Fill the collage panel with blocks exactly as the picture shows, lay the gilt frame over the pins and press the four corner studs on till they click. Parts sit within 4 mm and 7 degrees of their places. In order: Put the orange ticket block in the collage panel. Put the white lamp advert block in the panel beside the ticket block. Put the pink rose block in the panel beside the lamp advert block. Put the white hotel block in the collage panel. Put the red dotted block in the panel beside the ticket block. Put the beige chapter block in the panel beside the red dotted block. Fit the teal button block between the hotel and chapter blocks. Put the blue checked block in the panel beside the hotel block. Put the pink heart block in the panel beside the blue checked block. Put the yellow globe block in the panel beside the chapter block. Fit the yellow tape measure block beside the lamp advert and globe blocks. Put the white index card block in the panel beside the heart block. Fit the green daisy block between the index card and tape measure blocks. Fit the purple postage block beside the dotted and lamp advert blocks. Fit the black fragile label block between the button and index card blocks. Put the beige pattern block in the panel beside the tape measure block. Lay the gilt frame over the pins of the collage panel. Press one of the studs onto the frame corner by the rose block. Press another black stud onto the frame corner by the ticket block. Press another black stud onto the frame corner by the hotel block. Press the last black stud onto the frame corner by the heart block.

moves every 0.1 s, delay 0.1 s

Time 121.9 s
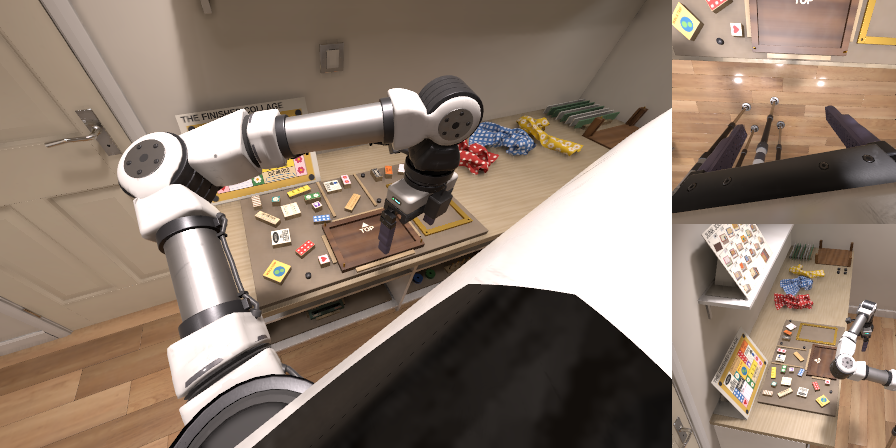C548 R533594328500600500581499559110e445553319 E464547

hold
B500498499
B501494497
B502489494
B503482490
B503476487
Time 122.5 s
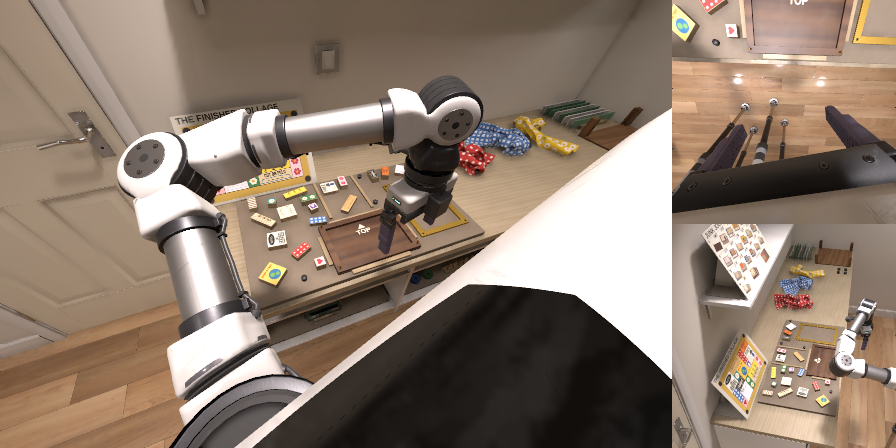C548 R533594328501600500581499559110e444553318 E464547

B504471484
B504467481
B505463479
B505460478
B506457476
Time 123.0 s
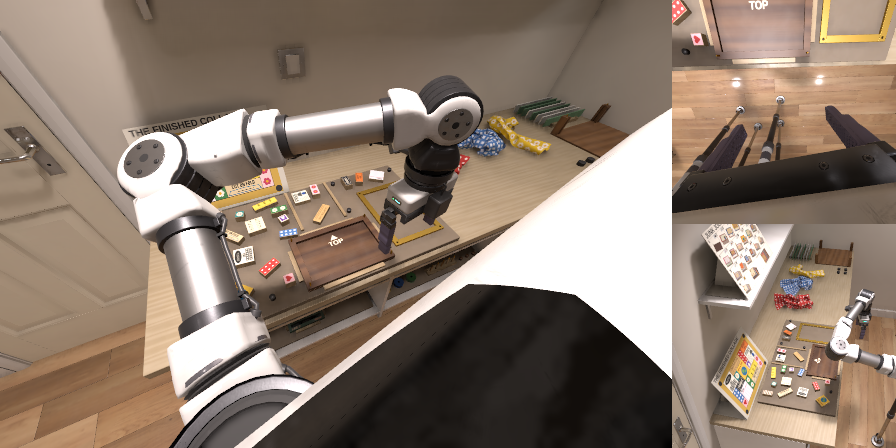C548 R533594328500600500581499559110e443553317 E464547

B506456475
B506455475
B506455475
B506456476
B506458477
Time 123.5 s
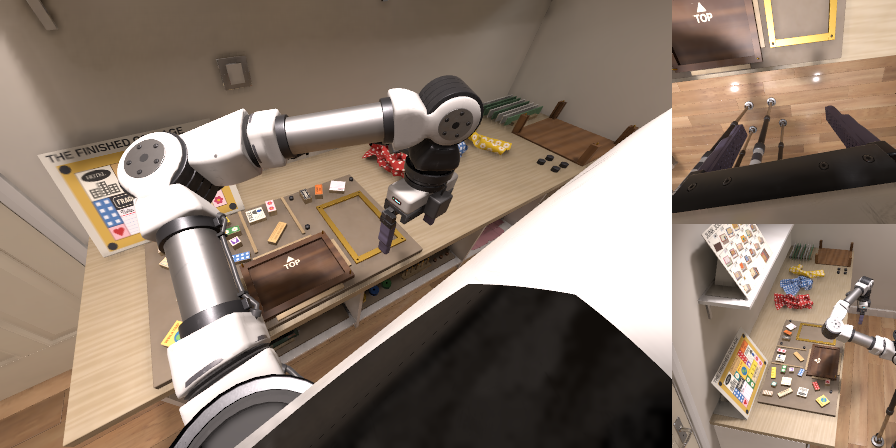C548 R533594328500600500581499559110e443553316 E464547

B505461478
B504464480
B504469482
B504473485
B503479488
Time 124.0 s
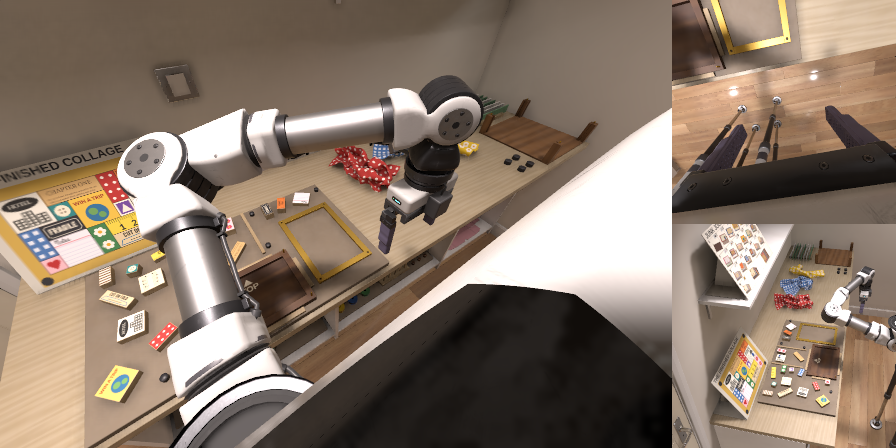C548 R533594328500600500581500559110e443553317 E464547

B502484491
B502490494
hold
hold
hold
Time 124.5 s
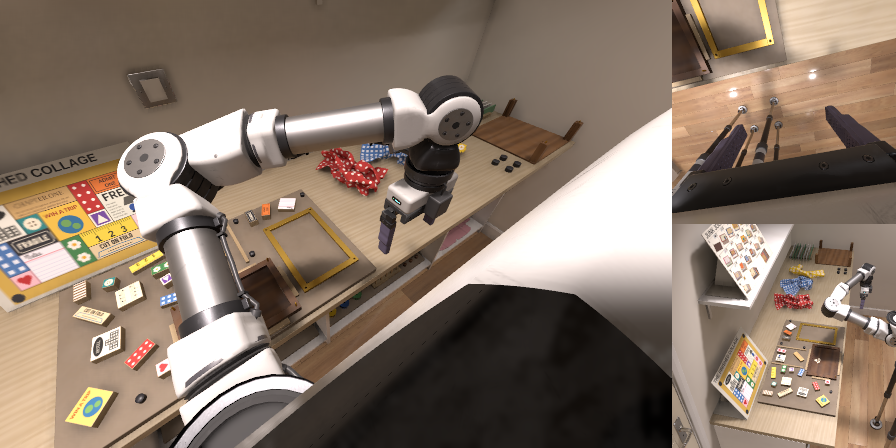C548 R533594328500600500581500559110e445553318 E464547

hold
hold
hold
hold
E503500
E521503
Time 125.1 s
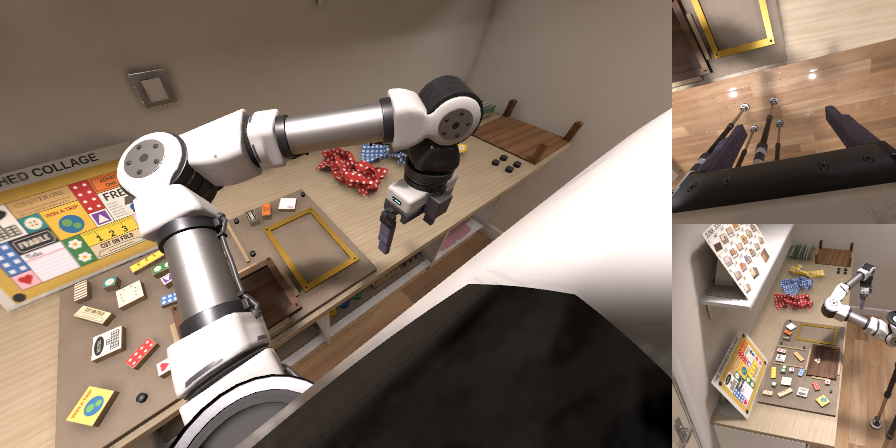C548 R533594328500600500581499559110e445553319 E464547

E551509
E587515
E614519
E626521
E619519
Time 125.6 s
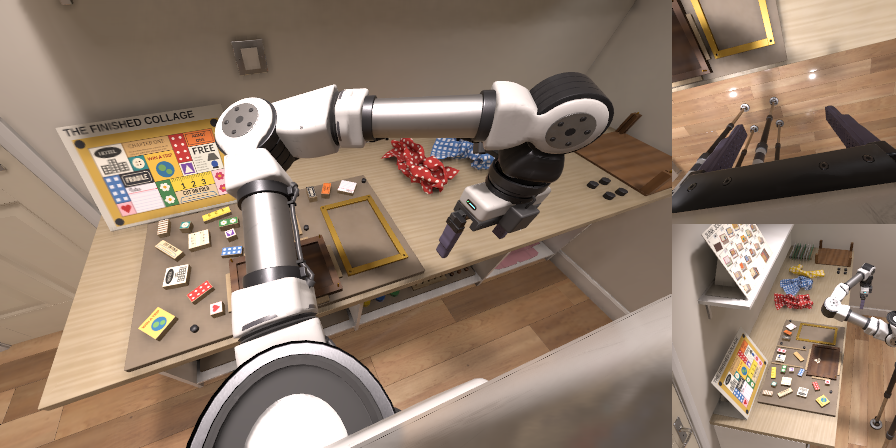C551 R565593312501600500596499528110e479552333 E484551

E593515
hold
hold
hold
hold
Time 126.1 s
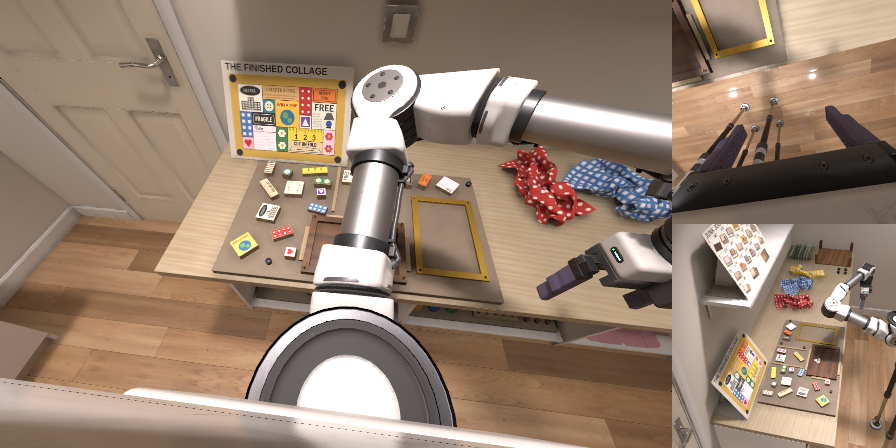C555 R590591282501600500599499490110e519551334 E506554

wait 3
B500499500
B500493500
B499483500
B499475500
B499474499
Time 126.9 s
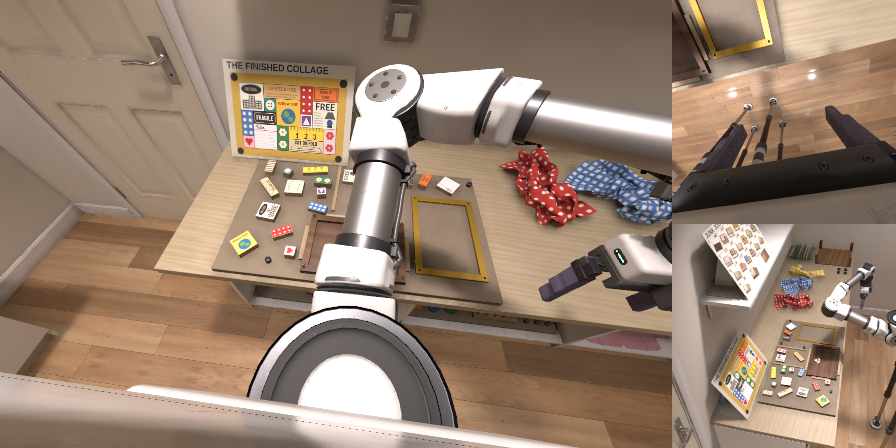C555 R591591282501600500599499489110e520551334 E507554

B499481499
B499491500
hold
hold
hold
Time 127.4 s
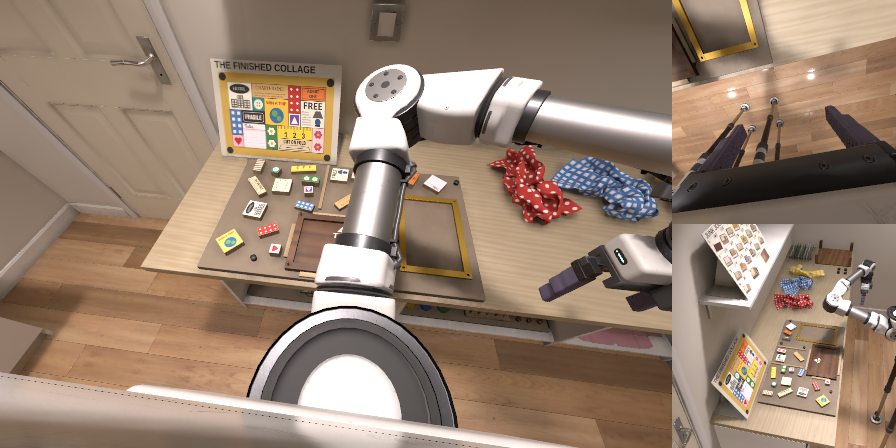C555 R591591282500600500599500489110e519551334 E507554

hold
hold
R499500502500499500491
R497503510500493500500
R495507522500485500481
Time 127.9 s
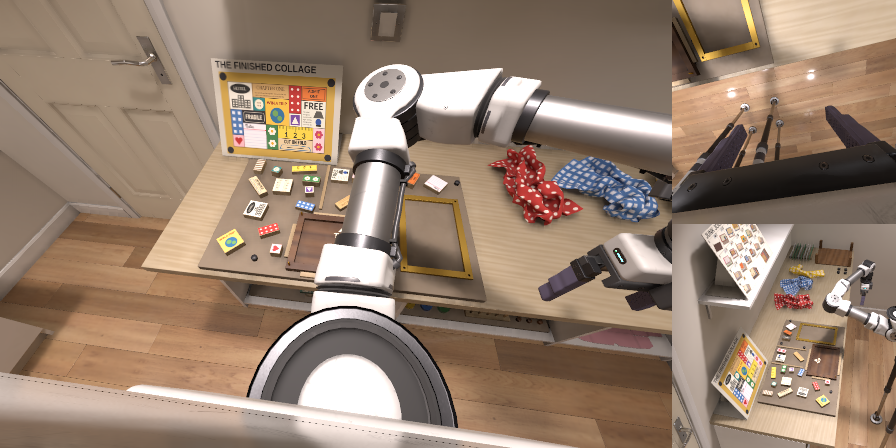C555 R590591282501600500600499490109e519551334 E507554

R491513538500475500500
R487519551500467500491
R485523557500462500500
R485523558500461500491
R486523558500462500500
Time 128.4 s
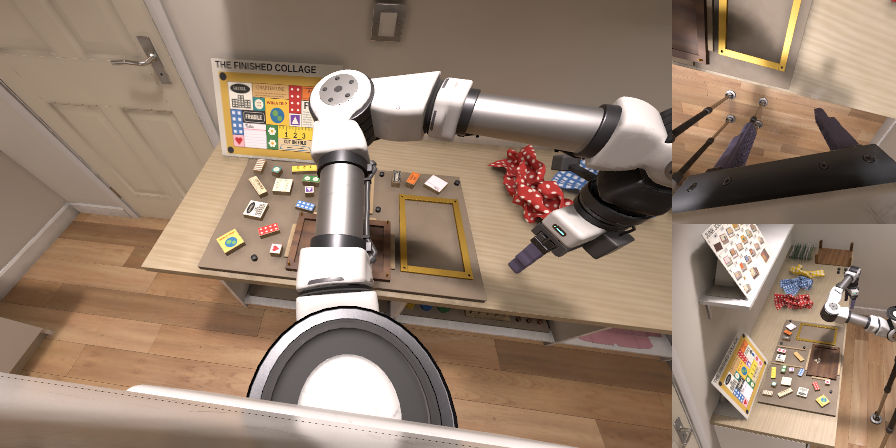C555 R585599302500600500594500535082e503553336 E507554

R486523557501462500490
R485523558501462500500
R485523558501462500491
R485524558500462500500
R486524557500462500491
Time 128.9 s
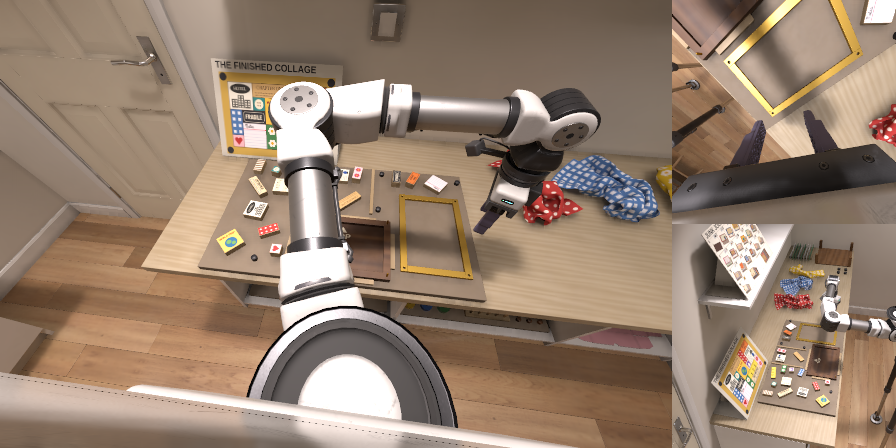C555 R577612334500600500545500589054e488557336 E507554

R486524557501462500500
R486524557501462500490
R486524558501462500500
R486524558501462500500e502516503
R486525558501462500500
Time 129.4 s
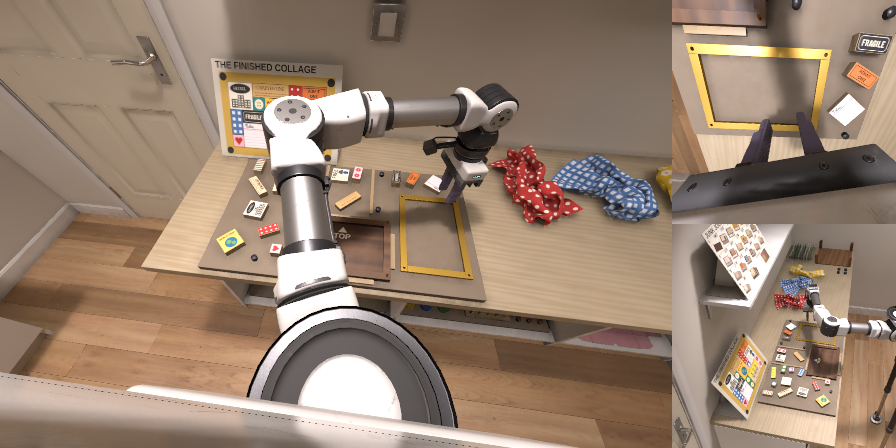C555 R569624364500600500478500598035e484562336 E507554

R487525557500461500500
R487525558501461500500
R487524555501463500500
R490520544501472500500
R494515530501481500500
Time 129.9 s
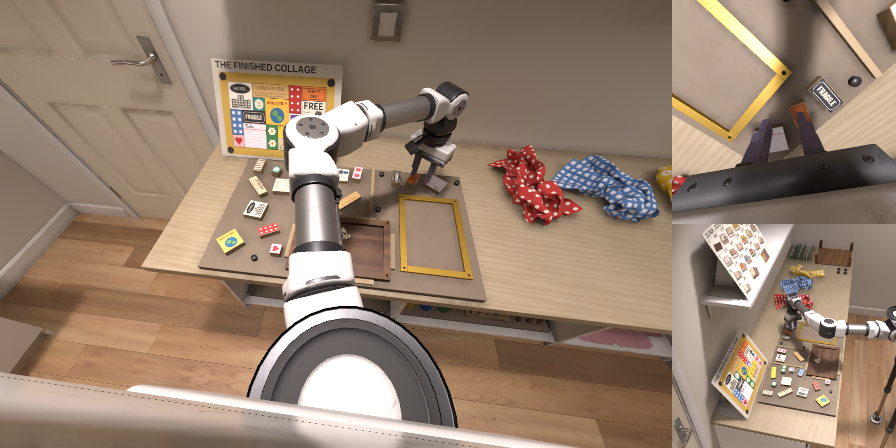C555 R561637392500600499422500563035e489571338 E507554

R499508515501490500500
hold
hold
hold
R499507500501501499500
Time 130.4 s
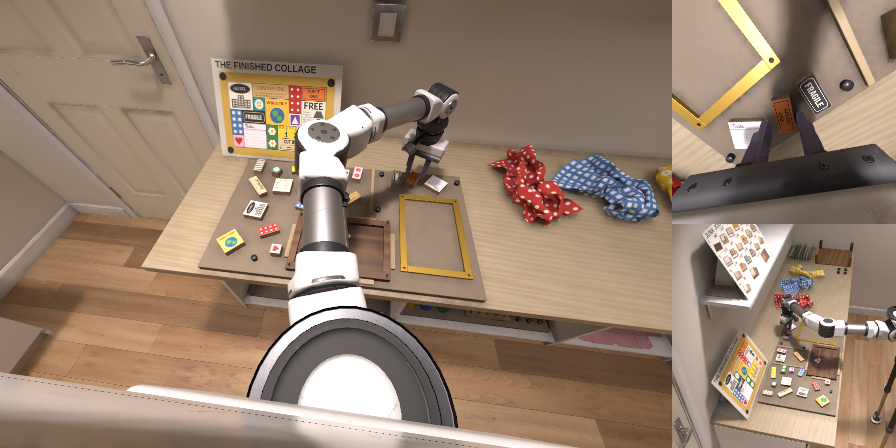C555 R560640398500600500415500553035e493573339 E507554

R499514500
R499515499
R501509499
R501504500
hold
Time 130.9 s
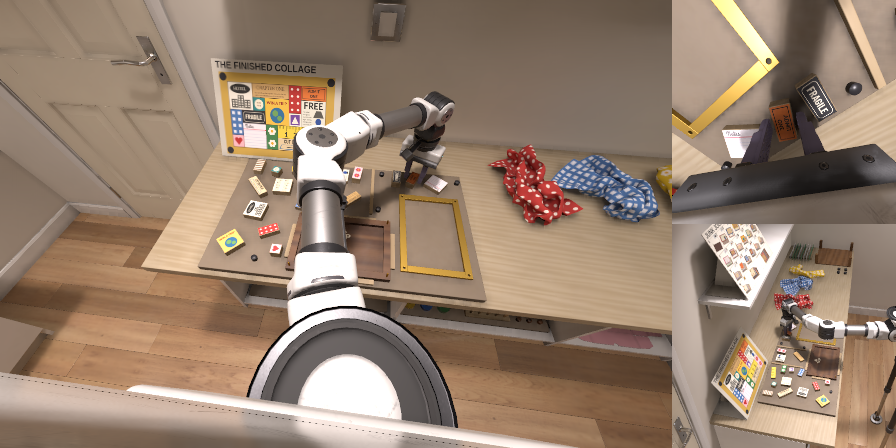C555 R560645398501600500415500553035e492576339 E507554

R500500500
R500500499500500500480
hold
hold
hold
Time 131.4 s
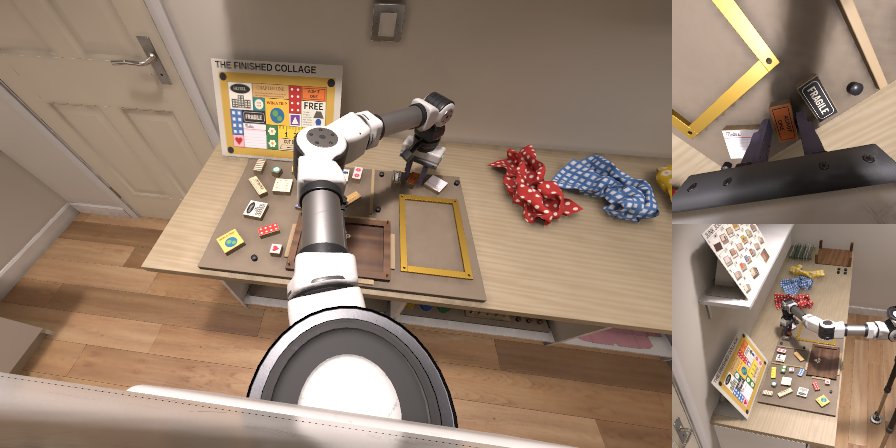C555 R560645398501600501415500553029e492576339 E507554

hold
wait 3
R500484500
R499470499500501500500
R493469492500506500500
R486480481500512500500
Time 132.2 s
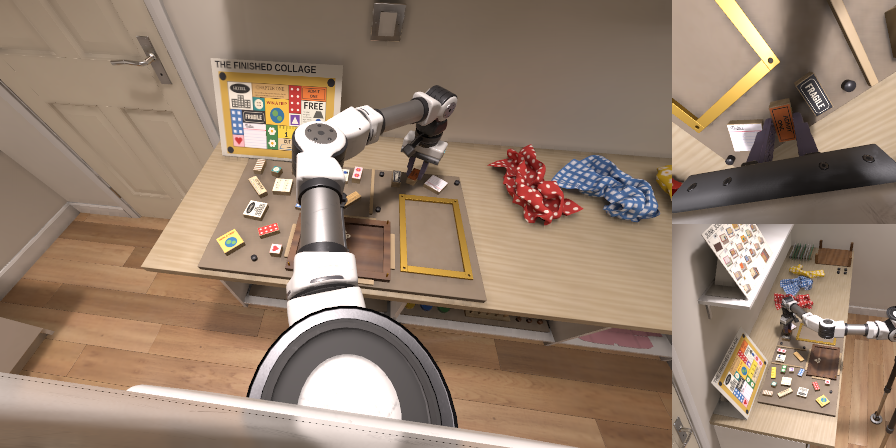C555 R560641398501600501415500553026e492573339 E507554

R476489468500521500500
R468493457499529500500
R464497451499532500500
R463499450499533501500
R463500450499533501500
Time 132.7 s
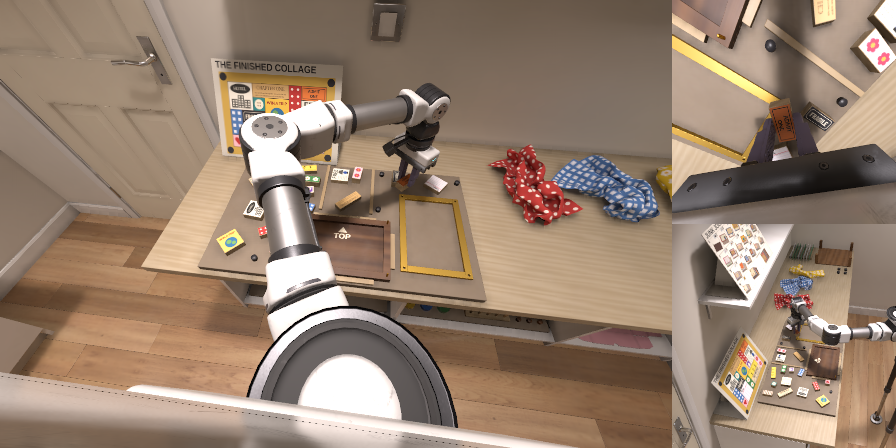C555 R550633383501600501438500578026e471567333 E507554

R463501450499533500500
R464502450499533500500
R465505452499532500500
R472511462499525500500
R481516474499517500500
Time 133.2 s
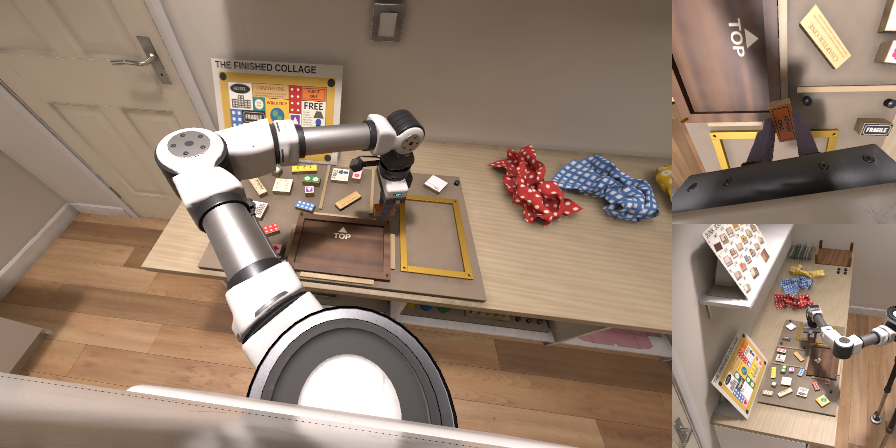C555 R530634356501600501496499600026e447566320 E507554

R491513487499509501500
R497506495
hold
hold
R500503501
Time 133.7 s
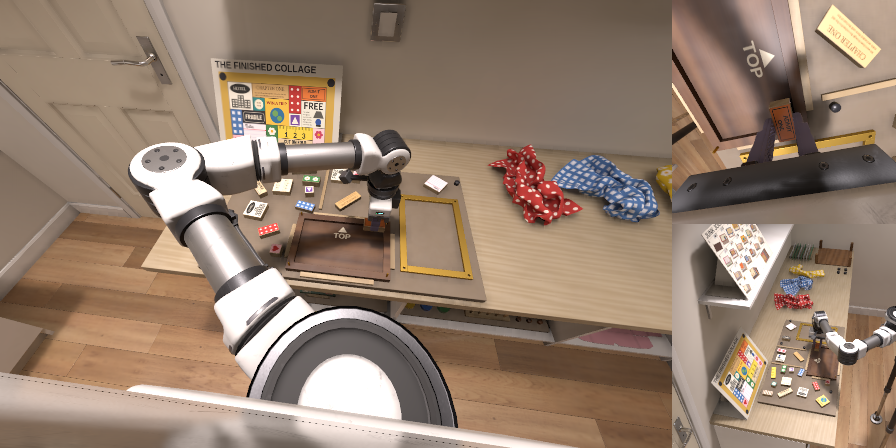C555 R525638349500600500512500599026e442568316 E507554

R499506501
R499509501e499508500
R500510501
R502510501
R503507502500500500510
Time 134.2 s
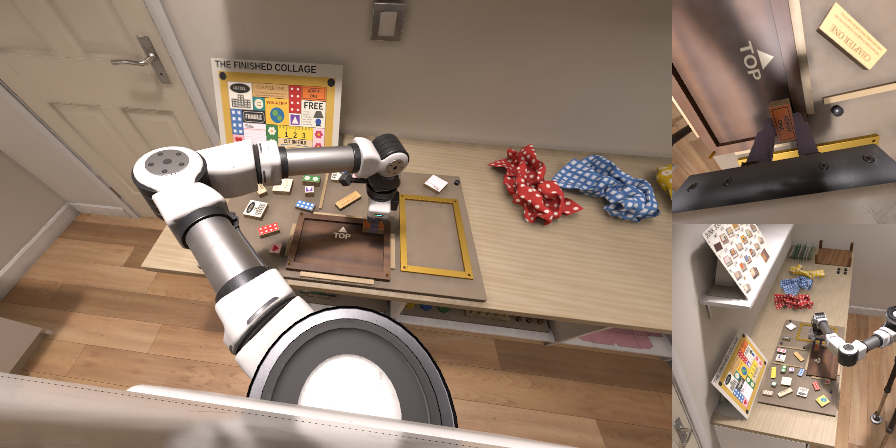C555 R524641349500600500512500599026e442570316 E507554

R502504502500500500506
hold
hold
hold
hold
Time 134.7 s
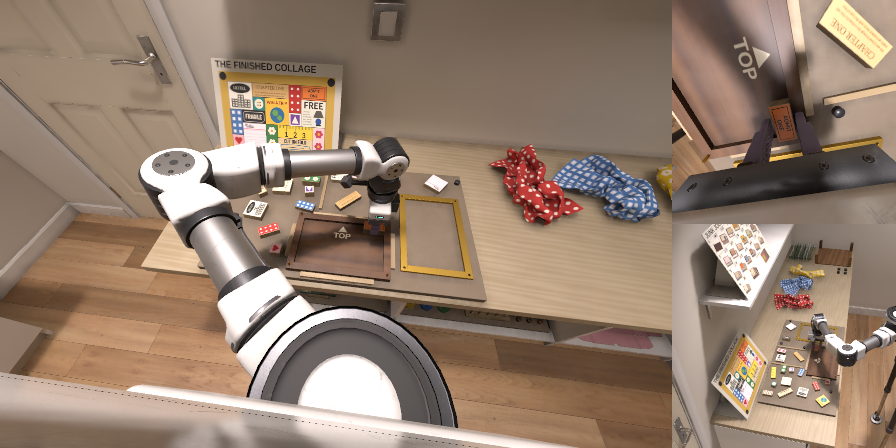C555 R525643350500600500512500599032e443571317 E507554

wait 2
R500493500
R499486501500500500511
R496484509
R492488521500500500521
R485493536
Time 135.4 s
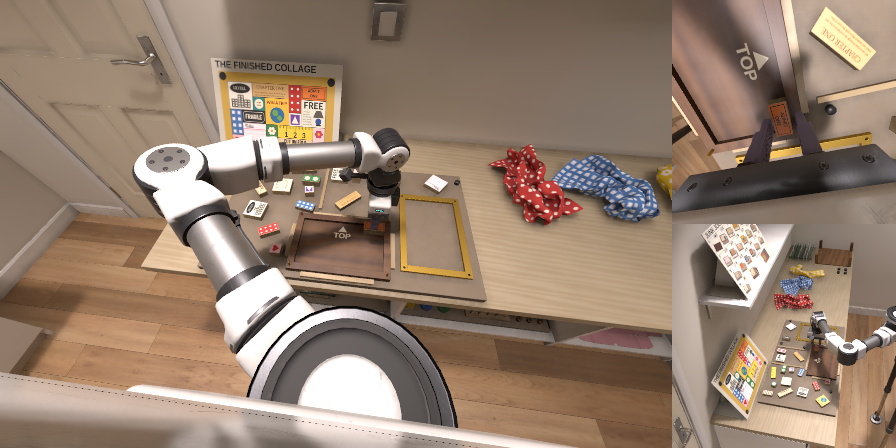C555 R524638352500600500512500599032e442569317 E507554

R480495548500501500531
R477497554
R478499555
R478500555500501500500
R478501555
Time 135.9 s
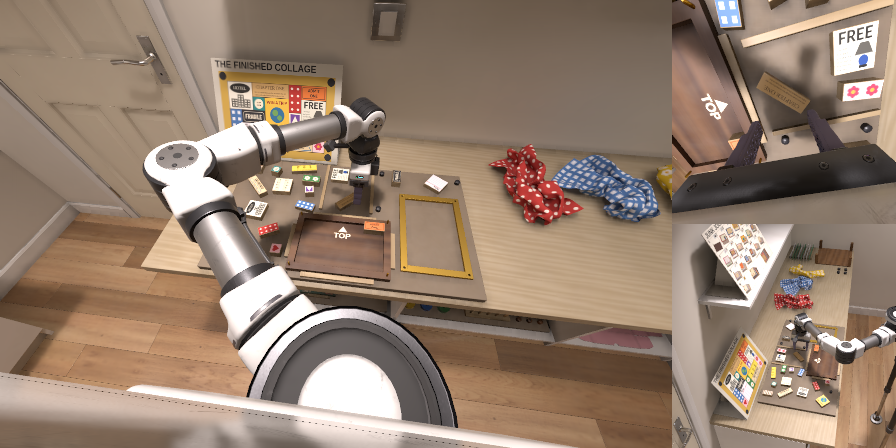C555 R514636377500600500513500599063e445569318 E507554

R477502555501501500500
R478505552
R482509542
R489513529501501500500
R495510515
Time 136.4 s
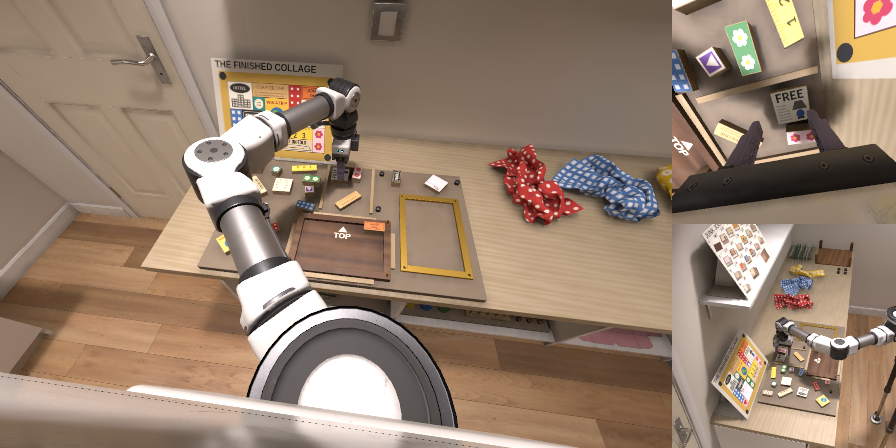C555 R503639401501600500514500599063e454572325 E507554

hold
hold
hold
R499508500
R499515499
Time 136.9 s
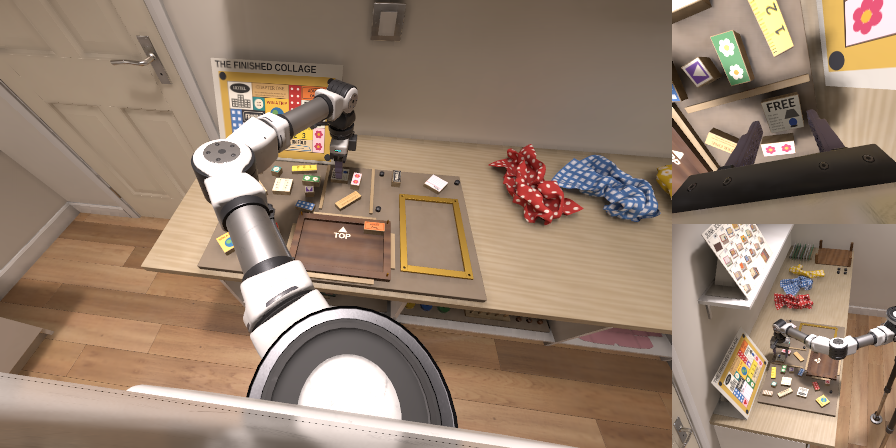C555 R502641404501600500515499599063e456574327 E507554

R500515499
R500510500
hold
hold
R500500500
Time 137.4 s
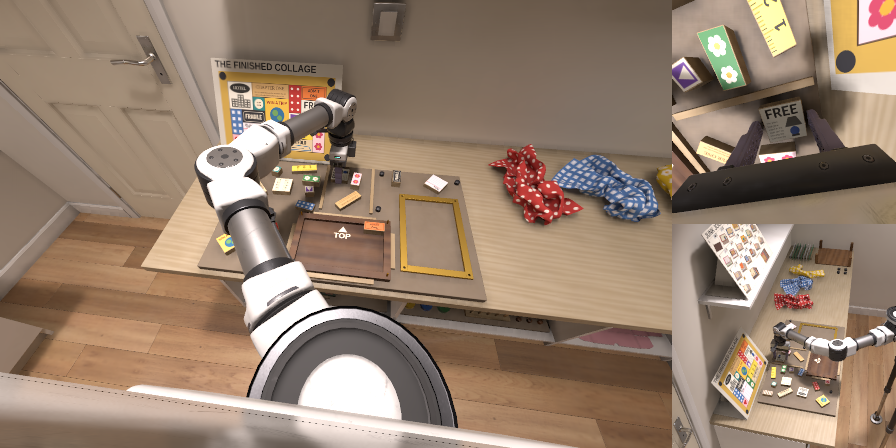C555 R502646403501600500515499599063e456576327 E507554

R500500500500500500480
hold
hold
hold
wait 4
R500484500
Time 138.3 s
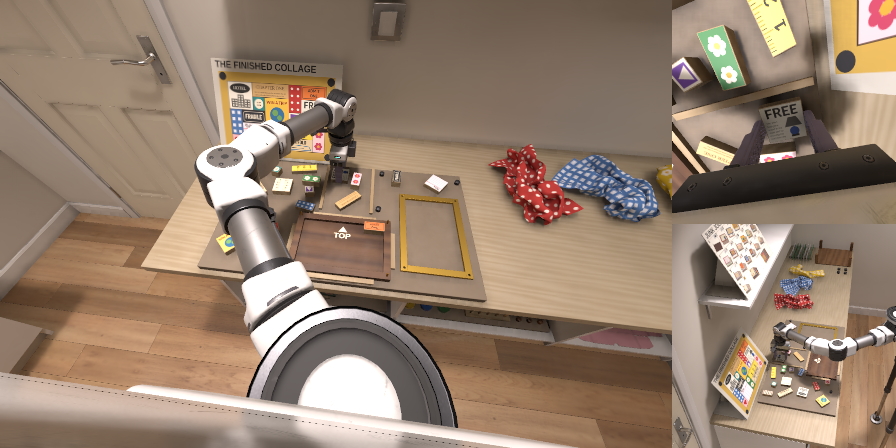C555 R502646403501600500515499599054e456577327 E507554

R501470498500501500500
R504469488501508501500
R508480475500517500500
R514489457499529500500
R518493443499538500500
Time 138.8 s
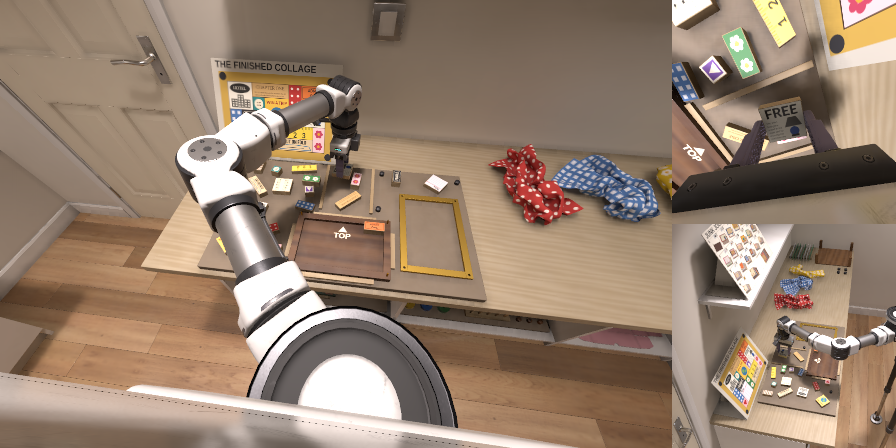C555 R504635397500600501530499595054e452571324 E507554

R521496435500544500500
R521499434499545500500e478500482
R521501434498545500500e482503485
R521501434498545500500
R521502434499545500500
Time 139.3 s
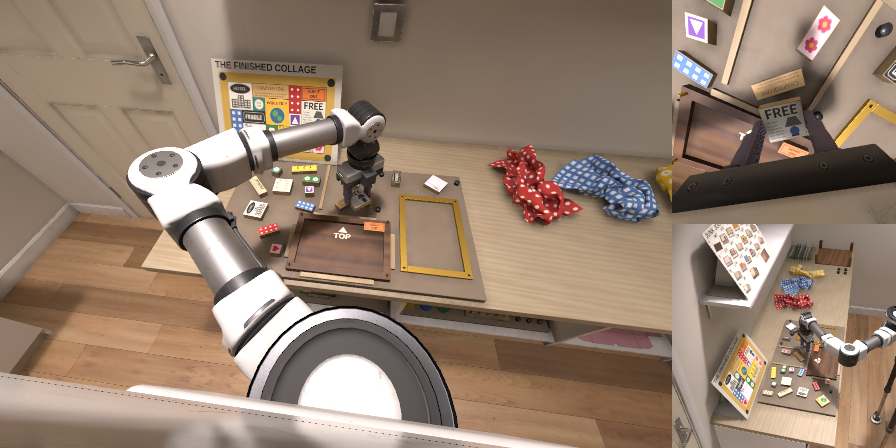C555 R515635364500600501588499548054e441569315 E507554

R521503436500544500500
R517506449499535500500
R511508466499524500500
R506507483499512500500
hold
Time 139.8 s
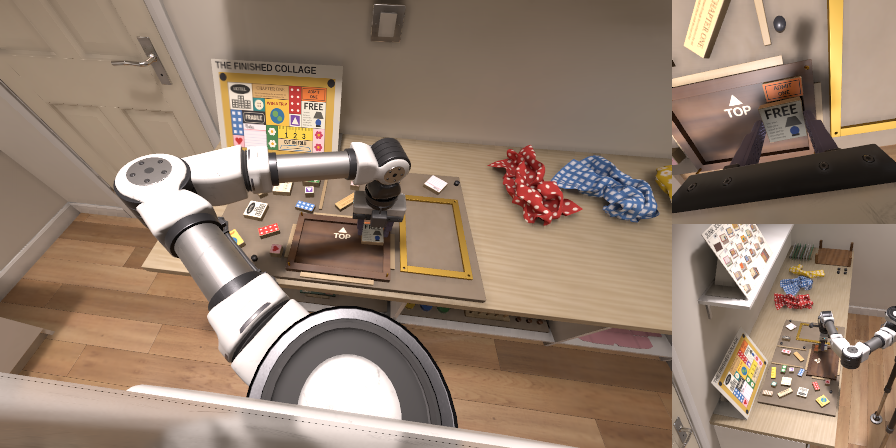C555 R523637339500600501599500490054e438570312 E507554

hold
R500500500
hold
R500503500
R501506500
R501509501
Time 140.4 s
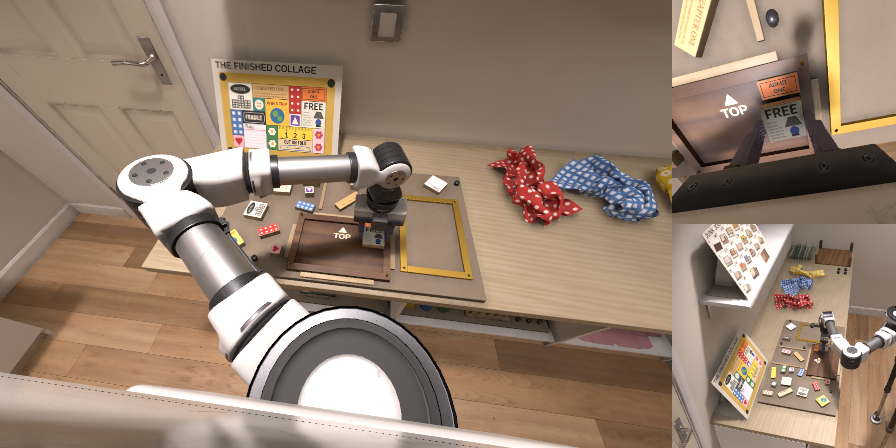C555 R523638339500600500599500489054e438570312 E507554

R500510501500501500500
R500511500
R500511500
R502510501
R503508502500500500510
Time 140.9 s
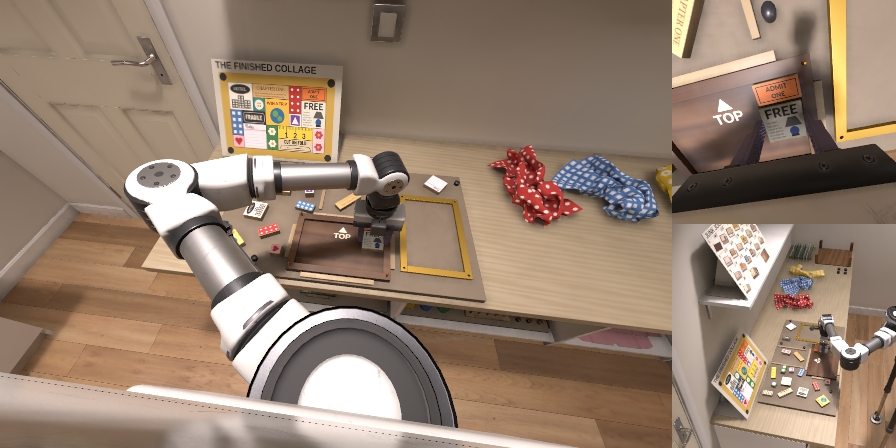C555 R524644339500600500599500488054e438573313 E507554

R502505501500500500506
hold
hold
hold
hold
hold
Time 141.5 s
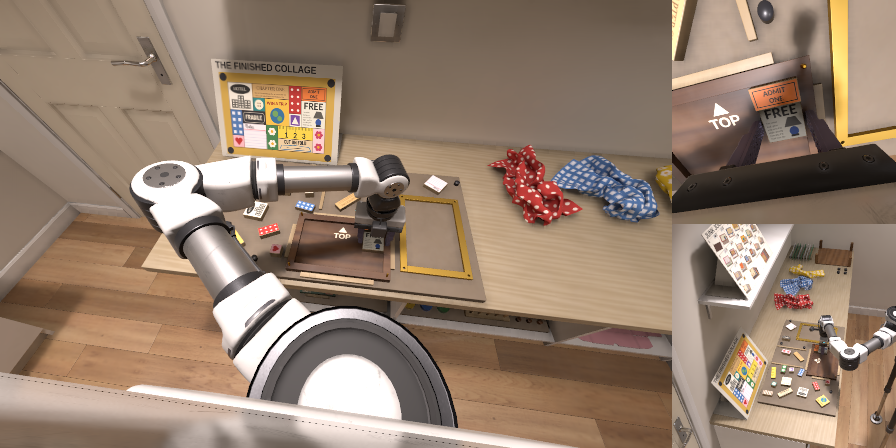C555 R524645339500600500599500488060e439574314 E507554

hold
R500490500
R500481502500500500492
R498480511
R497487522500501500484
R494493538500502500500
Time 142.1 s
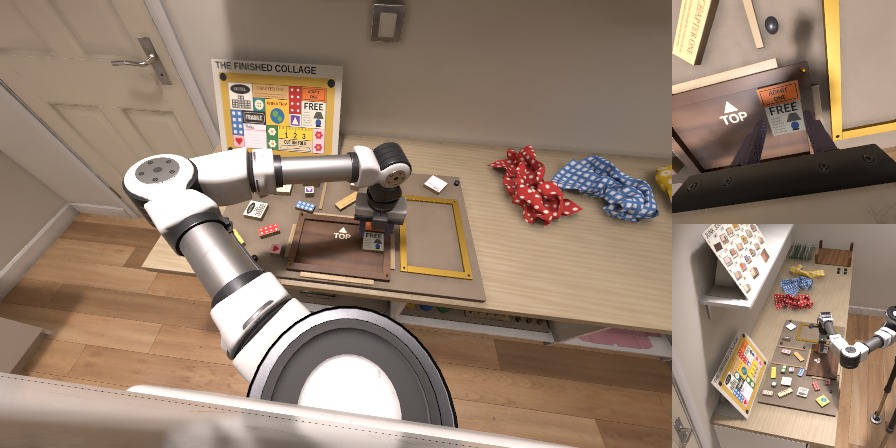C555 R524639342500600500599500488045e439571314 E507554

R492496550500503500491e510504509
R491497557500503500500
R492499557500504500500
R491500557501504500500
R491501557501503500500
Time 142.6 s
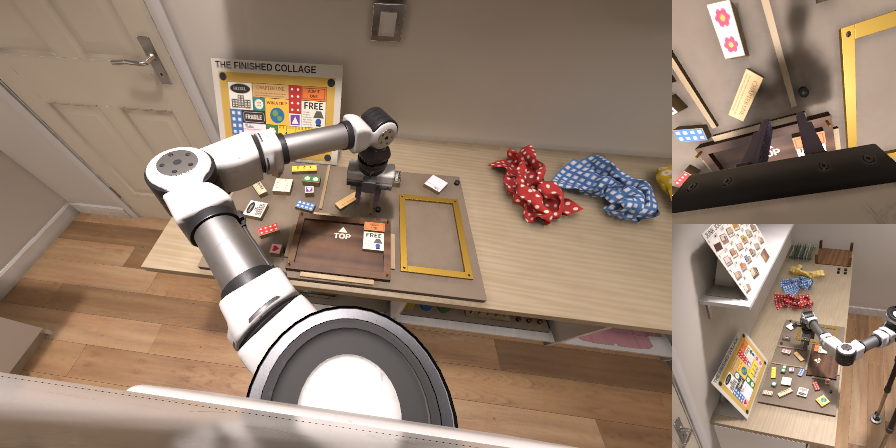C555 R520637368500600500598500482035e444571318 E507554

R491502558501503500500
R492504556501503500500
R493507544501503500500
R495509530
R498507515
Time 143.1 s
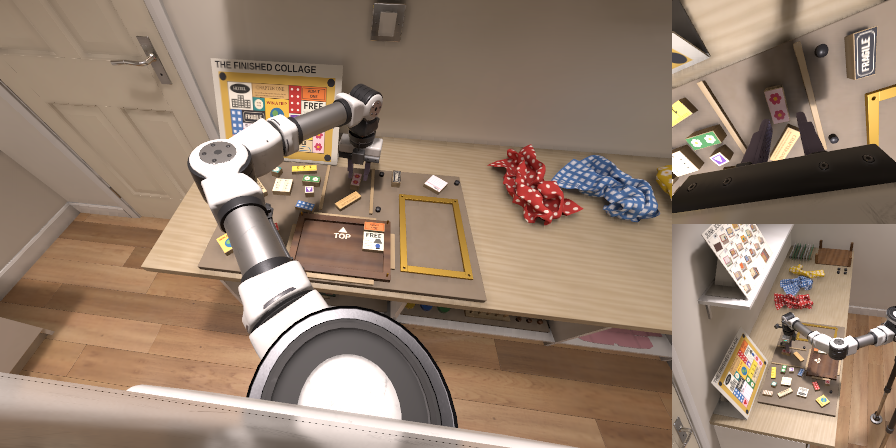C555 R515639394501600500597499477035e455574326 E507554

hold
hold
R500500500
R500501500
R500508500
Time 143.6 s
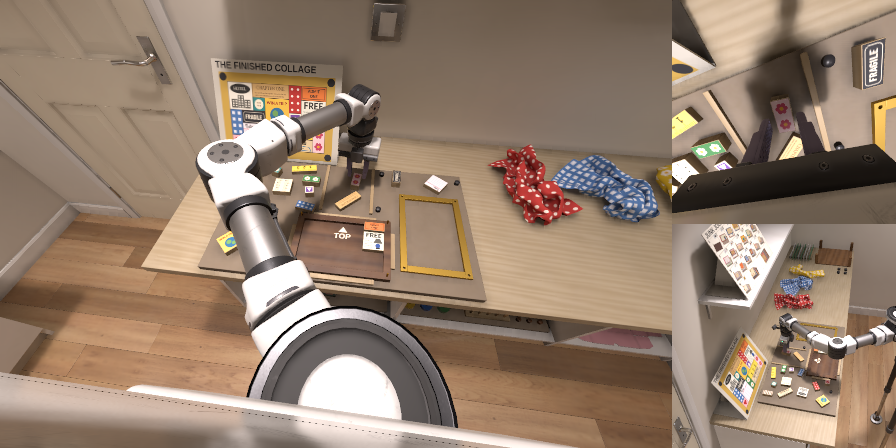C555 R515640396500600501597500477035e457575327 E507554

R500514500
R500515500
R499510500
hold
R500501500
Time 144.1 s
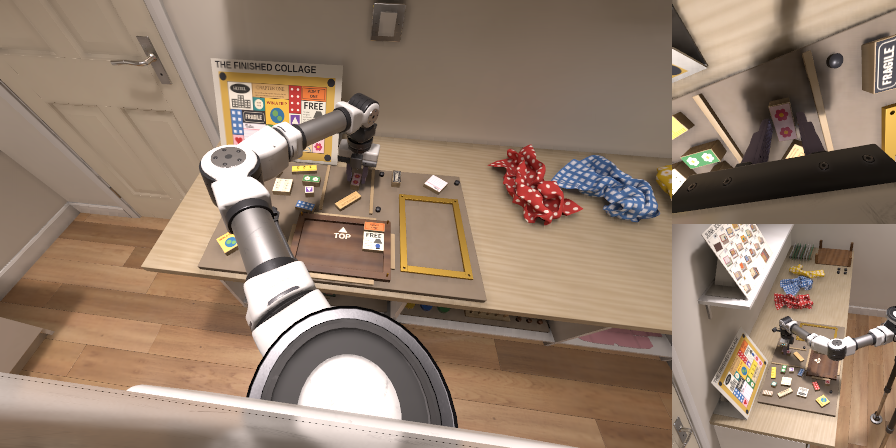C555 R515645396500600501597500477035e457577327 E507554

hold
R501500500500500500480
R500500500
hold
hold
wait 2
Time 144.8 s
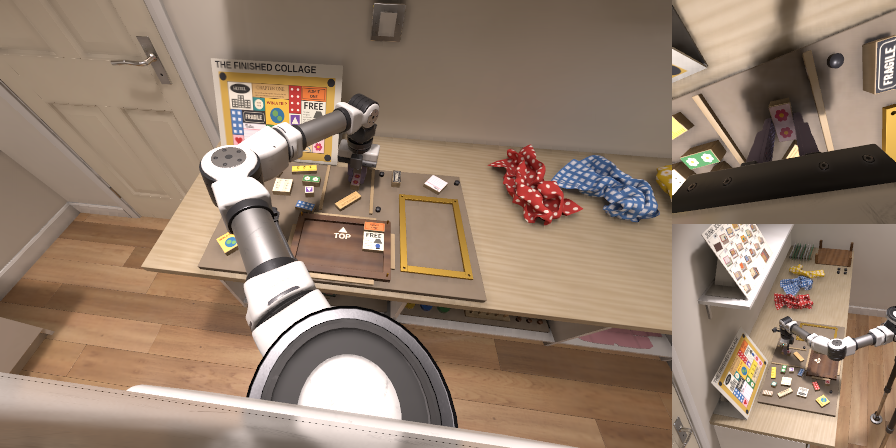C555 R515645396500600501597500477027e457577327 E507554

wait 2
R500484500
R500470498
R501469490
R503481478500499500500
R506489461499498500500
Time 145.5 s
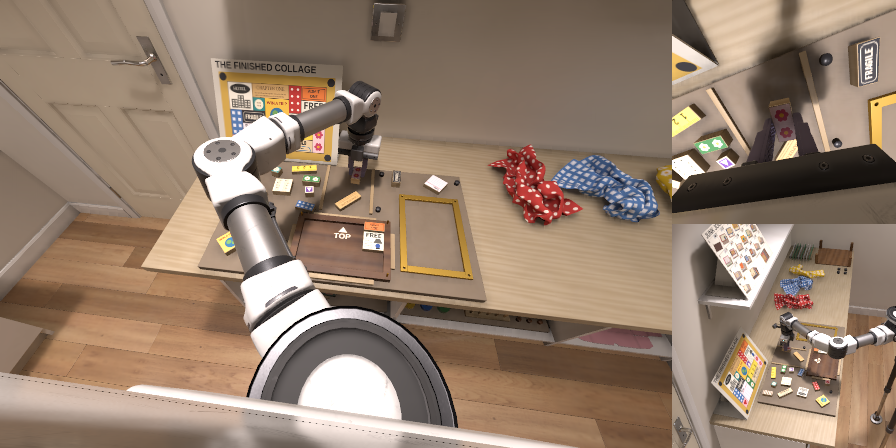C555 R515637395500600501597500477026e456573327 E507554

R507493448499498500500
R508496441499497500500
R508498440499497500500
R508500440499497500500e481498484
R508500440499497500500e483499485
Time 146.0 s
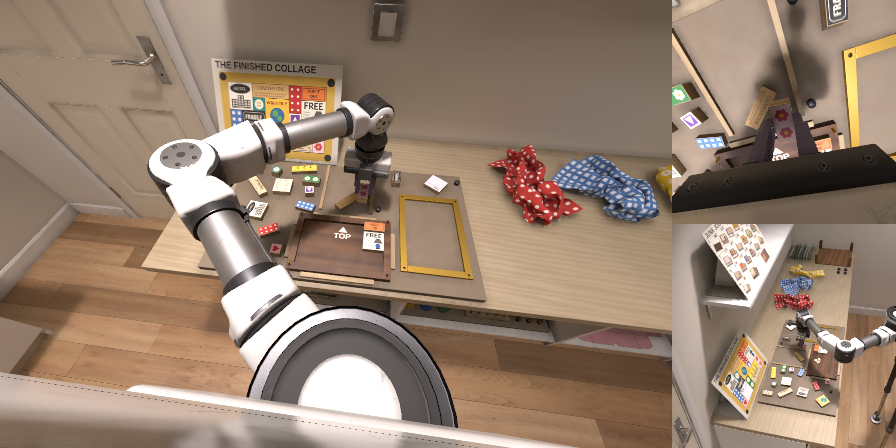C555 R519633370500600501598500481026e445569319 E507554

R509501439499497500500e485501487
R509501440499497500500
R509503440499497500500
R508506442
R506511454499498500500
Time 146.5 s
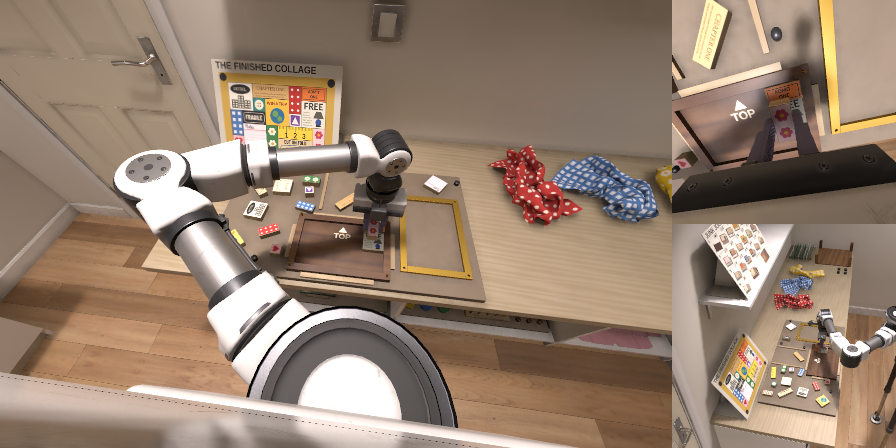C555 R523634339500600501599500486026e438568312 E507554

R505514469
R503510484
hold
hold
hold
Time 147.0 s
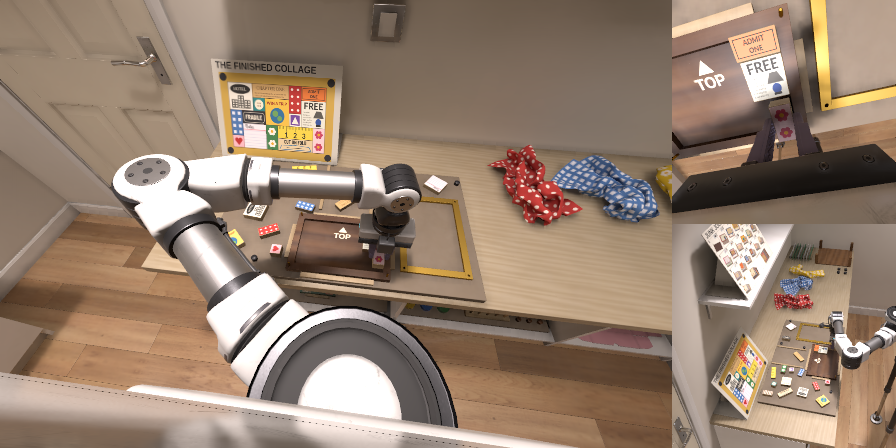C555 R526638325500600500599500488026e437569312 E507554

R500503500
R500506500500499500500
R500510500
R501512500
R501511499
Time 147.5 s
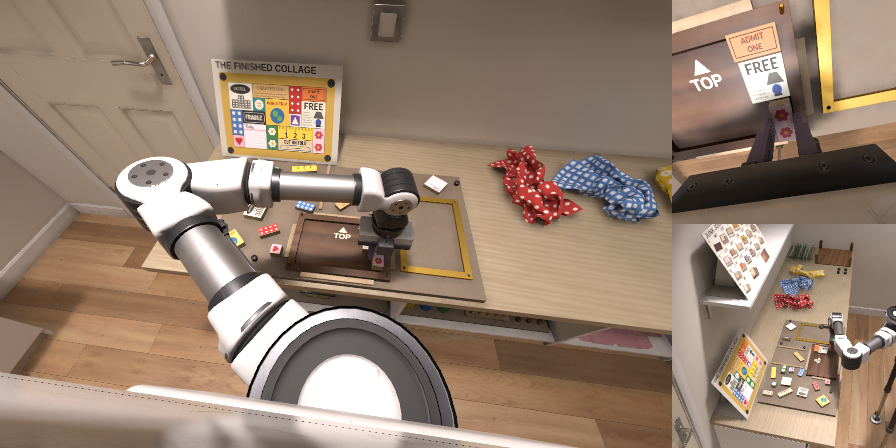C555 R526641325500600500599500489026e437571312 E507554

R502508499501500500510
R501505499501500500506
R501502500
hold
hold
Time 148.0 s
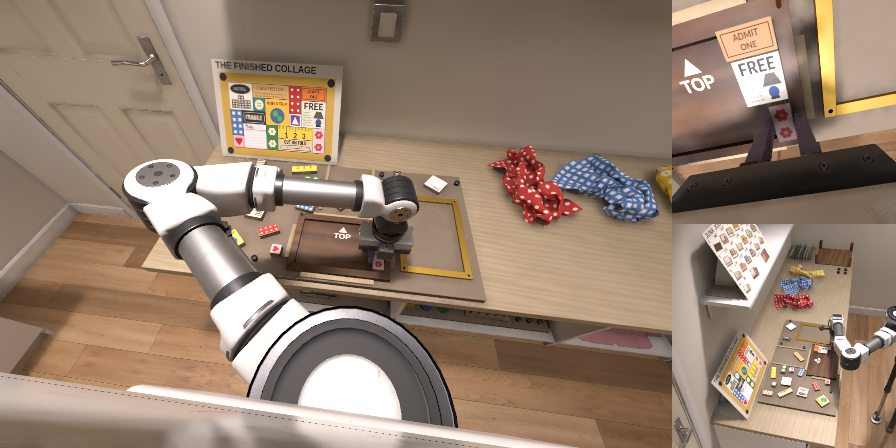C555 R526644325500600501599500489035e438572313 E507554

hold
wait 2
R500492500
R498485501500499500506
R489484505500495500500
R477489511499489500513
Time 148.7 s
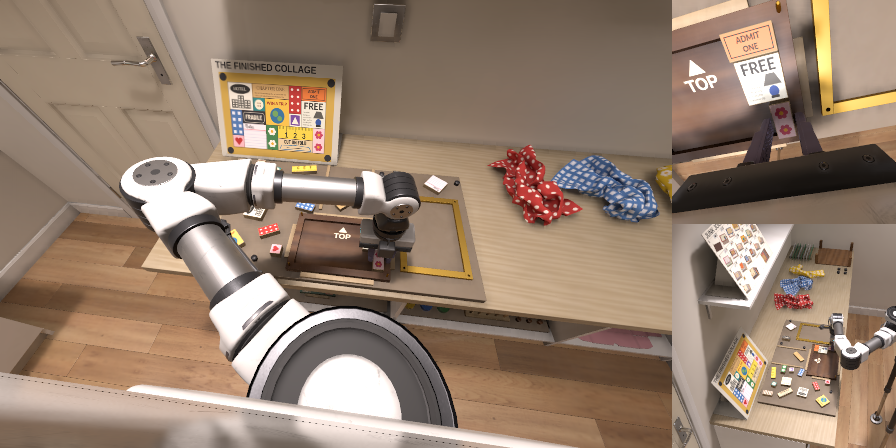C555 R526641325500600501599500489032e438571312 E507554

R460493520499481500500
R447495527500474500506e467500457
R440497530500470500500
R439499530500470500507
R439499531500470500500
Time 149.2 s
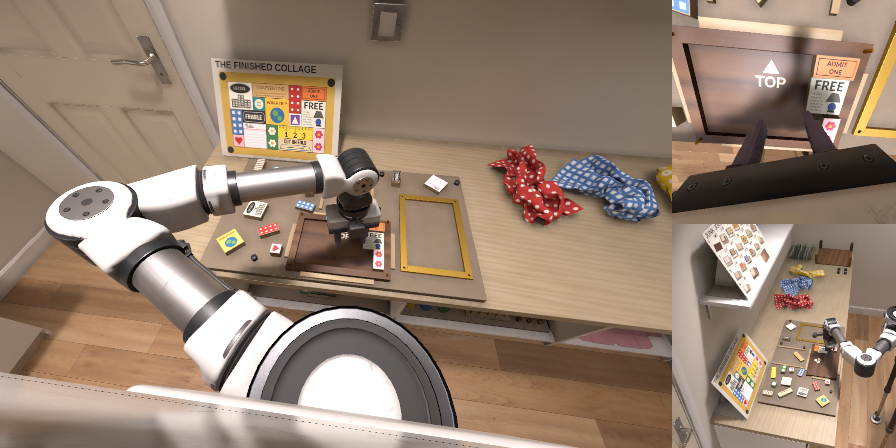C555 R508637333500600500598500519050e425569295 E507554

R439500530500470500506
R439500530500470500500
R439501530500470501500
R439501531501470501500
R439501531501471501500
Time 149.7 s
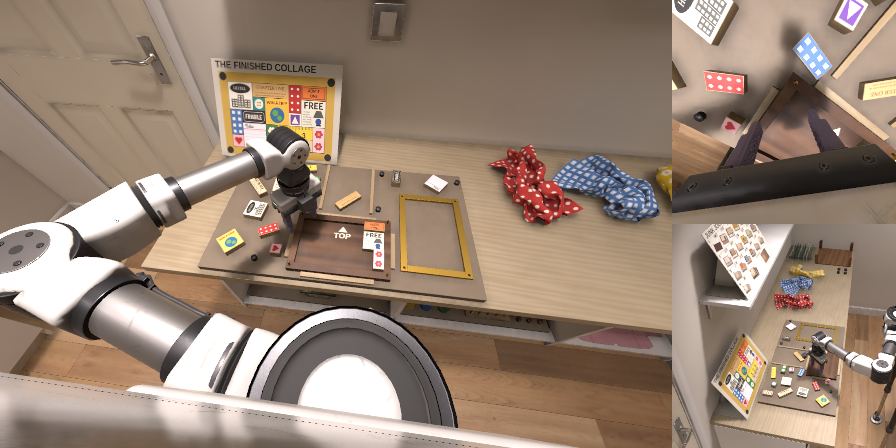C555 R474637350501600500571500571063e418568280 E507554

R439502531501471500500
R442505529500471500500
R454509523500477501500
R469511516500485501500
R485508509501493501500
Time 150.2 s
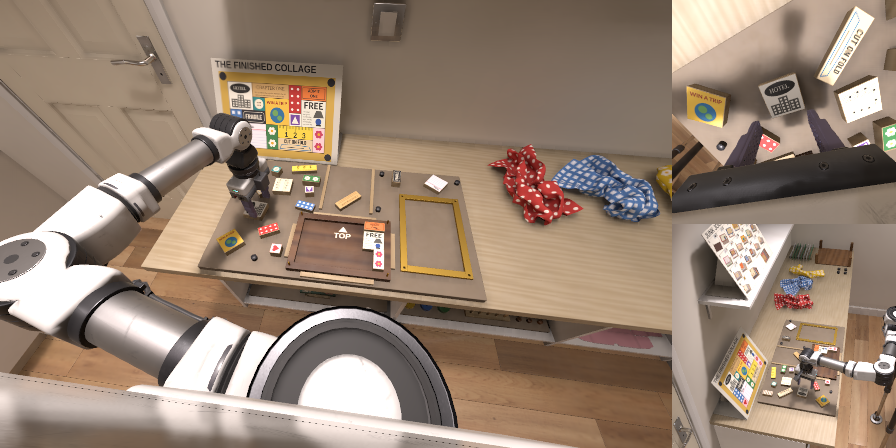C555 R444639364501600500529500596063e417570279 E507554

hold
hold
R500499500500500500500
R500500500
R500501500
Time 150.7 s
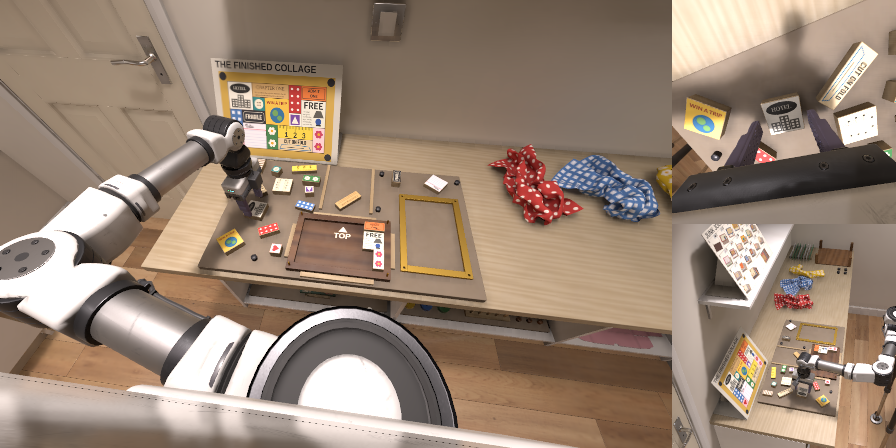C555 R440641366500600501523499597063e417571280 E507554

R501508500e500507501
R500514500e500512502
R500515500e500509501
R500510500e500503500
Re500501500
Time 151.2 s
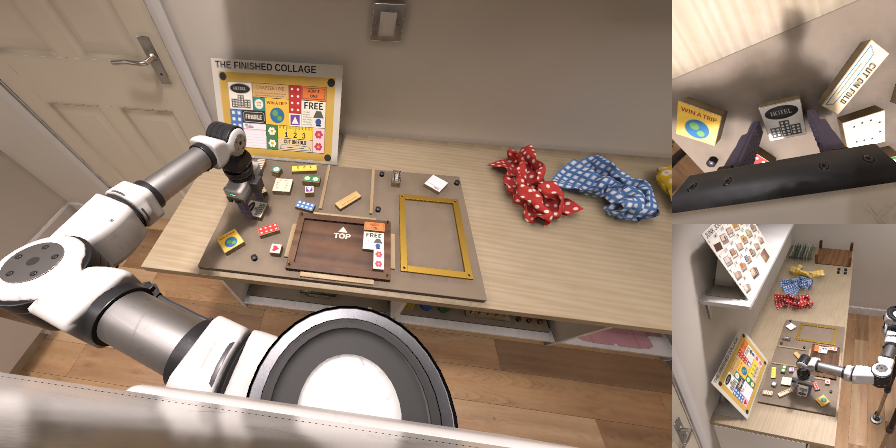C555 R440645366501600500522499597063e417574280 E507554

hold
R500500500
R500501500500500500480
hold
hold
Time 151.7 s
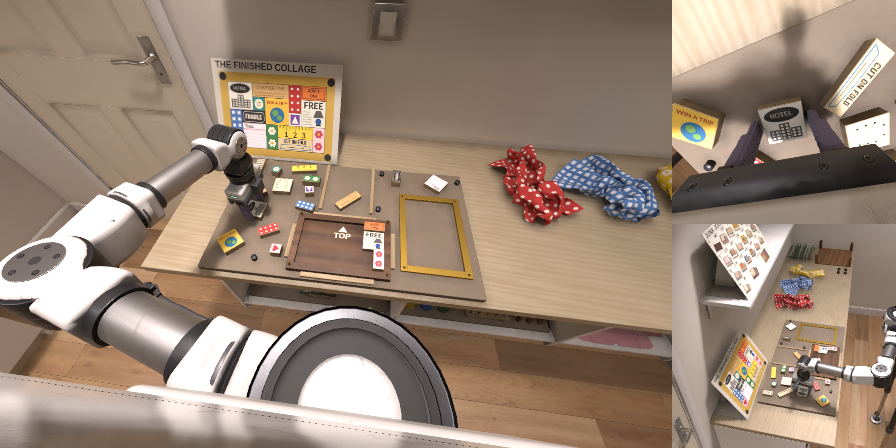C555 R440646366500600501522499597063e417574280 E507554

hold
hold
hold
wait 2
R500484500
R501470499500502500500
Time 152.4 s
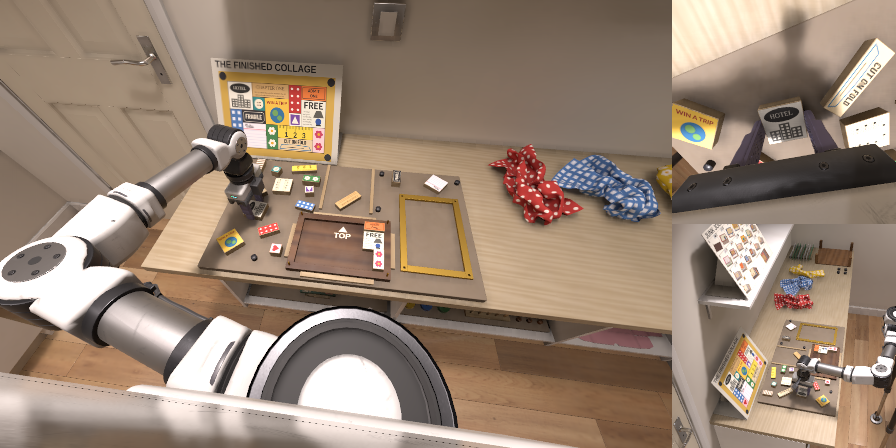C555 R440646366501600501522499597054e417574280 E507554

R509468496500509500500
R521479492500520500500
R536488487500535500500
R548494482500546500500
R554498479499552500500
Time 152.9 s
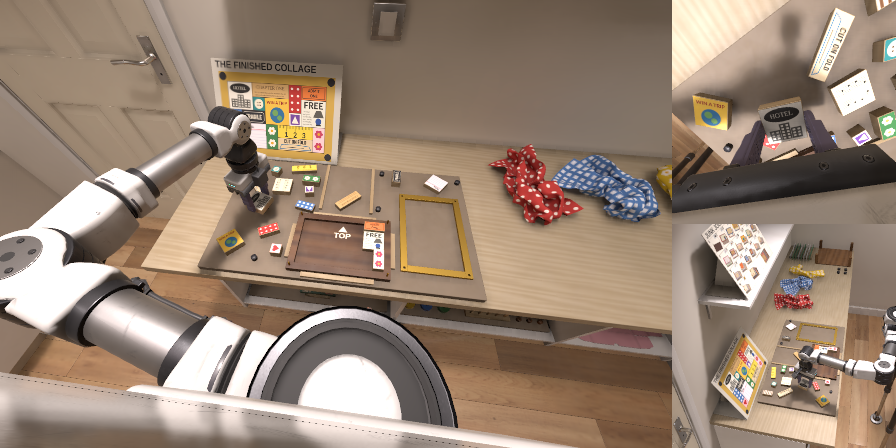C555 R446635364500600501541499591054e417568279 E507554

R555500479499553500500
R554501479499553500500
R552504480500551500500
R541511484500541499500e506510515
R528516489500528499500e504513511
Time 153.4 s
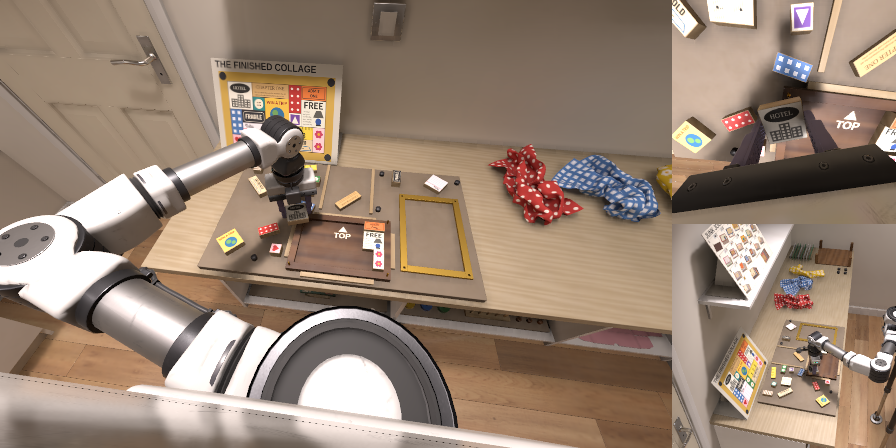C555 R476635353500600501599500515054e419568284 E507554

R514513494500514499500
R505505498500505500500
hold
hold
R500500500
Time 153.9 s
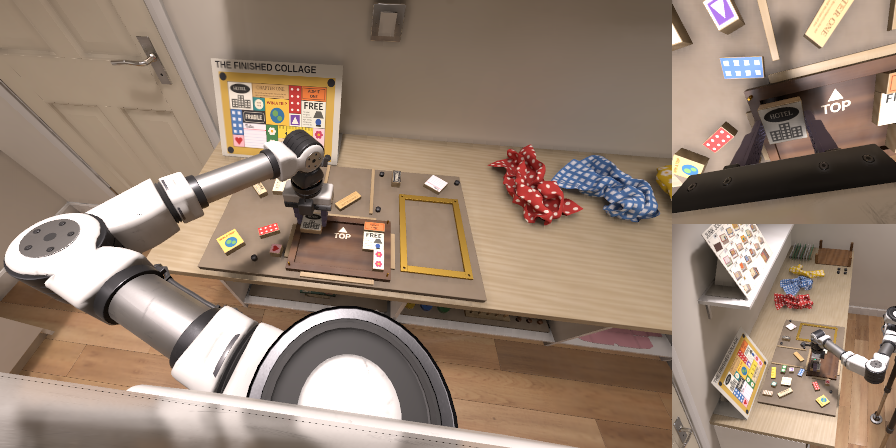C555 R483639350500600500599500488054e420571287 E507554

hold
R500502500
R500505500
R500508500
R500510501
R500510501
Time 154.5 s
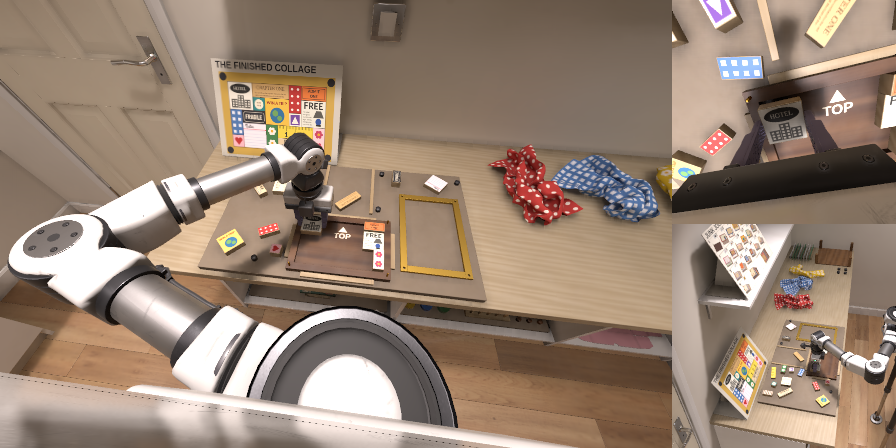C555 R483642350500600500599500488054e420572287 E507554

R499509502
R498506502500500500510
R498503501500500500506
hold
hold
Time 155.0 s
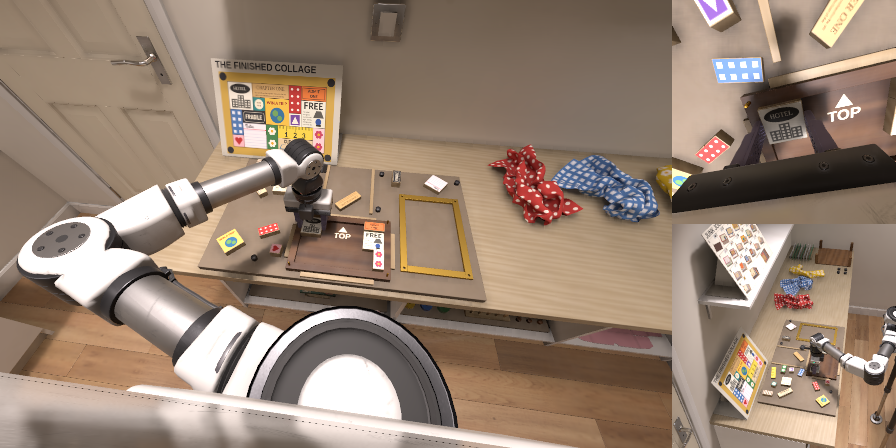C555 R483645351500600500599500488054e420574287 E507554

hold
hold
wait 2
R500490500
R499481500500499500503
R491479500500496500500
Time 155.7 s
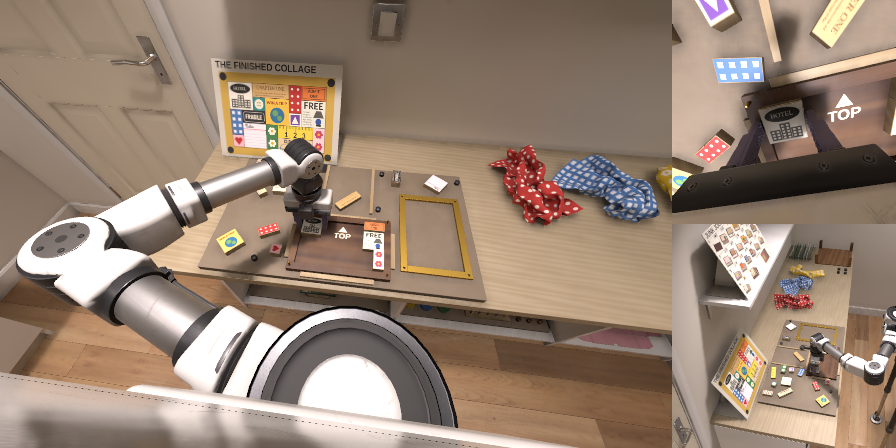C555 R483644351500600500599500489060e420574287 E507554

R481485499500491500500
R466491498500484500500
R455496497500479500500
R449500496500477500500
R450503496500477500500
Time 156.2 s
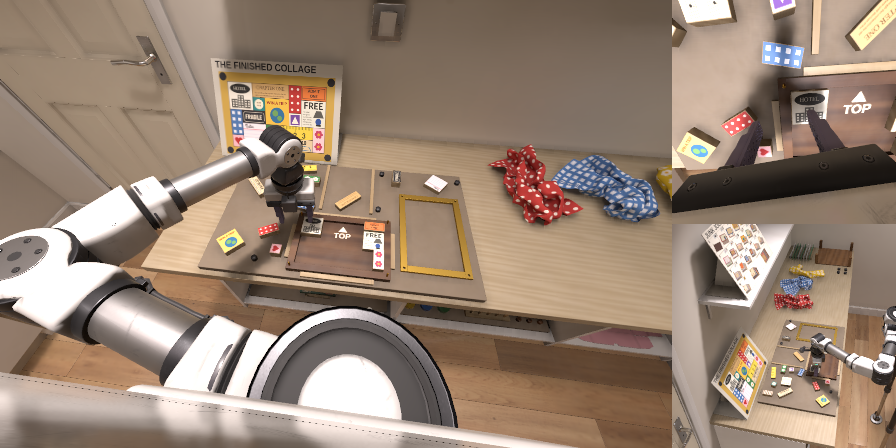C555 R470637350500600501600500509063e417569278 E507554

R461508497500481500500
R474513498500487500500e496509486
R487511499e498510494
Re499503497
hold
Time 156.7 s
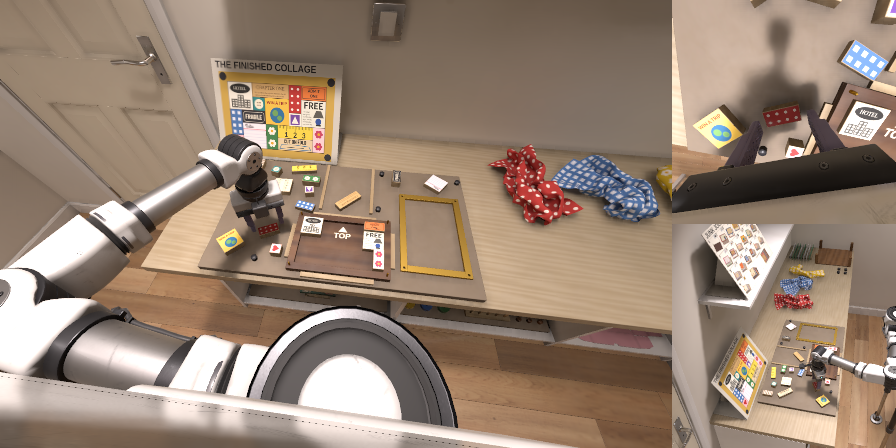C555 R453641349501600501593499536063e414572268 E507554

hold
R500508500
R499515500
R500516500
R500509500
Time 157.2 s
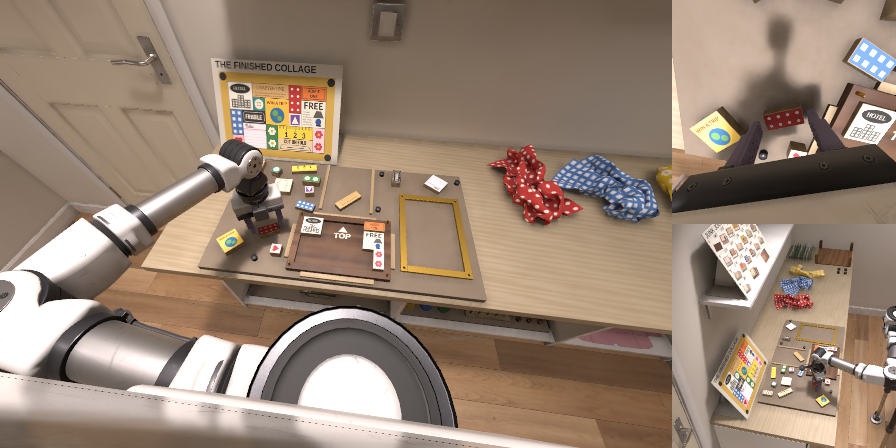C555 R453644349500600501593499536063e414573268 E507554

R500504499
hold
hold
R500500501500499500480
hold
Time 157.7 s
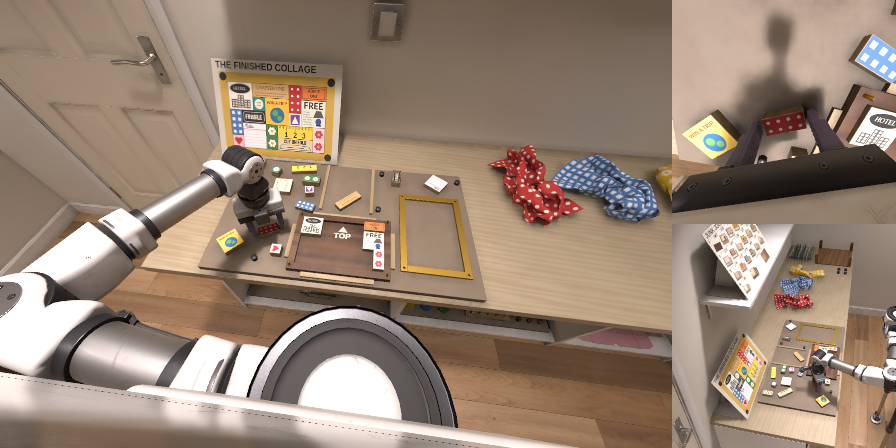C555 R452646348500600501593499536063e414574268 E507554

hold
hold
hold
hold
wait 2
R500485500
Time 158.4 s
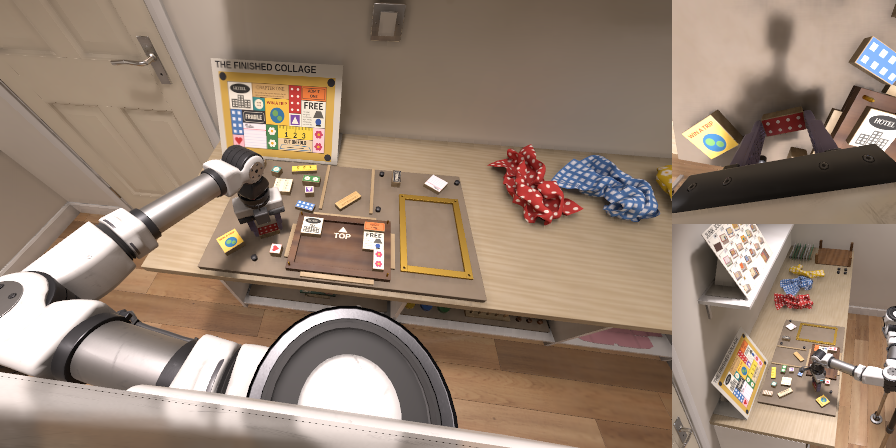C555 R452646349500600501593499537054e414574268 E507554

R502471500
R511469499500495500500
R524478498499488500500
R541488499499479500500
R554494499500473500500e508496528
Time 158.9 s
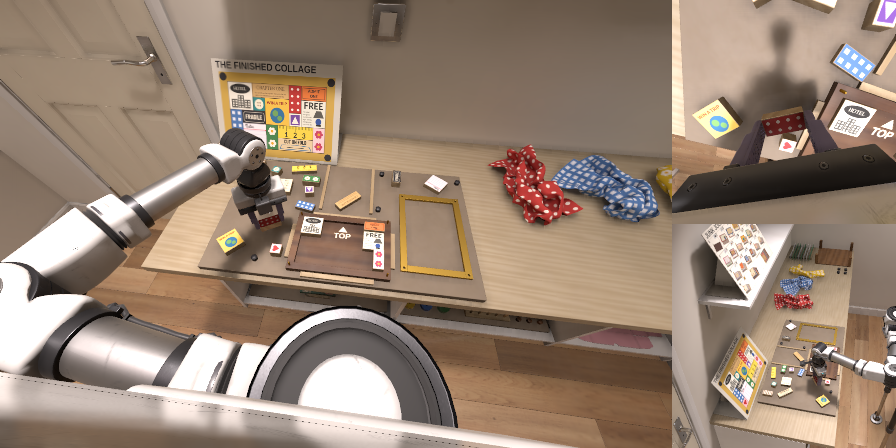C555 R457636348500600501590500544054e414568269 E507554

R561497498500470500500e511497534
R562498497500469500500e514499538
R562500498500468500500e518499542
R562501498500468499500e522497543
R562502498500468499500e525497544
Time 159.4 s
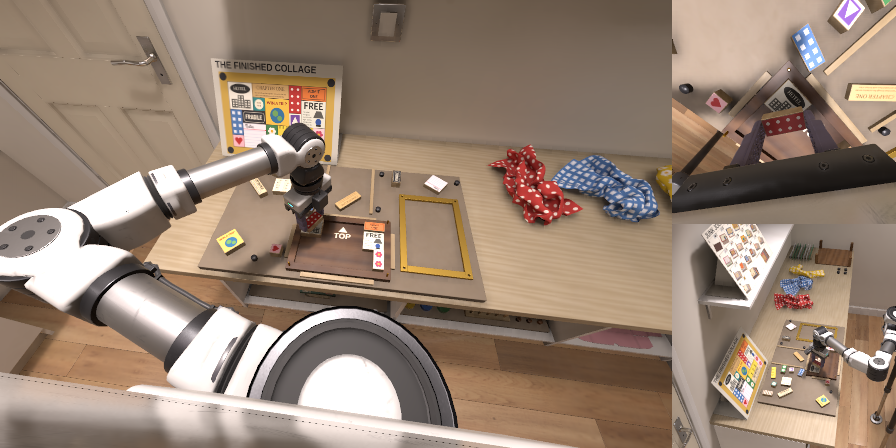C555 R487634348500600500557500582054e421567287 E507554

R560503497500470499500e529500544
R548506498500476500500
R532508499500483500500
R515506500501491499500
hold
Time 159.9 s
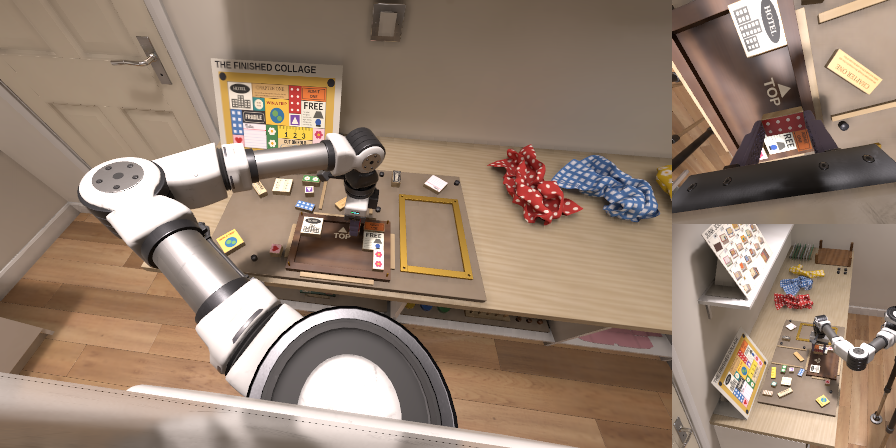C555 R513636347500600500514500599054e433566307 E507554

hold
hold
R500502500
R500505500500499500500
R500509500
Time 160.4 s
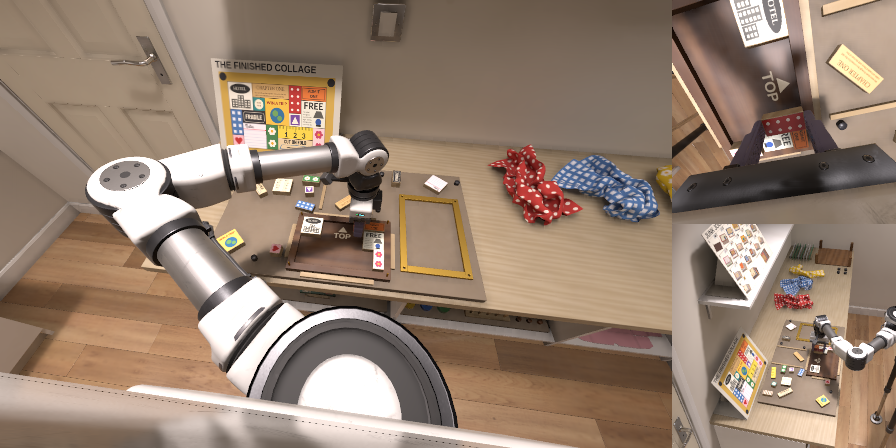C555 R514637347501600501512499599054e433567307 E507554

R500511500
R499512500
R500511500
R501510501
R502508502500500500510
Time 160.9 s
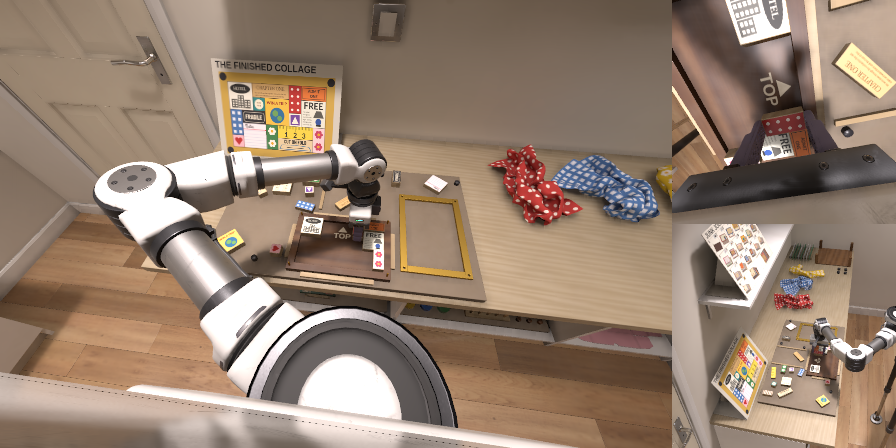C555 R514642347501600501511499599054e434570308 E507554

R502505502500500500506
hold
hold
hold
hold
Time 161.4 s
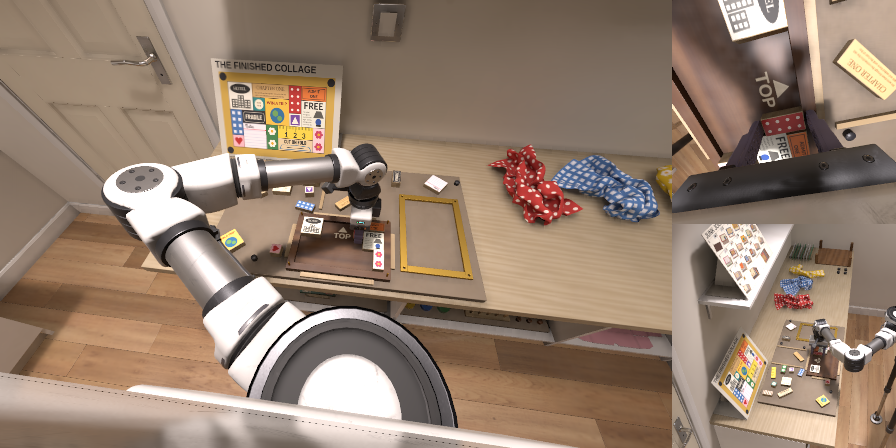C555 R515645347501600501511499599060e434571309 E507554

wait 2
R500490500
R500481501500499500475
R498479508500493500500
R495485519499486500500
R493492533499475500500
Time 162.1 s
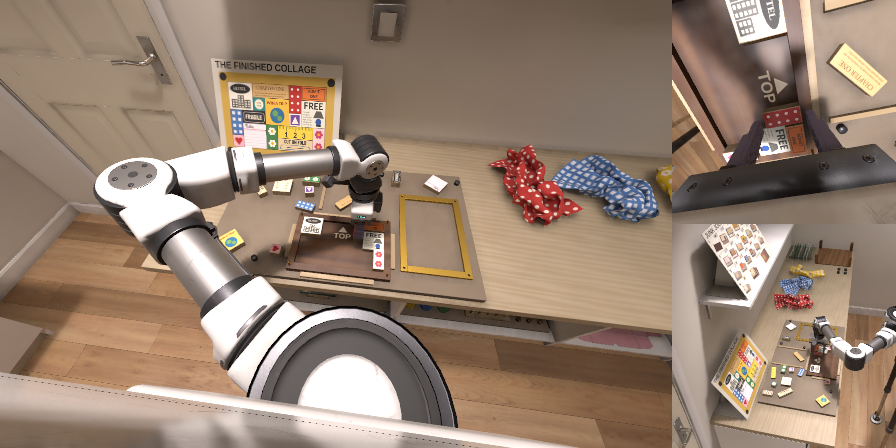C555 R515639349501600501508499600060e434568308 E507554

R491497544500467500500
R490500549500463501500
R489502548500463500500
R492508538501470500500
R494514526501480500500
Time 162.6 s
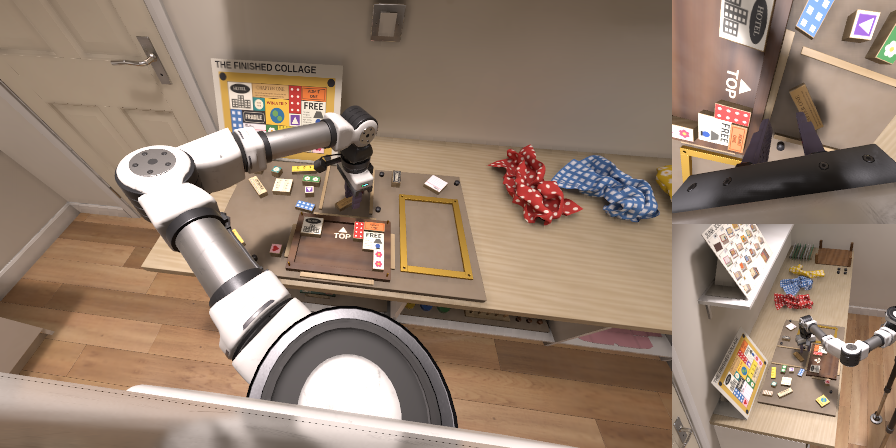C555 R510637369501600500454500589035e440567314 E507554

R497511513501490501500
R499505505
hold
hold
R500508500
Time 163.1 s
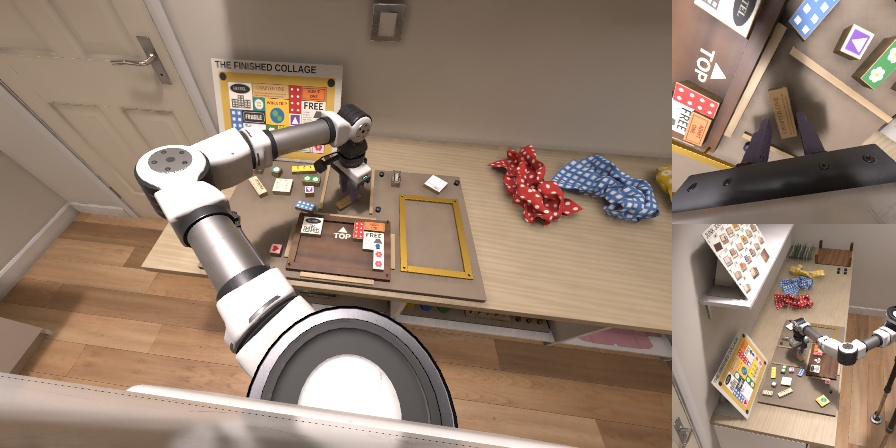C555 R508641376500600501438499579035e442569316 E507554

R500515500
R500515500
R500509500500500499500
hold
R500501500
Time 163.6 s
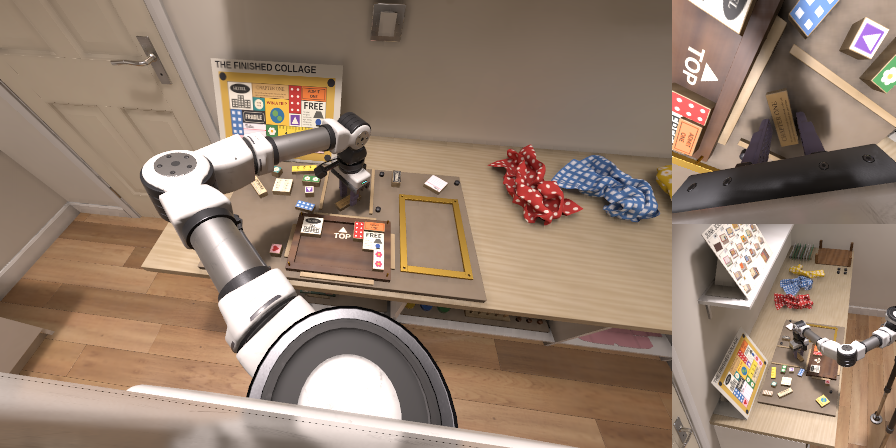C555 R508646376500600501438500579035e442572317 E507554

hold
R500500500500500500480
hold
hold
hold
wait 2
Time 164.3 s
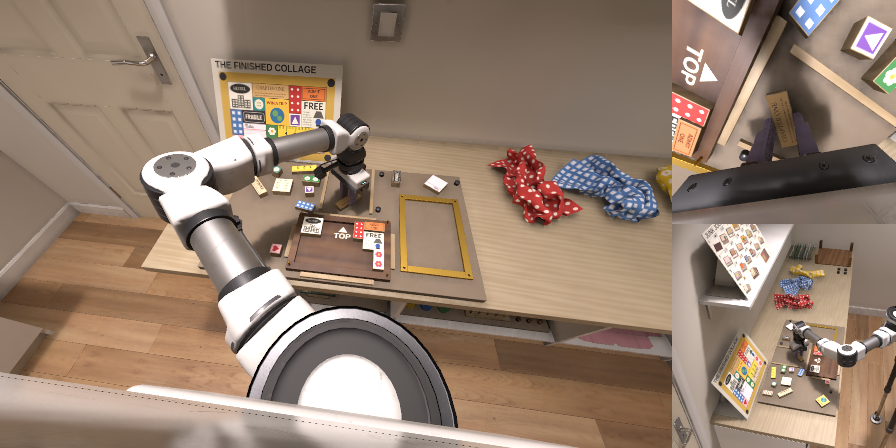C555 R508646376501600501438500579026e442572317 E507554

hold
hold
R500485500
R500471499500499500500e499488498
R499470497500491500500e498488497
R498481493499482500500
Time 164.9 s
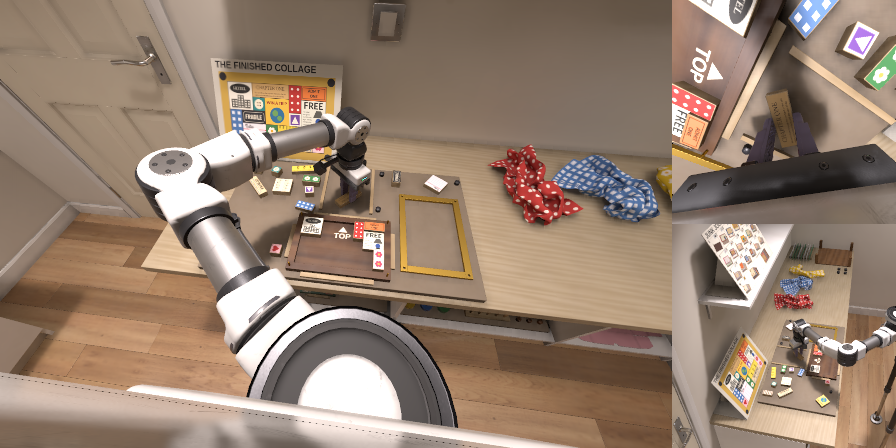C555 R508641376501600501438500578026e442569316 E507554

R497490489499469500500
R496494485500458501500
R494496483500452501500
R494498482500451500500
R495499482500451500500
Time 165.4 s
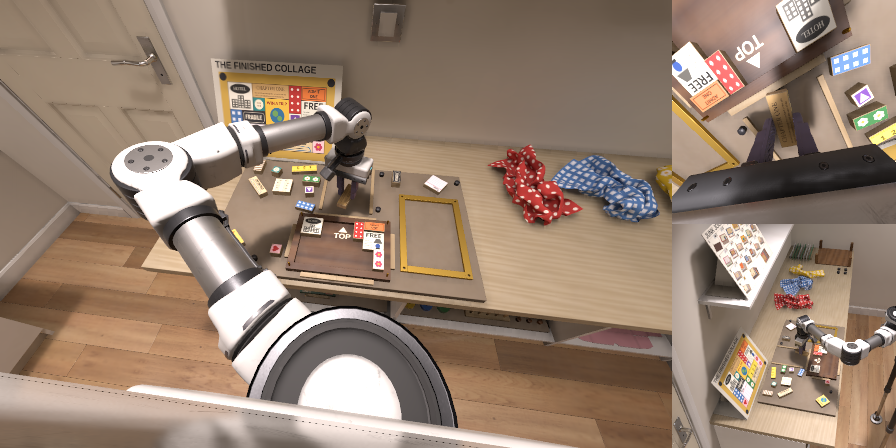C555 R506635370500600501405500532026e439565312 E507554

R495500482500451500500
R495500483500451500500
R494500483500451500500
R495500483500452500500e492495489
R495501482500452500500
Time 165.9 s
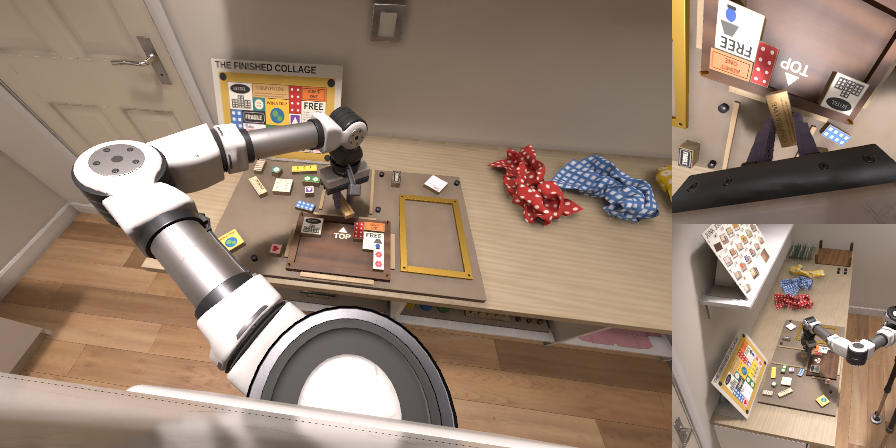C555 R504635361500600501414500449026e434560306 E507554

R495503483500451500500
R495505483500453500500
R496508487500462500500
R497510491499474500500
R498507496499487500500
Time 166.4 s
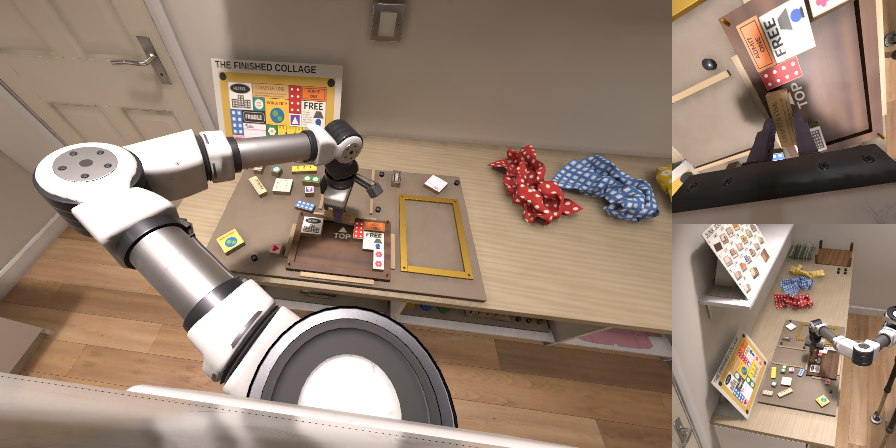C555 R502636354500600501472501404026e431557301 E507554

R499503498
hold
hold
R500503500
R501505500501500499500
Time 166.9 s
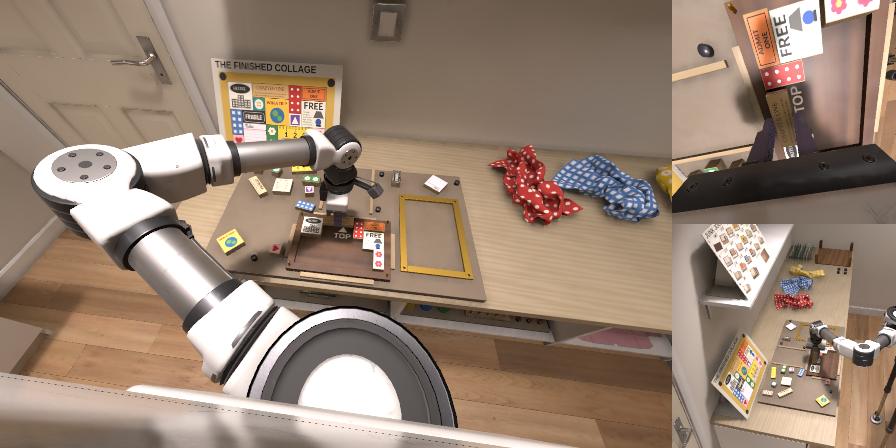C555 R501638352500600500488500401026e431557301 E507554

R501508500
R500508500
R500509500
R500509500
R500509501
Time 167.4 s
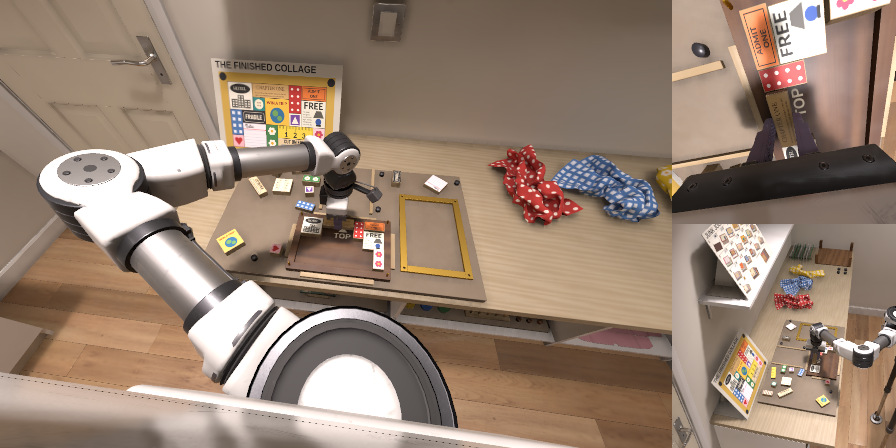C555 R501642352500600501488501401026e430559301 E507554

R500507502500500500510
R500504502500500500506
hold
hold
hold
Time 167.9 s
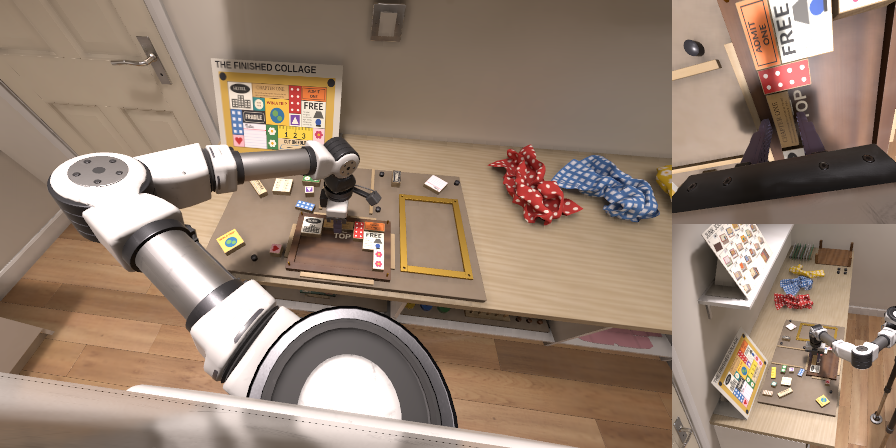C555 R501645352500600501488501401036e430561302 E507554

hold
hold
hold
R500490500
R499482501
R492481508500502500500
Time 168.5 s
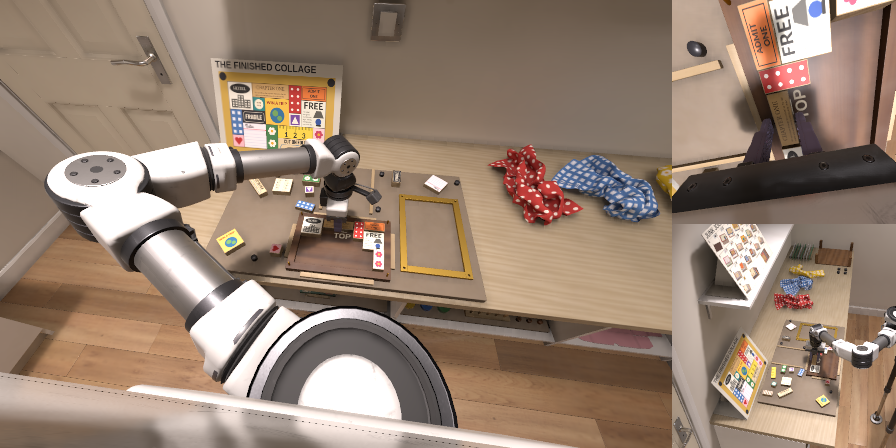C555 R501642352500600501488501401032e430560302 E507554

R484487517500503500500
R472492531500504500500
R463495541500505500503
R458498545500505500500
R458499546500506500500
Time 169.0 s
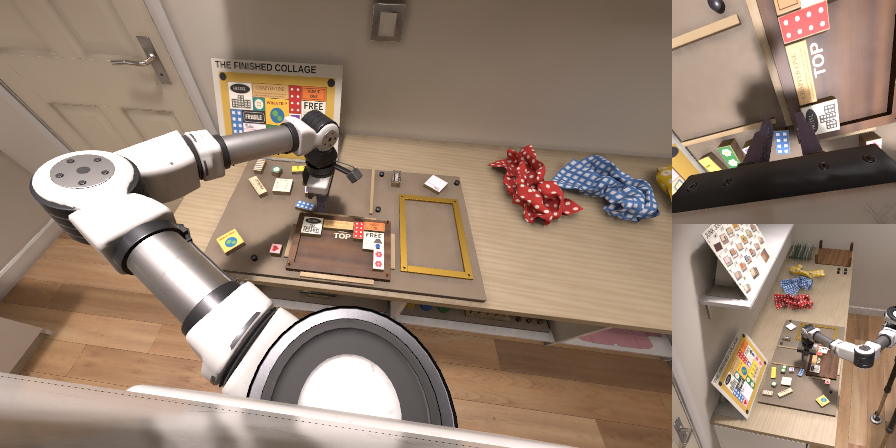C555 R488637366501600501482501402032e430559300 E507554

R457500546500506501500
R457500547501506501500
R458501546501506500500
R458501546501506500500
R458502547501506501500
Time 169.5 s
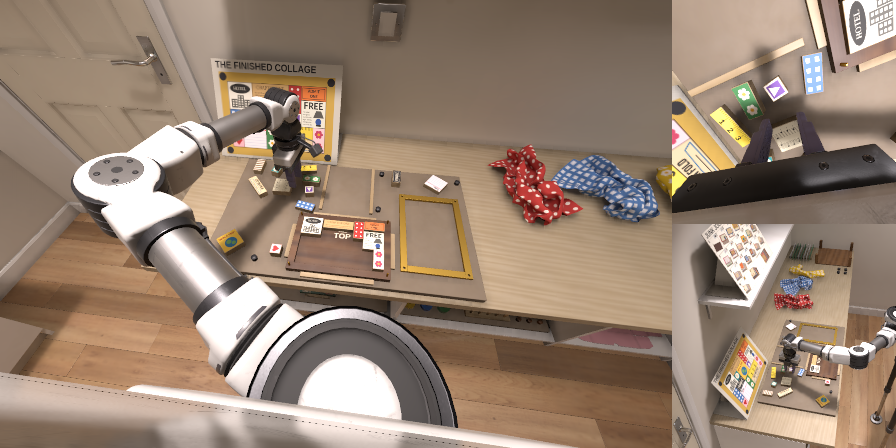C555 R467637389501600500472500404035e433564305 E507554

R459503545501505501500
R467506535501504501500
R478509524501503501500
R489506513
hold
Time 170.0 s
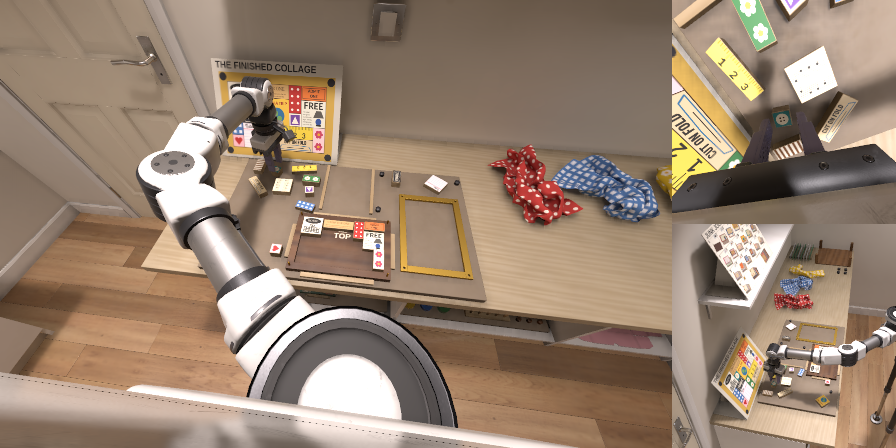C555 R451639406501600500465501406035e442570316 E507554

hold
hold
R501508500
R501516500
R501516500
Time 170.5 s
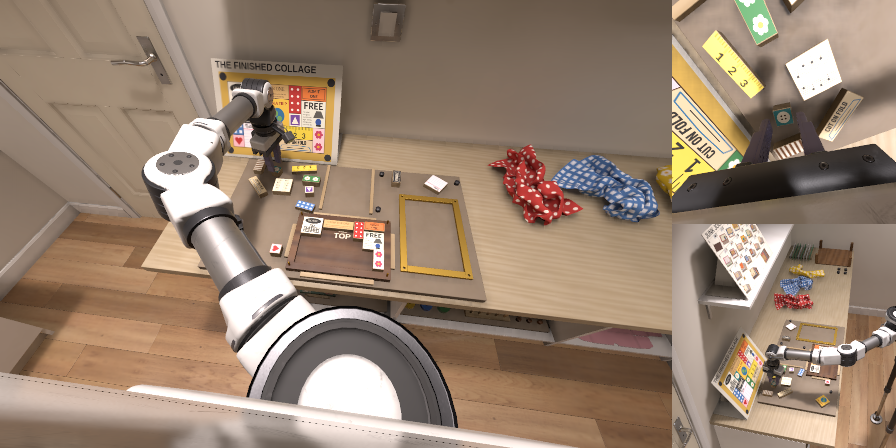C555 R450642407500600501465501406035e443571317 E507554

R500510501
R500505500500501500500
hold
R500500500
R500499500500500500480
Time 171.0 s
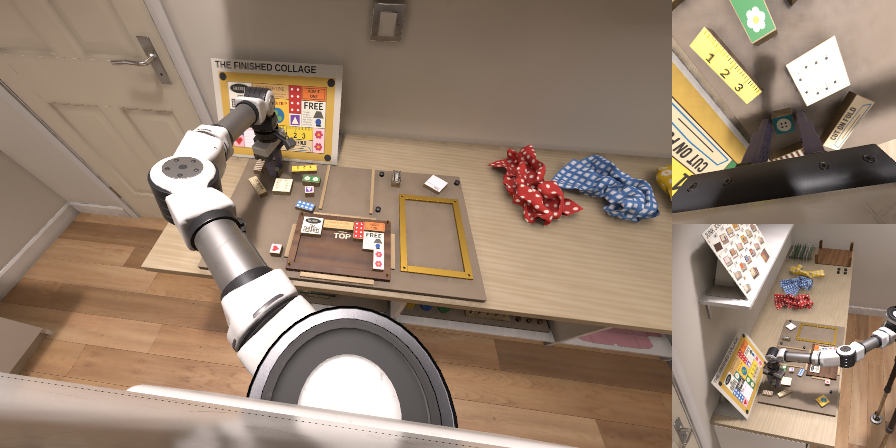C555 R450646407500600501464501407035e443574317 E507554

hold
R500500500
hold
hold
hold
R500485500
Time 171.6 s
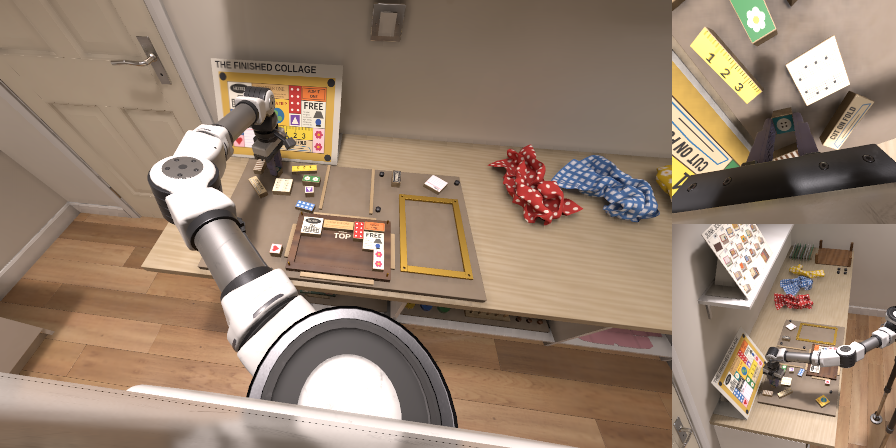C555 R450645407500600501464501407026e443574317 E507554

R501471499
R507469491500498500500
R514479480500497500500
R523489466499496500500
R530493455499495499500e475488472
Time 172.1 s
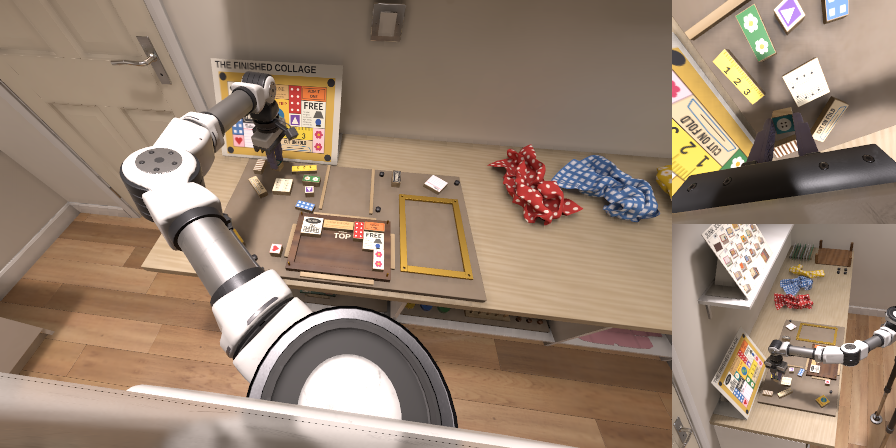C555 R453635403500600501466501406026e440567314 E507554

R535496449499494499500
R536498448499494499500
R537500448499494500500
R536501448499494500500
R536501448499494499500
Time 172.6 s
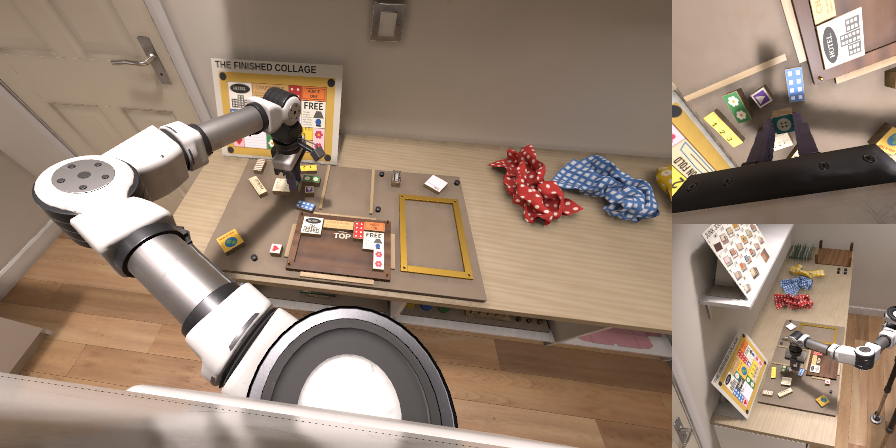C555 R470633379499600501475501403026e429560300 E507554

R536501448499494499500
R537502448500494499500
R535504450500494500500e495496490
R528508460499495499500e497501495
R519511473499497499500
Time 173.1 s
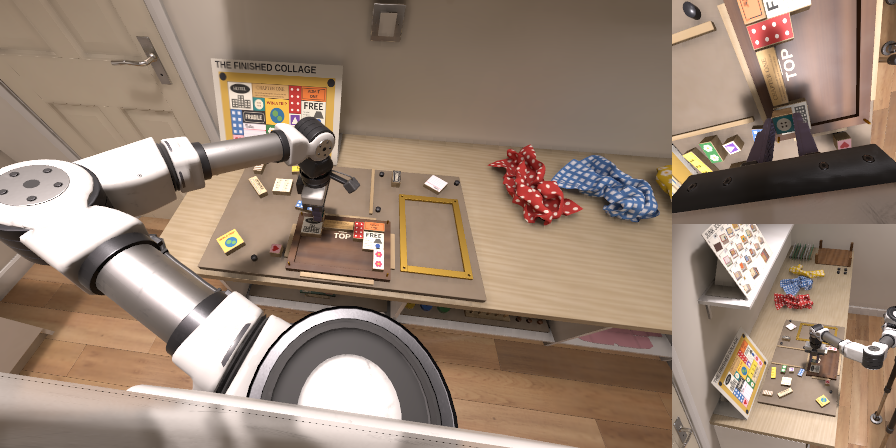C555 R488634353499600502485502401026e425555292 E507554

R510509486
hold
hold
hold
R500502501
R500505501
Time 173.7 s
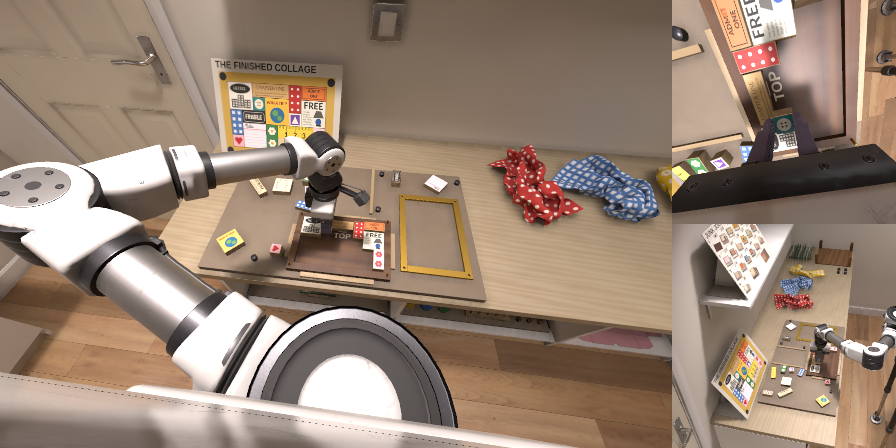C555 R493637346500600501488501401026e425556291 E507554

R500508500
R500509500
R500509500
R499509500
R499508500
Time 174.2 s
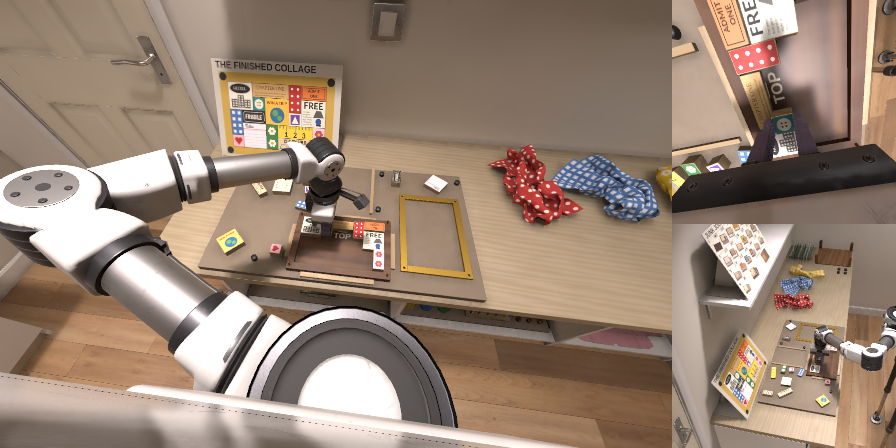C555 R493641346500600501488501401026e425557292 E507554

R499507501500500500510
R500504502500500500506
hold
hold
hold
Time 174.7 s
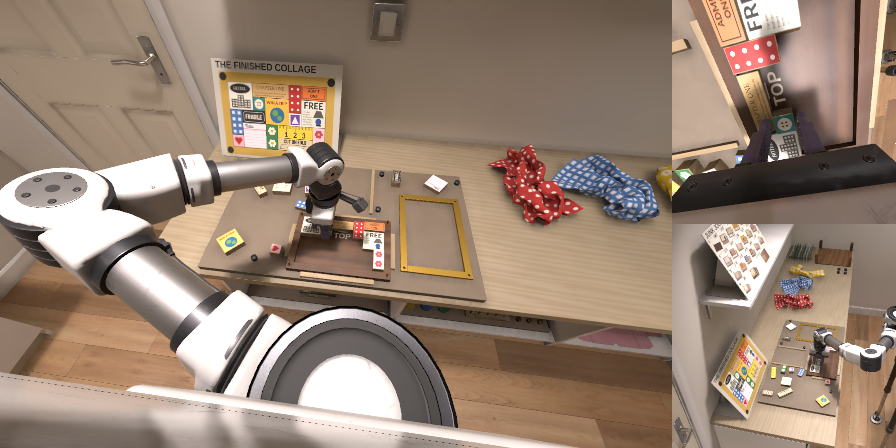C555 R493644346500600501488501401036e425559293 E507554

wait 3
R500493500
R499486501500500500503
R494484507500502500500
R487486516500504500500
R477491529500506500500
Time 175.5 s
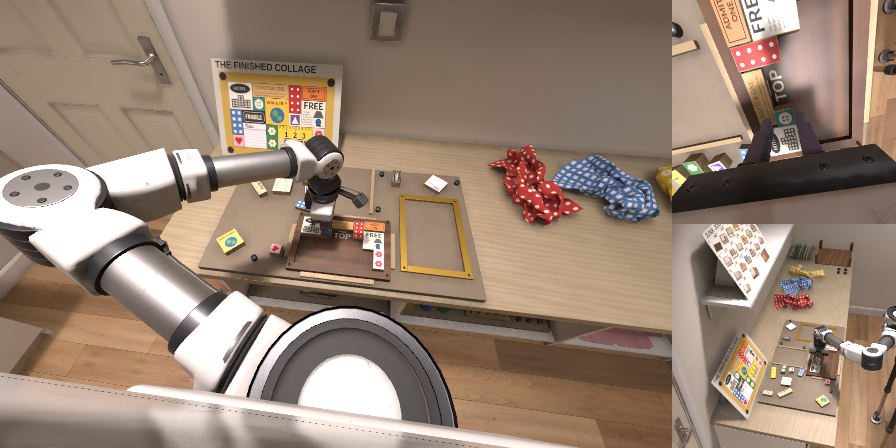C555 R492639347500600501487501401032e425557292 E507554

R470496539500508500500
R466500544500509500500
R467502542500509501500
R474504533500507501500
R482505523501505500500
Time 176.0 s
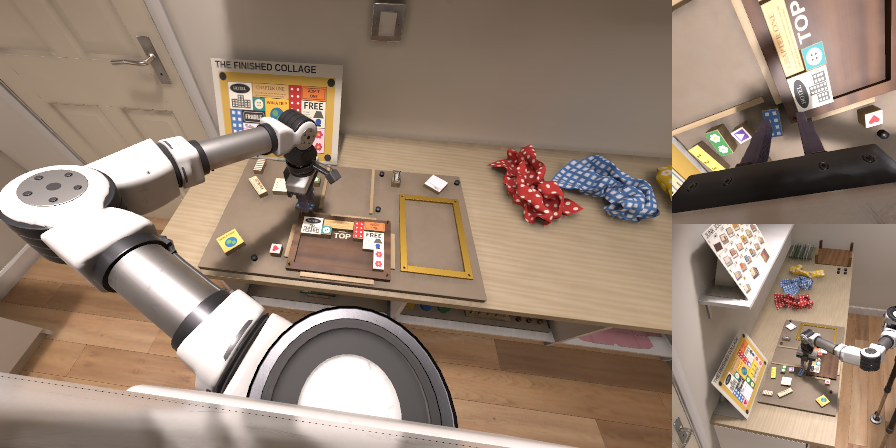C555 R478637366500600500474500403035e426559294 E507554

R491504512501503500500
hold
R500500500
hold
R500502500
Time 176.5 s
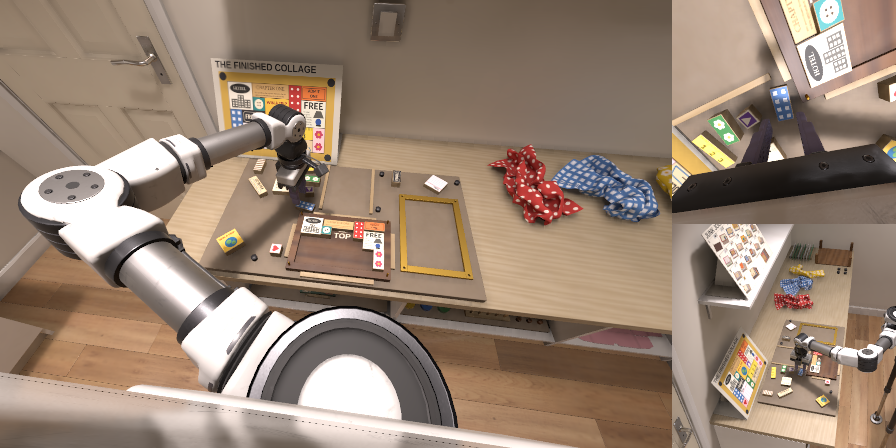C555 R473638372500600501469501405035e427561296 E507554

R500513500
R501523499
R501522499
R500512500
R500505500
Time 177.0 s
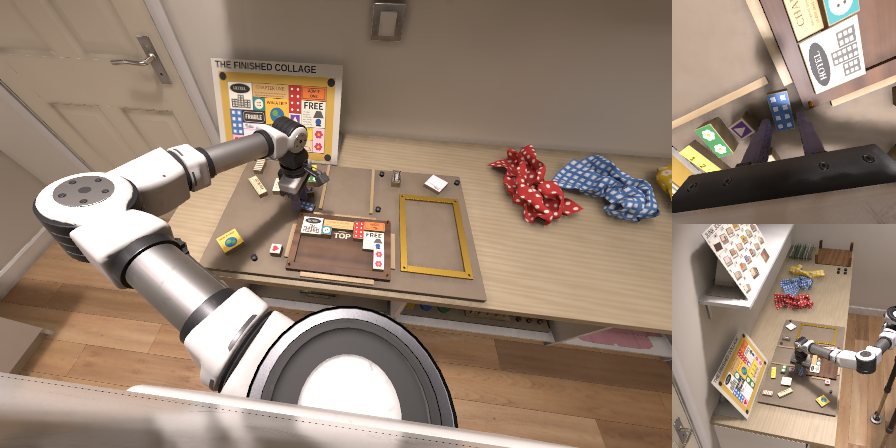C555 R473646371500600501469501405035e427564297 E507554

hold
hold
R500500500500501500480
hold
R500500500500500500500
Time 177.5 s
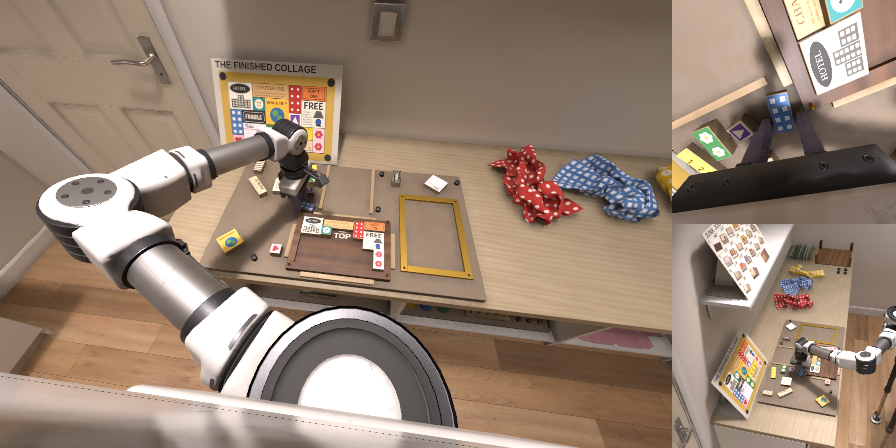C555 R473646372500600501468501405035e427565298 E507554

hold
hold
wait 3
R500484500
R500470499500501500500
R501468493500509500500
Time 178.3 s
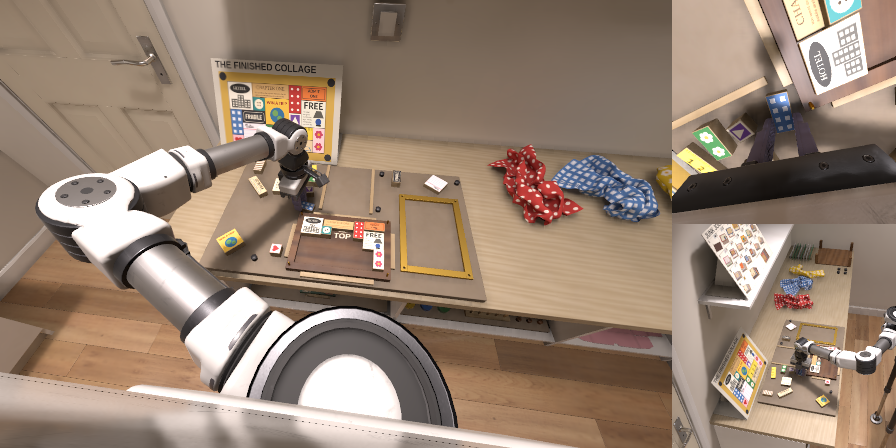C555 R473645371500600501469501405026e427564297 E507554

R502478485500519500500
R504488474499532500500e490497482
R506494466499543500500
R507498461500549500500
R507500460500550500500
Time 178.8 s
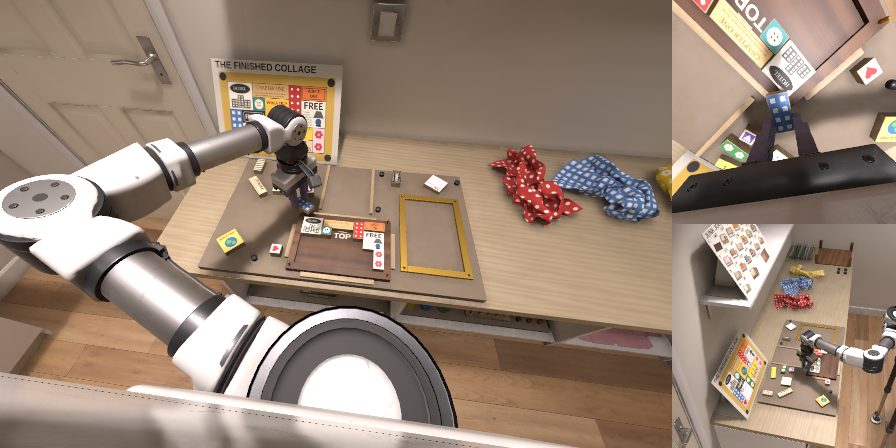C555 R475634362500600501433501426026e423560290 E507554

R507501460499550500500
R507503462499548500500
R505509470499539500500
R503513480500527499500
R502510490500513499500
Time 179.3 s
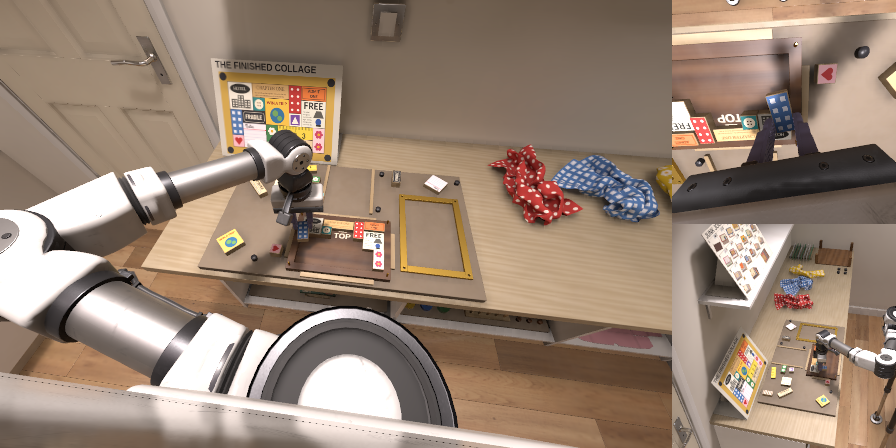C555 R478636343500600501400500500026e418560278 E507554

R501504496500504500500
hold
hold
R500503500500500500500
R500505500
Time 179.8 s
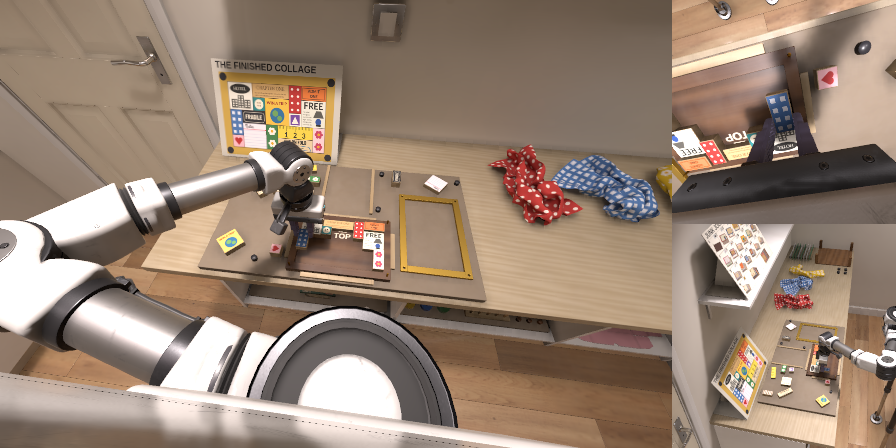C555 R479638340500600501401500512026e417561277 E507554

R500508500
R500509500
R500509500
R500509500
R499509501
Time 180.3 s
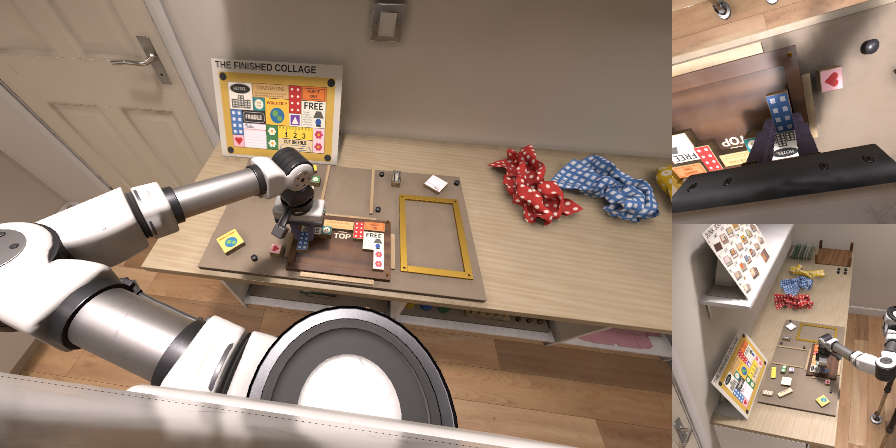C555 R479642340500600501401500512026e417563277 E507554

R498507502500501500510
R499504502500501500506
hold
hold
hold
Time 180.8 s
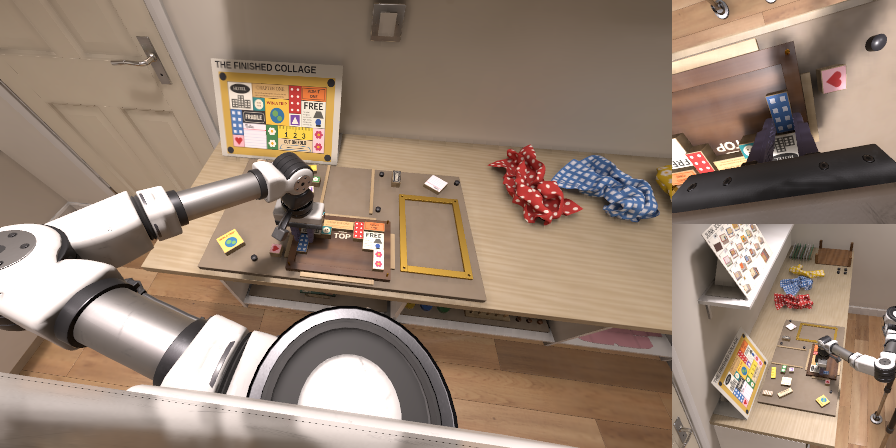C555 R478645341500600501401500513026e417565278 E507554

hold
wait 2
R500490500
R498481500500500500503
R491479497
R482484492e495495479
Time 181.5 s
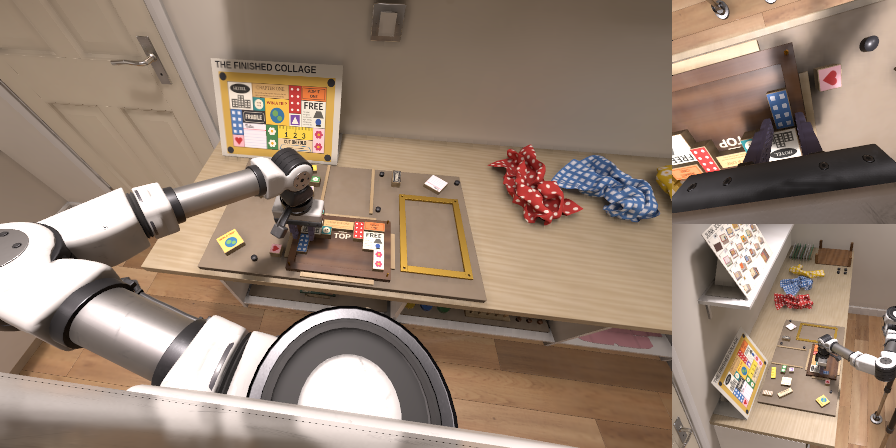C555 R478641341500600501401500512032e417563277 E507554

R469491485500499500500
R461498481
R465505483
R476510489
R488509495
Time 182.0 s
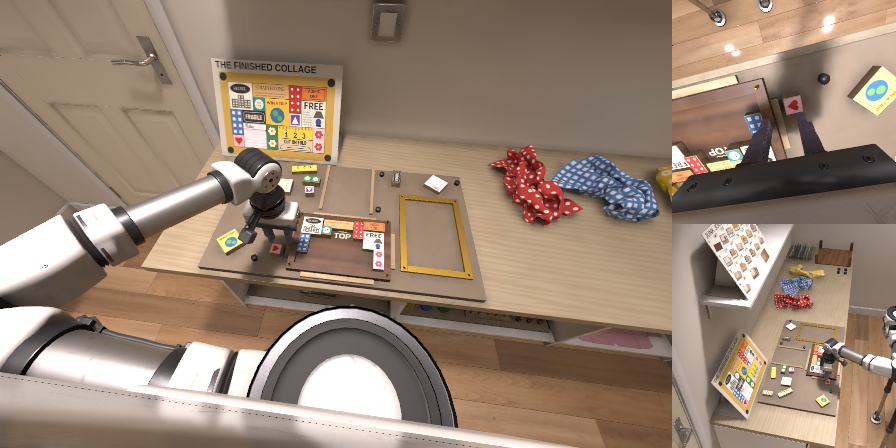C555 R463638334500600501401500512035e414561261 E507554

R495504498
hold
hold
R500508500
R500515500
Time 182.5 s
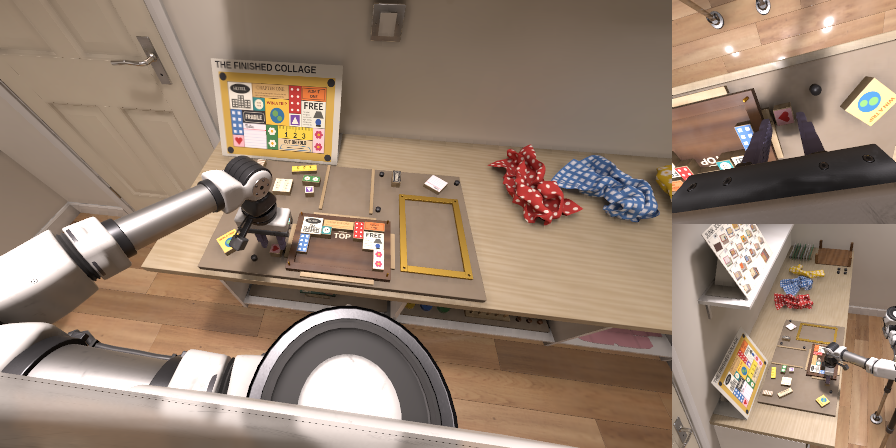C555 R460640333500600501401500512035e413562258 E507554

R500515500
R500509500
R500504500
hold
hold
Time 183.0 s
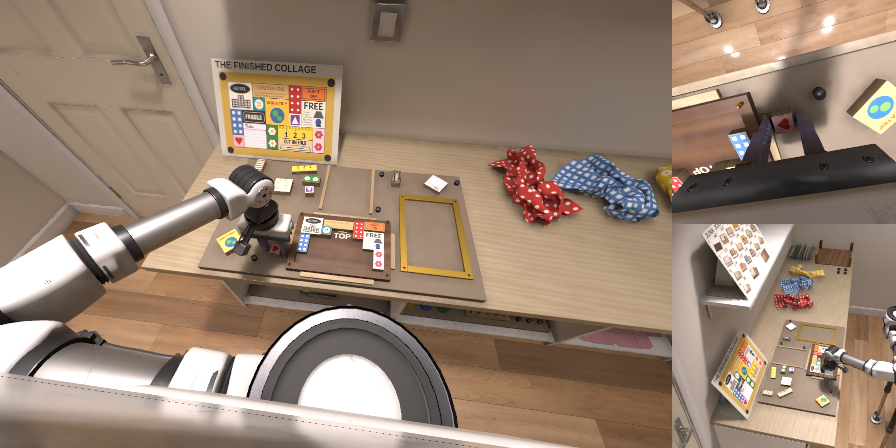C555 R460645333500600501401500512035e413565259 E507554

R500500500500500500480
hold
hold
hold
hold
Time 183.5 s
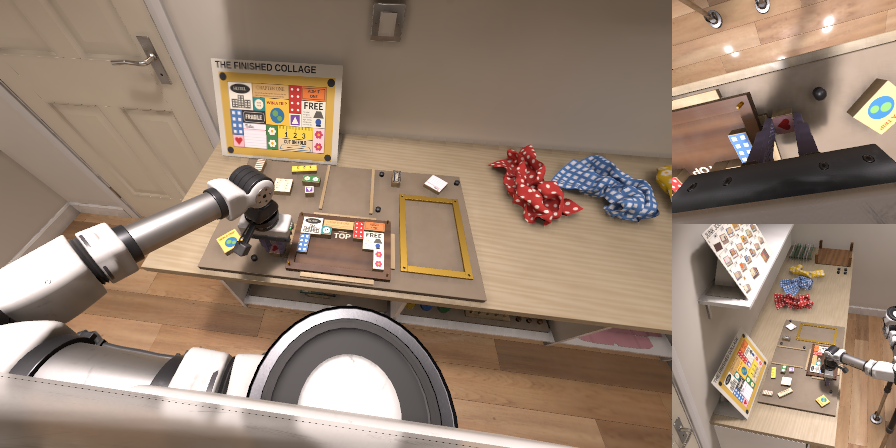C555 R460645333500600501401500512026e413565259 E507554

hold
R500485500
R501471500500501500500
R503469499500508500500
R506479498499517500500
R511488497499530500500
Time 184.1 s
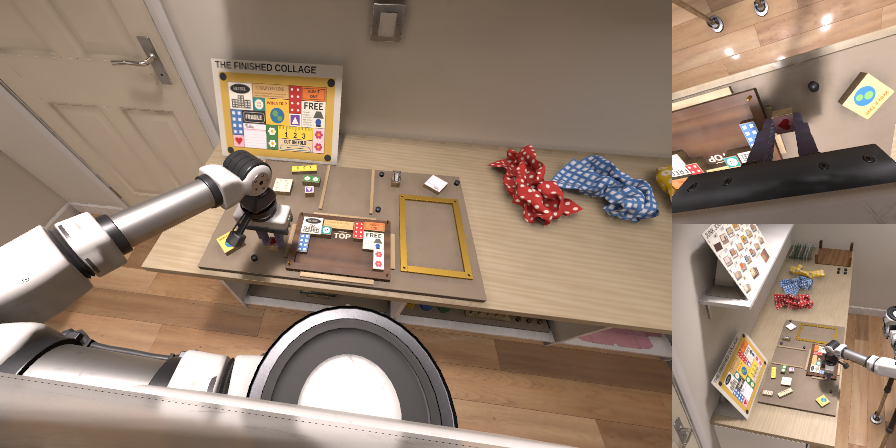C555 R461636332500600501402499519026e413560257 E507554

R515494495500540500500
R517497494500545500500
R517499494500545500500
R517500495500545499500e500508507
R517501495500545499500e499509506
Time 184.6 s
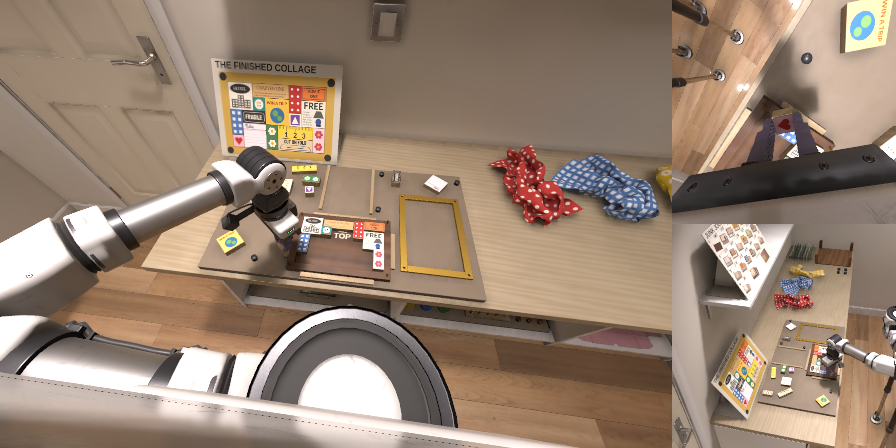C555 R468633330500600501432499573026e414560259 E507554

R517502494500546500500e500507508
R516505494500544500500e502506511
R513510495499535500500e499508508
R508514497500523500500
R504511498500512500500
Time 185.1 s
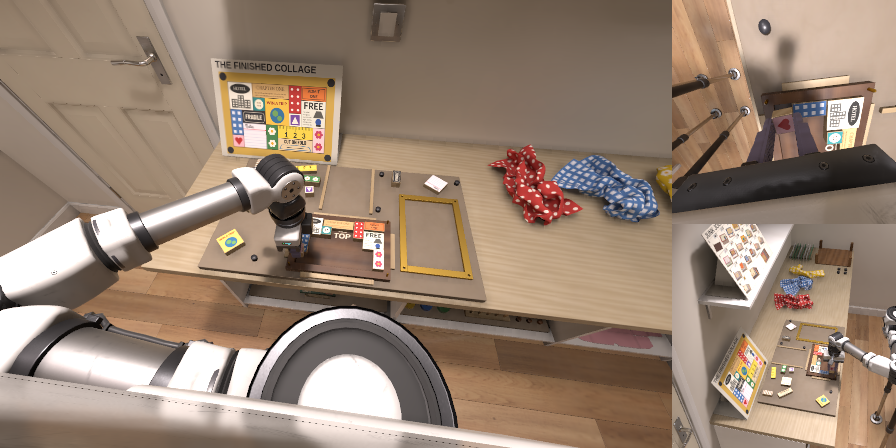C555 R476635327500600500501500600026e414564263 E507554

hold
hold
hold
R500503501
R500506500
R500510500
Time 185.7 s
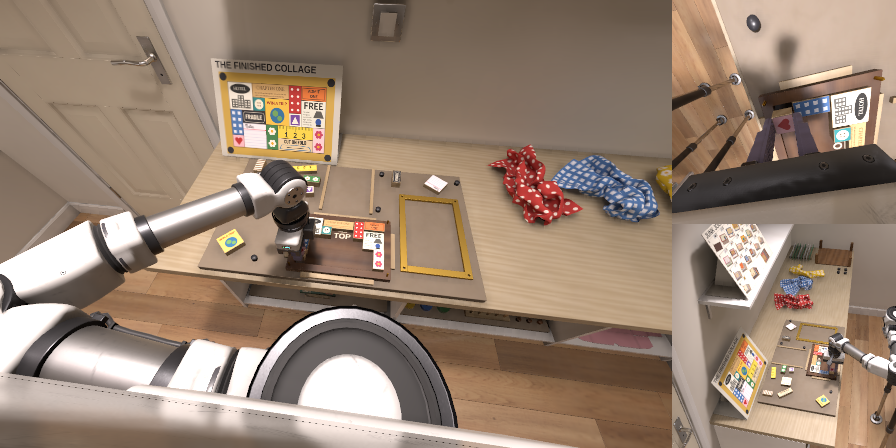C555 R477639327500600500511500599026e414565264 E507554

R500511499
R500508500
hold
hold
R500500500
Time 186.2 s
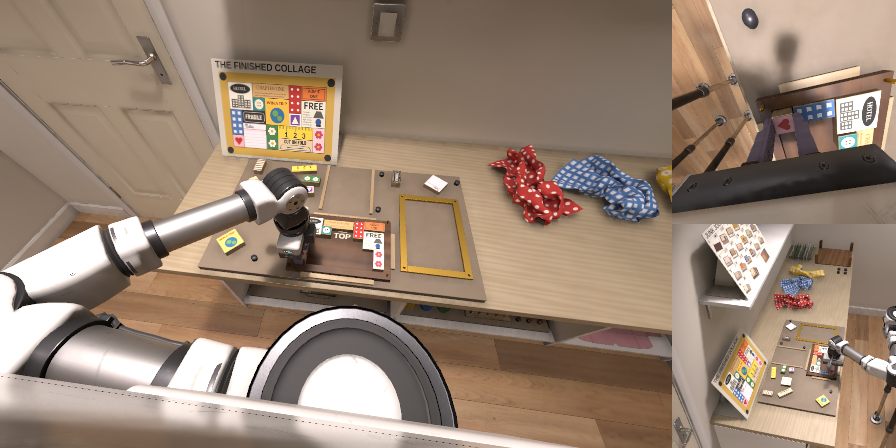C555 R477643327500600500511500599026e413567265 E507554

hold
R499503500
R499505500500500500510
R499504500500500500506
hold
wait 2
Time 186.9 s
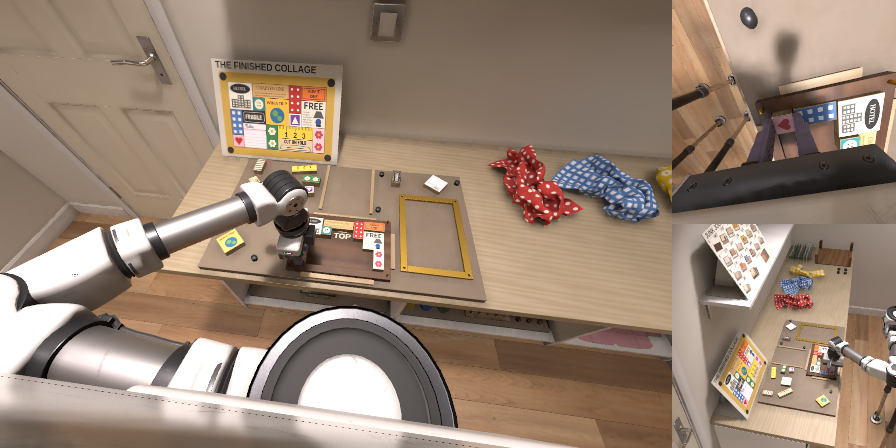C555 R477644327500600500511500599032e413568265 E507554

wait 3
R500493500
R498486500500499500516
R489483503500495500500
R477487506500489500531
R460492511500481500500
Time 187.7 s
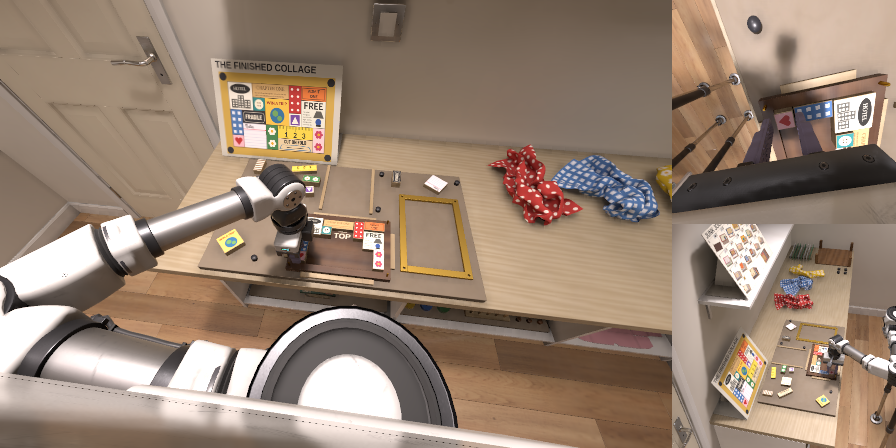C555 R475640327500600500509500600038e413566263 E507554

R447496514500475500500
R440498516500471500500
R439500516500470500500
R438501516500471501500
R441503516500472501500e499506495
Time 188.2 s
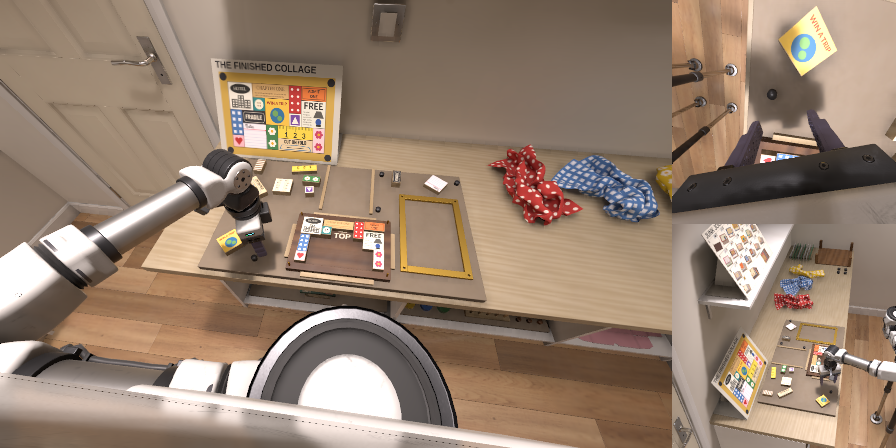C555 R452637333501600500471500596063e413564253 E507554

R453507512500478501500
R469510508500485501500
R485507504501492501500
R495503502
hold
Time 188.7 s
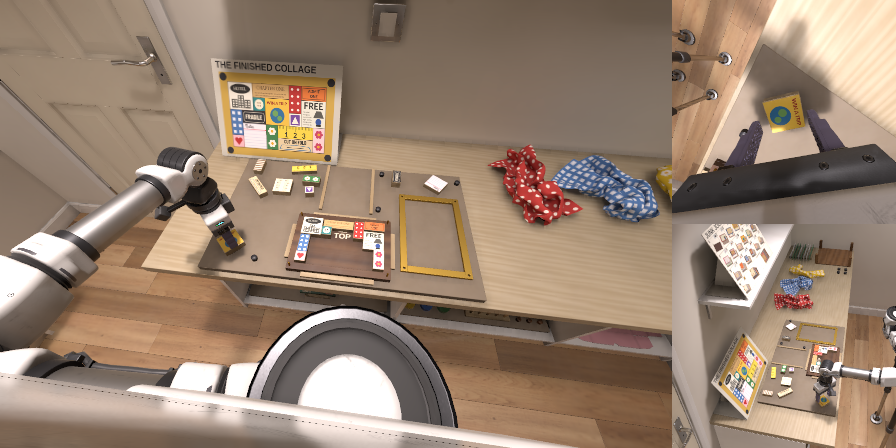C555 R429640339500600500436500577063e412567252 E507554

hold
R501508500
R501515500
R501515500
R500509500
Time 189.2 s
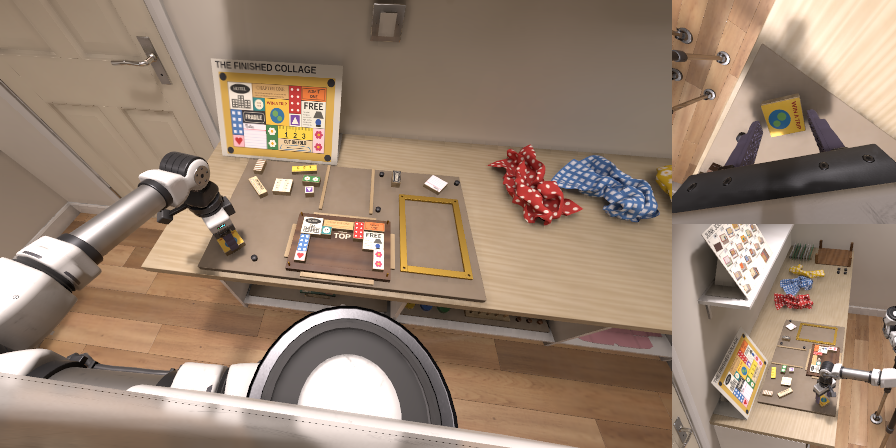C555 R428642339500600501436499577063e412569252 E507554

R500504500
hold
hold
R500500500500500500480
hold
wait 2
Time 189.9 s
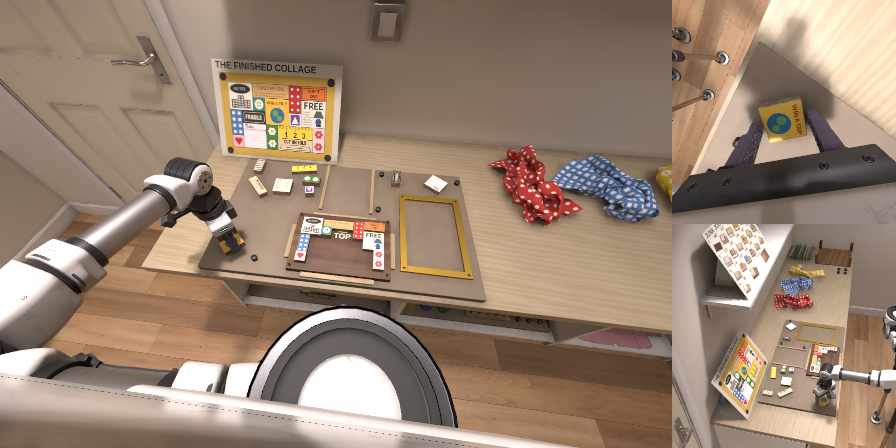C555 R428646339499600501436499577063e412570252 E507554

hold
hold
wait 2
R500484500
R501470500
R510470500500504500500
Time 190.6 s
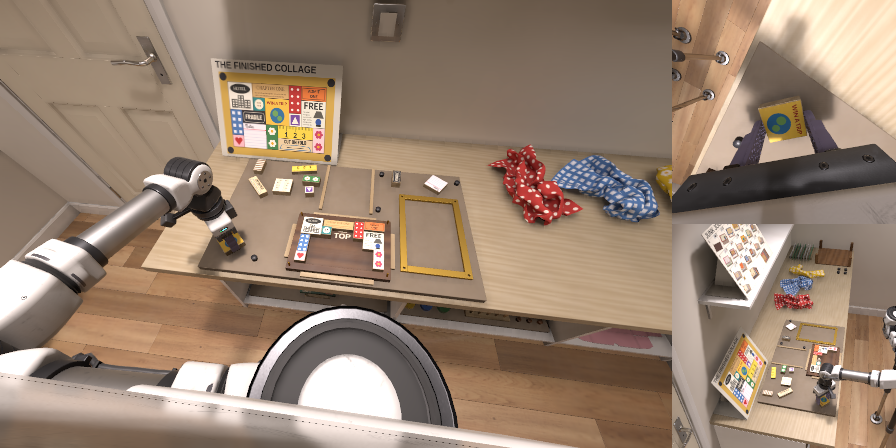C555 R429644339500600501436499577054e412569252 E507554

R524480501500508499500
R542489501499513500500
R554493501499516500500
R562496501500519500500
R563498502500520499500
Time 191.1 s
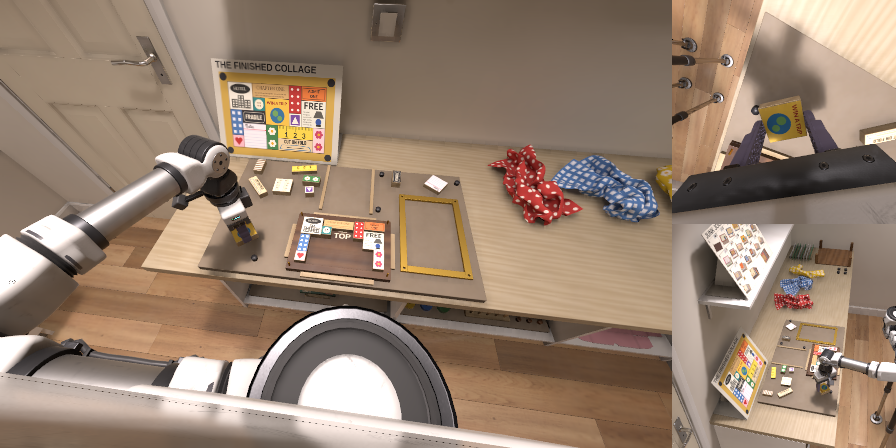C555 R444634339499600500450499586054e413563256 E507554

R562500502500520499500
R562500501500519499500
R562500501500519500500e510504542
R562501501500519500500e514503546
R562502502500519500500e518502549
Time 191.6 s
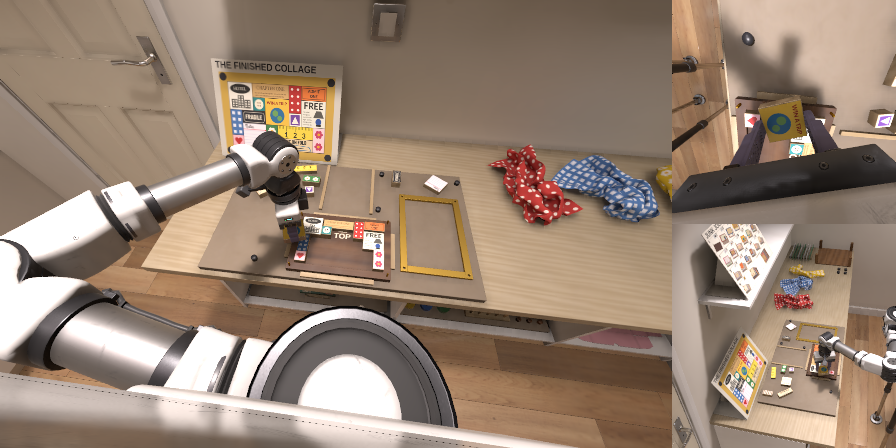C555 R475633340500600501482499598054e416562274 E507554

R560503501500519499500e522503549
R548506501500515499500e518506539
R532508500500510499500
R516506500500505500500
hold
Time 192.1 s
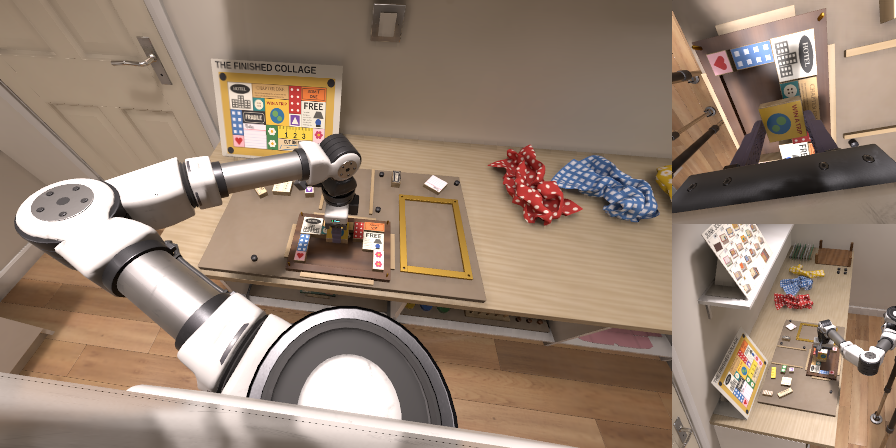C555 R502636341500600500510500599054e425565295 E507554

hold
hold
hold
R500503500
R500506500
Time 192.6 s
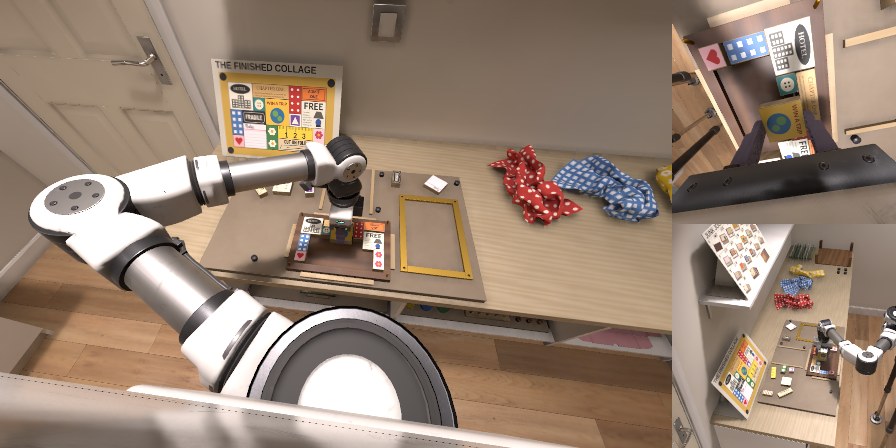C555 R503637341500600500512500599054e426565297 E507554

R500509500
R500510500
R500512500
R500512500
R500510501
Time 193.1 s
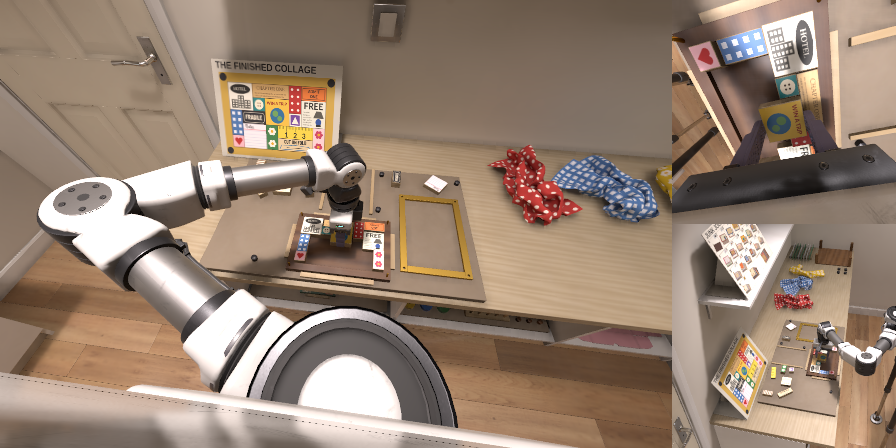C555 R503640341500600500512500599054e426567297 E507554

R500507502500500499510
R500504502500500499506
hold
hold
hold
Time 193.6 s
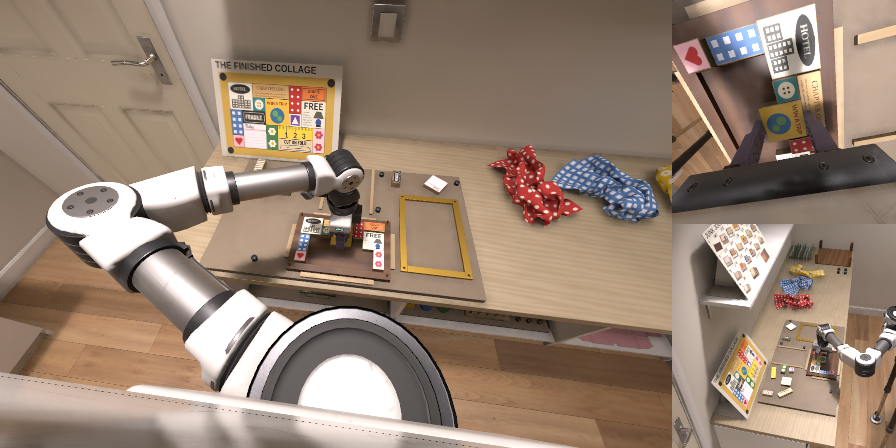C555 R503644342501600500512500599054e426569298 E507554

hold
hold
hold
R500492500
R500484501500500500494
R496483510500499501500
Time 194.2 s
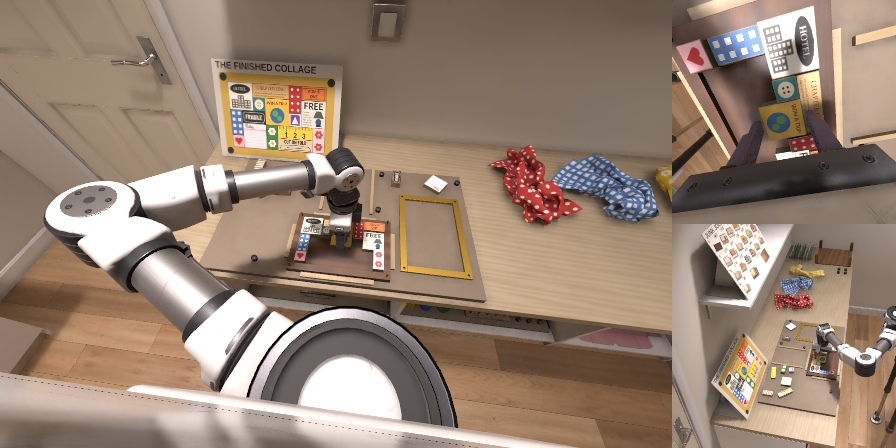C555 R503642342501600500512500599054e426568297 E507554

R490488522500498500494
R483493539500497500500
R478496550500496500493
R476498557500496500500
R475499558500496500494
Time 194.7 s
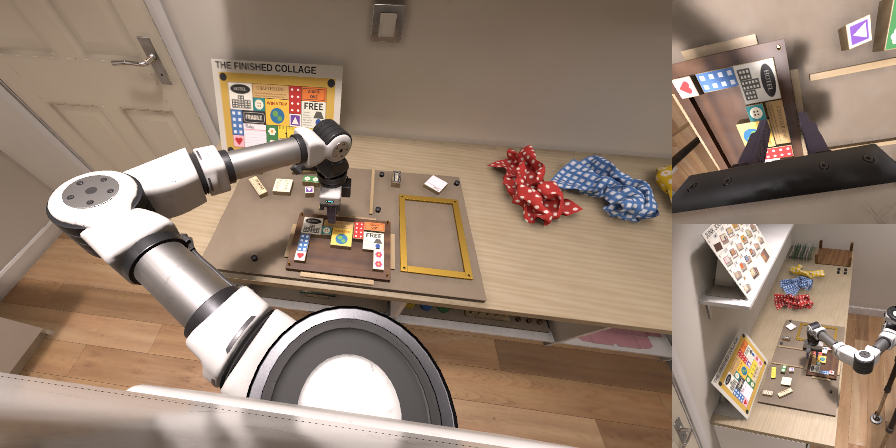C555 R496637359501600500507500600041e428566299 E507554

R475499558501496500500
R474500558501495501500
R474501558501495501500
R474501559501495501500
R475502559501496500500
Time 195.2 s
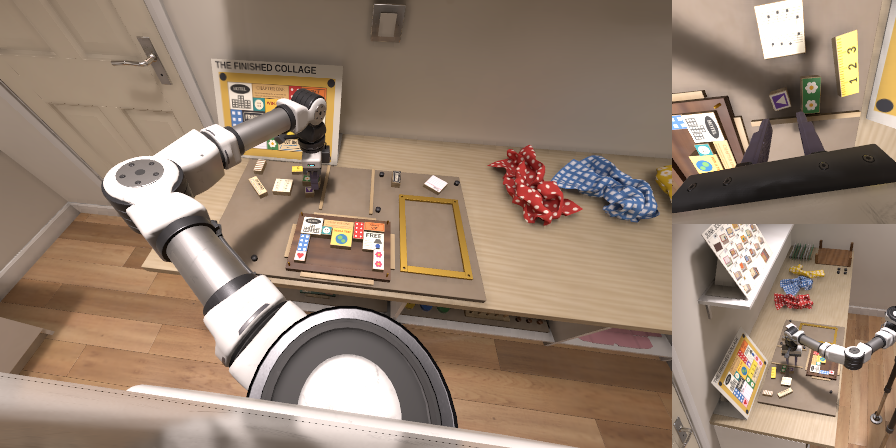C555 R484637385500600500500500600035e436569310 E507554

R476504556501496500500
R481508544501497500500
R487510530501498501500
R493508515
R497504506
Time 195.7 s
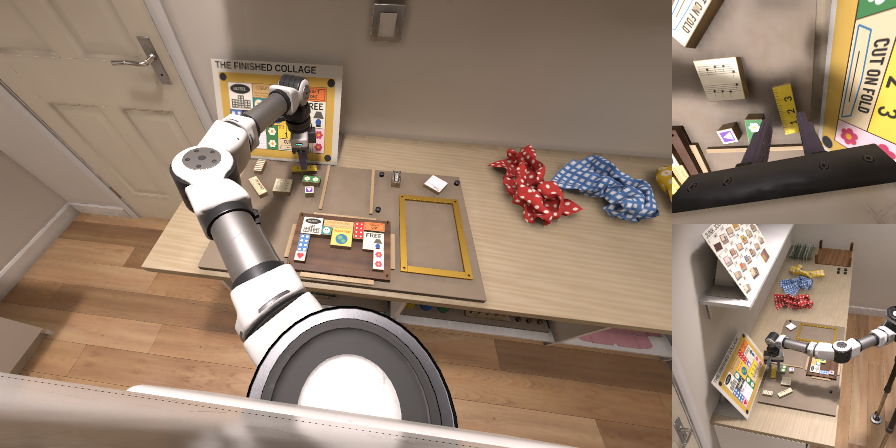C555 R473640410501600500493500600035e449574322 E507554

hold
hold
R500510500
R500518500500499500500
R501519500
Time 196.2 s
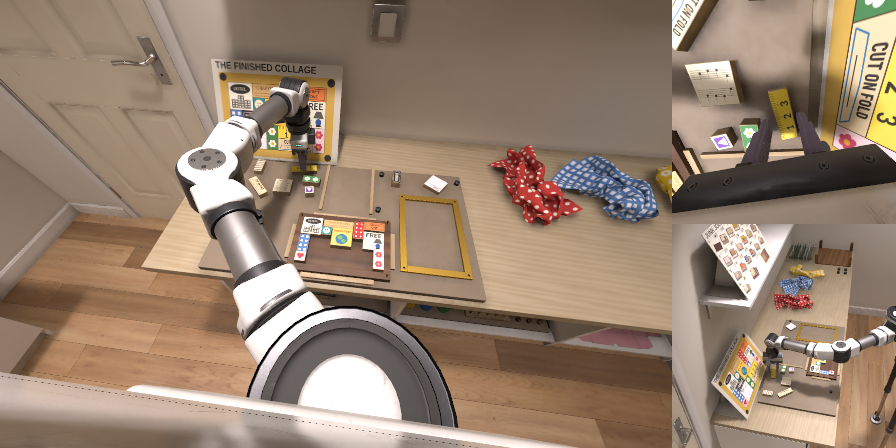C555 R472643410500600500493500600035e451575323 E507554

R500512501
R500505500
hold
hold
R500500500500500500480
hold
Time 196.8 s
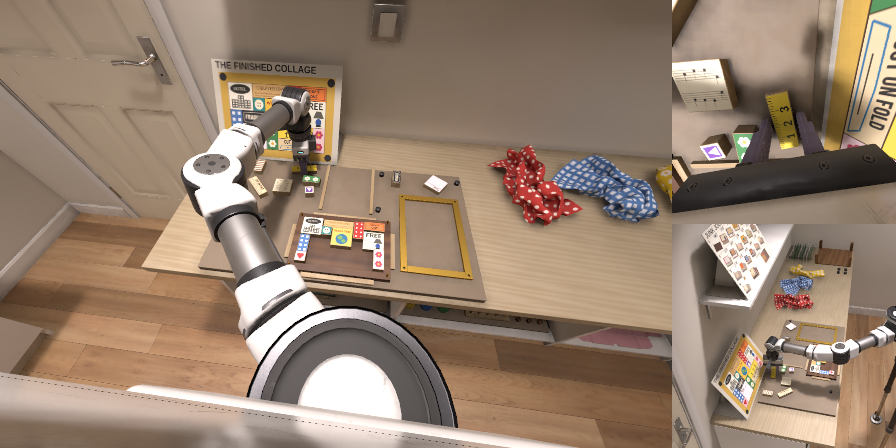C555 R472648411500600500493500600035e451578324 E507554

hold
hold
hold
hold
R500485500
R501471499500499500500
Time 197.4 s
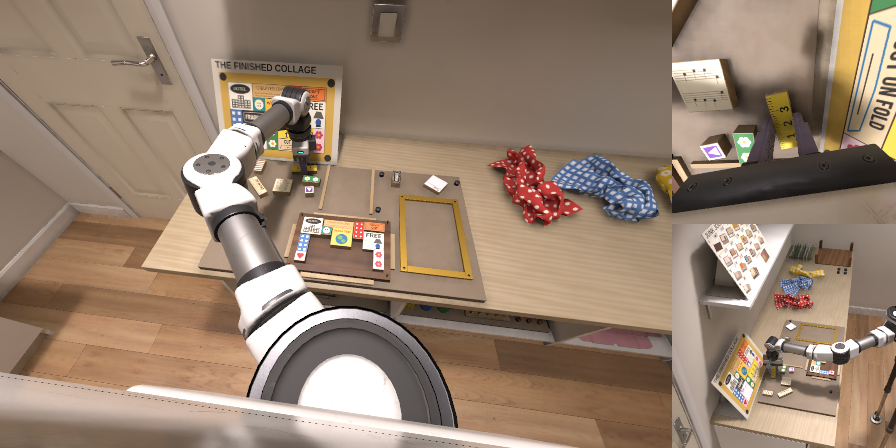C555 R472648411500600500493500600026e451578324 E507554

R504469491500491500500
R509481481500480500500
R516490467500465500500
R521494456500454500500
R524496449499448500500e474490475
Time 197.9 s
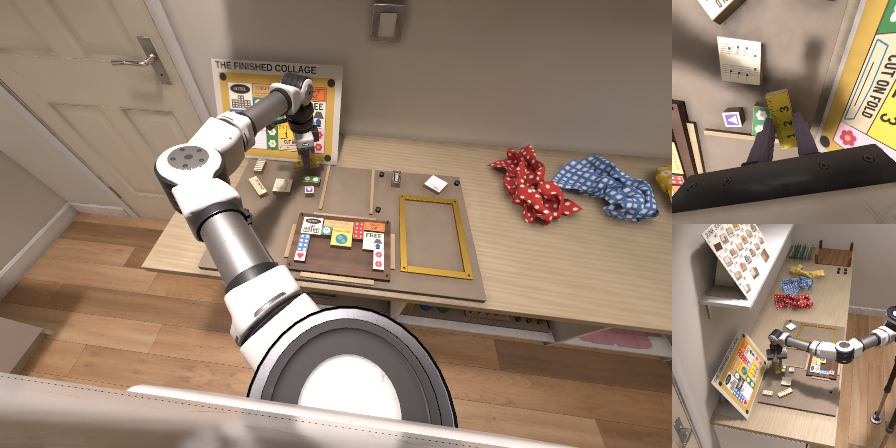C555 R476637403500600501466499594026e445570319 E507554

R525498448499447499500
R525499449499447499500
R525499449499447499500
R525499449499446500500
R524500449499446500500
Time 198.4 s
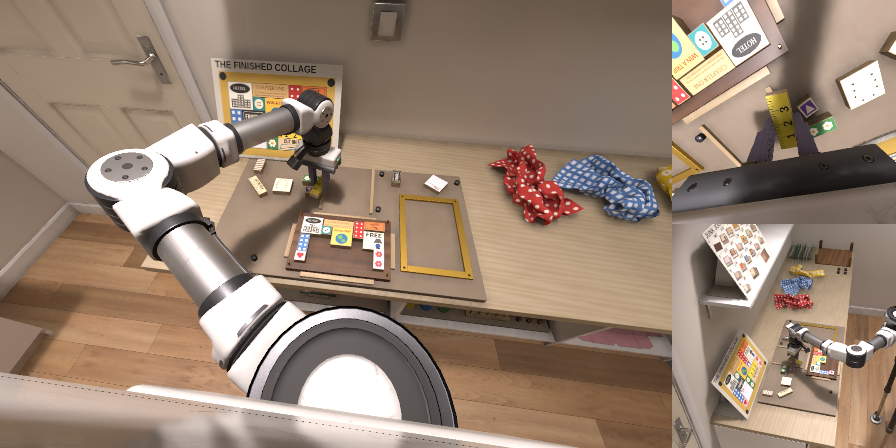C555 R489635378500600501405500530026e434564307 E507554

R525501449500446500500
R525501449500446499500e494488488
R525501450500447499500e497488491
R525501450499447500500e500488495
R525502450499446500500e502487497
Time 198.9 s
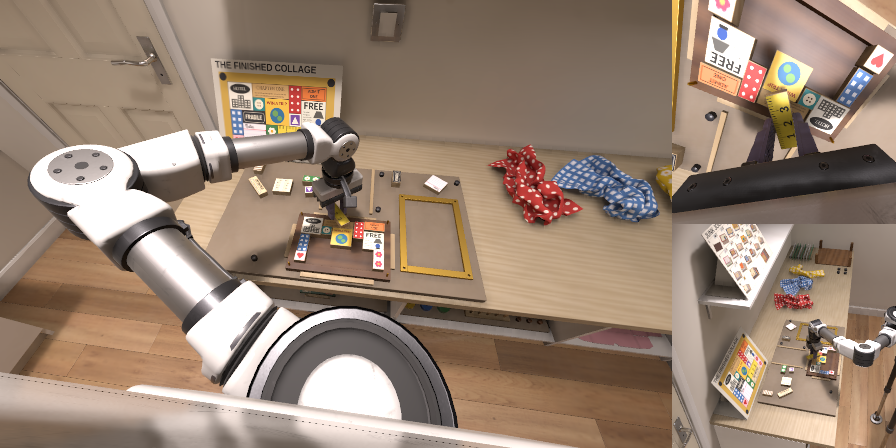C555 R501635352500600501420501441026e430556300 E507554

R524503451500448500500e502490499
R519506461500459500500e504492502
R513507474500472499500
R507505488499485499500
R502502496
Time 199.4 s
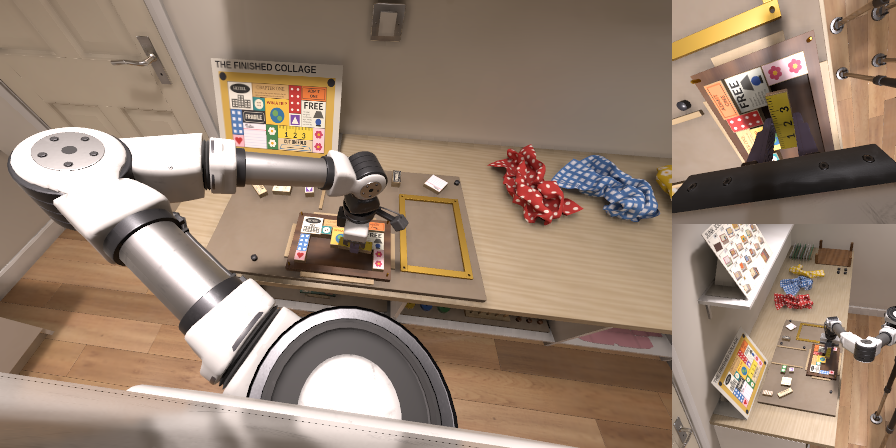C555 R512638331500600501484501401026e432551300 E507554

hold
hold
R500502500501501501500
R500506500
R500509500
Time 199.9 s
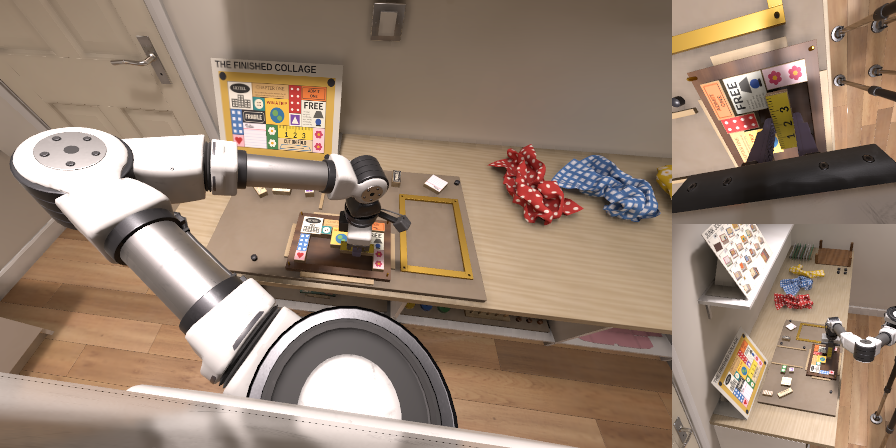C555 R512638330500600501488501401026e432551300 E507554

R500511500
R500511500
R500512499
R501510500
R502508500500500500510
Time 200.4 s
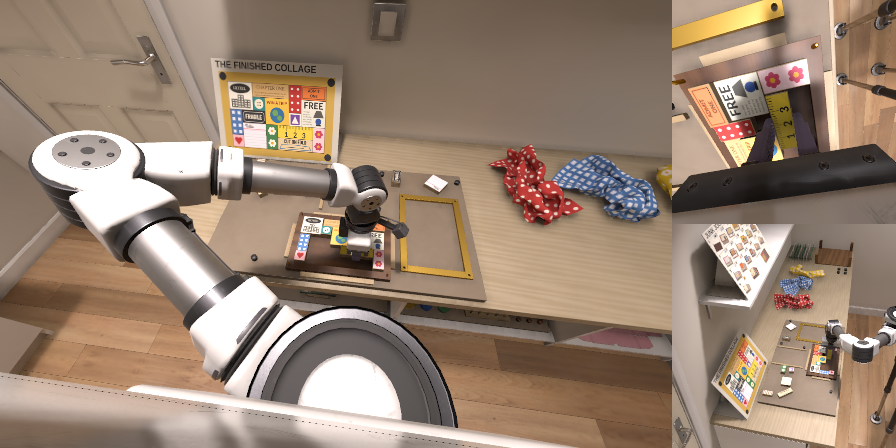C555 R512644330500600501488501401026e433554302 E507554

R502504500500500500506
hold
hold
hold
hold
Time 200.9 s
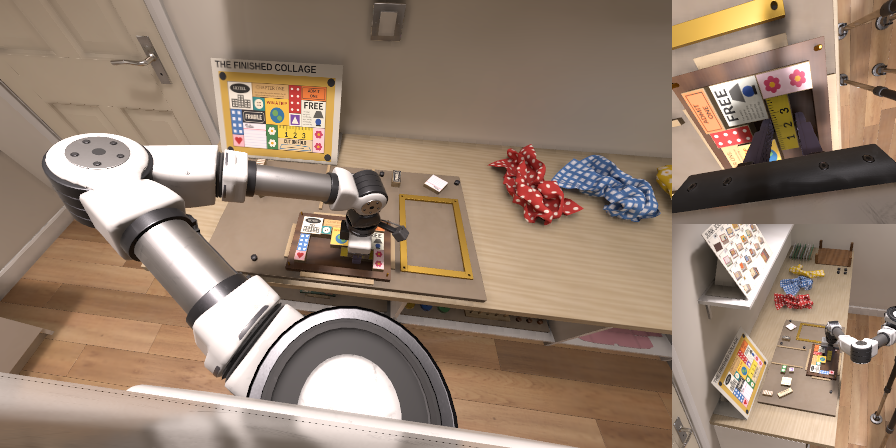C555 R513646330500600501488501401032e433555303 E507554

R500488500
R501478501500500500506
R508478508500502500500
R518486518500505500513
R531493531500509500500
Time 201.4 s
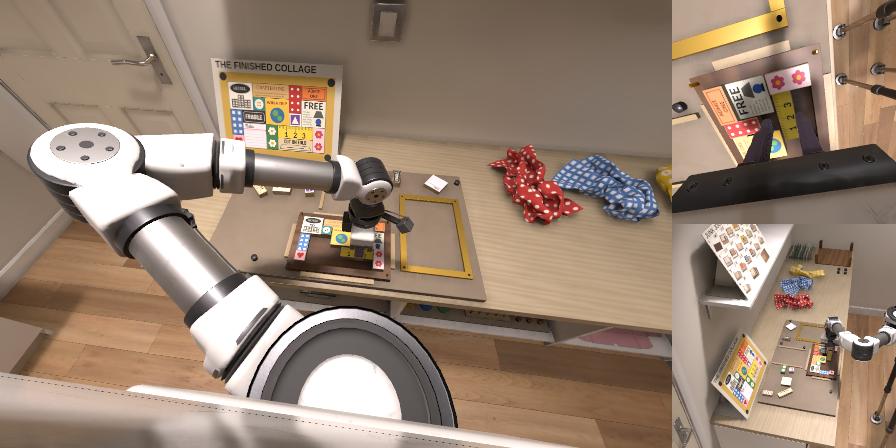C555 R515639332500600501486501401039e434552303 E507554

R541496540500511500506
R547497545500513500500
R548498546500513500506
R547500546500513500500
R547500546500513500506
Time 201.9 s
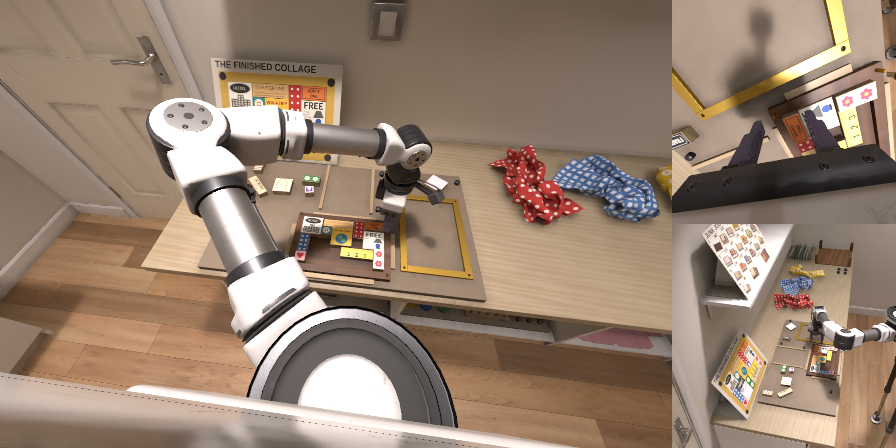C555 R536637353499600500466500406057e452555321 E507554

R547500546501513500500
R547500546501513499500
R547501546501513499500
R547501546501513499500
R547503546501513500500
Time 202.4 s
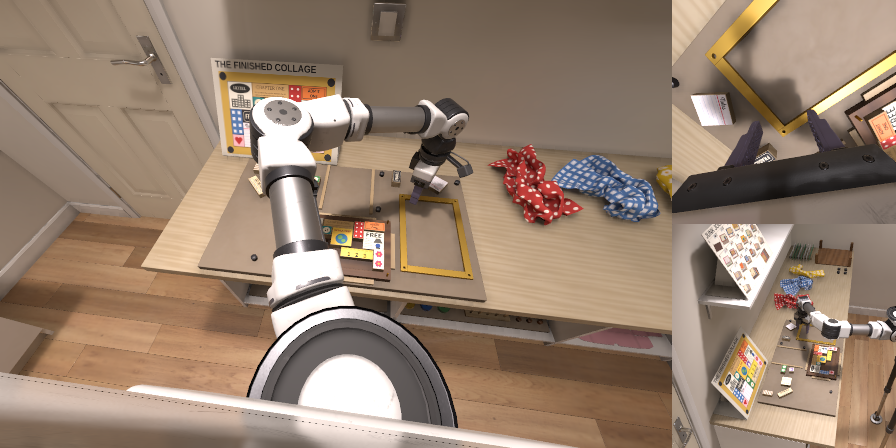C555 R560637376500600500446500416063e478562335 E507554

R545505545501512500500
R536509536501509500500
R524511525501506499500
R511508513
R503504505502502500500
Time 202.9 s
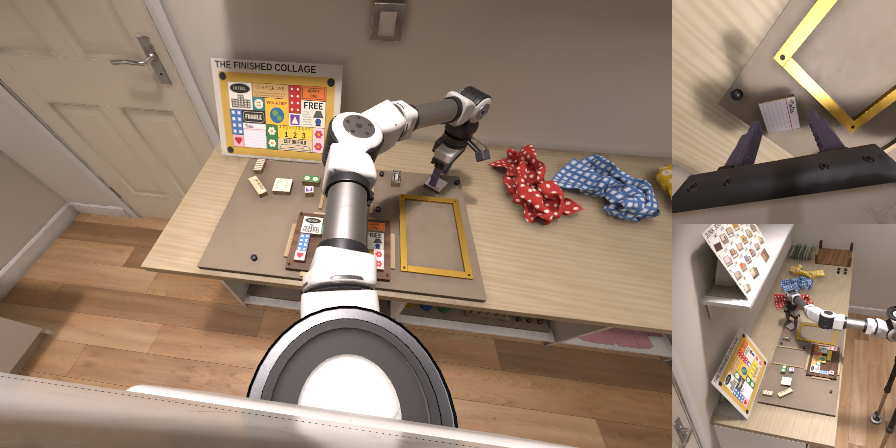C555 R578640393500600499433500426063e506570339 E507554

hold
hold
hold
hold
R500508501
R500515501
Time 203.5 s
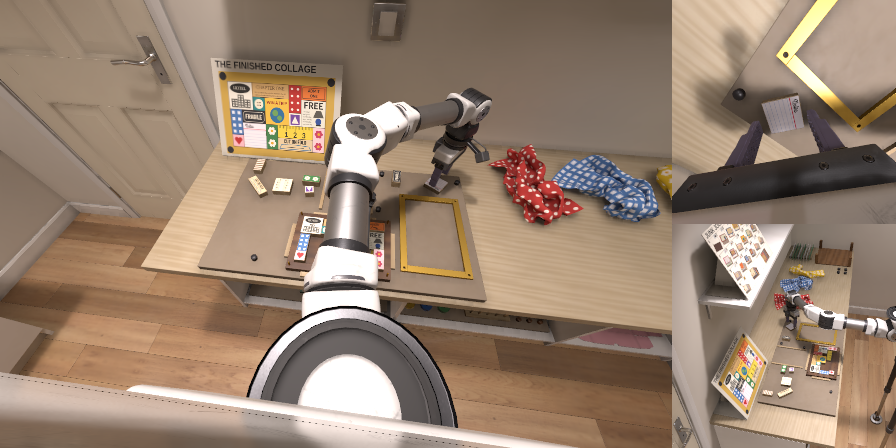C555 R578641394500600501432501427063e507571339 E507554

R500516500499500500500
R500509500
R500504500
hold
hold
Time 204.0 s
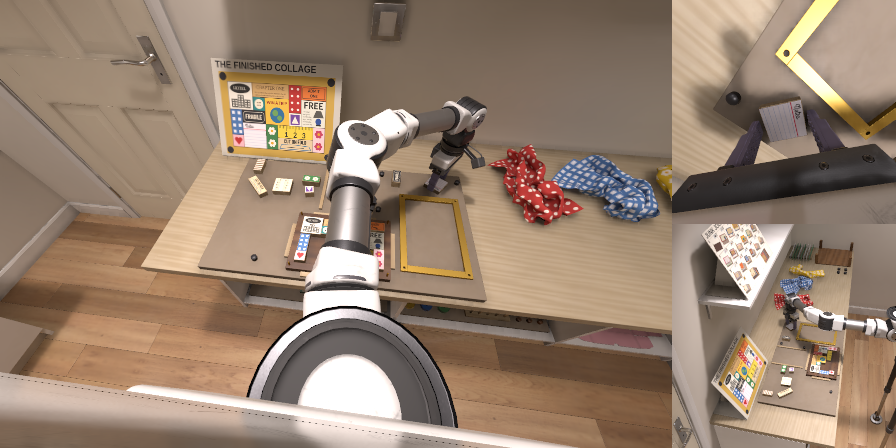C555 R578646394500600500432500427063e508574339 E507554

R500500500500500500480
hold
hold
hold
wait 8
R500485500
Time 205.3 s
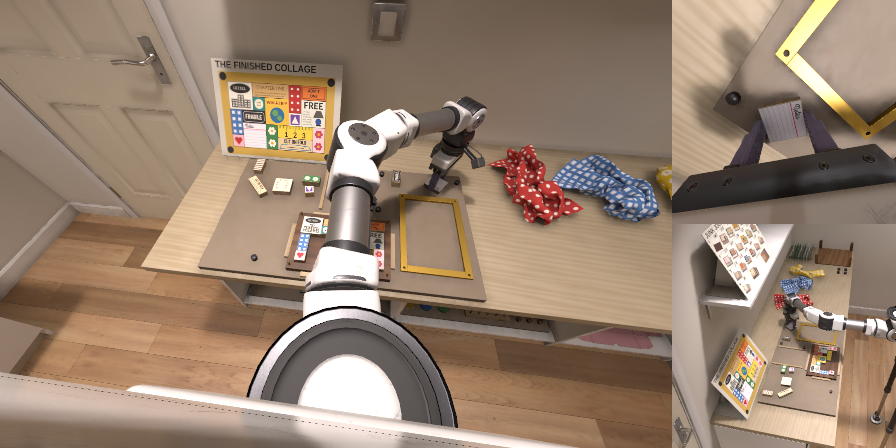C555 R578646394500600500432500427054e508574339 E507554

R498471499500501500500
R489470493500508500500
R478481484500517500500
R462490474500529500500
R450493465499539500500
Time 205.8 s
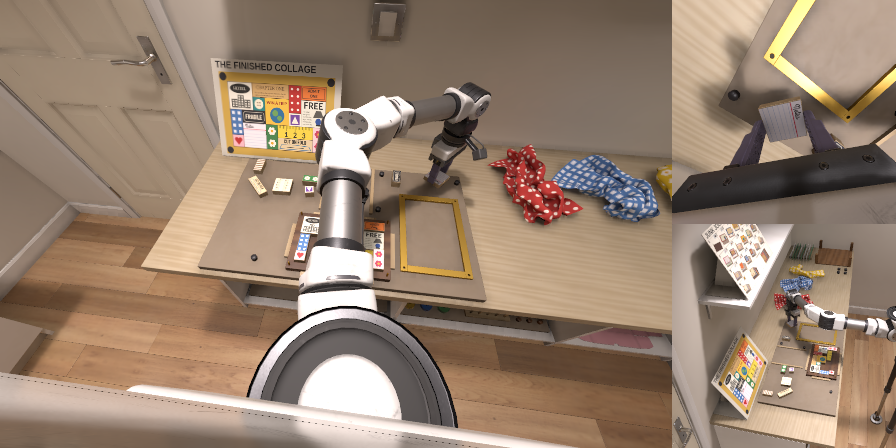C555 R574637391500600501424501435054e501568339 E507554

R444495460499544500500
R443497459499545500500e432495482
R443499459498545501500e436499478
R442500459498546501500
R442501459499546501500
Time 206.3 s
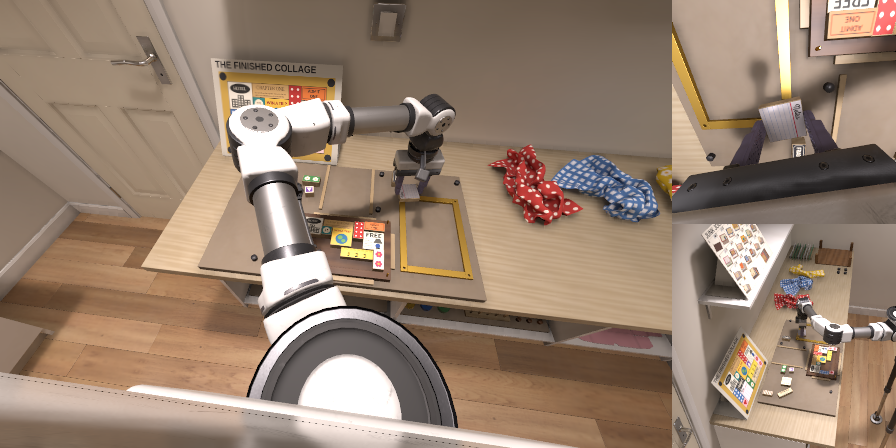C555 R548634372501600501400501503054e468563331 E507554

R443500460499545500500
R443500460499545500500
R443501460499546500500
R443501459499546500500
R443501459499545500500
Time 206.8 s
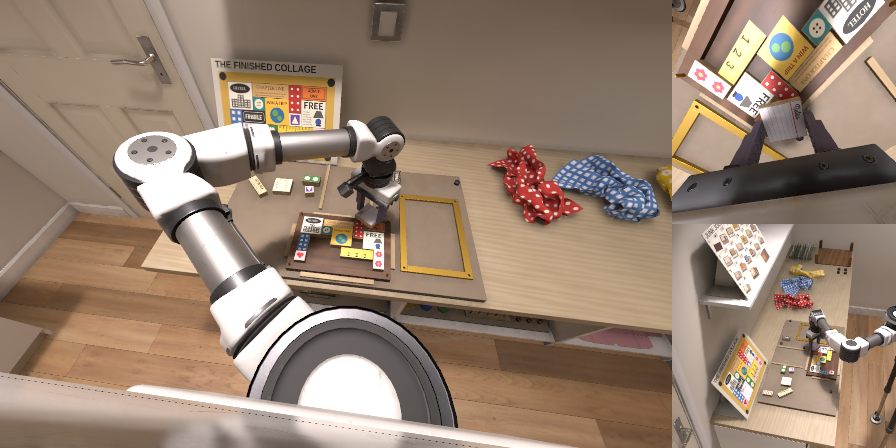C555 R519634351500600501433500574054e439562312 E507554

R443502460499545500500
R445504461500544500500
R456506469500535500500
R470507479500524501500
R485506490499512501500
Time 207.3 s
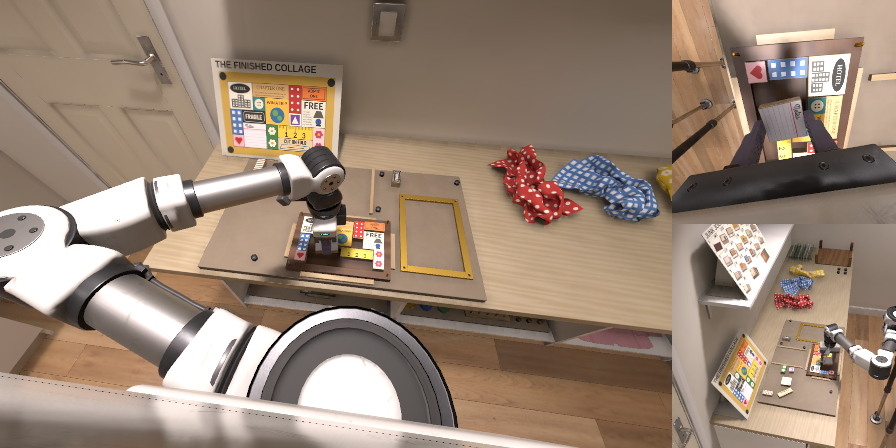C555 R492636332501600501501499600054e418563281 E507554

hold
R499500500500501500500
hold
R500500500
hold
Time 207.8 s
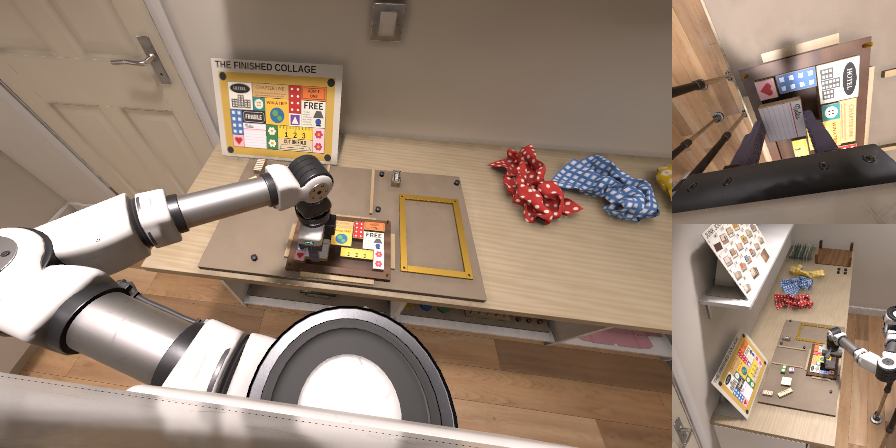C555 R488637329500600501512499599054e417564276 E507554

R500503500
R499505501
R499509501
R500511500
R500512499
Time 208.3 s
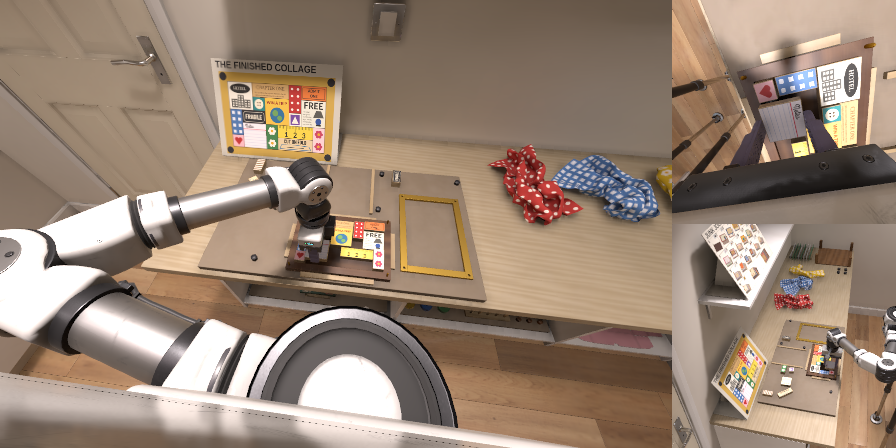C555 R488639329500600501512499599054e417565276 E507554

R500510500
R500507500
hold
hold
hold
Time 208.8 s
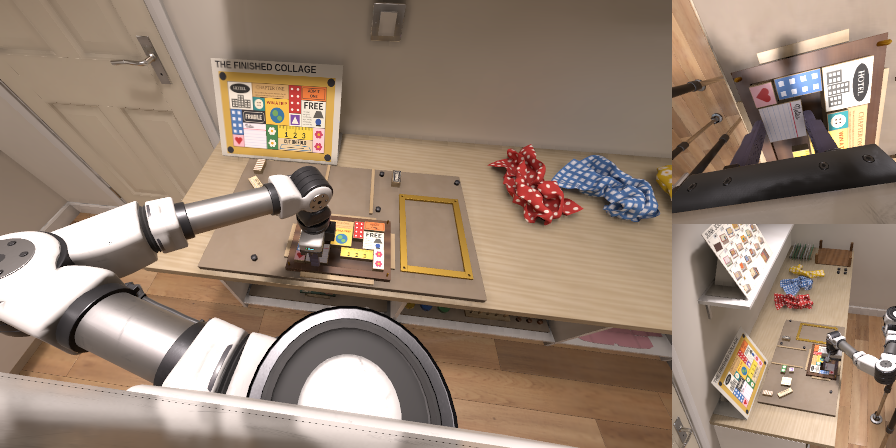C555 R488643329500600501512499599054e416567277 E507554

R499502499
R498505498500501500510
R498505498500500500506
hold
hold
hold
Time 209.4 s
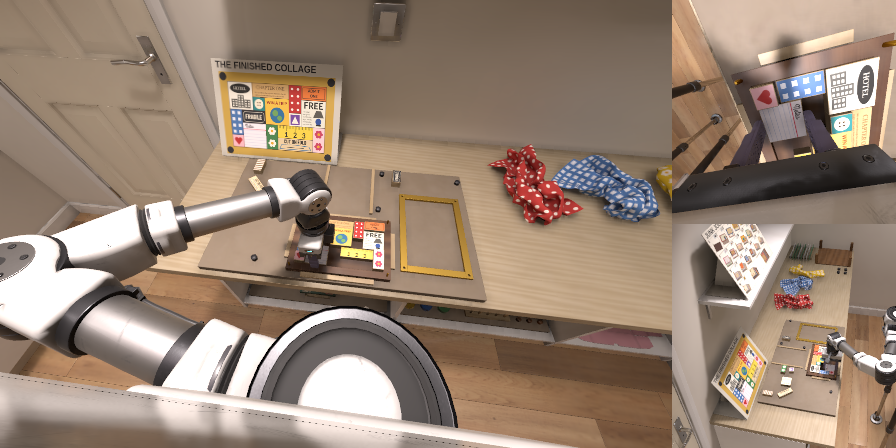C555 R487645329500600501512499599054e416568276 E507554

hold
hold
hold
R500490501
R500481503500500500492
R498480512
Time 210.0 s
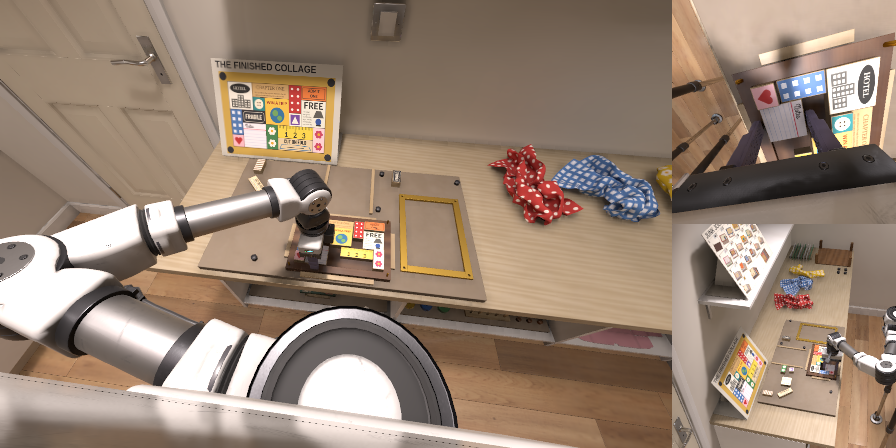C555 R487645329500600501512499599060e416567276 E507554

R497486525500501500492e504499512
R495492545
R494496560500501500491
R493498568500500500500
R493499568
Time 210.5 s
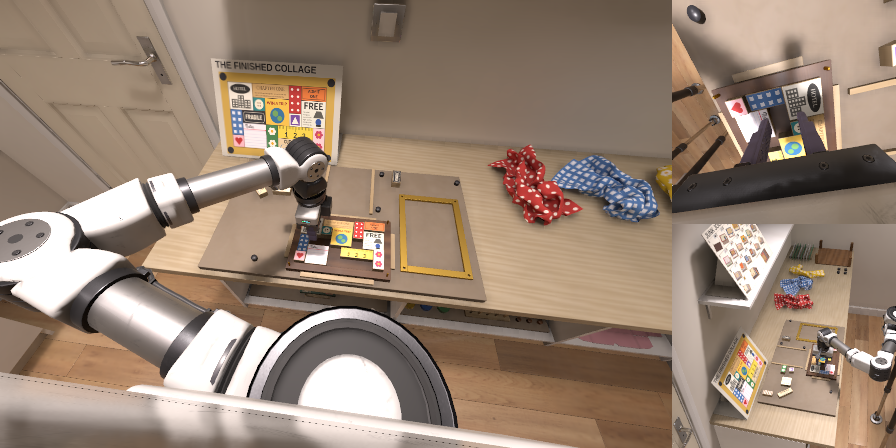C555 R485637346500600501513499599035e420566285 E507554

R492500569
R492501569500501500500
R493502569
R493504566
R494507552
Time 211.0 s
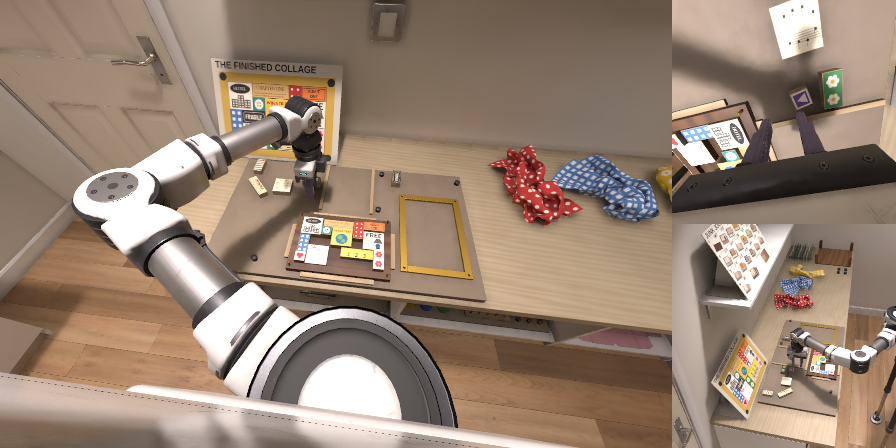C555 R481637380501600499514501599035e432569306 E507554

R496509535
R498506518
R499503507
hold
hold
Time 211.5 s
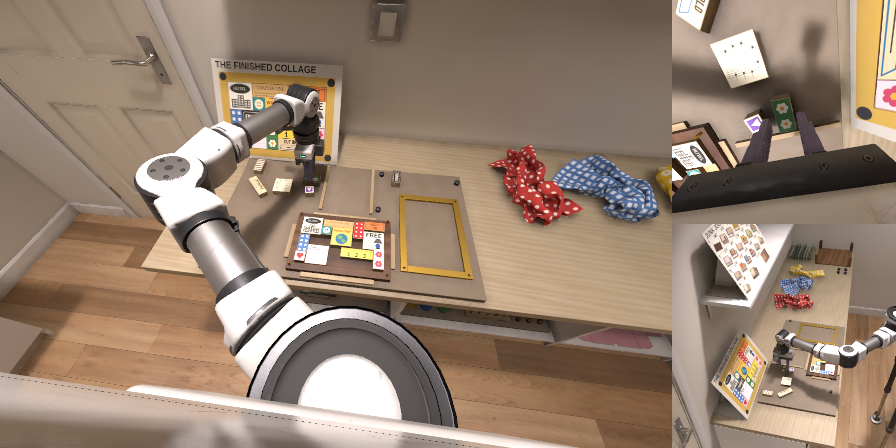C555 R479640396501600499514500599035e441572315 E507554

R500508500
R500515500
R500516500
R500510500
R500504500501501500500
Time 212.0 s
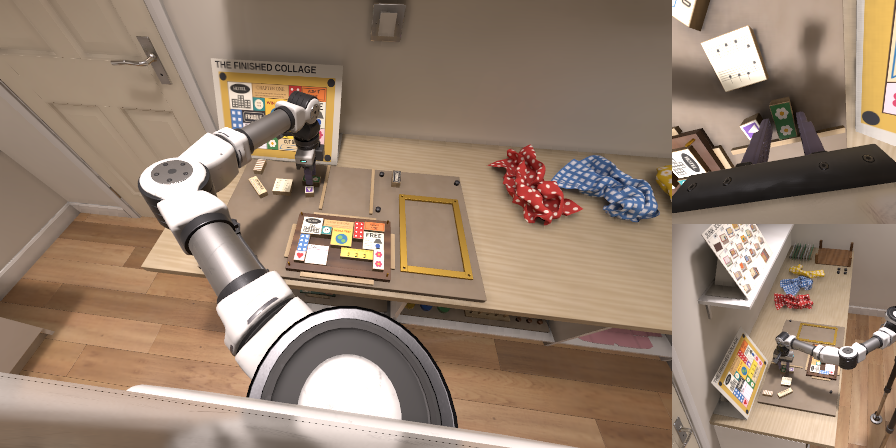C555 R479644396500600500514500599035e441574316 E507554

hold
hold
R500500500500500500480
hold
hold
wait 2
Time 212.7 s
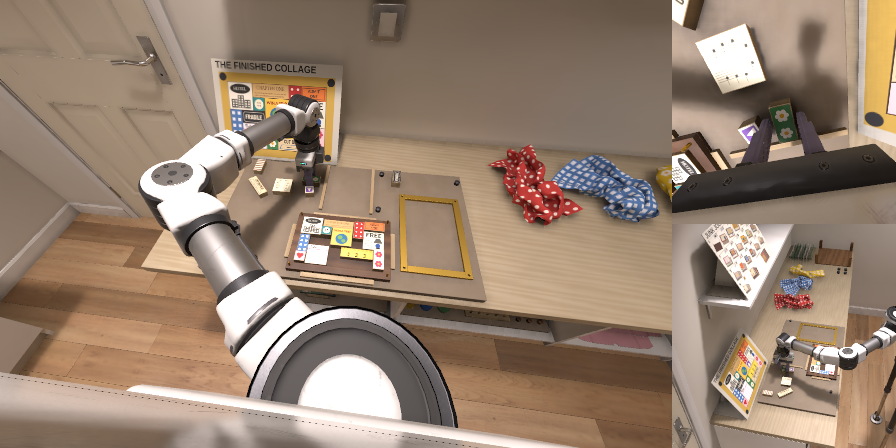C555 R479646396500600501515499599035e441575315 E507554

hold
hold
hold
R500484500
R501471499500501500500
R503469490500506500500
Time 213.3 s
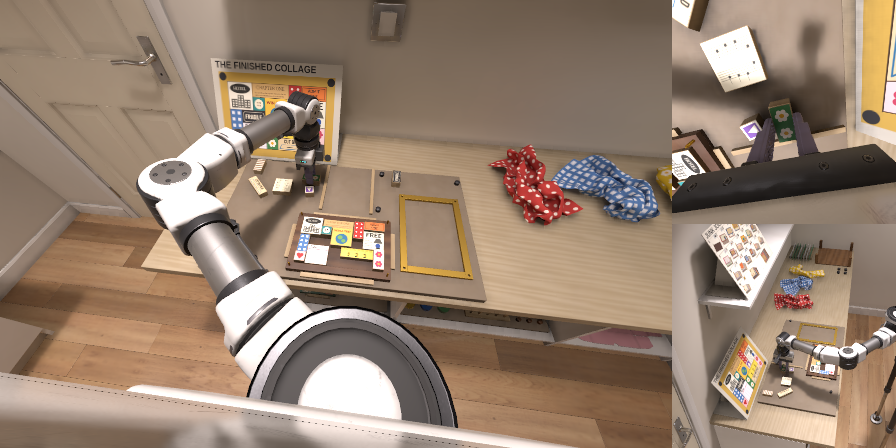C555 R479642396500600501515499599026e441574315 E507554

R506480478499514500500
R509488463499524500500
R513493450499532500500
R515497443500536500500
R516498442499537500500
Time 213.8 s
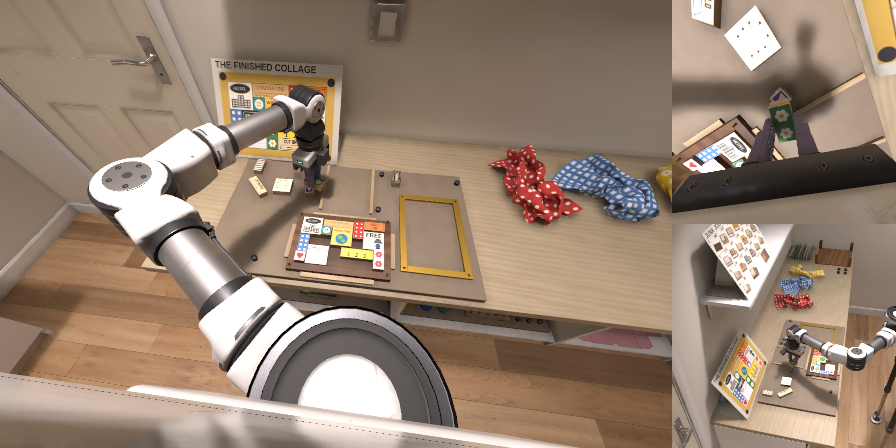C555 R484633380500600501550499587026e434567307 E507554

R516500442499538500500e481502474
R515500442499538500500
R515501442499538500500
R515501442499537500500
R516503442499537500500
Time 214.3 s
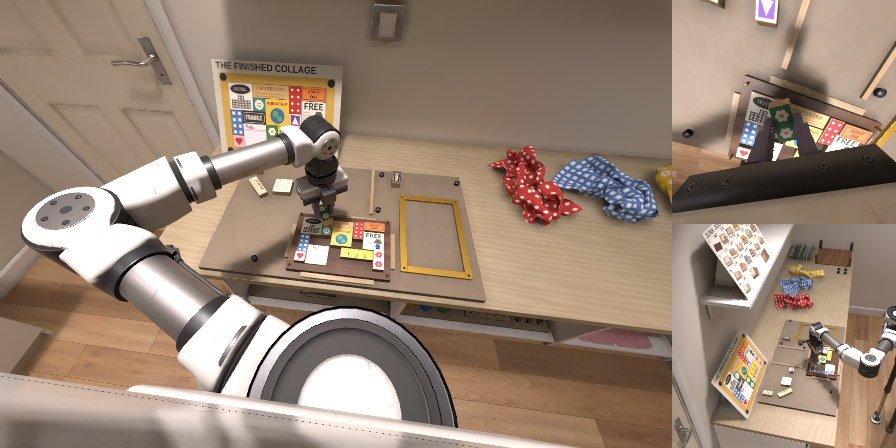C555 R492634351500600501593500538026e424567294 E507554

R515505444499536500500
R512508456499529500500
R508511470499520500500
R504508485499510500500
R502503495
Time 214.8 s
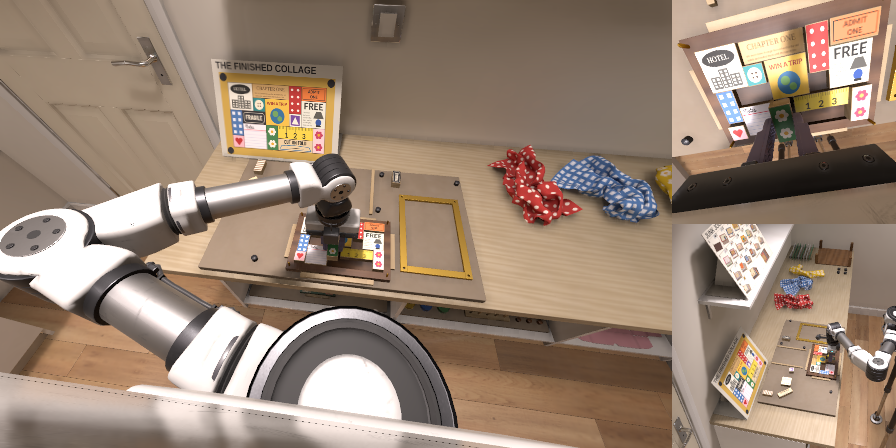C555 R498637329500600501599501489026e420568286 E507554

hold
hold
R500503500
R499506500500501499500
R499508500
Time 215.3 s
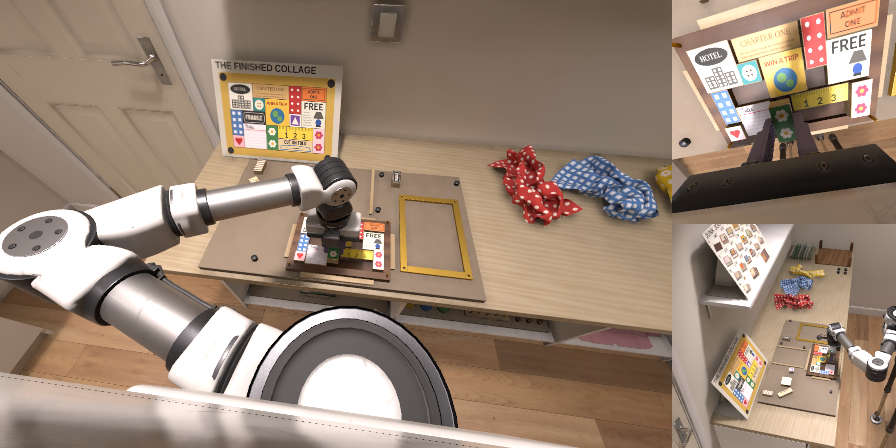C555 R498638328500600500599500488026e420568286 E507554

R500509501500500500500
R500509500
R500509500
R500505500
hold
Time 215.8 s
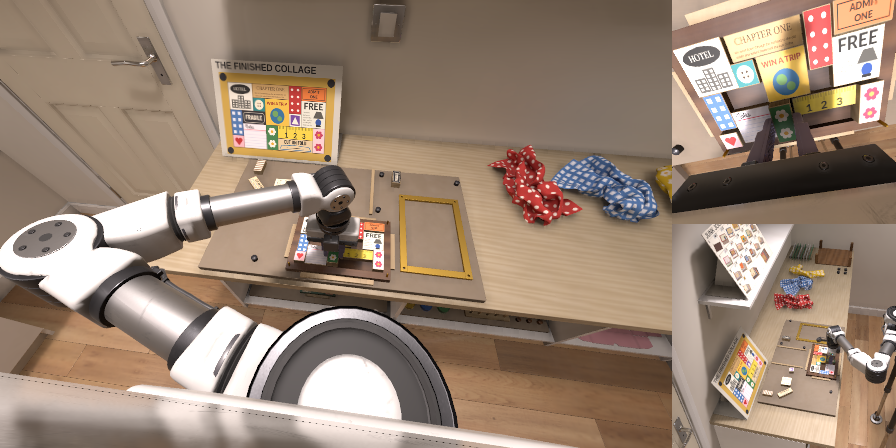C555 R498643328500600500599500488026e420571286 E507554

hold
R499503499
R498505498500500500510
R499505498500500500506
hold
hold
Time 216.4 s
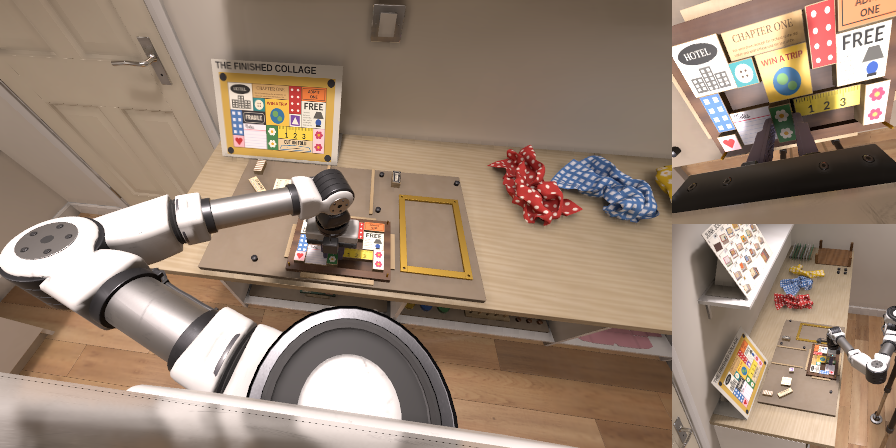C555 R498644328500600500599500488030e419571285 E507554

hold
hold
hold
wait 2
R500492500
R499485502
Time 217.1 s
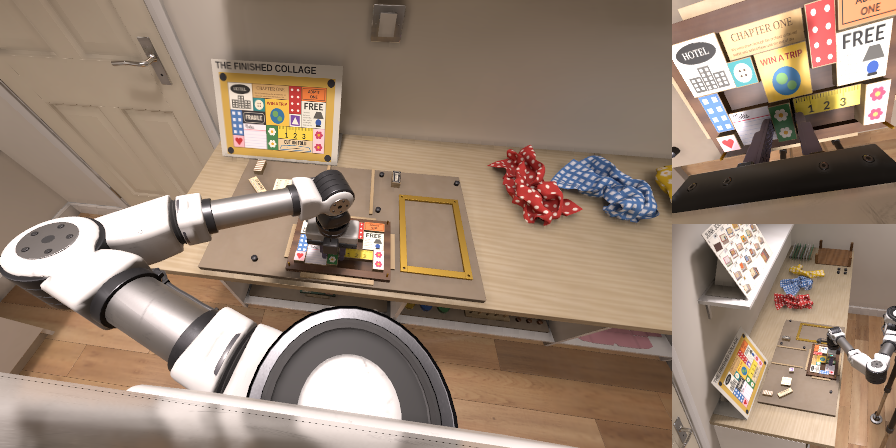C555 R498644328500600500599500488032e419572285 E507554

R496483510500499500500
R493488522500498500503
R488493538500496500500e504501509
R484496551500495500500e507504515
R482498557500495500500
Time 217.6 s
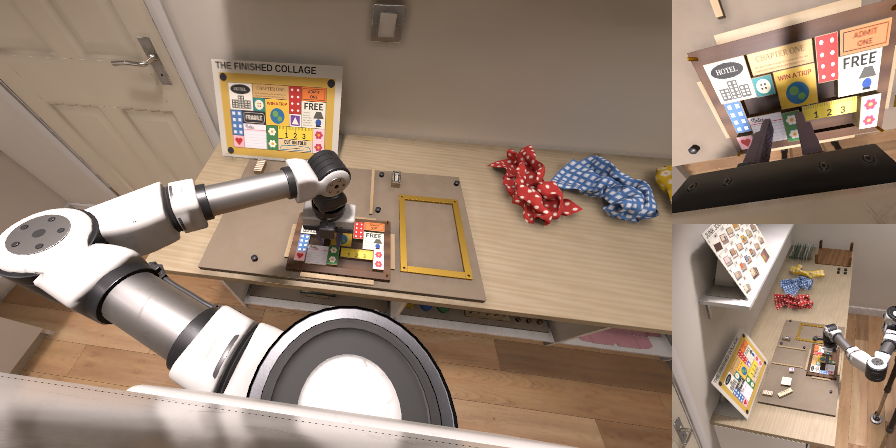C555 R495638336500600500600500491034e420568287 E507554

R481499558501495500500
R481500558501494500500
R481501558501494500500
R481502558500494500500
R481503556501495501500
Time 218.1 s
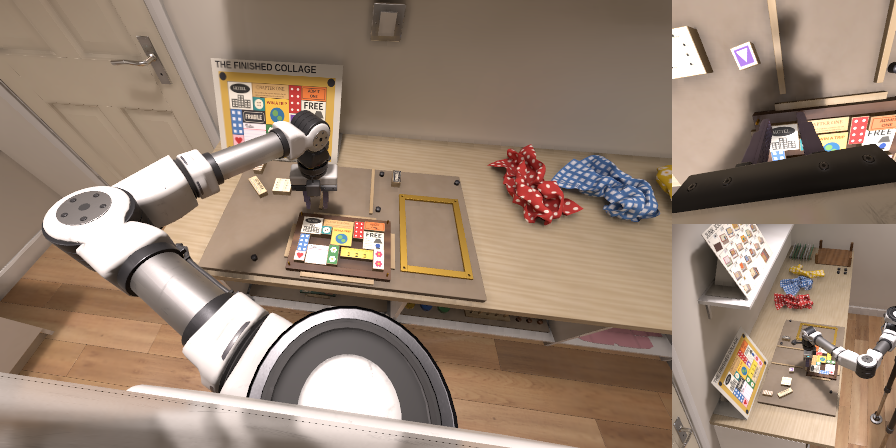C555 R485637365501600500600499501035e426570298 E507554

R485504545501496501500
R490506531501497501500
R495505515
hold
hold
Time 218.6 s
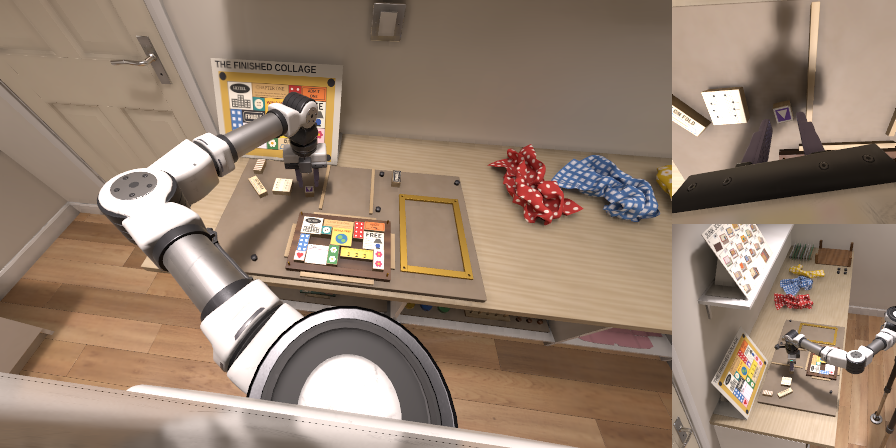C555 R478639385500600500600500507035e433572307 E507554

R500500500
R500501500
R500508500
R500515500500499500500
R500515500
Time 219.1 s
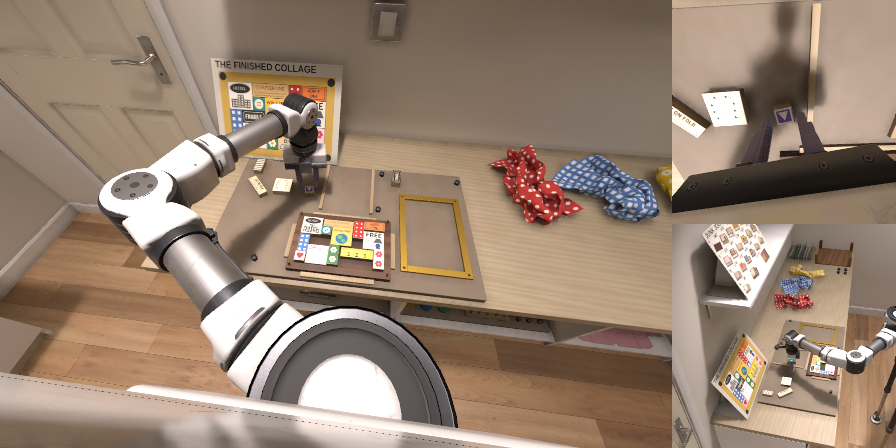C555 R478640385500600501600500507035e433572307 E507554

R500509500
R500504500
hold
hold
R500500500500500500480
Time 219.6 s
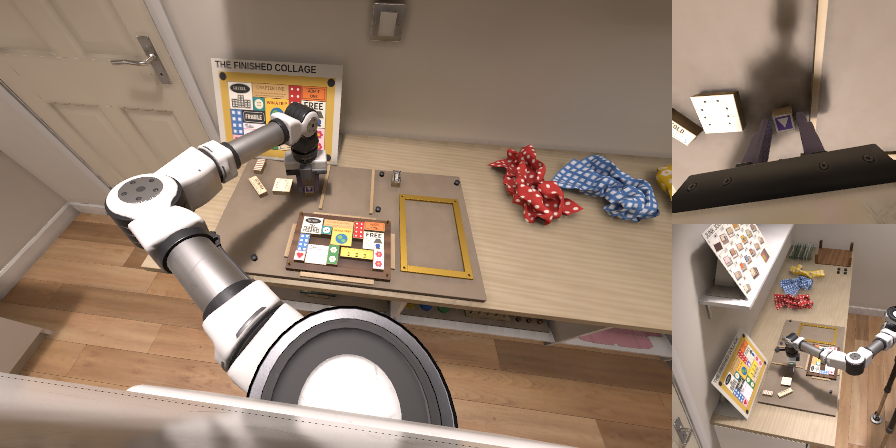C555 R478644385500600501600500508035e433575308 E507554

hold
hold
hold
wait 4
R500484500
R501470499500499500500
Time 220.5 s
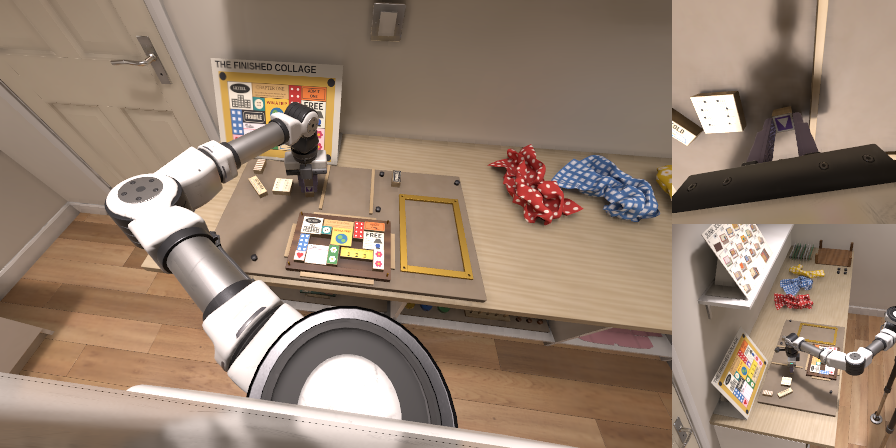C555 R478644385500600501600500508026e433575308 E507554

R504470495500491500500
R508482488500480500500
R514490481500465500500
R519493474500454500500
R521496470500448500500e495495493
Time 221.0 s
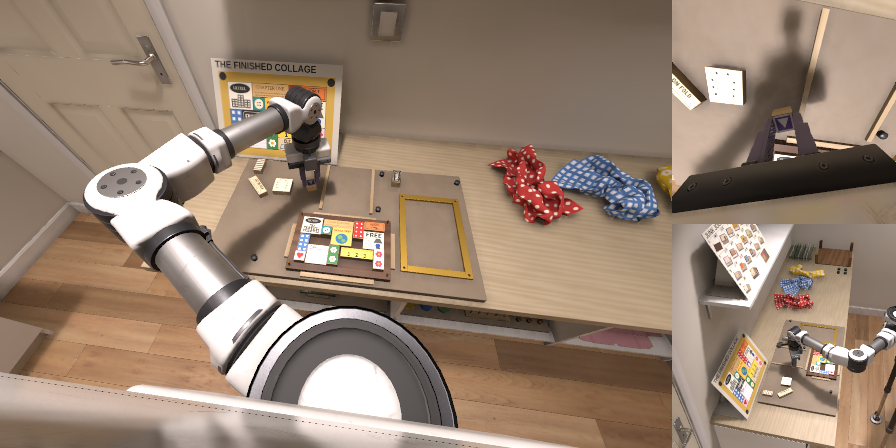C555 R481634382499600501596500526026e432568305 E507554

R521497469499447499500
R521499469499447499500
R521499470500447500500
R522500470500447500500
R522500470500446499500
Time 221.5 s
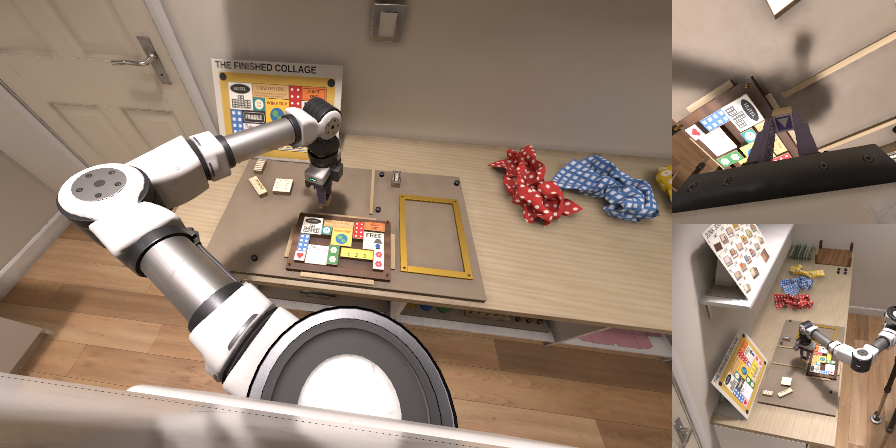C555 R493632365499600500530500595026e430565302 E507554

R521500470500446499500
R521501469499447500500
R521501470499447500500
R522502470500447500500
R522503470501446500500
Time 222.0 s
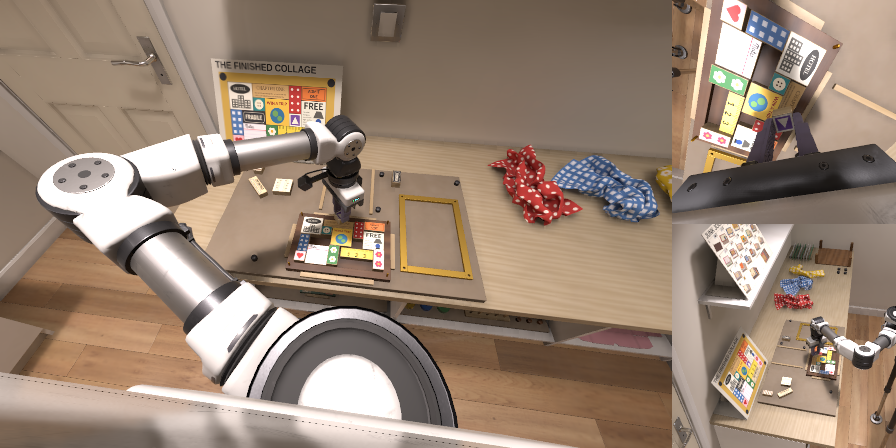C555 R504633350500600500441500581026e430560301 E507554

R521504471500448500500
R516507477500459499500e504499504
R511510484500472500500
R505508492500486500500
R502502498500495500500
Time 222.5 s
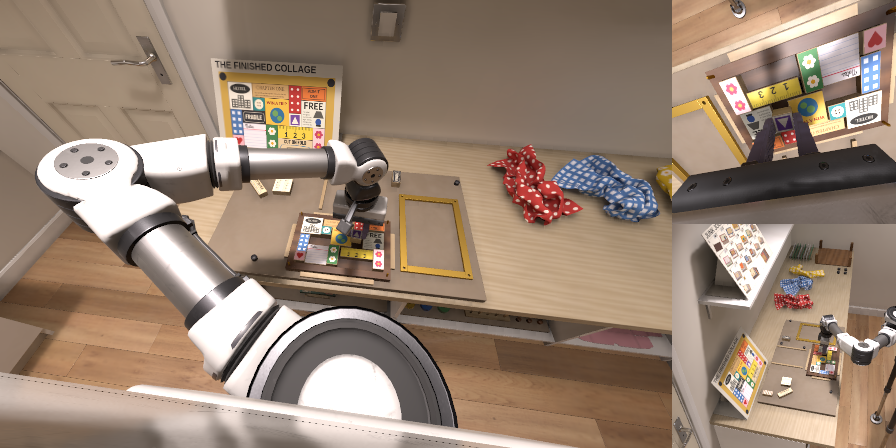C555 R513636337500600501401500516026e432557303 E507554

hold
hold
R500503501
R500506501
R500508500
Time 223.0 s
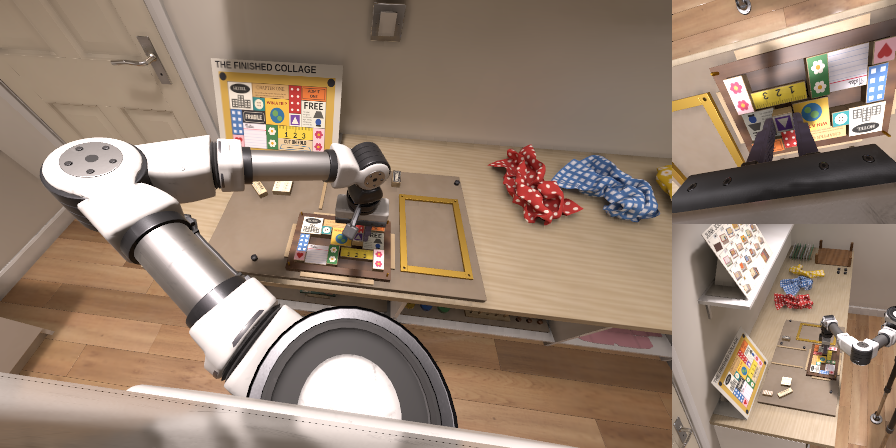C555 R513637337500600501401500512026e432557303 E507554

R500509500
R500507499
R500505500
hold
hold
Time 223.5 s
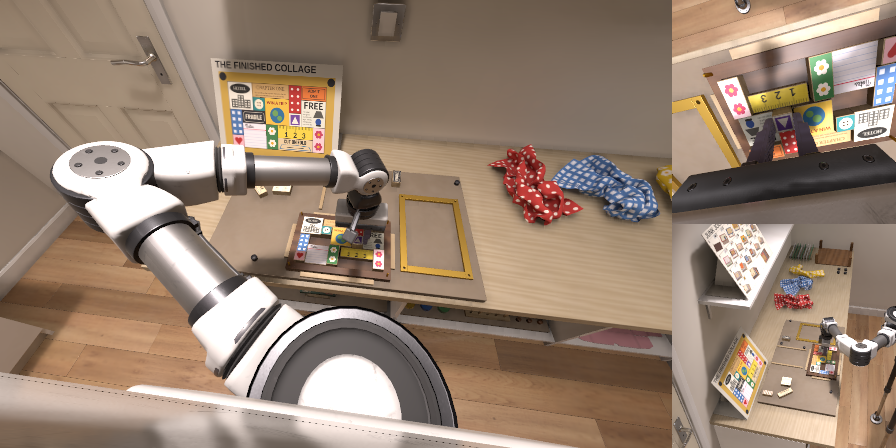C555 R513640337500600501401500512026e432559304 E507554

hold
R500502500
R500505500
R500507500
R500506500500500500510
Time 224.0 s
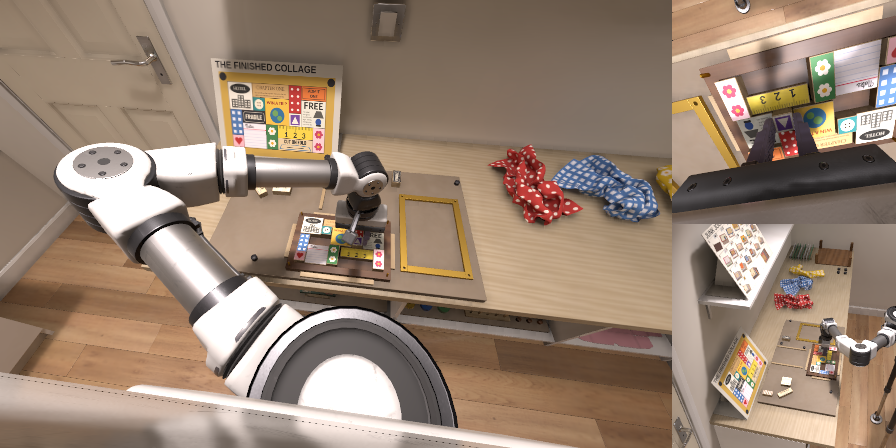C555 R513642337500600501401500512026e433559304 E507554

R500504500500500500506
hold
hold
hold
hold
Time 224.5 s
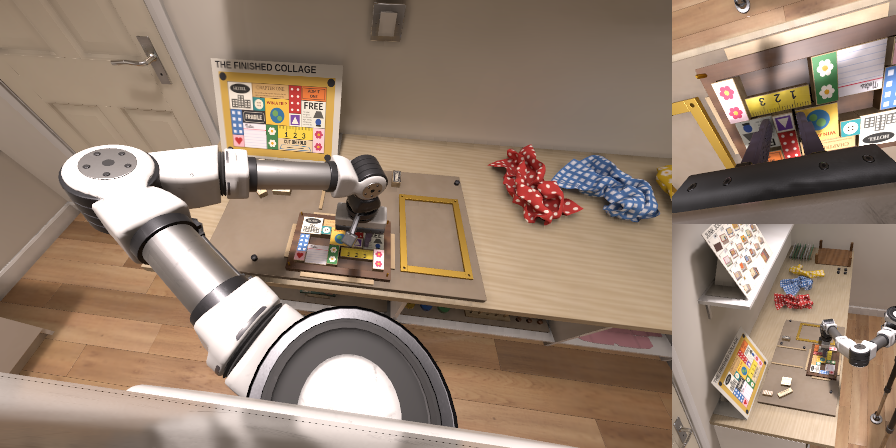C555 R513643337500600501401500512032e433560305 E507554

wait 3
R500493500
R501488502
R506486511
R513489522500500500503
R523492539500501500500
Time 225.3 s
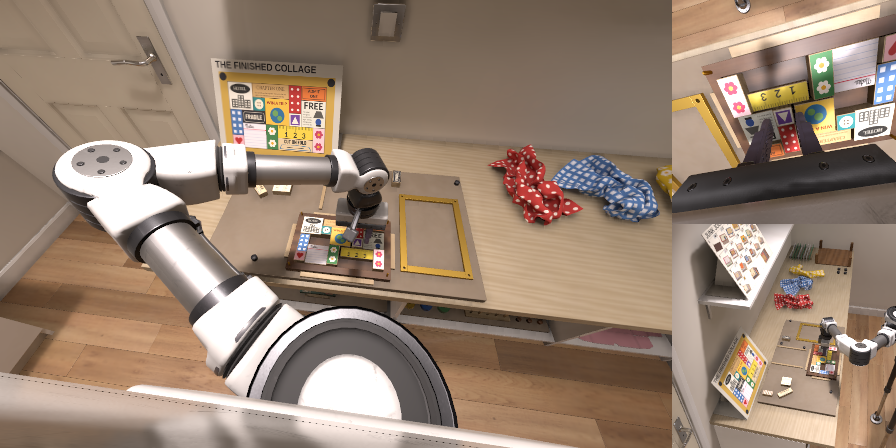C555 R514639338500600501401500512032e433558305 E507554

R530495552
R534498559500502500500
R535500560
R535500560501502500500
R535500560
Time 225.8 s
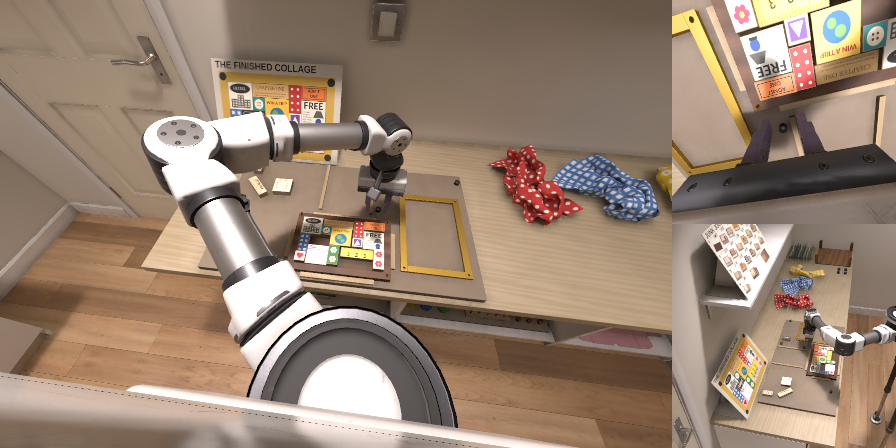C555 R528637363500600500401500514035e451561322 E507554

R534502560501501500500
R533503558501501500500
R526505546
R517506531501501500500
R508505516
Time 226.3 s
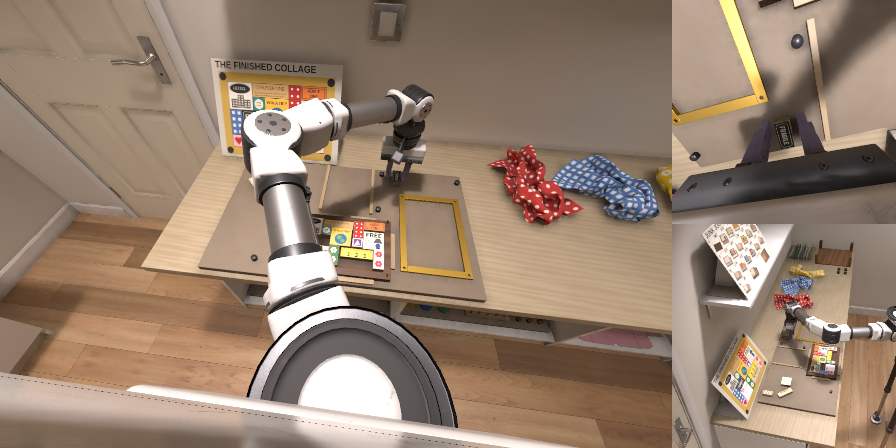C555 R545638392500600500401500516035e476567335 E507554

hold
R500500502
hold
R500501500
R500508500
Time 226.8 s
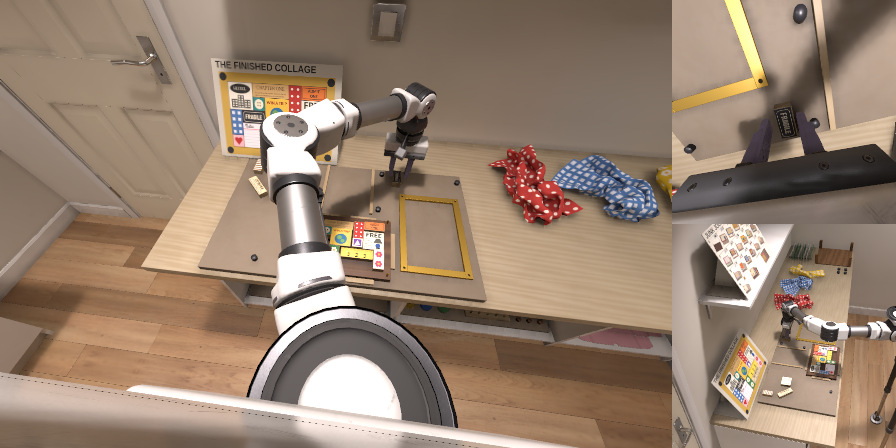C555 R547639396500600500401500517035e480568336 E507554

R499515500
R500515500
R500510500
R500504500
hold
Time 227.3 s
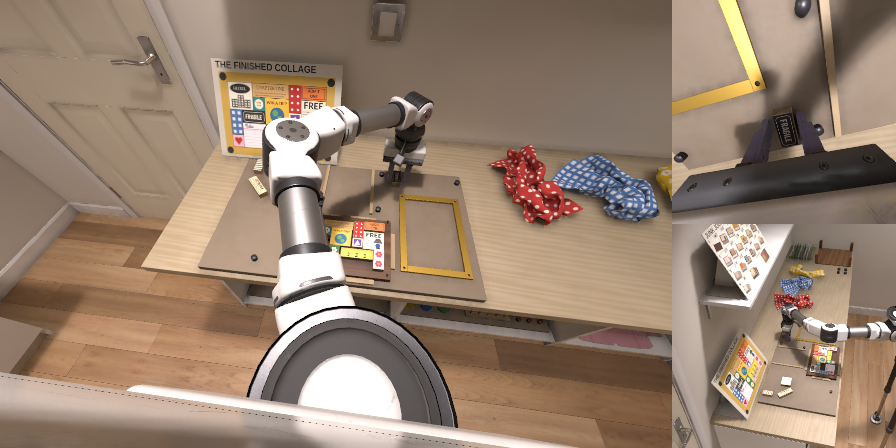C555 R547644396500600500401500517035e481571337 E507554

R500500500
R500500500500500500480
hold
hold
hold
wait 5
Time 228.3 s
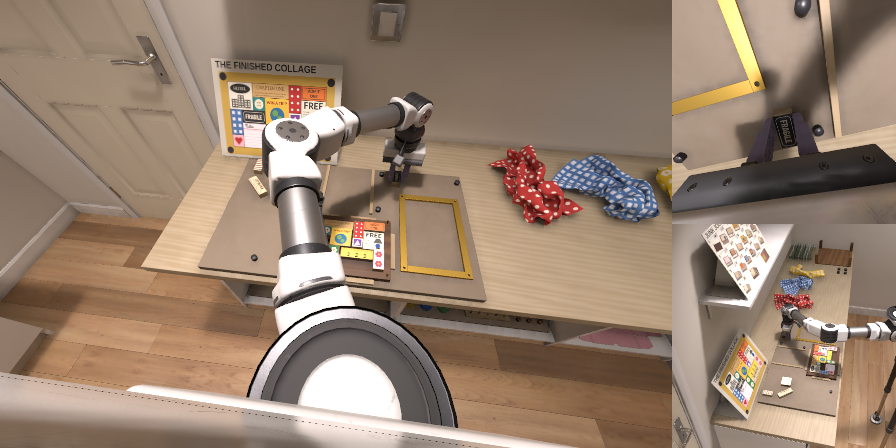C555 R547645396500600500401500517026e480571337 E507554

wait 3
R500485500
R499471499500501500500
R491469492500507500500
R480479482500514500500
R465489470500524500500
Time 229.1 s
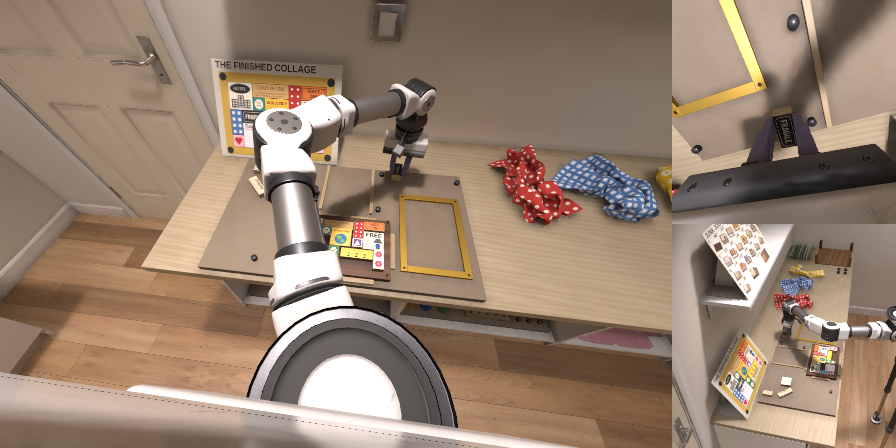C555 R546636395500600501402500520026e478566336 E507554

R454493459499531500500
R448496453499536500500e439496469
R447498453499537500500e440500464
R447500453499537500500e444501460
R448501453499537500500e447498455
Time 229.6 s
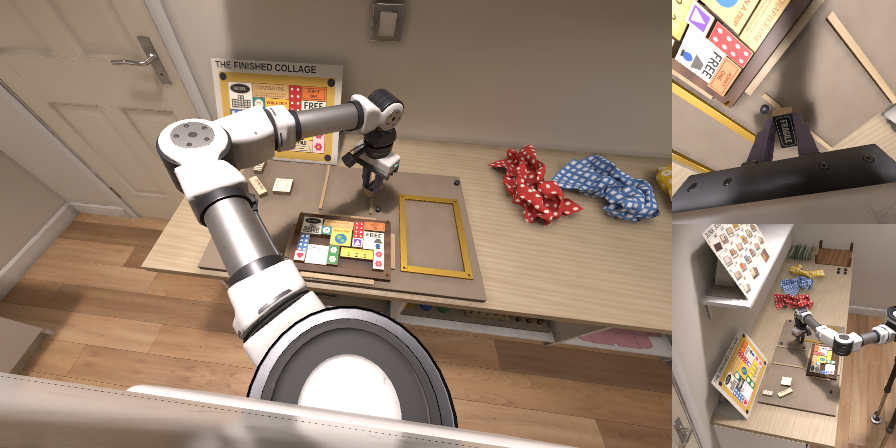C555 R521632373501600501430499572026e451563322 E507554

R448501453499537501500e452498452
R448501453499537501500
R447502453499537500500
R449504455499535500500
R460507464499528500500
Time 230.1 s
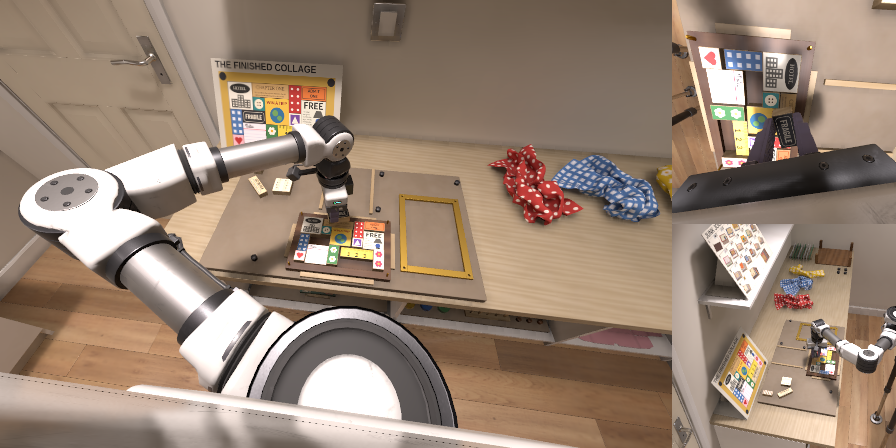C555 R497632351500600501482499598026e426562296 E507554

R473508475499520500500
R487506488499511500500
R495503496
hold
hold
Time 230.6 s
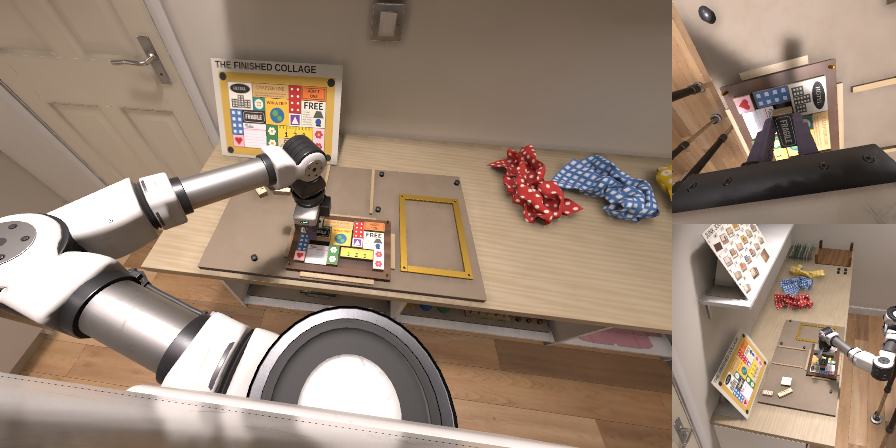C555 R485635340500600500512500599026e418564281 E507554

R499503500500499500500
R498505500
R498508500
R500509500
R501507500
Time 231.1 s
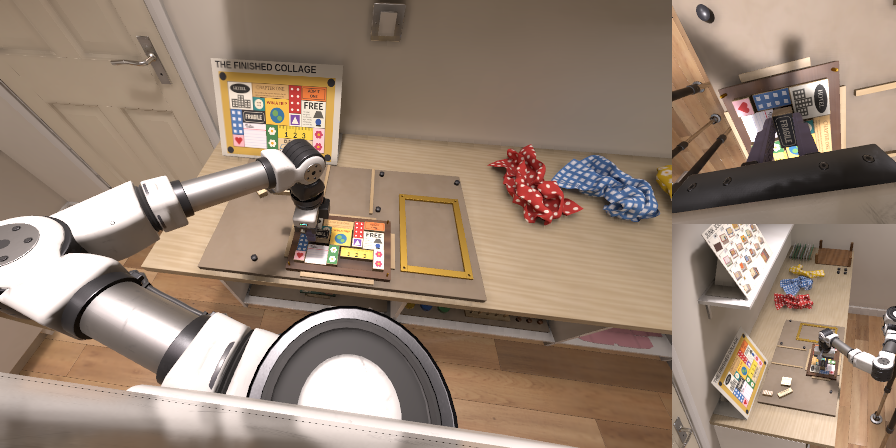C555 R484637340500600500511500599026e418565280 E507554

R502504500
R501503500
R501504500
R500504500
hold
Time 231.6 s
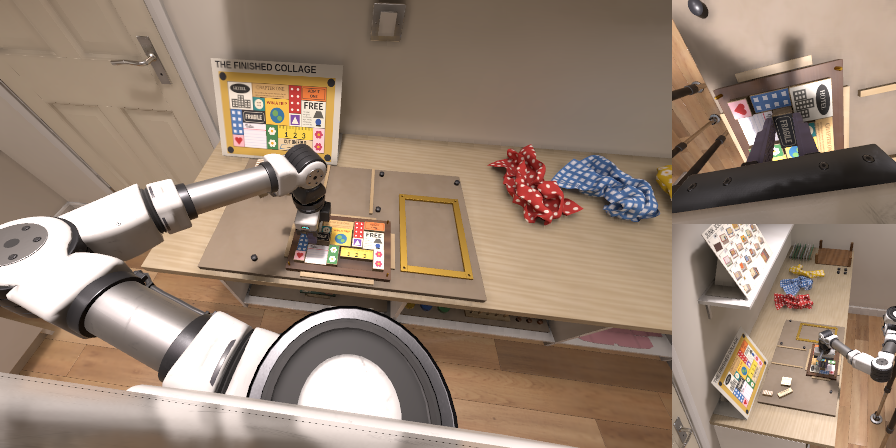C555 R485640340500600500511500599026e418566281 E507554

R500500500
hold
R500500500
R500502500
R500504500
R500506500
R500506500500500500510
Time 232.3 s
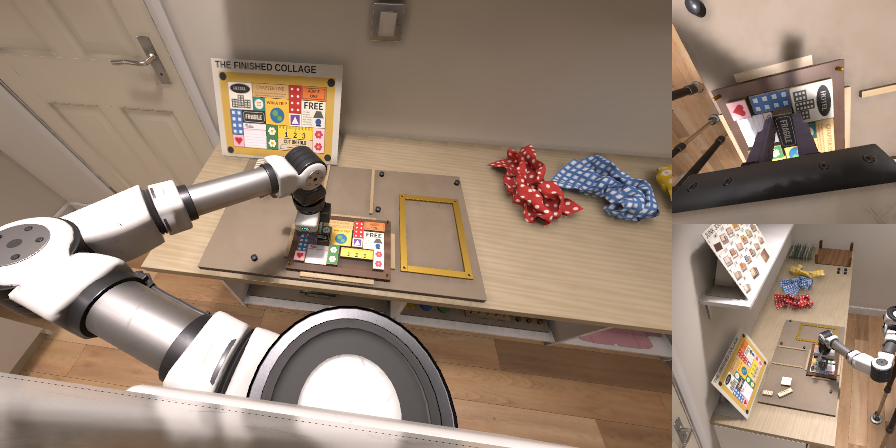C555 R485641340500600500511500599026e418567281 E507554

R500504500500500500506
R499502500
hold
hold
hold
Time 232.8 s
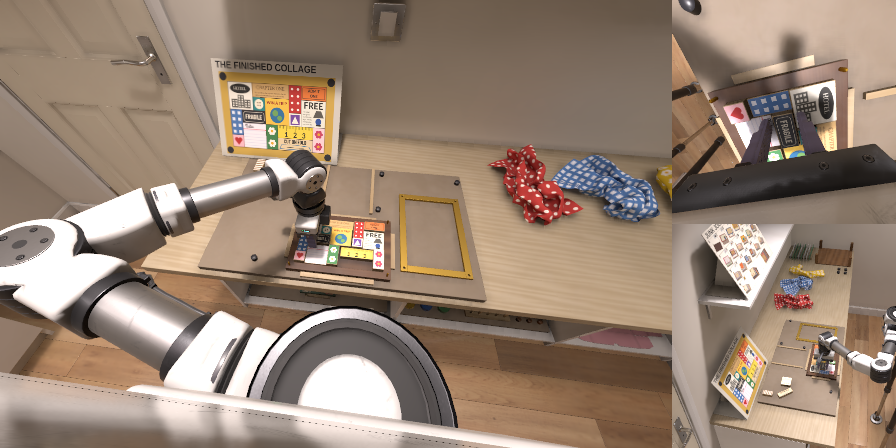C555 R485643340500600500511500599033e418568281 E507554

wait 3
R500494500
R499488501
R492486509500504500500
R482489519500509500503
R469492534500516500500
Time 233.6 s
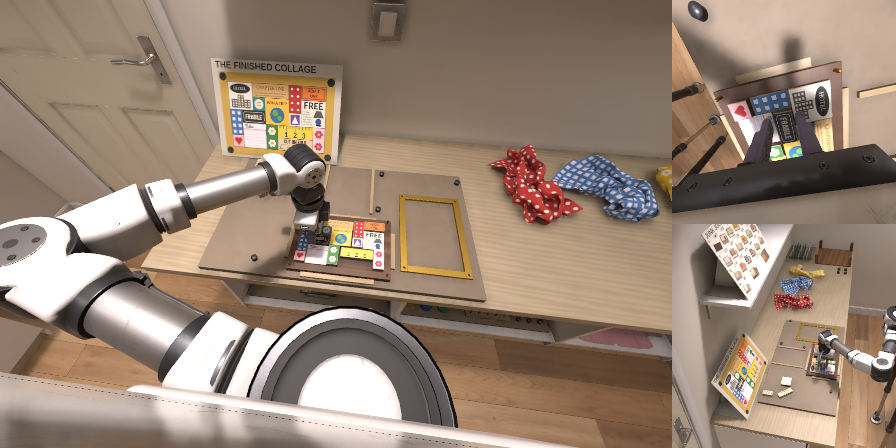C555 R484639341500600500513500599032e418566281 E507554

R459495545500522500500
R453498551500525500500
R452500552500525500500
R452501551501525501500
R452501551501525501500
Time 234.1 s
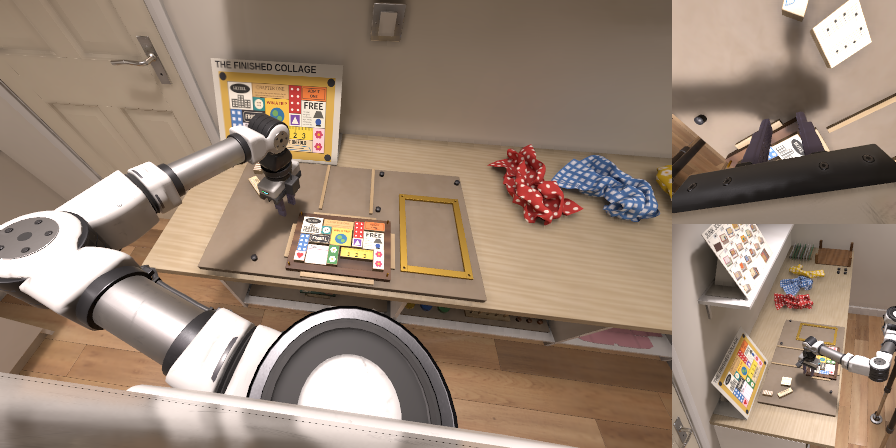C555 R463637363501600500548500588035e420567285 E507554

R452502552501525501500
R454503550501523500500
R463507539501519501500
R475509527500513501500
R488507514500507501500
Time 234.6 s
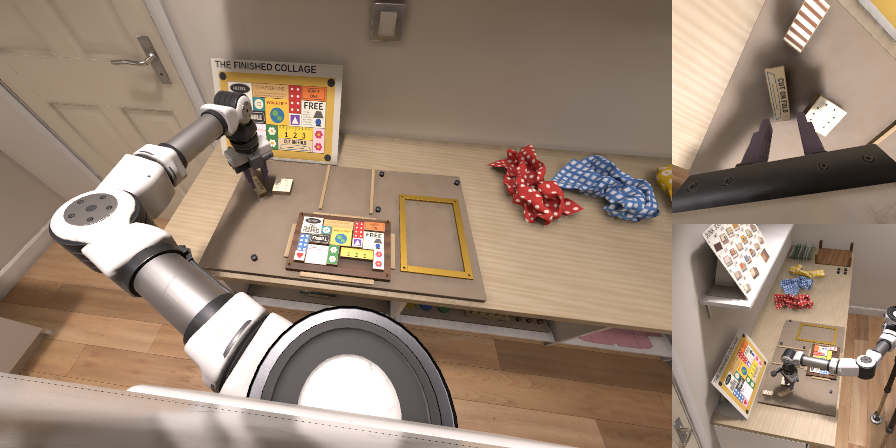C555 R440638386501600500579499562035e426572298 E507554

hold
R499501501501500501500
R500500500
R500502500
R501508500
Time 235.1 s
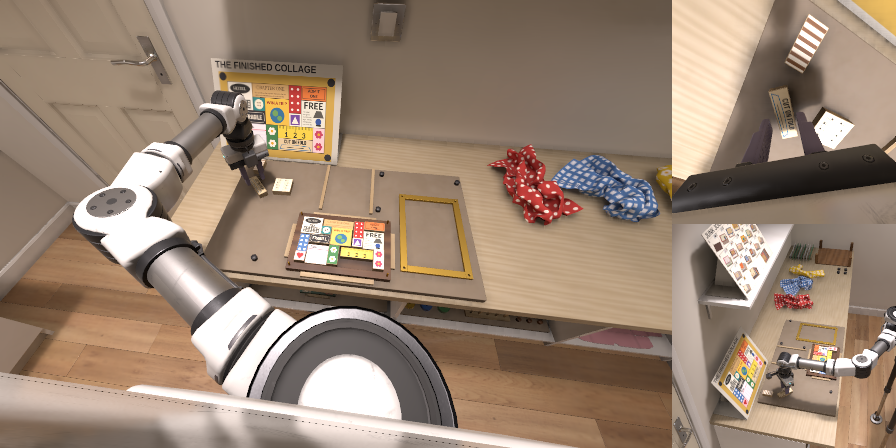C555 R437640390500600500582500557035e428573301 E507554

R500515500
R500514500
R500510500
hold
hold
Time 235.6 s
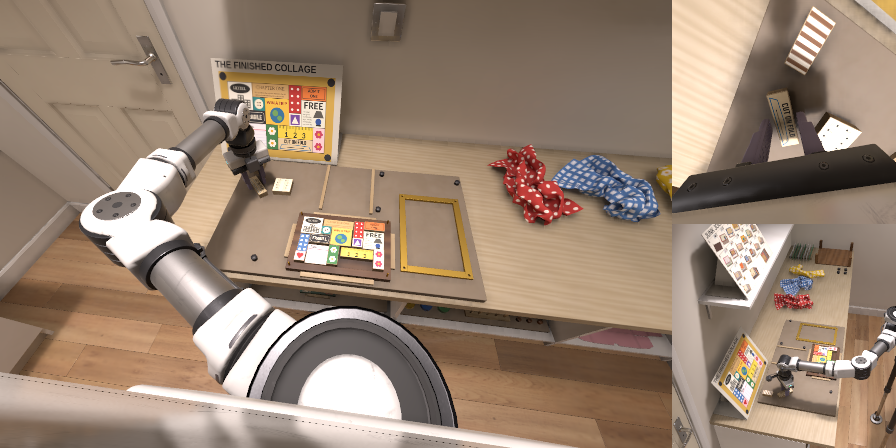C555 R437645390500600500582500557035e428576301 E507554

hold
R500500500500500500480
hold
hold
hold
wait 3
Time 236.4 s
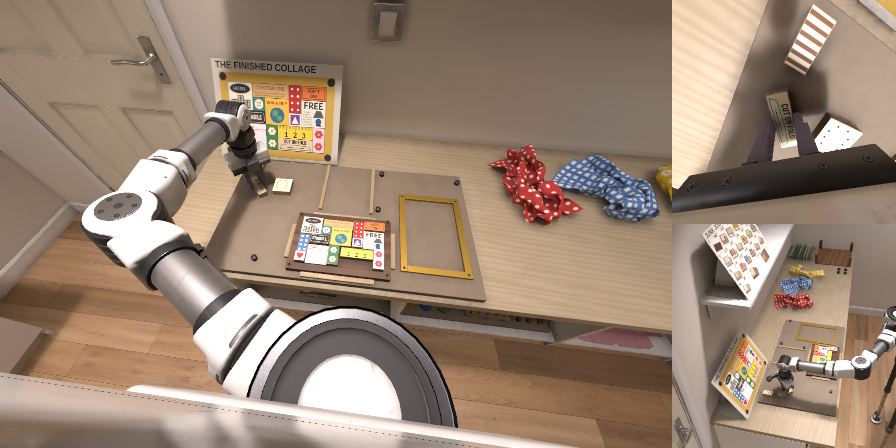C555 R437645390500600500582500557026e428576301 E507554

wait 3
R500485500
R501471499
R508470493500497500500
R518481484500494500500
R530490472500490500500
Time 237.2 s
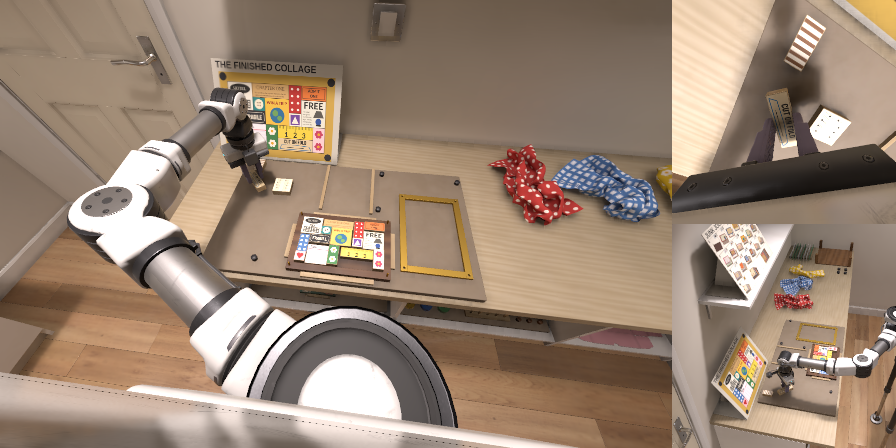C555 R437638390500600500582500557026e427571300 E507554

R539493463500487500500
R545496458500485499500
R547497457499485499500e490495480
R547499457499485499500
R546500457499485499500
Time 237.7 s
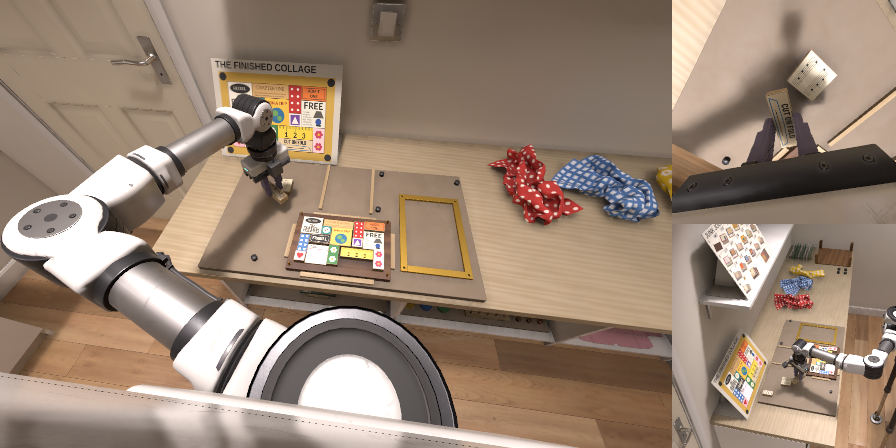C555 R458633371499600501567499575026e422566289 E507554

R546500457499485499500
R546500457499485499500
R547500457500485500500
R547500457500484500500
R547501458500484499500
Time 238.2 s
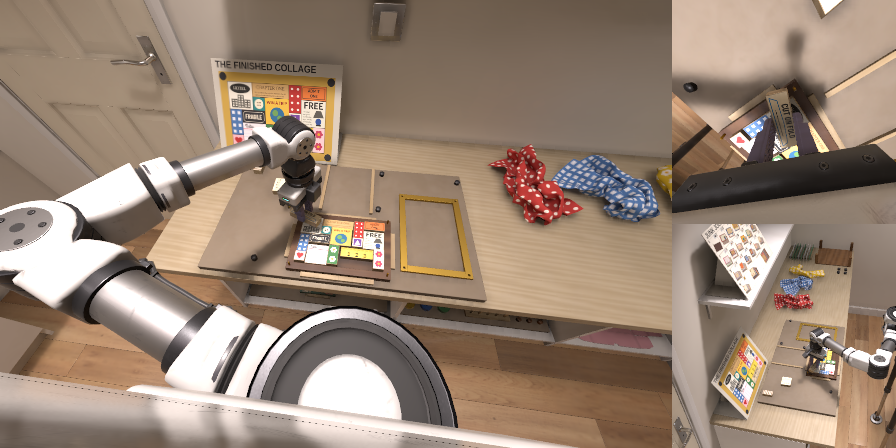C555 R481633350500600501545499589026e420563285 E507554

R546502458499485499500
R546503458499485499500e509499518
R545503459499485500500e511499523
R536505467500488500500e513502523
R524507478500492500500e509503517
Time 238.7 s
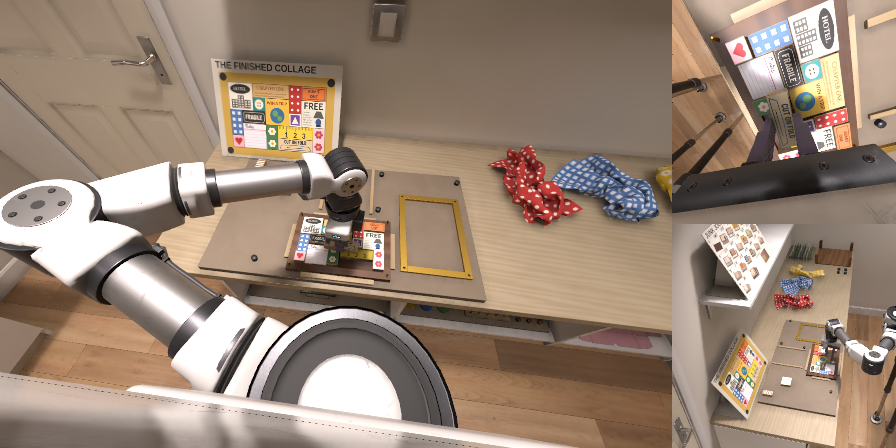C555 R505635329500600501519499598026e424561292 E507554

R512505489e503504508
Re502501503
hold
hold
hold
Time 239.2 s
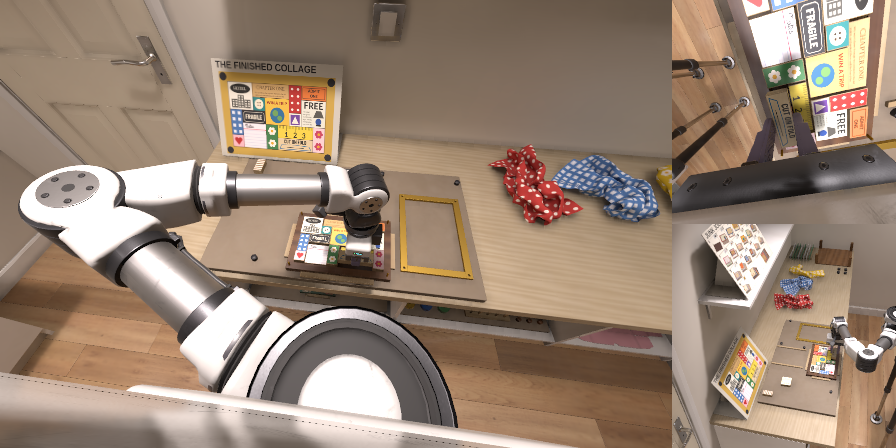C555 R511636323500600501512499599026e427561297 E507554

hold
R500503500
R500506500
R500511500
R500513500
R500510500
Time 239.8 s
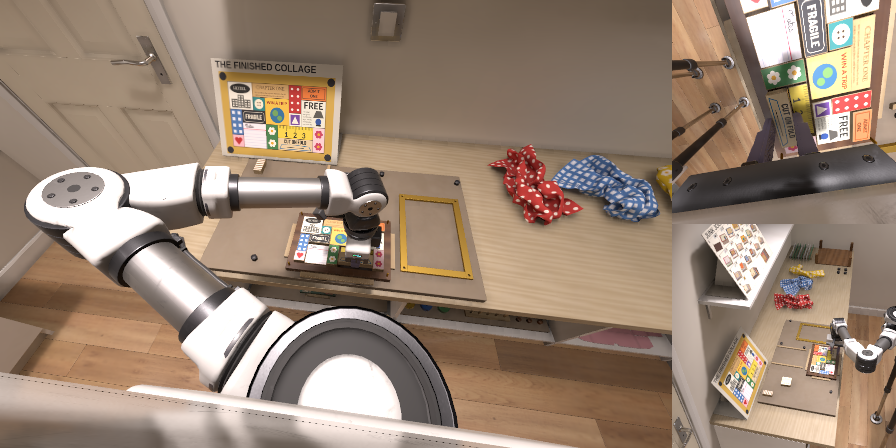C555 R511638323500600501512499599026e427562297 E507554

R500505501
R500503501
R500504500
R500504500
hold
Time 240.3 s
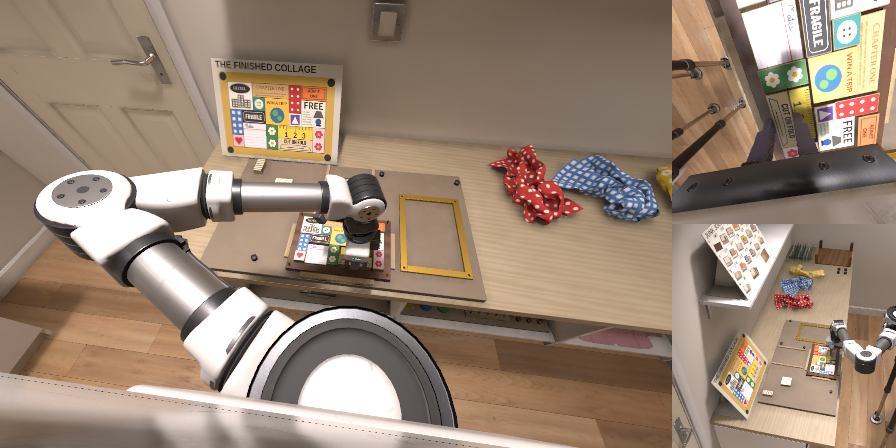C555 R511642323500600501512499599026e427564298 E507554

hold
hold
R500502500
R500505499500500499510
R501504499500500499506
R500502500
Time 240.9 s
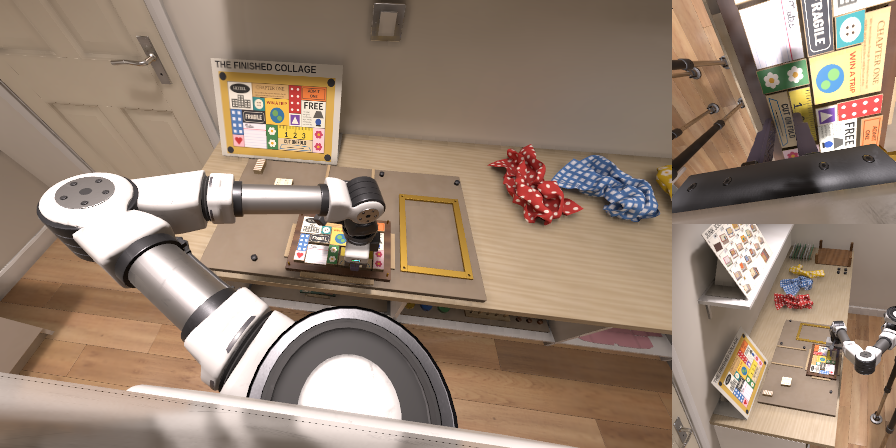C555 R511644323501600501512499599026e427565298 E507554

hold
hold
hold
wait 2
R500492500
R501484500500499500500
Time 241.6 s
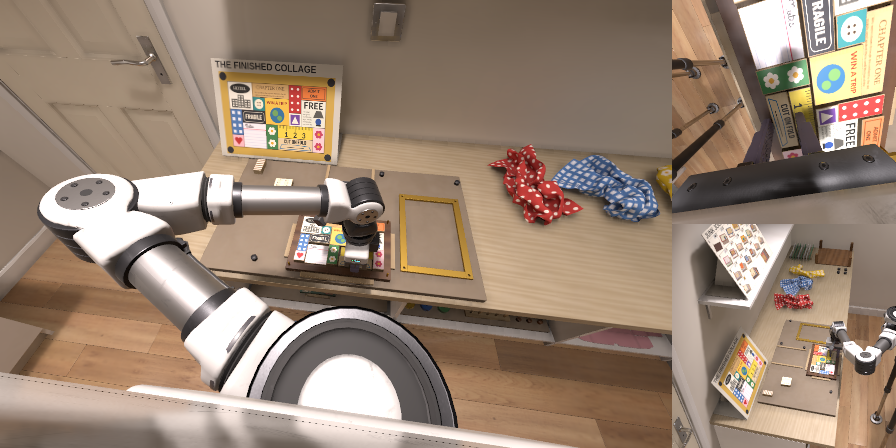C555 R511644323501600501512499599032e427566298 E507554

R506483505500492501500
R514488511500483500497
R524492519500470500500
R531495525500460500500
R535498528500456500500
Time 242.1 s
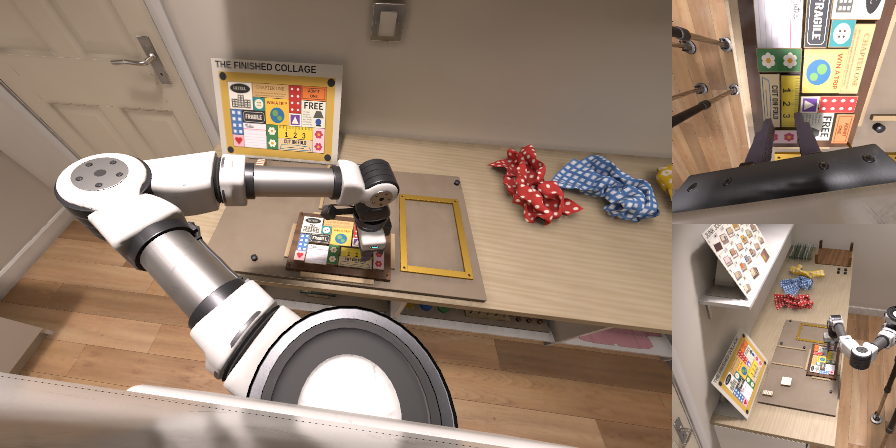C555 R518637328500600501481499598029e431562303 E507554

R535500529500455500500
R535500529500454500500
R535500529500454500500
R535502528501454500497
R534505527501456500497
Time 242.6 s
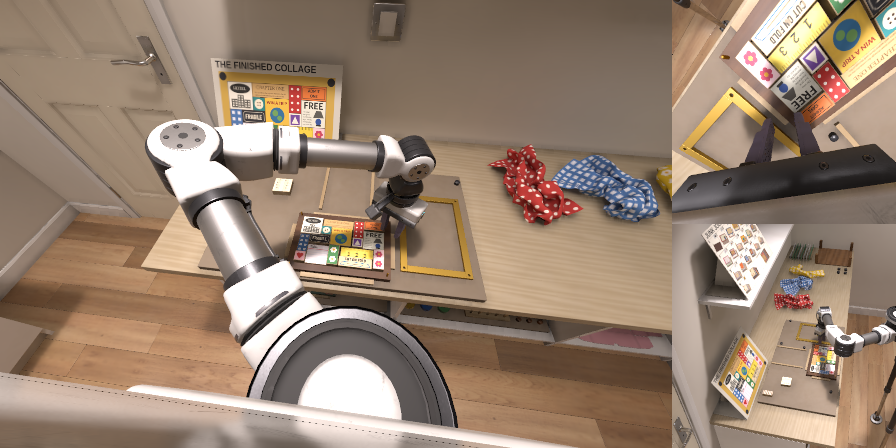C555 R534637342500600500421500561029e449562320 E507554

R527511522501465500500e527508518
R518515515501476499500e518513512
R509512507501488499500
hold
hold
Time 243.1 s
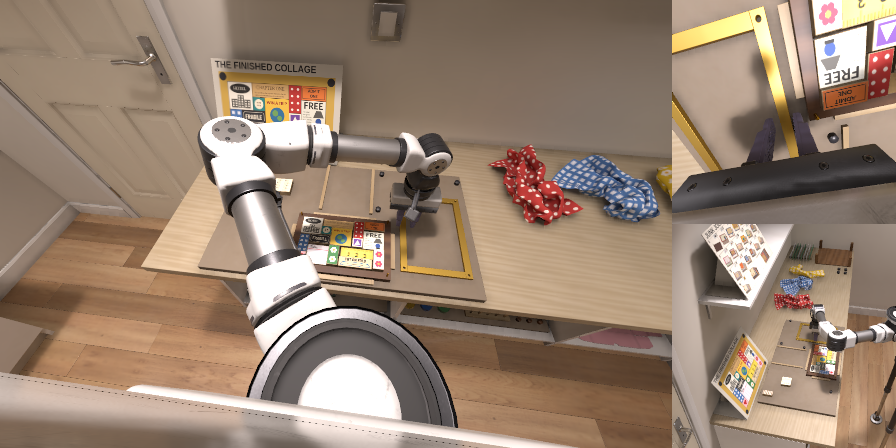C555 R546642351500600500401500512026e461566329 E507554

hold
hold
R500509500
R500516500
R500516500
R500510500
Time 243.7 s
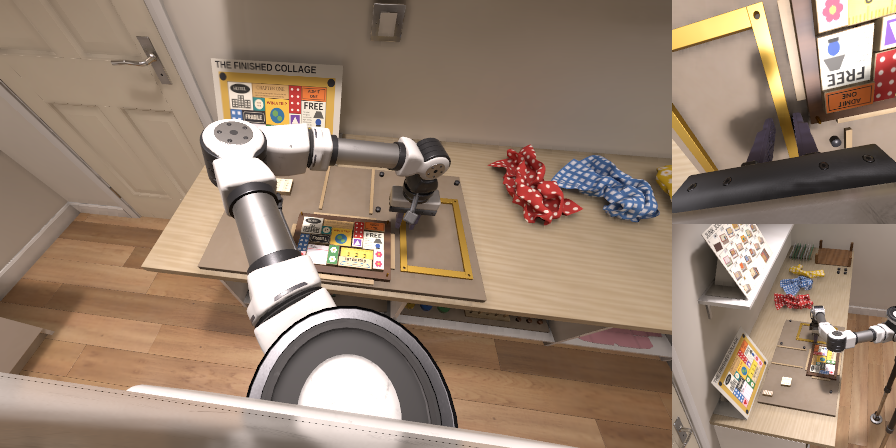C555 R546645351501600501401501512026e461567329 E507554

hold
hold
hold
R500500500500500500482
hold
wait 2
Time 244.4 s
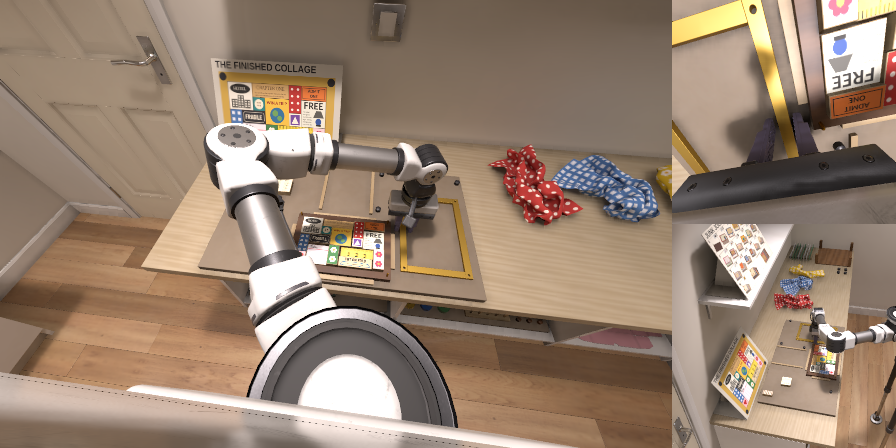C555 R546648351501600501401501512026e461569329 E507554

hold
hold
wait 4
R500493501
R500486501
R500477500
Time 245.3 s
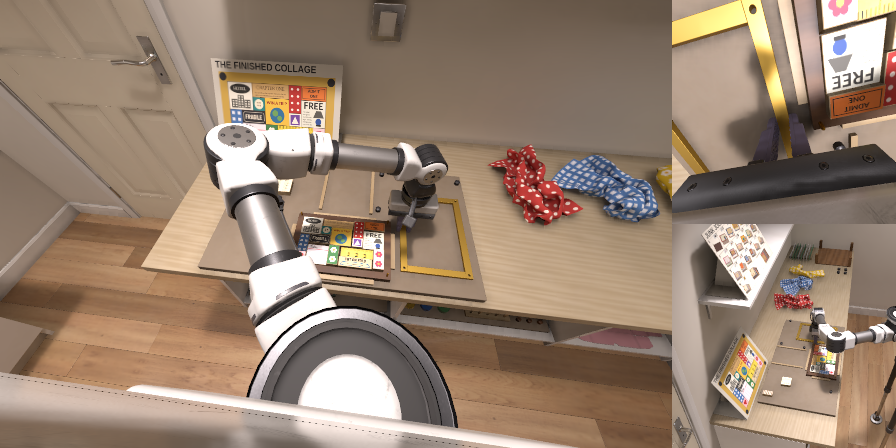C555 R546647351501600501401501512016e461568329 E507554

R498474500500501500500
R492478502499506500500
R485487505499512500500
R475494509500520500500
R467496512500527500500
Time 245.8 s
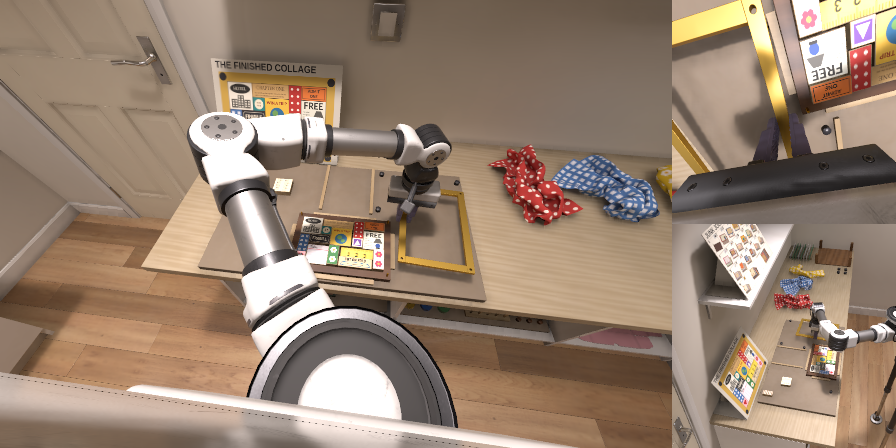C555 R543637352501600500402500521016e458563327 E507554

R464497512500531500500
R466498512500532500500
R469499510500532500500
R470499508500532500500
R471500506500532500500
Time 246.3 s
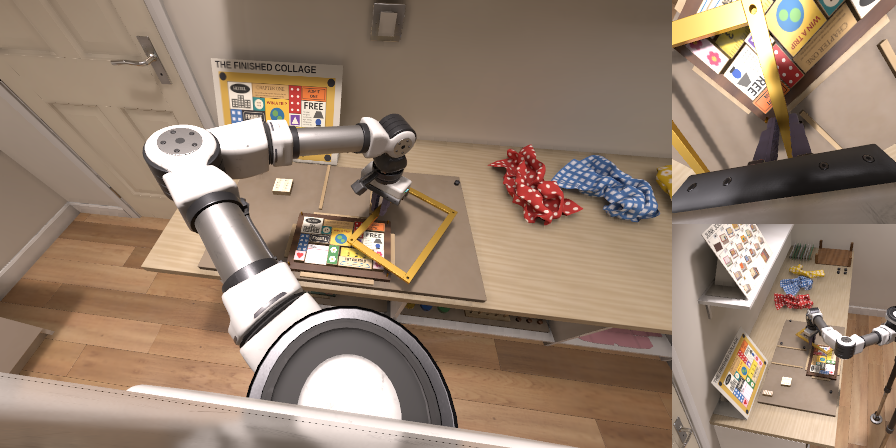C555 R527636358500600500426500567016e446563319 E507554

R473501505500532500500
R475502502500532500500
R476502500500532500500
R476503497500532500500
R477504495500531500500
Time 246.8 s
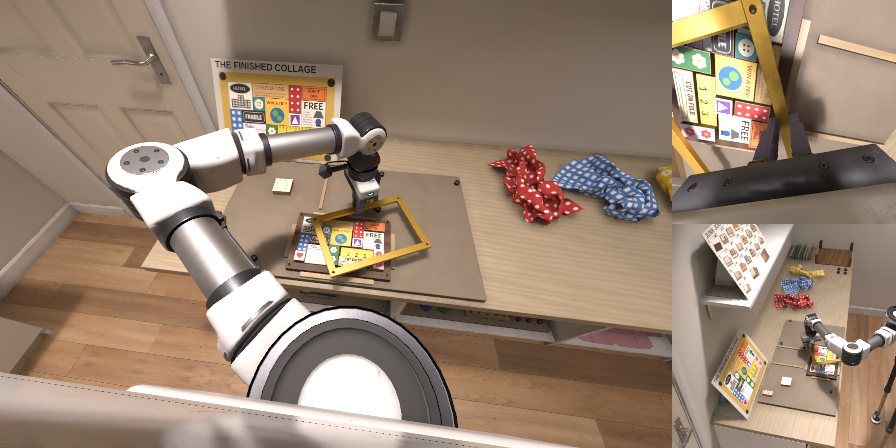C555 R513636360500600501474500597016e438565311 E507554

R482505495500524500500
R488506496500516500500
R495505498499508501500
hold
R500500500500501500500
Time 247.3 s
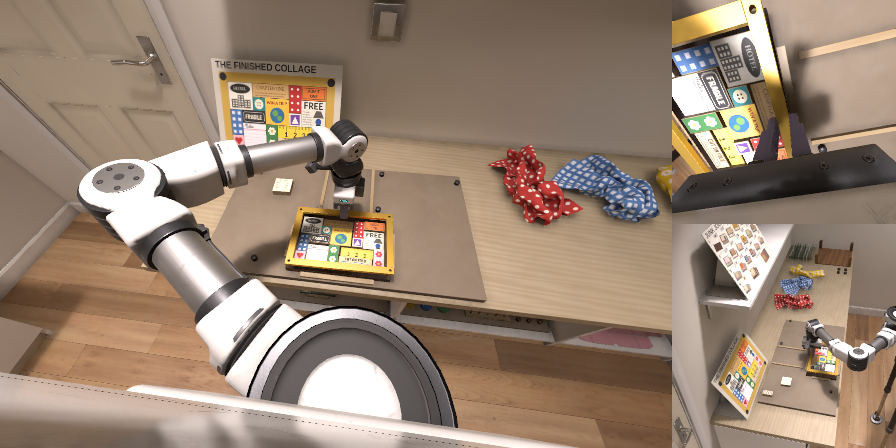C555 R505639358500600501511499599016e432567306 E507554

hold
hold
R500501500
R500503500
R500505500
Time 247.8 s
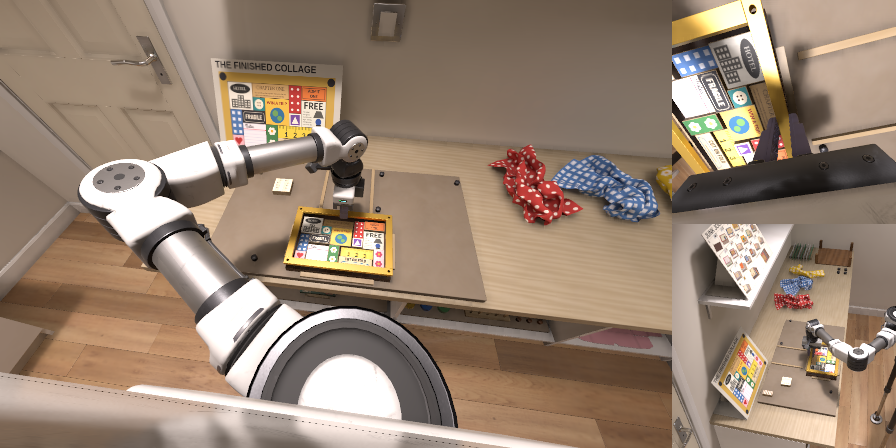C555 R505639358500600501512499599016e432567306 E507554

R500505500
R500505500
R500505500
hold
hold
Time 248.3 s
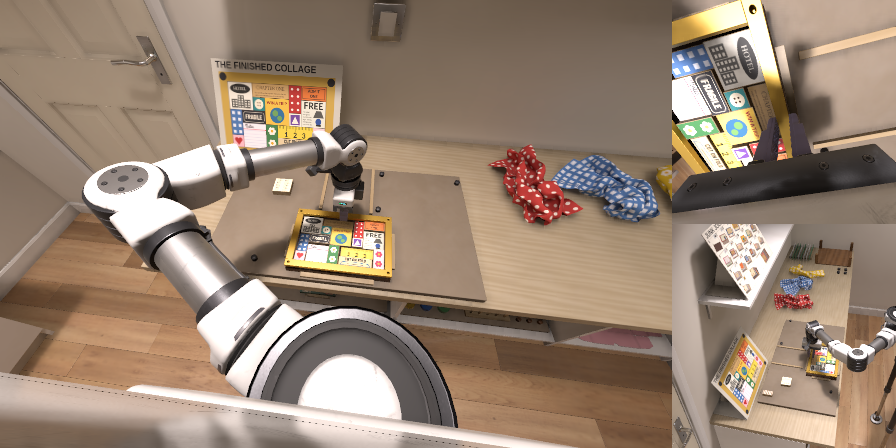C555 R505641358500600501512499599016e432568306 E507554

R500500500
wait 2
R500503500
R500505500
R500505500
R500504500500500500510
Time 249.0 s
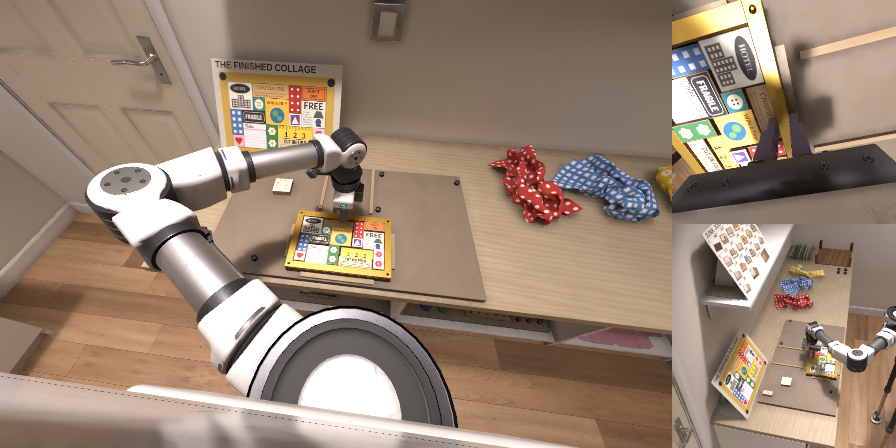C555 R505643358500600501512499599016e432569306 E507554

R500502500500500500506
hold
hold
hold
hold
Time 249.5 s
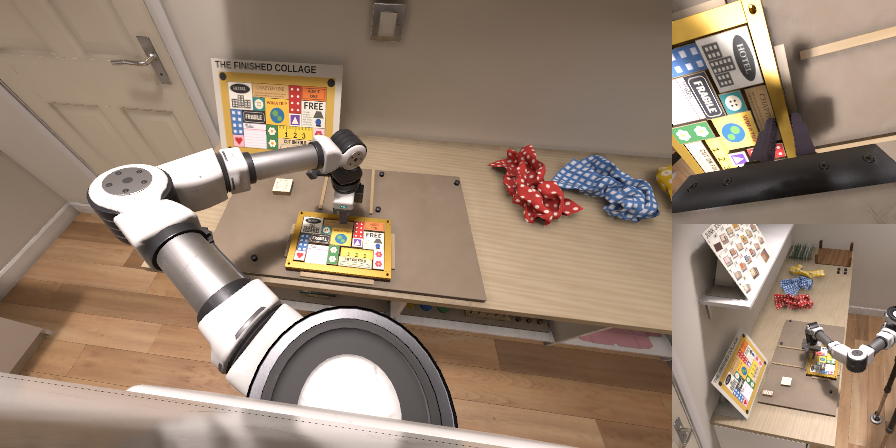C555 R505644358500600501512499599022e432569306 E507554

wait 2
R500492500
R502485500500500500504
R508482503500502500500
R517486507500504500500
R529491513500506500500
R538496517500507500500
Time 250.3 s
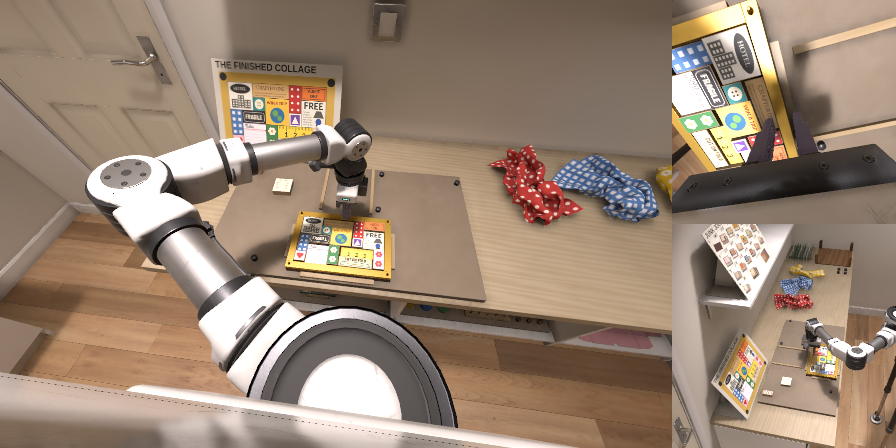C555 R508638359500600501514499599026e435566308 E507554

R543500519500508500500
R542503518500508500500
R534511514500507500500
R523518509e519515515
R511514505501502500500
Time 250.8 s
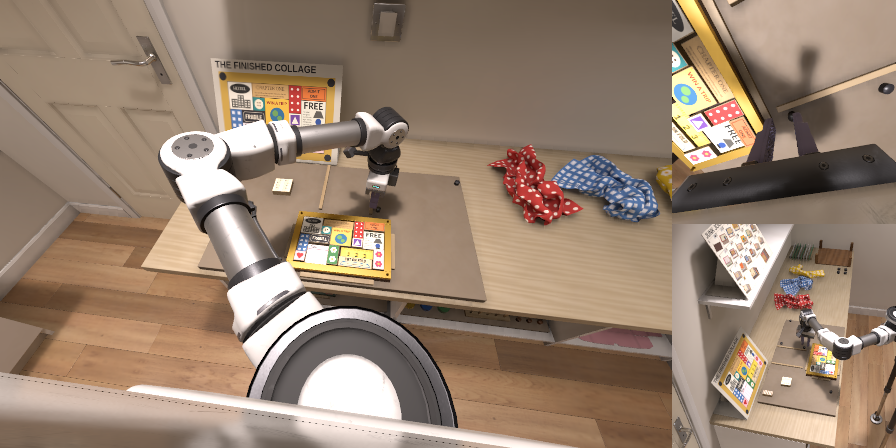C555 R527639368500600500527500596026e450568323 E507554

R503506502
hold
hold
hold
R500509500
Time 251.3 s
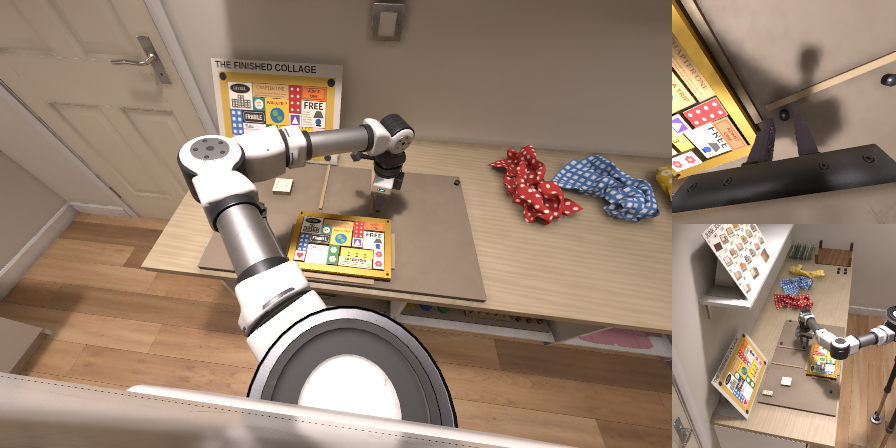C555 R530642369500600501529499596026e453571325 E507554

R500516500
R500516501499500500500
R500510501
R500505500
hold
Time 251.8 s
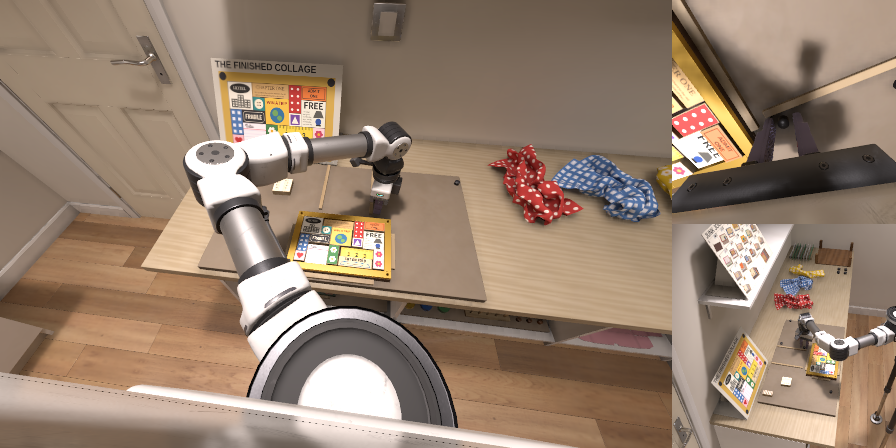C555 R530647369500600500529500596026e453574325 E507554

hold
R500500500500500500481
hold
hold
hold
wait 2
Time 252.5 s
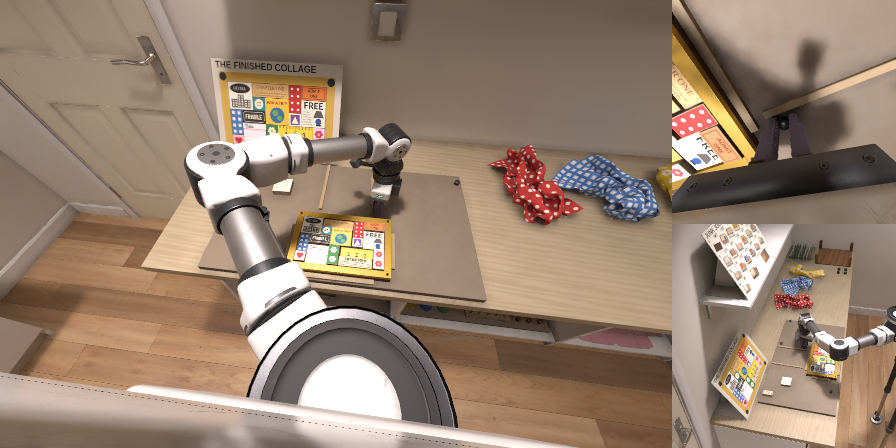C555 R530648369500600500529500596015e453574325 E507554

hold
hold
R500484500
R500471500
R500470500
R500481498
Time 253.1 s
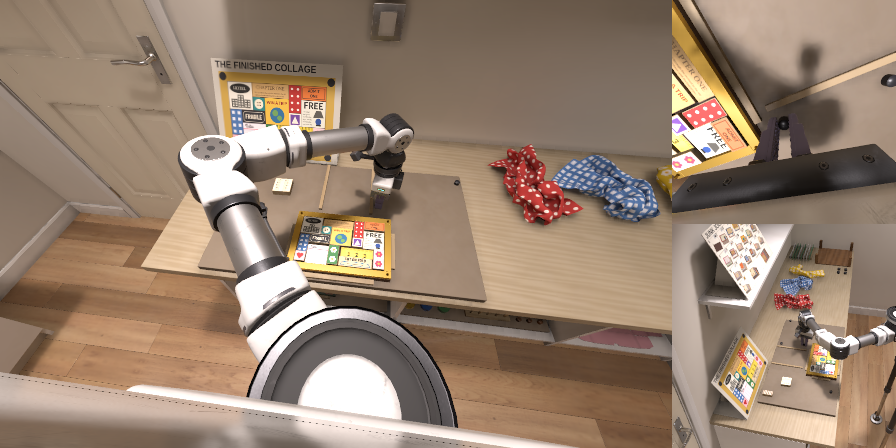C555 R530641369500600500529500596015e453571325 E507554

R500487488500501500500
R500489474500503500500
R500491454500504500500
R500495440500505500500
R500499432500506500500
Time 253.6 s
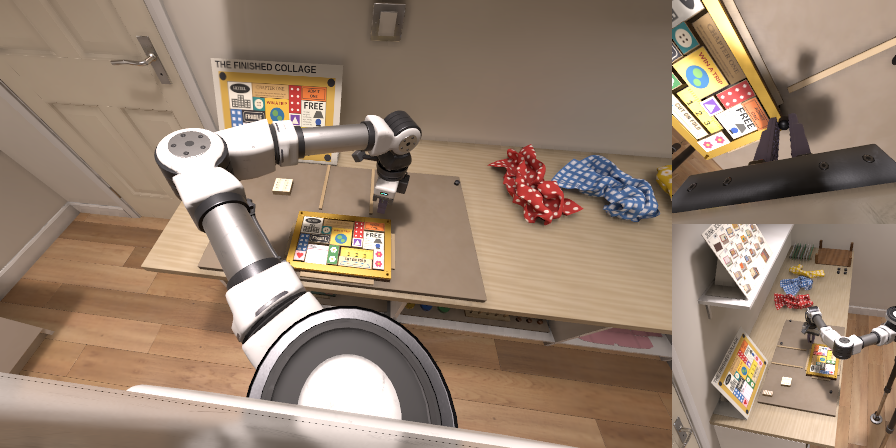C555 R530635359500600501532499595015e449566321 E507554

R500500430499507500500
R500501430499507500500e486499489
R500503433499506500500e491502493
R500509447499505500500
R500513464
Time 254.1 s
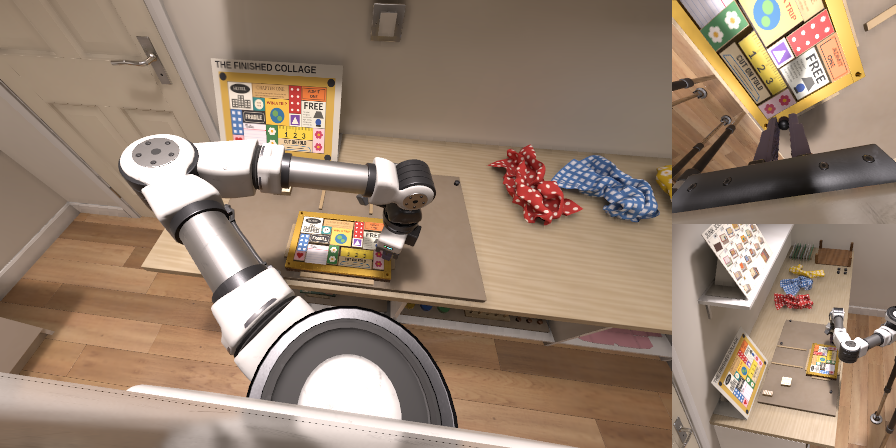C555 R530635321500600501543499590015e442564315 E507554

R500510482499502500500
hold
hold
hold
R500503500
R500507500
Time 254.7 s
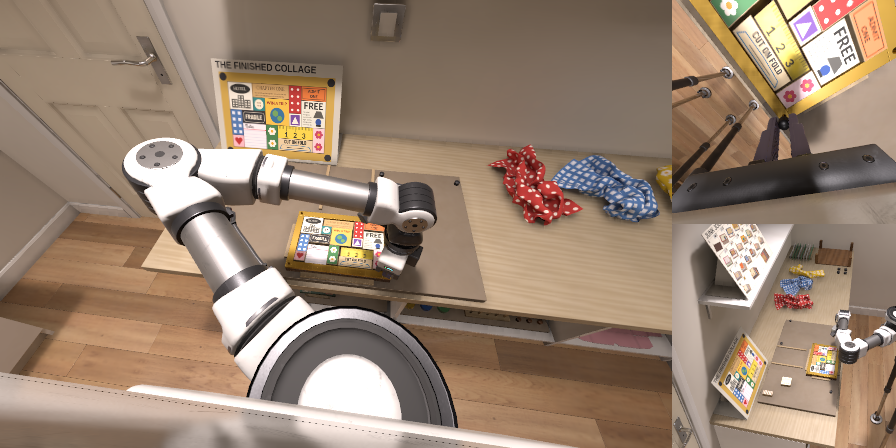C555 R530639315500600500545499589015e442565315 E507554

R500508500
R500507500
R500507500
R500507500
R500507500
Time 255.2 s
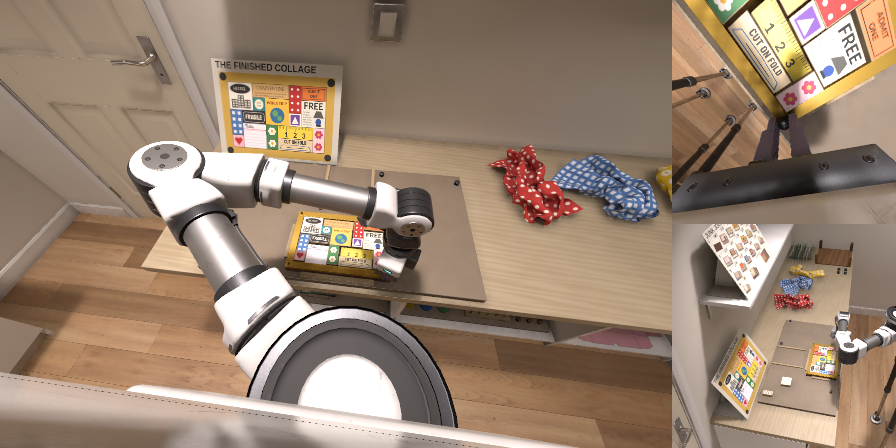C555 R530642315500600500545499589015e442567316 E507554

R500508500
hold
hold
R500503500
R500499500
R500498500
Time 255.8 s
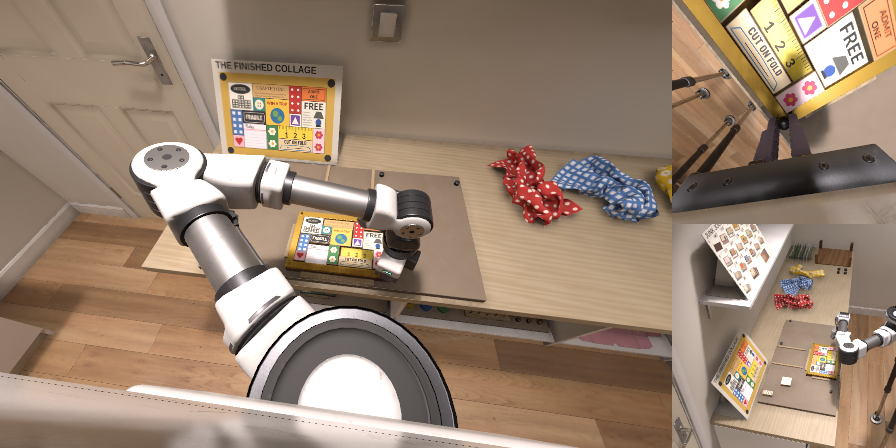C555 R531643315500600501545499589015e442567316 E507554

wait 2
R500499500500500500510
R500500500500500500507
hold
R500500500
hold
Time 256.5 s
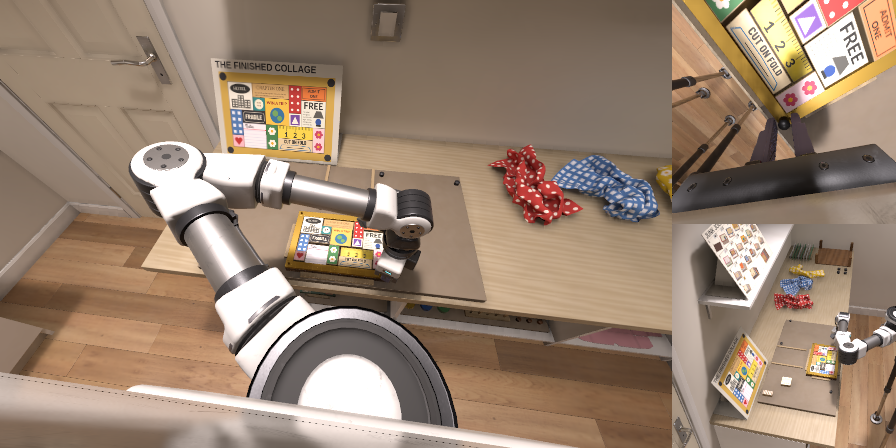C555 R531642315500600500545499589025e442567316 E507554

hold
hold
hold
R500490500
R501482501500499500500
R507482509500498500500
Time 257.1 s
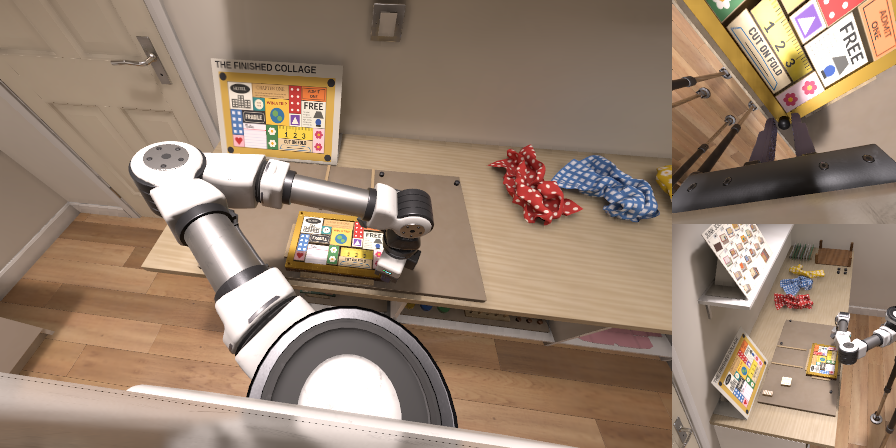C555 R531642315500600500545500589022e442567316 E507554

R515488520500495500500
R527493534500492500500
R536496544500489500503
R541497550500488500500
R542498551500487500500
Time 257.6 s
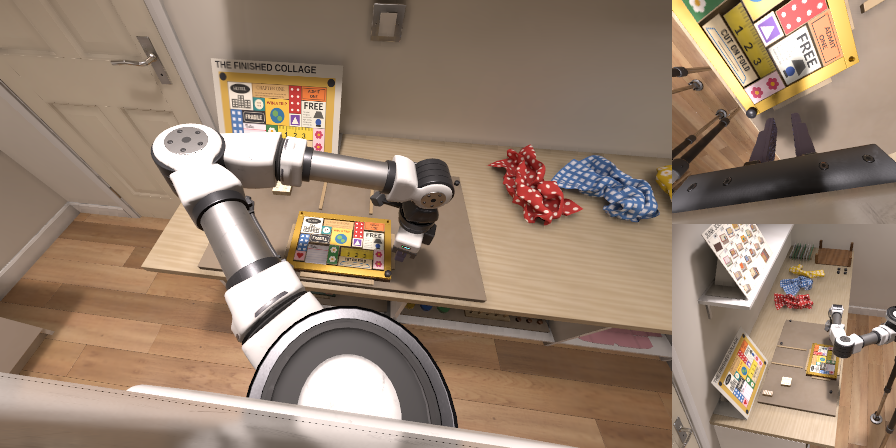C555 R540635327500600500535500594022e451564323 E507554

R542499551500487500500
R542500551501488500500
R542500552501488500500
R542500552501487499500
R541501551501487499500
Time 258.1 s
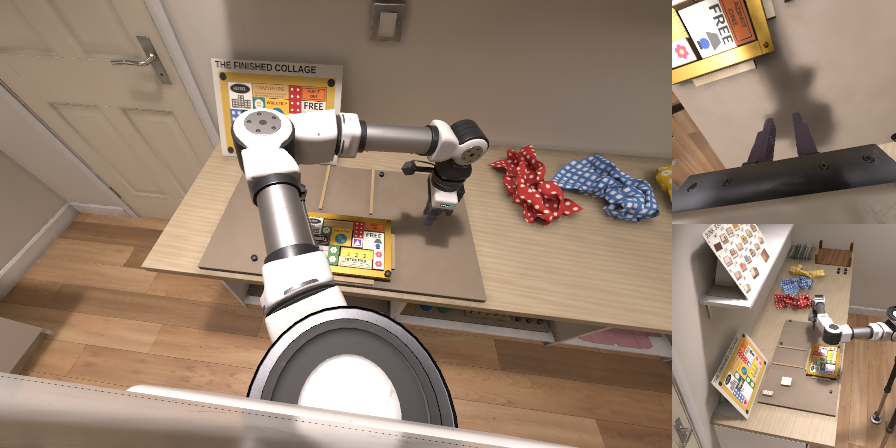C555 R561634353500600499514501599025e474565334 E507554

R541501551501488500500
R542502551501488500500
R542503551501487500500
R539506549502488499500
R537508547502489499500
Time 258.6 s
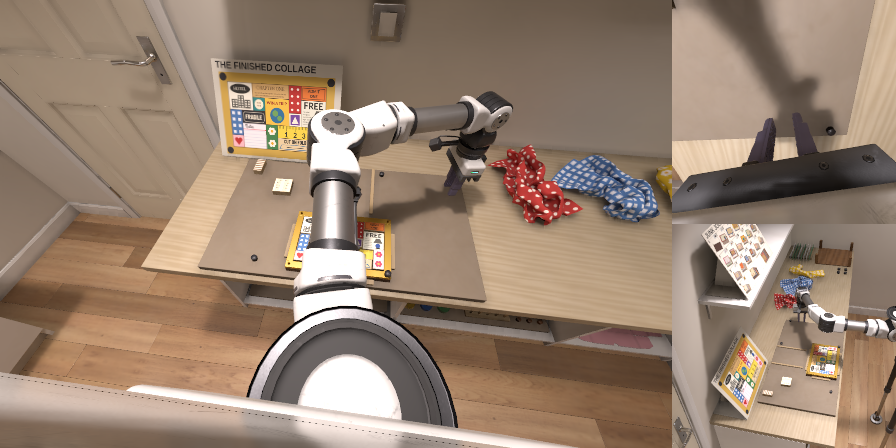C555 R580635376500600499494501600025e502569339 E507554

R531514539502491500500
R524520529501493500500
R513518517501496500500
R504509508
hold
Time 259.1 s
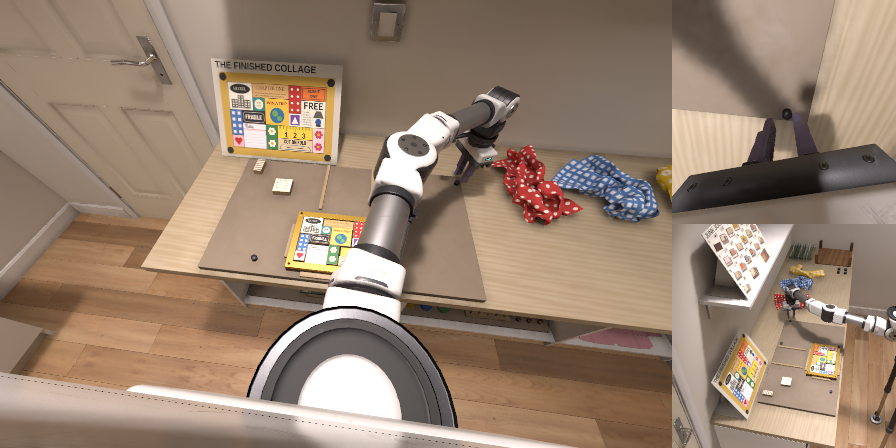C555 R596642396500600499477501597025e530577335 E507554

R500500501
hold
hold
R500506500
R499514500
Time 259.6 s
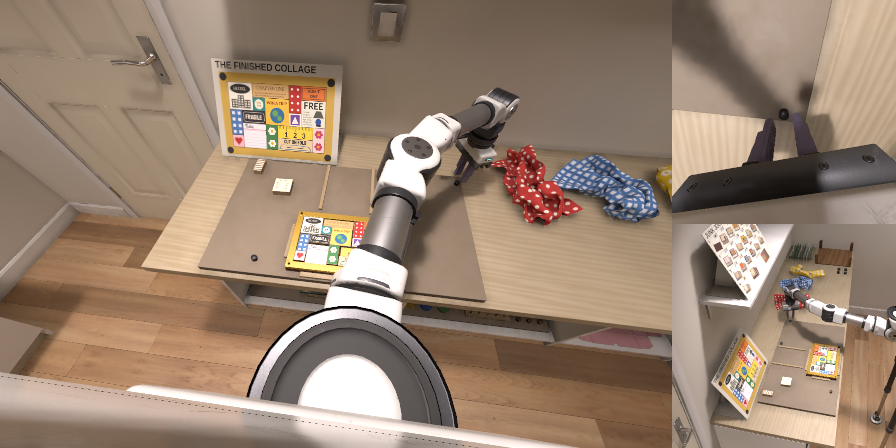C555 R596642397500600500477500597025e531577335 E507554

R500516500
R500512500
R500505500
R500502500
hold
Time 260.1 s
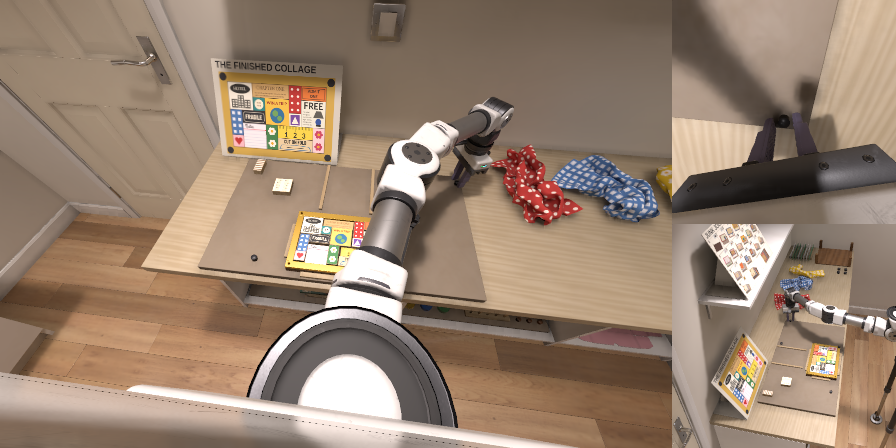C555 R596648397500600500477500597025e531580334 E507554

R500500500500500500482
hold
hold
hold
hold
hold
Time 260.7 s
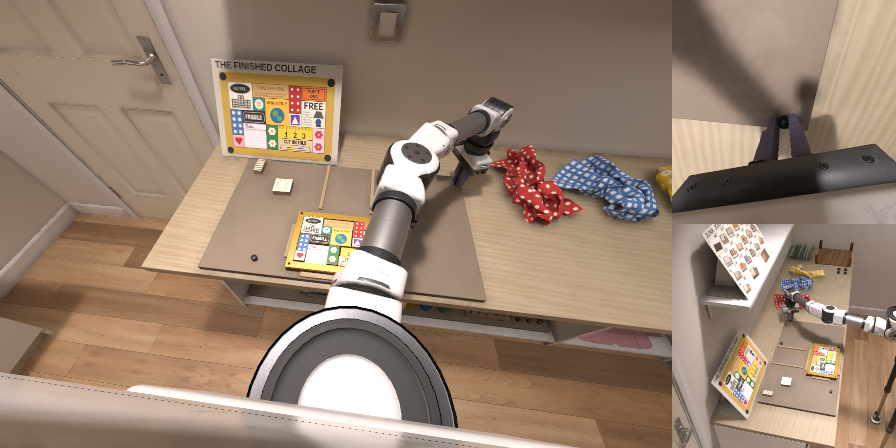C555 R596648397500600500477500597015e531580334 E507554

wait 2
R500485500
R500471500
R500470500
R499482499
R491489494
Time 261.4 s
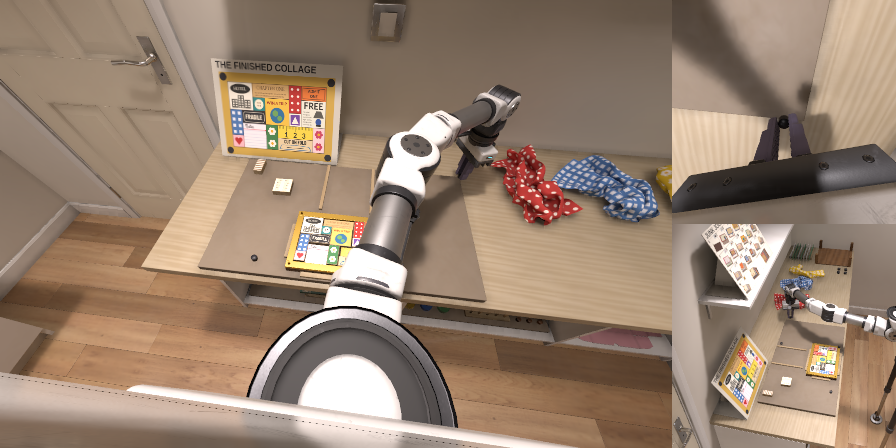C555 R596639397501600500477500597015e530576335 E507554

R480491487
R465492477
R454495469
R448498465
R447499464
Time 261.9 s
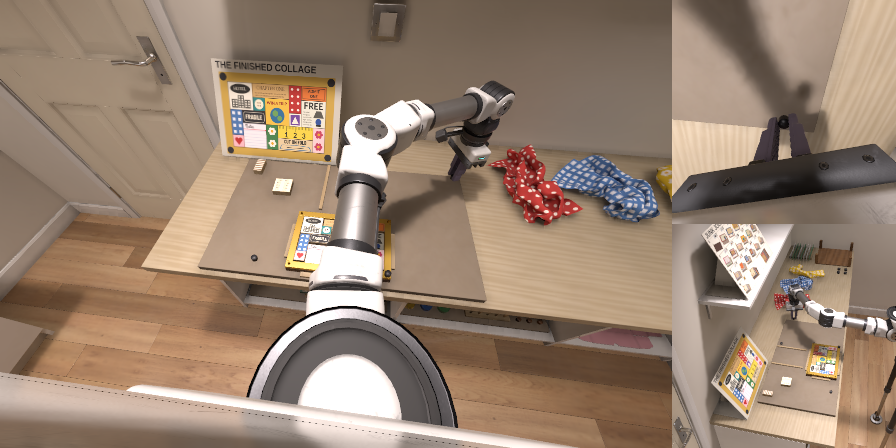C555 R584635388501600501477499597015e508570339 E507554

R448500463e435497493
R448500464e439497489
R448500464
R448501464
R448503464
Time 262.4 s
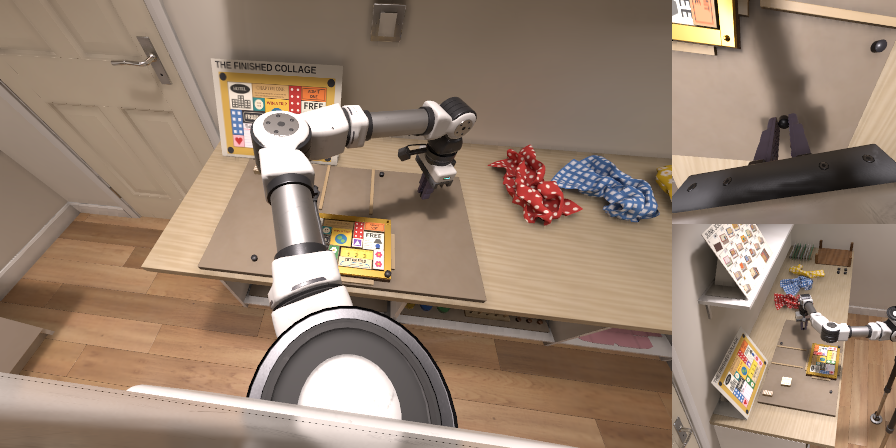C555 R560635372501600501477499597015e475567335 E507554

R450505465
R460509472
R473511481
R486509490
hold
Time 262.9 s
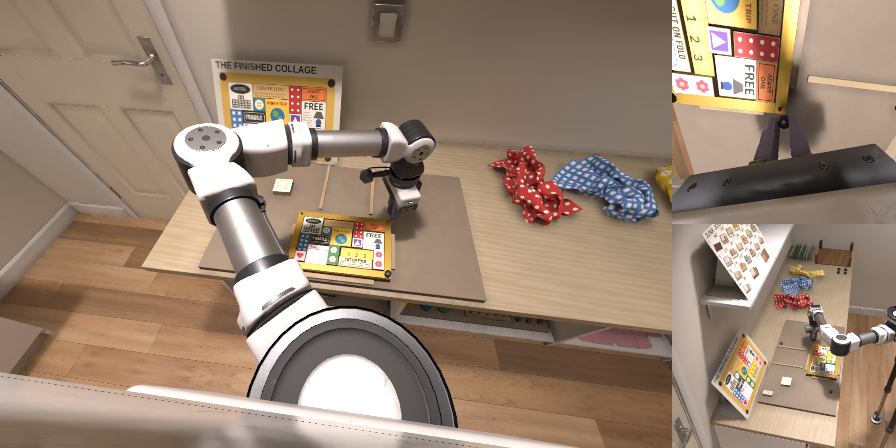C555 R537638355501600501477499597015e453566324 E507554

hold
hold
R500502500
R500504500
R500506500
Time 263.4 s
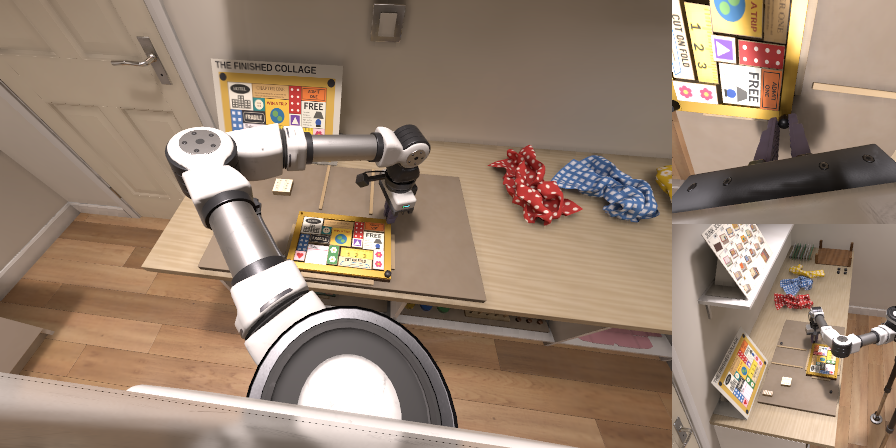C555 R535639354500600500477500597015e451566323 E507554

R500507500
R500507500
R500507500
R500507500
R500508500
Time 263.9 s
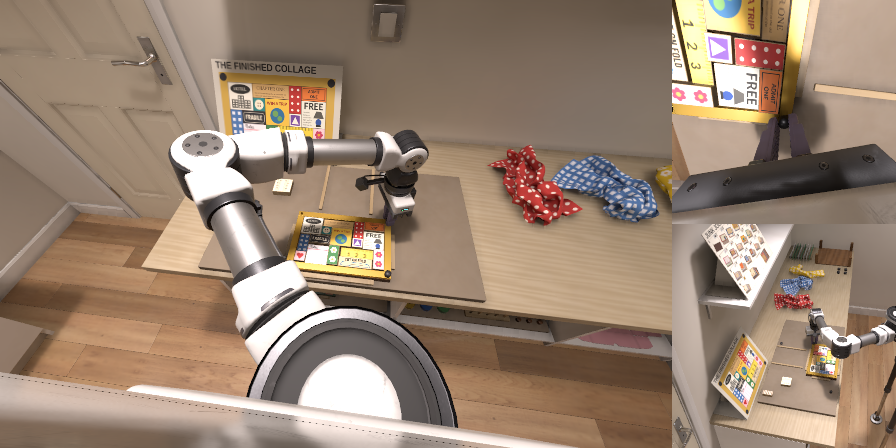C555 R535642354501600501477499597015e452568324 E507554

hold
hold
R500503500
R500499500
R500498500
hold
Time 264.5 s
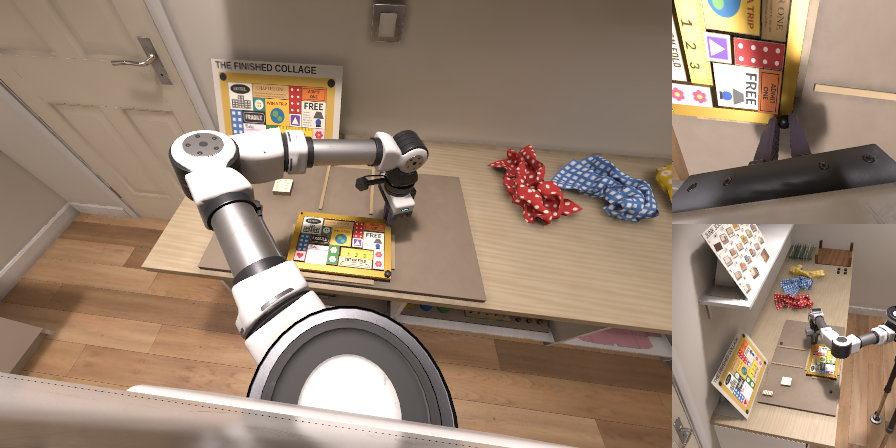C555 R535642354500600500477500597015e452568323 E507554

hold
R500500500500500500510
R500501500500500500507
hold
hold
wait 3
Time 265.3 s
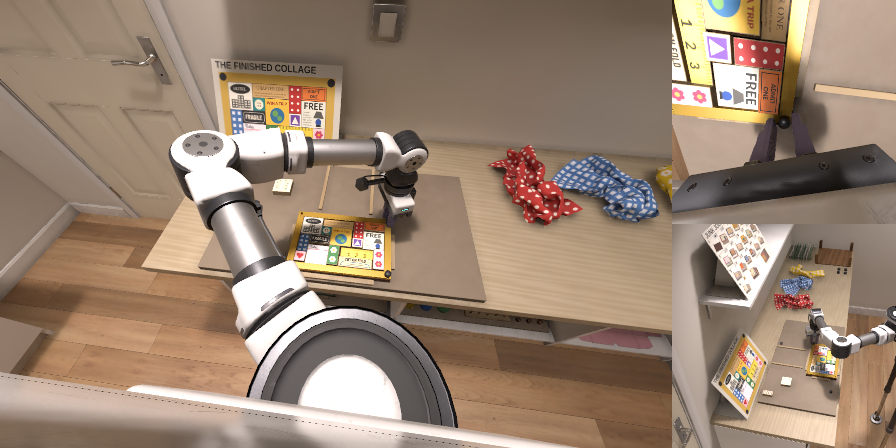C555 R535642354501600500477500597022e452568323 E507554

R500491500
R500483502500500500503
R500482512
R500487525500500500504
R502492543
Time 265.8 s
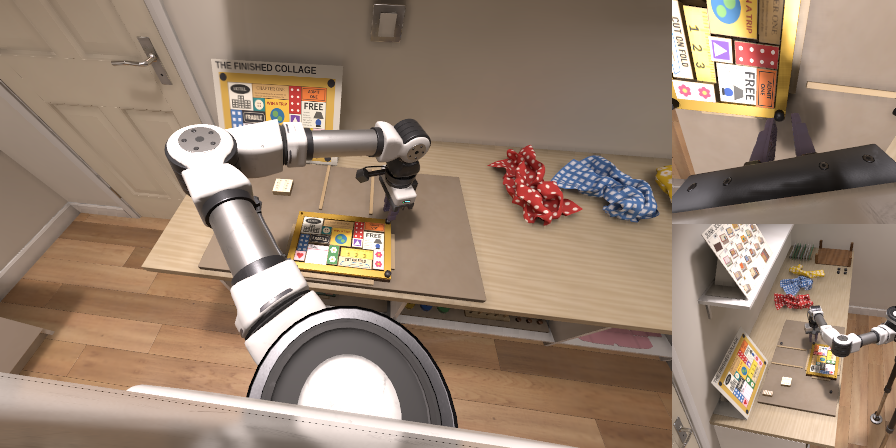C555 R535637356501600501477499597022e452565323 E507554

R503496558
R503499566
R502500567
R502502567
R503506564
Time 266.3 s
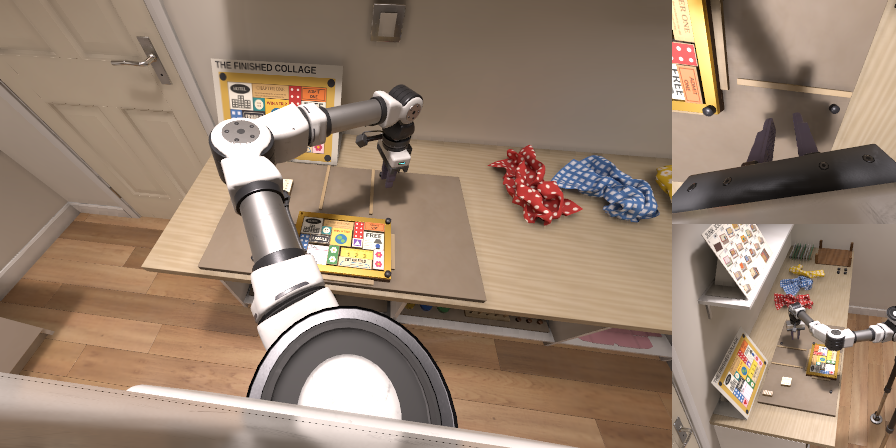C555 R536635387501600500477501597026e464567330 E507554

R502517551
R501525535
R500520518
R500509506
hold
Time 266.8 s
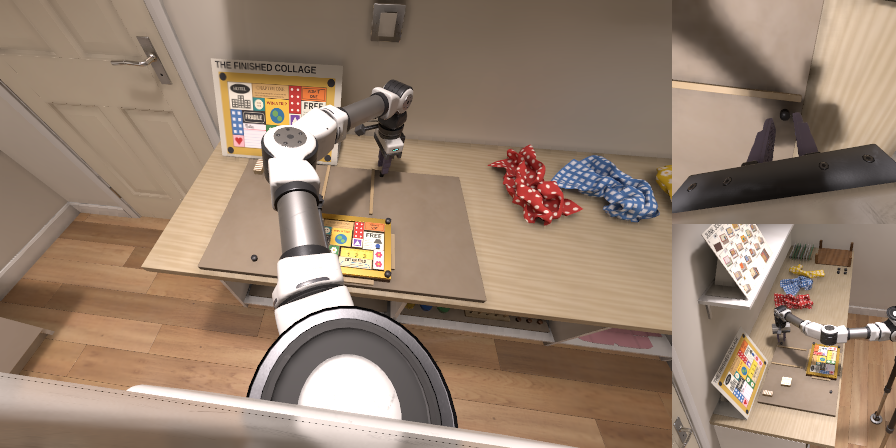C555 R536642406501600500477501597026e480574336 E507554

hold
R500509501
R500517501
R500518500
R500511500
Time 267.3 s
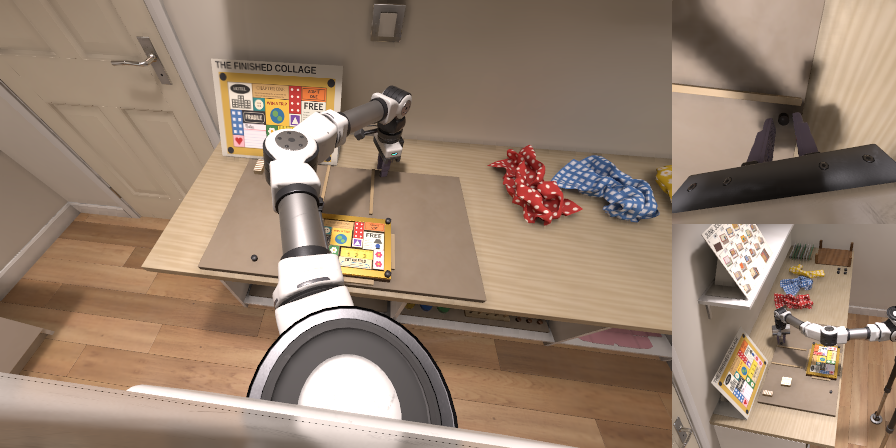C555 R536647406501600500477500597026e480576337 E507554

R500504500
hold
R500501500500500500481
hold
R500500500
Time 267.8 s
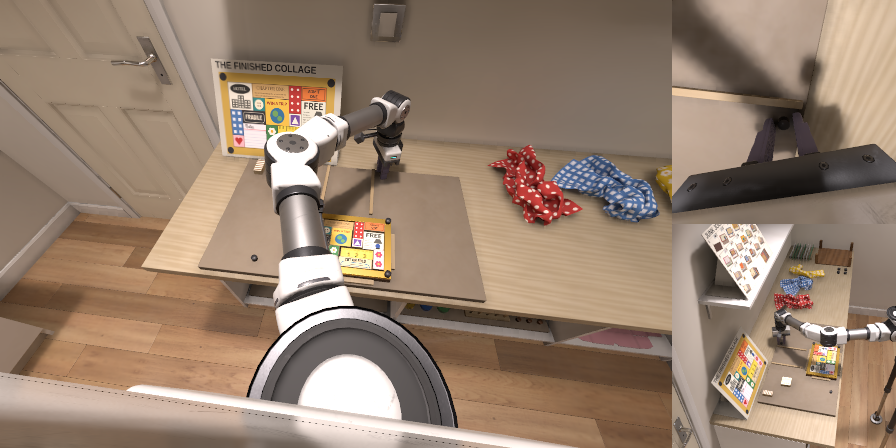C555 R536649406501600500477500597026e480577337 E507554

hold
hold
hold
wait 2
R500485500
R500471500
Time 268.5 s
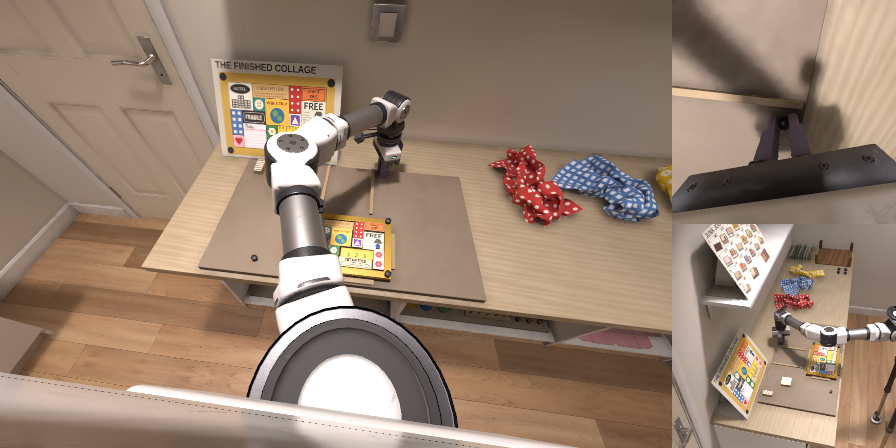C555 R536649406501600500477500597015e480577337 E507554

R500469500
R498480498
R491487493
R480490486
R465492476
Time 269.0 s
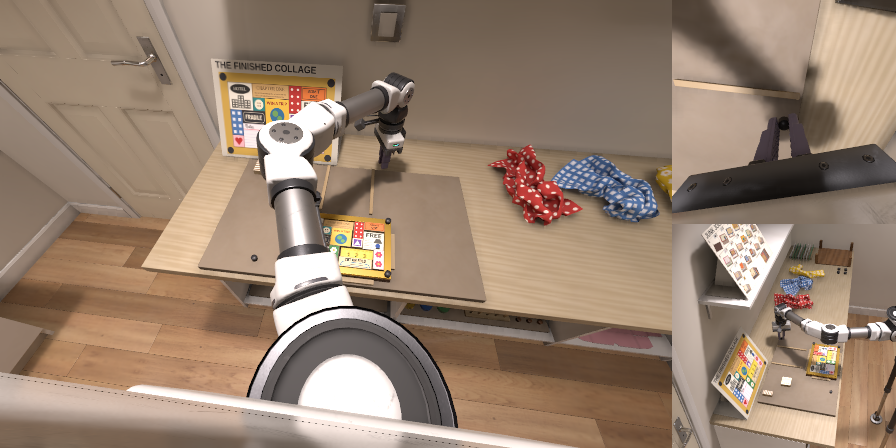C555 R536638406501600501477500597015e478571336 E507554

R454495468
R449498463e443496472
R448499462
R448500462
R447500462
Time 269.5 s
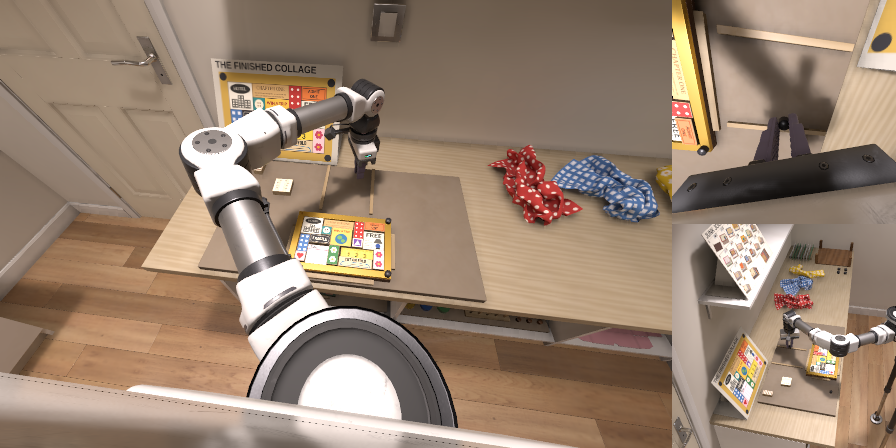C555 R513635389501600501477499597015e452568324 E507554

R448501462
R448501462
R448503462
R449505464
R460509471
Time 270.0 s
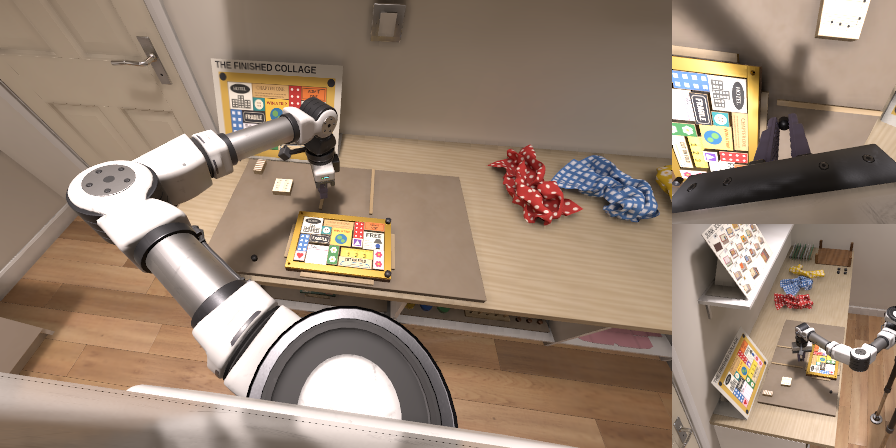C555 R487635370500600501477499597015e429565301 E507554

R473511480
R487508490
R495503497
hold
hold
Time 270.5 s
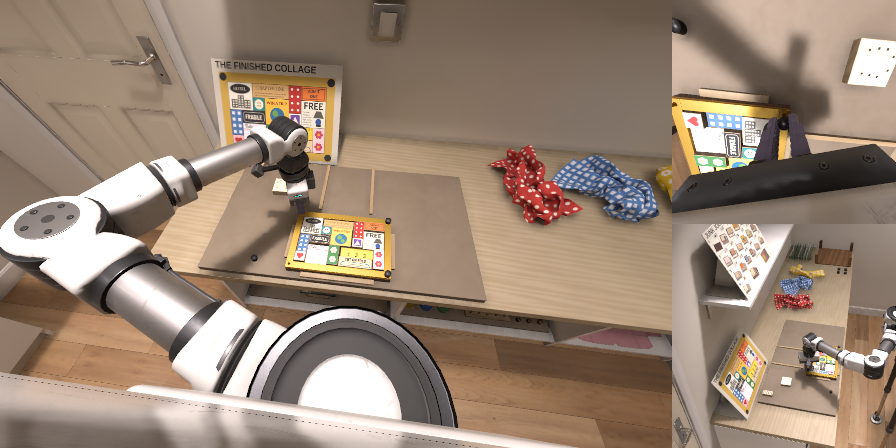C555 R475639361500600501477499597015e422566289 E507554

R500503500
R500506500
R500508500
R500508500
R500507500
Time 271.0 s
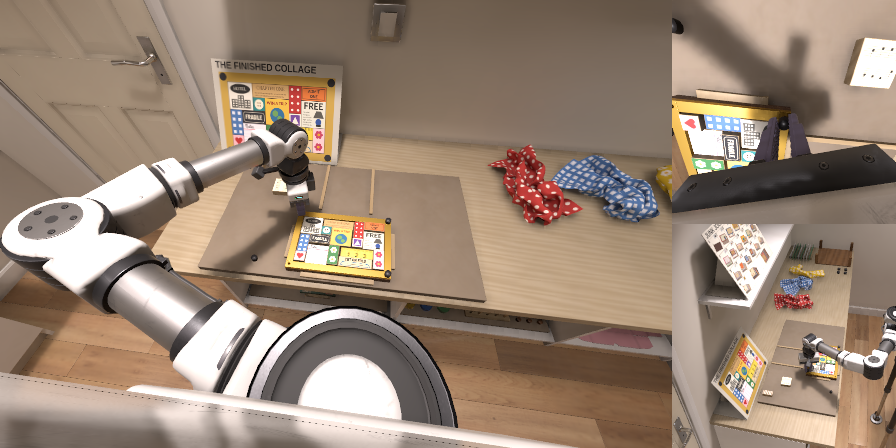C555 R475640361500600501477500597015e422567289 E507554

R500507500
R500506500
R500507500
R500508500
R500507500
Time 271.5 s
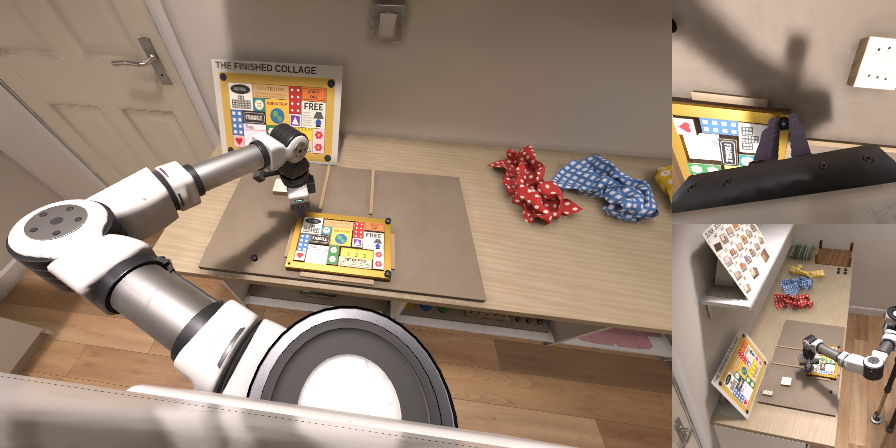C555 R475643361500600501477499597015e422568290 E507554

R500502500
R500498500
hold
hold
R500498500
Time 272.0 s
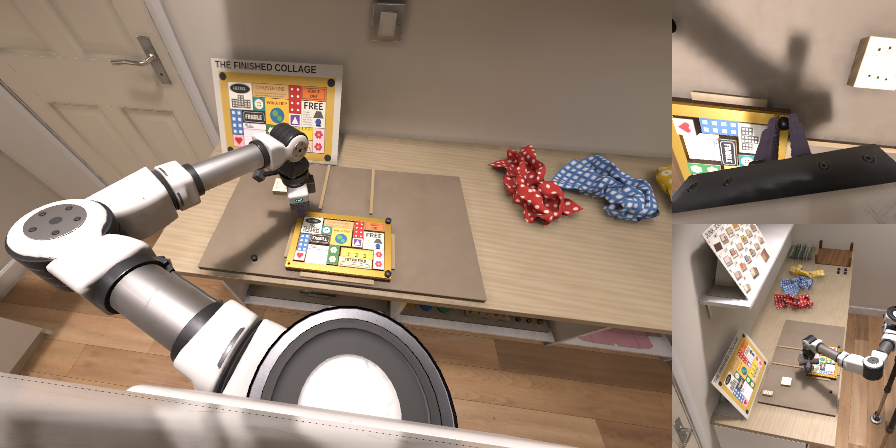C555 R475642361500600501477499597015e422568289 E507554

hold
R500498500500500501510
R500499500500500501507
R500501500
hold
hold
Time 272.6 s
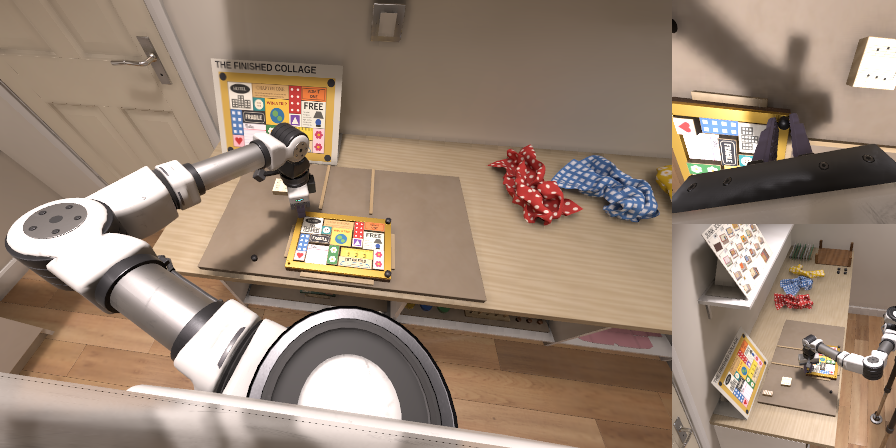C555 R475642361500600501477499597017e422568290 E507554

hold
hold
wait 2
R500491500
R499482499500500500503
R494480492
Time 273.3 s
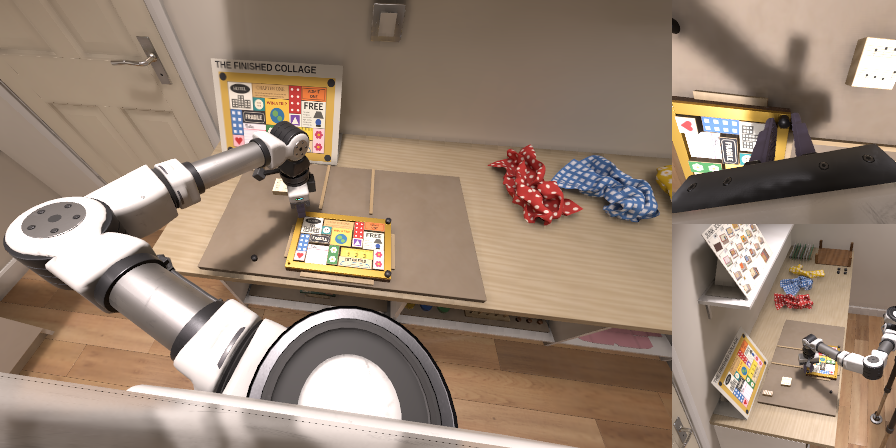C555 R475640361500600501477499597022e422567290 E507554

R486486484500500500504e491495479
R475492473
R468496463
R464498458
R464499458
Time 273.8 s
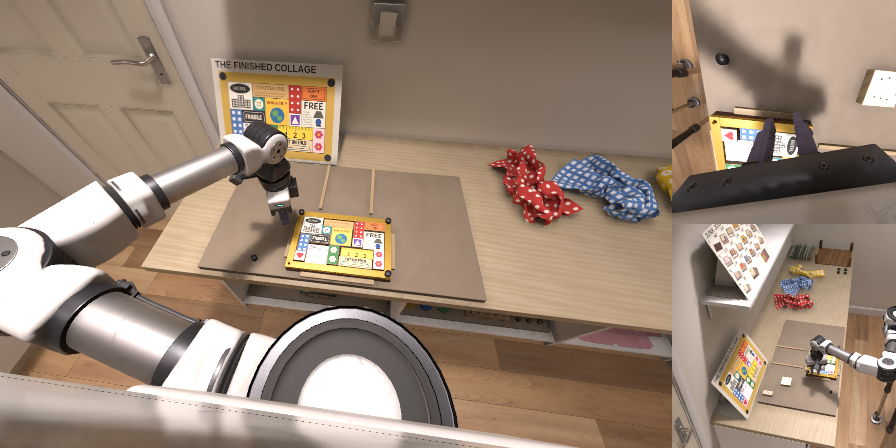C555 R466635351499600501477499597026e417564276 E507554

R463502459
R465506460
R472516468
R482525478
R491520490
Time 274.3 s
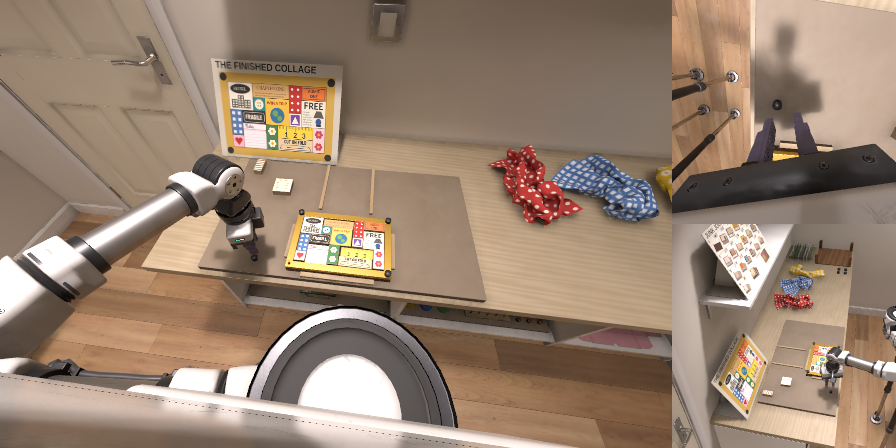C555 R447639330499600501477499597026e413564249 E507554

hold
R499500500
hold
R500502500
R500508500
R500514500
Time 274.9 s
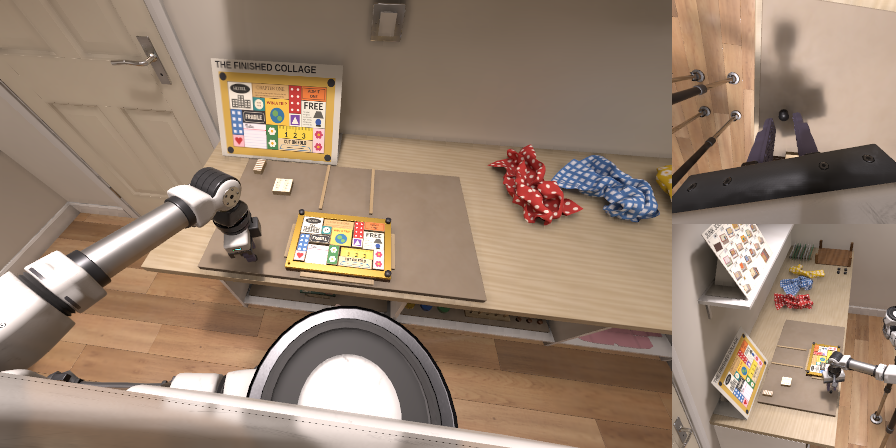C555 R446643328499600501477499597026e412566246 E507554

R500514500
R501510500
hold
hold
hold
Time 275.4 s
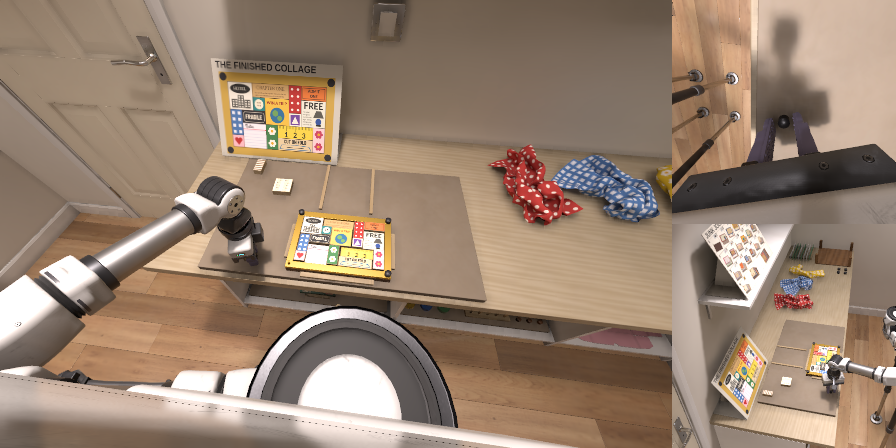C555 R446648328499600501477499597026e412569247 E507554

R500500500500500500481
hold
hold
hold
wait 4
R500484500e500497496
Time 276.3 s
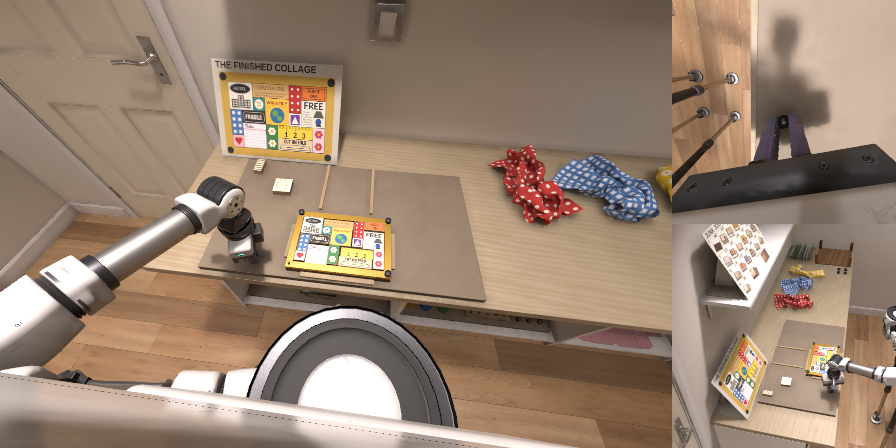C555 R446648328499600501477499597015e412569247 E507554

R500471500e501489495
R500472500
R501482499
R511487497
R523488494
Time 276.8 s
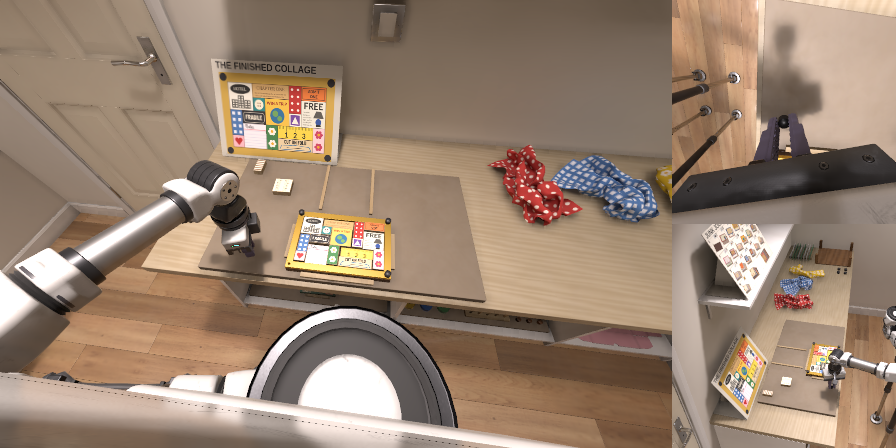C555 R447638328499600501477499597015e412565245 E507554

R542492489
R553498486
R547507487
R532514491
R517511496
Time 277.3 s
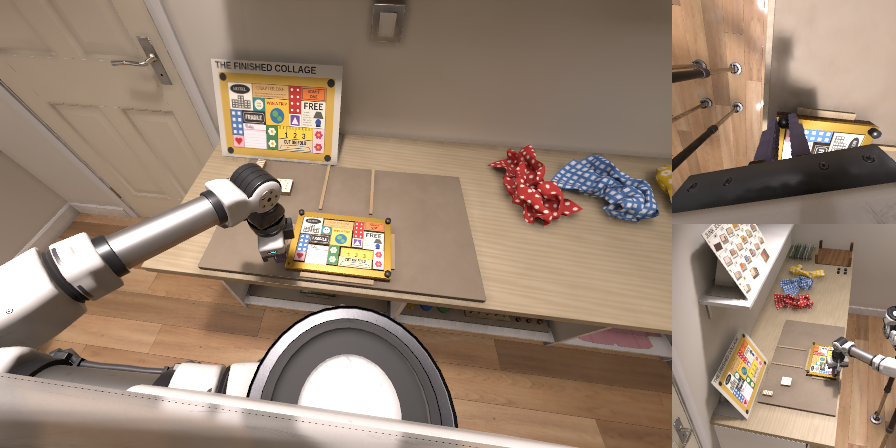C555 R466636323499600501477499597015e413562252 E507554

R507505499500500499500
hold
hold
hold
hold
R500502500
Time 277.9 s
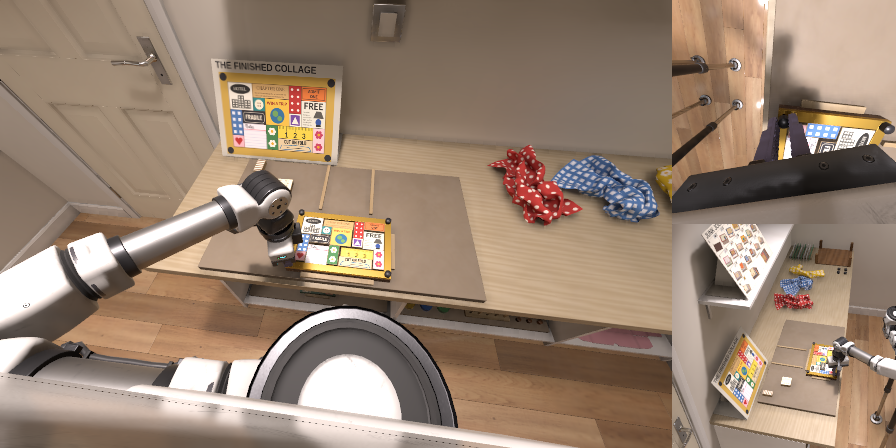C555 R470639322500600501477499597015e413564254 E507554

R500504500
R501506500
R501507500
R500507500
R500507500
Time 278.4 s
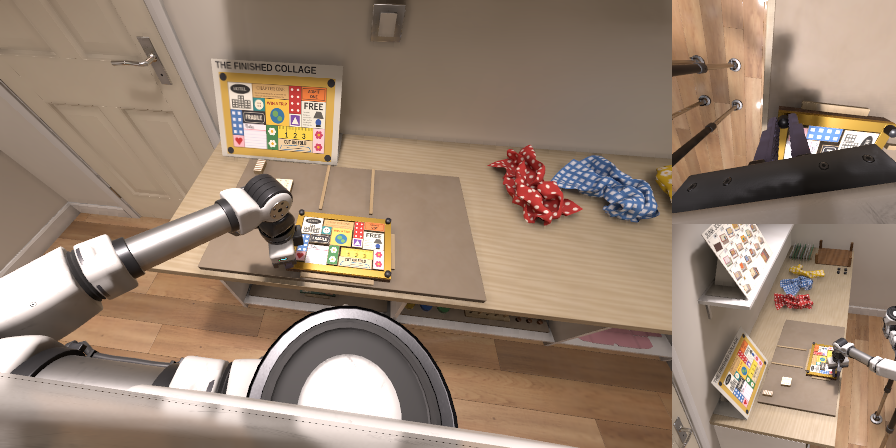C555 R470641322500600501477499597015e413565255 E507554

R500507500
R500508500
R500508500
hold
R500503500
R501499500
hold
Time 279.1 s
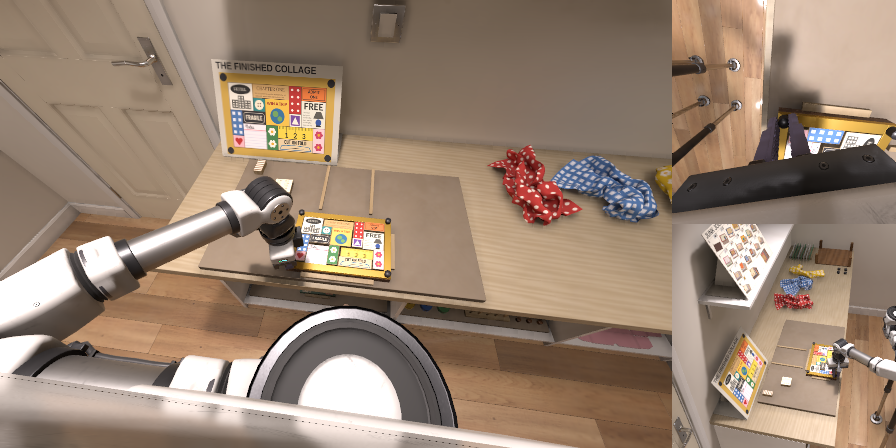C555 R470642322500600501477499597015e412565255 E507554

R501498500
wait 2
R500499500
R500499500500500500510
R500500500500500500507
R500501500
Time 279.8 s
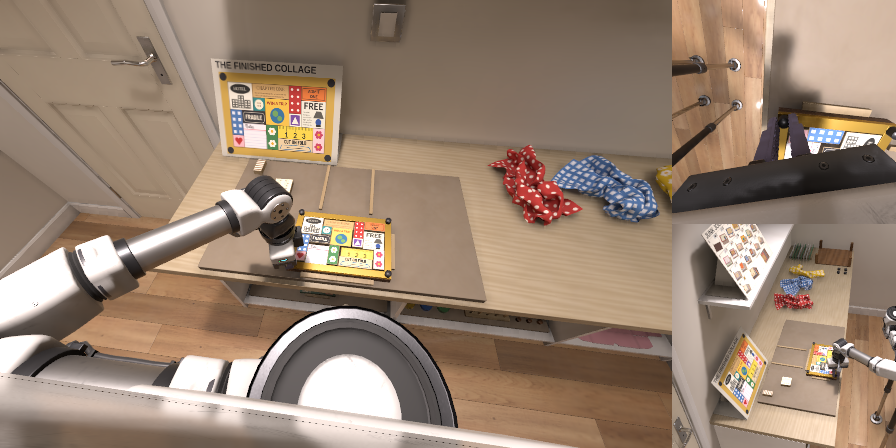C555 R470642322500600501477499597015e413565255 E507554

R500501500
hold
hold
hold
hold
R500490500
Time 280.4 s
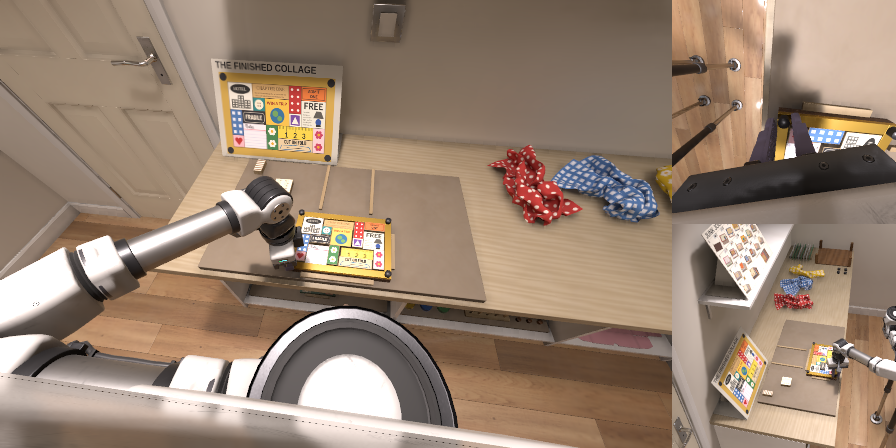C555 R470642322500600501477499597022e413565255 E507554

R499478501500500500523
R492466505
R485459510500499500540
R482456513500499500540
R482458512500500500540
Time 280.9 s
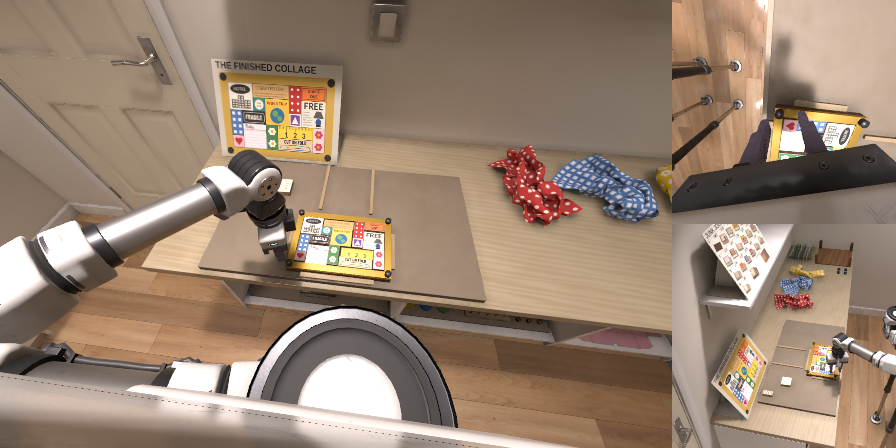C555 R466628324500600501477499597046e413559252 E507554

R485467509500500500527
R490477507
R495488504
hold
hold
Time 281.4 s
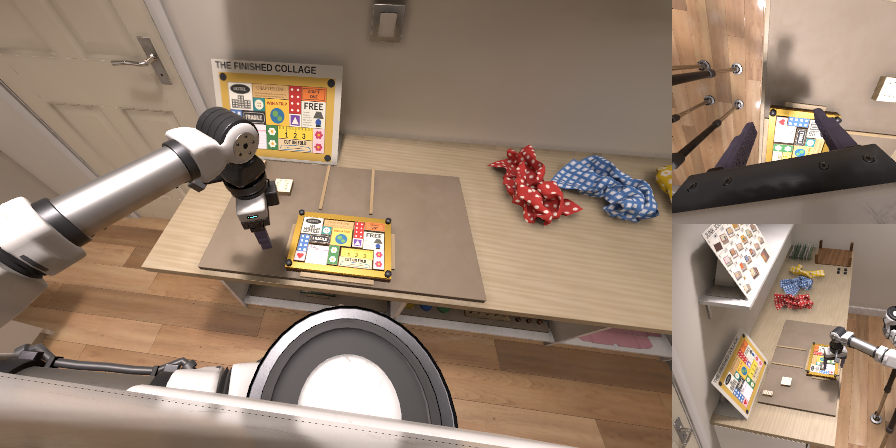C555 R461615328500600501477499597080e415552250 E507554

hold
hold
hold
hold
hold
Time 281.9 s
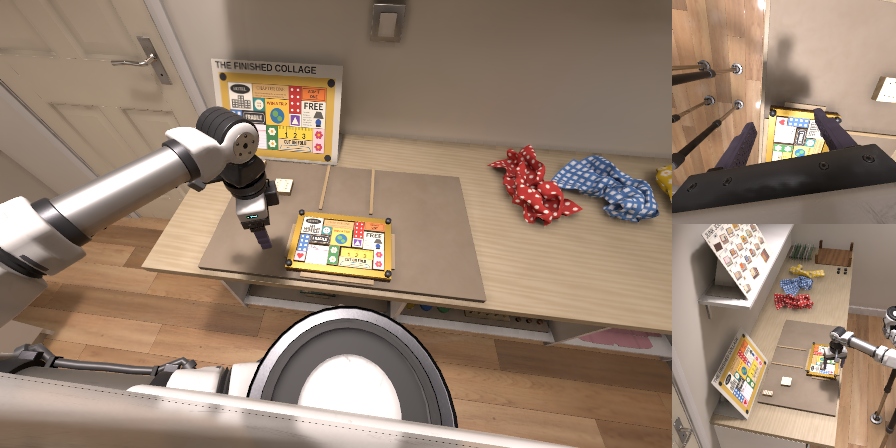C555 R461615328500600501477499597080e415552250 E507554

hold
hold
hold
hold
hold
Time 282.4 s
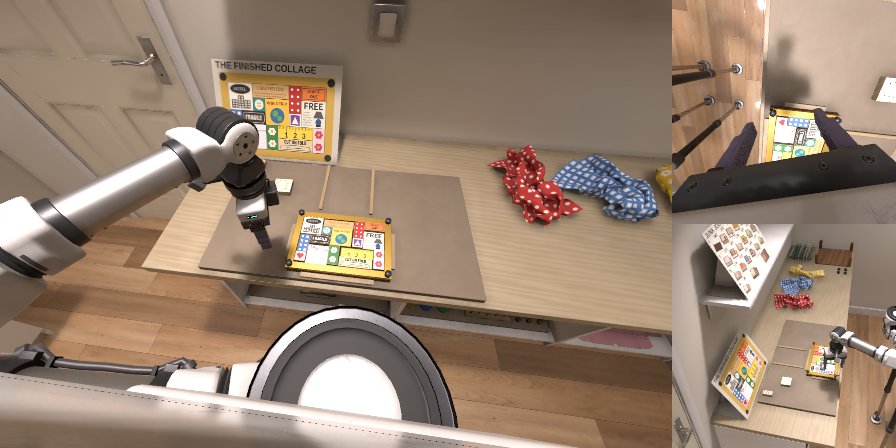C555 R461615328500600501477499597080e415552250 E507554

done
